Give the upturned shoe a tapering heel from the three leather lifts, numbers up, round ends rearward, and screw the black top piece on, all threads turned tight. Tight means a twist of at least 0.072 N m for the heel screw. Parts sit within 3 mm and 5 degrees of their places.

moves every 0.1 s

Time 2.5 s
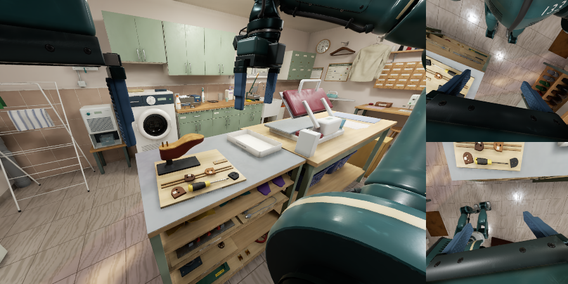C526 R524519337500600500576500566110e581492299 L460521279500600501424501435110e421482217 E459525

hold
R500498500 L500498500
R500491500e500491500 L500491500e500491500
R500483500e500482500 L500483500e500482500
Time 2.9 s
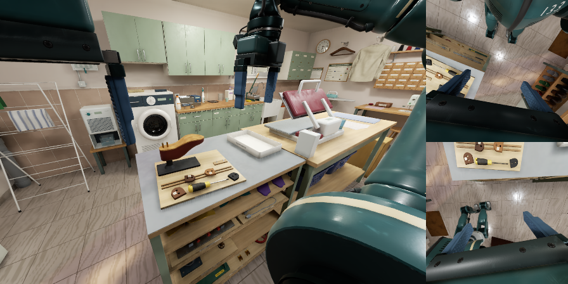C526 R524519337500600500576500566110e581493298 L461520279500600501424501435110e421483217 E459525

R500477500e500477500 L500477500e500478500
R500473500e498477500 L500473500e501478500
R500474500e498477500 L500475500e501479500
R500478500e499478500 L500478500e500479500
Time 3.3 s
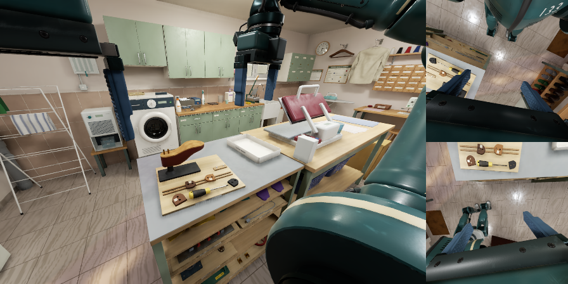C526 R524517338500600500576500566110e580492299 L461519279500600501424501435110e421483217 E459525

R500481500e501480500 L500481500e500480500
R500481500e501480500 L500480500e500479500
R500483500e502481500 L500483500e499480500
R500487500e503483501 L500487500e498481500
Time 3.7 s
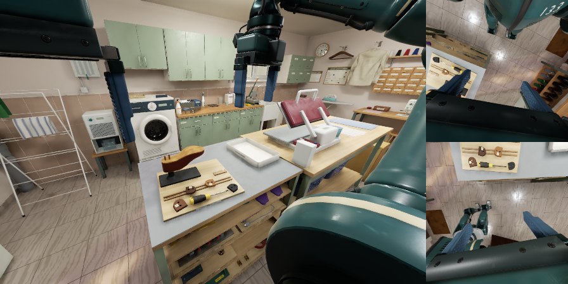C526 R524518338500600500576500566110e581493299 L461520279500600501424501435110e421483217 E459525

hold
hold
hold
hold
hold
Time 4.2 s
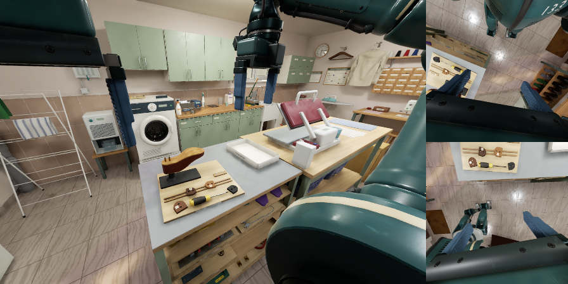C526 R524520338500600500576500566110e581492299 L460521279500600501424501435110e420482217 E459525

B501499499
B503497494
B508492486
B513486477
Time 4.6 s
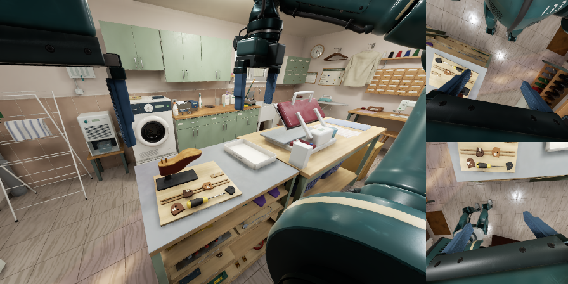C525 R524519338500600500576500566110e581492299 L461521279500600501424501435110e421482216 E459525

B517480468
B521475461
B525472454
B528468448
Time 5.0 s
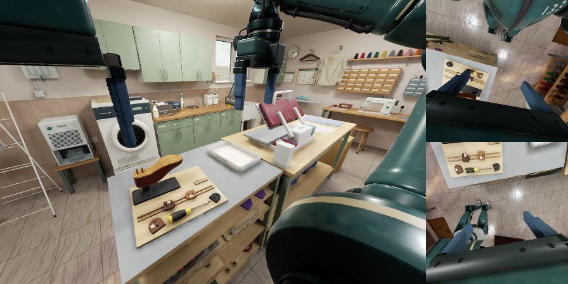C526 R524519338500600500576500566110e580492298 L460521279500600501424501435110e420482213 E459525

B530465443
B532463440
B532462439
B533461438
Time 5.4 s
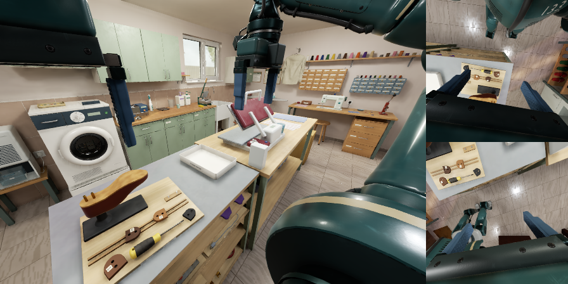C526 R524519338500600500576500566110e579492298 L460521279500600501424501435110e420482212 E459525

B533461439
B531463440
B530465443
B527469449
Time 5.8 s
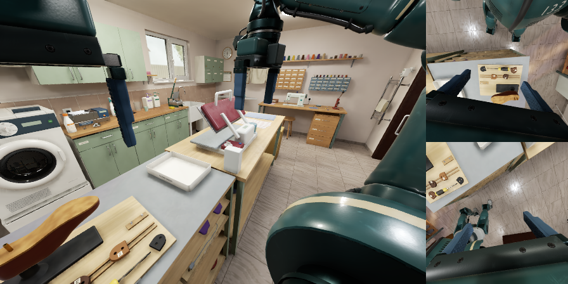C526 R524520338500600499576500566110e579492298 L460521279500600501424500435110e420482212 E459525

B525472454
B521476461
B517480468
B512486477
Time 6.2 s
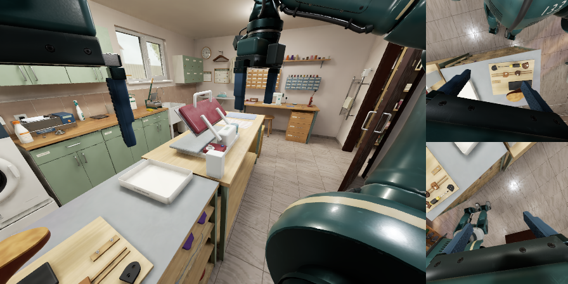C526 R524520337500600499576501566110e580492298 L460521279500600501424500435110e420482215 E459525

B508492486
hold
hold
hold
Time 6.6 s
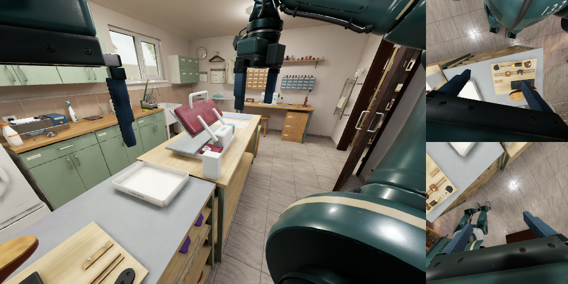C526 R524519338500600500576500566110e582492299 L460521279500600501424501435110e421482217 E459525

hold
hold
hold
hold
hold
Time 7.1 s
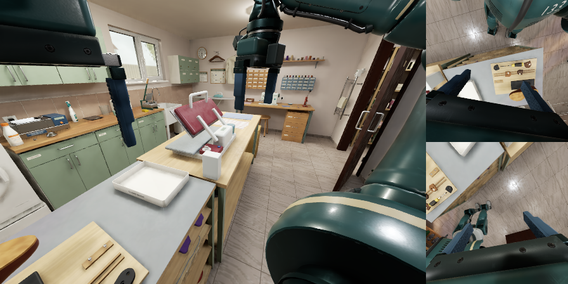C526 R524519338500600500576500566110e581492299 L460521279500600501424501435110e421482217 E459525

E500499
E501489
E523489
E555492
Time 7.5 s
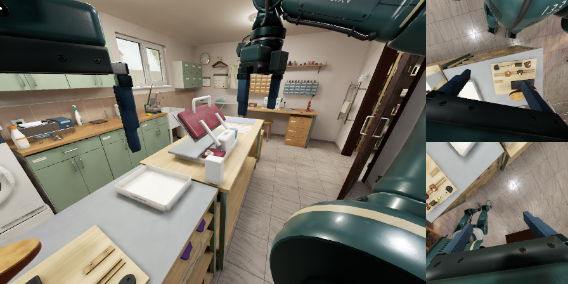C524 R529520336500600500578500562110e584493295 L463522281500600501422501438110e420483220 E462523

E590497
E619499
E641499
E657500
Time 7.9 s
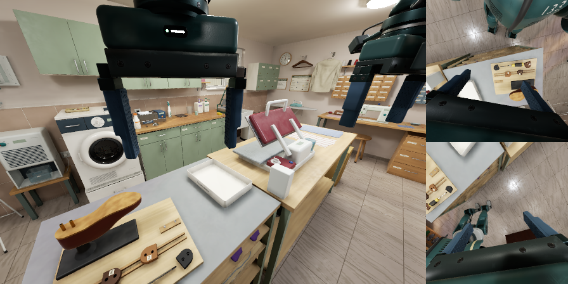C523 R579520307500600500599500515110e607493244 L495522291500600501401501485110e428483259 E492523

E665500
E667500
E651511
E598550
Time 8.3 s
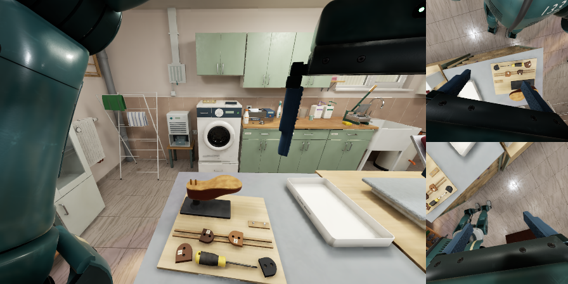C525 R612520237500600500586500449110e594493170 L537521279501600500414501551110e465482297 E531524

E550579
E517586
E505568
E501541
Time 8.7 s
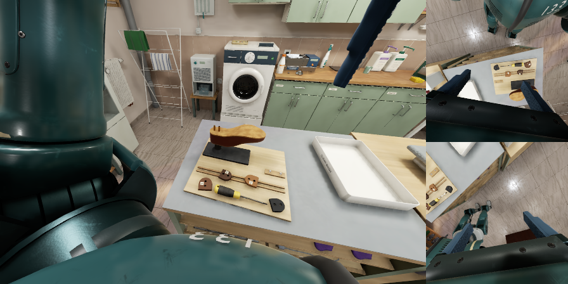C544 R613512227500600500580500440110e588485162 L543513276501600500420501560110e473474301 E537543

hold
hold
hold
hold
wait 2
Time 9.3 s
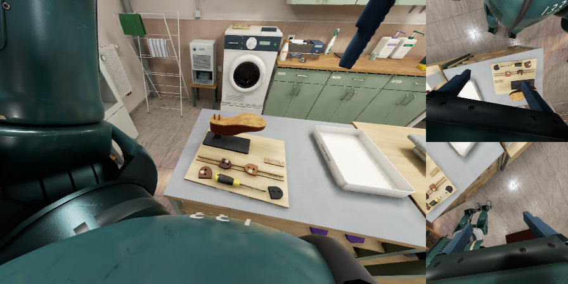C546 R613511227500600500580500440110e588484162 L543512276501600500420501560110e473473302 E537546

L497505503500497500461
L494512506500493500500
L489523511500487500500
L484533517500481500500e478502512
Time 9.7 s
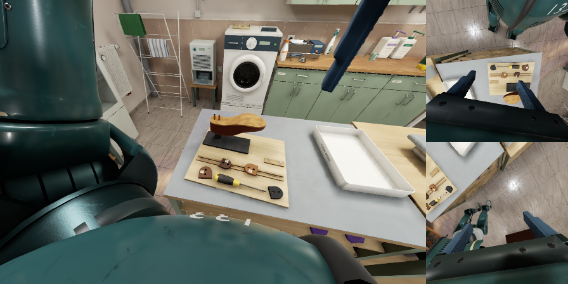C546 R613511227500600500580500440110e588484163 L539520280501600500412500548085e469474305 E537546

L479542521500476500500e473503512
L477547523500473500500e472505513
L476550524500471500500e473506512
L476550525500471500500
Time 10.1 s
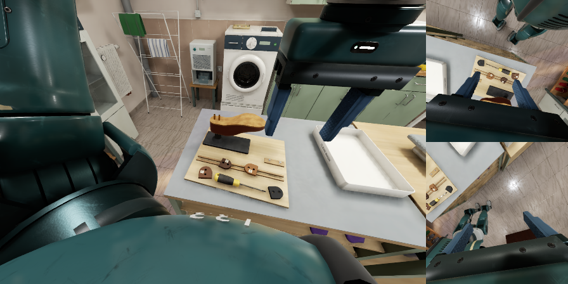C546 R613511227500600500580500440110e588484162 L529540290501600500400501508071e458476310 E537546

L475550525500471500500e479514520
L476549525500472500500e481517522
L476550525500471500500e483521523
L476549525500471500500e483525524
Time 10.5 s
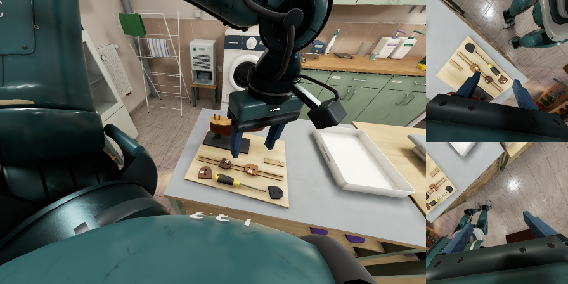C546 R613511227500600500580500440110e588484162 L519562301501600500406501466071e450483319 E537546

L476548524500471500500e483529526
L476548524500472500500e481538529
L477549525500472499500e478548530
L477550526501471499500e474556528
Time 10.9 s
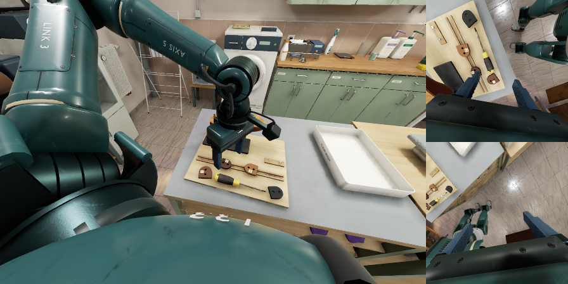C546 R613511227500600500580500440110e588484162 L508584312501600500428501430071e441500331 E537546

L477549526501471500500e472560522
L477549525501470500500e470562515
L477549526501470500500e470553506
L478547526501472500500e473542499
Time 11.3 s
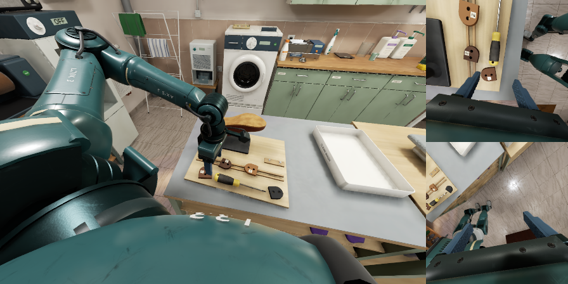C546 R613511227500600500580500440110e588484162 L498606323501600501465501406071e429524337 E537546

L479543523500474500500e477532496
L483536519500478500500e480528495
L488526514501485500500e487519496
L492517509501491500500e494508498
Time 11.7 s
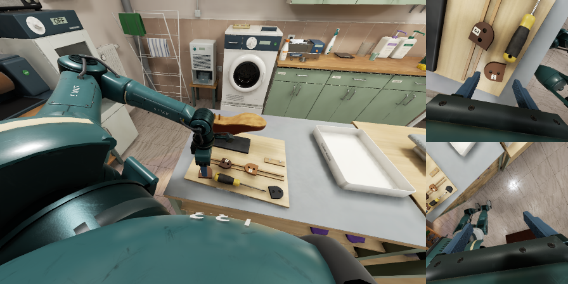C546 R613510227500600500580500440110e588484163 L491620330501600501493501400071e421536335 E537546

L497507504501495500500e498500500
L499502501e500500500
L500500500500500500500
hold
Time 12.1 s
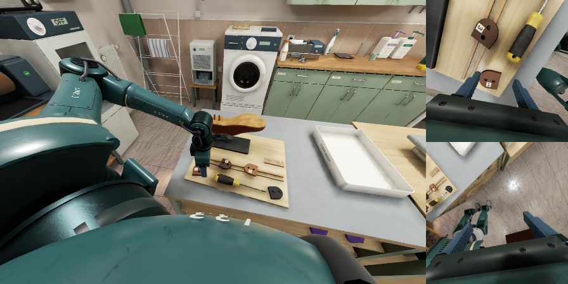C546 R613512227500600500580500440110e588484162 L490622331500600502496502400071e420538335 E537546

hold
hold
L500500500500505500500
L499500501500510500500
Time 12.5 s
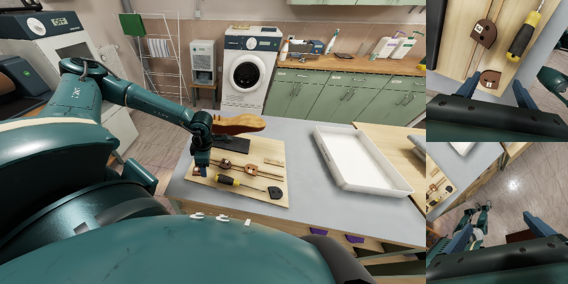C546 R613511227500600500580500440110e588484162 L490622331501600502491502400071e420538335 E537546

L497500502500519500500
L496501502500527500500
L495501502500535500500
L494501503500540500500
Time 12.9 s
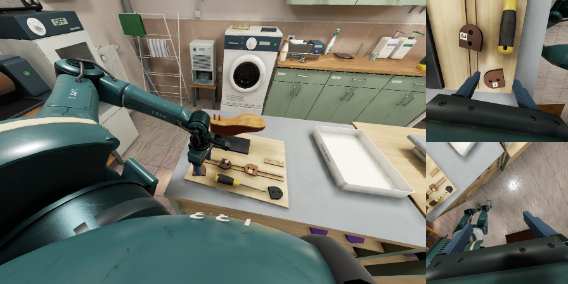C546 R613511227500600500580500440110e588484162 L488622332501600501456501410071e418538334 E537546

L493500504500542500500
L493500503500543500500
L494501503500543500500
L494501503500542501500
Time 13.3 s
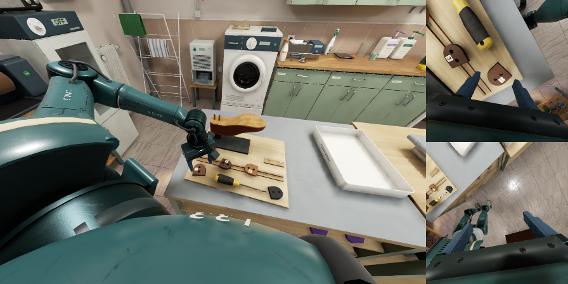C546 R613511227500600500580500440110e588484162 L485622333501600500408501461071e415538333 E537546

L494501503500538501500
L495500503500532500500
L497500502500523500500
L498500501501514500500
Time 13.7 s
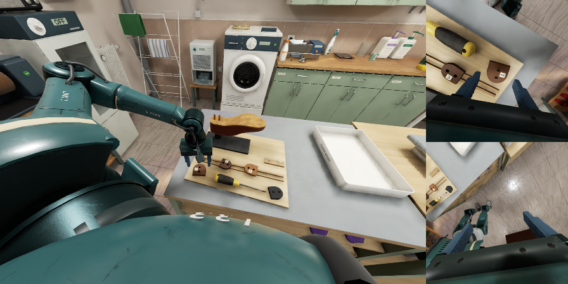C546 R613511227500600500580500440110e588484162 L483622334500600500400500502071e414539332 E537546

L499500500501506500500
L499500500500502500500
L500500500
hold
hold
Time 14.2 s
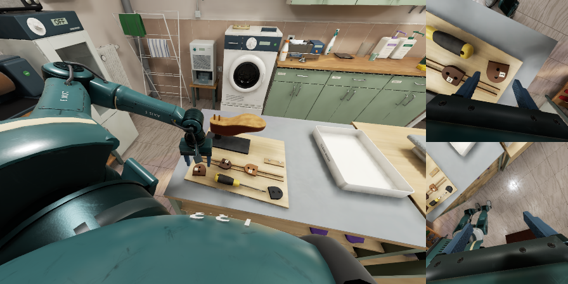C546 R613511227500600500580500440110e588484162 L483622334500600500400500505071e413539331 E537546

hold
L500504500
L500508500
L500514500501500501500
Re500501500 L500519500e505509503
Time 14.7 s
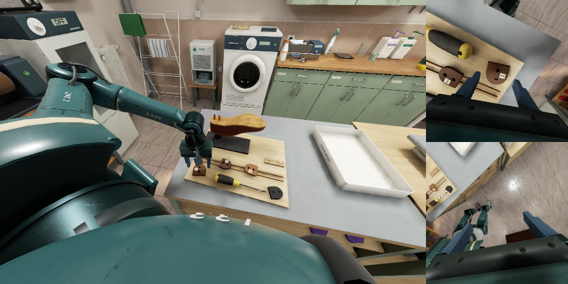C546 R613511227500600500580500440110e588484162 L483626334499600501400499505071e415539332 E537546

L500520501501500500500
L499517501
L500510500
L500505500
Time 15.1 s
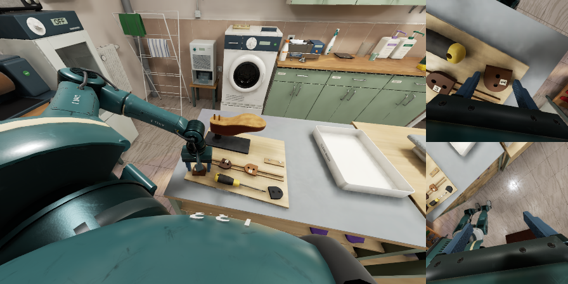C546 R613511227500600500580500440110e588484162 L483633334499600502400499505071e417542333 E537546

hold
L500501500
L500500500500500500460
L500500500500500500460
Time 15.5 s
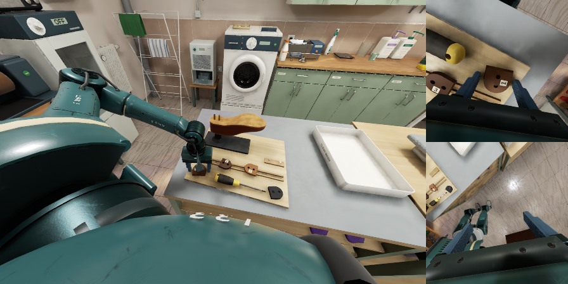C546 R613511227500600500580500440110e588484162 L483633334499600502400499505070e417543333 E537546

L500500500500500500460
L500500500500500500460
L500500500500500500490
L500500500500500500490
L500500500500500500490
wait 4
L500497500
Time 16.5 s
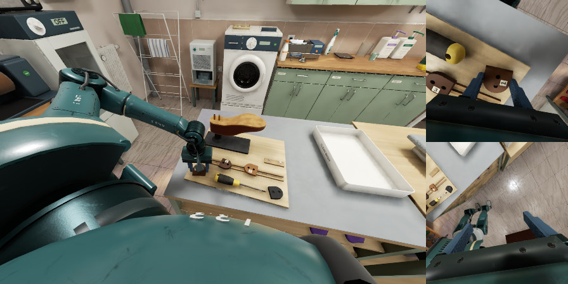C546 R613511227500600500580500440110e588484162 L483633335499600502400499505056e417543333 E537546

L500493500500499500500
L500486502500497500500
L501478505500495500500
L502469511500489500500
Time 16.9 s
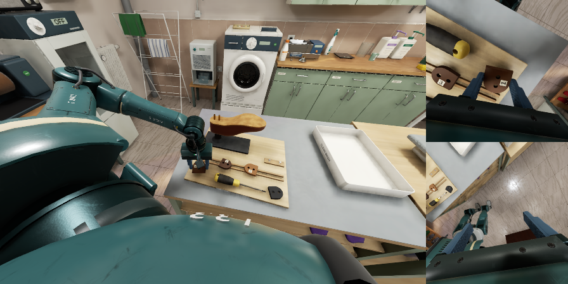C546 R613511227500600500580500440110e588484162 L483627335500600502400500501056e415541332 E537546

L503462516500483501500
L504457522500476501500
L505454527500472500500
L506453529499470500500
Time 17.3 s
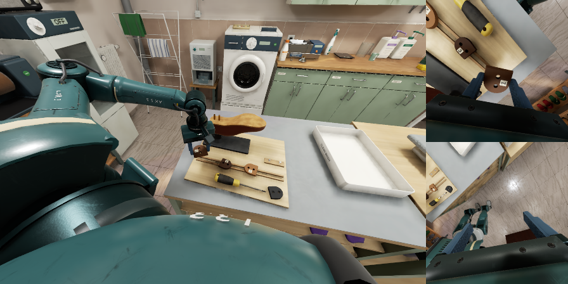C546 R613511227500600500580500440110e588484162 L485609344499600501405500468056e413537331 E537546

L506454529499469500500e507484503
L507459532500468500500
L508467536500469500500
L509477541500469500500
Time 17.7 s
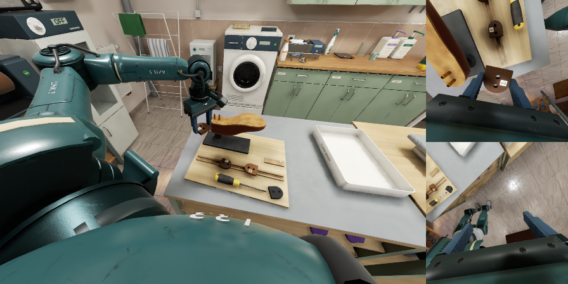C546 R613511227500600500580500440110e588484163 L488591358499600500430499428056e417531333 E537546

L510485545500470500500
L510493543500474500500
L509498538501478500500
L506501528501485500500
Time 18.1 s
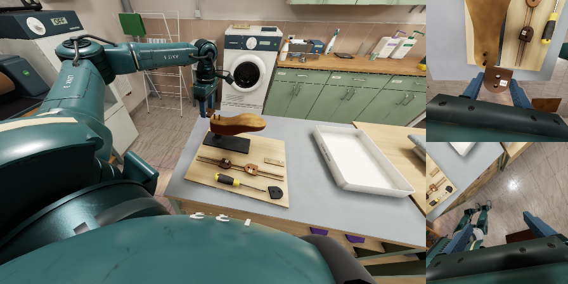C546 R613511227500600500580500440110e588484162 L492587376499600499464499407056e427529338 E537546

L503501517501491499500
L501501507
L500501502500499500500
hold
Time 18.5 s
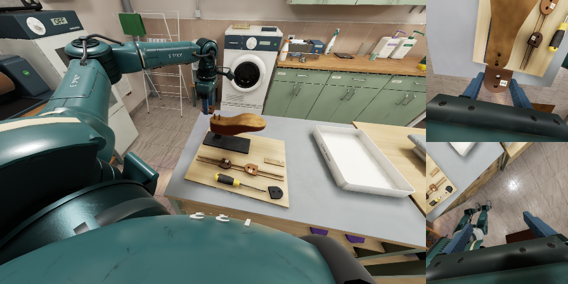C546 R613511227500600500580500440110e588484163 L493587381500600500472500404056e430529339 E537546

hold
hold
L504502499
L509503499
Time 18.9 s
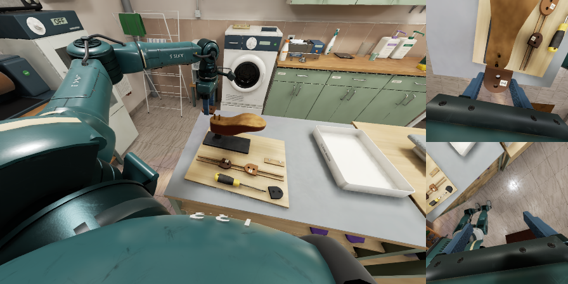C546 R613511227500600500580500440110e588484163 L494587381500600500472500404056e430529339 E537546

L516505498
L521507497
L518508498
L513508499
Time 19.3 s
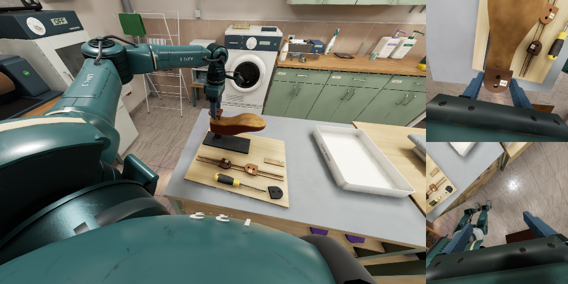C546 R613511227500600500580500440110e588484163 L501591380500600500472500404056e436529341 E537546

L506506499
L502503499
L500501500
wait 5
L500501500
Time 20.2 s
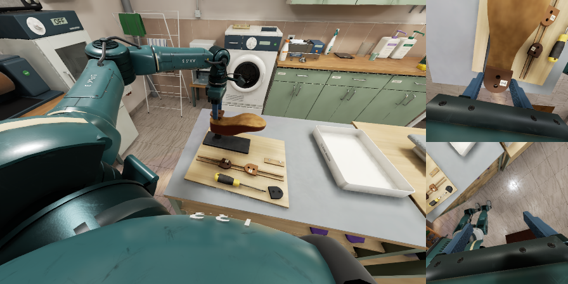C546 R613511227500600500580500440110e588484163 L502592380500600500472500404056e438530341 E537546

L500502500
L500504500
L500505500
L500505500
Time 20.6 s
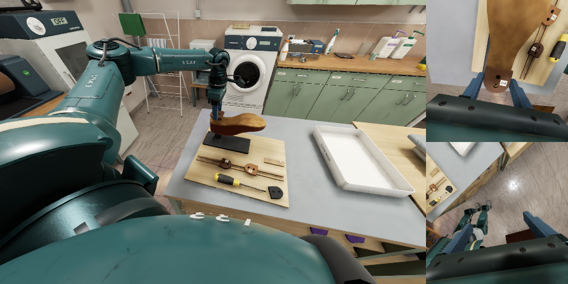C546 R613511227500600500580500440110e588484163 L502593380500600500472500404056e438531341 E537546

L500505500e501497500
L500505500e501497500
L500505500e500501500
L500506500
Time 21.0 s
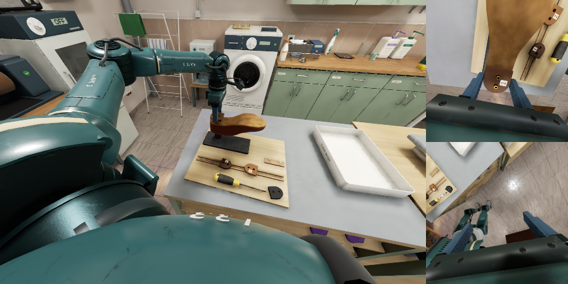C546 R613511227500600500580500440110e588484163 L502596380500600500472500404056e438530341 E537546

L500505500
L500504500
L500505500
L500505500
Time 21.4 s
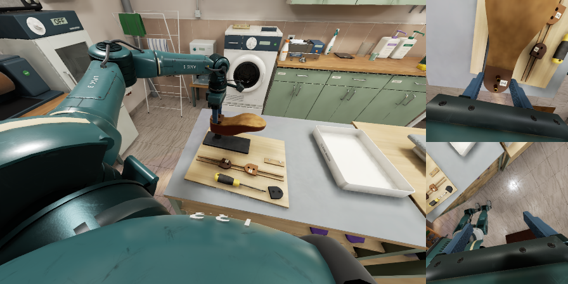C546 R613511227500600500580500440110e588484163 L502598380500600500472500404056e438531341 E537546

L500504500
hold
hold
L500501500500500500514
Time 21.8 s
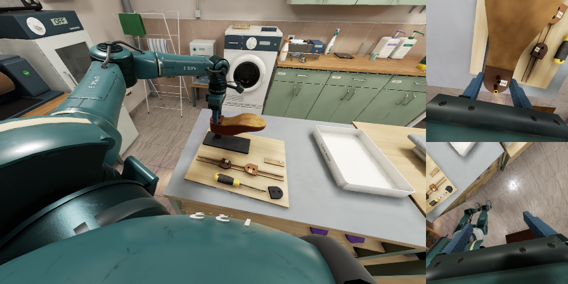C546 R613511227500600500580500440110e588484163 L502599380500600500472500404056e438532341 E537546

hold
hold
hold
L500499499
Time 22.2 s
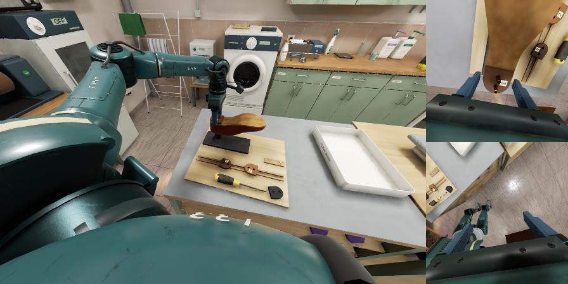C546 R613511227500600500580500440110e588484163 L502599380500600500472500404070e438532341 E537546

L500496500
L500492500
L500486499
L500480497500501500497
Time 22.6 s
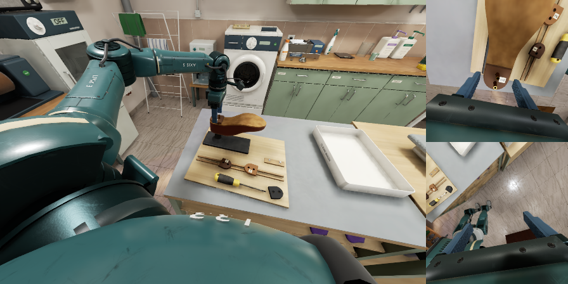C546 R613511227500600500580500440110e588484162 L502594379500600500472500404070e438531341 E537546

L501478490
L503480480500501500500
L506486465500501500500
L508493454500502501500
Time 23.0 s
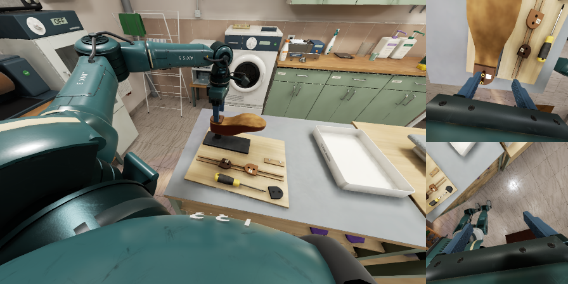C546 R613511227500600500580500440110e588484163 L504587368500600500470500405067e435528340 E537546

L510499448500503500500
L513504448500503500500e499494499
L518512453
L525521462499502500500
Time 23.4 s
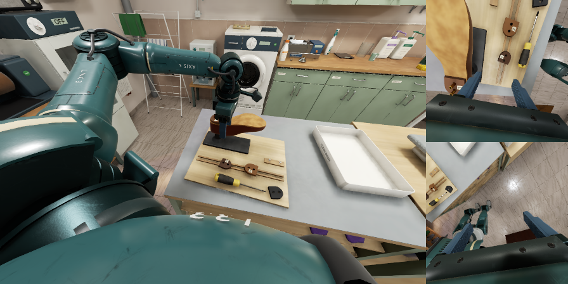C546 R613511227500600500580500440110e588484163 L511591347500600501467501406067e435526340 E537546

L532531471499503500500
L537537479499503500500
L539540483499503500500
L539540484
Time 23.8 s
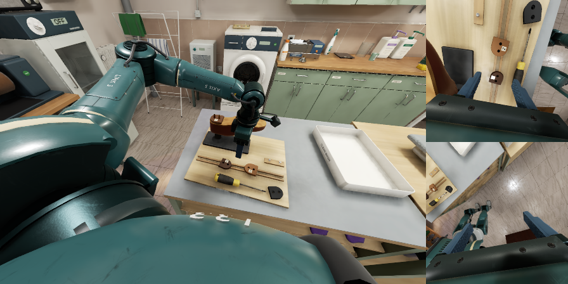C546 R613511227500600500580500440110e588484162 L527607338499600500462500407067e452531343 E537546

L536537486500502499500
L530532489500502499500
L521522493
L513514495
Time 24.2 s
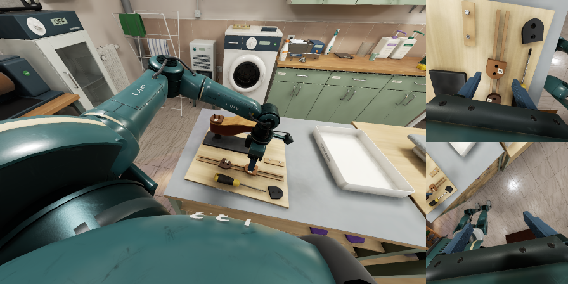C546 R613511227500600500580500440110e588484162 L538618334499600500460500408067e467538343 E537546

L506506498
hold
L500500500500501500500
hold
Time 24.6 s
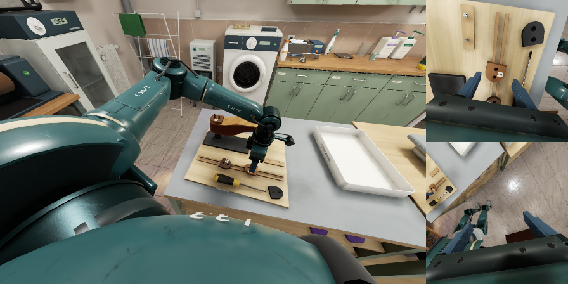C546 R613511227500600500580500440110e588484162 L539620333500600500460500408067e469539343 E537546

hold
L500503501e501499500
L500508502501500500500e504500499
L500515502501501501500
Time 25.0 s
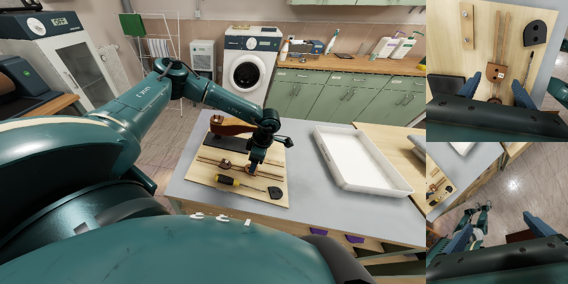C546 R613511227500600500580500440110e588484162 L539622334500600501459501409067e470539343 E537546

L500520503
L500521502
L500518501
L500512500501500500500
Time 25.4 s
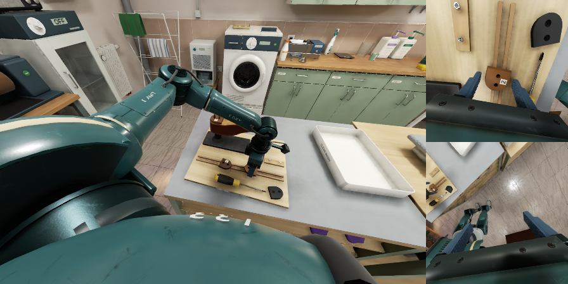C546 R613511227500600500580500440110e588484162 L539630335499600501459500409067e471544342 E537546

L500506500
L500502500
hold
L500500500500500500460
L500500500500500500460
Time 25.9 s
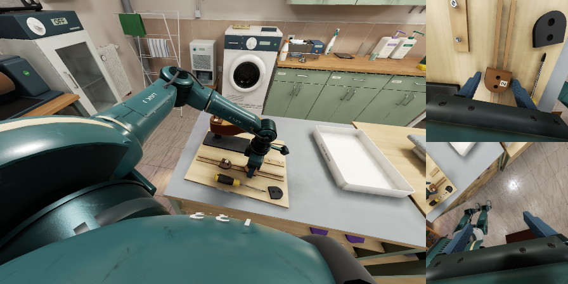C546 R613511227500600500580500440110e588484162 L539631335499600502459501409065e472545342 E537546

L500500500500500500460
L500500500500500500460
L500500500500500500490
L500500500500500500490
L500500500500500500490
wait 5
L500497500
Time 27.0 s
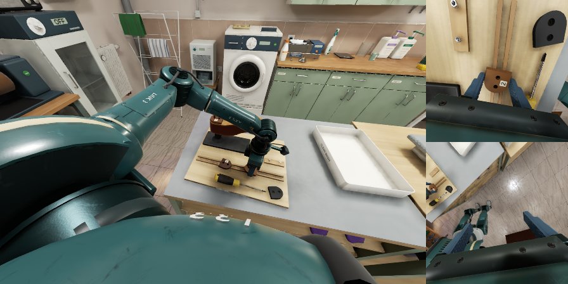C546 R613511227500600500580500440110e588484162 L539631335499600502459501409053e472545342 E537546

L499492500
L496483502
L492476504
L486468508500499500500
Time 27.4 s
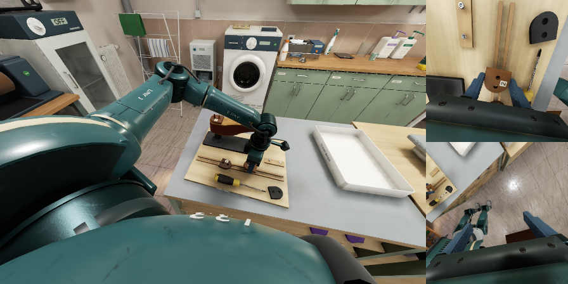C546 R613511227500600500580500440110e588484162 L538625335499600502459501409053e469541343 E537546

L478462511499498500500
L471457515499498500500
L466456516500498500500
L464455517500497500500e458477496
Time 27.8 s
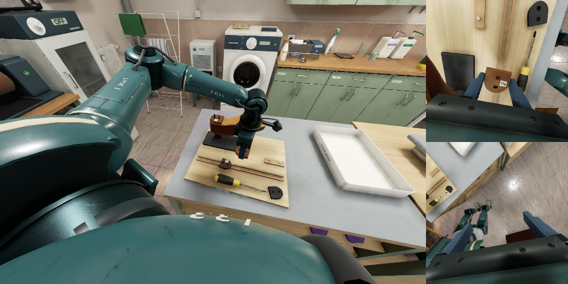C546 R613511227500600500580500440110e588484162 L526607341500600501462501408053e453532343 E537546

L464456518500497500500
L465460520499497501500
L466464524499497501500
L468474530500497500500
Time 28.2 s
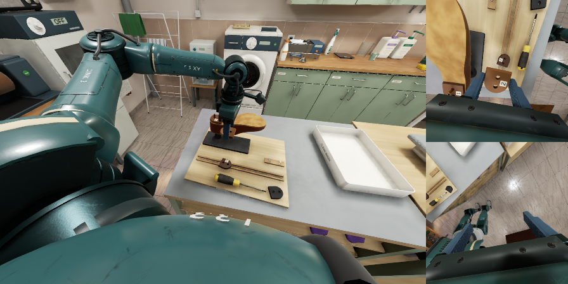C546 R613511227500600500580500440110e588484163 L511589350500600500466500406053e436526340 E537546

L470484537500498500500
L472495545500498501500
L474502550500497500500e492503498
L477506547500497500500e496502499
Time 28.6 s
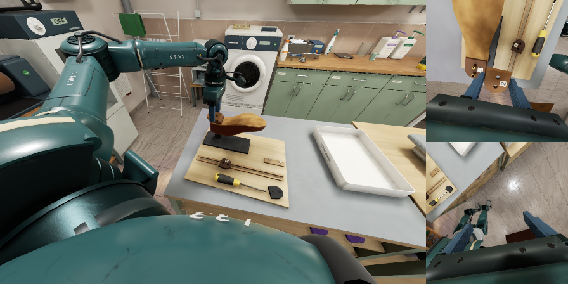C546 R613511227500600500580500440110e588484162 L498585368500600499469499405053e429527338 E537546

L481506540
L487504528501499500500
L492502517501499500500
L496501508
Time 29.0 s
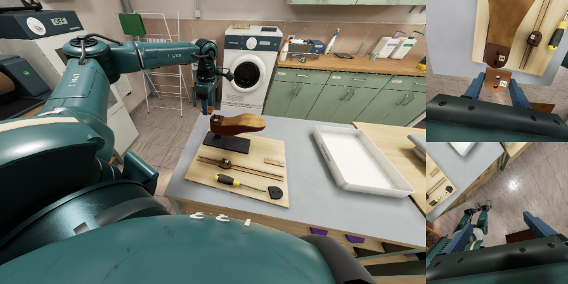C546 R613511227500600500580500440110e588484162 L491587381500600500472500404053e429529338 E537546

hold
hold
hold
hold
L505501500
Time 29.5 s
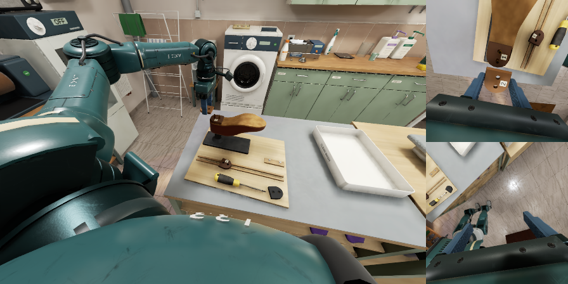C546 R613511227500600500580500440110e588484162 L491587381500600500472500404053e429529338 E537546

L511502499
L518504497
L523507496
L522508497
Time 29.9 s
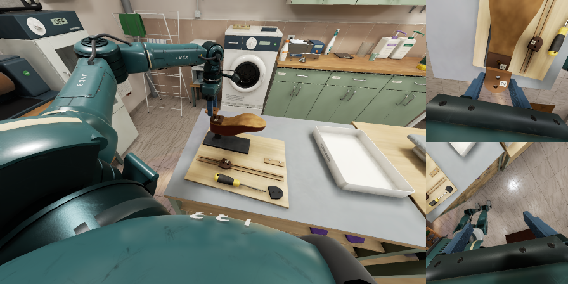C546 R613511227500600500580500440110e588484162 L498589380500600500472500404053e435529340 E537546

L516507498
L508506499
L502504499
hold
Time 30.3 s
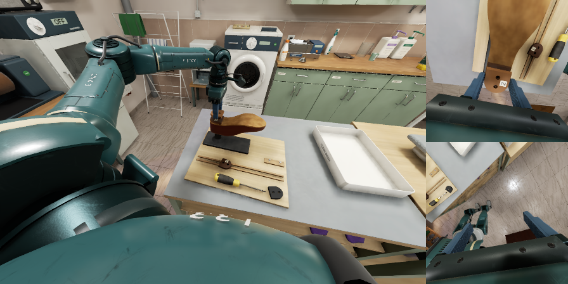C546 R613511227500600500580500440110e588484162 L503592380500600500472500404053e438530341 E537546

L500500500
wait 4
L499501500
L499502500
L499504500
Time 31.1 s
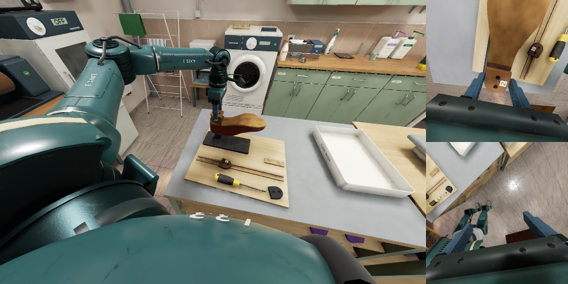C546 R613511227500600500580500440110e588484162 L502592380500600500472500404053e438530341 E537546

L500505500
L500505500
L500505500
L500505500
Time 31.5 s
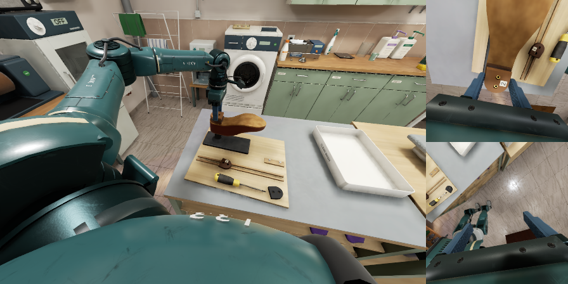C546 R613511227500600500580500440110e588484162 L502594380500600500471500404053e438530341 E537546

L500505500
L500504500
L500504500
L500504500
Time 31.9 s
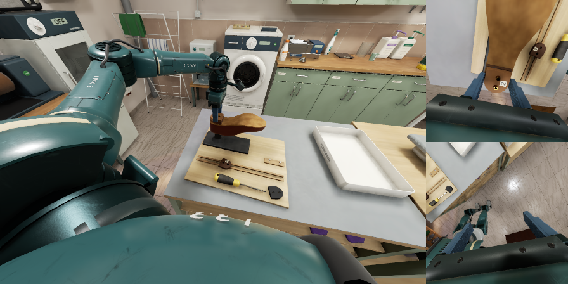C546 R613511227500600500580500440110e588484162 L502596380500600500472500404053e438531341 E537546

L500504500
hold
hold
hold
L500501500499500500514
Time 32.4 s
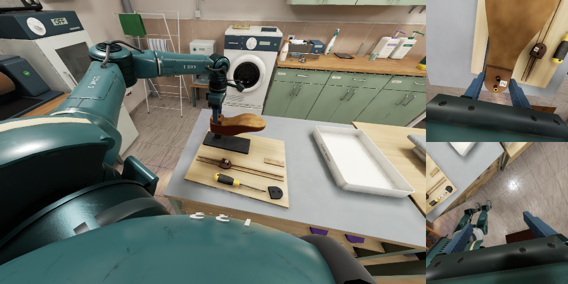C546 R613511227500600500580500440110e588484163 L502597380500600500472500404053e438532341 E537546

hold
hold
hold
L500498500
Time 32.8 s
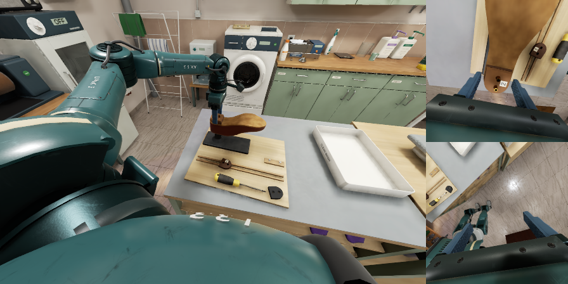C546 R613511227500600500580500440110e588484162 L502597380500600500472500404067e438532341 E537546

L500495500
L500490499
L500485498500501500500
L501481492500501500497
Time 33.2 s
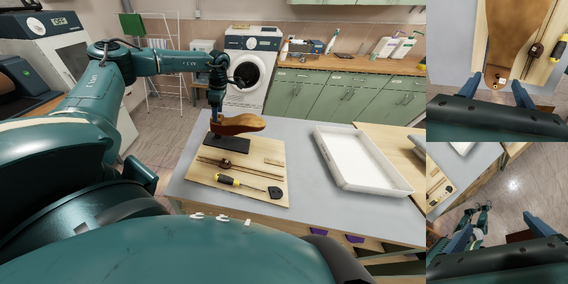C546 R613511227500600500580500440110e588484162 L502593379500600500471500404067e438530341 E537546

L501479482500501500500e494488497
L502482470501502501500
L503487459501503501500
L504496455500504500500
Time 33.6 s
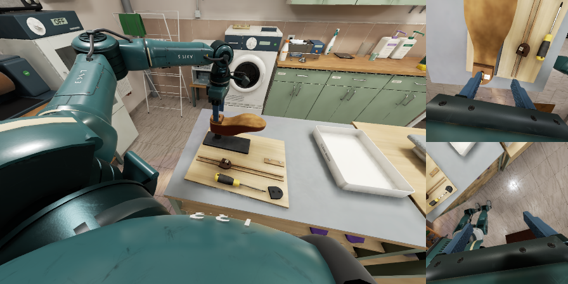C546 R613511227500600500580500440110e588484163 L504586367499600501468501405064e434526339 E537546

L504506456499504499500
L506519461499504499500
L508533469499504500500
L509544475499504500500
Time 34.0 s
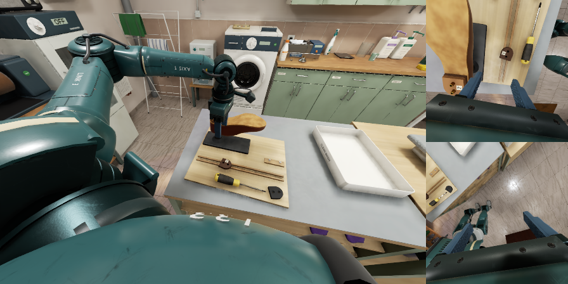C546 R613511227500600500580500440110e588484163 L506594351500600500462500407064e432529339 E537546

L509548480500504500500e512512505
L508548482500504499500
L508542485500503499500
L506532489499502500500
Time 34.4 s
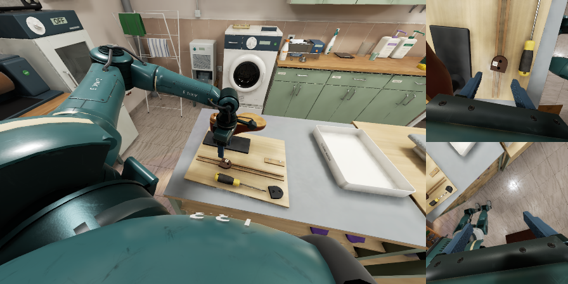C546 R613510227500600500580500440110e588484163 L510613343500600500457501410064e438534342 E537546

L504522493500502500500
L502511496
L501504498
hold
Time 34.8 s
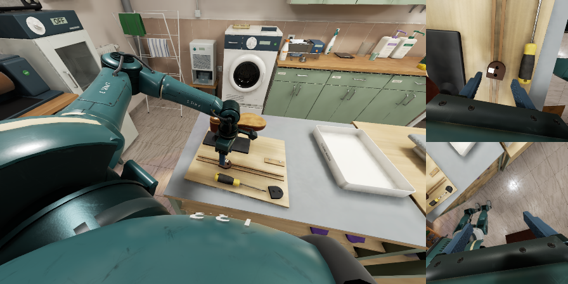C546 R613510227500600500580500440110e588484163 L511619341500600501456501410064e440537342 E537546

hold
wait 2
L499504501
L499508501
L499516502
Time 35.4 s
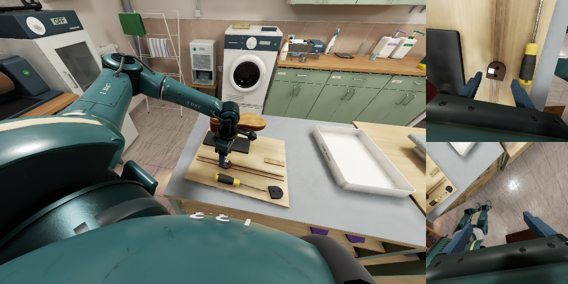C546 R613510227500600500580500440110e588484163 L511621341500600500456501410064e441537342 E537546

L500521502501501501500
L500521501
L500517501
L500511500
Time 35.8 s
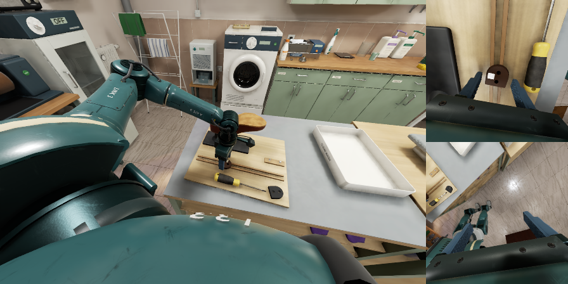C546 R613510227500600500580500440110e587484163 L511629342499600501455501411064e443541343 E537546

L500506500
L500503500
hold
hold
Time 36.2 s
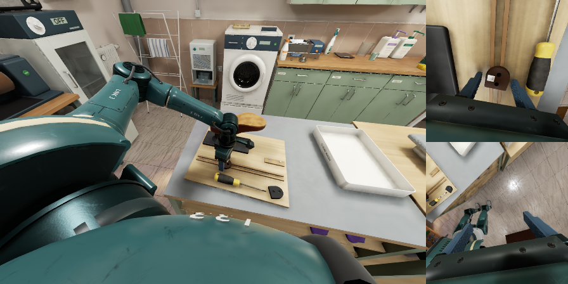C546 R613510227500600500580500440110e588484163 L511631342499600501455501411064e443542343 E537546

L500500500500500500460
L500500500500500500460
L500500500500500500460
L500500499500500500460
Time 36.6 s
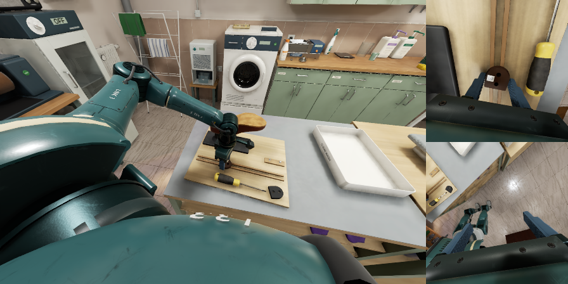C546 R613510227500600500580500440110e588484163 L511631342499600501455501411050e443542343 E537546

L500500499500500500490
L500500500500500500490
L500500500500500500490
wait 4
L500496500
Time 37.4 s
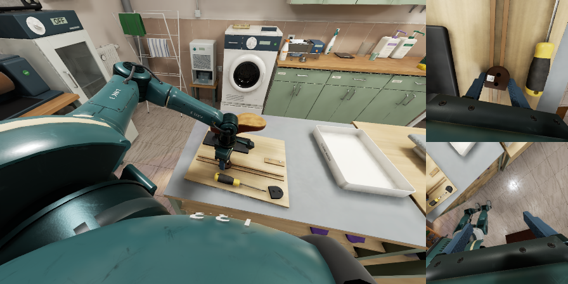C546 R613510227500600500580500440110e588484163 L511631341499600501455501411049e443542343 E537546

L500491501500499500500
L500485502500495500500e497490500
L500479503500490500500
L500475505500480500500
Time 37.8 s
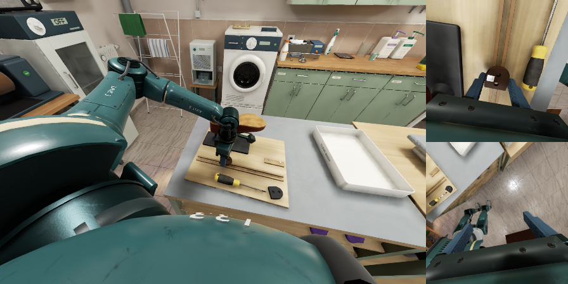C546 R613511227500600500580500440110e588484162 L511624342500600501465501406049e442539343 E537546

L500473507499471500500
L501473509499463500500
L501474511500458501500
L500475511500457501500e499489499
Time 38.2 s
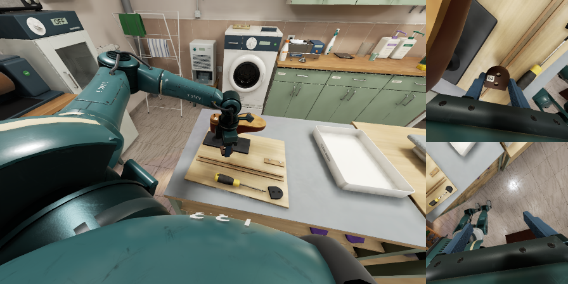C546 R613511227500600500580500440110e588484162 L511612346499600500521501402049e440536342 E537546

L500474511500456500500e496486498
L500474511500455500500
L501474511500456500500
L501474511500456501500
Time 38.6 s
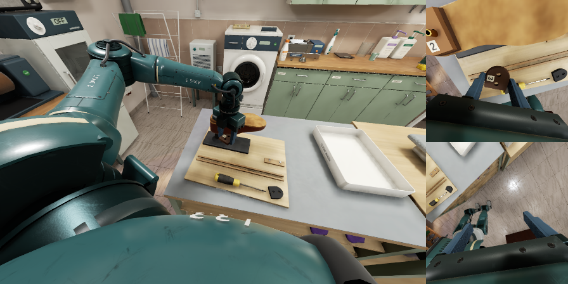C546 R613511227500600500580500440110e588484163 L511600351500600500577500436049e438531341 E537546

L501475511500455501500
L501475510500456500500
L501475511500457500500e500487498
L500477512500457500500
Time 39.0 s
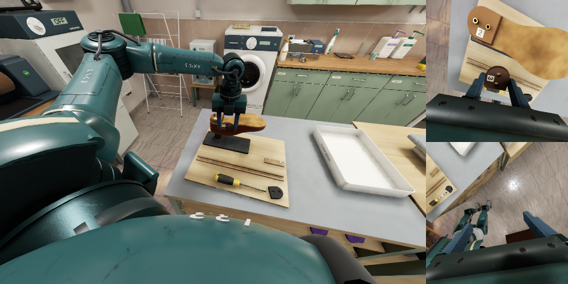C546 R613511227500600500580500440110e588484163 L512590356500600500600500497049e438527341 E537546

L501480514500455500500
L501487517500455501500
L502493521500456501500
L501500524500456500500
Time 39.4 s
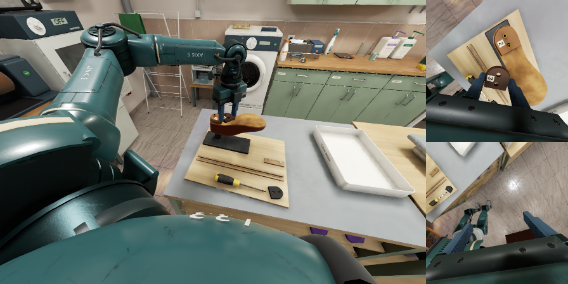C546 R613511227500600500580500440110e588484162 L512585364500600500580501560049e440524341 E537546

L501505525500457500500
L502506524500461500500e510498501
L502505521500467500500
L501503515501476500500
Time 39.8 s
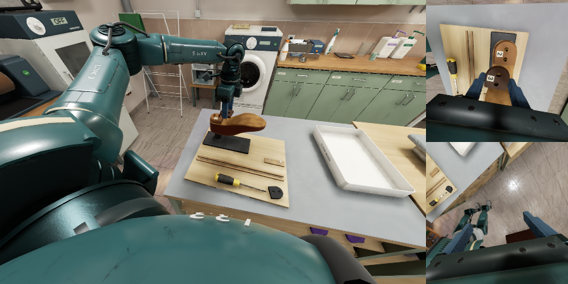C546 R613511227500600500580500440110e588484163 L512587374500600500538500593049e444524341 E537546

L500502509501485500500
L500501504500493500500
hold
hold
hold
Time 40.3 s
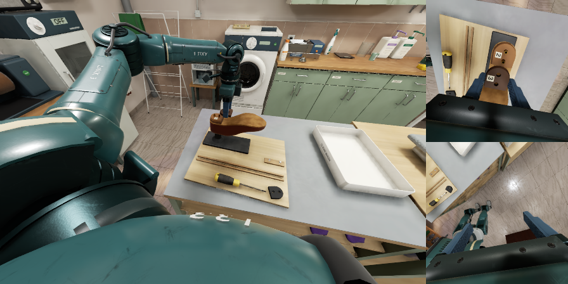C546 R613511227500600500580500440110e588484163 L512587375500600500529500596049e445524341 E537546

L500500500
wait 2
L496501502
L491502504
L485505507
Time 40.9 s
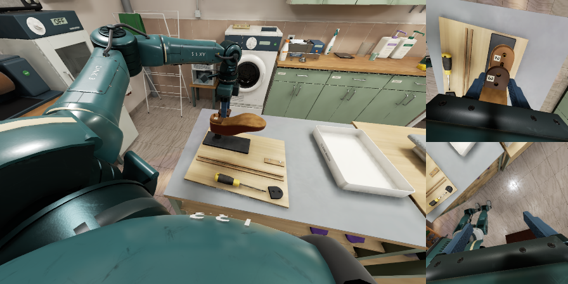C546 R613511227500600500580500440110e588484163 L510588376500600500529500596049e444524341 E537546

L480507509
L481508509500501500500
L487507507
L494505503
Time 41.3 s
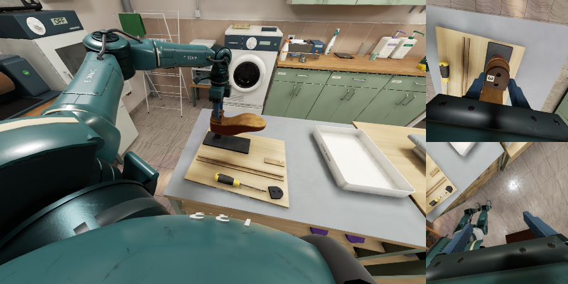C546 R613511227500600500580500440110e588484163 L503591380500600500530500596049e439526341 E537546

L498503501
hold
hold
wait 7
L500501500
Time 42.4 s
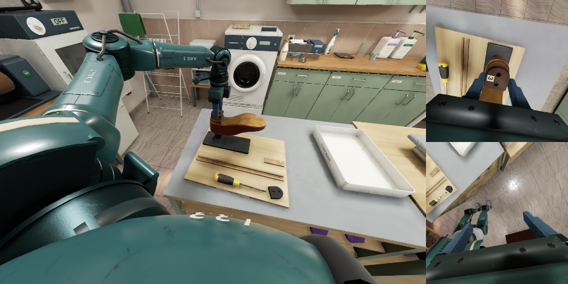C546 R613511227500600500580500440110e588484163 L503591380500600500530500596049e439527341 E537546

L500502500
L499504500
L499505500
L500505500
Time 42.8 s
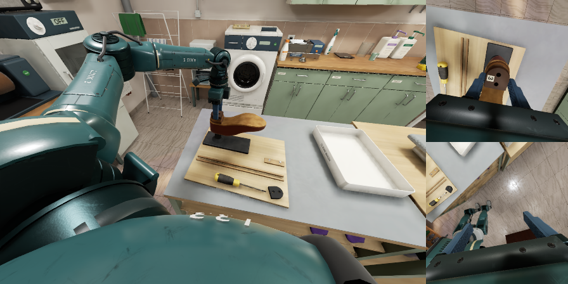C546 R613511227500600500580500440110e588484163 L503593380500600500530500596049e439527341 E537546

L500505500
L500505500
hold
L500501500
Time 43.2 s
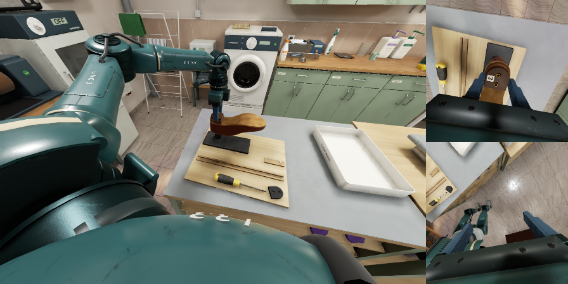C546 R613511227500600500580500440110e588484163 L503595380500600500530500596049e439528341 E537546

hold
hold
L500501500500500500514
hold
hold
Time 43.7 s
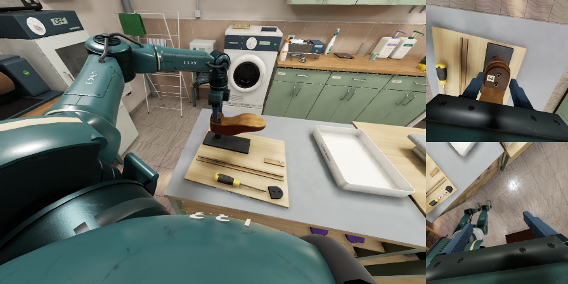C546 R613511227500600500580500440110e588484163 L503595380500600500530500596061e439528341 E537546

L500500500
L500497500
L500494500
L502490498500502500500
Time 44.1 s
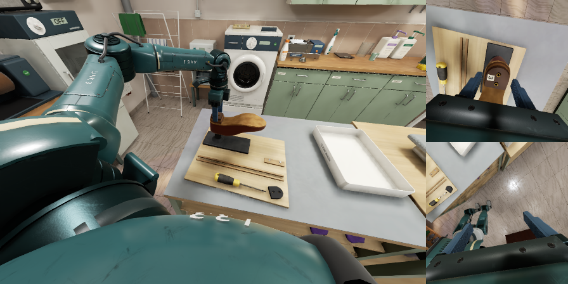C546 R613511227500600500580500440110e588484163 L503594380500600500530500596063e439528341 E537546

L504485495500505500500
L509482488500512500496
L515483479500521500500
L522486470500530500500
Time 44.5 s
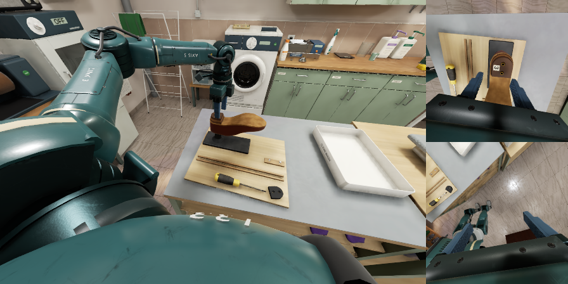C546 R613511227500600500580500440110e588484163 L507587374500600500546500589059e439525341 E537546

L527490463500537500500e513491501
L530495460500541501500
L530501460500543500500
L529509461500542500500
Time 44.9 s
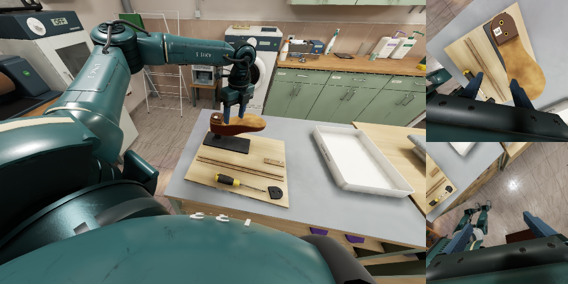C546 R613511227500600500580500440110e588484163 L519585358499600500588501547059e446523341 E537546

L528515462500542500500
L528522463499543500500
L527526465499543500500e527509502
L527529465500543499500e531508500
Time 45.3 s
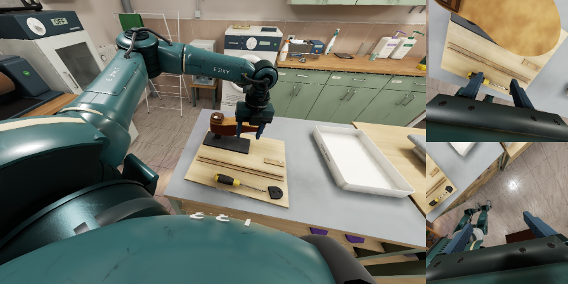C546 R613511227500600500580500440110e588484162 L531594342499600500599501485059e458526343 E537546

L526529465500543499500e531510499
L525529465500542500500
L526529465500542499500
L527529465500543499500
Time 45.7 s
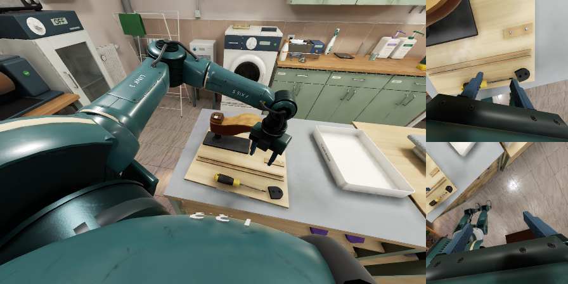C546 R613511227500600500580500440110e588484163 L543607327499600501570501429059e472531342 E537546

L527528465500542499500
L525527467500540500500
L522524471500536500500
L518519477500528499500
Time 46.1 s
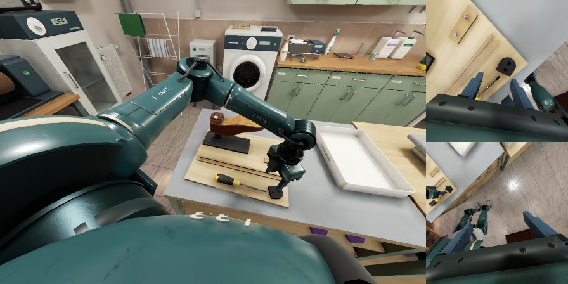C546 R613511227500600500580500440110e588484163 L554618313499600502518502402059e487539337 E537546

L511512485500518499500
L506506492500510499500
hold
L500501499
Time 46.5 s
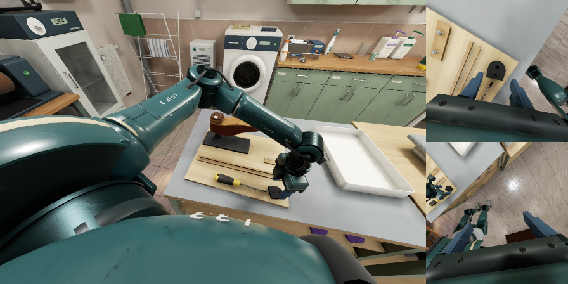C546 R613511227500600500580500440110e588484163 L557622308500600502500502400059e491541335 E537546

hold
L500500500
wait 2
L500504501
L500508501500500501500
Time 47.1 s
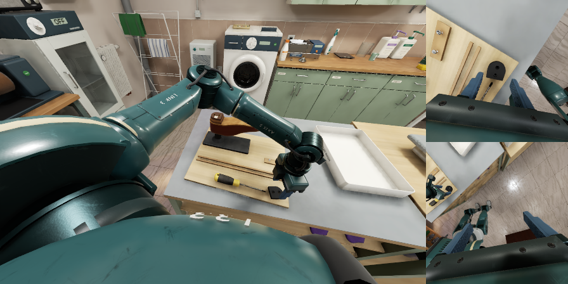C546 R613511227500600500580500440110e588484163 L557622309501600502500502400059e491542335 E537546

L500515502
L500520502500500501500
L500521501
L500517501
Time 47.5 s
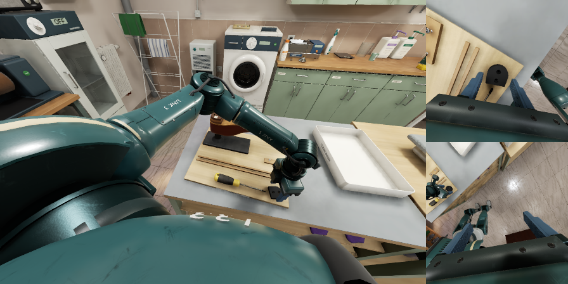C546 R613511227500600500580500440110e588484162 L557630309499600502500502400059e493546334 E537546

L500511500
L500506500
L500503500
hold
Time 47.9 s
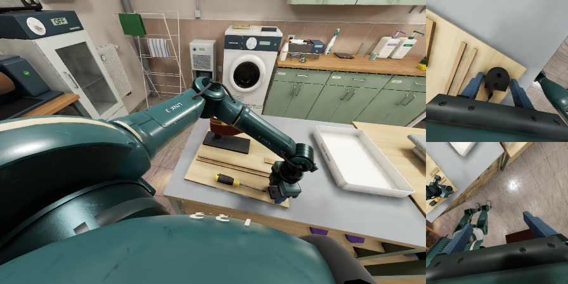C546 R613511227500600500580500440110e588484162 L557633309499600502500502400059e493548334 E537546

L500500500500500500460
L500500500500500500460
L500500500500500500460
L500500500500500500460
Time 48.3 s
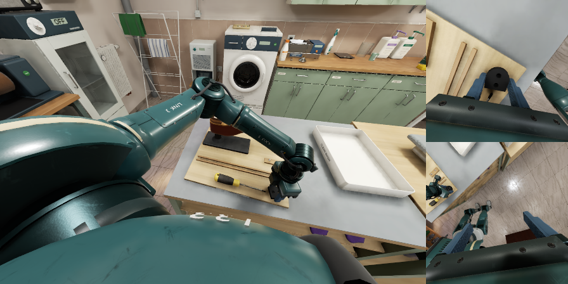C546 R613511227500600500580500440110e588484162 L557633309499600502500502400047e493548334 E537546

L500500500500500500490
L500500500500500500490
L500500500500500500490
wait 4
L500497500
L500492501
L498485503500496500500
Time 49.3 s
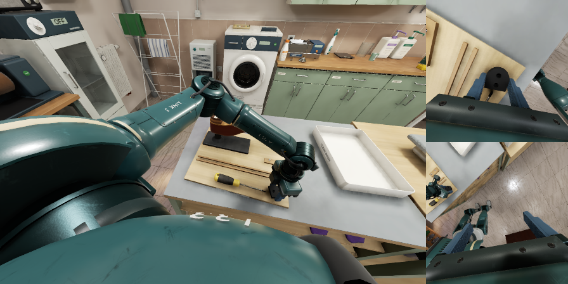C546 R613511227500600500580500440110e588484162 L557631309499600501501501400047e493547334 E537546

L495478507500491501500e493484505
L489472513500482501500e487479508
L485469518500474500500
L480468524500466500500
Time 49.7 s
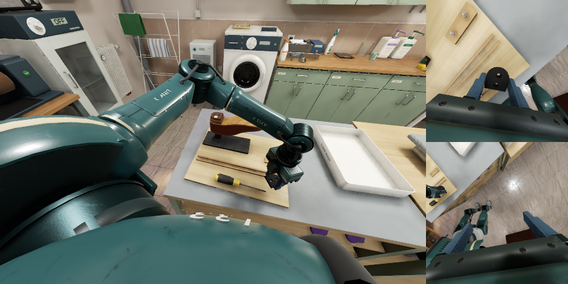C546 R613511227500600500580500440110e588484163 L552618316499600501532501405047e486539337 E537546

L477468528500460501500
L476468529500458501500
L477468529500457500500
L476469529500458500500
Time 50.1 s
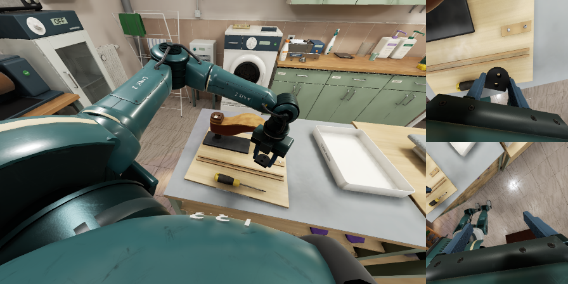C546 R613511227500600500580500440110e588484163 L542604328499600500582501442047e472532342 E537546

L476468530500457501500
L476468529500457501500e470482501
L477469529500458500500e471482499
L477471531500457500500
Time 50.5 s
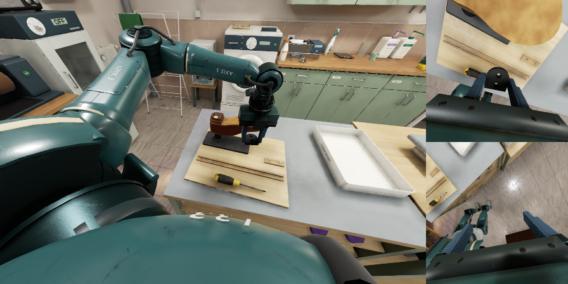C546 R613511227500600500580500440110e588484163 L531591341500600500600500502047e458525342 E537546

L477476533500457501500
L478484536500457501500
L479491539500457500500
L480499542500458500500
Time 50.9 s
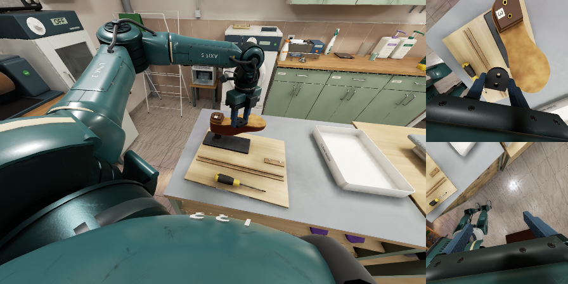C546 R613511227500600500580500440110e588484163 L521584357500600499578500562047e448522342 E537546

L480504544501459501500
L483506539501463501500
L486505533501468500500e498500500
L490503524500478500500
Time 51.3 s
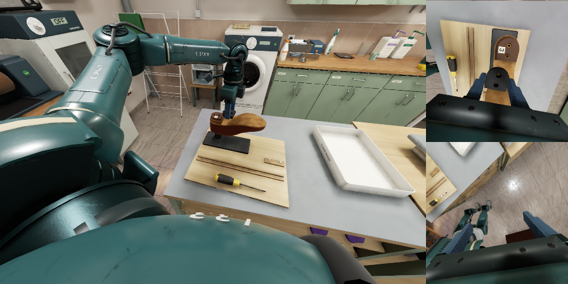C546 R613511227500600500580500440110e588484162 L514587373500600500536500593047e446524341 E537546

L494501514500487500500
L497501506501494500500
L499501502501498500500
hold
hold
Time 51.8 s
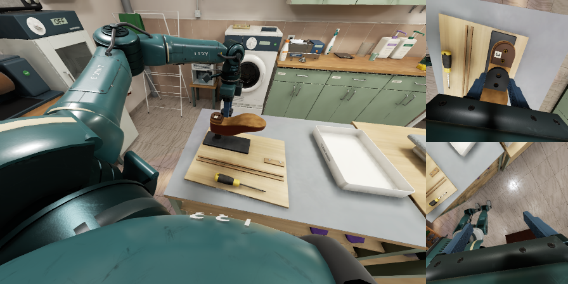C546 R613511227500600500580500440110e588484163 L513587375500600500528500596047e446524341 E537546

hold
L496501501
L491502504
L483505507
L479507509
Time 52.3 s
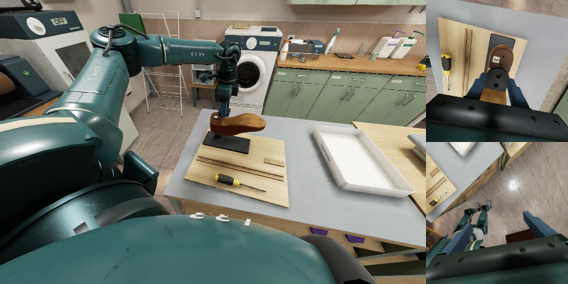C546 R613511227500600500580500440110e588484163 L509588377500600500529500596047e443525341 E537546

L481508508500499501500
L486508506
L493506503
L498503501
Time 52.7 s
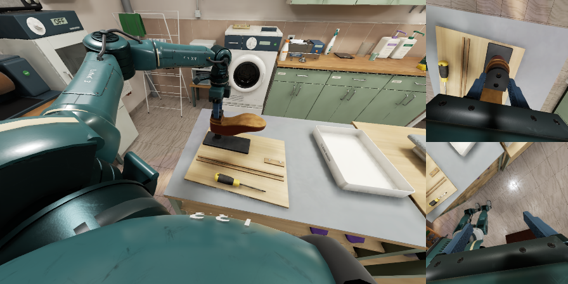C546 R613511227500600500580500440110e588484162 L503591380499600500528500596047e439526341 E537546

L500501500
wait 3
L500500500
L500501500
L500502500
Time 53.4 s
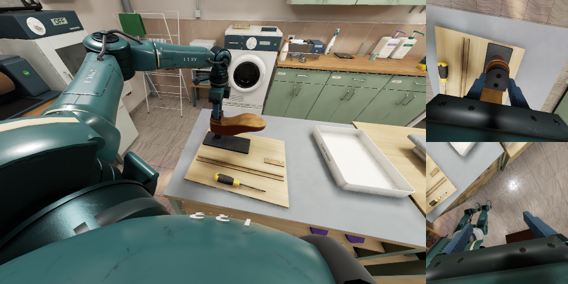C546 R613511227500600500580500440110e588484163 L503592380499600500528500596047e439527341 E537546

L500503500
L500503500
L500502500
hold
hold
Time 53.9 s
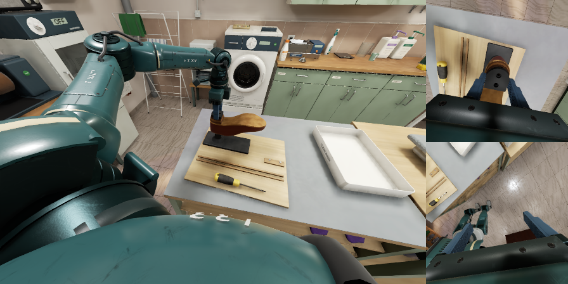C546 R613511227500600500580500440110e588484163 L503593380499600500528500596047e439527341 E537546

L500501500499500500513
hold
L500501500500500500500
hold
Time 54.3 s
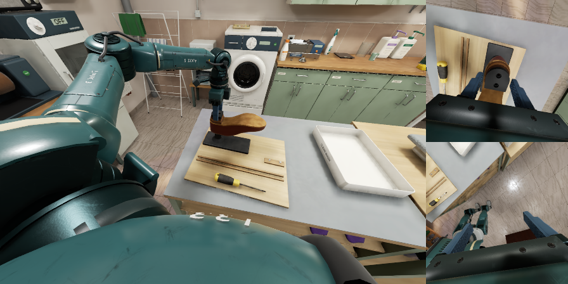C546 R613511227500600500580500440110e588484162 L503593380499600500528500596060e439527341 E537546

L500498500
L500494500
L502489499
L506485497
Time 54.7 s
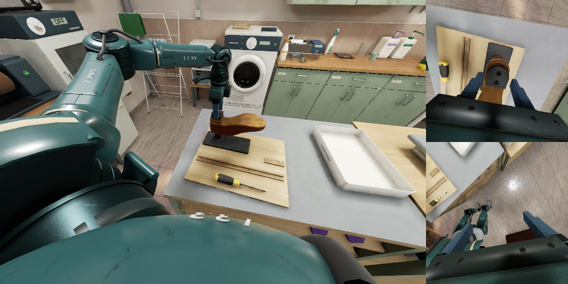C546 R613511227500600500580500440110e588484162 L503590379500600500528500596060e439526341 E537546

L515484491500500500462
L527487484
L539492478
L547497474
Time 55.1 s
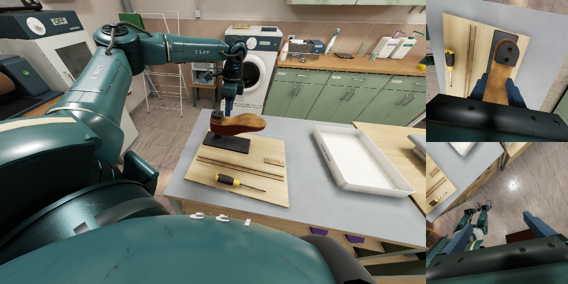C546 R613511227500600500580500440110e588484163 L517585372500600500528500596035e446524341 E537546

L551500470e540493501
L553501469e544495499
L553501470e545496496
L553503470
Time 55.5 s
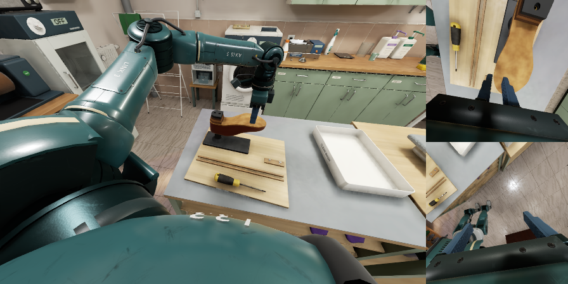C546 R613511227500600500580500440110e588484162 L539586359499600500528500596022e464522341 E537546

L552505471
L548509472
L539518477
L527530485
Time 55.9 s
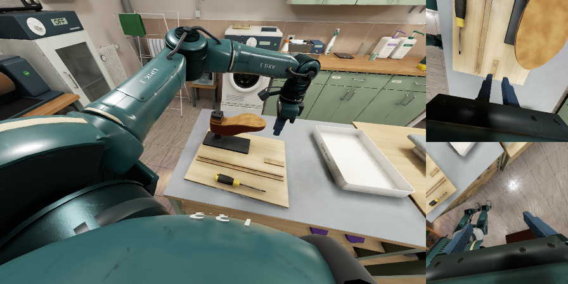C546 R613511227500600500580500440110e588484163 L558592348499600500528500596022e483524337 E537546

L516543491
L507553496
L502556499
L501550500
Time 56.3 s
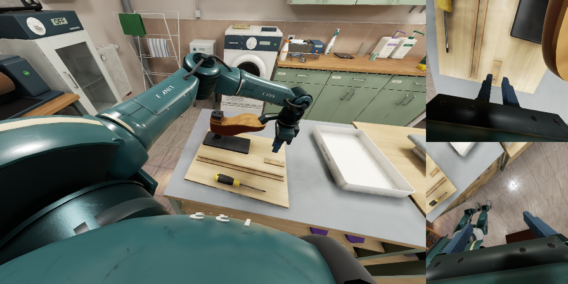C546 R613511227500600500580500440110e588484162 L561614346499600500528500596022e490535336 E537546

L500539500
L499526500
L500514500
L500506500
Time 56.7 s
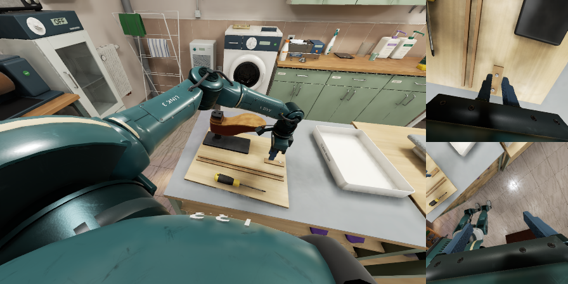C546 R613511227500600500580500440110e588484162 L561624346500600500528500596022e492543335 E537546

hold
hold
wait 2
L500502500
L500504500
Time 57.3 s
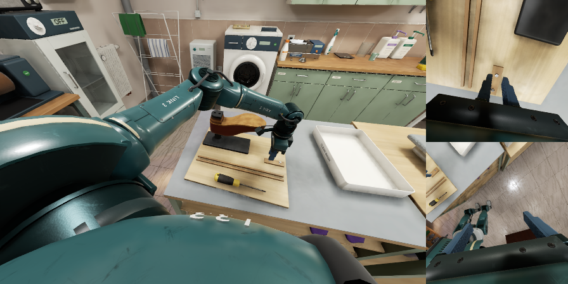C546 R613511227500600500580500440110e588484162 L561624347500600501528499596022e492543335 E537546

L500508500
L500510500
L500511500499500500500
L500509500
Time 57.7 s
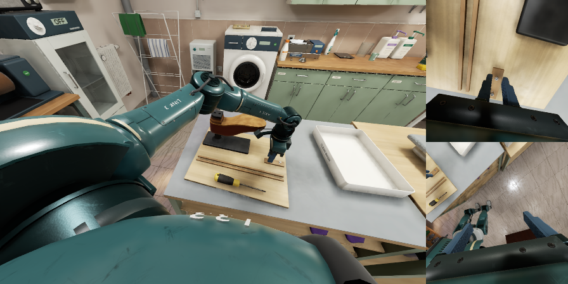C546 R613511227500600500580500440110e588484162 L561628347500600500528500596022e492545334 E537546

L501506500
L500504500
L500502500
hold
L500500500500500500478
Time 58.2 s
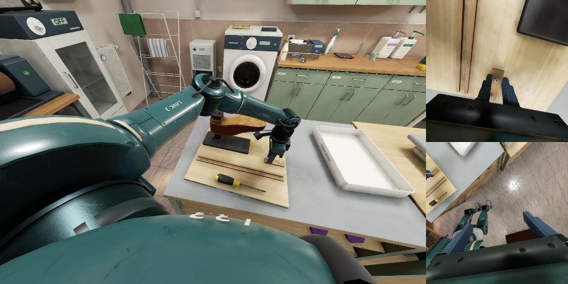C546 R613511227500600500580500440110e588484162 L561630347500600500528500596022e493547334 E537546

hold
hold
hold
hold
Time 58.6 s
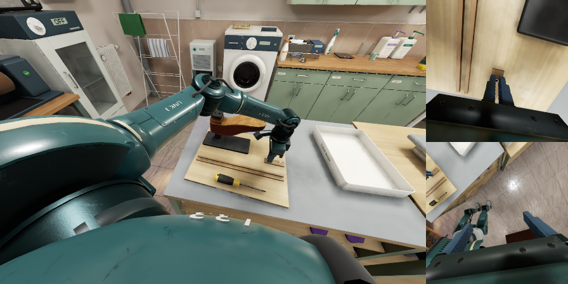C546 R613511227500600500580500440110e588484162 L561630347500600500528500596008e493547334 E537546

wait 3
L500498500
L500494500
L499487500
L497480501
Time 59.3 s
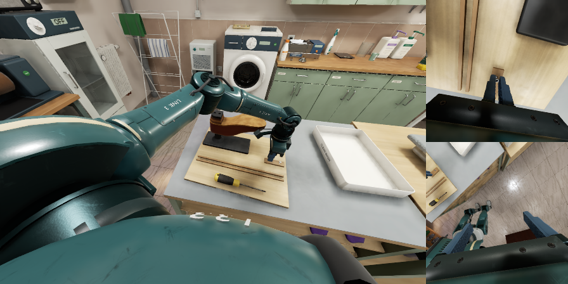C546 R613511227500600500580500440110e588484162 L561627347500600500528500596008e492545335 E537546

L494469503
L491460503
L488452504
L486447505
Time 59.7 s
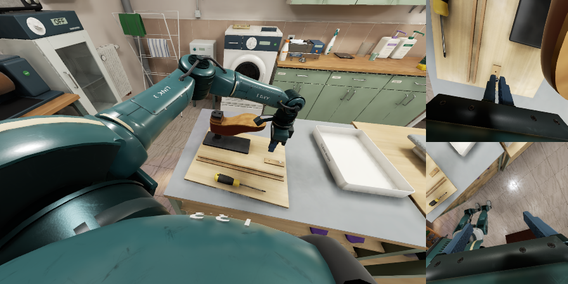C546 R613511227500600500580500440110e588484162 L558611348500600500528500596008e486535338 E537546

L485444506e480466503
L484446507e480467501
L479454510e477476502
L473463514500501500500
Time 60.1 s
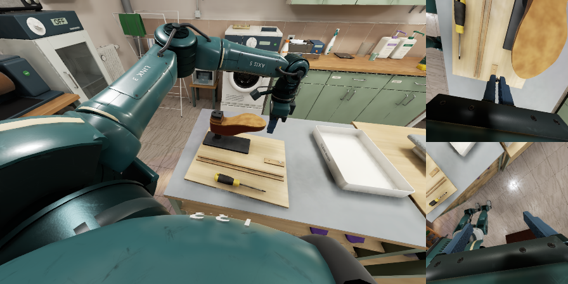C546 R613511227500600500580500440110e588484163 L550588351500600500528500596008e476522339 E537546

L465477520
L459490525
L454499529
L452503531
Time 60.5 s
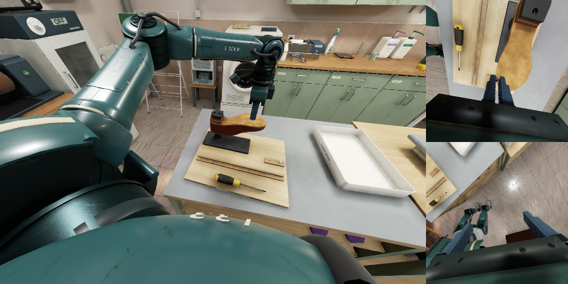C546 R613511227500600500580500440110e588484163 L533582361501600499528500596008e460520341 E537546

L451504532
L452504531
L457504528
L464503523
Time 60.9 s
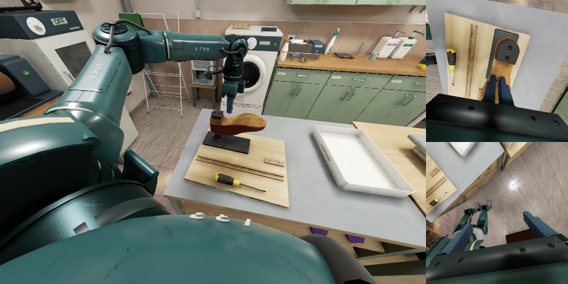C546 R613511227500600500580500440110e588484163 L513583374501600499528501596008e445523341 E537546

L475502516
L485501510
L493501505
L498501501501500500500
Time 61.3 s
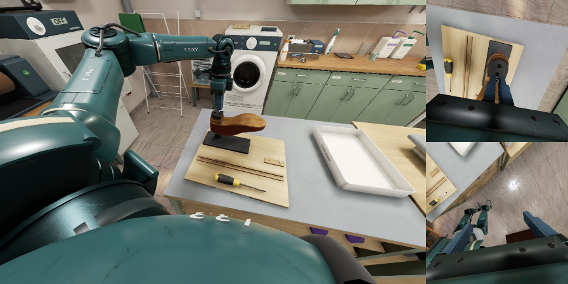C546 R613511227500600500580500440110e588484163 L505584379500600499528501596008e440524341 E537546

hold
hold
hold
L501501500501500500500
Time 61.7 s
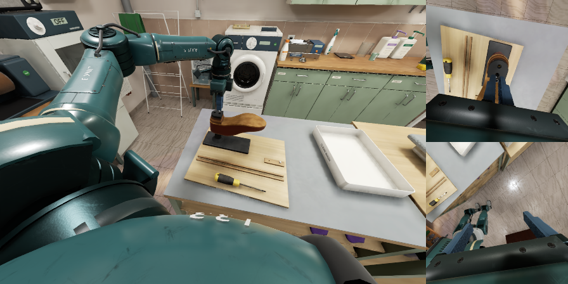C546 R613511227500600500580500440110e588484163 L505584379500600500528500596008e440524341 E537546

L501502500503500499500
L500504501506500498500
L499505500507499498500e490497497
L500504500506500498500
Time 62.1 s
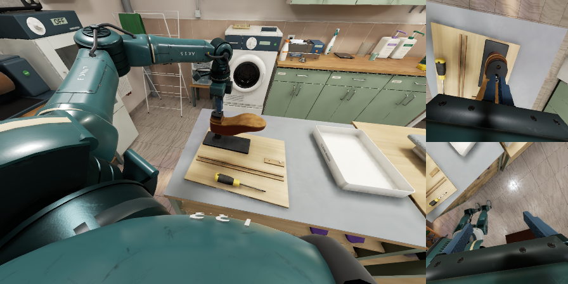C546 R613511227500600500580500440110e588484163 L505586379502600509528491596008e437524340 E537546

L501502500504500499500
L500501500
hold
hold
hold
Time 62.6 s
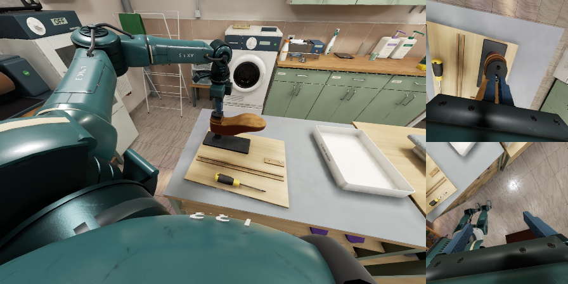C546 R613511227500600500580500440110e588484162 L505586379503599511528488595008e436524340 E537546

L500501500
L500504500
L500505500
L500505500
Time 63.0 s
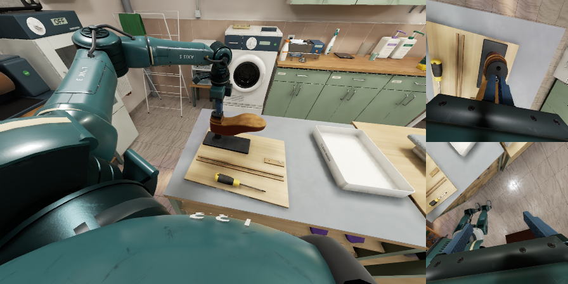C546 R613511227500600500580500440110e588484162 L505588379503599511528488595008e436524340 E537546

L500506500
L500506500
L500504500
L500500500
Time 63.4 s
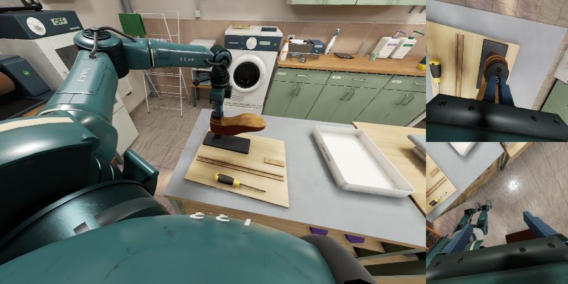C546 R613511227500600500580500440110e588484163 L505590379503599511528489595008e436525340 E537546

hold
hold
hold
hold
hold
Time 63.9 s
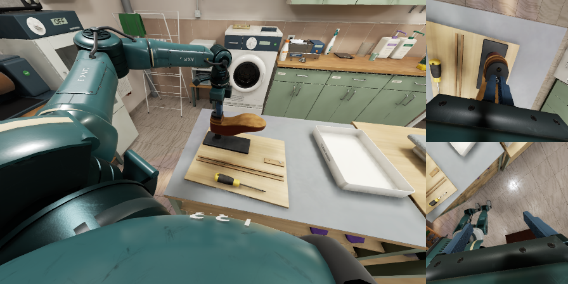C546 R613511227500600500580500440110e588484163 L505589379503599511528489595008e436525340 E537546

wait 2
L500501501
hold
L499502500
hold
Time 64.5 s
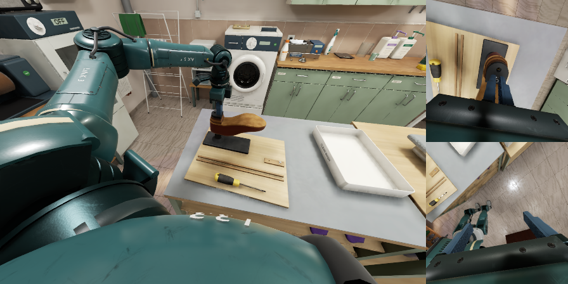C546 R613511227500600500580500440110e588484163 L504590379503599511528489595008e436525340 E537546

hold
L500501499
L501501499
L501501499
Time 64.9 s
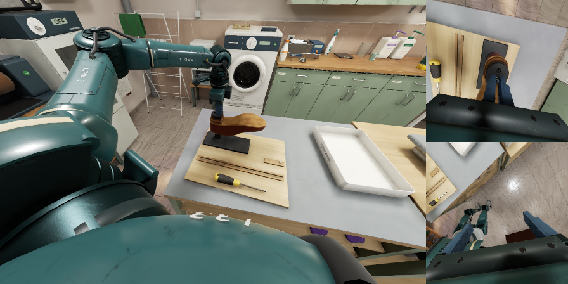C546 R613511227500600500580500440110e588484163 L504590379503599511528488595008e436525340 E537546

hold
L501501500
hold
L501501501
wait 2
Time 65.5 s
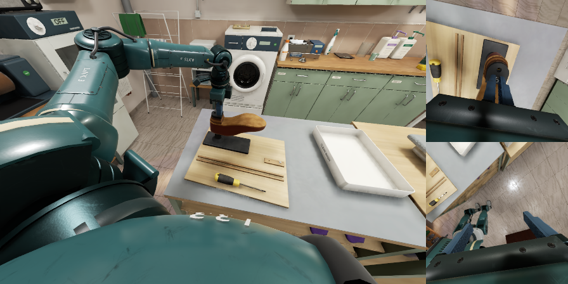C546 R613511227500600500580500440110e588484163 L505590379503599511528489595008e436525340 E537546

hold
L500501500
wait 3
L500501501
L500501502
hold
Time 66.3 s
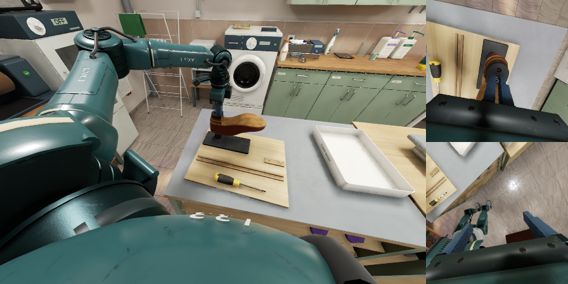C546 R613511227500600500580500440110e588484163 L505590379503599511528489595008e436525340 E537546

L499501501
L499501500
hold
L499501499
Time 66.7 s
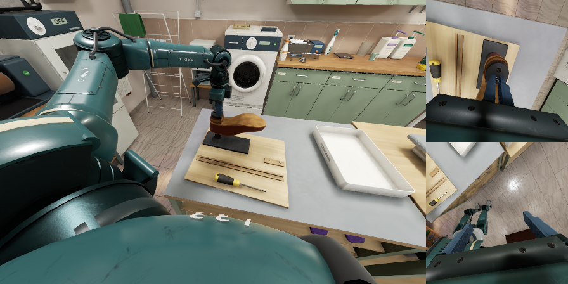C546 R613511227500600500580500440110e588484163 L504590379503599511528488595008e436525340 E537546

hold
L500501499
L501501499
L502501499
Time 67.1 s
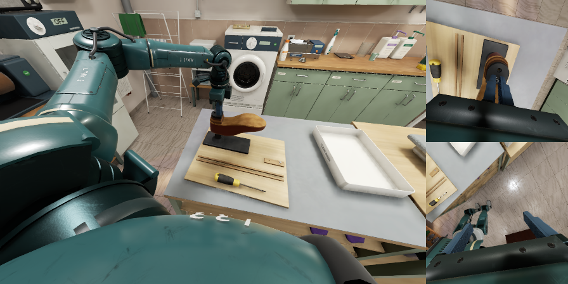C546 R613511227500600500580500440110e588484162 L504590379503599511528488595008e436525340 E537546

hold
L502501500
hold
L502501501
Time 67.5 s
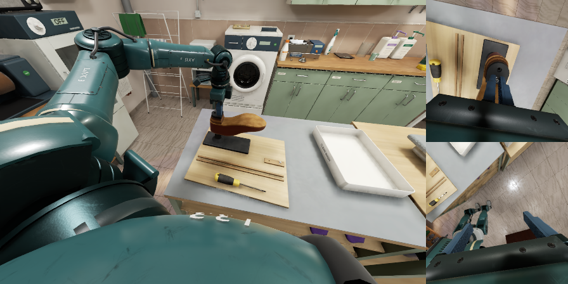C546 R613511227500600500580500440110e588484163 L505590379502599511528489595008e436525340 E537546

L501501502
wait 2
L500501501
L500501500
hold
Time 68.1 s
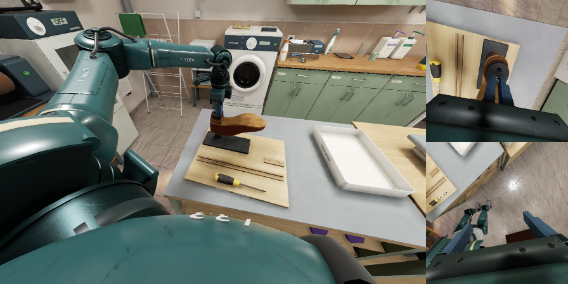C546 R613511227500600500580500440110e588484163 L505590379503599511528489595008e436525340 E537546

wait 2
L500501502
hold
L499501502
hold
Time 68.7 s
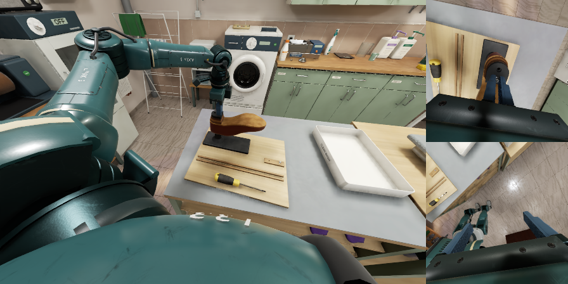C546 R613511227500600500580500440110e588484163 L505590379503599511528489595008e436525340 E537546

L499501501
L498501500
hold
L499501499
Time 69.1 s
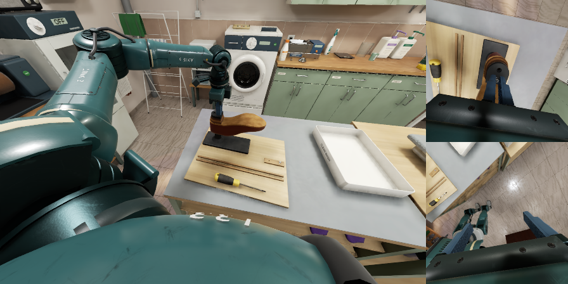C546 R613511227500600500580500440110e588484163 L504590379503599511528488595008e435525340 E537546

hold
L500501499500500500500
L500501499
L501501499
hold
L502501499
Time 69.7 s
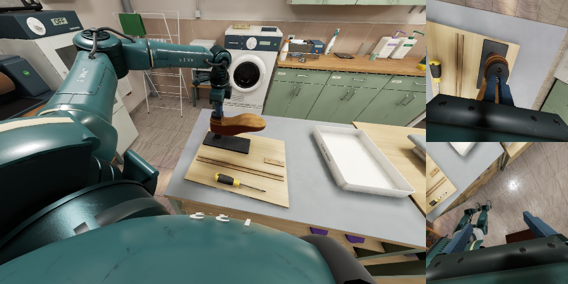C546 R613511227500600500580500440110e588484163 L505590379503599511528488595008e435525340 E537546

hold
L502501500
L502501501
hold
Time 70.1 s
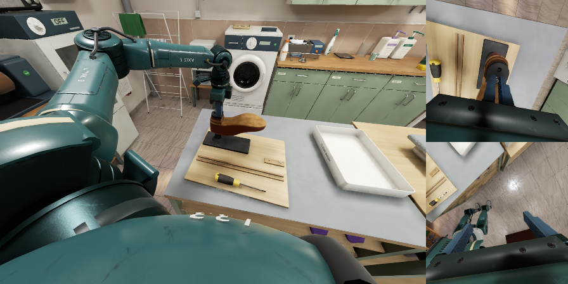C546 R613511227500600500580500440110e588484163 L505590379503599511528489595008e436525340 E537546

L502501502
L501501502
L501501502
L500501502
L500501501
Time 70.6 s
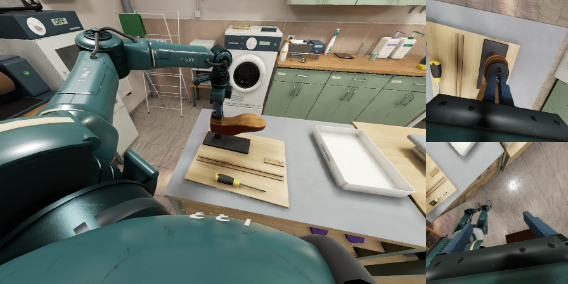C546 R613511227500600500580500440110e588484163 L505590379503599511528489595008e436526340 E537546

L500500500
hold
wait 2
L500501500
hold
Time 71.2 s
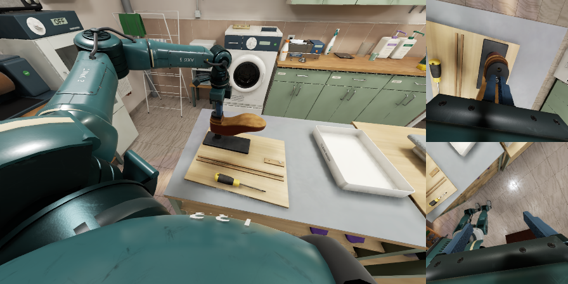C546 R613511227500600500580500440110e588484163 L505590379503599511528488595008e436526340 E537546

hold
L500501500500500500510
L500501500500500500506
hold
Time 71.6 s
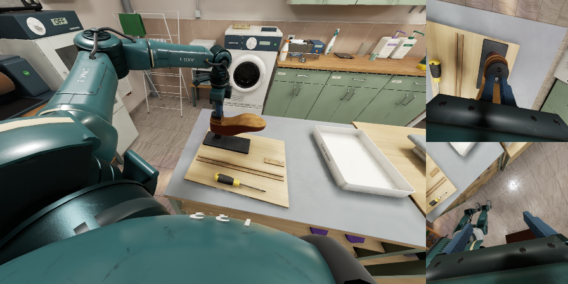C546 R613511227500600500580500440110e588484163 L505590379503599511528488595014e436526340 E537546

hold
hold
L500498500
L500495500
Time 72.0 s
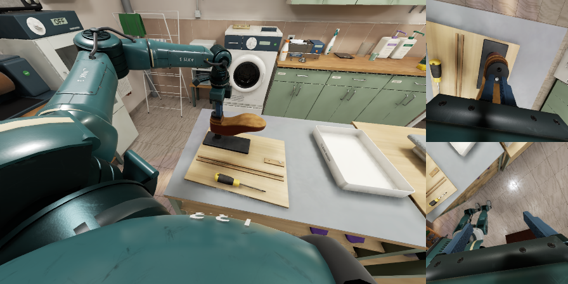C546 R613511227500600500580500440110e588484162 L505589379503599511528489595014e436525340 E537546

L502489498
L506485493500500500508
L513486483
L520489472499500500500
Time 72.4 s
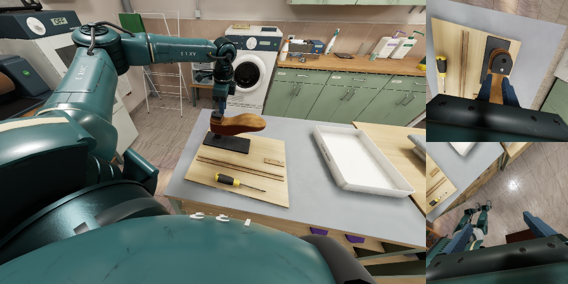C546 R613511227500600500580500440110e588484162 L509584374503599511528489595022e437523340 E537546

L527494462498500501500
L532498455498500501500
L534501453498500501500e527491502
L536504455498500500500e532490501
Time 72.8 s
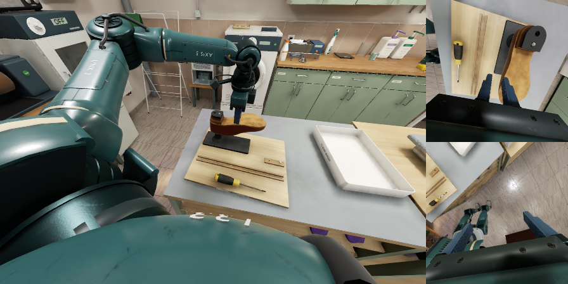C546 R613511227500600500580500440110e588484163 L523583355502600508528491596022e445520341 E537546

L538510463498500500500e537497502
L539519473497500500500e540505502
L541529484497500501500
L542536492498500501500
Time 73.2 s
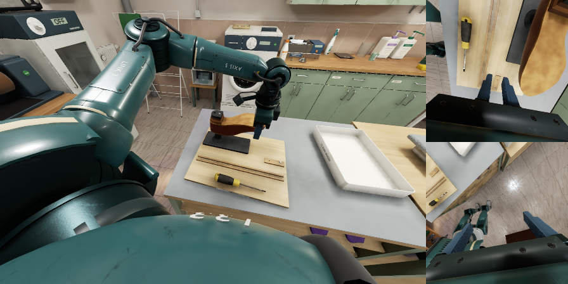C546 R613511227500600500580500440110e588484162 L540593345501600505528495596022e463521341 E537546

L544540496498500500500
L544541498498500499500
L544542499498500500500
L543541500498500500500
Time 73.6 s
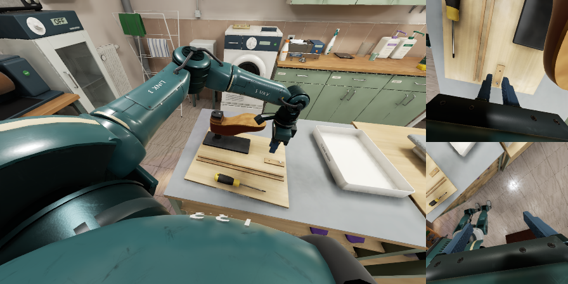C546 R613511227500600500580500440110e588484162 L559610344500600502528498596022e484533338 E537546

L539537500
L533532500499500500500
L523522501
L513513501500500499500
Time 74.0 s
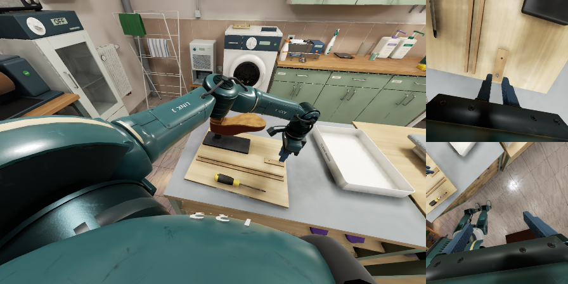C546 R613511227500600500580500440110e588484163 L571622343499600500528500596022e500545329 E537546

L506505502
hold
hold
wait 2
L499502500
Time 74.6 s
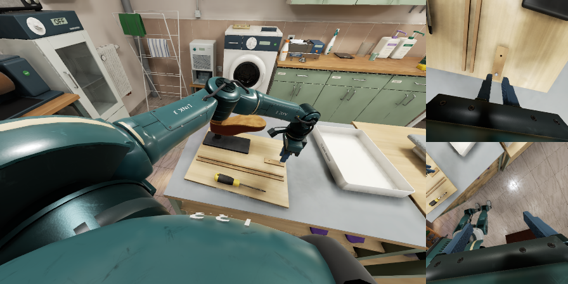C546 R613511227500600500580500440110e588484163 L572623344500600500528500596022e502546328 E537546

L500505500
L500509499
L500512499
L500511500
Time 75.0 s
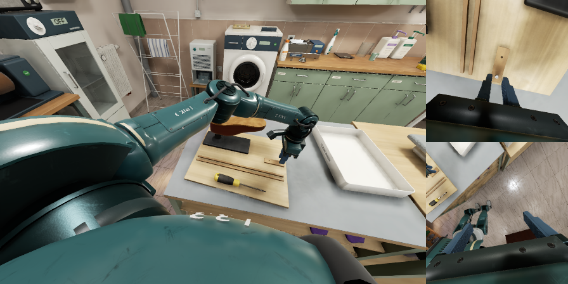C546 R613511227500600500580500440110e588484163 L572626343500600500528500596022e502548328 E537546

L500509500
L500507500
L500505500
hold
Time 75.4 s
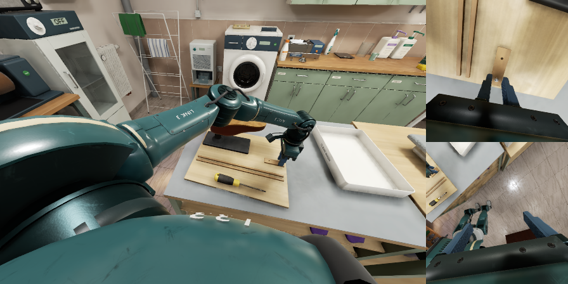C546 R613511227500600500580500440110e588484163 L572630343500600500528500596022e503550327 E537546

hold
L500500500500500500478
hold
hold
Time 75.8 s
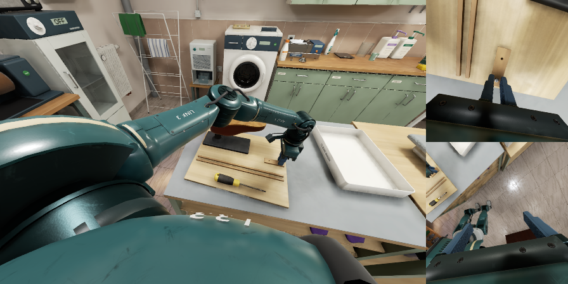C546 R613511227500600500580500440110e588484163 L572630343500600500528499596010e503550327 E537546

hold
hold
hold
L500497500
L499494500
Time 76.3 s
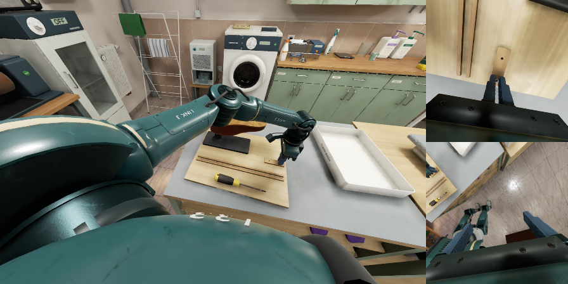C546 R613511227500600500580500440110e588484162 L572629343500600500528499596008e503550327 E537546

L496488501
L491481501
L482472501
L472467501
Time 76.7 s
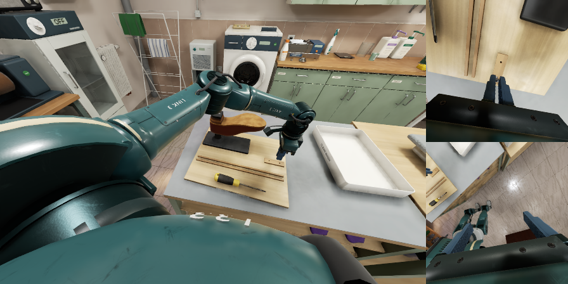C546 R613511227500600500580500440110e588484163 L567620344501600501528499596008e497544332 E537546

L462462502
L456460502
L453458502
L453459502
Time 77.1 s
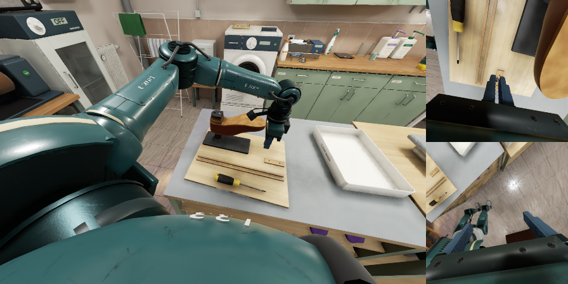C546 R613511227500600500580500440110e588484162 L548602344501600501528499596008e477531340 E537546

L453460503500500501500
L454462505e453477502
L455467512
L456475521
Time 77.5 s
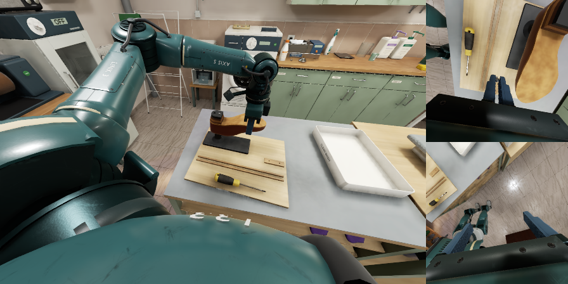C546 R613511227500600500580500440110e588484163 L528587348501600501527499596008e456522342 E537546

L458485532
L461494541
L463499546
L463500548
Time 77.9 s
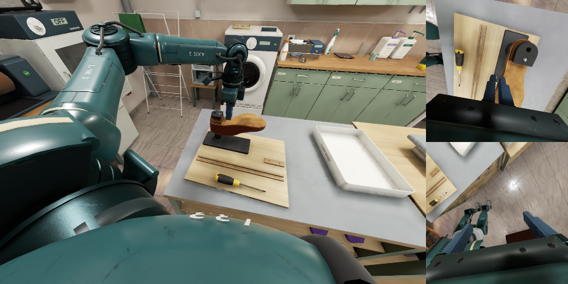C546 R613511227500600500580500440110e588484162 L511585366500600500528500596008e441523341 E537546

L466500544
L471500537e490502498
L480500526e494499498
L489499516
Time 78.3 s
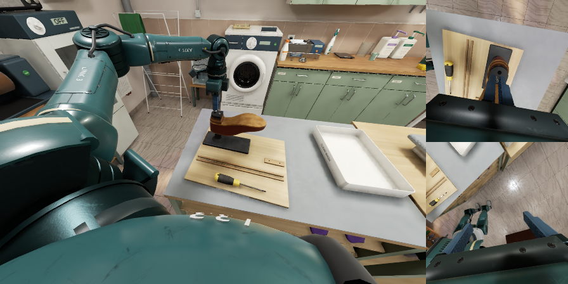C546 R613511227500600500580500440110e588484162 L500584380500600500528500596008e436525340 E537546

L495500508
hold
hold
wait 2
L500502499502500499500
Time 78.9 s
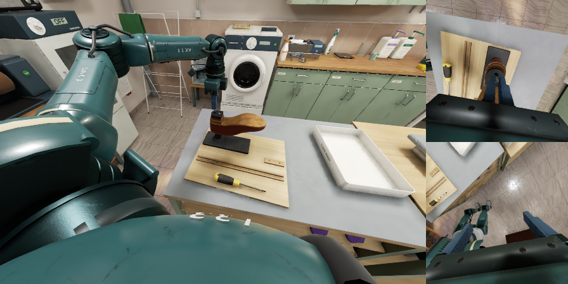C546 R613511227500600500580500440110e588484163 L499584381500600500527500596008e436525340 E537546

L500504499503501499500
L499505499504500499500
L499505499503500499500
L500503500502500499500
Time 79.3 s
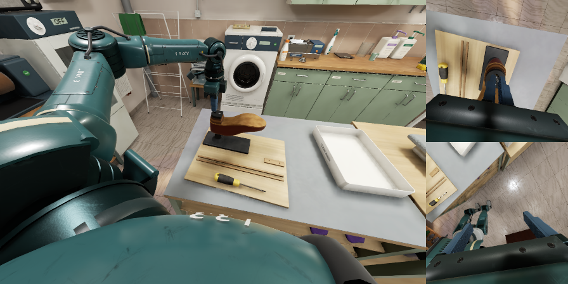C546 R613511227500600500580500440110e588484163 L499586380502600505528495596008e433525339 E537546

hold
hold
L500501500
L500502500
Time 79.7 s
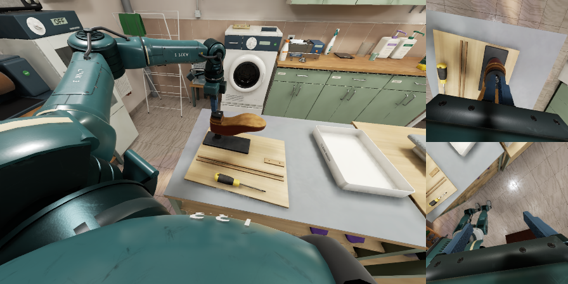C546 R613511227500600500580500440110e588484163 L499587381502600506528494596008e433526339 E537546

L500504500
L500504500
L500504500
L500504500
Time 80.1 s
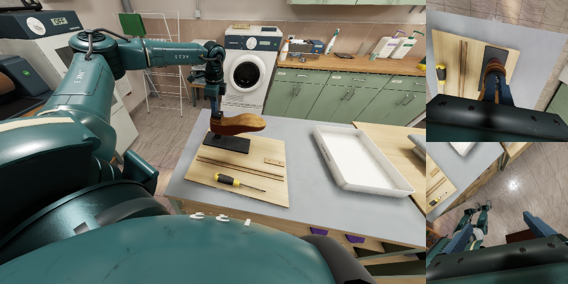C546 R613511227500600500580500440110e588484163 L499588381502600506528494596008e433526339 E537546

L500505500
L500505500
L500504500
hold
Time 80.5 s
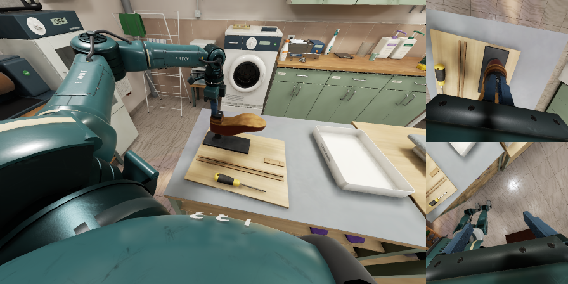C546 R613511227500600500580500440110e588484163 L499590381502600506528494596008e433527339 E537546

hold
L500501500500500500510
L500501500500500500506
hold
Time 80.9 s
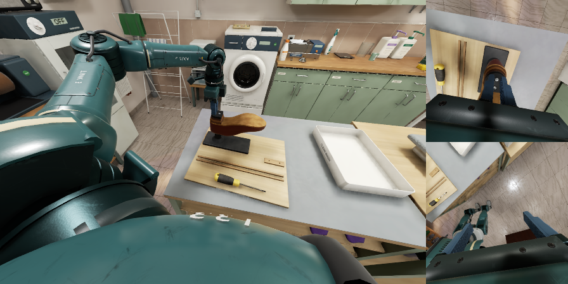C546 R613511227500600500580500440110e588484163 L499590381502600506528494596014e433527339 E537546

hold
hold
L500499499
L500497499
L500492500
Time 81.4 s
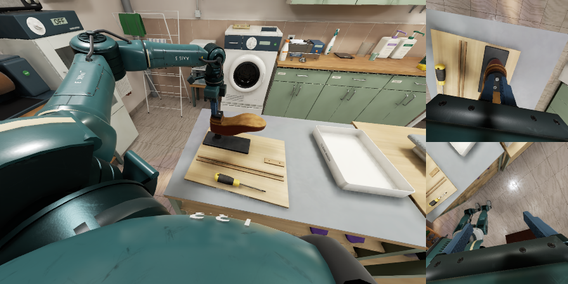C546 R613511227500600500580500440110e588484162 L499589380502600506528494596014e433527339 E537546

L500488500
L500487500
L500488501
L500491501
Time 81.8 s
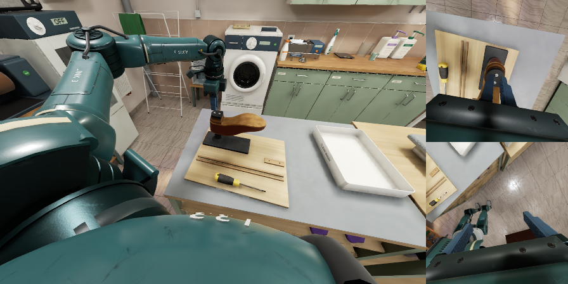C546 R613511227500600500580500440110e588484163 L499584381502600506528494596014e433525339 E537546

L500494500
hold
hold
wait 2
R500500500501501500500
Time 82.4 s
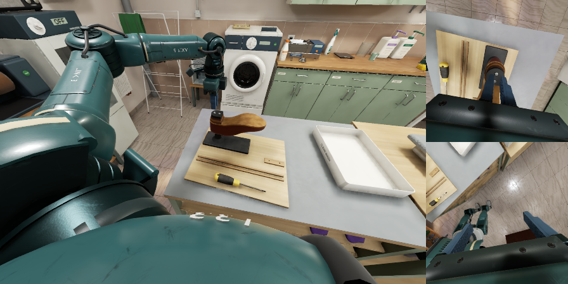C546 R613511227500600500580500440110e588484163 L499583380502600506528494596014e433525339 E537546

R500500499502503501500
R499501498503504502500
R499501498503506503500
R498501497504508503500
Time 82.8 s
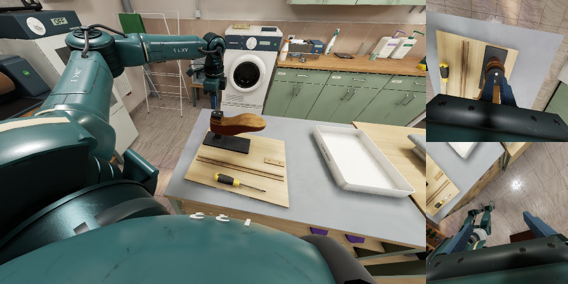C546 R613511227497600504576505436110e588485161 L499583380502600506528494596014e433525339 E537546

R498501497506510504500
R498501496506511506500e505512489
R497501497507512507500e507515488
R497502497508513508500
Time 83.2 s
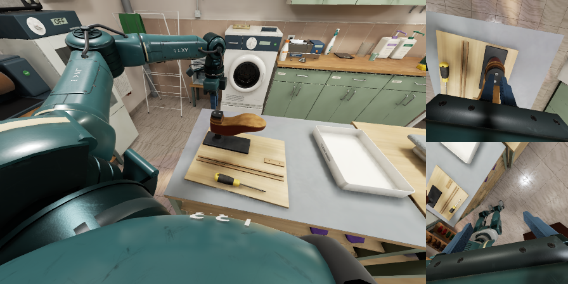C546 R612512225491599514564517425110e589490156 L499583380502600506528494596014e433525339 E537546

R496502497508514509500
R494501498508515511500e506518487
R494501499508516513500e508521487
R494501500508517514500e508523488
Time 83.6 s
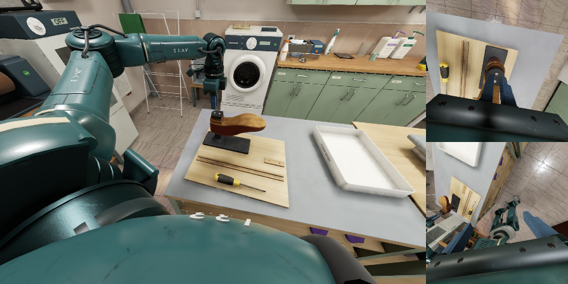C546 R609512224480594529541535416110e592498150 L499583380502600506528494596014e433525339 E537546

R492500500507517516500e509525489
R490499501507516518500e510527490
R489498503507515520500e511528492
R488497504505515522500e512530494
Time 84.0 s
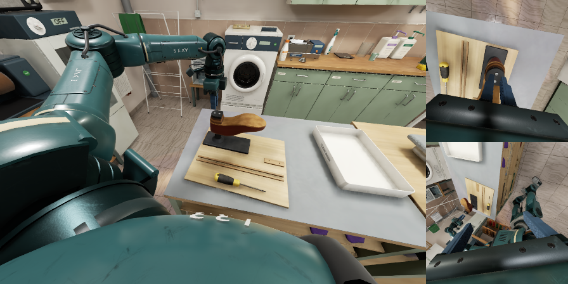C546 R605512225465582545509551414110e596510145 L499583380502600506528494596014e433525339 E537546

R487495504503514524500e513530497
R485493505502512526500e514530500
R484492506501510527500e515530504
R482490506499508528500e516531507
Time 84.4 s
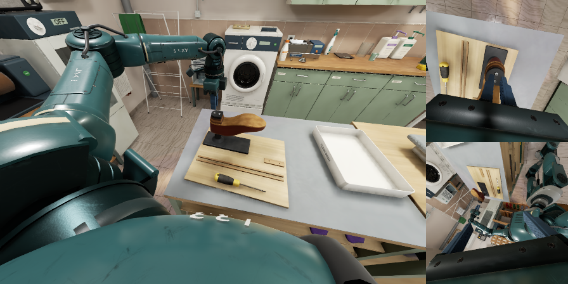C546 R599509227447564556473550418110e602523145 L499583380502600506528494596014e433525339 E537546

R480488505496505528500e517529511
R479488506492503528500e518526515
R483494508487504526500e517523518
R491506513481507523500e516520518
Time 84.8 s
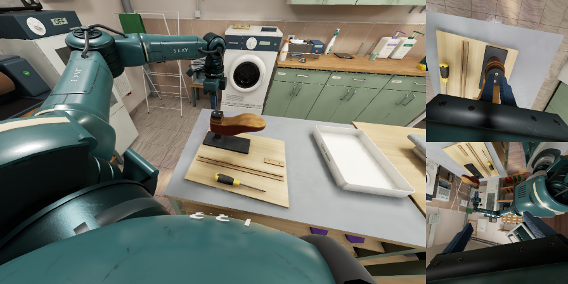C546 R591505229429545554451524416110e609534152 L499583380502600506528494596014e433525339 E537546

R498517518475510520500e513517518
R501524521470512518500e513513519 Le500498499
R500527523469513516500e512511519
R498527524468514514500e512510520
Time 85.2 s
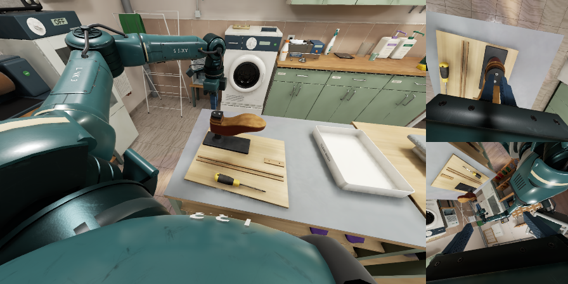C546 R590514238425546548438475426110e615540160 L499583380502600506528494596014e433524339 E537546

R497528524467515512500e512509521
R494527523468514510500e511507523
R492527524469515509500e510506524
R491526523469516508500e508503521
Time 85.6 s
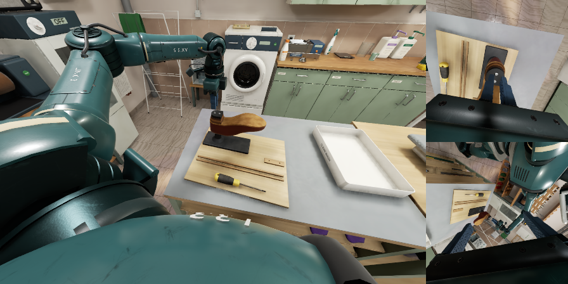C546 R588526248426555539432436463110e620543170 L499583380502600506528494596014e433524339 E537546

R489526522469517506500 L500500500
R488525521470517504500
R487524520471517503500
R486523519472518501500
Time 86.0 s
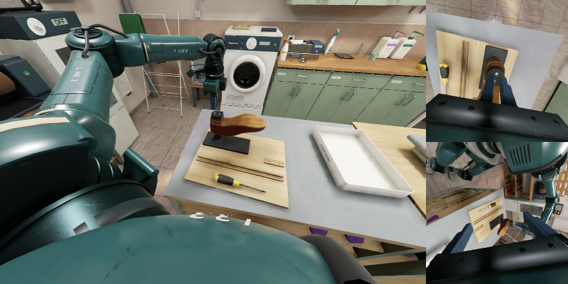C546 R583538257431566529434426512110e623545181 L499584380502600506528494596014e433525339 E537546

R486523518473518499500e505494524
R486522516475519498500
R487521514477519497500
R487521514478520496500
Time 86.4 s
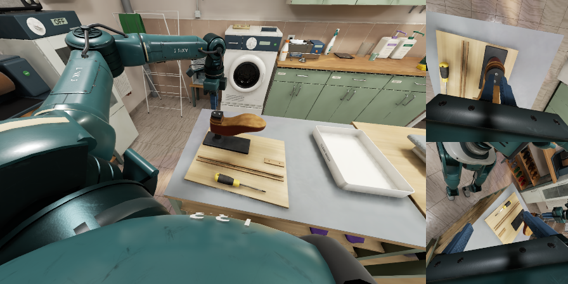C546 R577547264439577519442441556110e625542191 L499583381502600506528494596014e433524339 E537546

R488520513479520494500
R489519511481520493500e500490521 Le500501500
R490518510483519493500e500489518
R491517509485519492500
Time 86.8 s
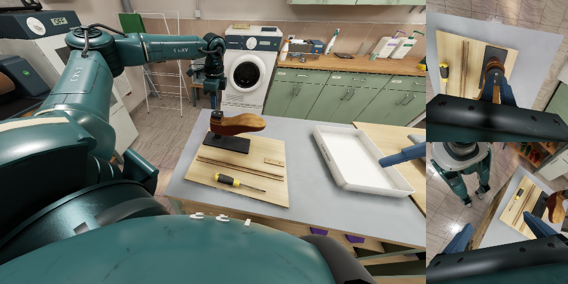C546 R572555270452587511459467585110e625538201 L499583381502600506528494596014e433524339 E537546

R492516507487519491500
R493515506488519491500
R494514506490518492500e498489514
R495513506492517492500
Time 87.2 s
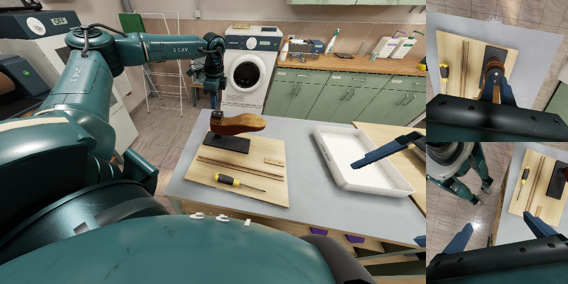C546 R569562272466594505481488597110e624534209 L499583381502600506528494596014e433524339 E537546

R496511505493516492500
R497511504494515492500
R498510503496514492500e497489509
R499509503496513493500
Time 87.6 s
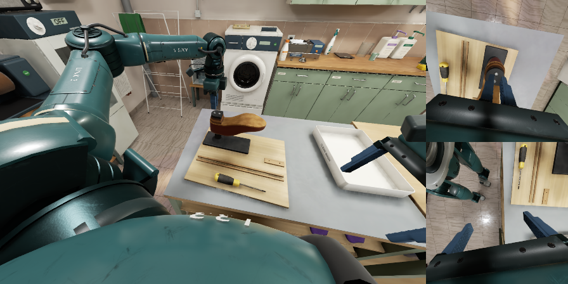C546 R568567274479598503503498600110e622530214 L499583380502600506528494596014e433524339 E537546

R499507503497511493500
R499507503498510494500
R500506502499509495500
R500505501499508496500
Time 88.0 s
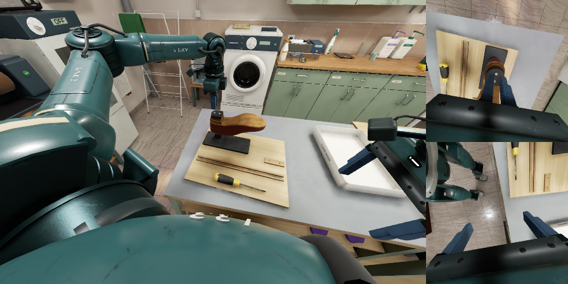C546 R568570275489599502519500598110e621528218 L499583380502600506528494596014e433524339 E537546

R500503501499506496500e498493504
R500503501499505497500
R500502501500504498500
R500502500500502499500
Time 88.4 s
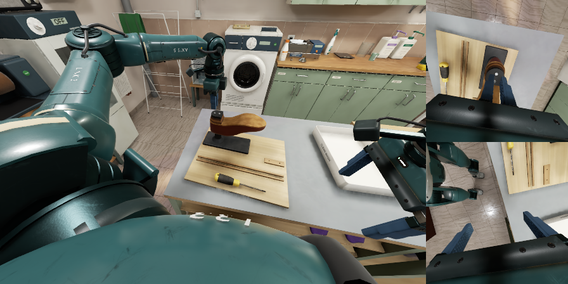C546 R568571276493600502527500596110e620526219 L499583380502600506528494596014e433524339 E537546

R500501500500501499500
R500500500
hold
hold
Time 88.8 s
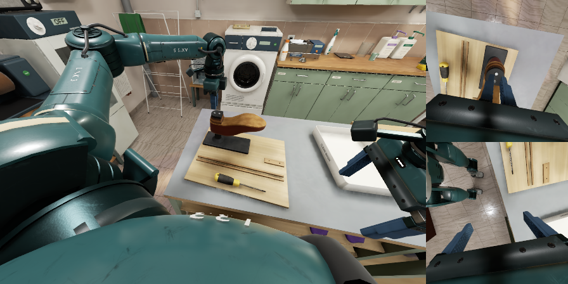C546 R568572276494600502528500596110e620526220 L499583381502600506528494596014e433524339 E537546

R496504503500500500460
R491509508500500500460
R483517515500500500460
R475524522500500500460
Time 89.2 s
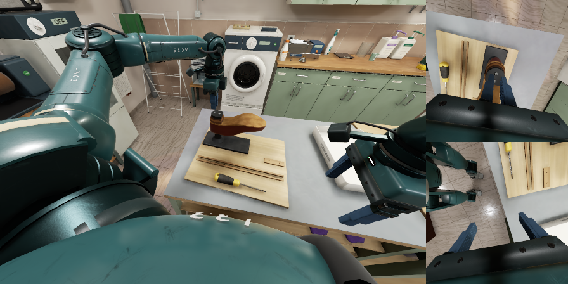C546 R562577280494600501528500596087e619527225 L499583381502600506528494596014e433524339 E537546

R469531527500500500460
R464535531500500501460
R462537533
R462537533
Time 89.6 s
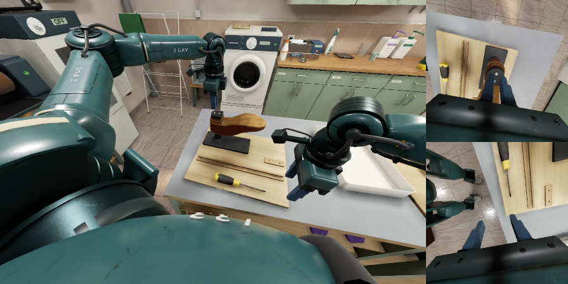C546 R547592294494600501528501596051e610533243 L499583380502600506528494596014e433524339 E537546

R462537533
R462537533
R463536533
R463536532
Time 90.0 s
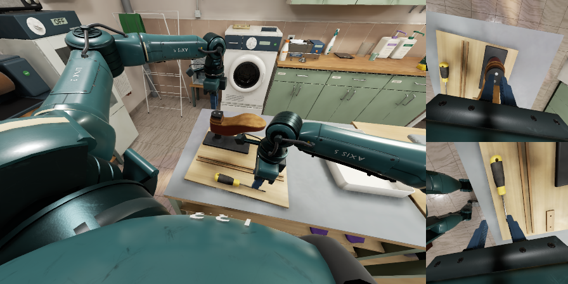C546 R531608308494600501528501596042e594542259 L499583380502600506528494596014e433524339 E537546

R467533529
R472528525
R480519518
R488512511
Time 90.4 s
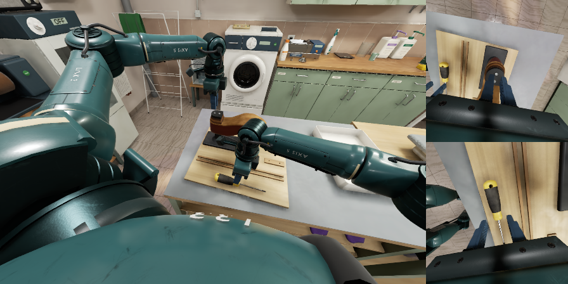C546 R521618317494600501528501596042e579550268 L499583380502600506528494596014e433524339 E537546

R495505505
hold
hold
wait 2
R500503500
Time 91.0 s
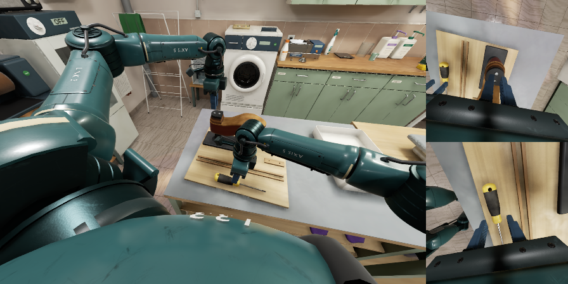C546 R520619318494600501528500596042e578551268 L499583381502600506528494596014e433524339 E537546

R501506499
R501511498
R501516497
R501520497500501500500
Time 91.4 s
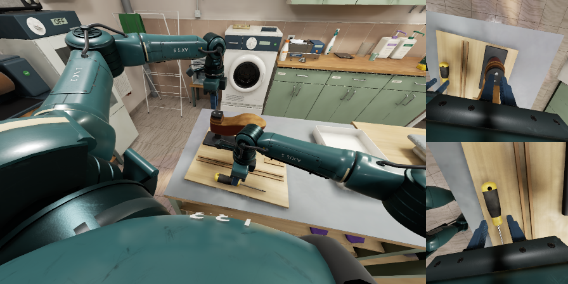C546 R520624317494600502528500596042e578553268 L499583381502600506528494596014e433524339 E537546

R501520498
R500517500
R499513500
R500508500
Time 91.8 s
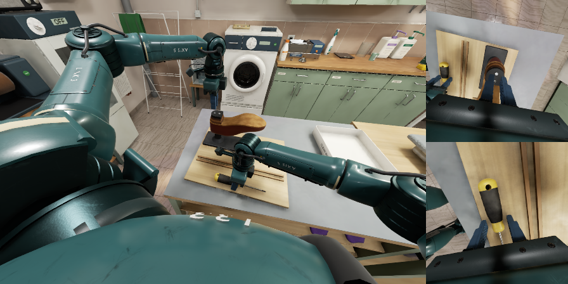C546 R520631317494600502529500596042e577557267 L499583381502600506528494596014e433524339 E537546

R500504500
hold
hold
R500500500500500500460
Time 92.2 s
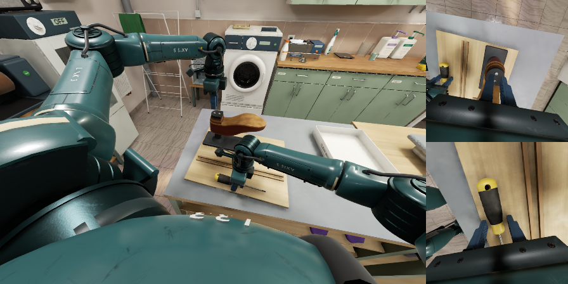C546 R520632317494600502529500596042e577558267 L499583381502600506528494596014e433524339 E537546

R500500500500500500460
R500500500500500500463
hold
hold
hold
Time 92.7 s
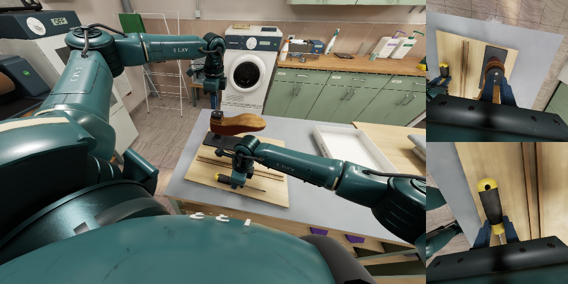C546 R520632317494600502529500596027e577558267 L499583381502600506528494596014e433524339 E537546

R500496500 L501498499500504500540
R500491500 L501496498500510500500
R500483500 L502493496500518500500
R500476501501501501500 L503490494499526501500
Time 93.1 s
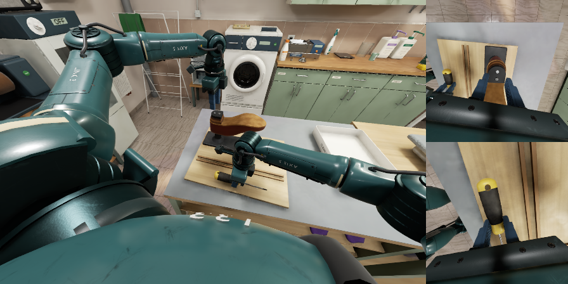C546 R520627317494600502529500596027e577556267 L500581379503600505546494588040e433524339 E537546

R499471504503502504500 L503486493499534501500
R498470508507504508500e516486495 L504484492500540500500
R496472515512508514500 L504484491500542500500
R494474520516511518500 L504484492500541501500
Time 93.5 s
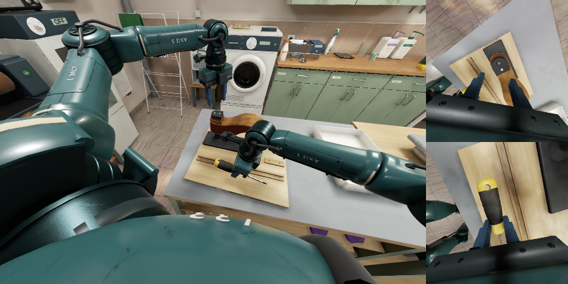C546 R519615322480597516538492592027e584551265 L502574376504600502587495548054e433523339 E537546

R495478520517512519500 L504486493500537501500
R495481518516510518500e520529480 L504488494500531501500e504494500
R494482518516510518500e509560474 L503489494500529501500e503494499
R496480522518512520500e496578468 L503487493500534501500e503495500
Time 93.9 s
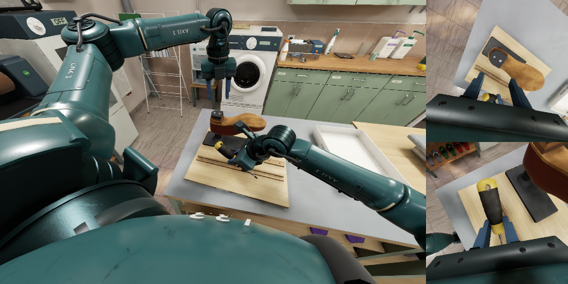C546 R516606330460581543556484582027e592564256 L503569373503600501600497502054e434521338 E537546

R498477525520515523500e484577464 L503485492500539501500e504496500
R499474526522516525500e474568465 L504484492500541501500e505495500
R498473525523516524500e466558468 L504484492500541501500
R498472525523516525500e453554470 L504483492500542501500
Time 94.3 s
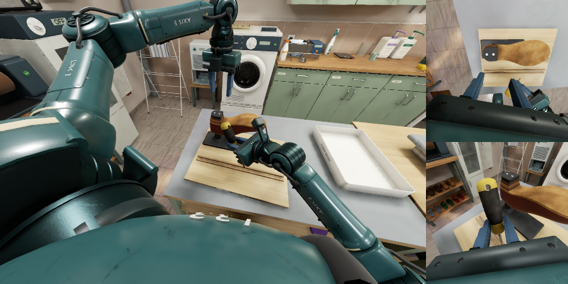C546 R515595341450544574578485561027e582593242 L505562369501600499583499444054e436519338 E537546

R498472524522515524500e441547473 L504484491501541500500
R500476521520514522500e445533479 L506487487501536500500
R500479517518512519500e458519487 L508489482501530500500
R499484511513508513500e473509494 L513493476500520501500
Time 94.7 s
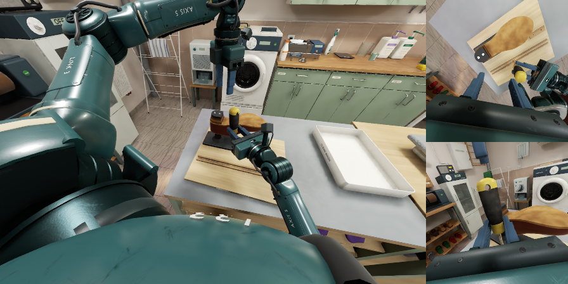C546 R515585349458506590590497543027e562608233 L508556363501600500545500411054e438517338 E537546

R498490507508505508500e483504498 L516497471500511501500
Re491502499 L516499470
L513500473
R499499500 L510500480
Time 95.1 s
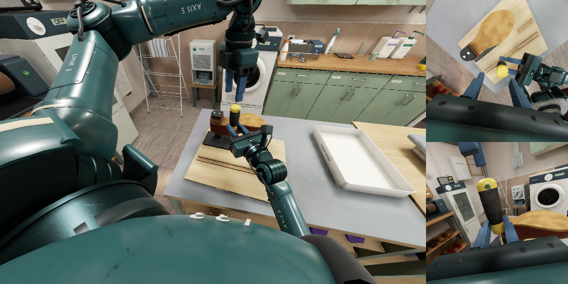C546 R515583350460500592592500540027e557609233 L515556351500600500540500408054e441515338 E537546

L507501488
L503501495
R500500500
hold
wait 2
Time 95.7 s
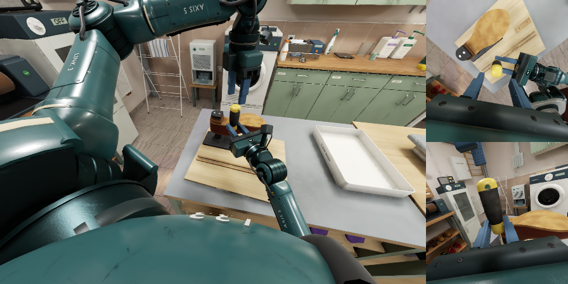C546 R515583351460500592592500540027e557609233 L516556349500600500540500408054e442515338 E537546

L500502500
L501506501
L501512501
L501517502
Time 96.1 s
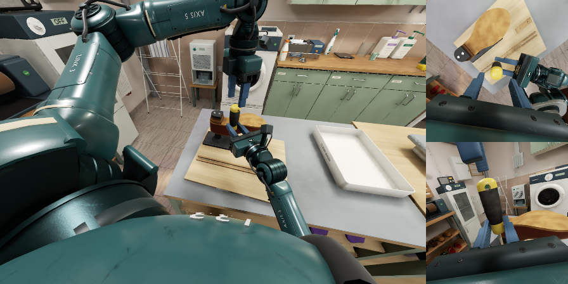C546 R515583351460500592592500540027e557609233 L516559349500600500540500408054e442516339 E537546

L501521501
L501525500
L501527500
L500527500
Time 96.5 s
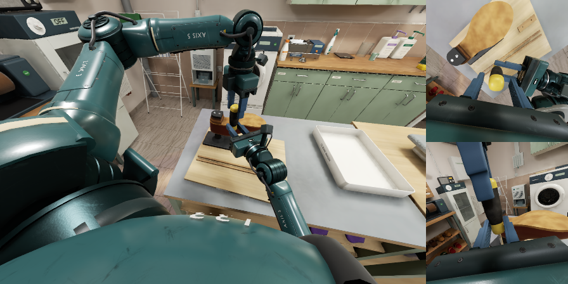C546 R515583351460500592592500540027e557609233 L517570349500600500540500408054e442520340 E537546

L500522500
L500518500
L500511500
L500506500
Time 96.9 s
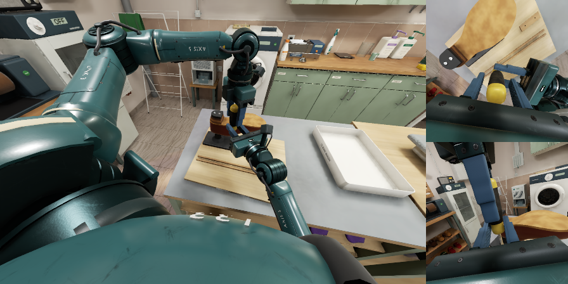C546 R515583350460500592592500540027e557609233 L516577349500600500540500408054e441524341 E537546

hold
hold
L500500500500500499460
L500500500500500499460
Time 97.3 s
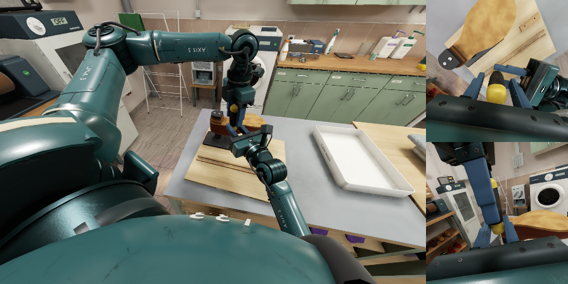C546 R515583351460500592592500540027e557609233 L516578349501600500540500408050e441524341 E537546

L500500500500500500460
L500500500500500500460
L500500500500500500464
hold
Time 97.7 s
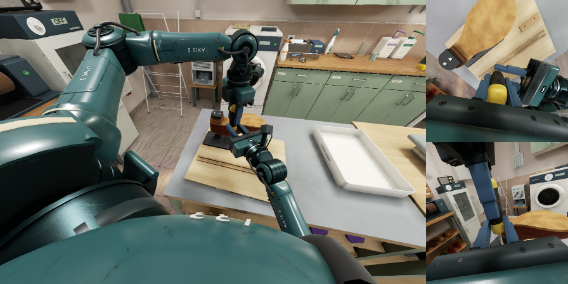C546 R515583350460500592592500540027e557609233 L516577349501600500540500408029e441524341 E537546

hold
hold
R500500500500500500521
hold
hold
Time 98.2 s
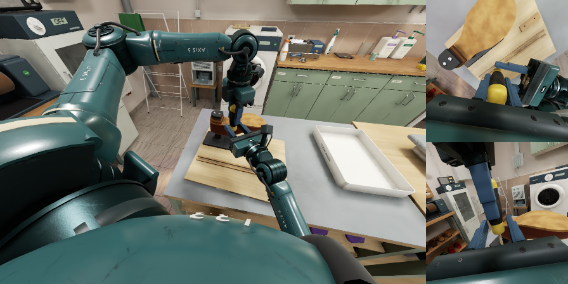C546 R515583350460500592592500540044e557609233 L516578349501600500540500408029e441524341 E537546

hold
hold
hold
L500498501e500496499
L499497503
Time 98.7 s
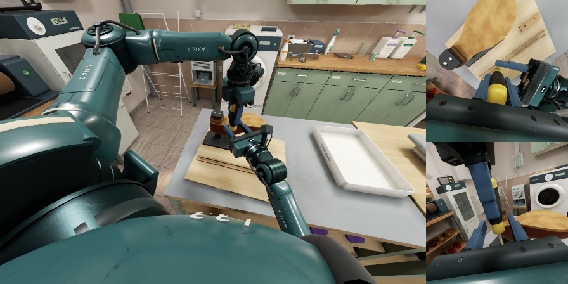C546 R515583350460500592592500540048e557609233 L516577350501600500540500408029e441523341 E537546

L497493508
L494490513
L493486515500498500500
L494484516500493500500
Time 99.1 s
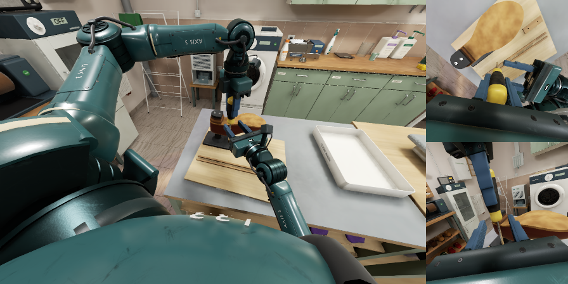C546 R515583350460500592592500540048e557609233 L514572355501600500542500409029e440522340 E537546

L495482515500484501500
L497483512500475501500
L498484508500468500500
L499484506500462500500
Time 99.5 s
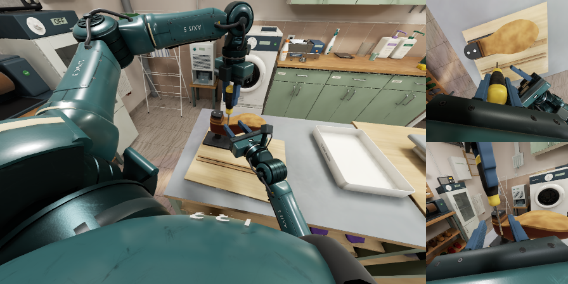C546 R515583350460500592592500540048e557609233 L512565360500600500574500433029e440520339 E537546

L500484505500459500500e503487497
L501485504500458500500
R500500500 L500484504500458501500
L500484504500458501500
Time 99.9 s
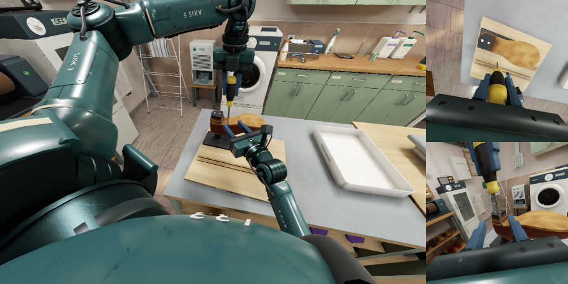C546 R515583350460500592592500540048e557609233 L513558362500600500599500490029e441515338 E537546

L500484504500458500500
L500485504500458500500
L500486505500458501500
L501487506500458501500
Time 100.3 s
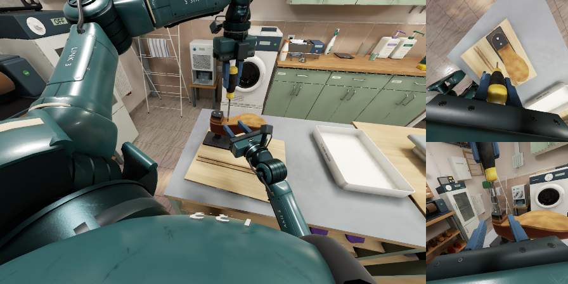C546 R515583350460500592592500540048e557609233 L513552364500600500586500550029e443512337 E537546

L501489508500458500500e505490497
L500493511500458500500e505491497
L501496514500457500500
L501500515500458500500
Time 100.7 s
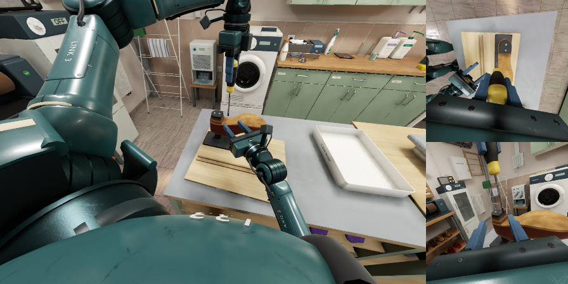C546 R515583350460500592592500540048e557609233 L513549369500600500540500592029e446509337 E537546

L501500515500461500500
L500501513500466501500
L500500510500473501500
L501500506500482500500
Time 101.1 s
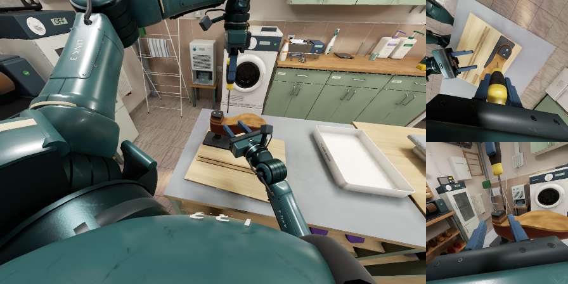C546 R515583350460500592592500540048e557609233 L513550374499600500495500600029e449508337 E537546

L501500503501491500500
L500500501500497500500
hold
L500500500500500500500
hold
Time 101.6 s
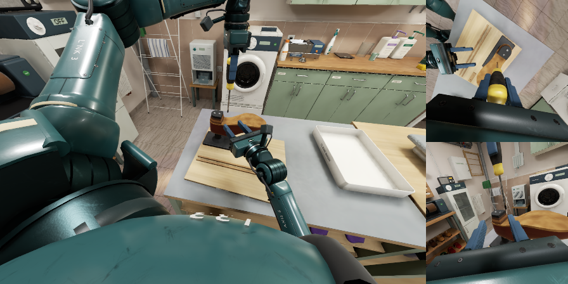C546 R515583350460500592592500540048e557609233 L513550374500600500489500599029e449508337 E537546

hold
hold
L494500502500499500500
L488501505
L482502509500498500500
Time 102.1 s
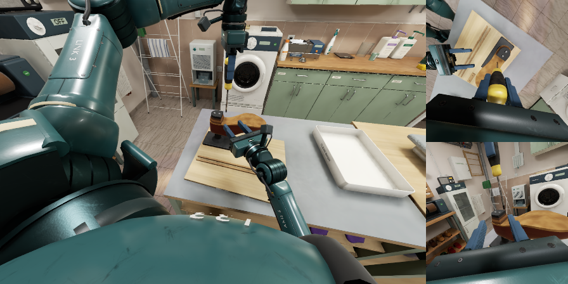C546 R515583350460500592592500540048e557609233 L511550375500600500489500599029e447508337 E537546

L480503510500498500500
L484504508
L492504504500499500500
hold
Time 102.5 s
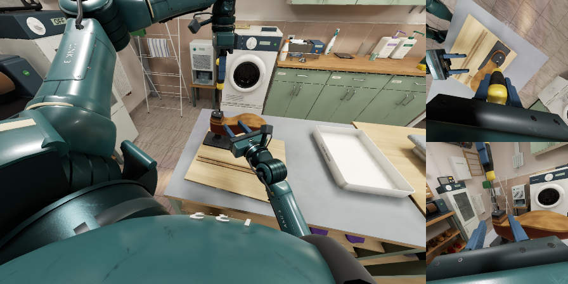C546 R515583350460500592592500540048e557609233 L504552379500600500486500599029e443510337 E537546

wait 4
L500500500
L500501499
L500502499
L500503500
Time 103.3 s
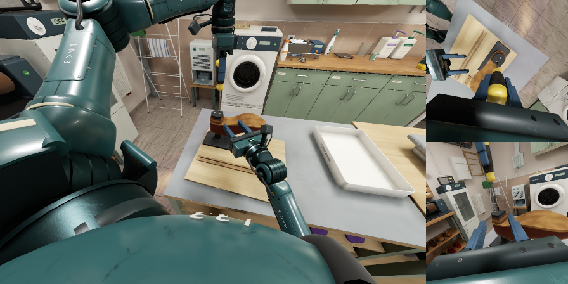C546 R515583350460500592592500540048e557609233 L504552379500600500486500599029e443510337 E537546

L500504500
L500505500
L500505500
L500504500
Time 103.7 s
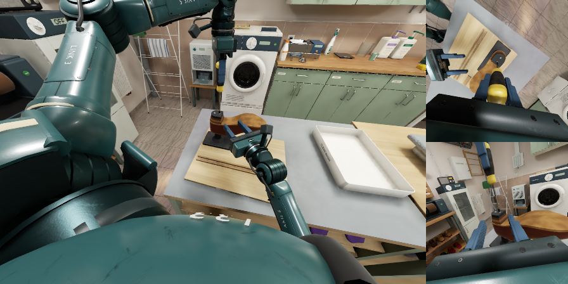C546 R515583350460500592592500540048e557609233 L504554379500600500486500599029e442511337 E537546

L500500500500500500500
hold
hold
hold
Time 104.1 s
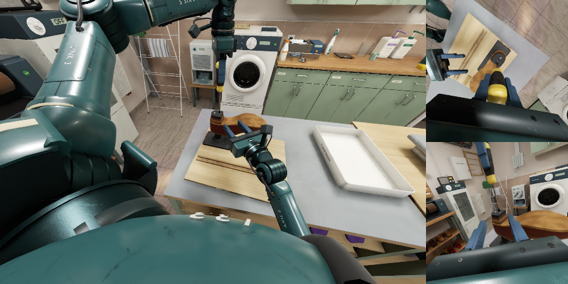C546 R515583350460500592592500540048e557609233 L504554379500600500486500599029e442511337 E537546

hold
hold
L499501501500524500500
L498501501500548500500
L498502502500556500500
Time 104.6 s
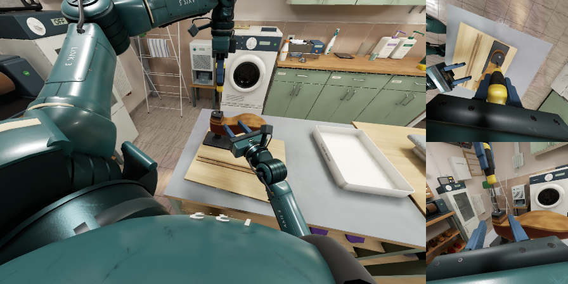C546 R515583351460500592592500540048e557609233 L504554379500600500521500598029e442512338 E537546

L499502503500557500500
L499502503501558501500
L500501503501558500500e502501501
L500501503501558500500
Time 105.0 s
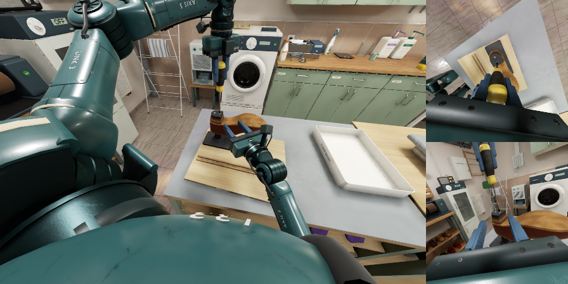C546 R515583351460500592592500540048e557609233 L504554380500600499588500548029e443514338 E537546

L501501503502557500500
L501501503502557500500
L501501503502556499500
L502501503502558499500
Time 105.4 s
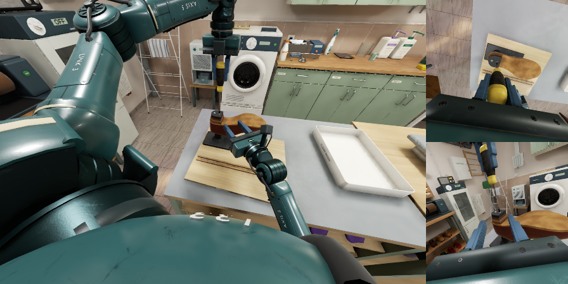C546 R515583351460500592592500540048e557609233 L504554380500600499594500466029e443516339 E537546

L502501503502558499500e500501500
L503501502502558499500
L503501501502558499500
L502501501502557498500
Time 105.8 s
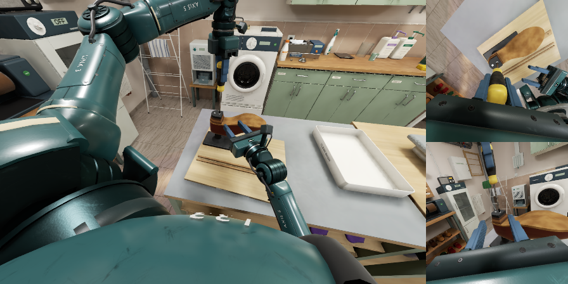C546 R515583351460500592592500540048e557609233 L505554380499600499535499407029e445517340 E537546

L502501501501557498500
L502501501501557498500
L502501500501558498500e498501500
L502501499501558498500
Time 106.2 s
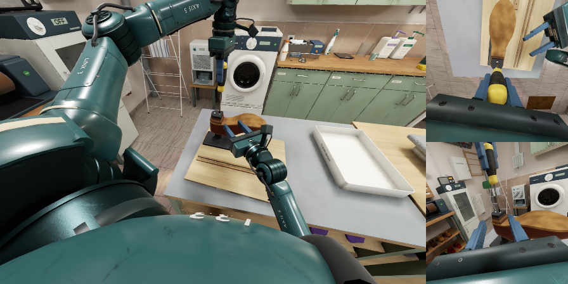C546 R515583351460500592592500540048e557609233 L505554380499600499453498412029e445518340 E537546

L501501499501558498500
L501501499501558498500
L501501499500557498500
L500501499500557499500e498501500
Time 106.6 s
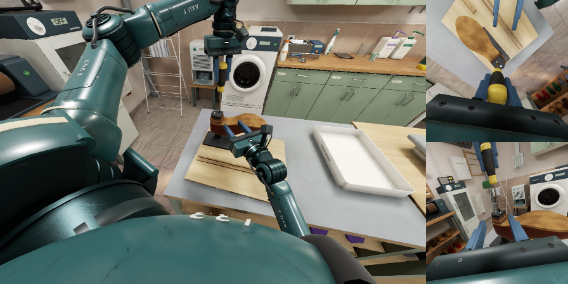C546 R515583351460500592592499540048e557609233 L505555379499600499402499479029e444520340 E537546

L500501499500557499500
L499501499500558499500
L499501500500554499500
L499501500500534499500
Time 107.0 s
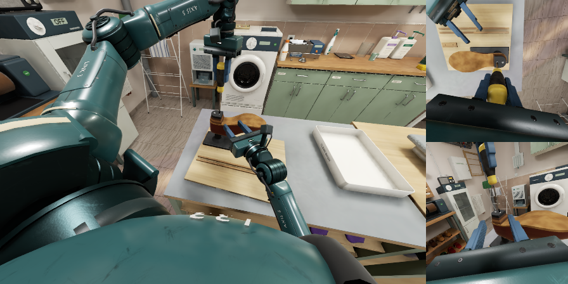C546 R515583351460500592592500540048e557609233 L505555378499600500418500558029e443521340 E537546

L500501500500512500500
L500501500500502500500
hold
hold
L500498500
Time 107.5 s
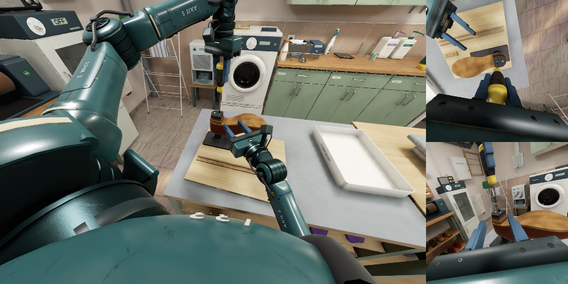C546 R515583351460500592592500540048e557609233 L505555378500600500425500567029e443521340 E537546

L500496500500496500500
L501496500500475500500
L502498500500452500500e501495499
L502500501500442500500
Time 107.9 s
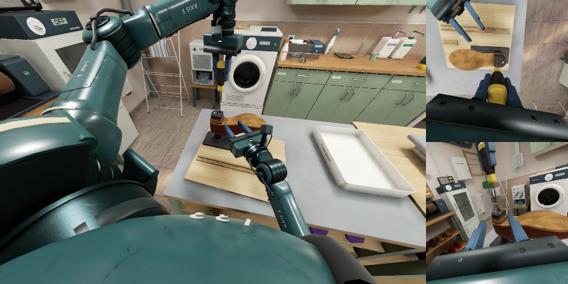C546 R515583350460500592592500540048e557609233 L505554378500600500406500535029e444520340 E537546

L502500501500441500500
L502500501500440500500
L501499502500440500500e502495499
L501499502500440500500
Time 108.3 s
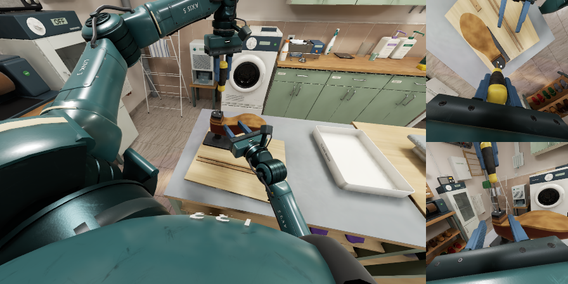C546 R515583350460500592592500540048e557609232 L506554379500600500413500450029e444519340 E537546

L500499502500440500500
L500500502500440500500
L499500502500440500500
L499500501500440500500e498495498
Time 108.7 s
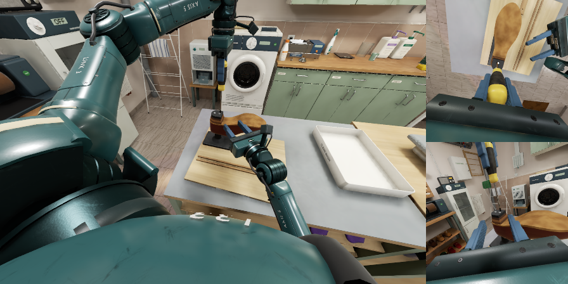C546 R515583350460500592592500540048e557609233 L506554380500600500485500401029e444518340 E537546

L498500501500439500500
L498500501500439500500
L498500501500439500500
L498500500499439501500
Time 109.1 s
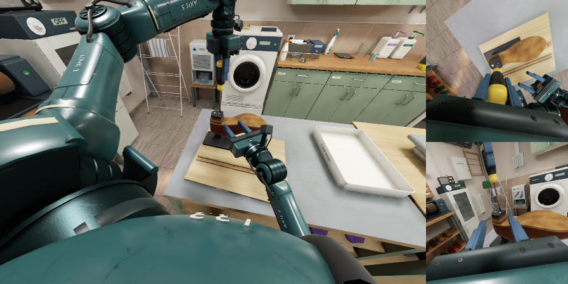C546 R515583350460500592592500540048e557609233 L505554381501600501569500427029e444516339 E537546

L498500499499440501500e500494498
L498500499500440500500
L498500499500440500500
L499500498500440500500
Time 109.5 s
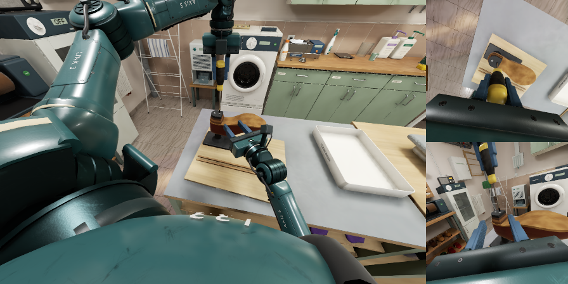C546 R515583351460500592592500540048e557609233 L504554380500600500600500508029e443515338 E537546

L499500498500440501500
L499500498499439501500
L500501498499444500500e500494498
L500503498500465500500
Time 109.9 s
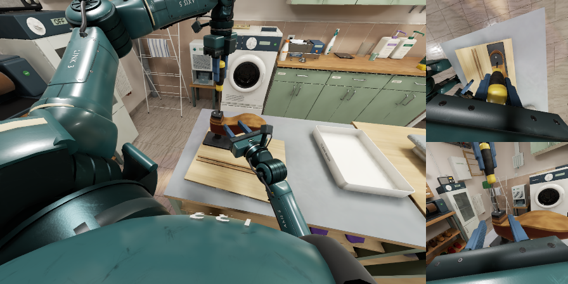C546 R515583350460500592592500540048e557609233 L504554379500600500557500582029e442513338 E537546

L500505499500492500500
L500505501499523500500
L500505503499547500500
L501505503499559500500
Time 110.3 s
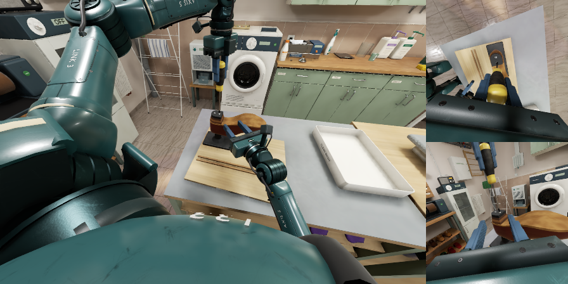C546 R515583351460500592592499540048e557609233 L504554380500600500575500566029e442513338 E537546

L501505502500562500500
L501505502500562500500
L501505503500561500500e501503501
L501505503500562500500e500502500
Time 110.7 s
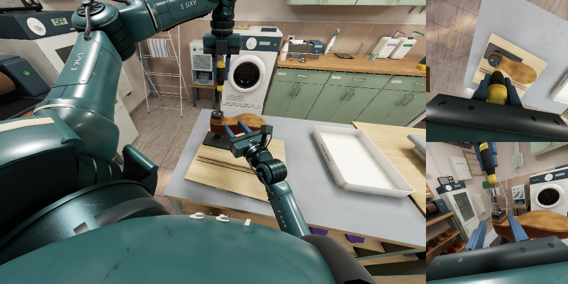C546 R515583351460500592592499540048e557609233 L505554380500600500598500482029e443515339 E537546

L501505502500561500500
L501505502501562500500
L501505502501562500500
L501505502501562499500
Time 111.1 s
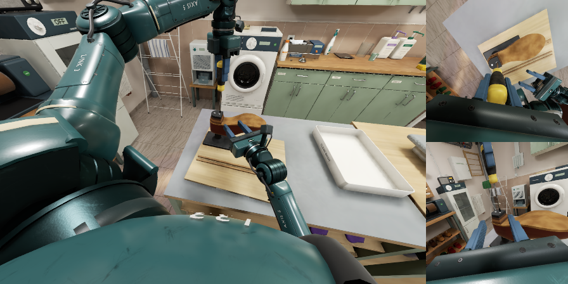C546 R515583351460500592592499540048e557609233 L505554380500600499547499412029e444517340 E537546

L501505501501561499500
L501505501501562499500e499503501
L501505501501561499500e498502500
L501505500501561499500e498503501
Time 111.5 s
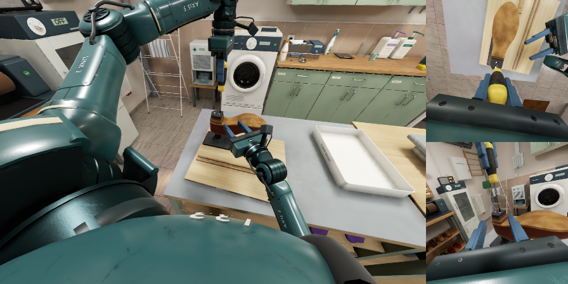C546 R515583351460500592592499540048e557609233 L506554379500600499461499408029e445517340 E537546

L501505500501562499500
L500505500501561499500
L499505500501561499500
L499505501500561499500
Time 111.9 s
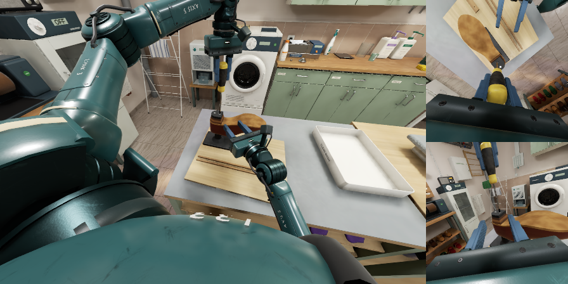C546 R515583351460500592592499540048e557609233 L506554378499600499404499473029e444519340 E537546

L499505501500562499500
L499505501501561499500e496502500
L498505501501557499500
L499505502500536499500
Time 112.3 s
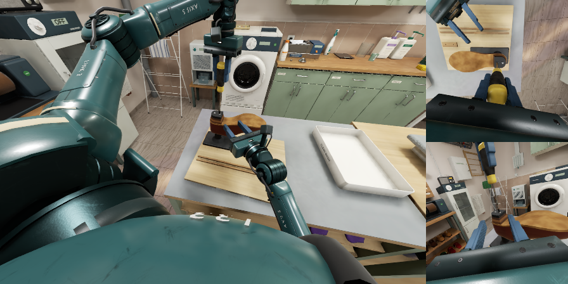C546 R515583351460500592592499540048e557609233 L505554378499600500417499556029e443520341 E537546

L500505502500515499500
hold
L500504501
hold
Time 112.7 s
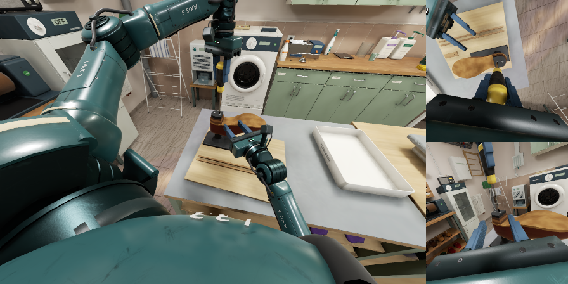C546 R515583351460500592592499540048e557609233 L505554378499600500425500566029e443520341 E537546

L500500501
L500497501499496500500
L501497500500475500500
L502498500500453500500
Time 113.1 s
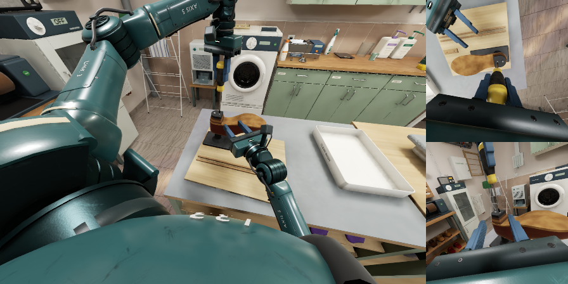C546 R515583350460500592592500540048e557609232 L505554378500600500416500554029e443520340 E537546

L502499501500443500500
L502499501500440500500e500495498
L501500501500440500500
L501500502500440500500
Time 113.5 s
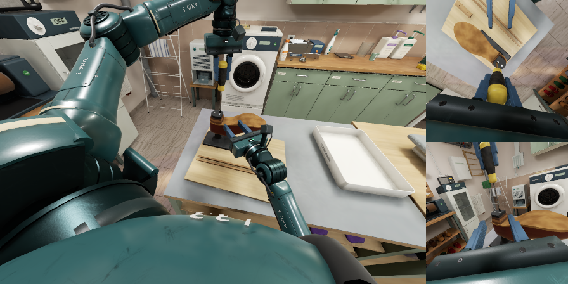C546 R515583350460500592592500540048e557609233 L506554379500600500405500470029e444519340 E537546

L501500502500440500500
L501499502500440500500
L500499502500440500500e501495499
L499500502500440500500
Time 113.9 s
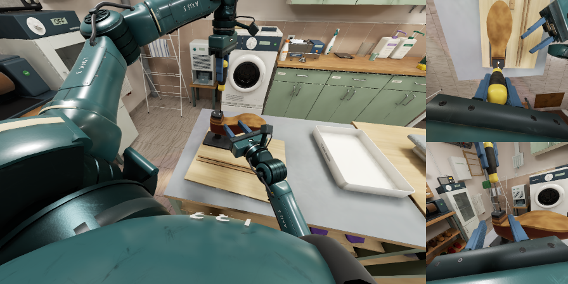C546 R515583350460500592592500540048e557609233 L506554380500600500463500407029e444518340 E537546

L499500501500439500500
L498500501500439500500
L498500501500439500500e499496499
L498500501500439500500
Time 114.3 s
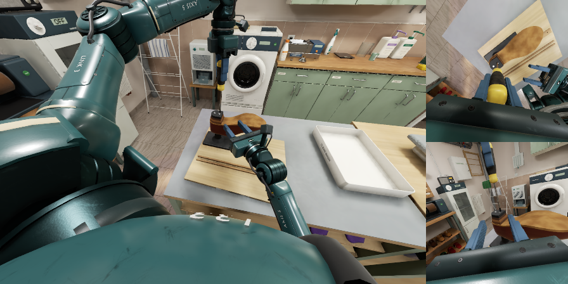C546 R515583350460500592592500540048e557609233 L505554380500600500550500413029e444516339 E537546

L498500500499439500500
L498500499499440500500
L498500499500440501500e499494498
L498500499500440501500
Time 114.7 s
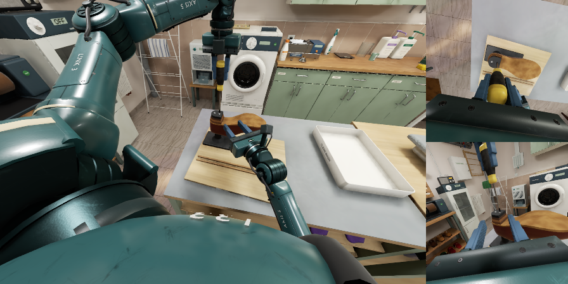C546 R515583350460500592592500540048e557609233 L504554380500600500599500485029e443515339 E537546

L499499498500439500500
L499500498500440500500
L499500498499441501500
L500501498499443501500e500494497
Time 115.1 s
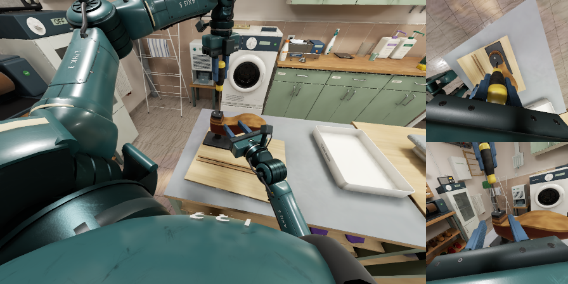C546 R515583350460500592592500540048e557609233 L504554380500600500573500568029e443514338 E537546

L500502498500464500500
L500504499500491500500
L500504501500523500500
L499503503500547500500
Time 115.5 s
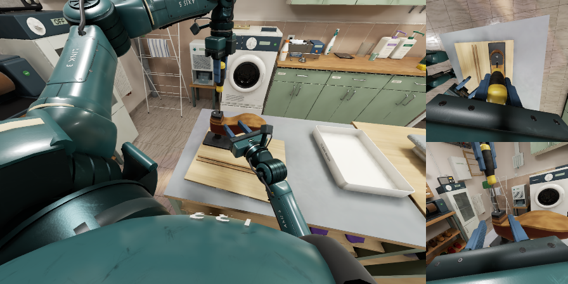C546 R515583351460500592592500540048e557609233 L504554379500600500561500580029e442513338 E537546

L500502503501558500500
L500502503501561500500
L501502503501561500500
L501502503501561500500e501502501
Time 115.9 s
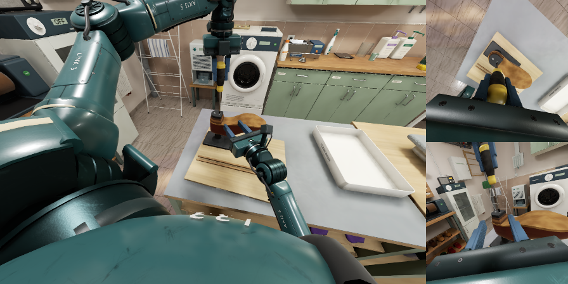C546 R515583351460500592592500540048e557609233 L504554380500600499600500505029e443515339 E537546

L501502503501561499500
L502502503502561499500
L502502502502561499500
L503502502502561499500
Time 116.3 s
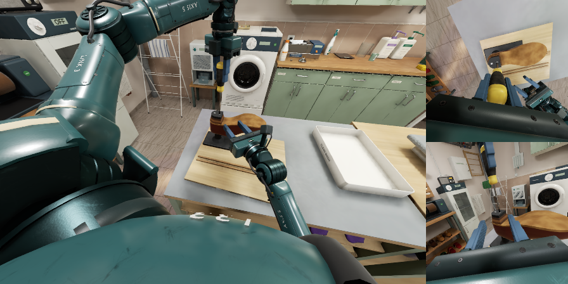C546 R515583351460500592592500540048e557609233 L505555380500600499566499425029e444517340 E537546

L503502502501561499500e501501500
L502502501501561499500
L502502500501562498500
L502502500501562498500
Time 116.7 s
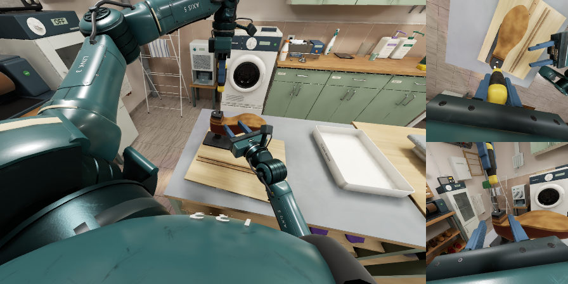C546 R515583351460500592592500540048e557609233 L505555380499600499481499402029e445518340 E537546

L501502500501560498500
L501501499501560498500
L501501499501561498500e497501500
L501501500500561498500
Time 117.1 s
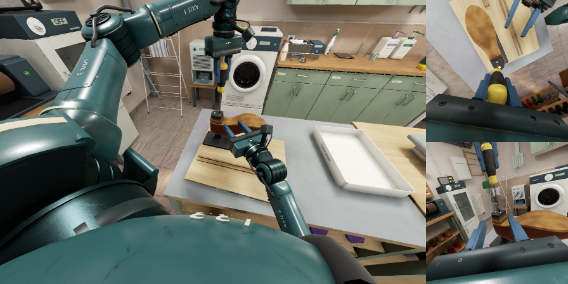C546 R515583351460500592592500540048e557609233 L505555379499600500412499453029e444519340 E537546

L500501500500561499500
L500501499500560499500
L499501499500560499500
L498501500500556499500
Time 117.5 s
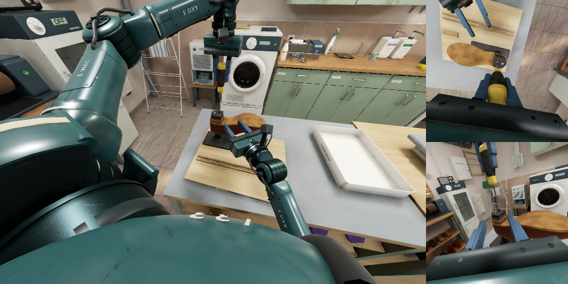C546 R515583351460500592592500540048e557609233 L505555378499600500408499540029e444520340 E537546

L499501500500536499500e497500500
hold
L500501500500502500500
hold
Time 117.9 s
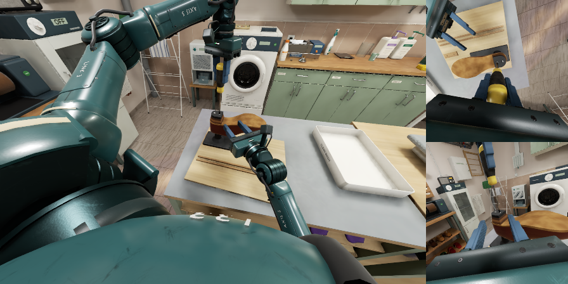C546 R515583351460500592592500540048e557609233 L505555378499600500426500567029e443521340 E537546

hold
L500499501
L500497501500496500500
L501496500500475500500
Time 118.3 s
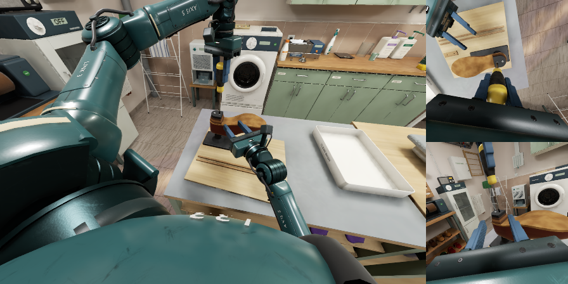C546 R515583350460500592592500540048e557609232 L505554378500600499421500562029e443520340 E537546

L502497500500452500500
L502499500500441500500
L502500501500440500500e501495499
L502500502500441500500
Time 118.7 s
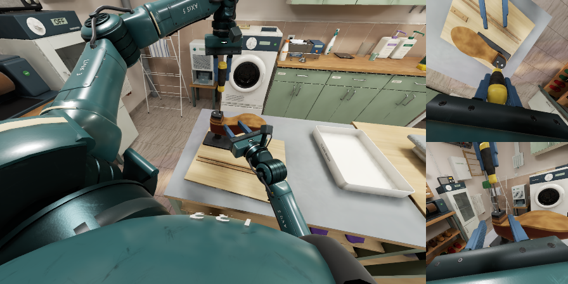C546 R515583350460500592592500540048e557609232 L506554379500600500402500481029e444519340 E537546

L501499502500440500500
L501500502500440500500
L500500502500439500500
L500500501500440500500e499495498
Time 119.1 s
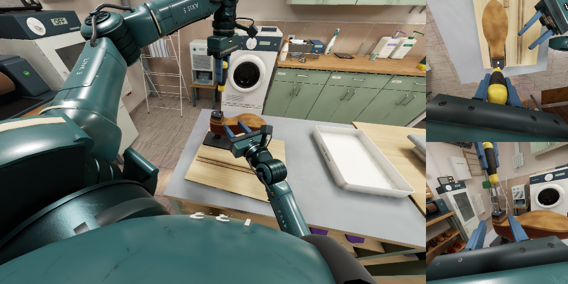C546 R515583350460500592592500540048e557609232 L506554380500600500454500411029e444519340 E537546

L499500501500440500500
L499500501500440500500
L498500502500439500500
L498500502500439500500
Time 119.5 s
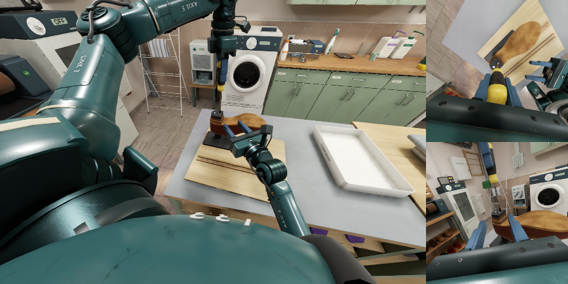C546 R515583350460500592592500540048e557609233 L505554380501600500541500409029e444517339 E537546

L498500501499440501500
L498500500500440501500e499494498
L498500499500439501500
L498500499500440501500
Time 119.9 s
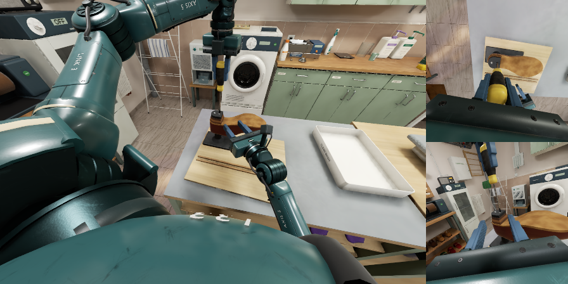C546 R515583351460500592592500540048e557609233 L504554380500600501597500474029e443515339 E537546

L498500499499440501500
L498500498499439501500
L499500498500439501500e498494497
L500500497500440500500
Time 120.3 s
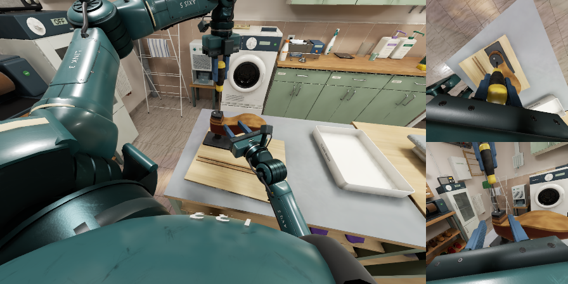C546 R515583350460500592592500540048e557609233 L504554380499600500580500560029e443514338 E537546

L500501498500444500500
L500503499500465500500
L500504500500492500500
L500503501500523500500
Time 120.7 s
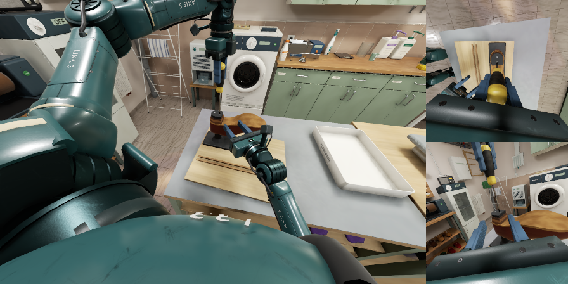C546 R515583351460500592592500540048e557609233 L504555379500600500554500584029e442513338 E537546

L499502502500547500500
L500502503500558500500e501502500
L500502503501561500500
L501502503501562500500
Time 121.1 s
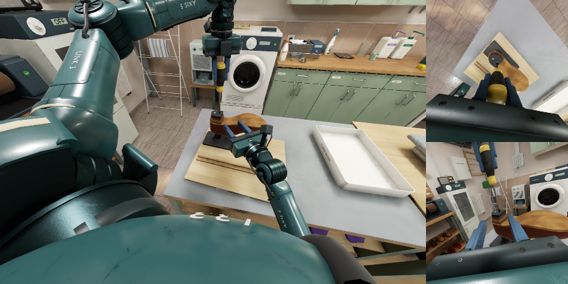C546 R515583351460500592592500540048e557609233 L504555380500600499599500516029e443514339 E537546

L501502503501561500500
L501502503501561500500
L502502502502561499500
L502502502502561499500e500502501
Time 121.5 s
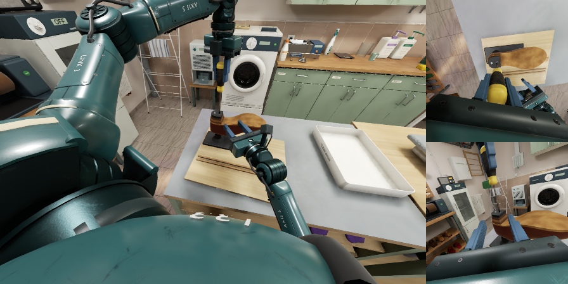C546 R515583351460500592592499540048e557609233 L505555380500600499574500433029e444517339 E537546

L502502502501561499500
L502502501501562499500
L502502501501562499500
L502502500501561498500
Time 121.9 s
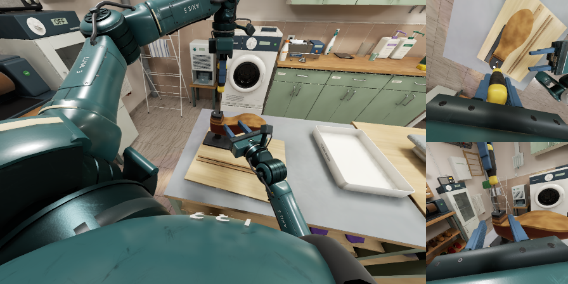C546 R515583351460500592592500540048e557609233 L505555380499600499493499400029e445518340 E537546

L502502500501561498500e497502500
L501502500501561498500
L501502500501561498500
L501502499500561498500
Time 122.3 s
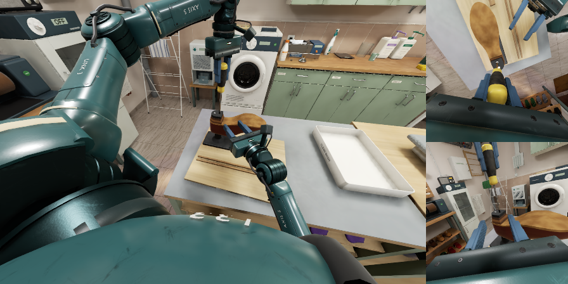C546 R515583351460500592592499540048e557609233 L506555379499600499418499443029e444519340 E537546

L501502499500561499500
L500502499500562499500e497503500
L499502500500561498500
L499502500500561498500
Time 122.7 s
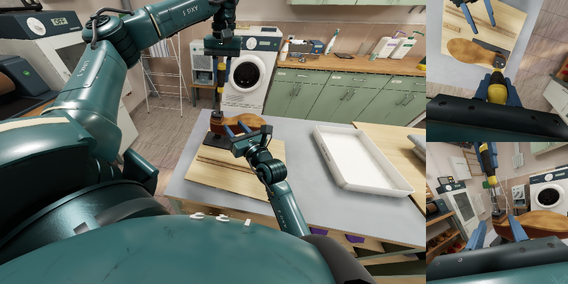C546 R515583351460500592592499540048e557609233 L505555379499600500404500529029e444520340 E537546

L499502500500557499500
L500502500500536500500
hold
hold
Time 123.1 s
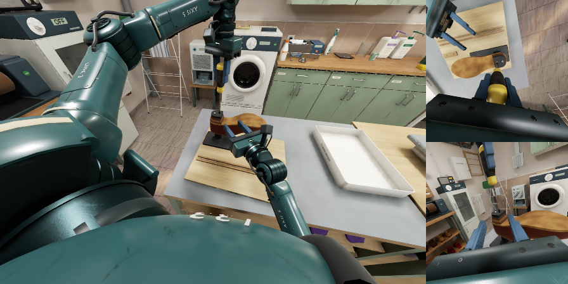C546 R515583351460500592592500540048e557609233 L505555378499600500425499566029e443521341 E537546

L500502500500501499500
hold
L500502501
hold
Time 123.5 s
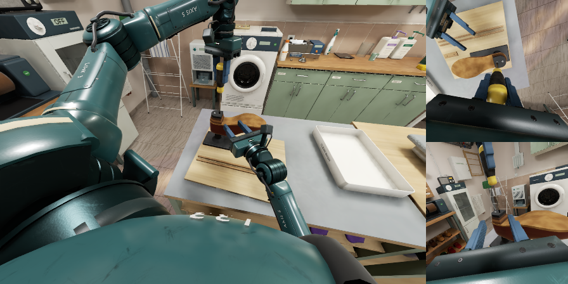C546 R515583351460500592592500540048e557609233 L505555378500600500425500567029e443521341 E537546

L500499501
L500497500500496500500e500495499
L501497500500475500500e501495499
L502498500500453500500
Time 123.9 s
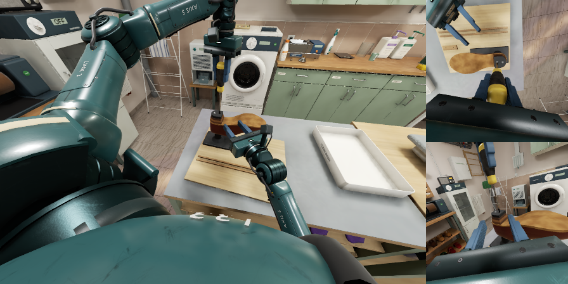C546 R515583351460500592592500540048e557609233 L505554378499600500411500546029e443520340 E537546

L502500501500442500500
L502500501500439500500
L502500501500440500500e501495499
L502499502500440500500
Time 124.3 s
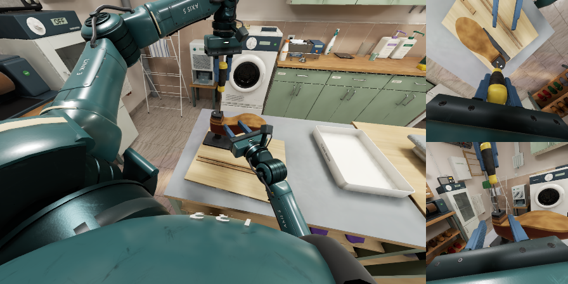C546 R515583351460500592592500540048e557609233 L506554379500600499409499460029e444519340 E537546

L501500502500440500500
L500500502500440500500
L499500502500440500500
L499500502500440500500e499495498
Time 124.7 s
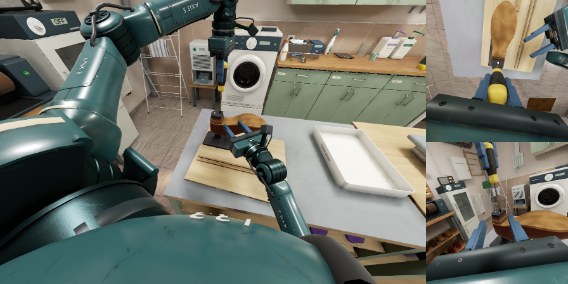C546 R515583350460500592592500540048e557609233 L506554380500600499474500403029e444518340 E537546

L499500502500440500500
L499500501500440501500
L498500501500439501500
L498500501500440501500
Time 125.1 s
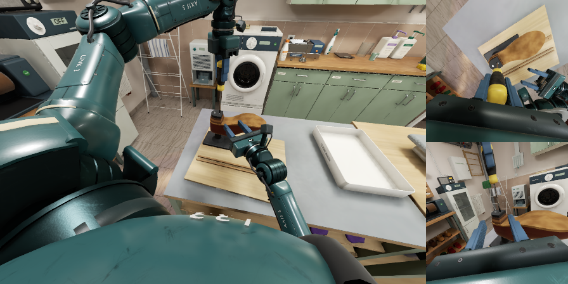C546 R515583350460500592592500540048e557609233 L505554380500600500560500420029e444516339 E537546

L498500500500440500500e497495498
L498500499500439500500
L498500499500440501500
L498501499500441501500
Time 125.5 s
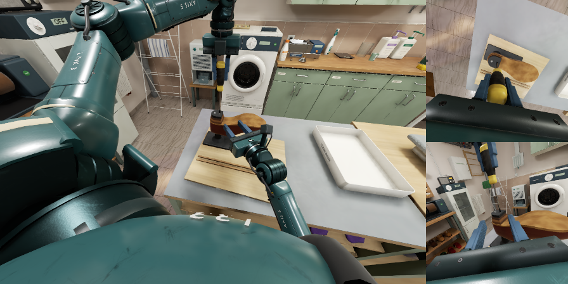C546 R515583351460500592592500540048e557609233 L504554380500600500600500497029e443515339 E537546

L498501499500440501500
L498500498499440501500e500494498
L498501498499440501500
L499501498500444502500
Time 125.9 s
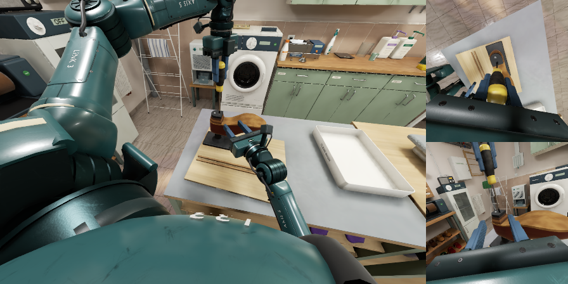C546 R515583351460500592592500540048e557609233 L504554379500600500566500575029e442513338 E537546

L500503499500464501500
L500504500500491501500
L499504501500523500500
L499503502500547500500
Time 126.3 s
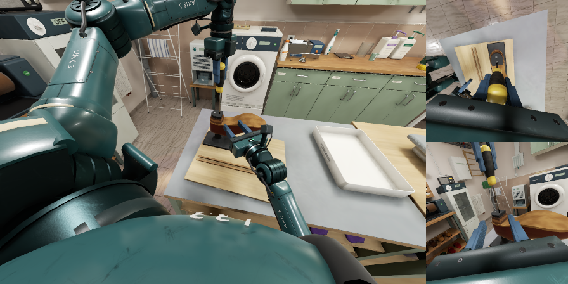C546 R515583351460500592592500540048e557609233 L504555379500600500568500573029e442514338 E537546

L500503503500558500500e501503501
L501503503501561500500
L501503503501561500500
L501503503501562500500
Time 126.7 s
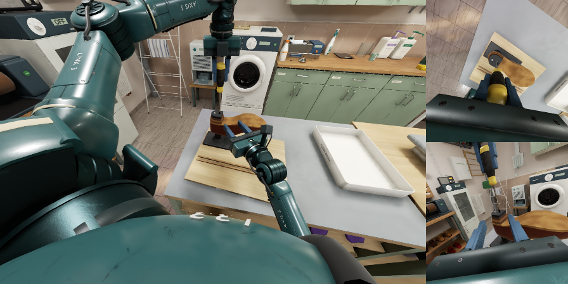C546 R515583351460500592592500540048e557609233 L504555380500600499600500493029e443515339 E537546

L501503503501561500500
L502503502501561500500e500503500
L502503502501561499500
L502503502501561499500
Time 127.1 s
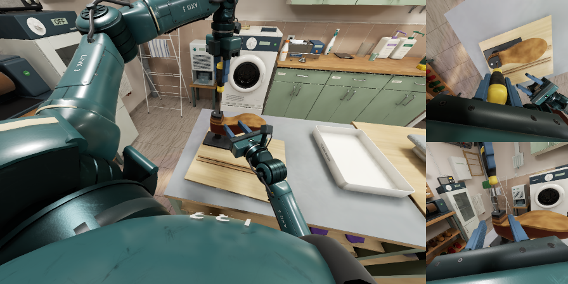C546 R515583351460500592592499540048e557609233 L505555380500600499557499418029e444516340 E537546

L502503502501561499500
L502503501501561499500
L502503500501562499500e498502500
L502503500501562498500
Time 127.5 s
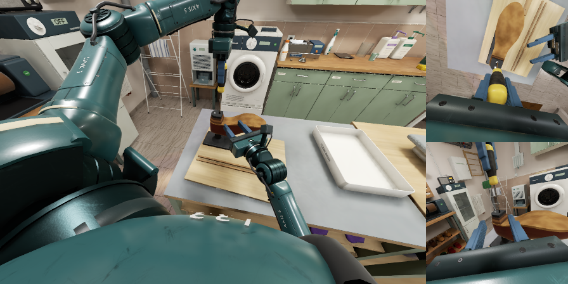C546 R515583351460500592592499540048e557609233 L506555380499600499472499404029e445518340 E537546

L501503500501561498500
L501503500501562498500
L501503500500562499500
L501503500500561499500e498502500
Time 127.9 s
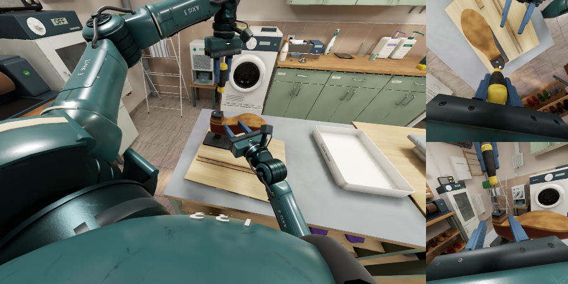C546 R515583351460500592592499540048e557609233 L506555379499600499407499463029e444519340 E537546

L500503499500561499500
L499503499500561498500
L499503500500562499500
L499503500500558499500
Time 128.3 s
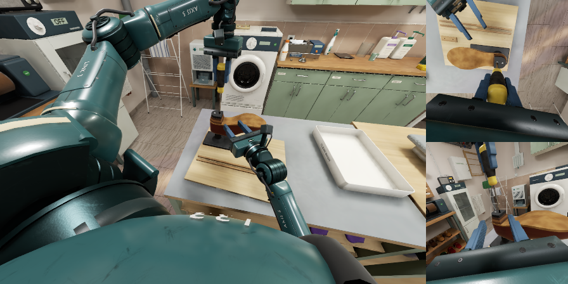C546 R515583351460500592592499540048e557609233 L505555378499600500413499549029e444520340 E537546

L499503501500536499500
hold
L500503501500503500500
hold
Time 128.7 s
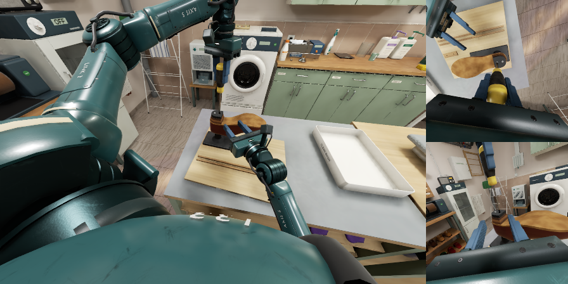C546 R515583351460500592592499540048e557609233 L505555378499600500425500566029e443521341 E537546

hold
L500500501
L500497501500497500500
L501497501500476500500e500494498
L502498500500453500500
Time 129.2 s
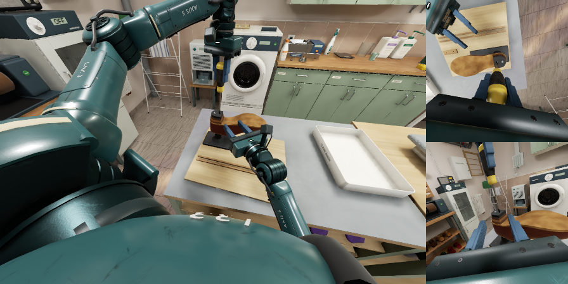C546 R515583350460500592592500540048e557609232 L505555378499600500416500555029e443520340 E537546

L502499500500441500500
L502500501500440500500
L502500502500440500500
L502500502500440500500
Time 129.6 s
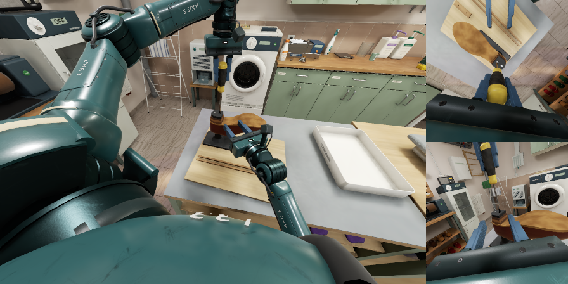C546 R515583350460500592592500540048e557609233 L506554379500600499404499471029e444519340 E537546

L501500502501439499500e499495499
L501500502501440499500
L500500503501439499500
L499500502500440500500
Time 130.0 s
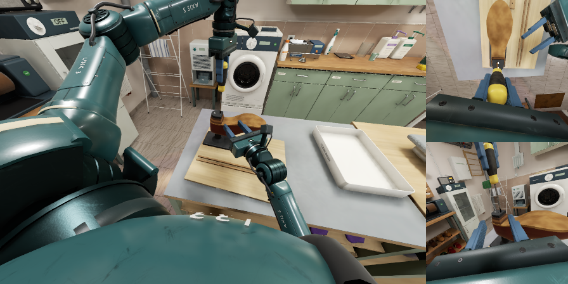C546 R515583350460500592592500540048e557609233 L506554380501600500463500407029e444518340 E537546

L498500502500439500500
L499500501500440500500e500495499
L498500501500440500500
L498500501500439501500
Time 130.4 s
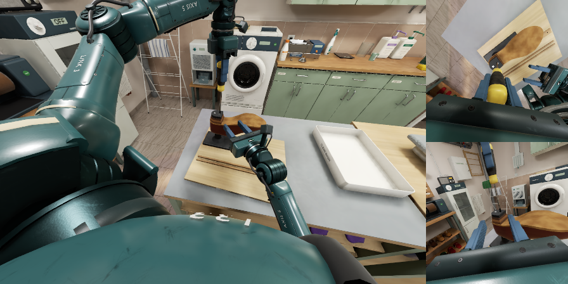C546 R515583351460500592592500540048e557609233 L505554380501600500550500414029e444517339 E537546

L498500500500440501500
L498500500500439500500e498494498
L498500499500440500500
L498500499500439500500
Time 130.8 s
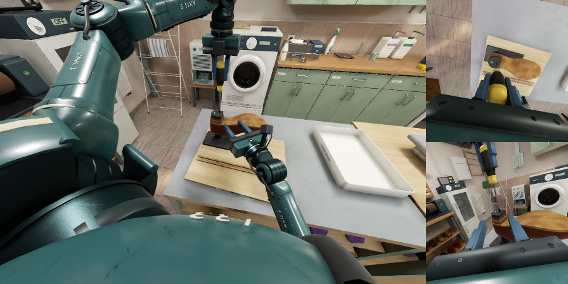C546 R515583351460500592592500540048e557609233 L504554380500600501599500485029e443515339 E537546

L499501498499440501500
L499501498499439501500
L499501498500439501500
L500502498500444500500e499494498
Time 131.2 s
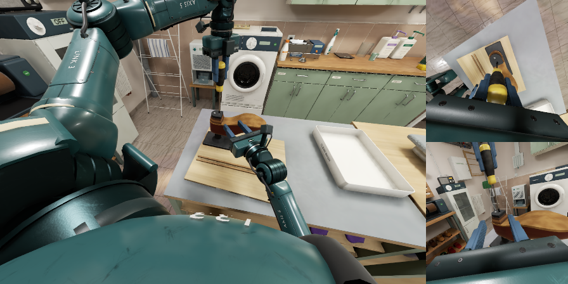C546 R515583351460500592592500540048e557609233 L504554380500600501573500569029e442514338 E537546

L500504499500465500500
L500505499499487500500
L500506500
hold
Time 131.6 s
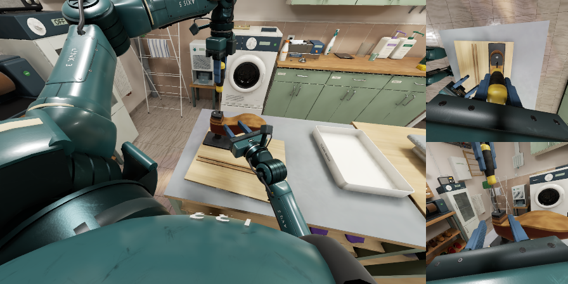C546 R515583351460500592592499540048e557609233 L504554379500600501548499588029e442512338 E537546

hold
L500506501499526500500
L500506502499551500500
L500506503499560500500
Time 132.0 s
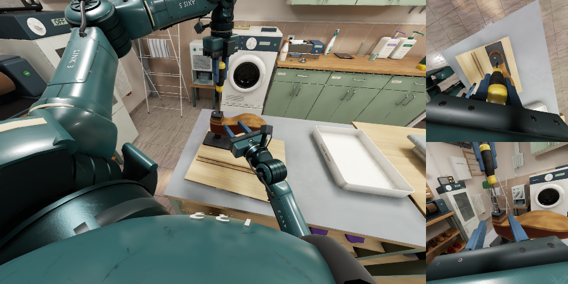C546 R515583351460500592592499540048e557609233 L504554380500600501582499557029e442514338 E537546

L500506503499560500500
L500506502500551500500
L500506502500541500500e501502501
L500506502500537501500
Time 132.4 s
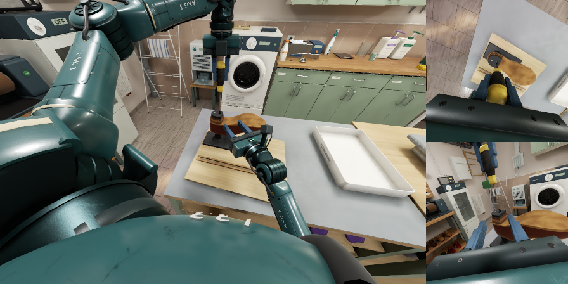C546 R515583351460500592592499540048e557609233 L504554380501600501600499498029e443515339 E537546

L501506502500536501500
L501506502500535501500
L500506502500534500500
L500506502500526500500
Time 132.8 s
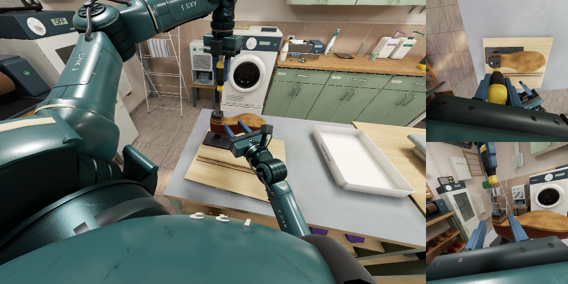C546 R515583351460500592592499540048e557609233 L505554380501600500584500446029e443516339 E537546

L500506502500518500500
L500506502500514501500
L500506501500513501500
L500506501500512500500
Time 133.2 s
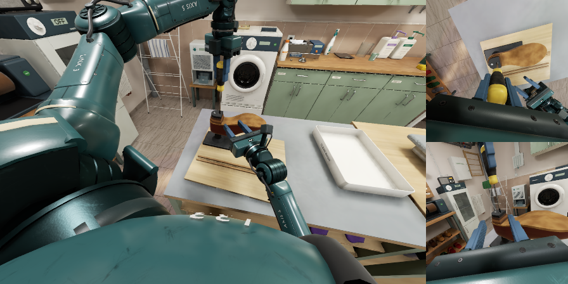C546 R515583351460500592592499540048e557609233 L505554380500600500572500430029e444516339 E537546

L500506501500514500500
L501506501500522500500
L501506501500529500500
L501506501500525500500
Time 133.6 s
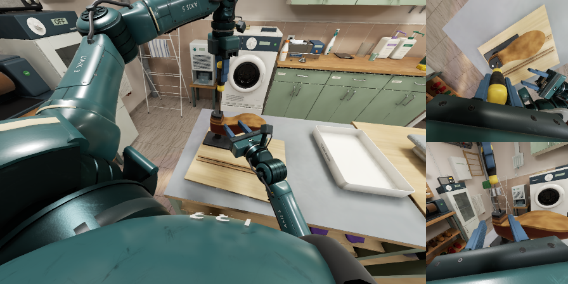C546 R515583351460500592592499540048e557609233 L505554380500600500546500411029e444517340 E537546

L500506501500517500500e499500500
L500505501500514500500
L500505501500513500500
L501505501500513500500
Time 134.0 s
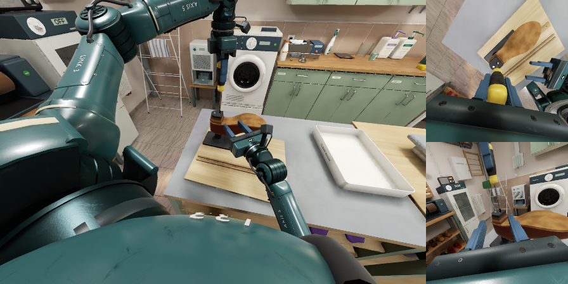C546 R515583351460500592592499540048e557609233 L505554380501600501528500404029e444517340 E537546

L501505501500514500500
L501505500500522500500
L501505500500530500500
L500505500499535500500
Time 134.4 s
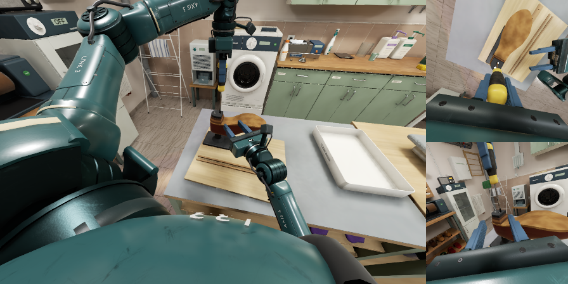C546 R515583351460500592592499540048e557609233 L506554380500600501494501400029e444517340 E537546

L500505500499534500500
L500505500499526500500
L500505500500518500500
L500505500500514500500
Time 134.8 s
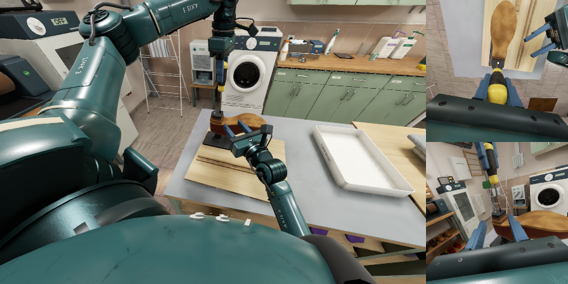C546 R515583351460500592592499540048e557609233 L506554380501600501461501408029e444518340 E537546

L500505501499512500500
L500505501499512500500
L500505500500514500500
L500505500500522500500e499500500
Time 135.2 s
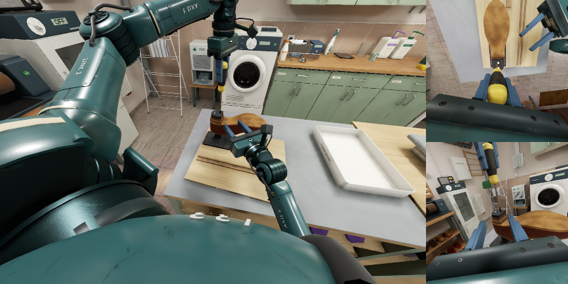C546 R515583351460500592592499540048e557609233 L506554380501600501444501417029e444519340 E537546

L500505500499529501500
L500505500499525501500
L500505500500518500500
L499505500499513500500
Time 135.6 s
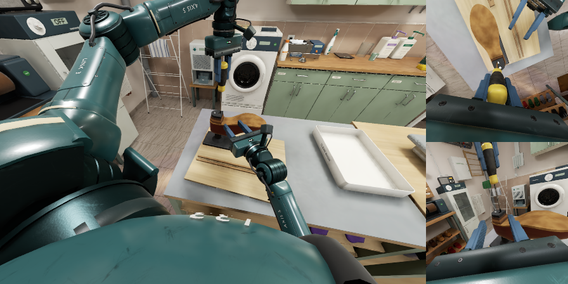C546 R515583351460500592592499540048e557609233 L506554379500600501421501439029e444518340 E537546

L499505500499513500500
L500505500499513501500
L500505500499514501500
L499505500499522500500
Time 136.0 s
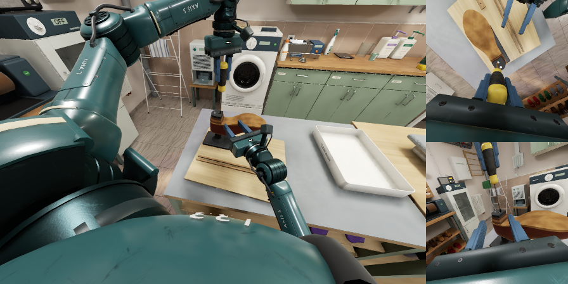C546 R515583351460500592592500540048e557609233 L506554379500600500410500456029e444519340 E537546

L499505500499530500500
L499505500500534500500
L499505499500534501500
L498505500500527501500
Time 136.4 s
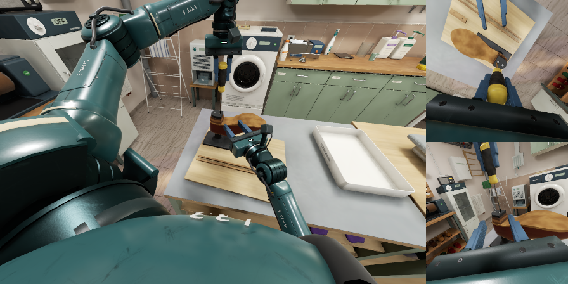C546 R515583351460500592592500540048e557609233 L506554379500600501400500501029e444520340 E537546

L498505500499518501500e499500500
L498505501499513500500e499499500
L499505501499512501500
L499505500499512501500
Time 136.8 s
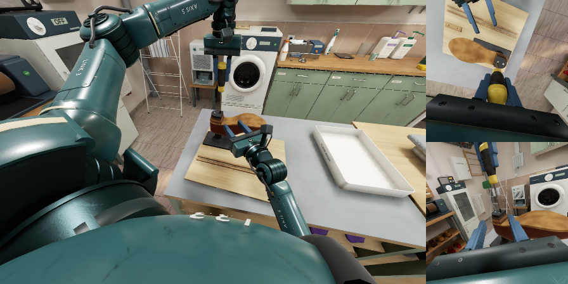C546 R515583351460500592592499540048e557609233 L506554379500600500402500520029e443519340 E537546

L499505500500511501500
L499505500500508501500
hold
L499505501
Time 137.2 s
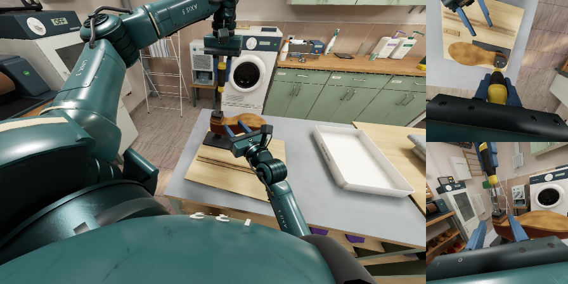C546 R515583351460500592592500540048e557609233 L506554378500600501404500528029e443520340 E537546

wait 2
L499501501
L499497501499500500500
L499491501499498500500
L500486500500493500500
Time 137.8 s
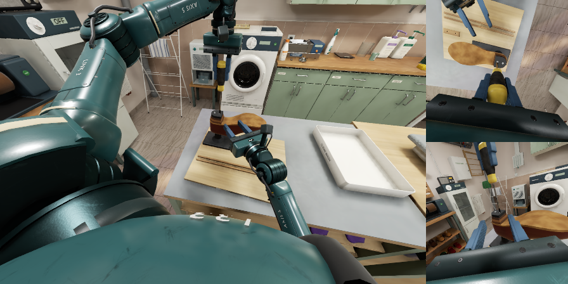C546 R515583350460500592592500540048e557609232 L505553378500600500404500527029e444519340 E537546

L501488501500478500500
L501493502500462500500
L501498504500452500500
L500500504500447500500
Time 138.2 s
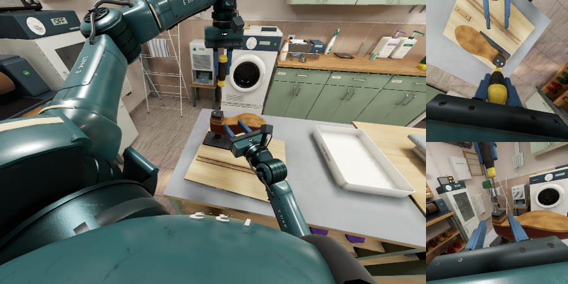C546 R515583350460500592592500540048e557609233 L506549379500600500402500478029e445517340 E537546

L501500503500445500500e501495499
L501500503500445500500
L501500503500445500500
L501500504500445500500
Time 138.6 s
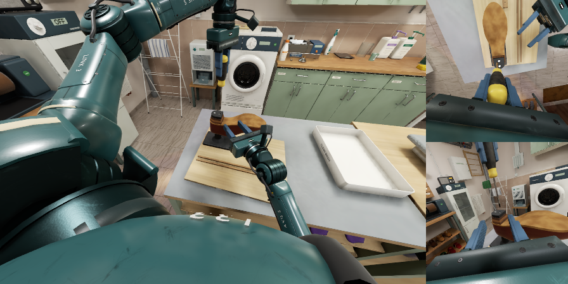C546 R515583350460500592592500540048e557609233 L506550381500600500449500414029e446516340 E537546

L501500504500445500500
L501500503500445500500e503495499
L501500503500445500500
L501499503500445500500
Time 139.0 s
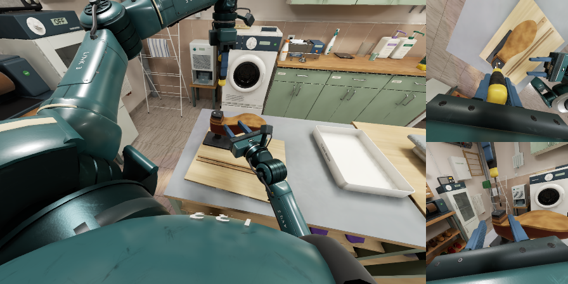C546 R515583350460500592592500540048e557609233 L506550382500600500529500404029e447515339 E537546

L501500503500445500500
L501500504500445501500
L501500504500445501500
L501500503500445500500e504494499
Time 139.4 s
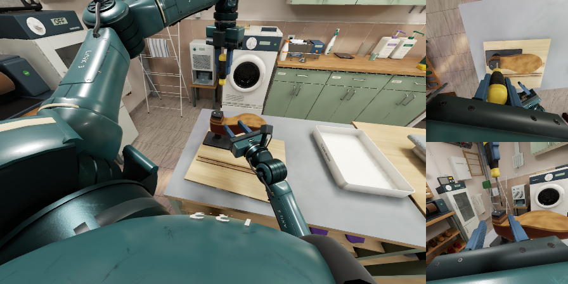C546 R515583350460500592592500540048e557609233 L507550384500600501590501456029e449514339 E537546

L500500503500445500500
L500499503500445500500
L501500503500444501500
L501500503500445501500
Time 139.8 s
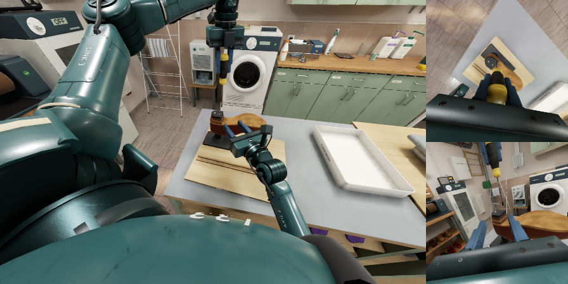C546 R515583350460500592592500540048e557609233 L507550385499600500593500536029e450512338 E537546

L501500503500446500500
L501500504500445500500
L501500504499444500500
L501500503499447500500e505494498
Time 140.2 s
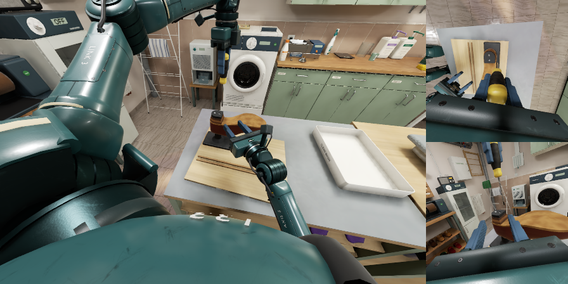C546 R515583350460500592592500540048e557609233 L507550387500600500537500593029e452512338 E537546

L501500502500457501500
L500499501500469501500
L500500501500484500500
hold
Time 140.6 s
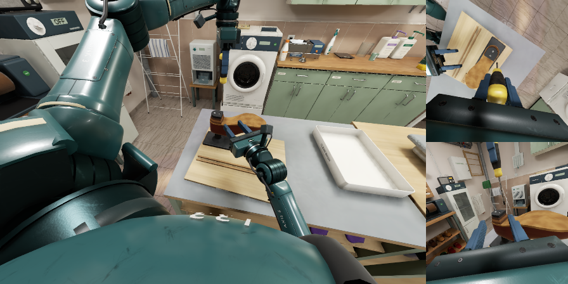C546 R515583350460500592592500540048e557609233 L507550388499600500490500599029e454510338 E537546

L500500500500499500500
hold
hold
L498501494
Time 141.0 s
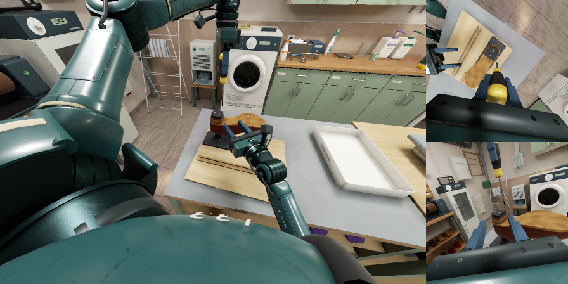C546 R515583350460500592592500540048e557609233 L507550388500600499489500599029e454510338 E537546

L495502488
L491503482500499500500
L490505479
L493505484500499500500
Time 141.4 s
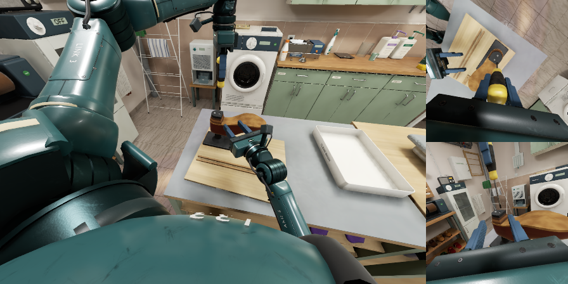C546 R515583350460500592592500540048e557609233 L504551381499600500488500599029e445510337 E537546

L497504491
L499503497
hold
hold
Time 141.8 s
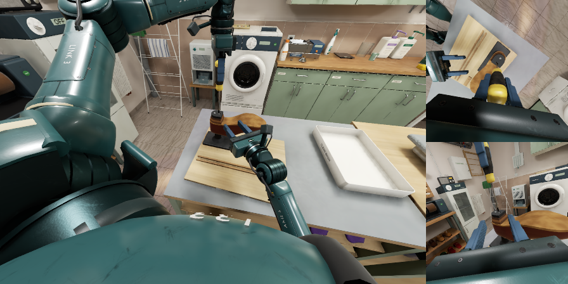C546 R515583350460500592592500540048e557609233 L503553379499600500487500599029e442510337 E537546

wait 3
L501500501
L501501501
L500503500
L500504500
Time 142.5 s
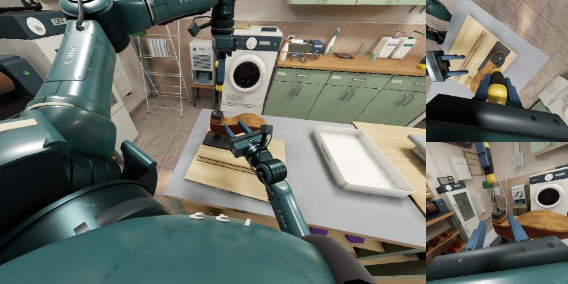C546 R515583350460500592592500540048e557609233 L504553379499600500487500599029e443511337 E537546

L500505500
L500505500
L499505500
L499499500
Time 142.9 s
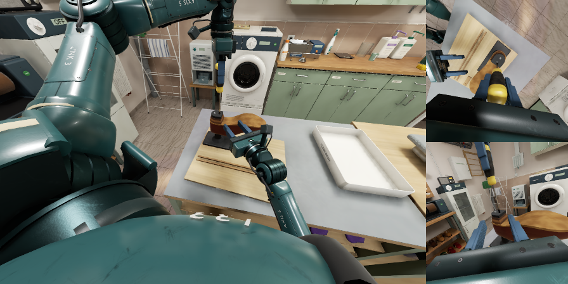C546 R515583351460500592592500540048e557609233 L504555379500600500487500599029e442511337 E537546

hold
hold
L500500500
hold
hold
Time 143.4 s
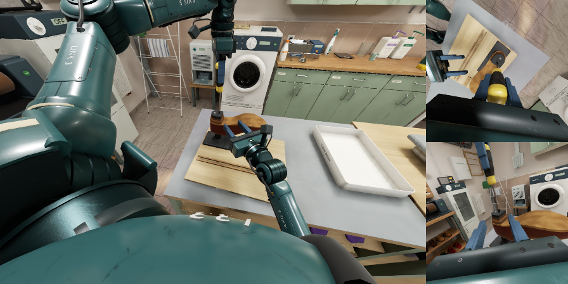C546 R515583351460500592592500540048e557609233 L504554379500600500487500599029e442511337 E537546

L499501501500514500500
L499502501500528500500
L499502501500533500500
L499501502500533500500
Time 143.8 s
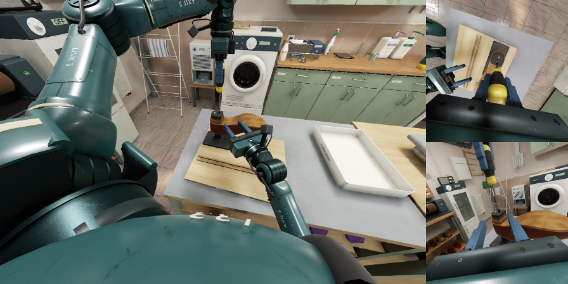C546 R515583351460500592592500540048e557609233 L504555379500600500520500598029e442512338 E537546

L499501502500533501500
L500502502501534501500
L500502502501534501500
L500502502501534500500
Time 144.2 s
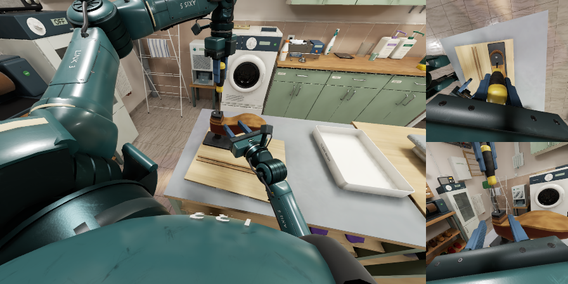C546 R515583351460500592592500540048e557609233 L504555380500600499565501576029e443514338 E537546

L500501503501534500500
L500501502501533500500e501499500
L500501502502533500500
L501501502502534500500
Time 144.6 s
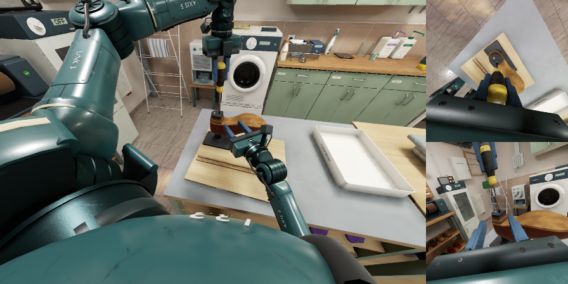C546 R515583351460500592592500540048e557609233 L504555380500600499594500535029e443514339 E537546

L501501503502534500500
L501501503502534500500
L501501502502533500500
L501501502502533500500
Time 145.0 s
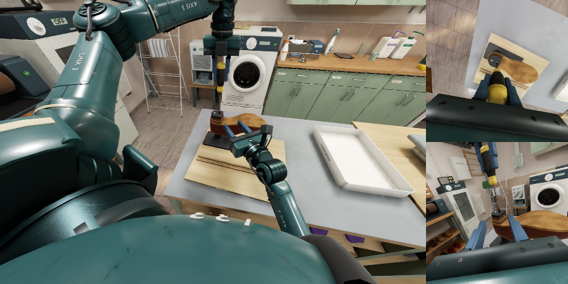C546 R515583351460500592592500540048e557609233 L505555380500600499599500485029e444516339 E537546

L501501502502533500500
L501500502502534499500
L501500502502534499500e499499500
L502500501502532499500
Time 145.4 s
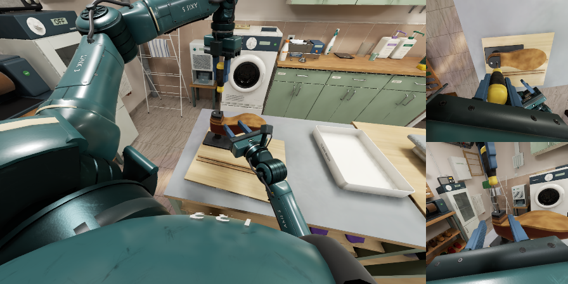C546 R515583351460500592592500540048e557609233 L505555380500600499579499439029e444516339 E537546

L502500501502525500500
L500500500500499500500
hold
hold
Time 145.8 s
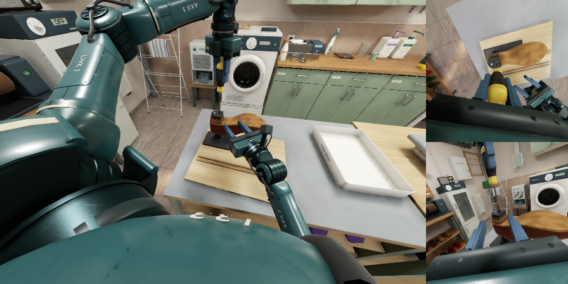C546 R515583350460500592592500540048e557609233 L505555380500600499573499431029e444517339 E537546

hold
hold
L501501500500511500500
L501501500500523500500
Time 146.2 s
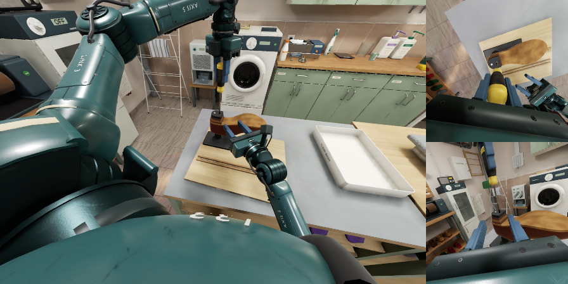C546 R515583351460500592592500540048e557609233 L505555380500600499565499424029e444517339 E537546

L501501500500528500500
L501501499500527500500
L501501500500517500500
hold
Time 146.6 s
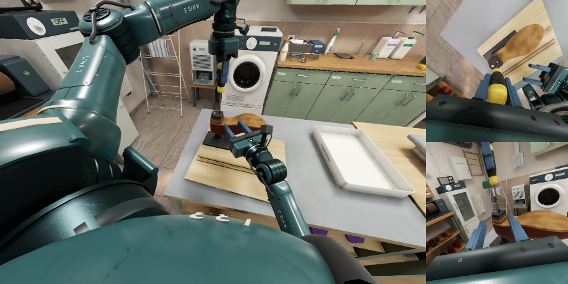C546 R515583351460500592592500540048e557609233 L505555380499600499539499408029e445517340 E537546

L500501500
hold
hold
L500500500500497500500
L500498500500493500500
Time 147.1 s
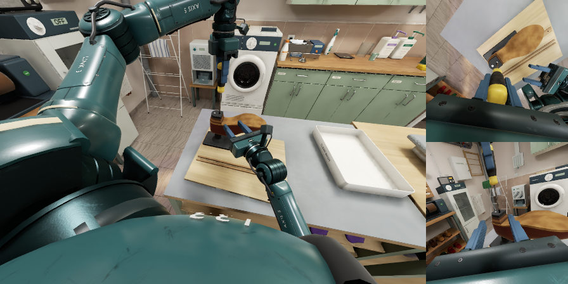C546 R515583350460500592592500540048e557609233 L505555380499600499542500409029e444517340 E537546

L500494500
L500491500500496500500
L499490500500486500500
L498492501500472500500
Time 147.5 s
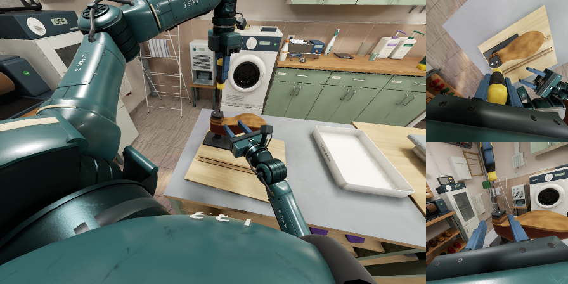C546 R515583350460500592592500540048e557609233 L505552380499600499557499418029e445516339 E537546

L496495501500459500500e496494497
L495498500500449500500e494494497
L495499500500445500500e494496498
L495500500500444500500e495498499
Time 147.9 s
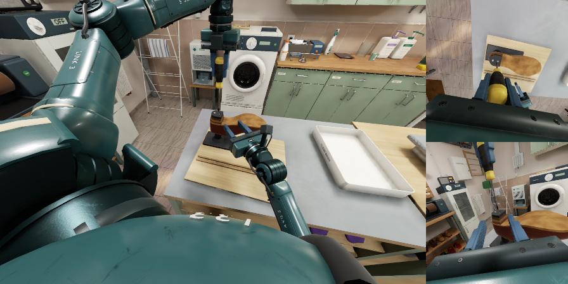C546 R515583350460500592592500540048e557609233 L503551380501600499598499479029e443514338 E537546

R500500500 L495500500500444501500e495497498
L495500500500444501500e496497498
L496500500500444501500e496497498
L495500501500443501500e496497498
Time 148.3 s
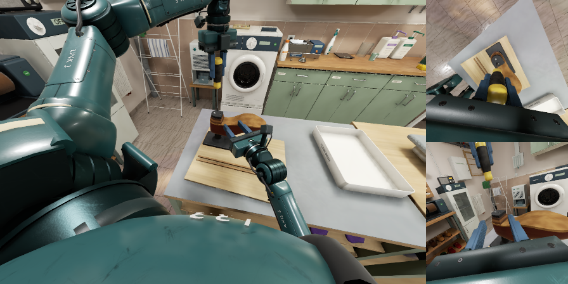C546 R515583350460500592592500540048e557609233 L501551380500600500581500559029e441513338 E537546

L495500501500443500500e496496498
L495500500500443500500
L495500500500445500500
L496500500499450501500
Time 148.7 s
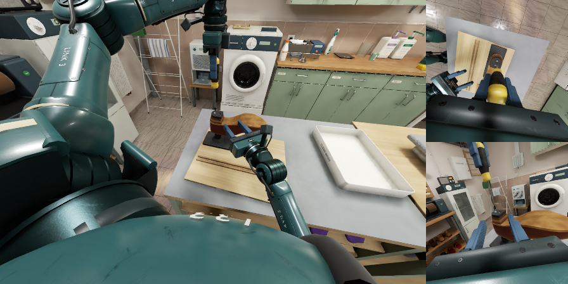C546 R515583350460500592592500540048e557609233 L499551380501600500512500599029e439512337 E537546

L497502500499465501500
L499503500500480500500
L499502500500492500500
hold
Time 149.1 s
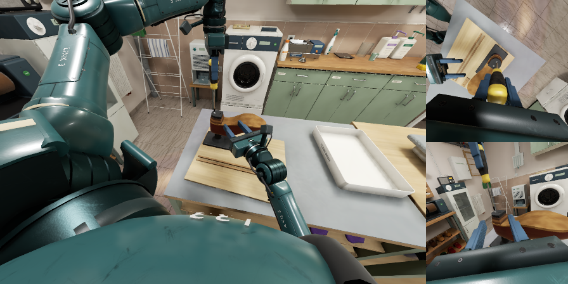C546 R515583350460500592592500540048e557609233 L498552380500600500485500599029e438512336 E537546

L500500500
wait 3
L500500500
L500501500
L500503500
L500504500
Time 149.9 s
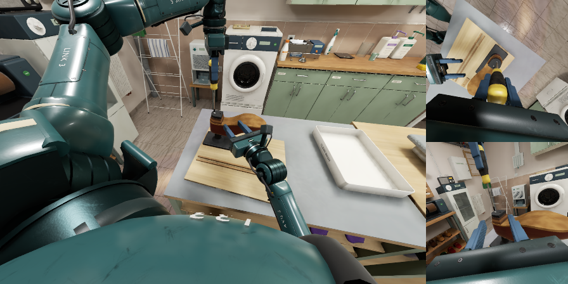C546 R515583350460500592592500540048e557609233 L498553380500600500485500599029e438512337 E537546

L500504500
L500504500
L500504500
L500499500
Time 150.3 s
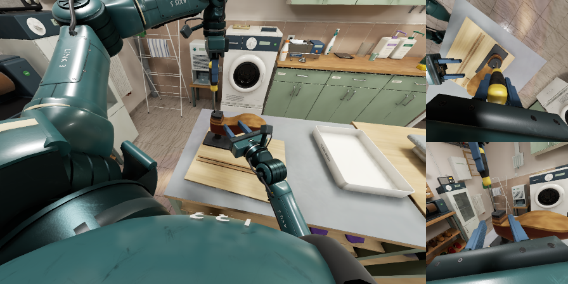C546 R515583351460500592592500540048e557609233 L498554380500600500485500599029e438513337 E537546

hold
hold
hold
hold
hold
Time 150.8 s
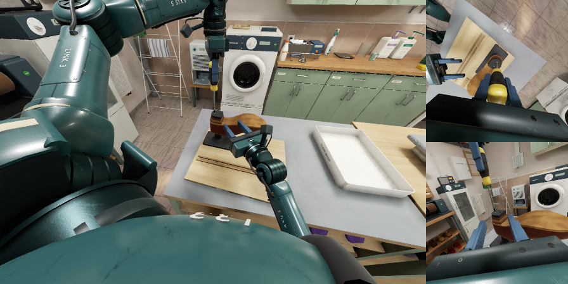C546 R515583350460500592592500540048e557609233 L498554380500600500485500599029e438513337 E537546

L499501501500523500500
L499502502500547499500
L499502503500556499500
L500501503501557500500
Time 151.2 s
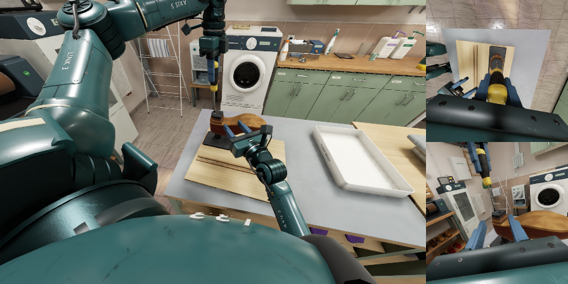C546 R515583350460500592592500540048e557609233 L498554381501600499548500588029e438514338 E537546

L501501502501557500500
L502501502501558500500e503501501
L502501502501557500500
L502501502501558499500
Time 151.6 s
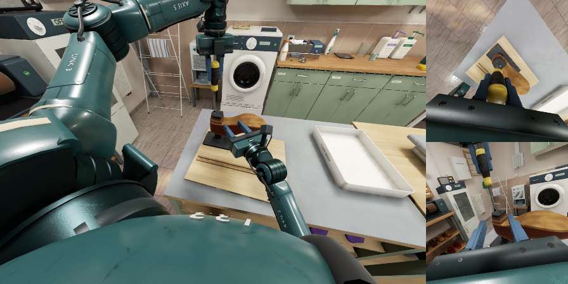C546 R515583351460500592592500540048e557609233 L499555382500600499598500521029e440516338 E537546

L502501502501557499500
L502501501501557499500
L503501501501558499500e501500500
L503501500501557499500
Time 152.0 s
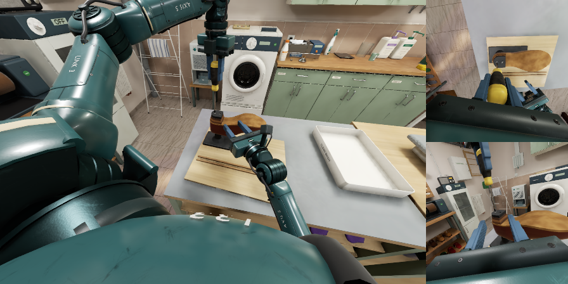C546 R515583351460500592592500540048e557609233 L500554382499600499580500440029e441517339 E537546

L502501500501557499500
L502501499501558499500
L502501499501557499500
L501501499501557499500
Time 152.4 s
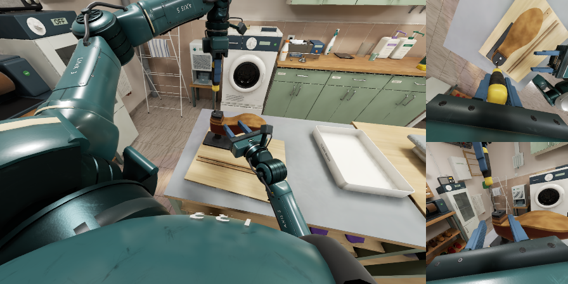C546 R515583351460500592592500540048e557609233 L500555381499600500507500400029e441518339 E537546

L500501499500557499500
L500501498500557499500e496501499
L500501498500557499500
L499501498500557499500
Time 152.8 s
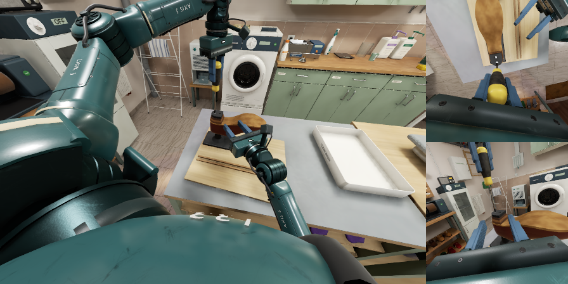C546 R515583351460500592592500540048e557609233 L500554380499600500430499429029e440519339 E537546

L499501499500557499500
L498501499500557499500
L498501500500557500500e496501499
L498501500500557500500
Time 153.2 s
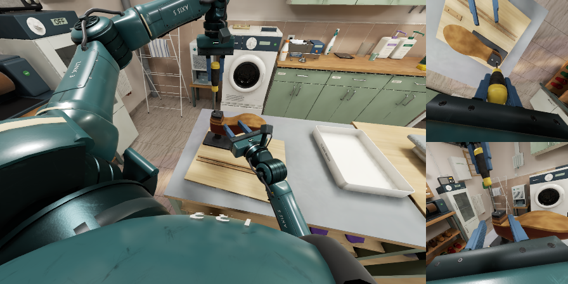C546 R515583351460500592592500540048e557609233 L499555380500600500400500506029e439520339 E537546

L498501500500557500500
L498501501500553500500
L498501501500533500500
hold
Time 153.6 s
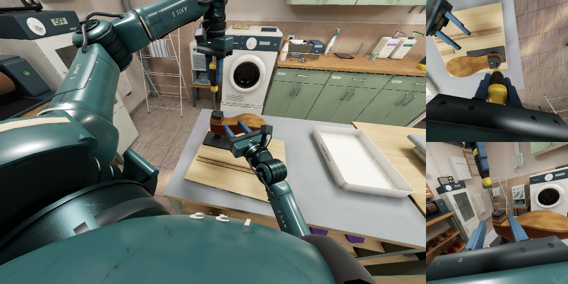C546 R515583350460500592592500540048e557609233 L499555380501600500422500563029e438522340 E537546

hold
L500501500500500501500
hold
L500500501
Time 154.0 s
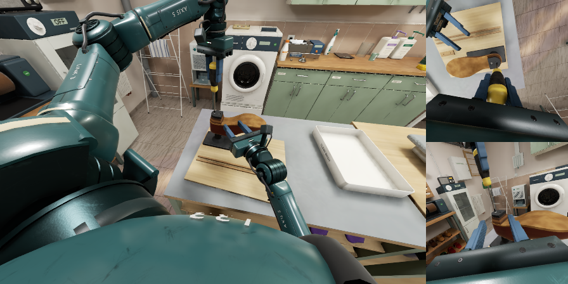C546 R515583350460500592592500540048e557609233 L499555380500600500423500564029e438522340 E537546

L499498501
L499496500500495500500
L500496499501475500500
L502497499500453501500e503493499
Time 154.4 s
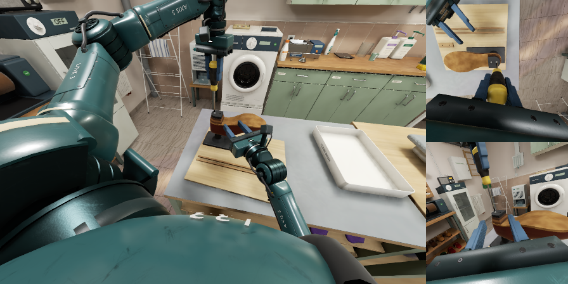C546 R515583350460500592592500540048e557609233 L499554380500600500409500542029e438521340 E537546

L503499500500442500500
L503500500500441500500
L502500501500440500500
L502500501500440500500
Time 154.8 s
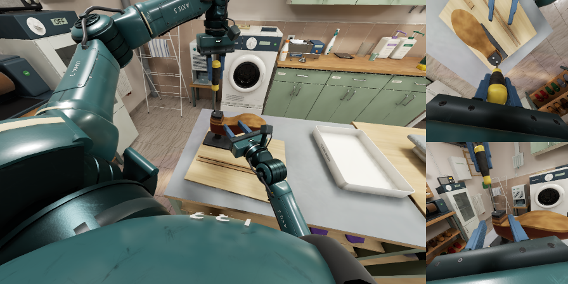C546 R515583350460500592592500540048e557609233 L500554380500600500410500456029e440520339 E537546

L503500501500440500500e502495499
L502500502500440500500
L501499503500440500500
L500500502500439500500
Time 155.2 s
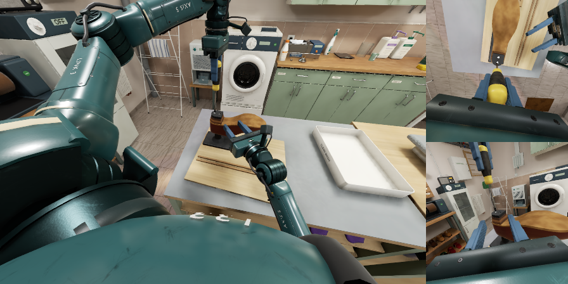C546 R515583350460500592592500540048e557609233 L501554381500600500478500402029e441518339 E537546

L500500502500439500500
L499500502500440500500e500496499
L499499502500440500500
L498499502500440500500
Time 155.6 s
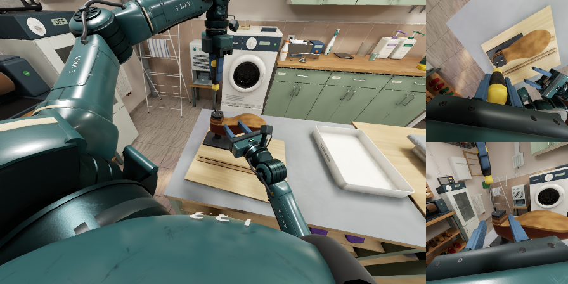C546 R515583350460500592592500540048e557609233 L500554382500600500563500422029e441517339 E537546

L498500501500440500500
L498500501500440500500e498496498
L498500500500440501500
L498500499499440501500
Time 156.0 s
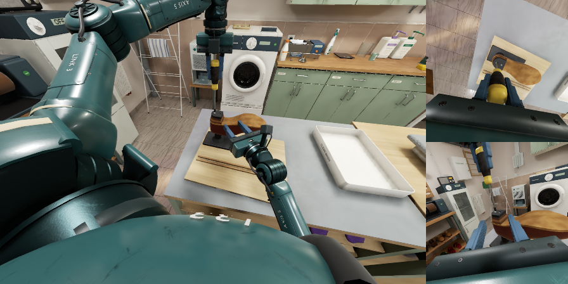C546 R515583350460500592592500540048e557609233 L499554382500600500600500500029e440516338 E537546

L498500499499440500500
L497500499500439500500e496494497
L498500498500441501500
L499500498500444501500
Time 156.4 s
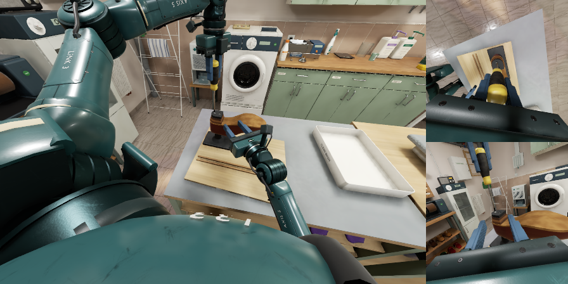C546 R515583350460500592592500540048e557609233 L498554381500600500562500578029e439514337 E537546

L500502499500465500500
L499504500500491500500
L500504501500523500500
L501505502499547500500
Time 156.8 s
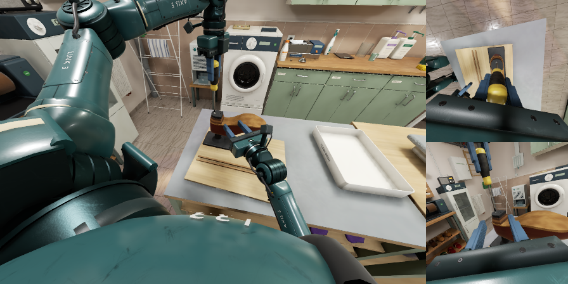C546 R515583351460500592592499540048e557609233 L498554382500600500564500577029e439514338 E537546

L501505502499558500500
L501504502500562500500
L501504501500561500500e501503501
L502504501500561500500e502502501
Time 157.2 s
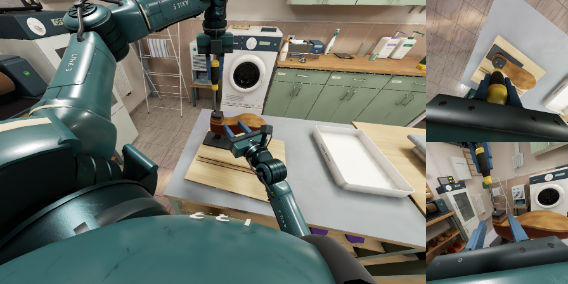C546 R515583351460500592592500540048e557609233 L499554382500600500600500497029e440516338 E537546

L502504501500561500500e503503502
L502504501500561500500e502504502
L501504500500562500500e501504502
L501504500501561500500e499504501
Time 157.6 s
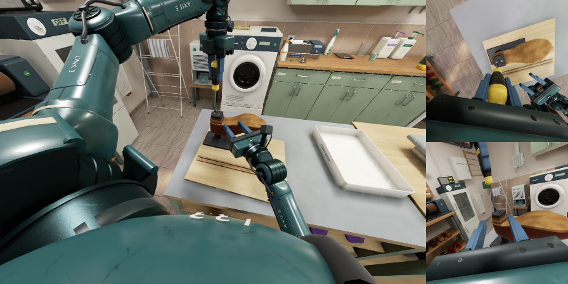C546 R515583351460500592592500540048e557609233 L500554381500600499561499421029e441517339 E537546

L501504499501562500500e499504501
L501504499501562500500e499505501
L500504500500561500500e499505501
L499504500500562500500e498505501
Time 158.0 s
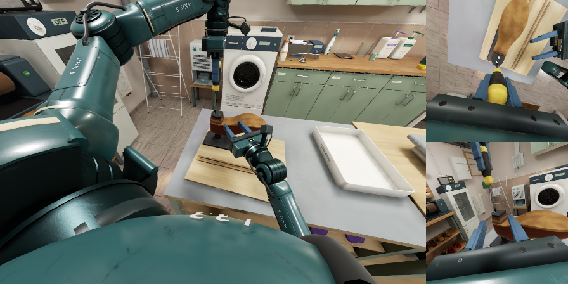C546 R515583351460500592592500540048e557609233 L501554381499600499476499403029e441518339 E537546

L499504499501562499500e495503500
L499504499501562499500
L499502499500561499500
L499501499500560500500
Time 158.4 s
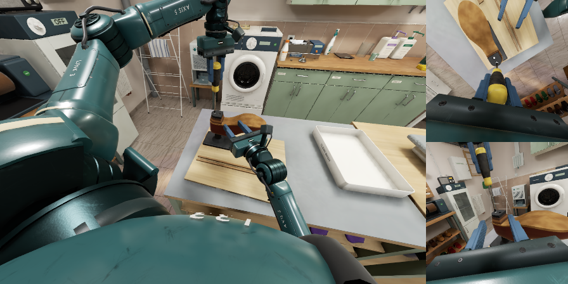C546 R515583351460500592592500540048e557609233 L500555380500600500409500459029e439519339 E537546

L498501500500561500500
L498501500500560500500
L497501501500560499500e497501500
L497501501500557500500
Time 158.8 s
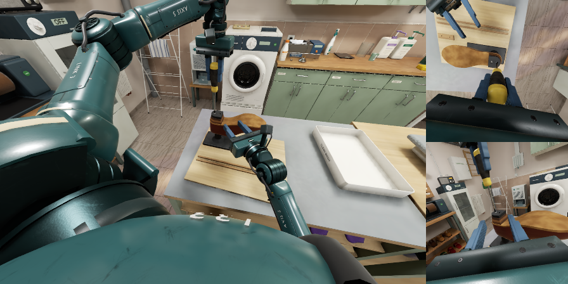C546 R515583351460500592592500540048e557609233 L499555380500600500411501546029e438521340 E537546

L498501501500536500500
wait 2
L500501500
hold
L500499500
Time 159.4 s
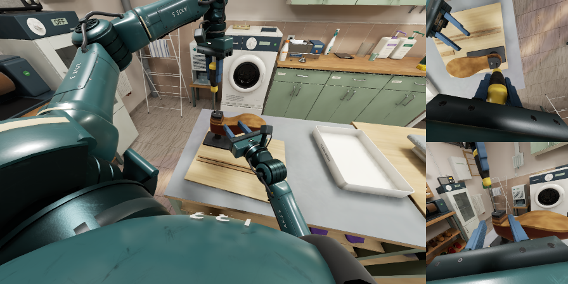C546 R515583351460500592592500540048e557609233 L499555380500600500423500563029e438521340 E537546

L500497500500496500500
L501496500500475500500
L502497499500453501500
L502499499500442501500
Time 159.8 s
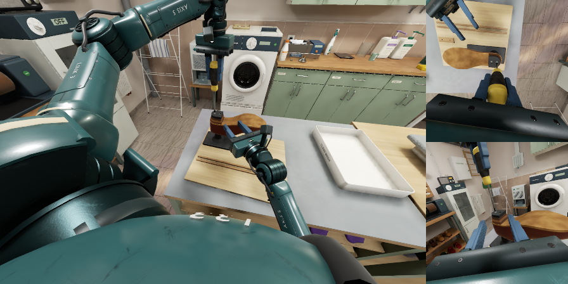C546 R515583350460500592592500540048e557609233 L499554380500600500405500532029e439521340 E537546

L502500500500441500500e501495499
L503500501500440500500
L503500501500440500500
L502500502500440500500
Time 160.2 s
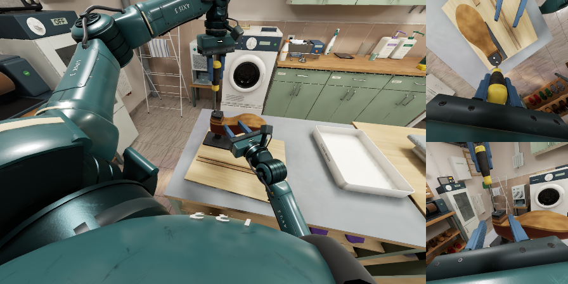C546 R515583350460500592592500540048e557609233 L500554380500600500410500456029e440519339 E537546

L501500502500441500500
L501500502500440500500e500495498
L500500502500439500500
L500499502500440500500
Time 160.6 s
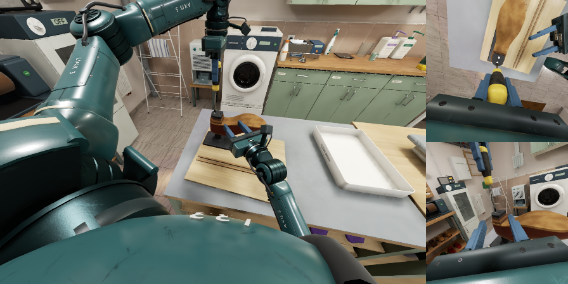C546 R515583350460500592592500540048e557609233 L500554381500600500490500401029e440518339 E537546

L500500502500440500500
L499500502500440500500
L498500502500440501500
L497500502500439501500e499495498
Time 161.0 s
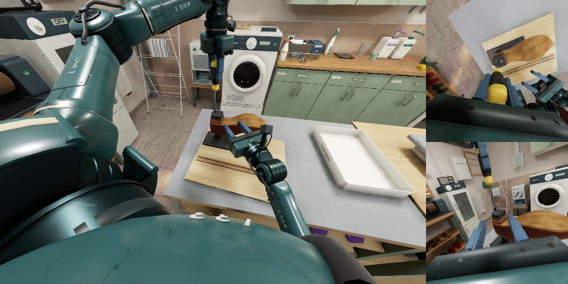C546 R515583350460500592592500540048e557609233 L500554382500600500571500430029e441517339 E537546

L498500501500440500500
L498500500500440500500
L498500499500440501500
L498500499500440501500e498495498
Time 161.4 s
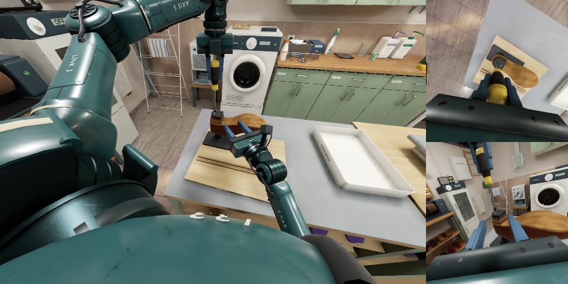C546 R515583350460500592592500540048e557609233 L499554382500600500599500512029e440516338 E537546

L497500499500440501500
L498500499500440500500
L498501498500443500500
L499503499500464500500
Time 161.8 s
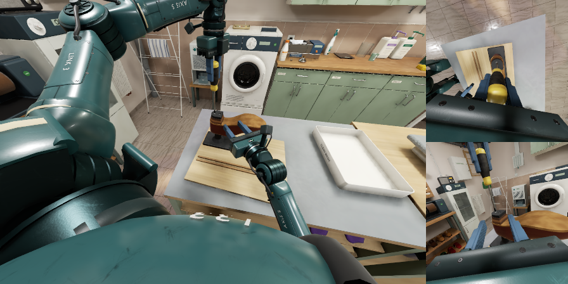C546 R515583350460500592592500540048e557609233 L498554381500600500554500584029e438515338 E537546

L500504500500492501500
L501504502500523501500
L501503502501547500500e501501500
L501502502501558500500
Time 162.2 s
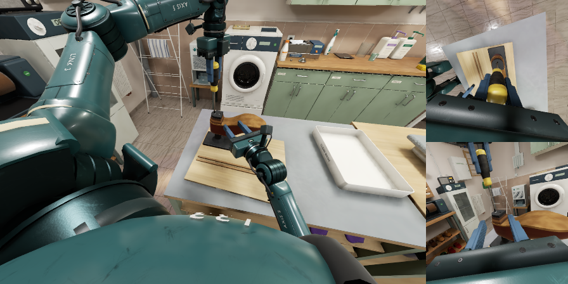C546 R515583351460500592592500540048e557609233 L498555381500600499572500569029e439515338 E537546

L501502503501562500500
L502502503500562500500
L502502502500562500500
L502502501501561499500e500502501
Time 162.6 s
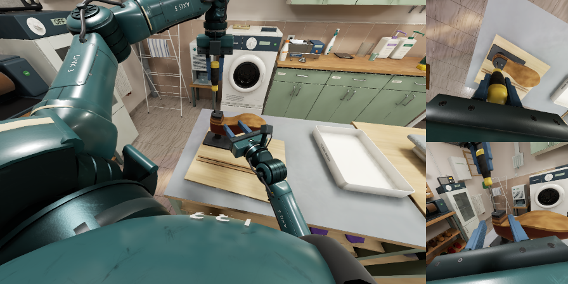C546 R515583351460500592592500540048e557609233 L499555382499600499599500486029e440517339 E537546

L502502500501561499500
L502502500501561499500
L502502500501561500500
L502502499501562500500
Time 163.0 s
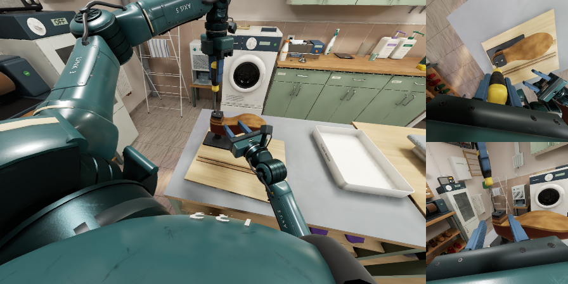C546 R515583351460500592592500540048e557609233 L500555381499600500551500414029e441518339 E537546

L501502499500562499500e498502500
L500502499500561499500
L500502499500561499500
L500502498500561500500
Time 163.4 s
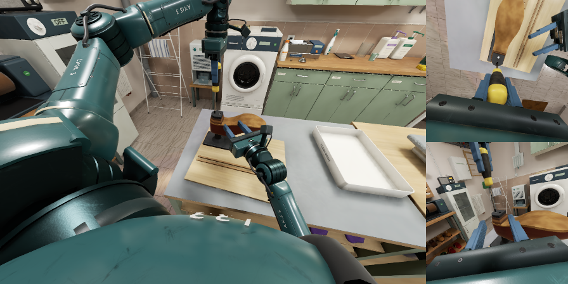C546 R515583351460500592592500540048e557609233 L500555381499600500465500406029e440519339 E537546

L499502498500561500500
L498502499500561499500e495502499
L498502499500562499500
L498502500500562500500
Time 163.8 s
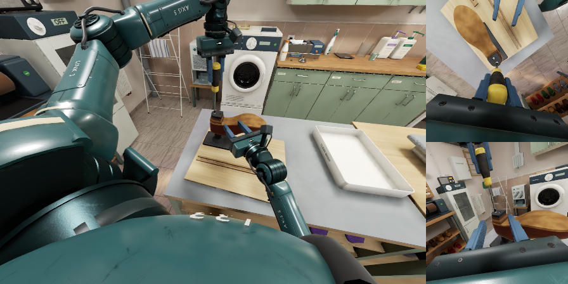C546 R515583351460500592592499540048e557609233 L500555380500600500405500469029e439520339 E537546

L498502500500561500500
L498502501500561500500
L498502501500557500500e499501500
L498502501500537500500
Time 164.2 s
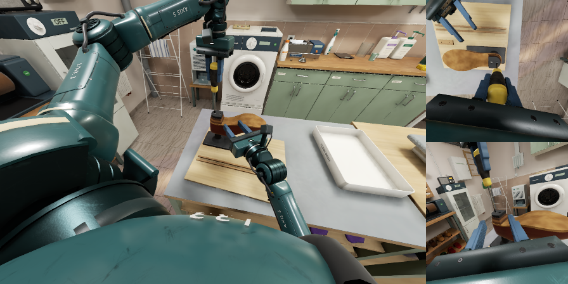C546 R515583351460500592592500540048e557609233 L499555380500600500416500554029e439521340 E537546

hold
hold
hold
L500500501
L500497501500497501500
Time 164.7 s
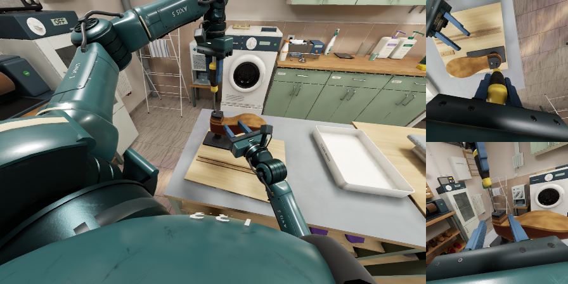C546 R515583351460500592592500540048e557609233 L499555380500600500422500563029e438521340 E537546

L501497500500476501500
L501498499501453501500
L502499499501442500500
L503500500500439499500e502496500
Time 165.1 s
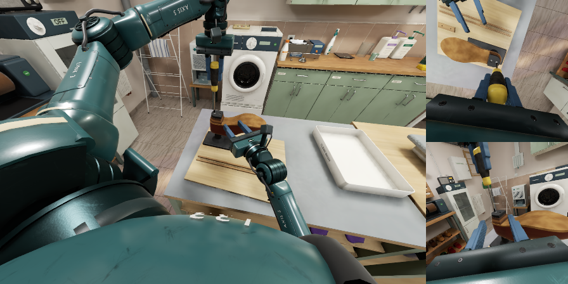C546 R515583350460500592592500540048e557609233 L499554380499600501401499510029e439520339 E537546

L503500501500440499500
L502500501500441500500
L502499501500440500500
L502500502500439500500e502495499
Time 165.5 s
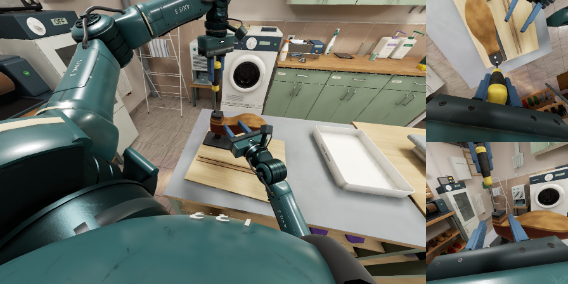C546 R515583350460500592592500540048e557609233 L500554380500600500430500429029e440519339 E537546

L501500502500439500500
L500500502500440500500
L500500503500440500500
L499500503500440500500
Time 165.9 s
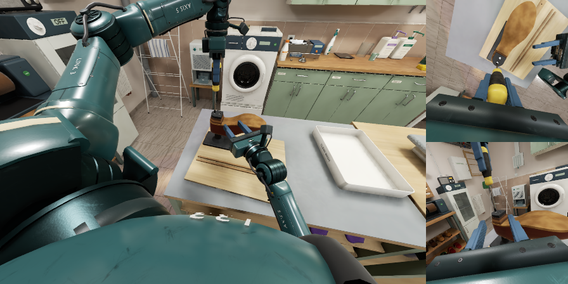C546 R515583350460500592592500540048e557609233 L500555381499600500512500401029e441518339 E537546

L499500502500440500500e499495498
L499500502500440500500
L498500501500440500500
L498500501501440500500
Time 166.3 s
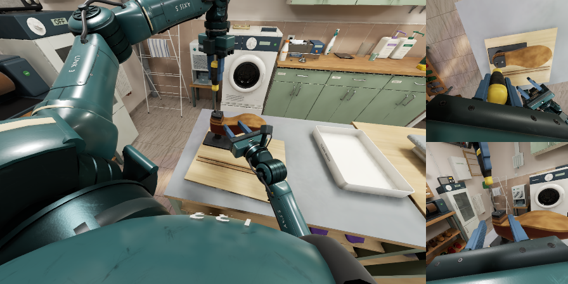C546 R515583350460500592592500540048e557609233 L500554382500600499585500447029e440517339 E537546

L498500500501440500500
L498500500500440500500
L498500500500440500500e498494498
L498500499500440501500
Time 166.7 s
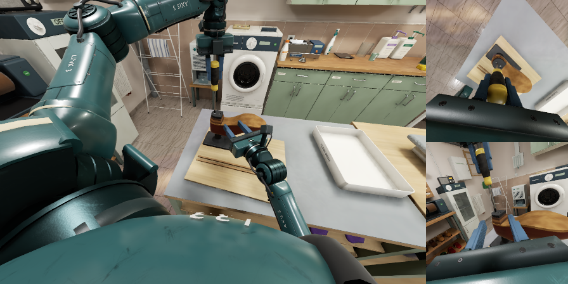C546 R515583350460500592592500540048e557609233 L499554382501600500594499533029e439516338 E537546

L498500499500439501500
L498502498499444500500
L498503499500465500500
L500504500500492500500
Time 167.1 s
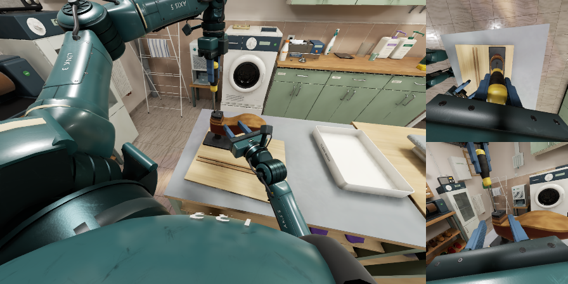C546 R515583350460500592592500540048e557609233 L498555381501600500546500589029e438515338 E537546

L501504502500522500500
L501503503501547500500
L502503503501558500500e503501501
L502503502501561500500
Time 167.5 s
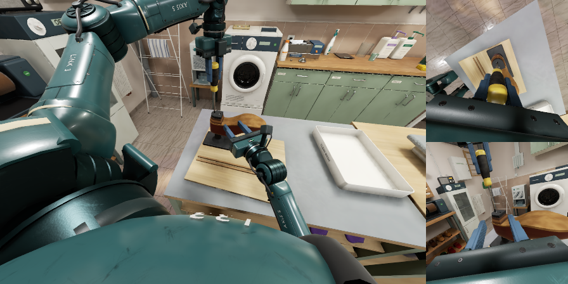C546 R515583351460500592592499540048e557609233 L499555382500600499586500551029e439515338 E537546

L502503502501561500500
L502503502501562499500
L502503502501562499500
L503503501501561499500
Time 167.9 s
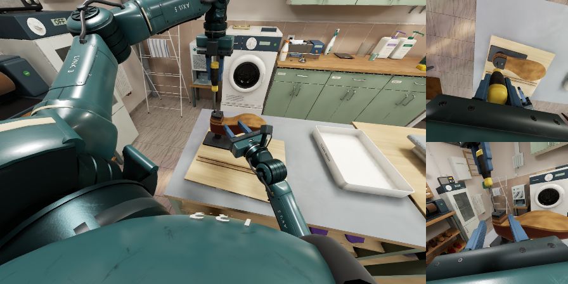C546 R515583351460500592592499540048e557609233 L500555382500600499594500465029e440517339 E537546

L503503500501561500500e500501500
L502503500501561499500
L502503500501562499500
L501503499500562499500
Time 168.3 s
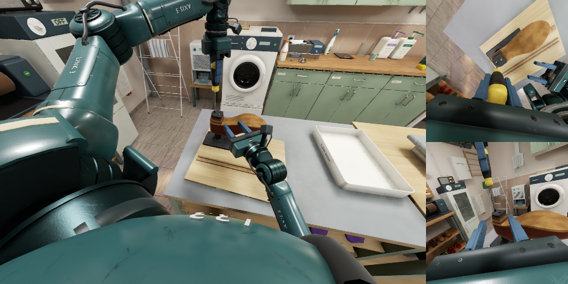C546 R515583351460500592592500540048e557609233 L500555381499600500531500405029e441518339 E537546

L501503499500561499500
L500503499500562499500e497502500
L500503498501561499500
L499503498501562499500
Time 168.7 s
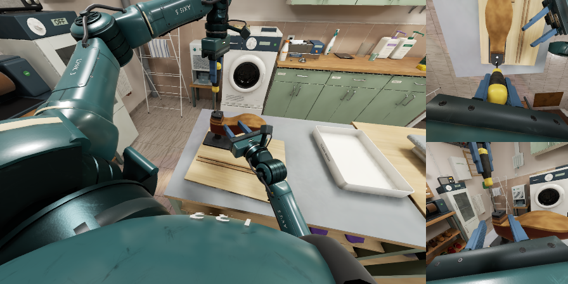C546 R515583351460500592592500540048e557609233 L500555380500600500445500417029e440519339 E537546

L499503499500561500500
L499503500500561500500
L498503500500562500500
L498503500500561500500e496502499
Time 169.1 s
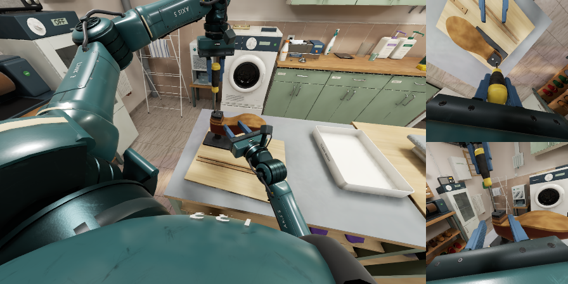C546 R515583351460500592592500540048e557609233 L500555380500600500402500480029e439521340 E537546

L497503501500561500500
L498503502500557500500
L498503502500536500500
L499503501
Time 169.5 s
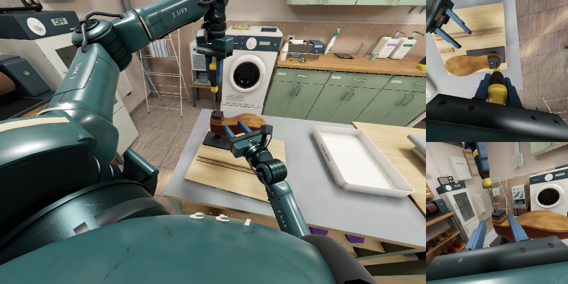C546 R515583351460500592592500540048e557609233 L499555380500600500421500561029e438522340 E537546

L500503501500503500500
hold
hold
L500500500
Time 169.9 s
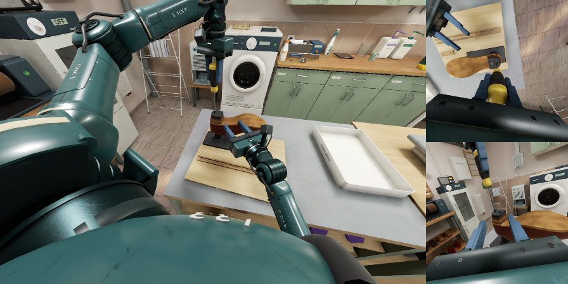C546 R515583351460500592592500540048e557609233 L499555380500600500422500563029e438522340 E537546

L500497500500497500500
L501497500500476500500
L502498500500453501500e502495499
L502499500500443501500
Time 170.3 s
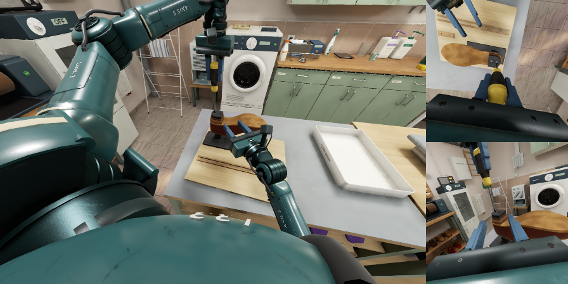C546 R515583350460500592592500540048e557609233 L499555380500600500402499522029e439521339 E537546

L503499500500439500500
L503500500500439500500
L502500501500440500500
L502500502500440500500e502496499
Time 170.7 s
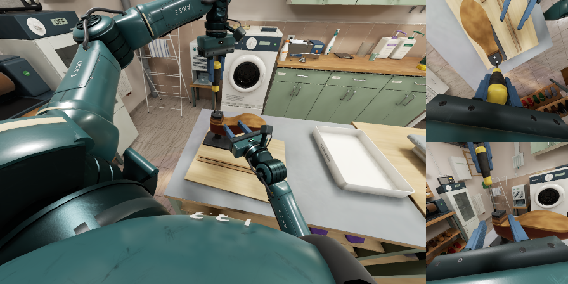C546 R515583350460500592592500540048e557609233 L500555380499600500422500437029e440520340 E537546

L501500502500441500500
L501499502500440500500
L500500502500440500500e501496499
L500500502500440500500
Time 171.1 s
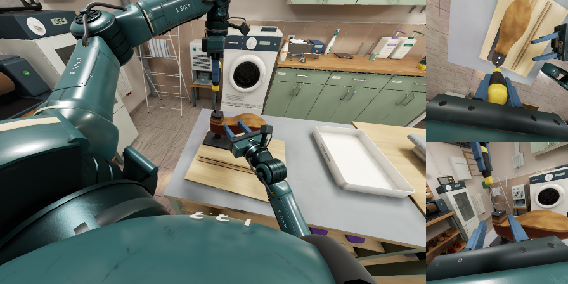C546 R515583350460500592592500540048e557609232 L500554381500600500501500400029e441518339 E537546

L499500502500440500500
L499500502500439500500
L498500502500440500500
L498500502500441500500e498495498
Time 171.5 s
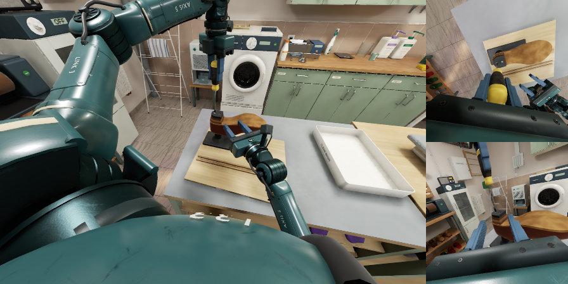C546 R515583350460500592592500540048e557609233 L500554382500600500578500438029e440517339 E537546

L498500501500439501500
L498500500500439501500
L498500500500439501500
L497500499500440501500
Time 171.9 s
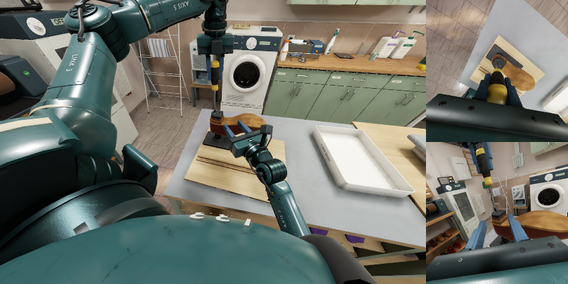C546 R515583350460500592592500540048e557609233 L499554382500600500597500523029e440516338 E537546

L497500499500440501500e498495498
L498500498500439500500
L499501498500444500500
L499503499500464501500
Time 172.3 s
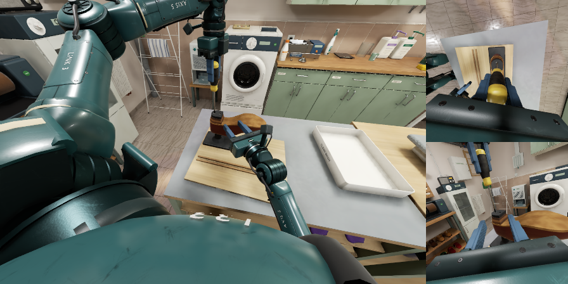C546 R515583350460500592592500540048e557609233 L498555381500600500548500587029e438515338 E537546

L500504500500492500500
L500504502500523500500
L501504503500548500500e502502501
L501504503500559500500e502502501
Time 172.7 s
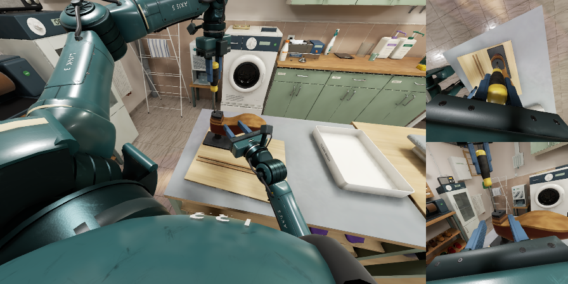C546 R515583351460500592592500540048e557609233 L499555382500600499580500560029e439515338 E537546

L502503502501561500500e502503501
L502503502501561500500
L502503502501561500500
L502503501501561499500
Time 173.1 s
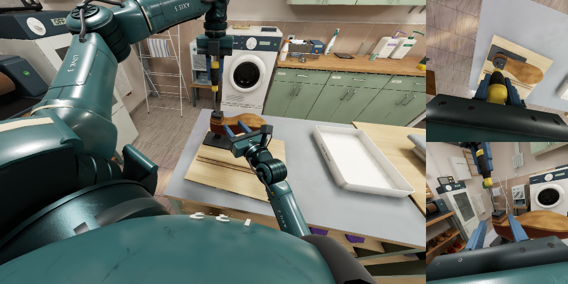C546 R515583351460500592592500540048e557609233 L499555382500600499597500476029e440516339 E537546

L502503501501562499500
L502503500501562500500e500502501
L502503500501561500500
L502503499500562499500
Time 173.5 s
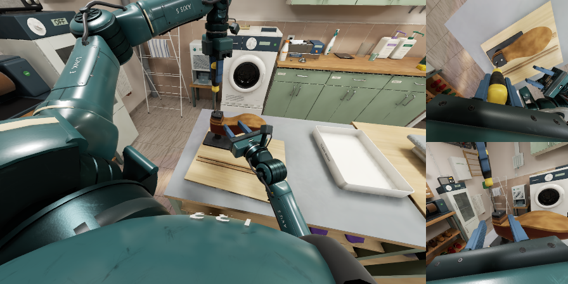C546 R515583351460500592592500540048e557609233 L500555381499600500541500409029e441518339 E537546

L501503499500562499500
L501503499500561499500e498502500
L500503499500561499500
L500503498500561499500
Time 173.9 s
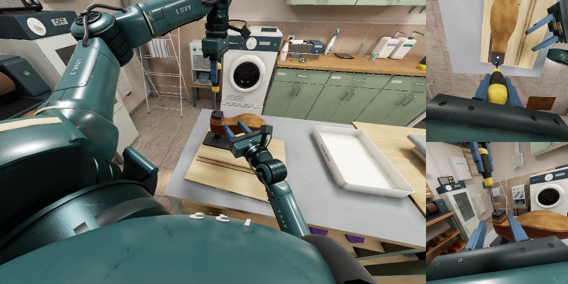C546 R515583351460500592592500540048e557609233 L500555380499600500454500411029e440519339 E537546

L499503498500561499500
L499503499500561500500
L498503499500562500500e497502500
L498503500500562500500
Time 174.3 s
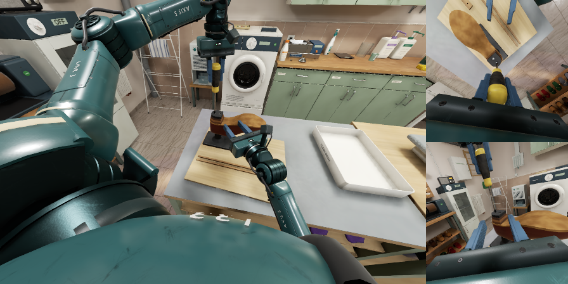C546 R515583351460500592592500540048e557609233 L500555380500600500402500480029e439520340 E537546

L497503500500562500500
L497502501500562500500
L497502501500557500500
L498502501500537500500
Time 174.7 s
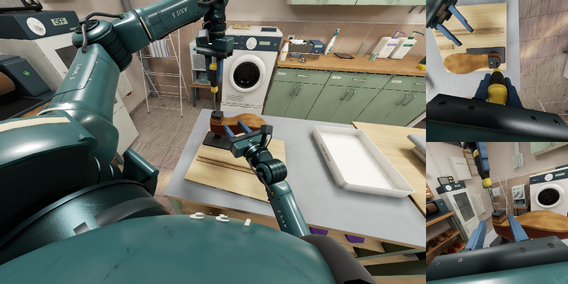C546 R515583351460500592592500540048e557609233 L499555380500600500419500559029e438522340 E537546

hold
hold
L500502501500501501500
hold
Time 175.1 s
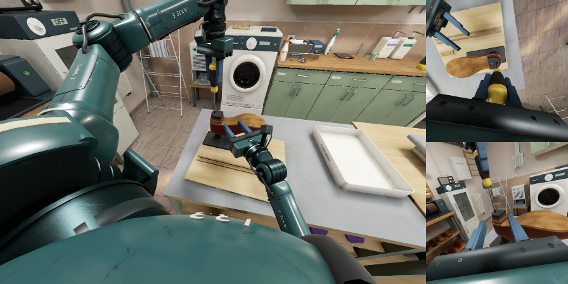C546 R515583351460500592592500540048e557609233 L499555380500600500423500563029e438522340 E537546

hold
L499500500
L500498500500496500500
L501497500500476500500e500493498
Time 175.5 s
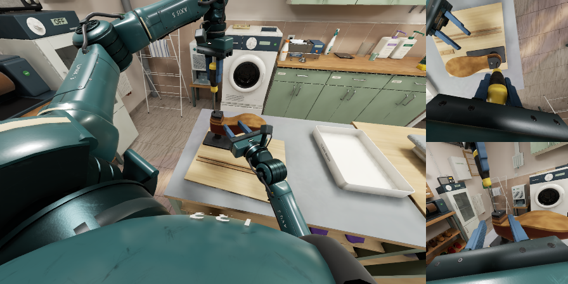C546 R515583350460500592592500540048e557609232 L499555380500600500418500558029e438522340 E537546

L502497500500453501500
L502499499500442501500
L503500500500440500500
L503500501500441500500
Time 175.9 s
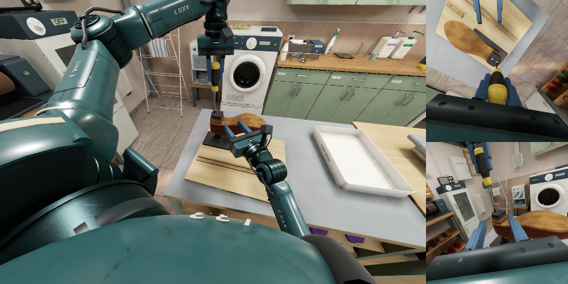C546 R515583350460500592592500540048e557609233 L500555380500600500403500478029e439520339 E537546

L502500501500439500500
L502500501500439500500
L502500502500440500500e502495499
L501499502500440500500
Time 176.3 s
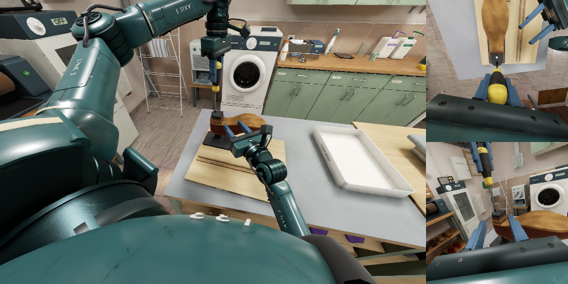C546 R515583350460500592592500540048e557609233 L501555380500600500458499409029e440519339 E537546

L500500502501440500500
L499500502500441500500
L499500503500440500500
L499500503500440500500e501495499
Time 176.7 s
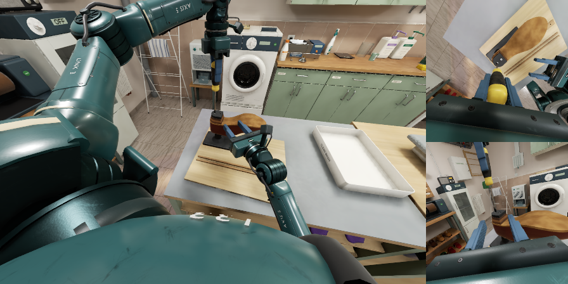C546 R515583350460500592592500540048e557609233 L500555381500600500543500410029e440518339 E537546

L499500502500439500500
L498500501501439500500
L498500501500440500500
L498500501500440500500
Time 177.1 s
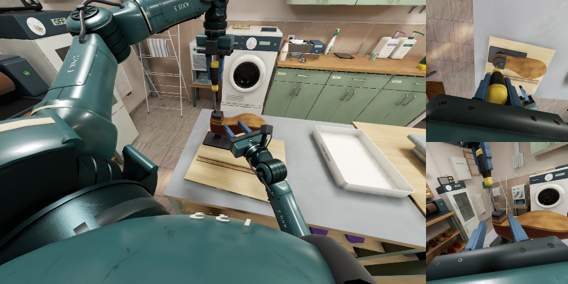C546 R515583350460500592592500540048e557609233 L499555382501600500598499478029e440517339 E537546

L498500500500440501500e499494498
L498500499500439501500
L498500499500440501500
L498501498500440500500
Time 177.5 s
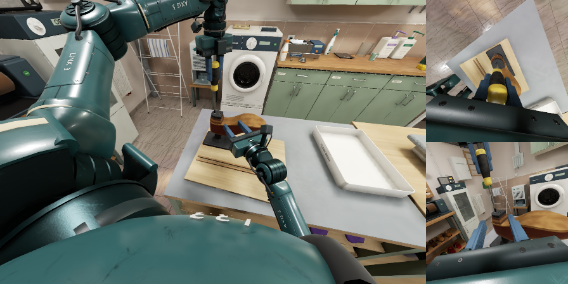C546 R515583350460500592592500540048e557609233 L499555382500600500578500563029e439515338 E537546

L498501498500443501500
L499503499500464501500
L500504500500488500500
hold
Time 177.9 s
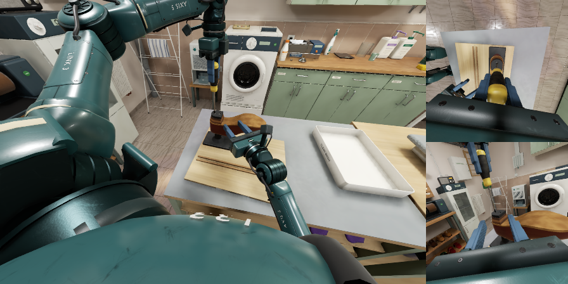C546 R515583351460500592592500540048e557609233 L498555381500600500544500590029e438515338 E537546

L499504501
hold
L500504501
L500504501500504501500
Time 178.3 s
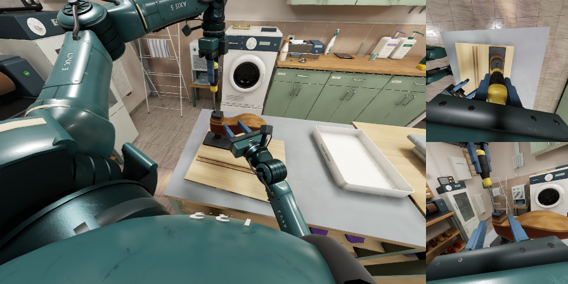C546 R515583351460500592592500540048e557609233 L498555381501600500545500589029e438515338 E537546

L501504502500525501500e501499499
L501504503500548500500
L501503503501558500500
L501503502501559500500
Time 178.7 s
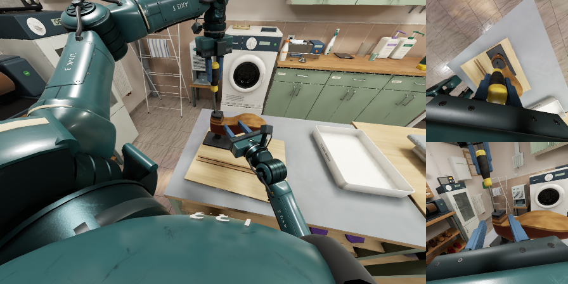C546 R515583351460500592592500540048e557609233 L499555382500600500591500542029e439515338 E537546

L501503502501551500500
L501503502501542500500
L501503502500536500500
L501503502501536500500e500500500
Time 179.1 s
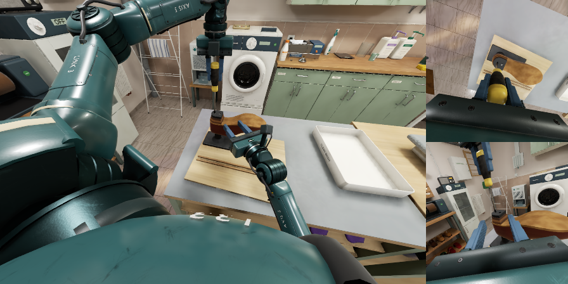C546 R515583351460500592592500540048e557609233 L499555382500600499598500482029e440517339 E537546

L502503501501536500500
L502503501501535500500
L501503501501535500500
L501503501501534499500
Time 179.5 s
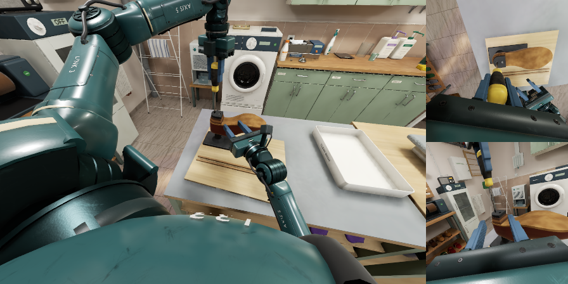C546 R515583351460500592592500540048e557609233 L500555382499600500577500437029e440517339 E537546

L500500501500499500500
hold
hold
hold
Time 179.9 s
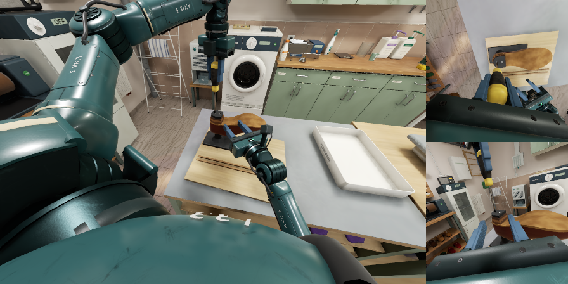C546 R515583350460500592592500540048e557609233 L500555382499600499582500443029e441517339 E537546

hold
L501501500501512500500
L501501499501523500500
L501501499500528500500
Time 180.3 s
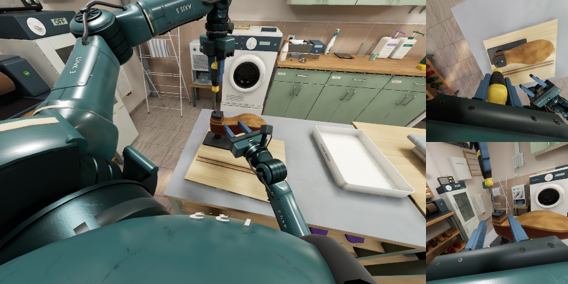C546 R515583351460500592592500540048e557609233 L500555381499600500568501426029e441518339 E537546

L501501500500526500500
L501501500500517500500
hold
hold
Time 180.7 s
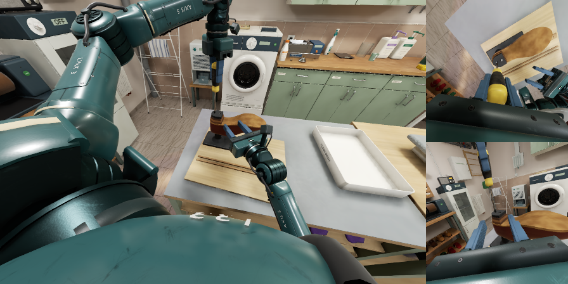C546 R515583351460500592592500540048e557609233 L500555381499600500552500415029e441518339 E537546

L500499500500500500500
L500497500500499500500
L499491496500498500500
L498485489
L497484478501500500500
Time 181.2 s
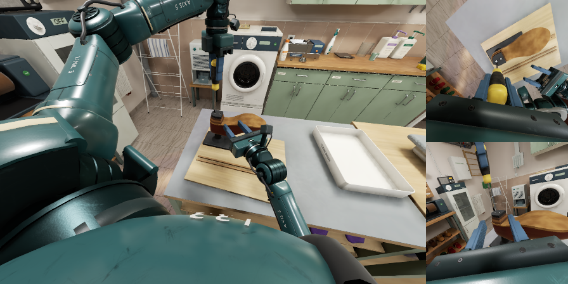C546 R515583350460500592592500540048e557609232 L500552379499600500554500416029e440517339 E537546

L497488471500503499500e484494494
L502499467500507499500
L508513469500508500500
L518531475499508500500
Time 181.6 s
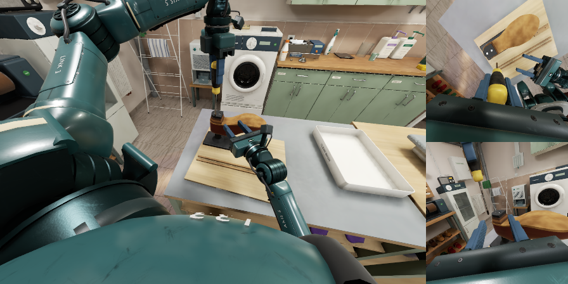C546 R515583351460500592592499540048e557609233 L501552366500600501547501412029e434516337 E537546

L524542482499506499500
L525543484499504499500
L522538482500503500500
L517529480500502500500
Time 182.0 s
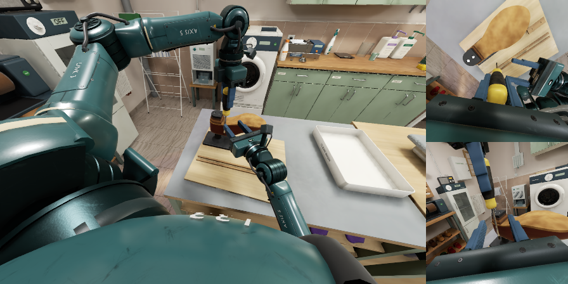C546 R515583350460500592592500540048e557609233 L511569358500600500540500408029e438522340 E537546

L513522480
L509515482
L506510486
L504506491
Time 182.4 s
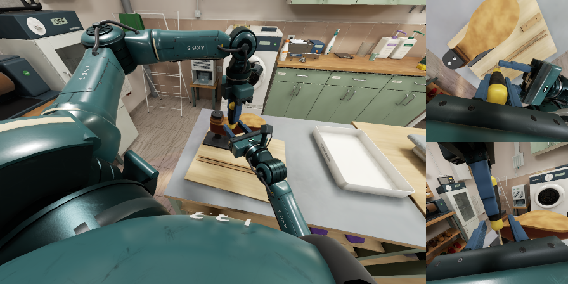C546 R515583350460500592592500540048e557609233 L516577351500600500540500408029e441524341 E537546

R500500500500500500460 L502503495e501498500
R500500500500500500460 Le500495499
R500500500500500500460
hold
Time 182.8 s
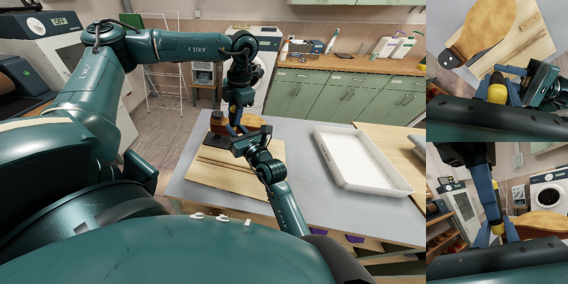C546 R515583350460500592592500540029e557609233 L516578350500600500540500408029e441523340 E537546

hold
hold
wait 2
L499500500500500500525
hold
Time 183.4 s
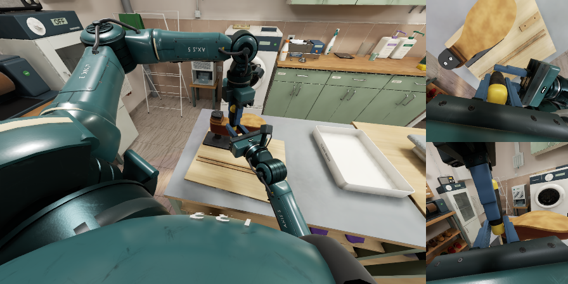C546 R515583351460500592592499540027e557609233 L516578350500600500540500408033e441523340 E537546

hold
hold
hold
hold
L501498500
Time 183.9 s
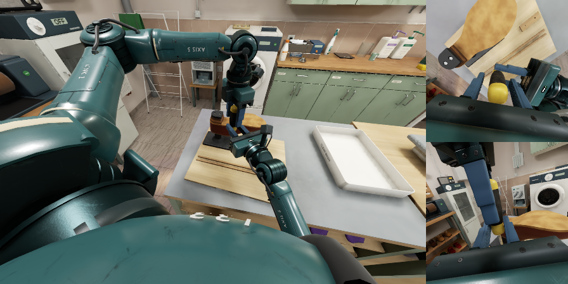C546 R515583351460500592592500540027e557609233 L516578350500600500540500408054e441523340 E537546

L501494500
R500501499499499499500 L500487500
R499504497497498496500 L499480500
R500510493493495492500e505499500 L498473501
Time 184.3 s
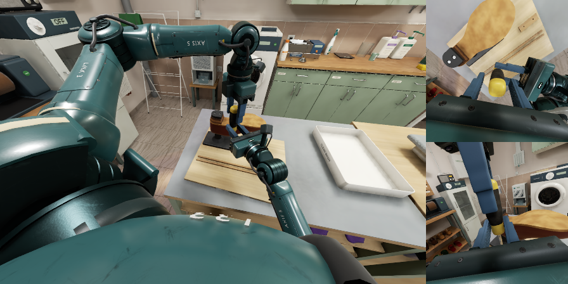C546 R515584350459503591591498541027e558608233 L516573350500600500540500408054e441521340 E537546

R500516488488492487500e506498501 L495469502
R500521483483489482500e506496505 L489471505
R500525479480487478500e509492511 L480476510
R500527476478485476500 L471483515
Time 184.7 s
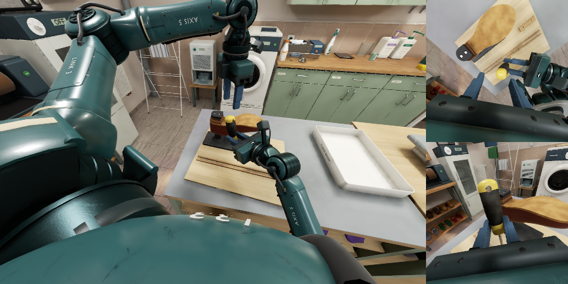C546 R515593343451535580582487556027e561607235 L511560352501600500540500408054e437517338 E537546

R501528475477485476500 L464490519
R502528475477485476500 L463495519
R503528475477485475500 L466497517
R504526474477485475500 L475497513
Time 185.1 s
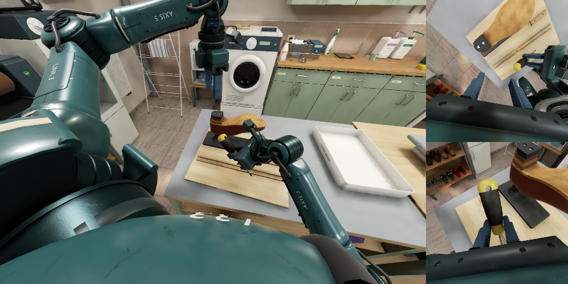C546 R516605332457574551561483578027e569598244 L496557359501600500540500408054e426521335 E537546

R505525473477485475500e508471528 L484498508
R506524474478485476500 L491499505
R507524476479487478500
R505524480482489481500
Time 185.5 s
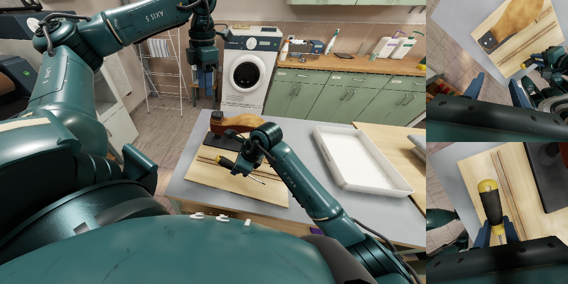C546 R519616321481597515538493592027e569588255 L491557362501600500540500408054e423522334 E537546

R504525486488492486500e497487512
R503525491493495492500e502492506
R502524496497498497500
R500521499
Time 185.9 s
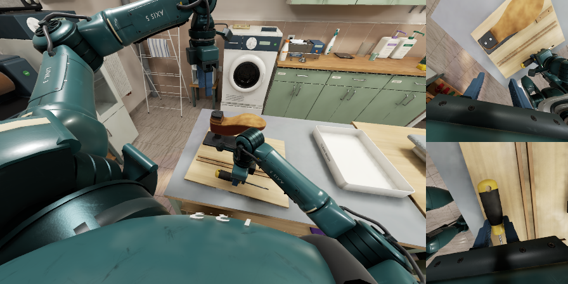C546 R520626317494600501529500596027e568584258 L491557362500600500540500408054e423521334 E537546

R500517500500500500500
R500512500
R500507500
hold
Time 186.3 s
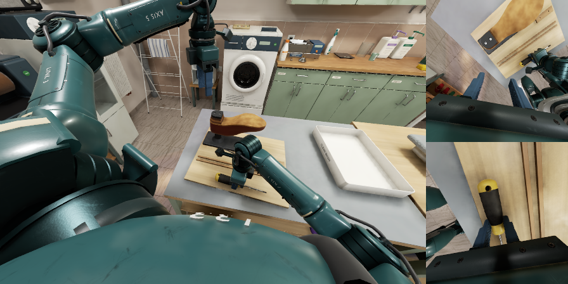C546 R520632317494600501529500596027e568586257 L491557362500600500540500408054e424521334 E537546

hold
hold
R500500500500500500517
hold
hold
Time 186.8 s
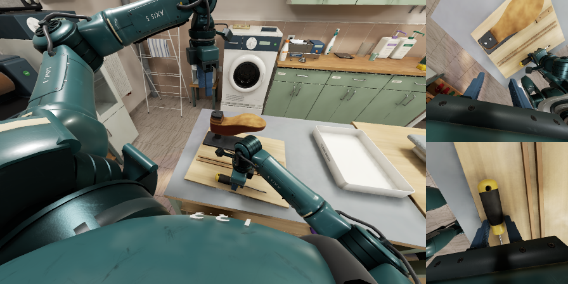C546 R520632317494600501529500596038e568586256 L491557362500600500540500408054e424521334 E537546

hold
hold
hold
R500498500
R500495500
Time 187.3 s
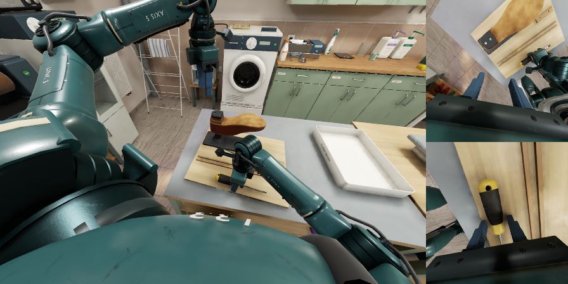C546 R520632317494600501529500596044e568586257 L491557362500600500540500408054e424521334 E537546

R500490500
R500483500
R501475497500500500526
R502468493
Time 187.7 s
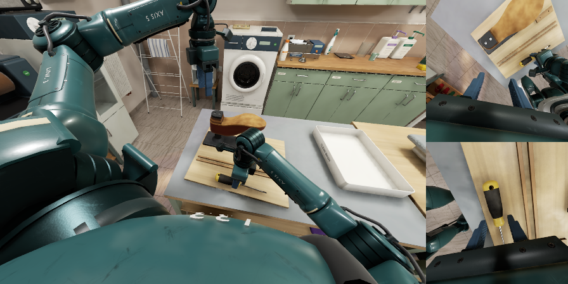C546 R520623316494600502529500596050e569584258 L491557362500600500540500408054e424521334 E537546

R504462488e516484505
R505459484500500500500e523476506
R506461481e526472505 L500500500
R505467482e524471504
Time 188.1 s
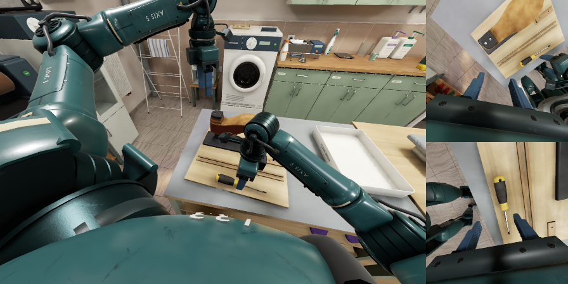C546 R523606309494600502529500596070e578575260 L491557362500600500540500408054e423521334 E537546

R504474485e519474503
R503483490e513481502
R502491495e507490501
hold
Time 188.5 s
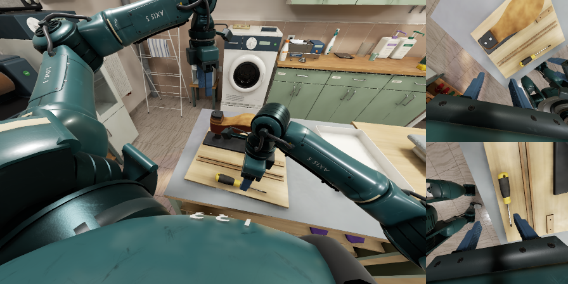C546 R524600305494600502529500596070e584567261 L491557362500600500540500408054e423521334 E537546

hold
hold
hold
hold
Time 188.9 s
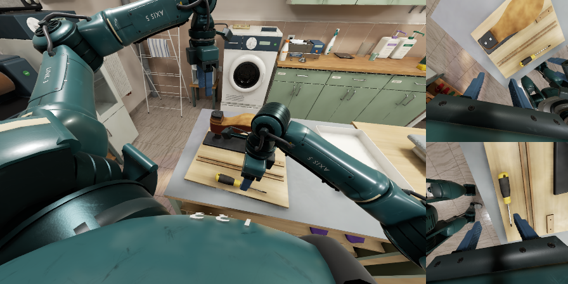C546 R524600305494600501529500596070e584567261 L491557362500600500540500408054e423521334 E537546

hold
hold
hold
hold
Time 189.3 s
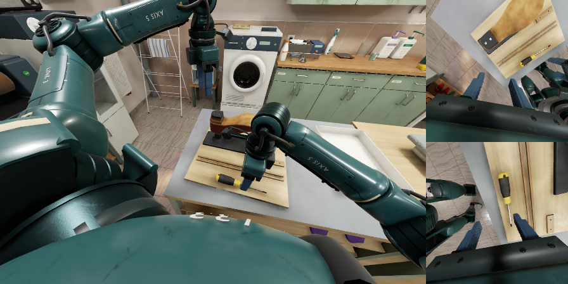C546 R524600305494600501529500596070e584567261 L491557362500600500540500408054e424521334 E537546

done
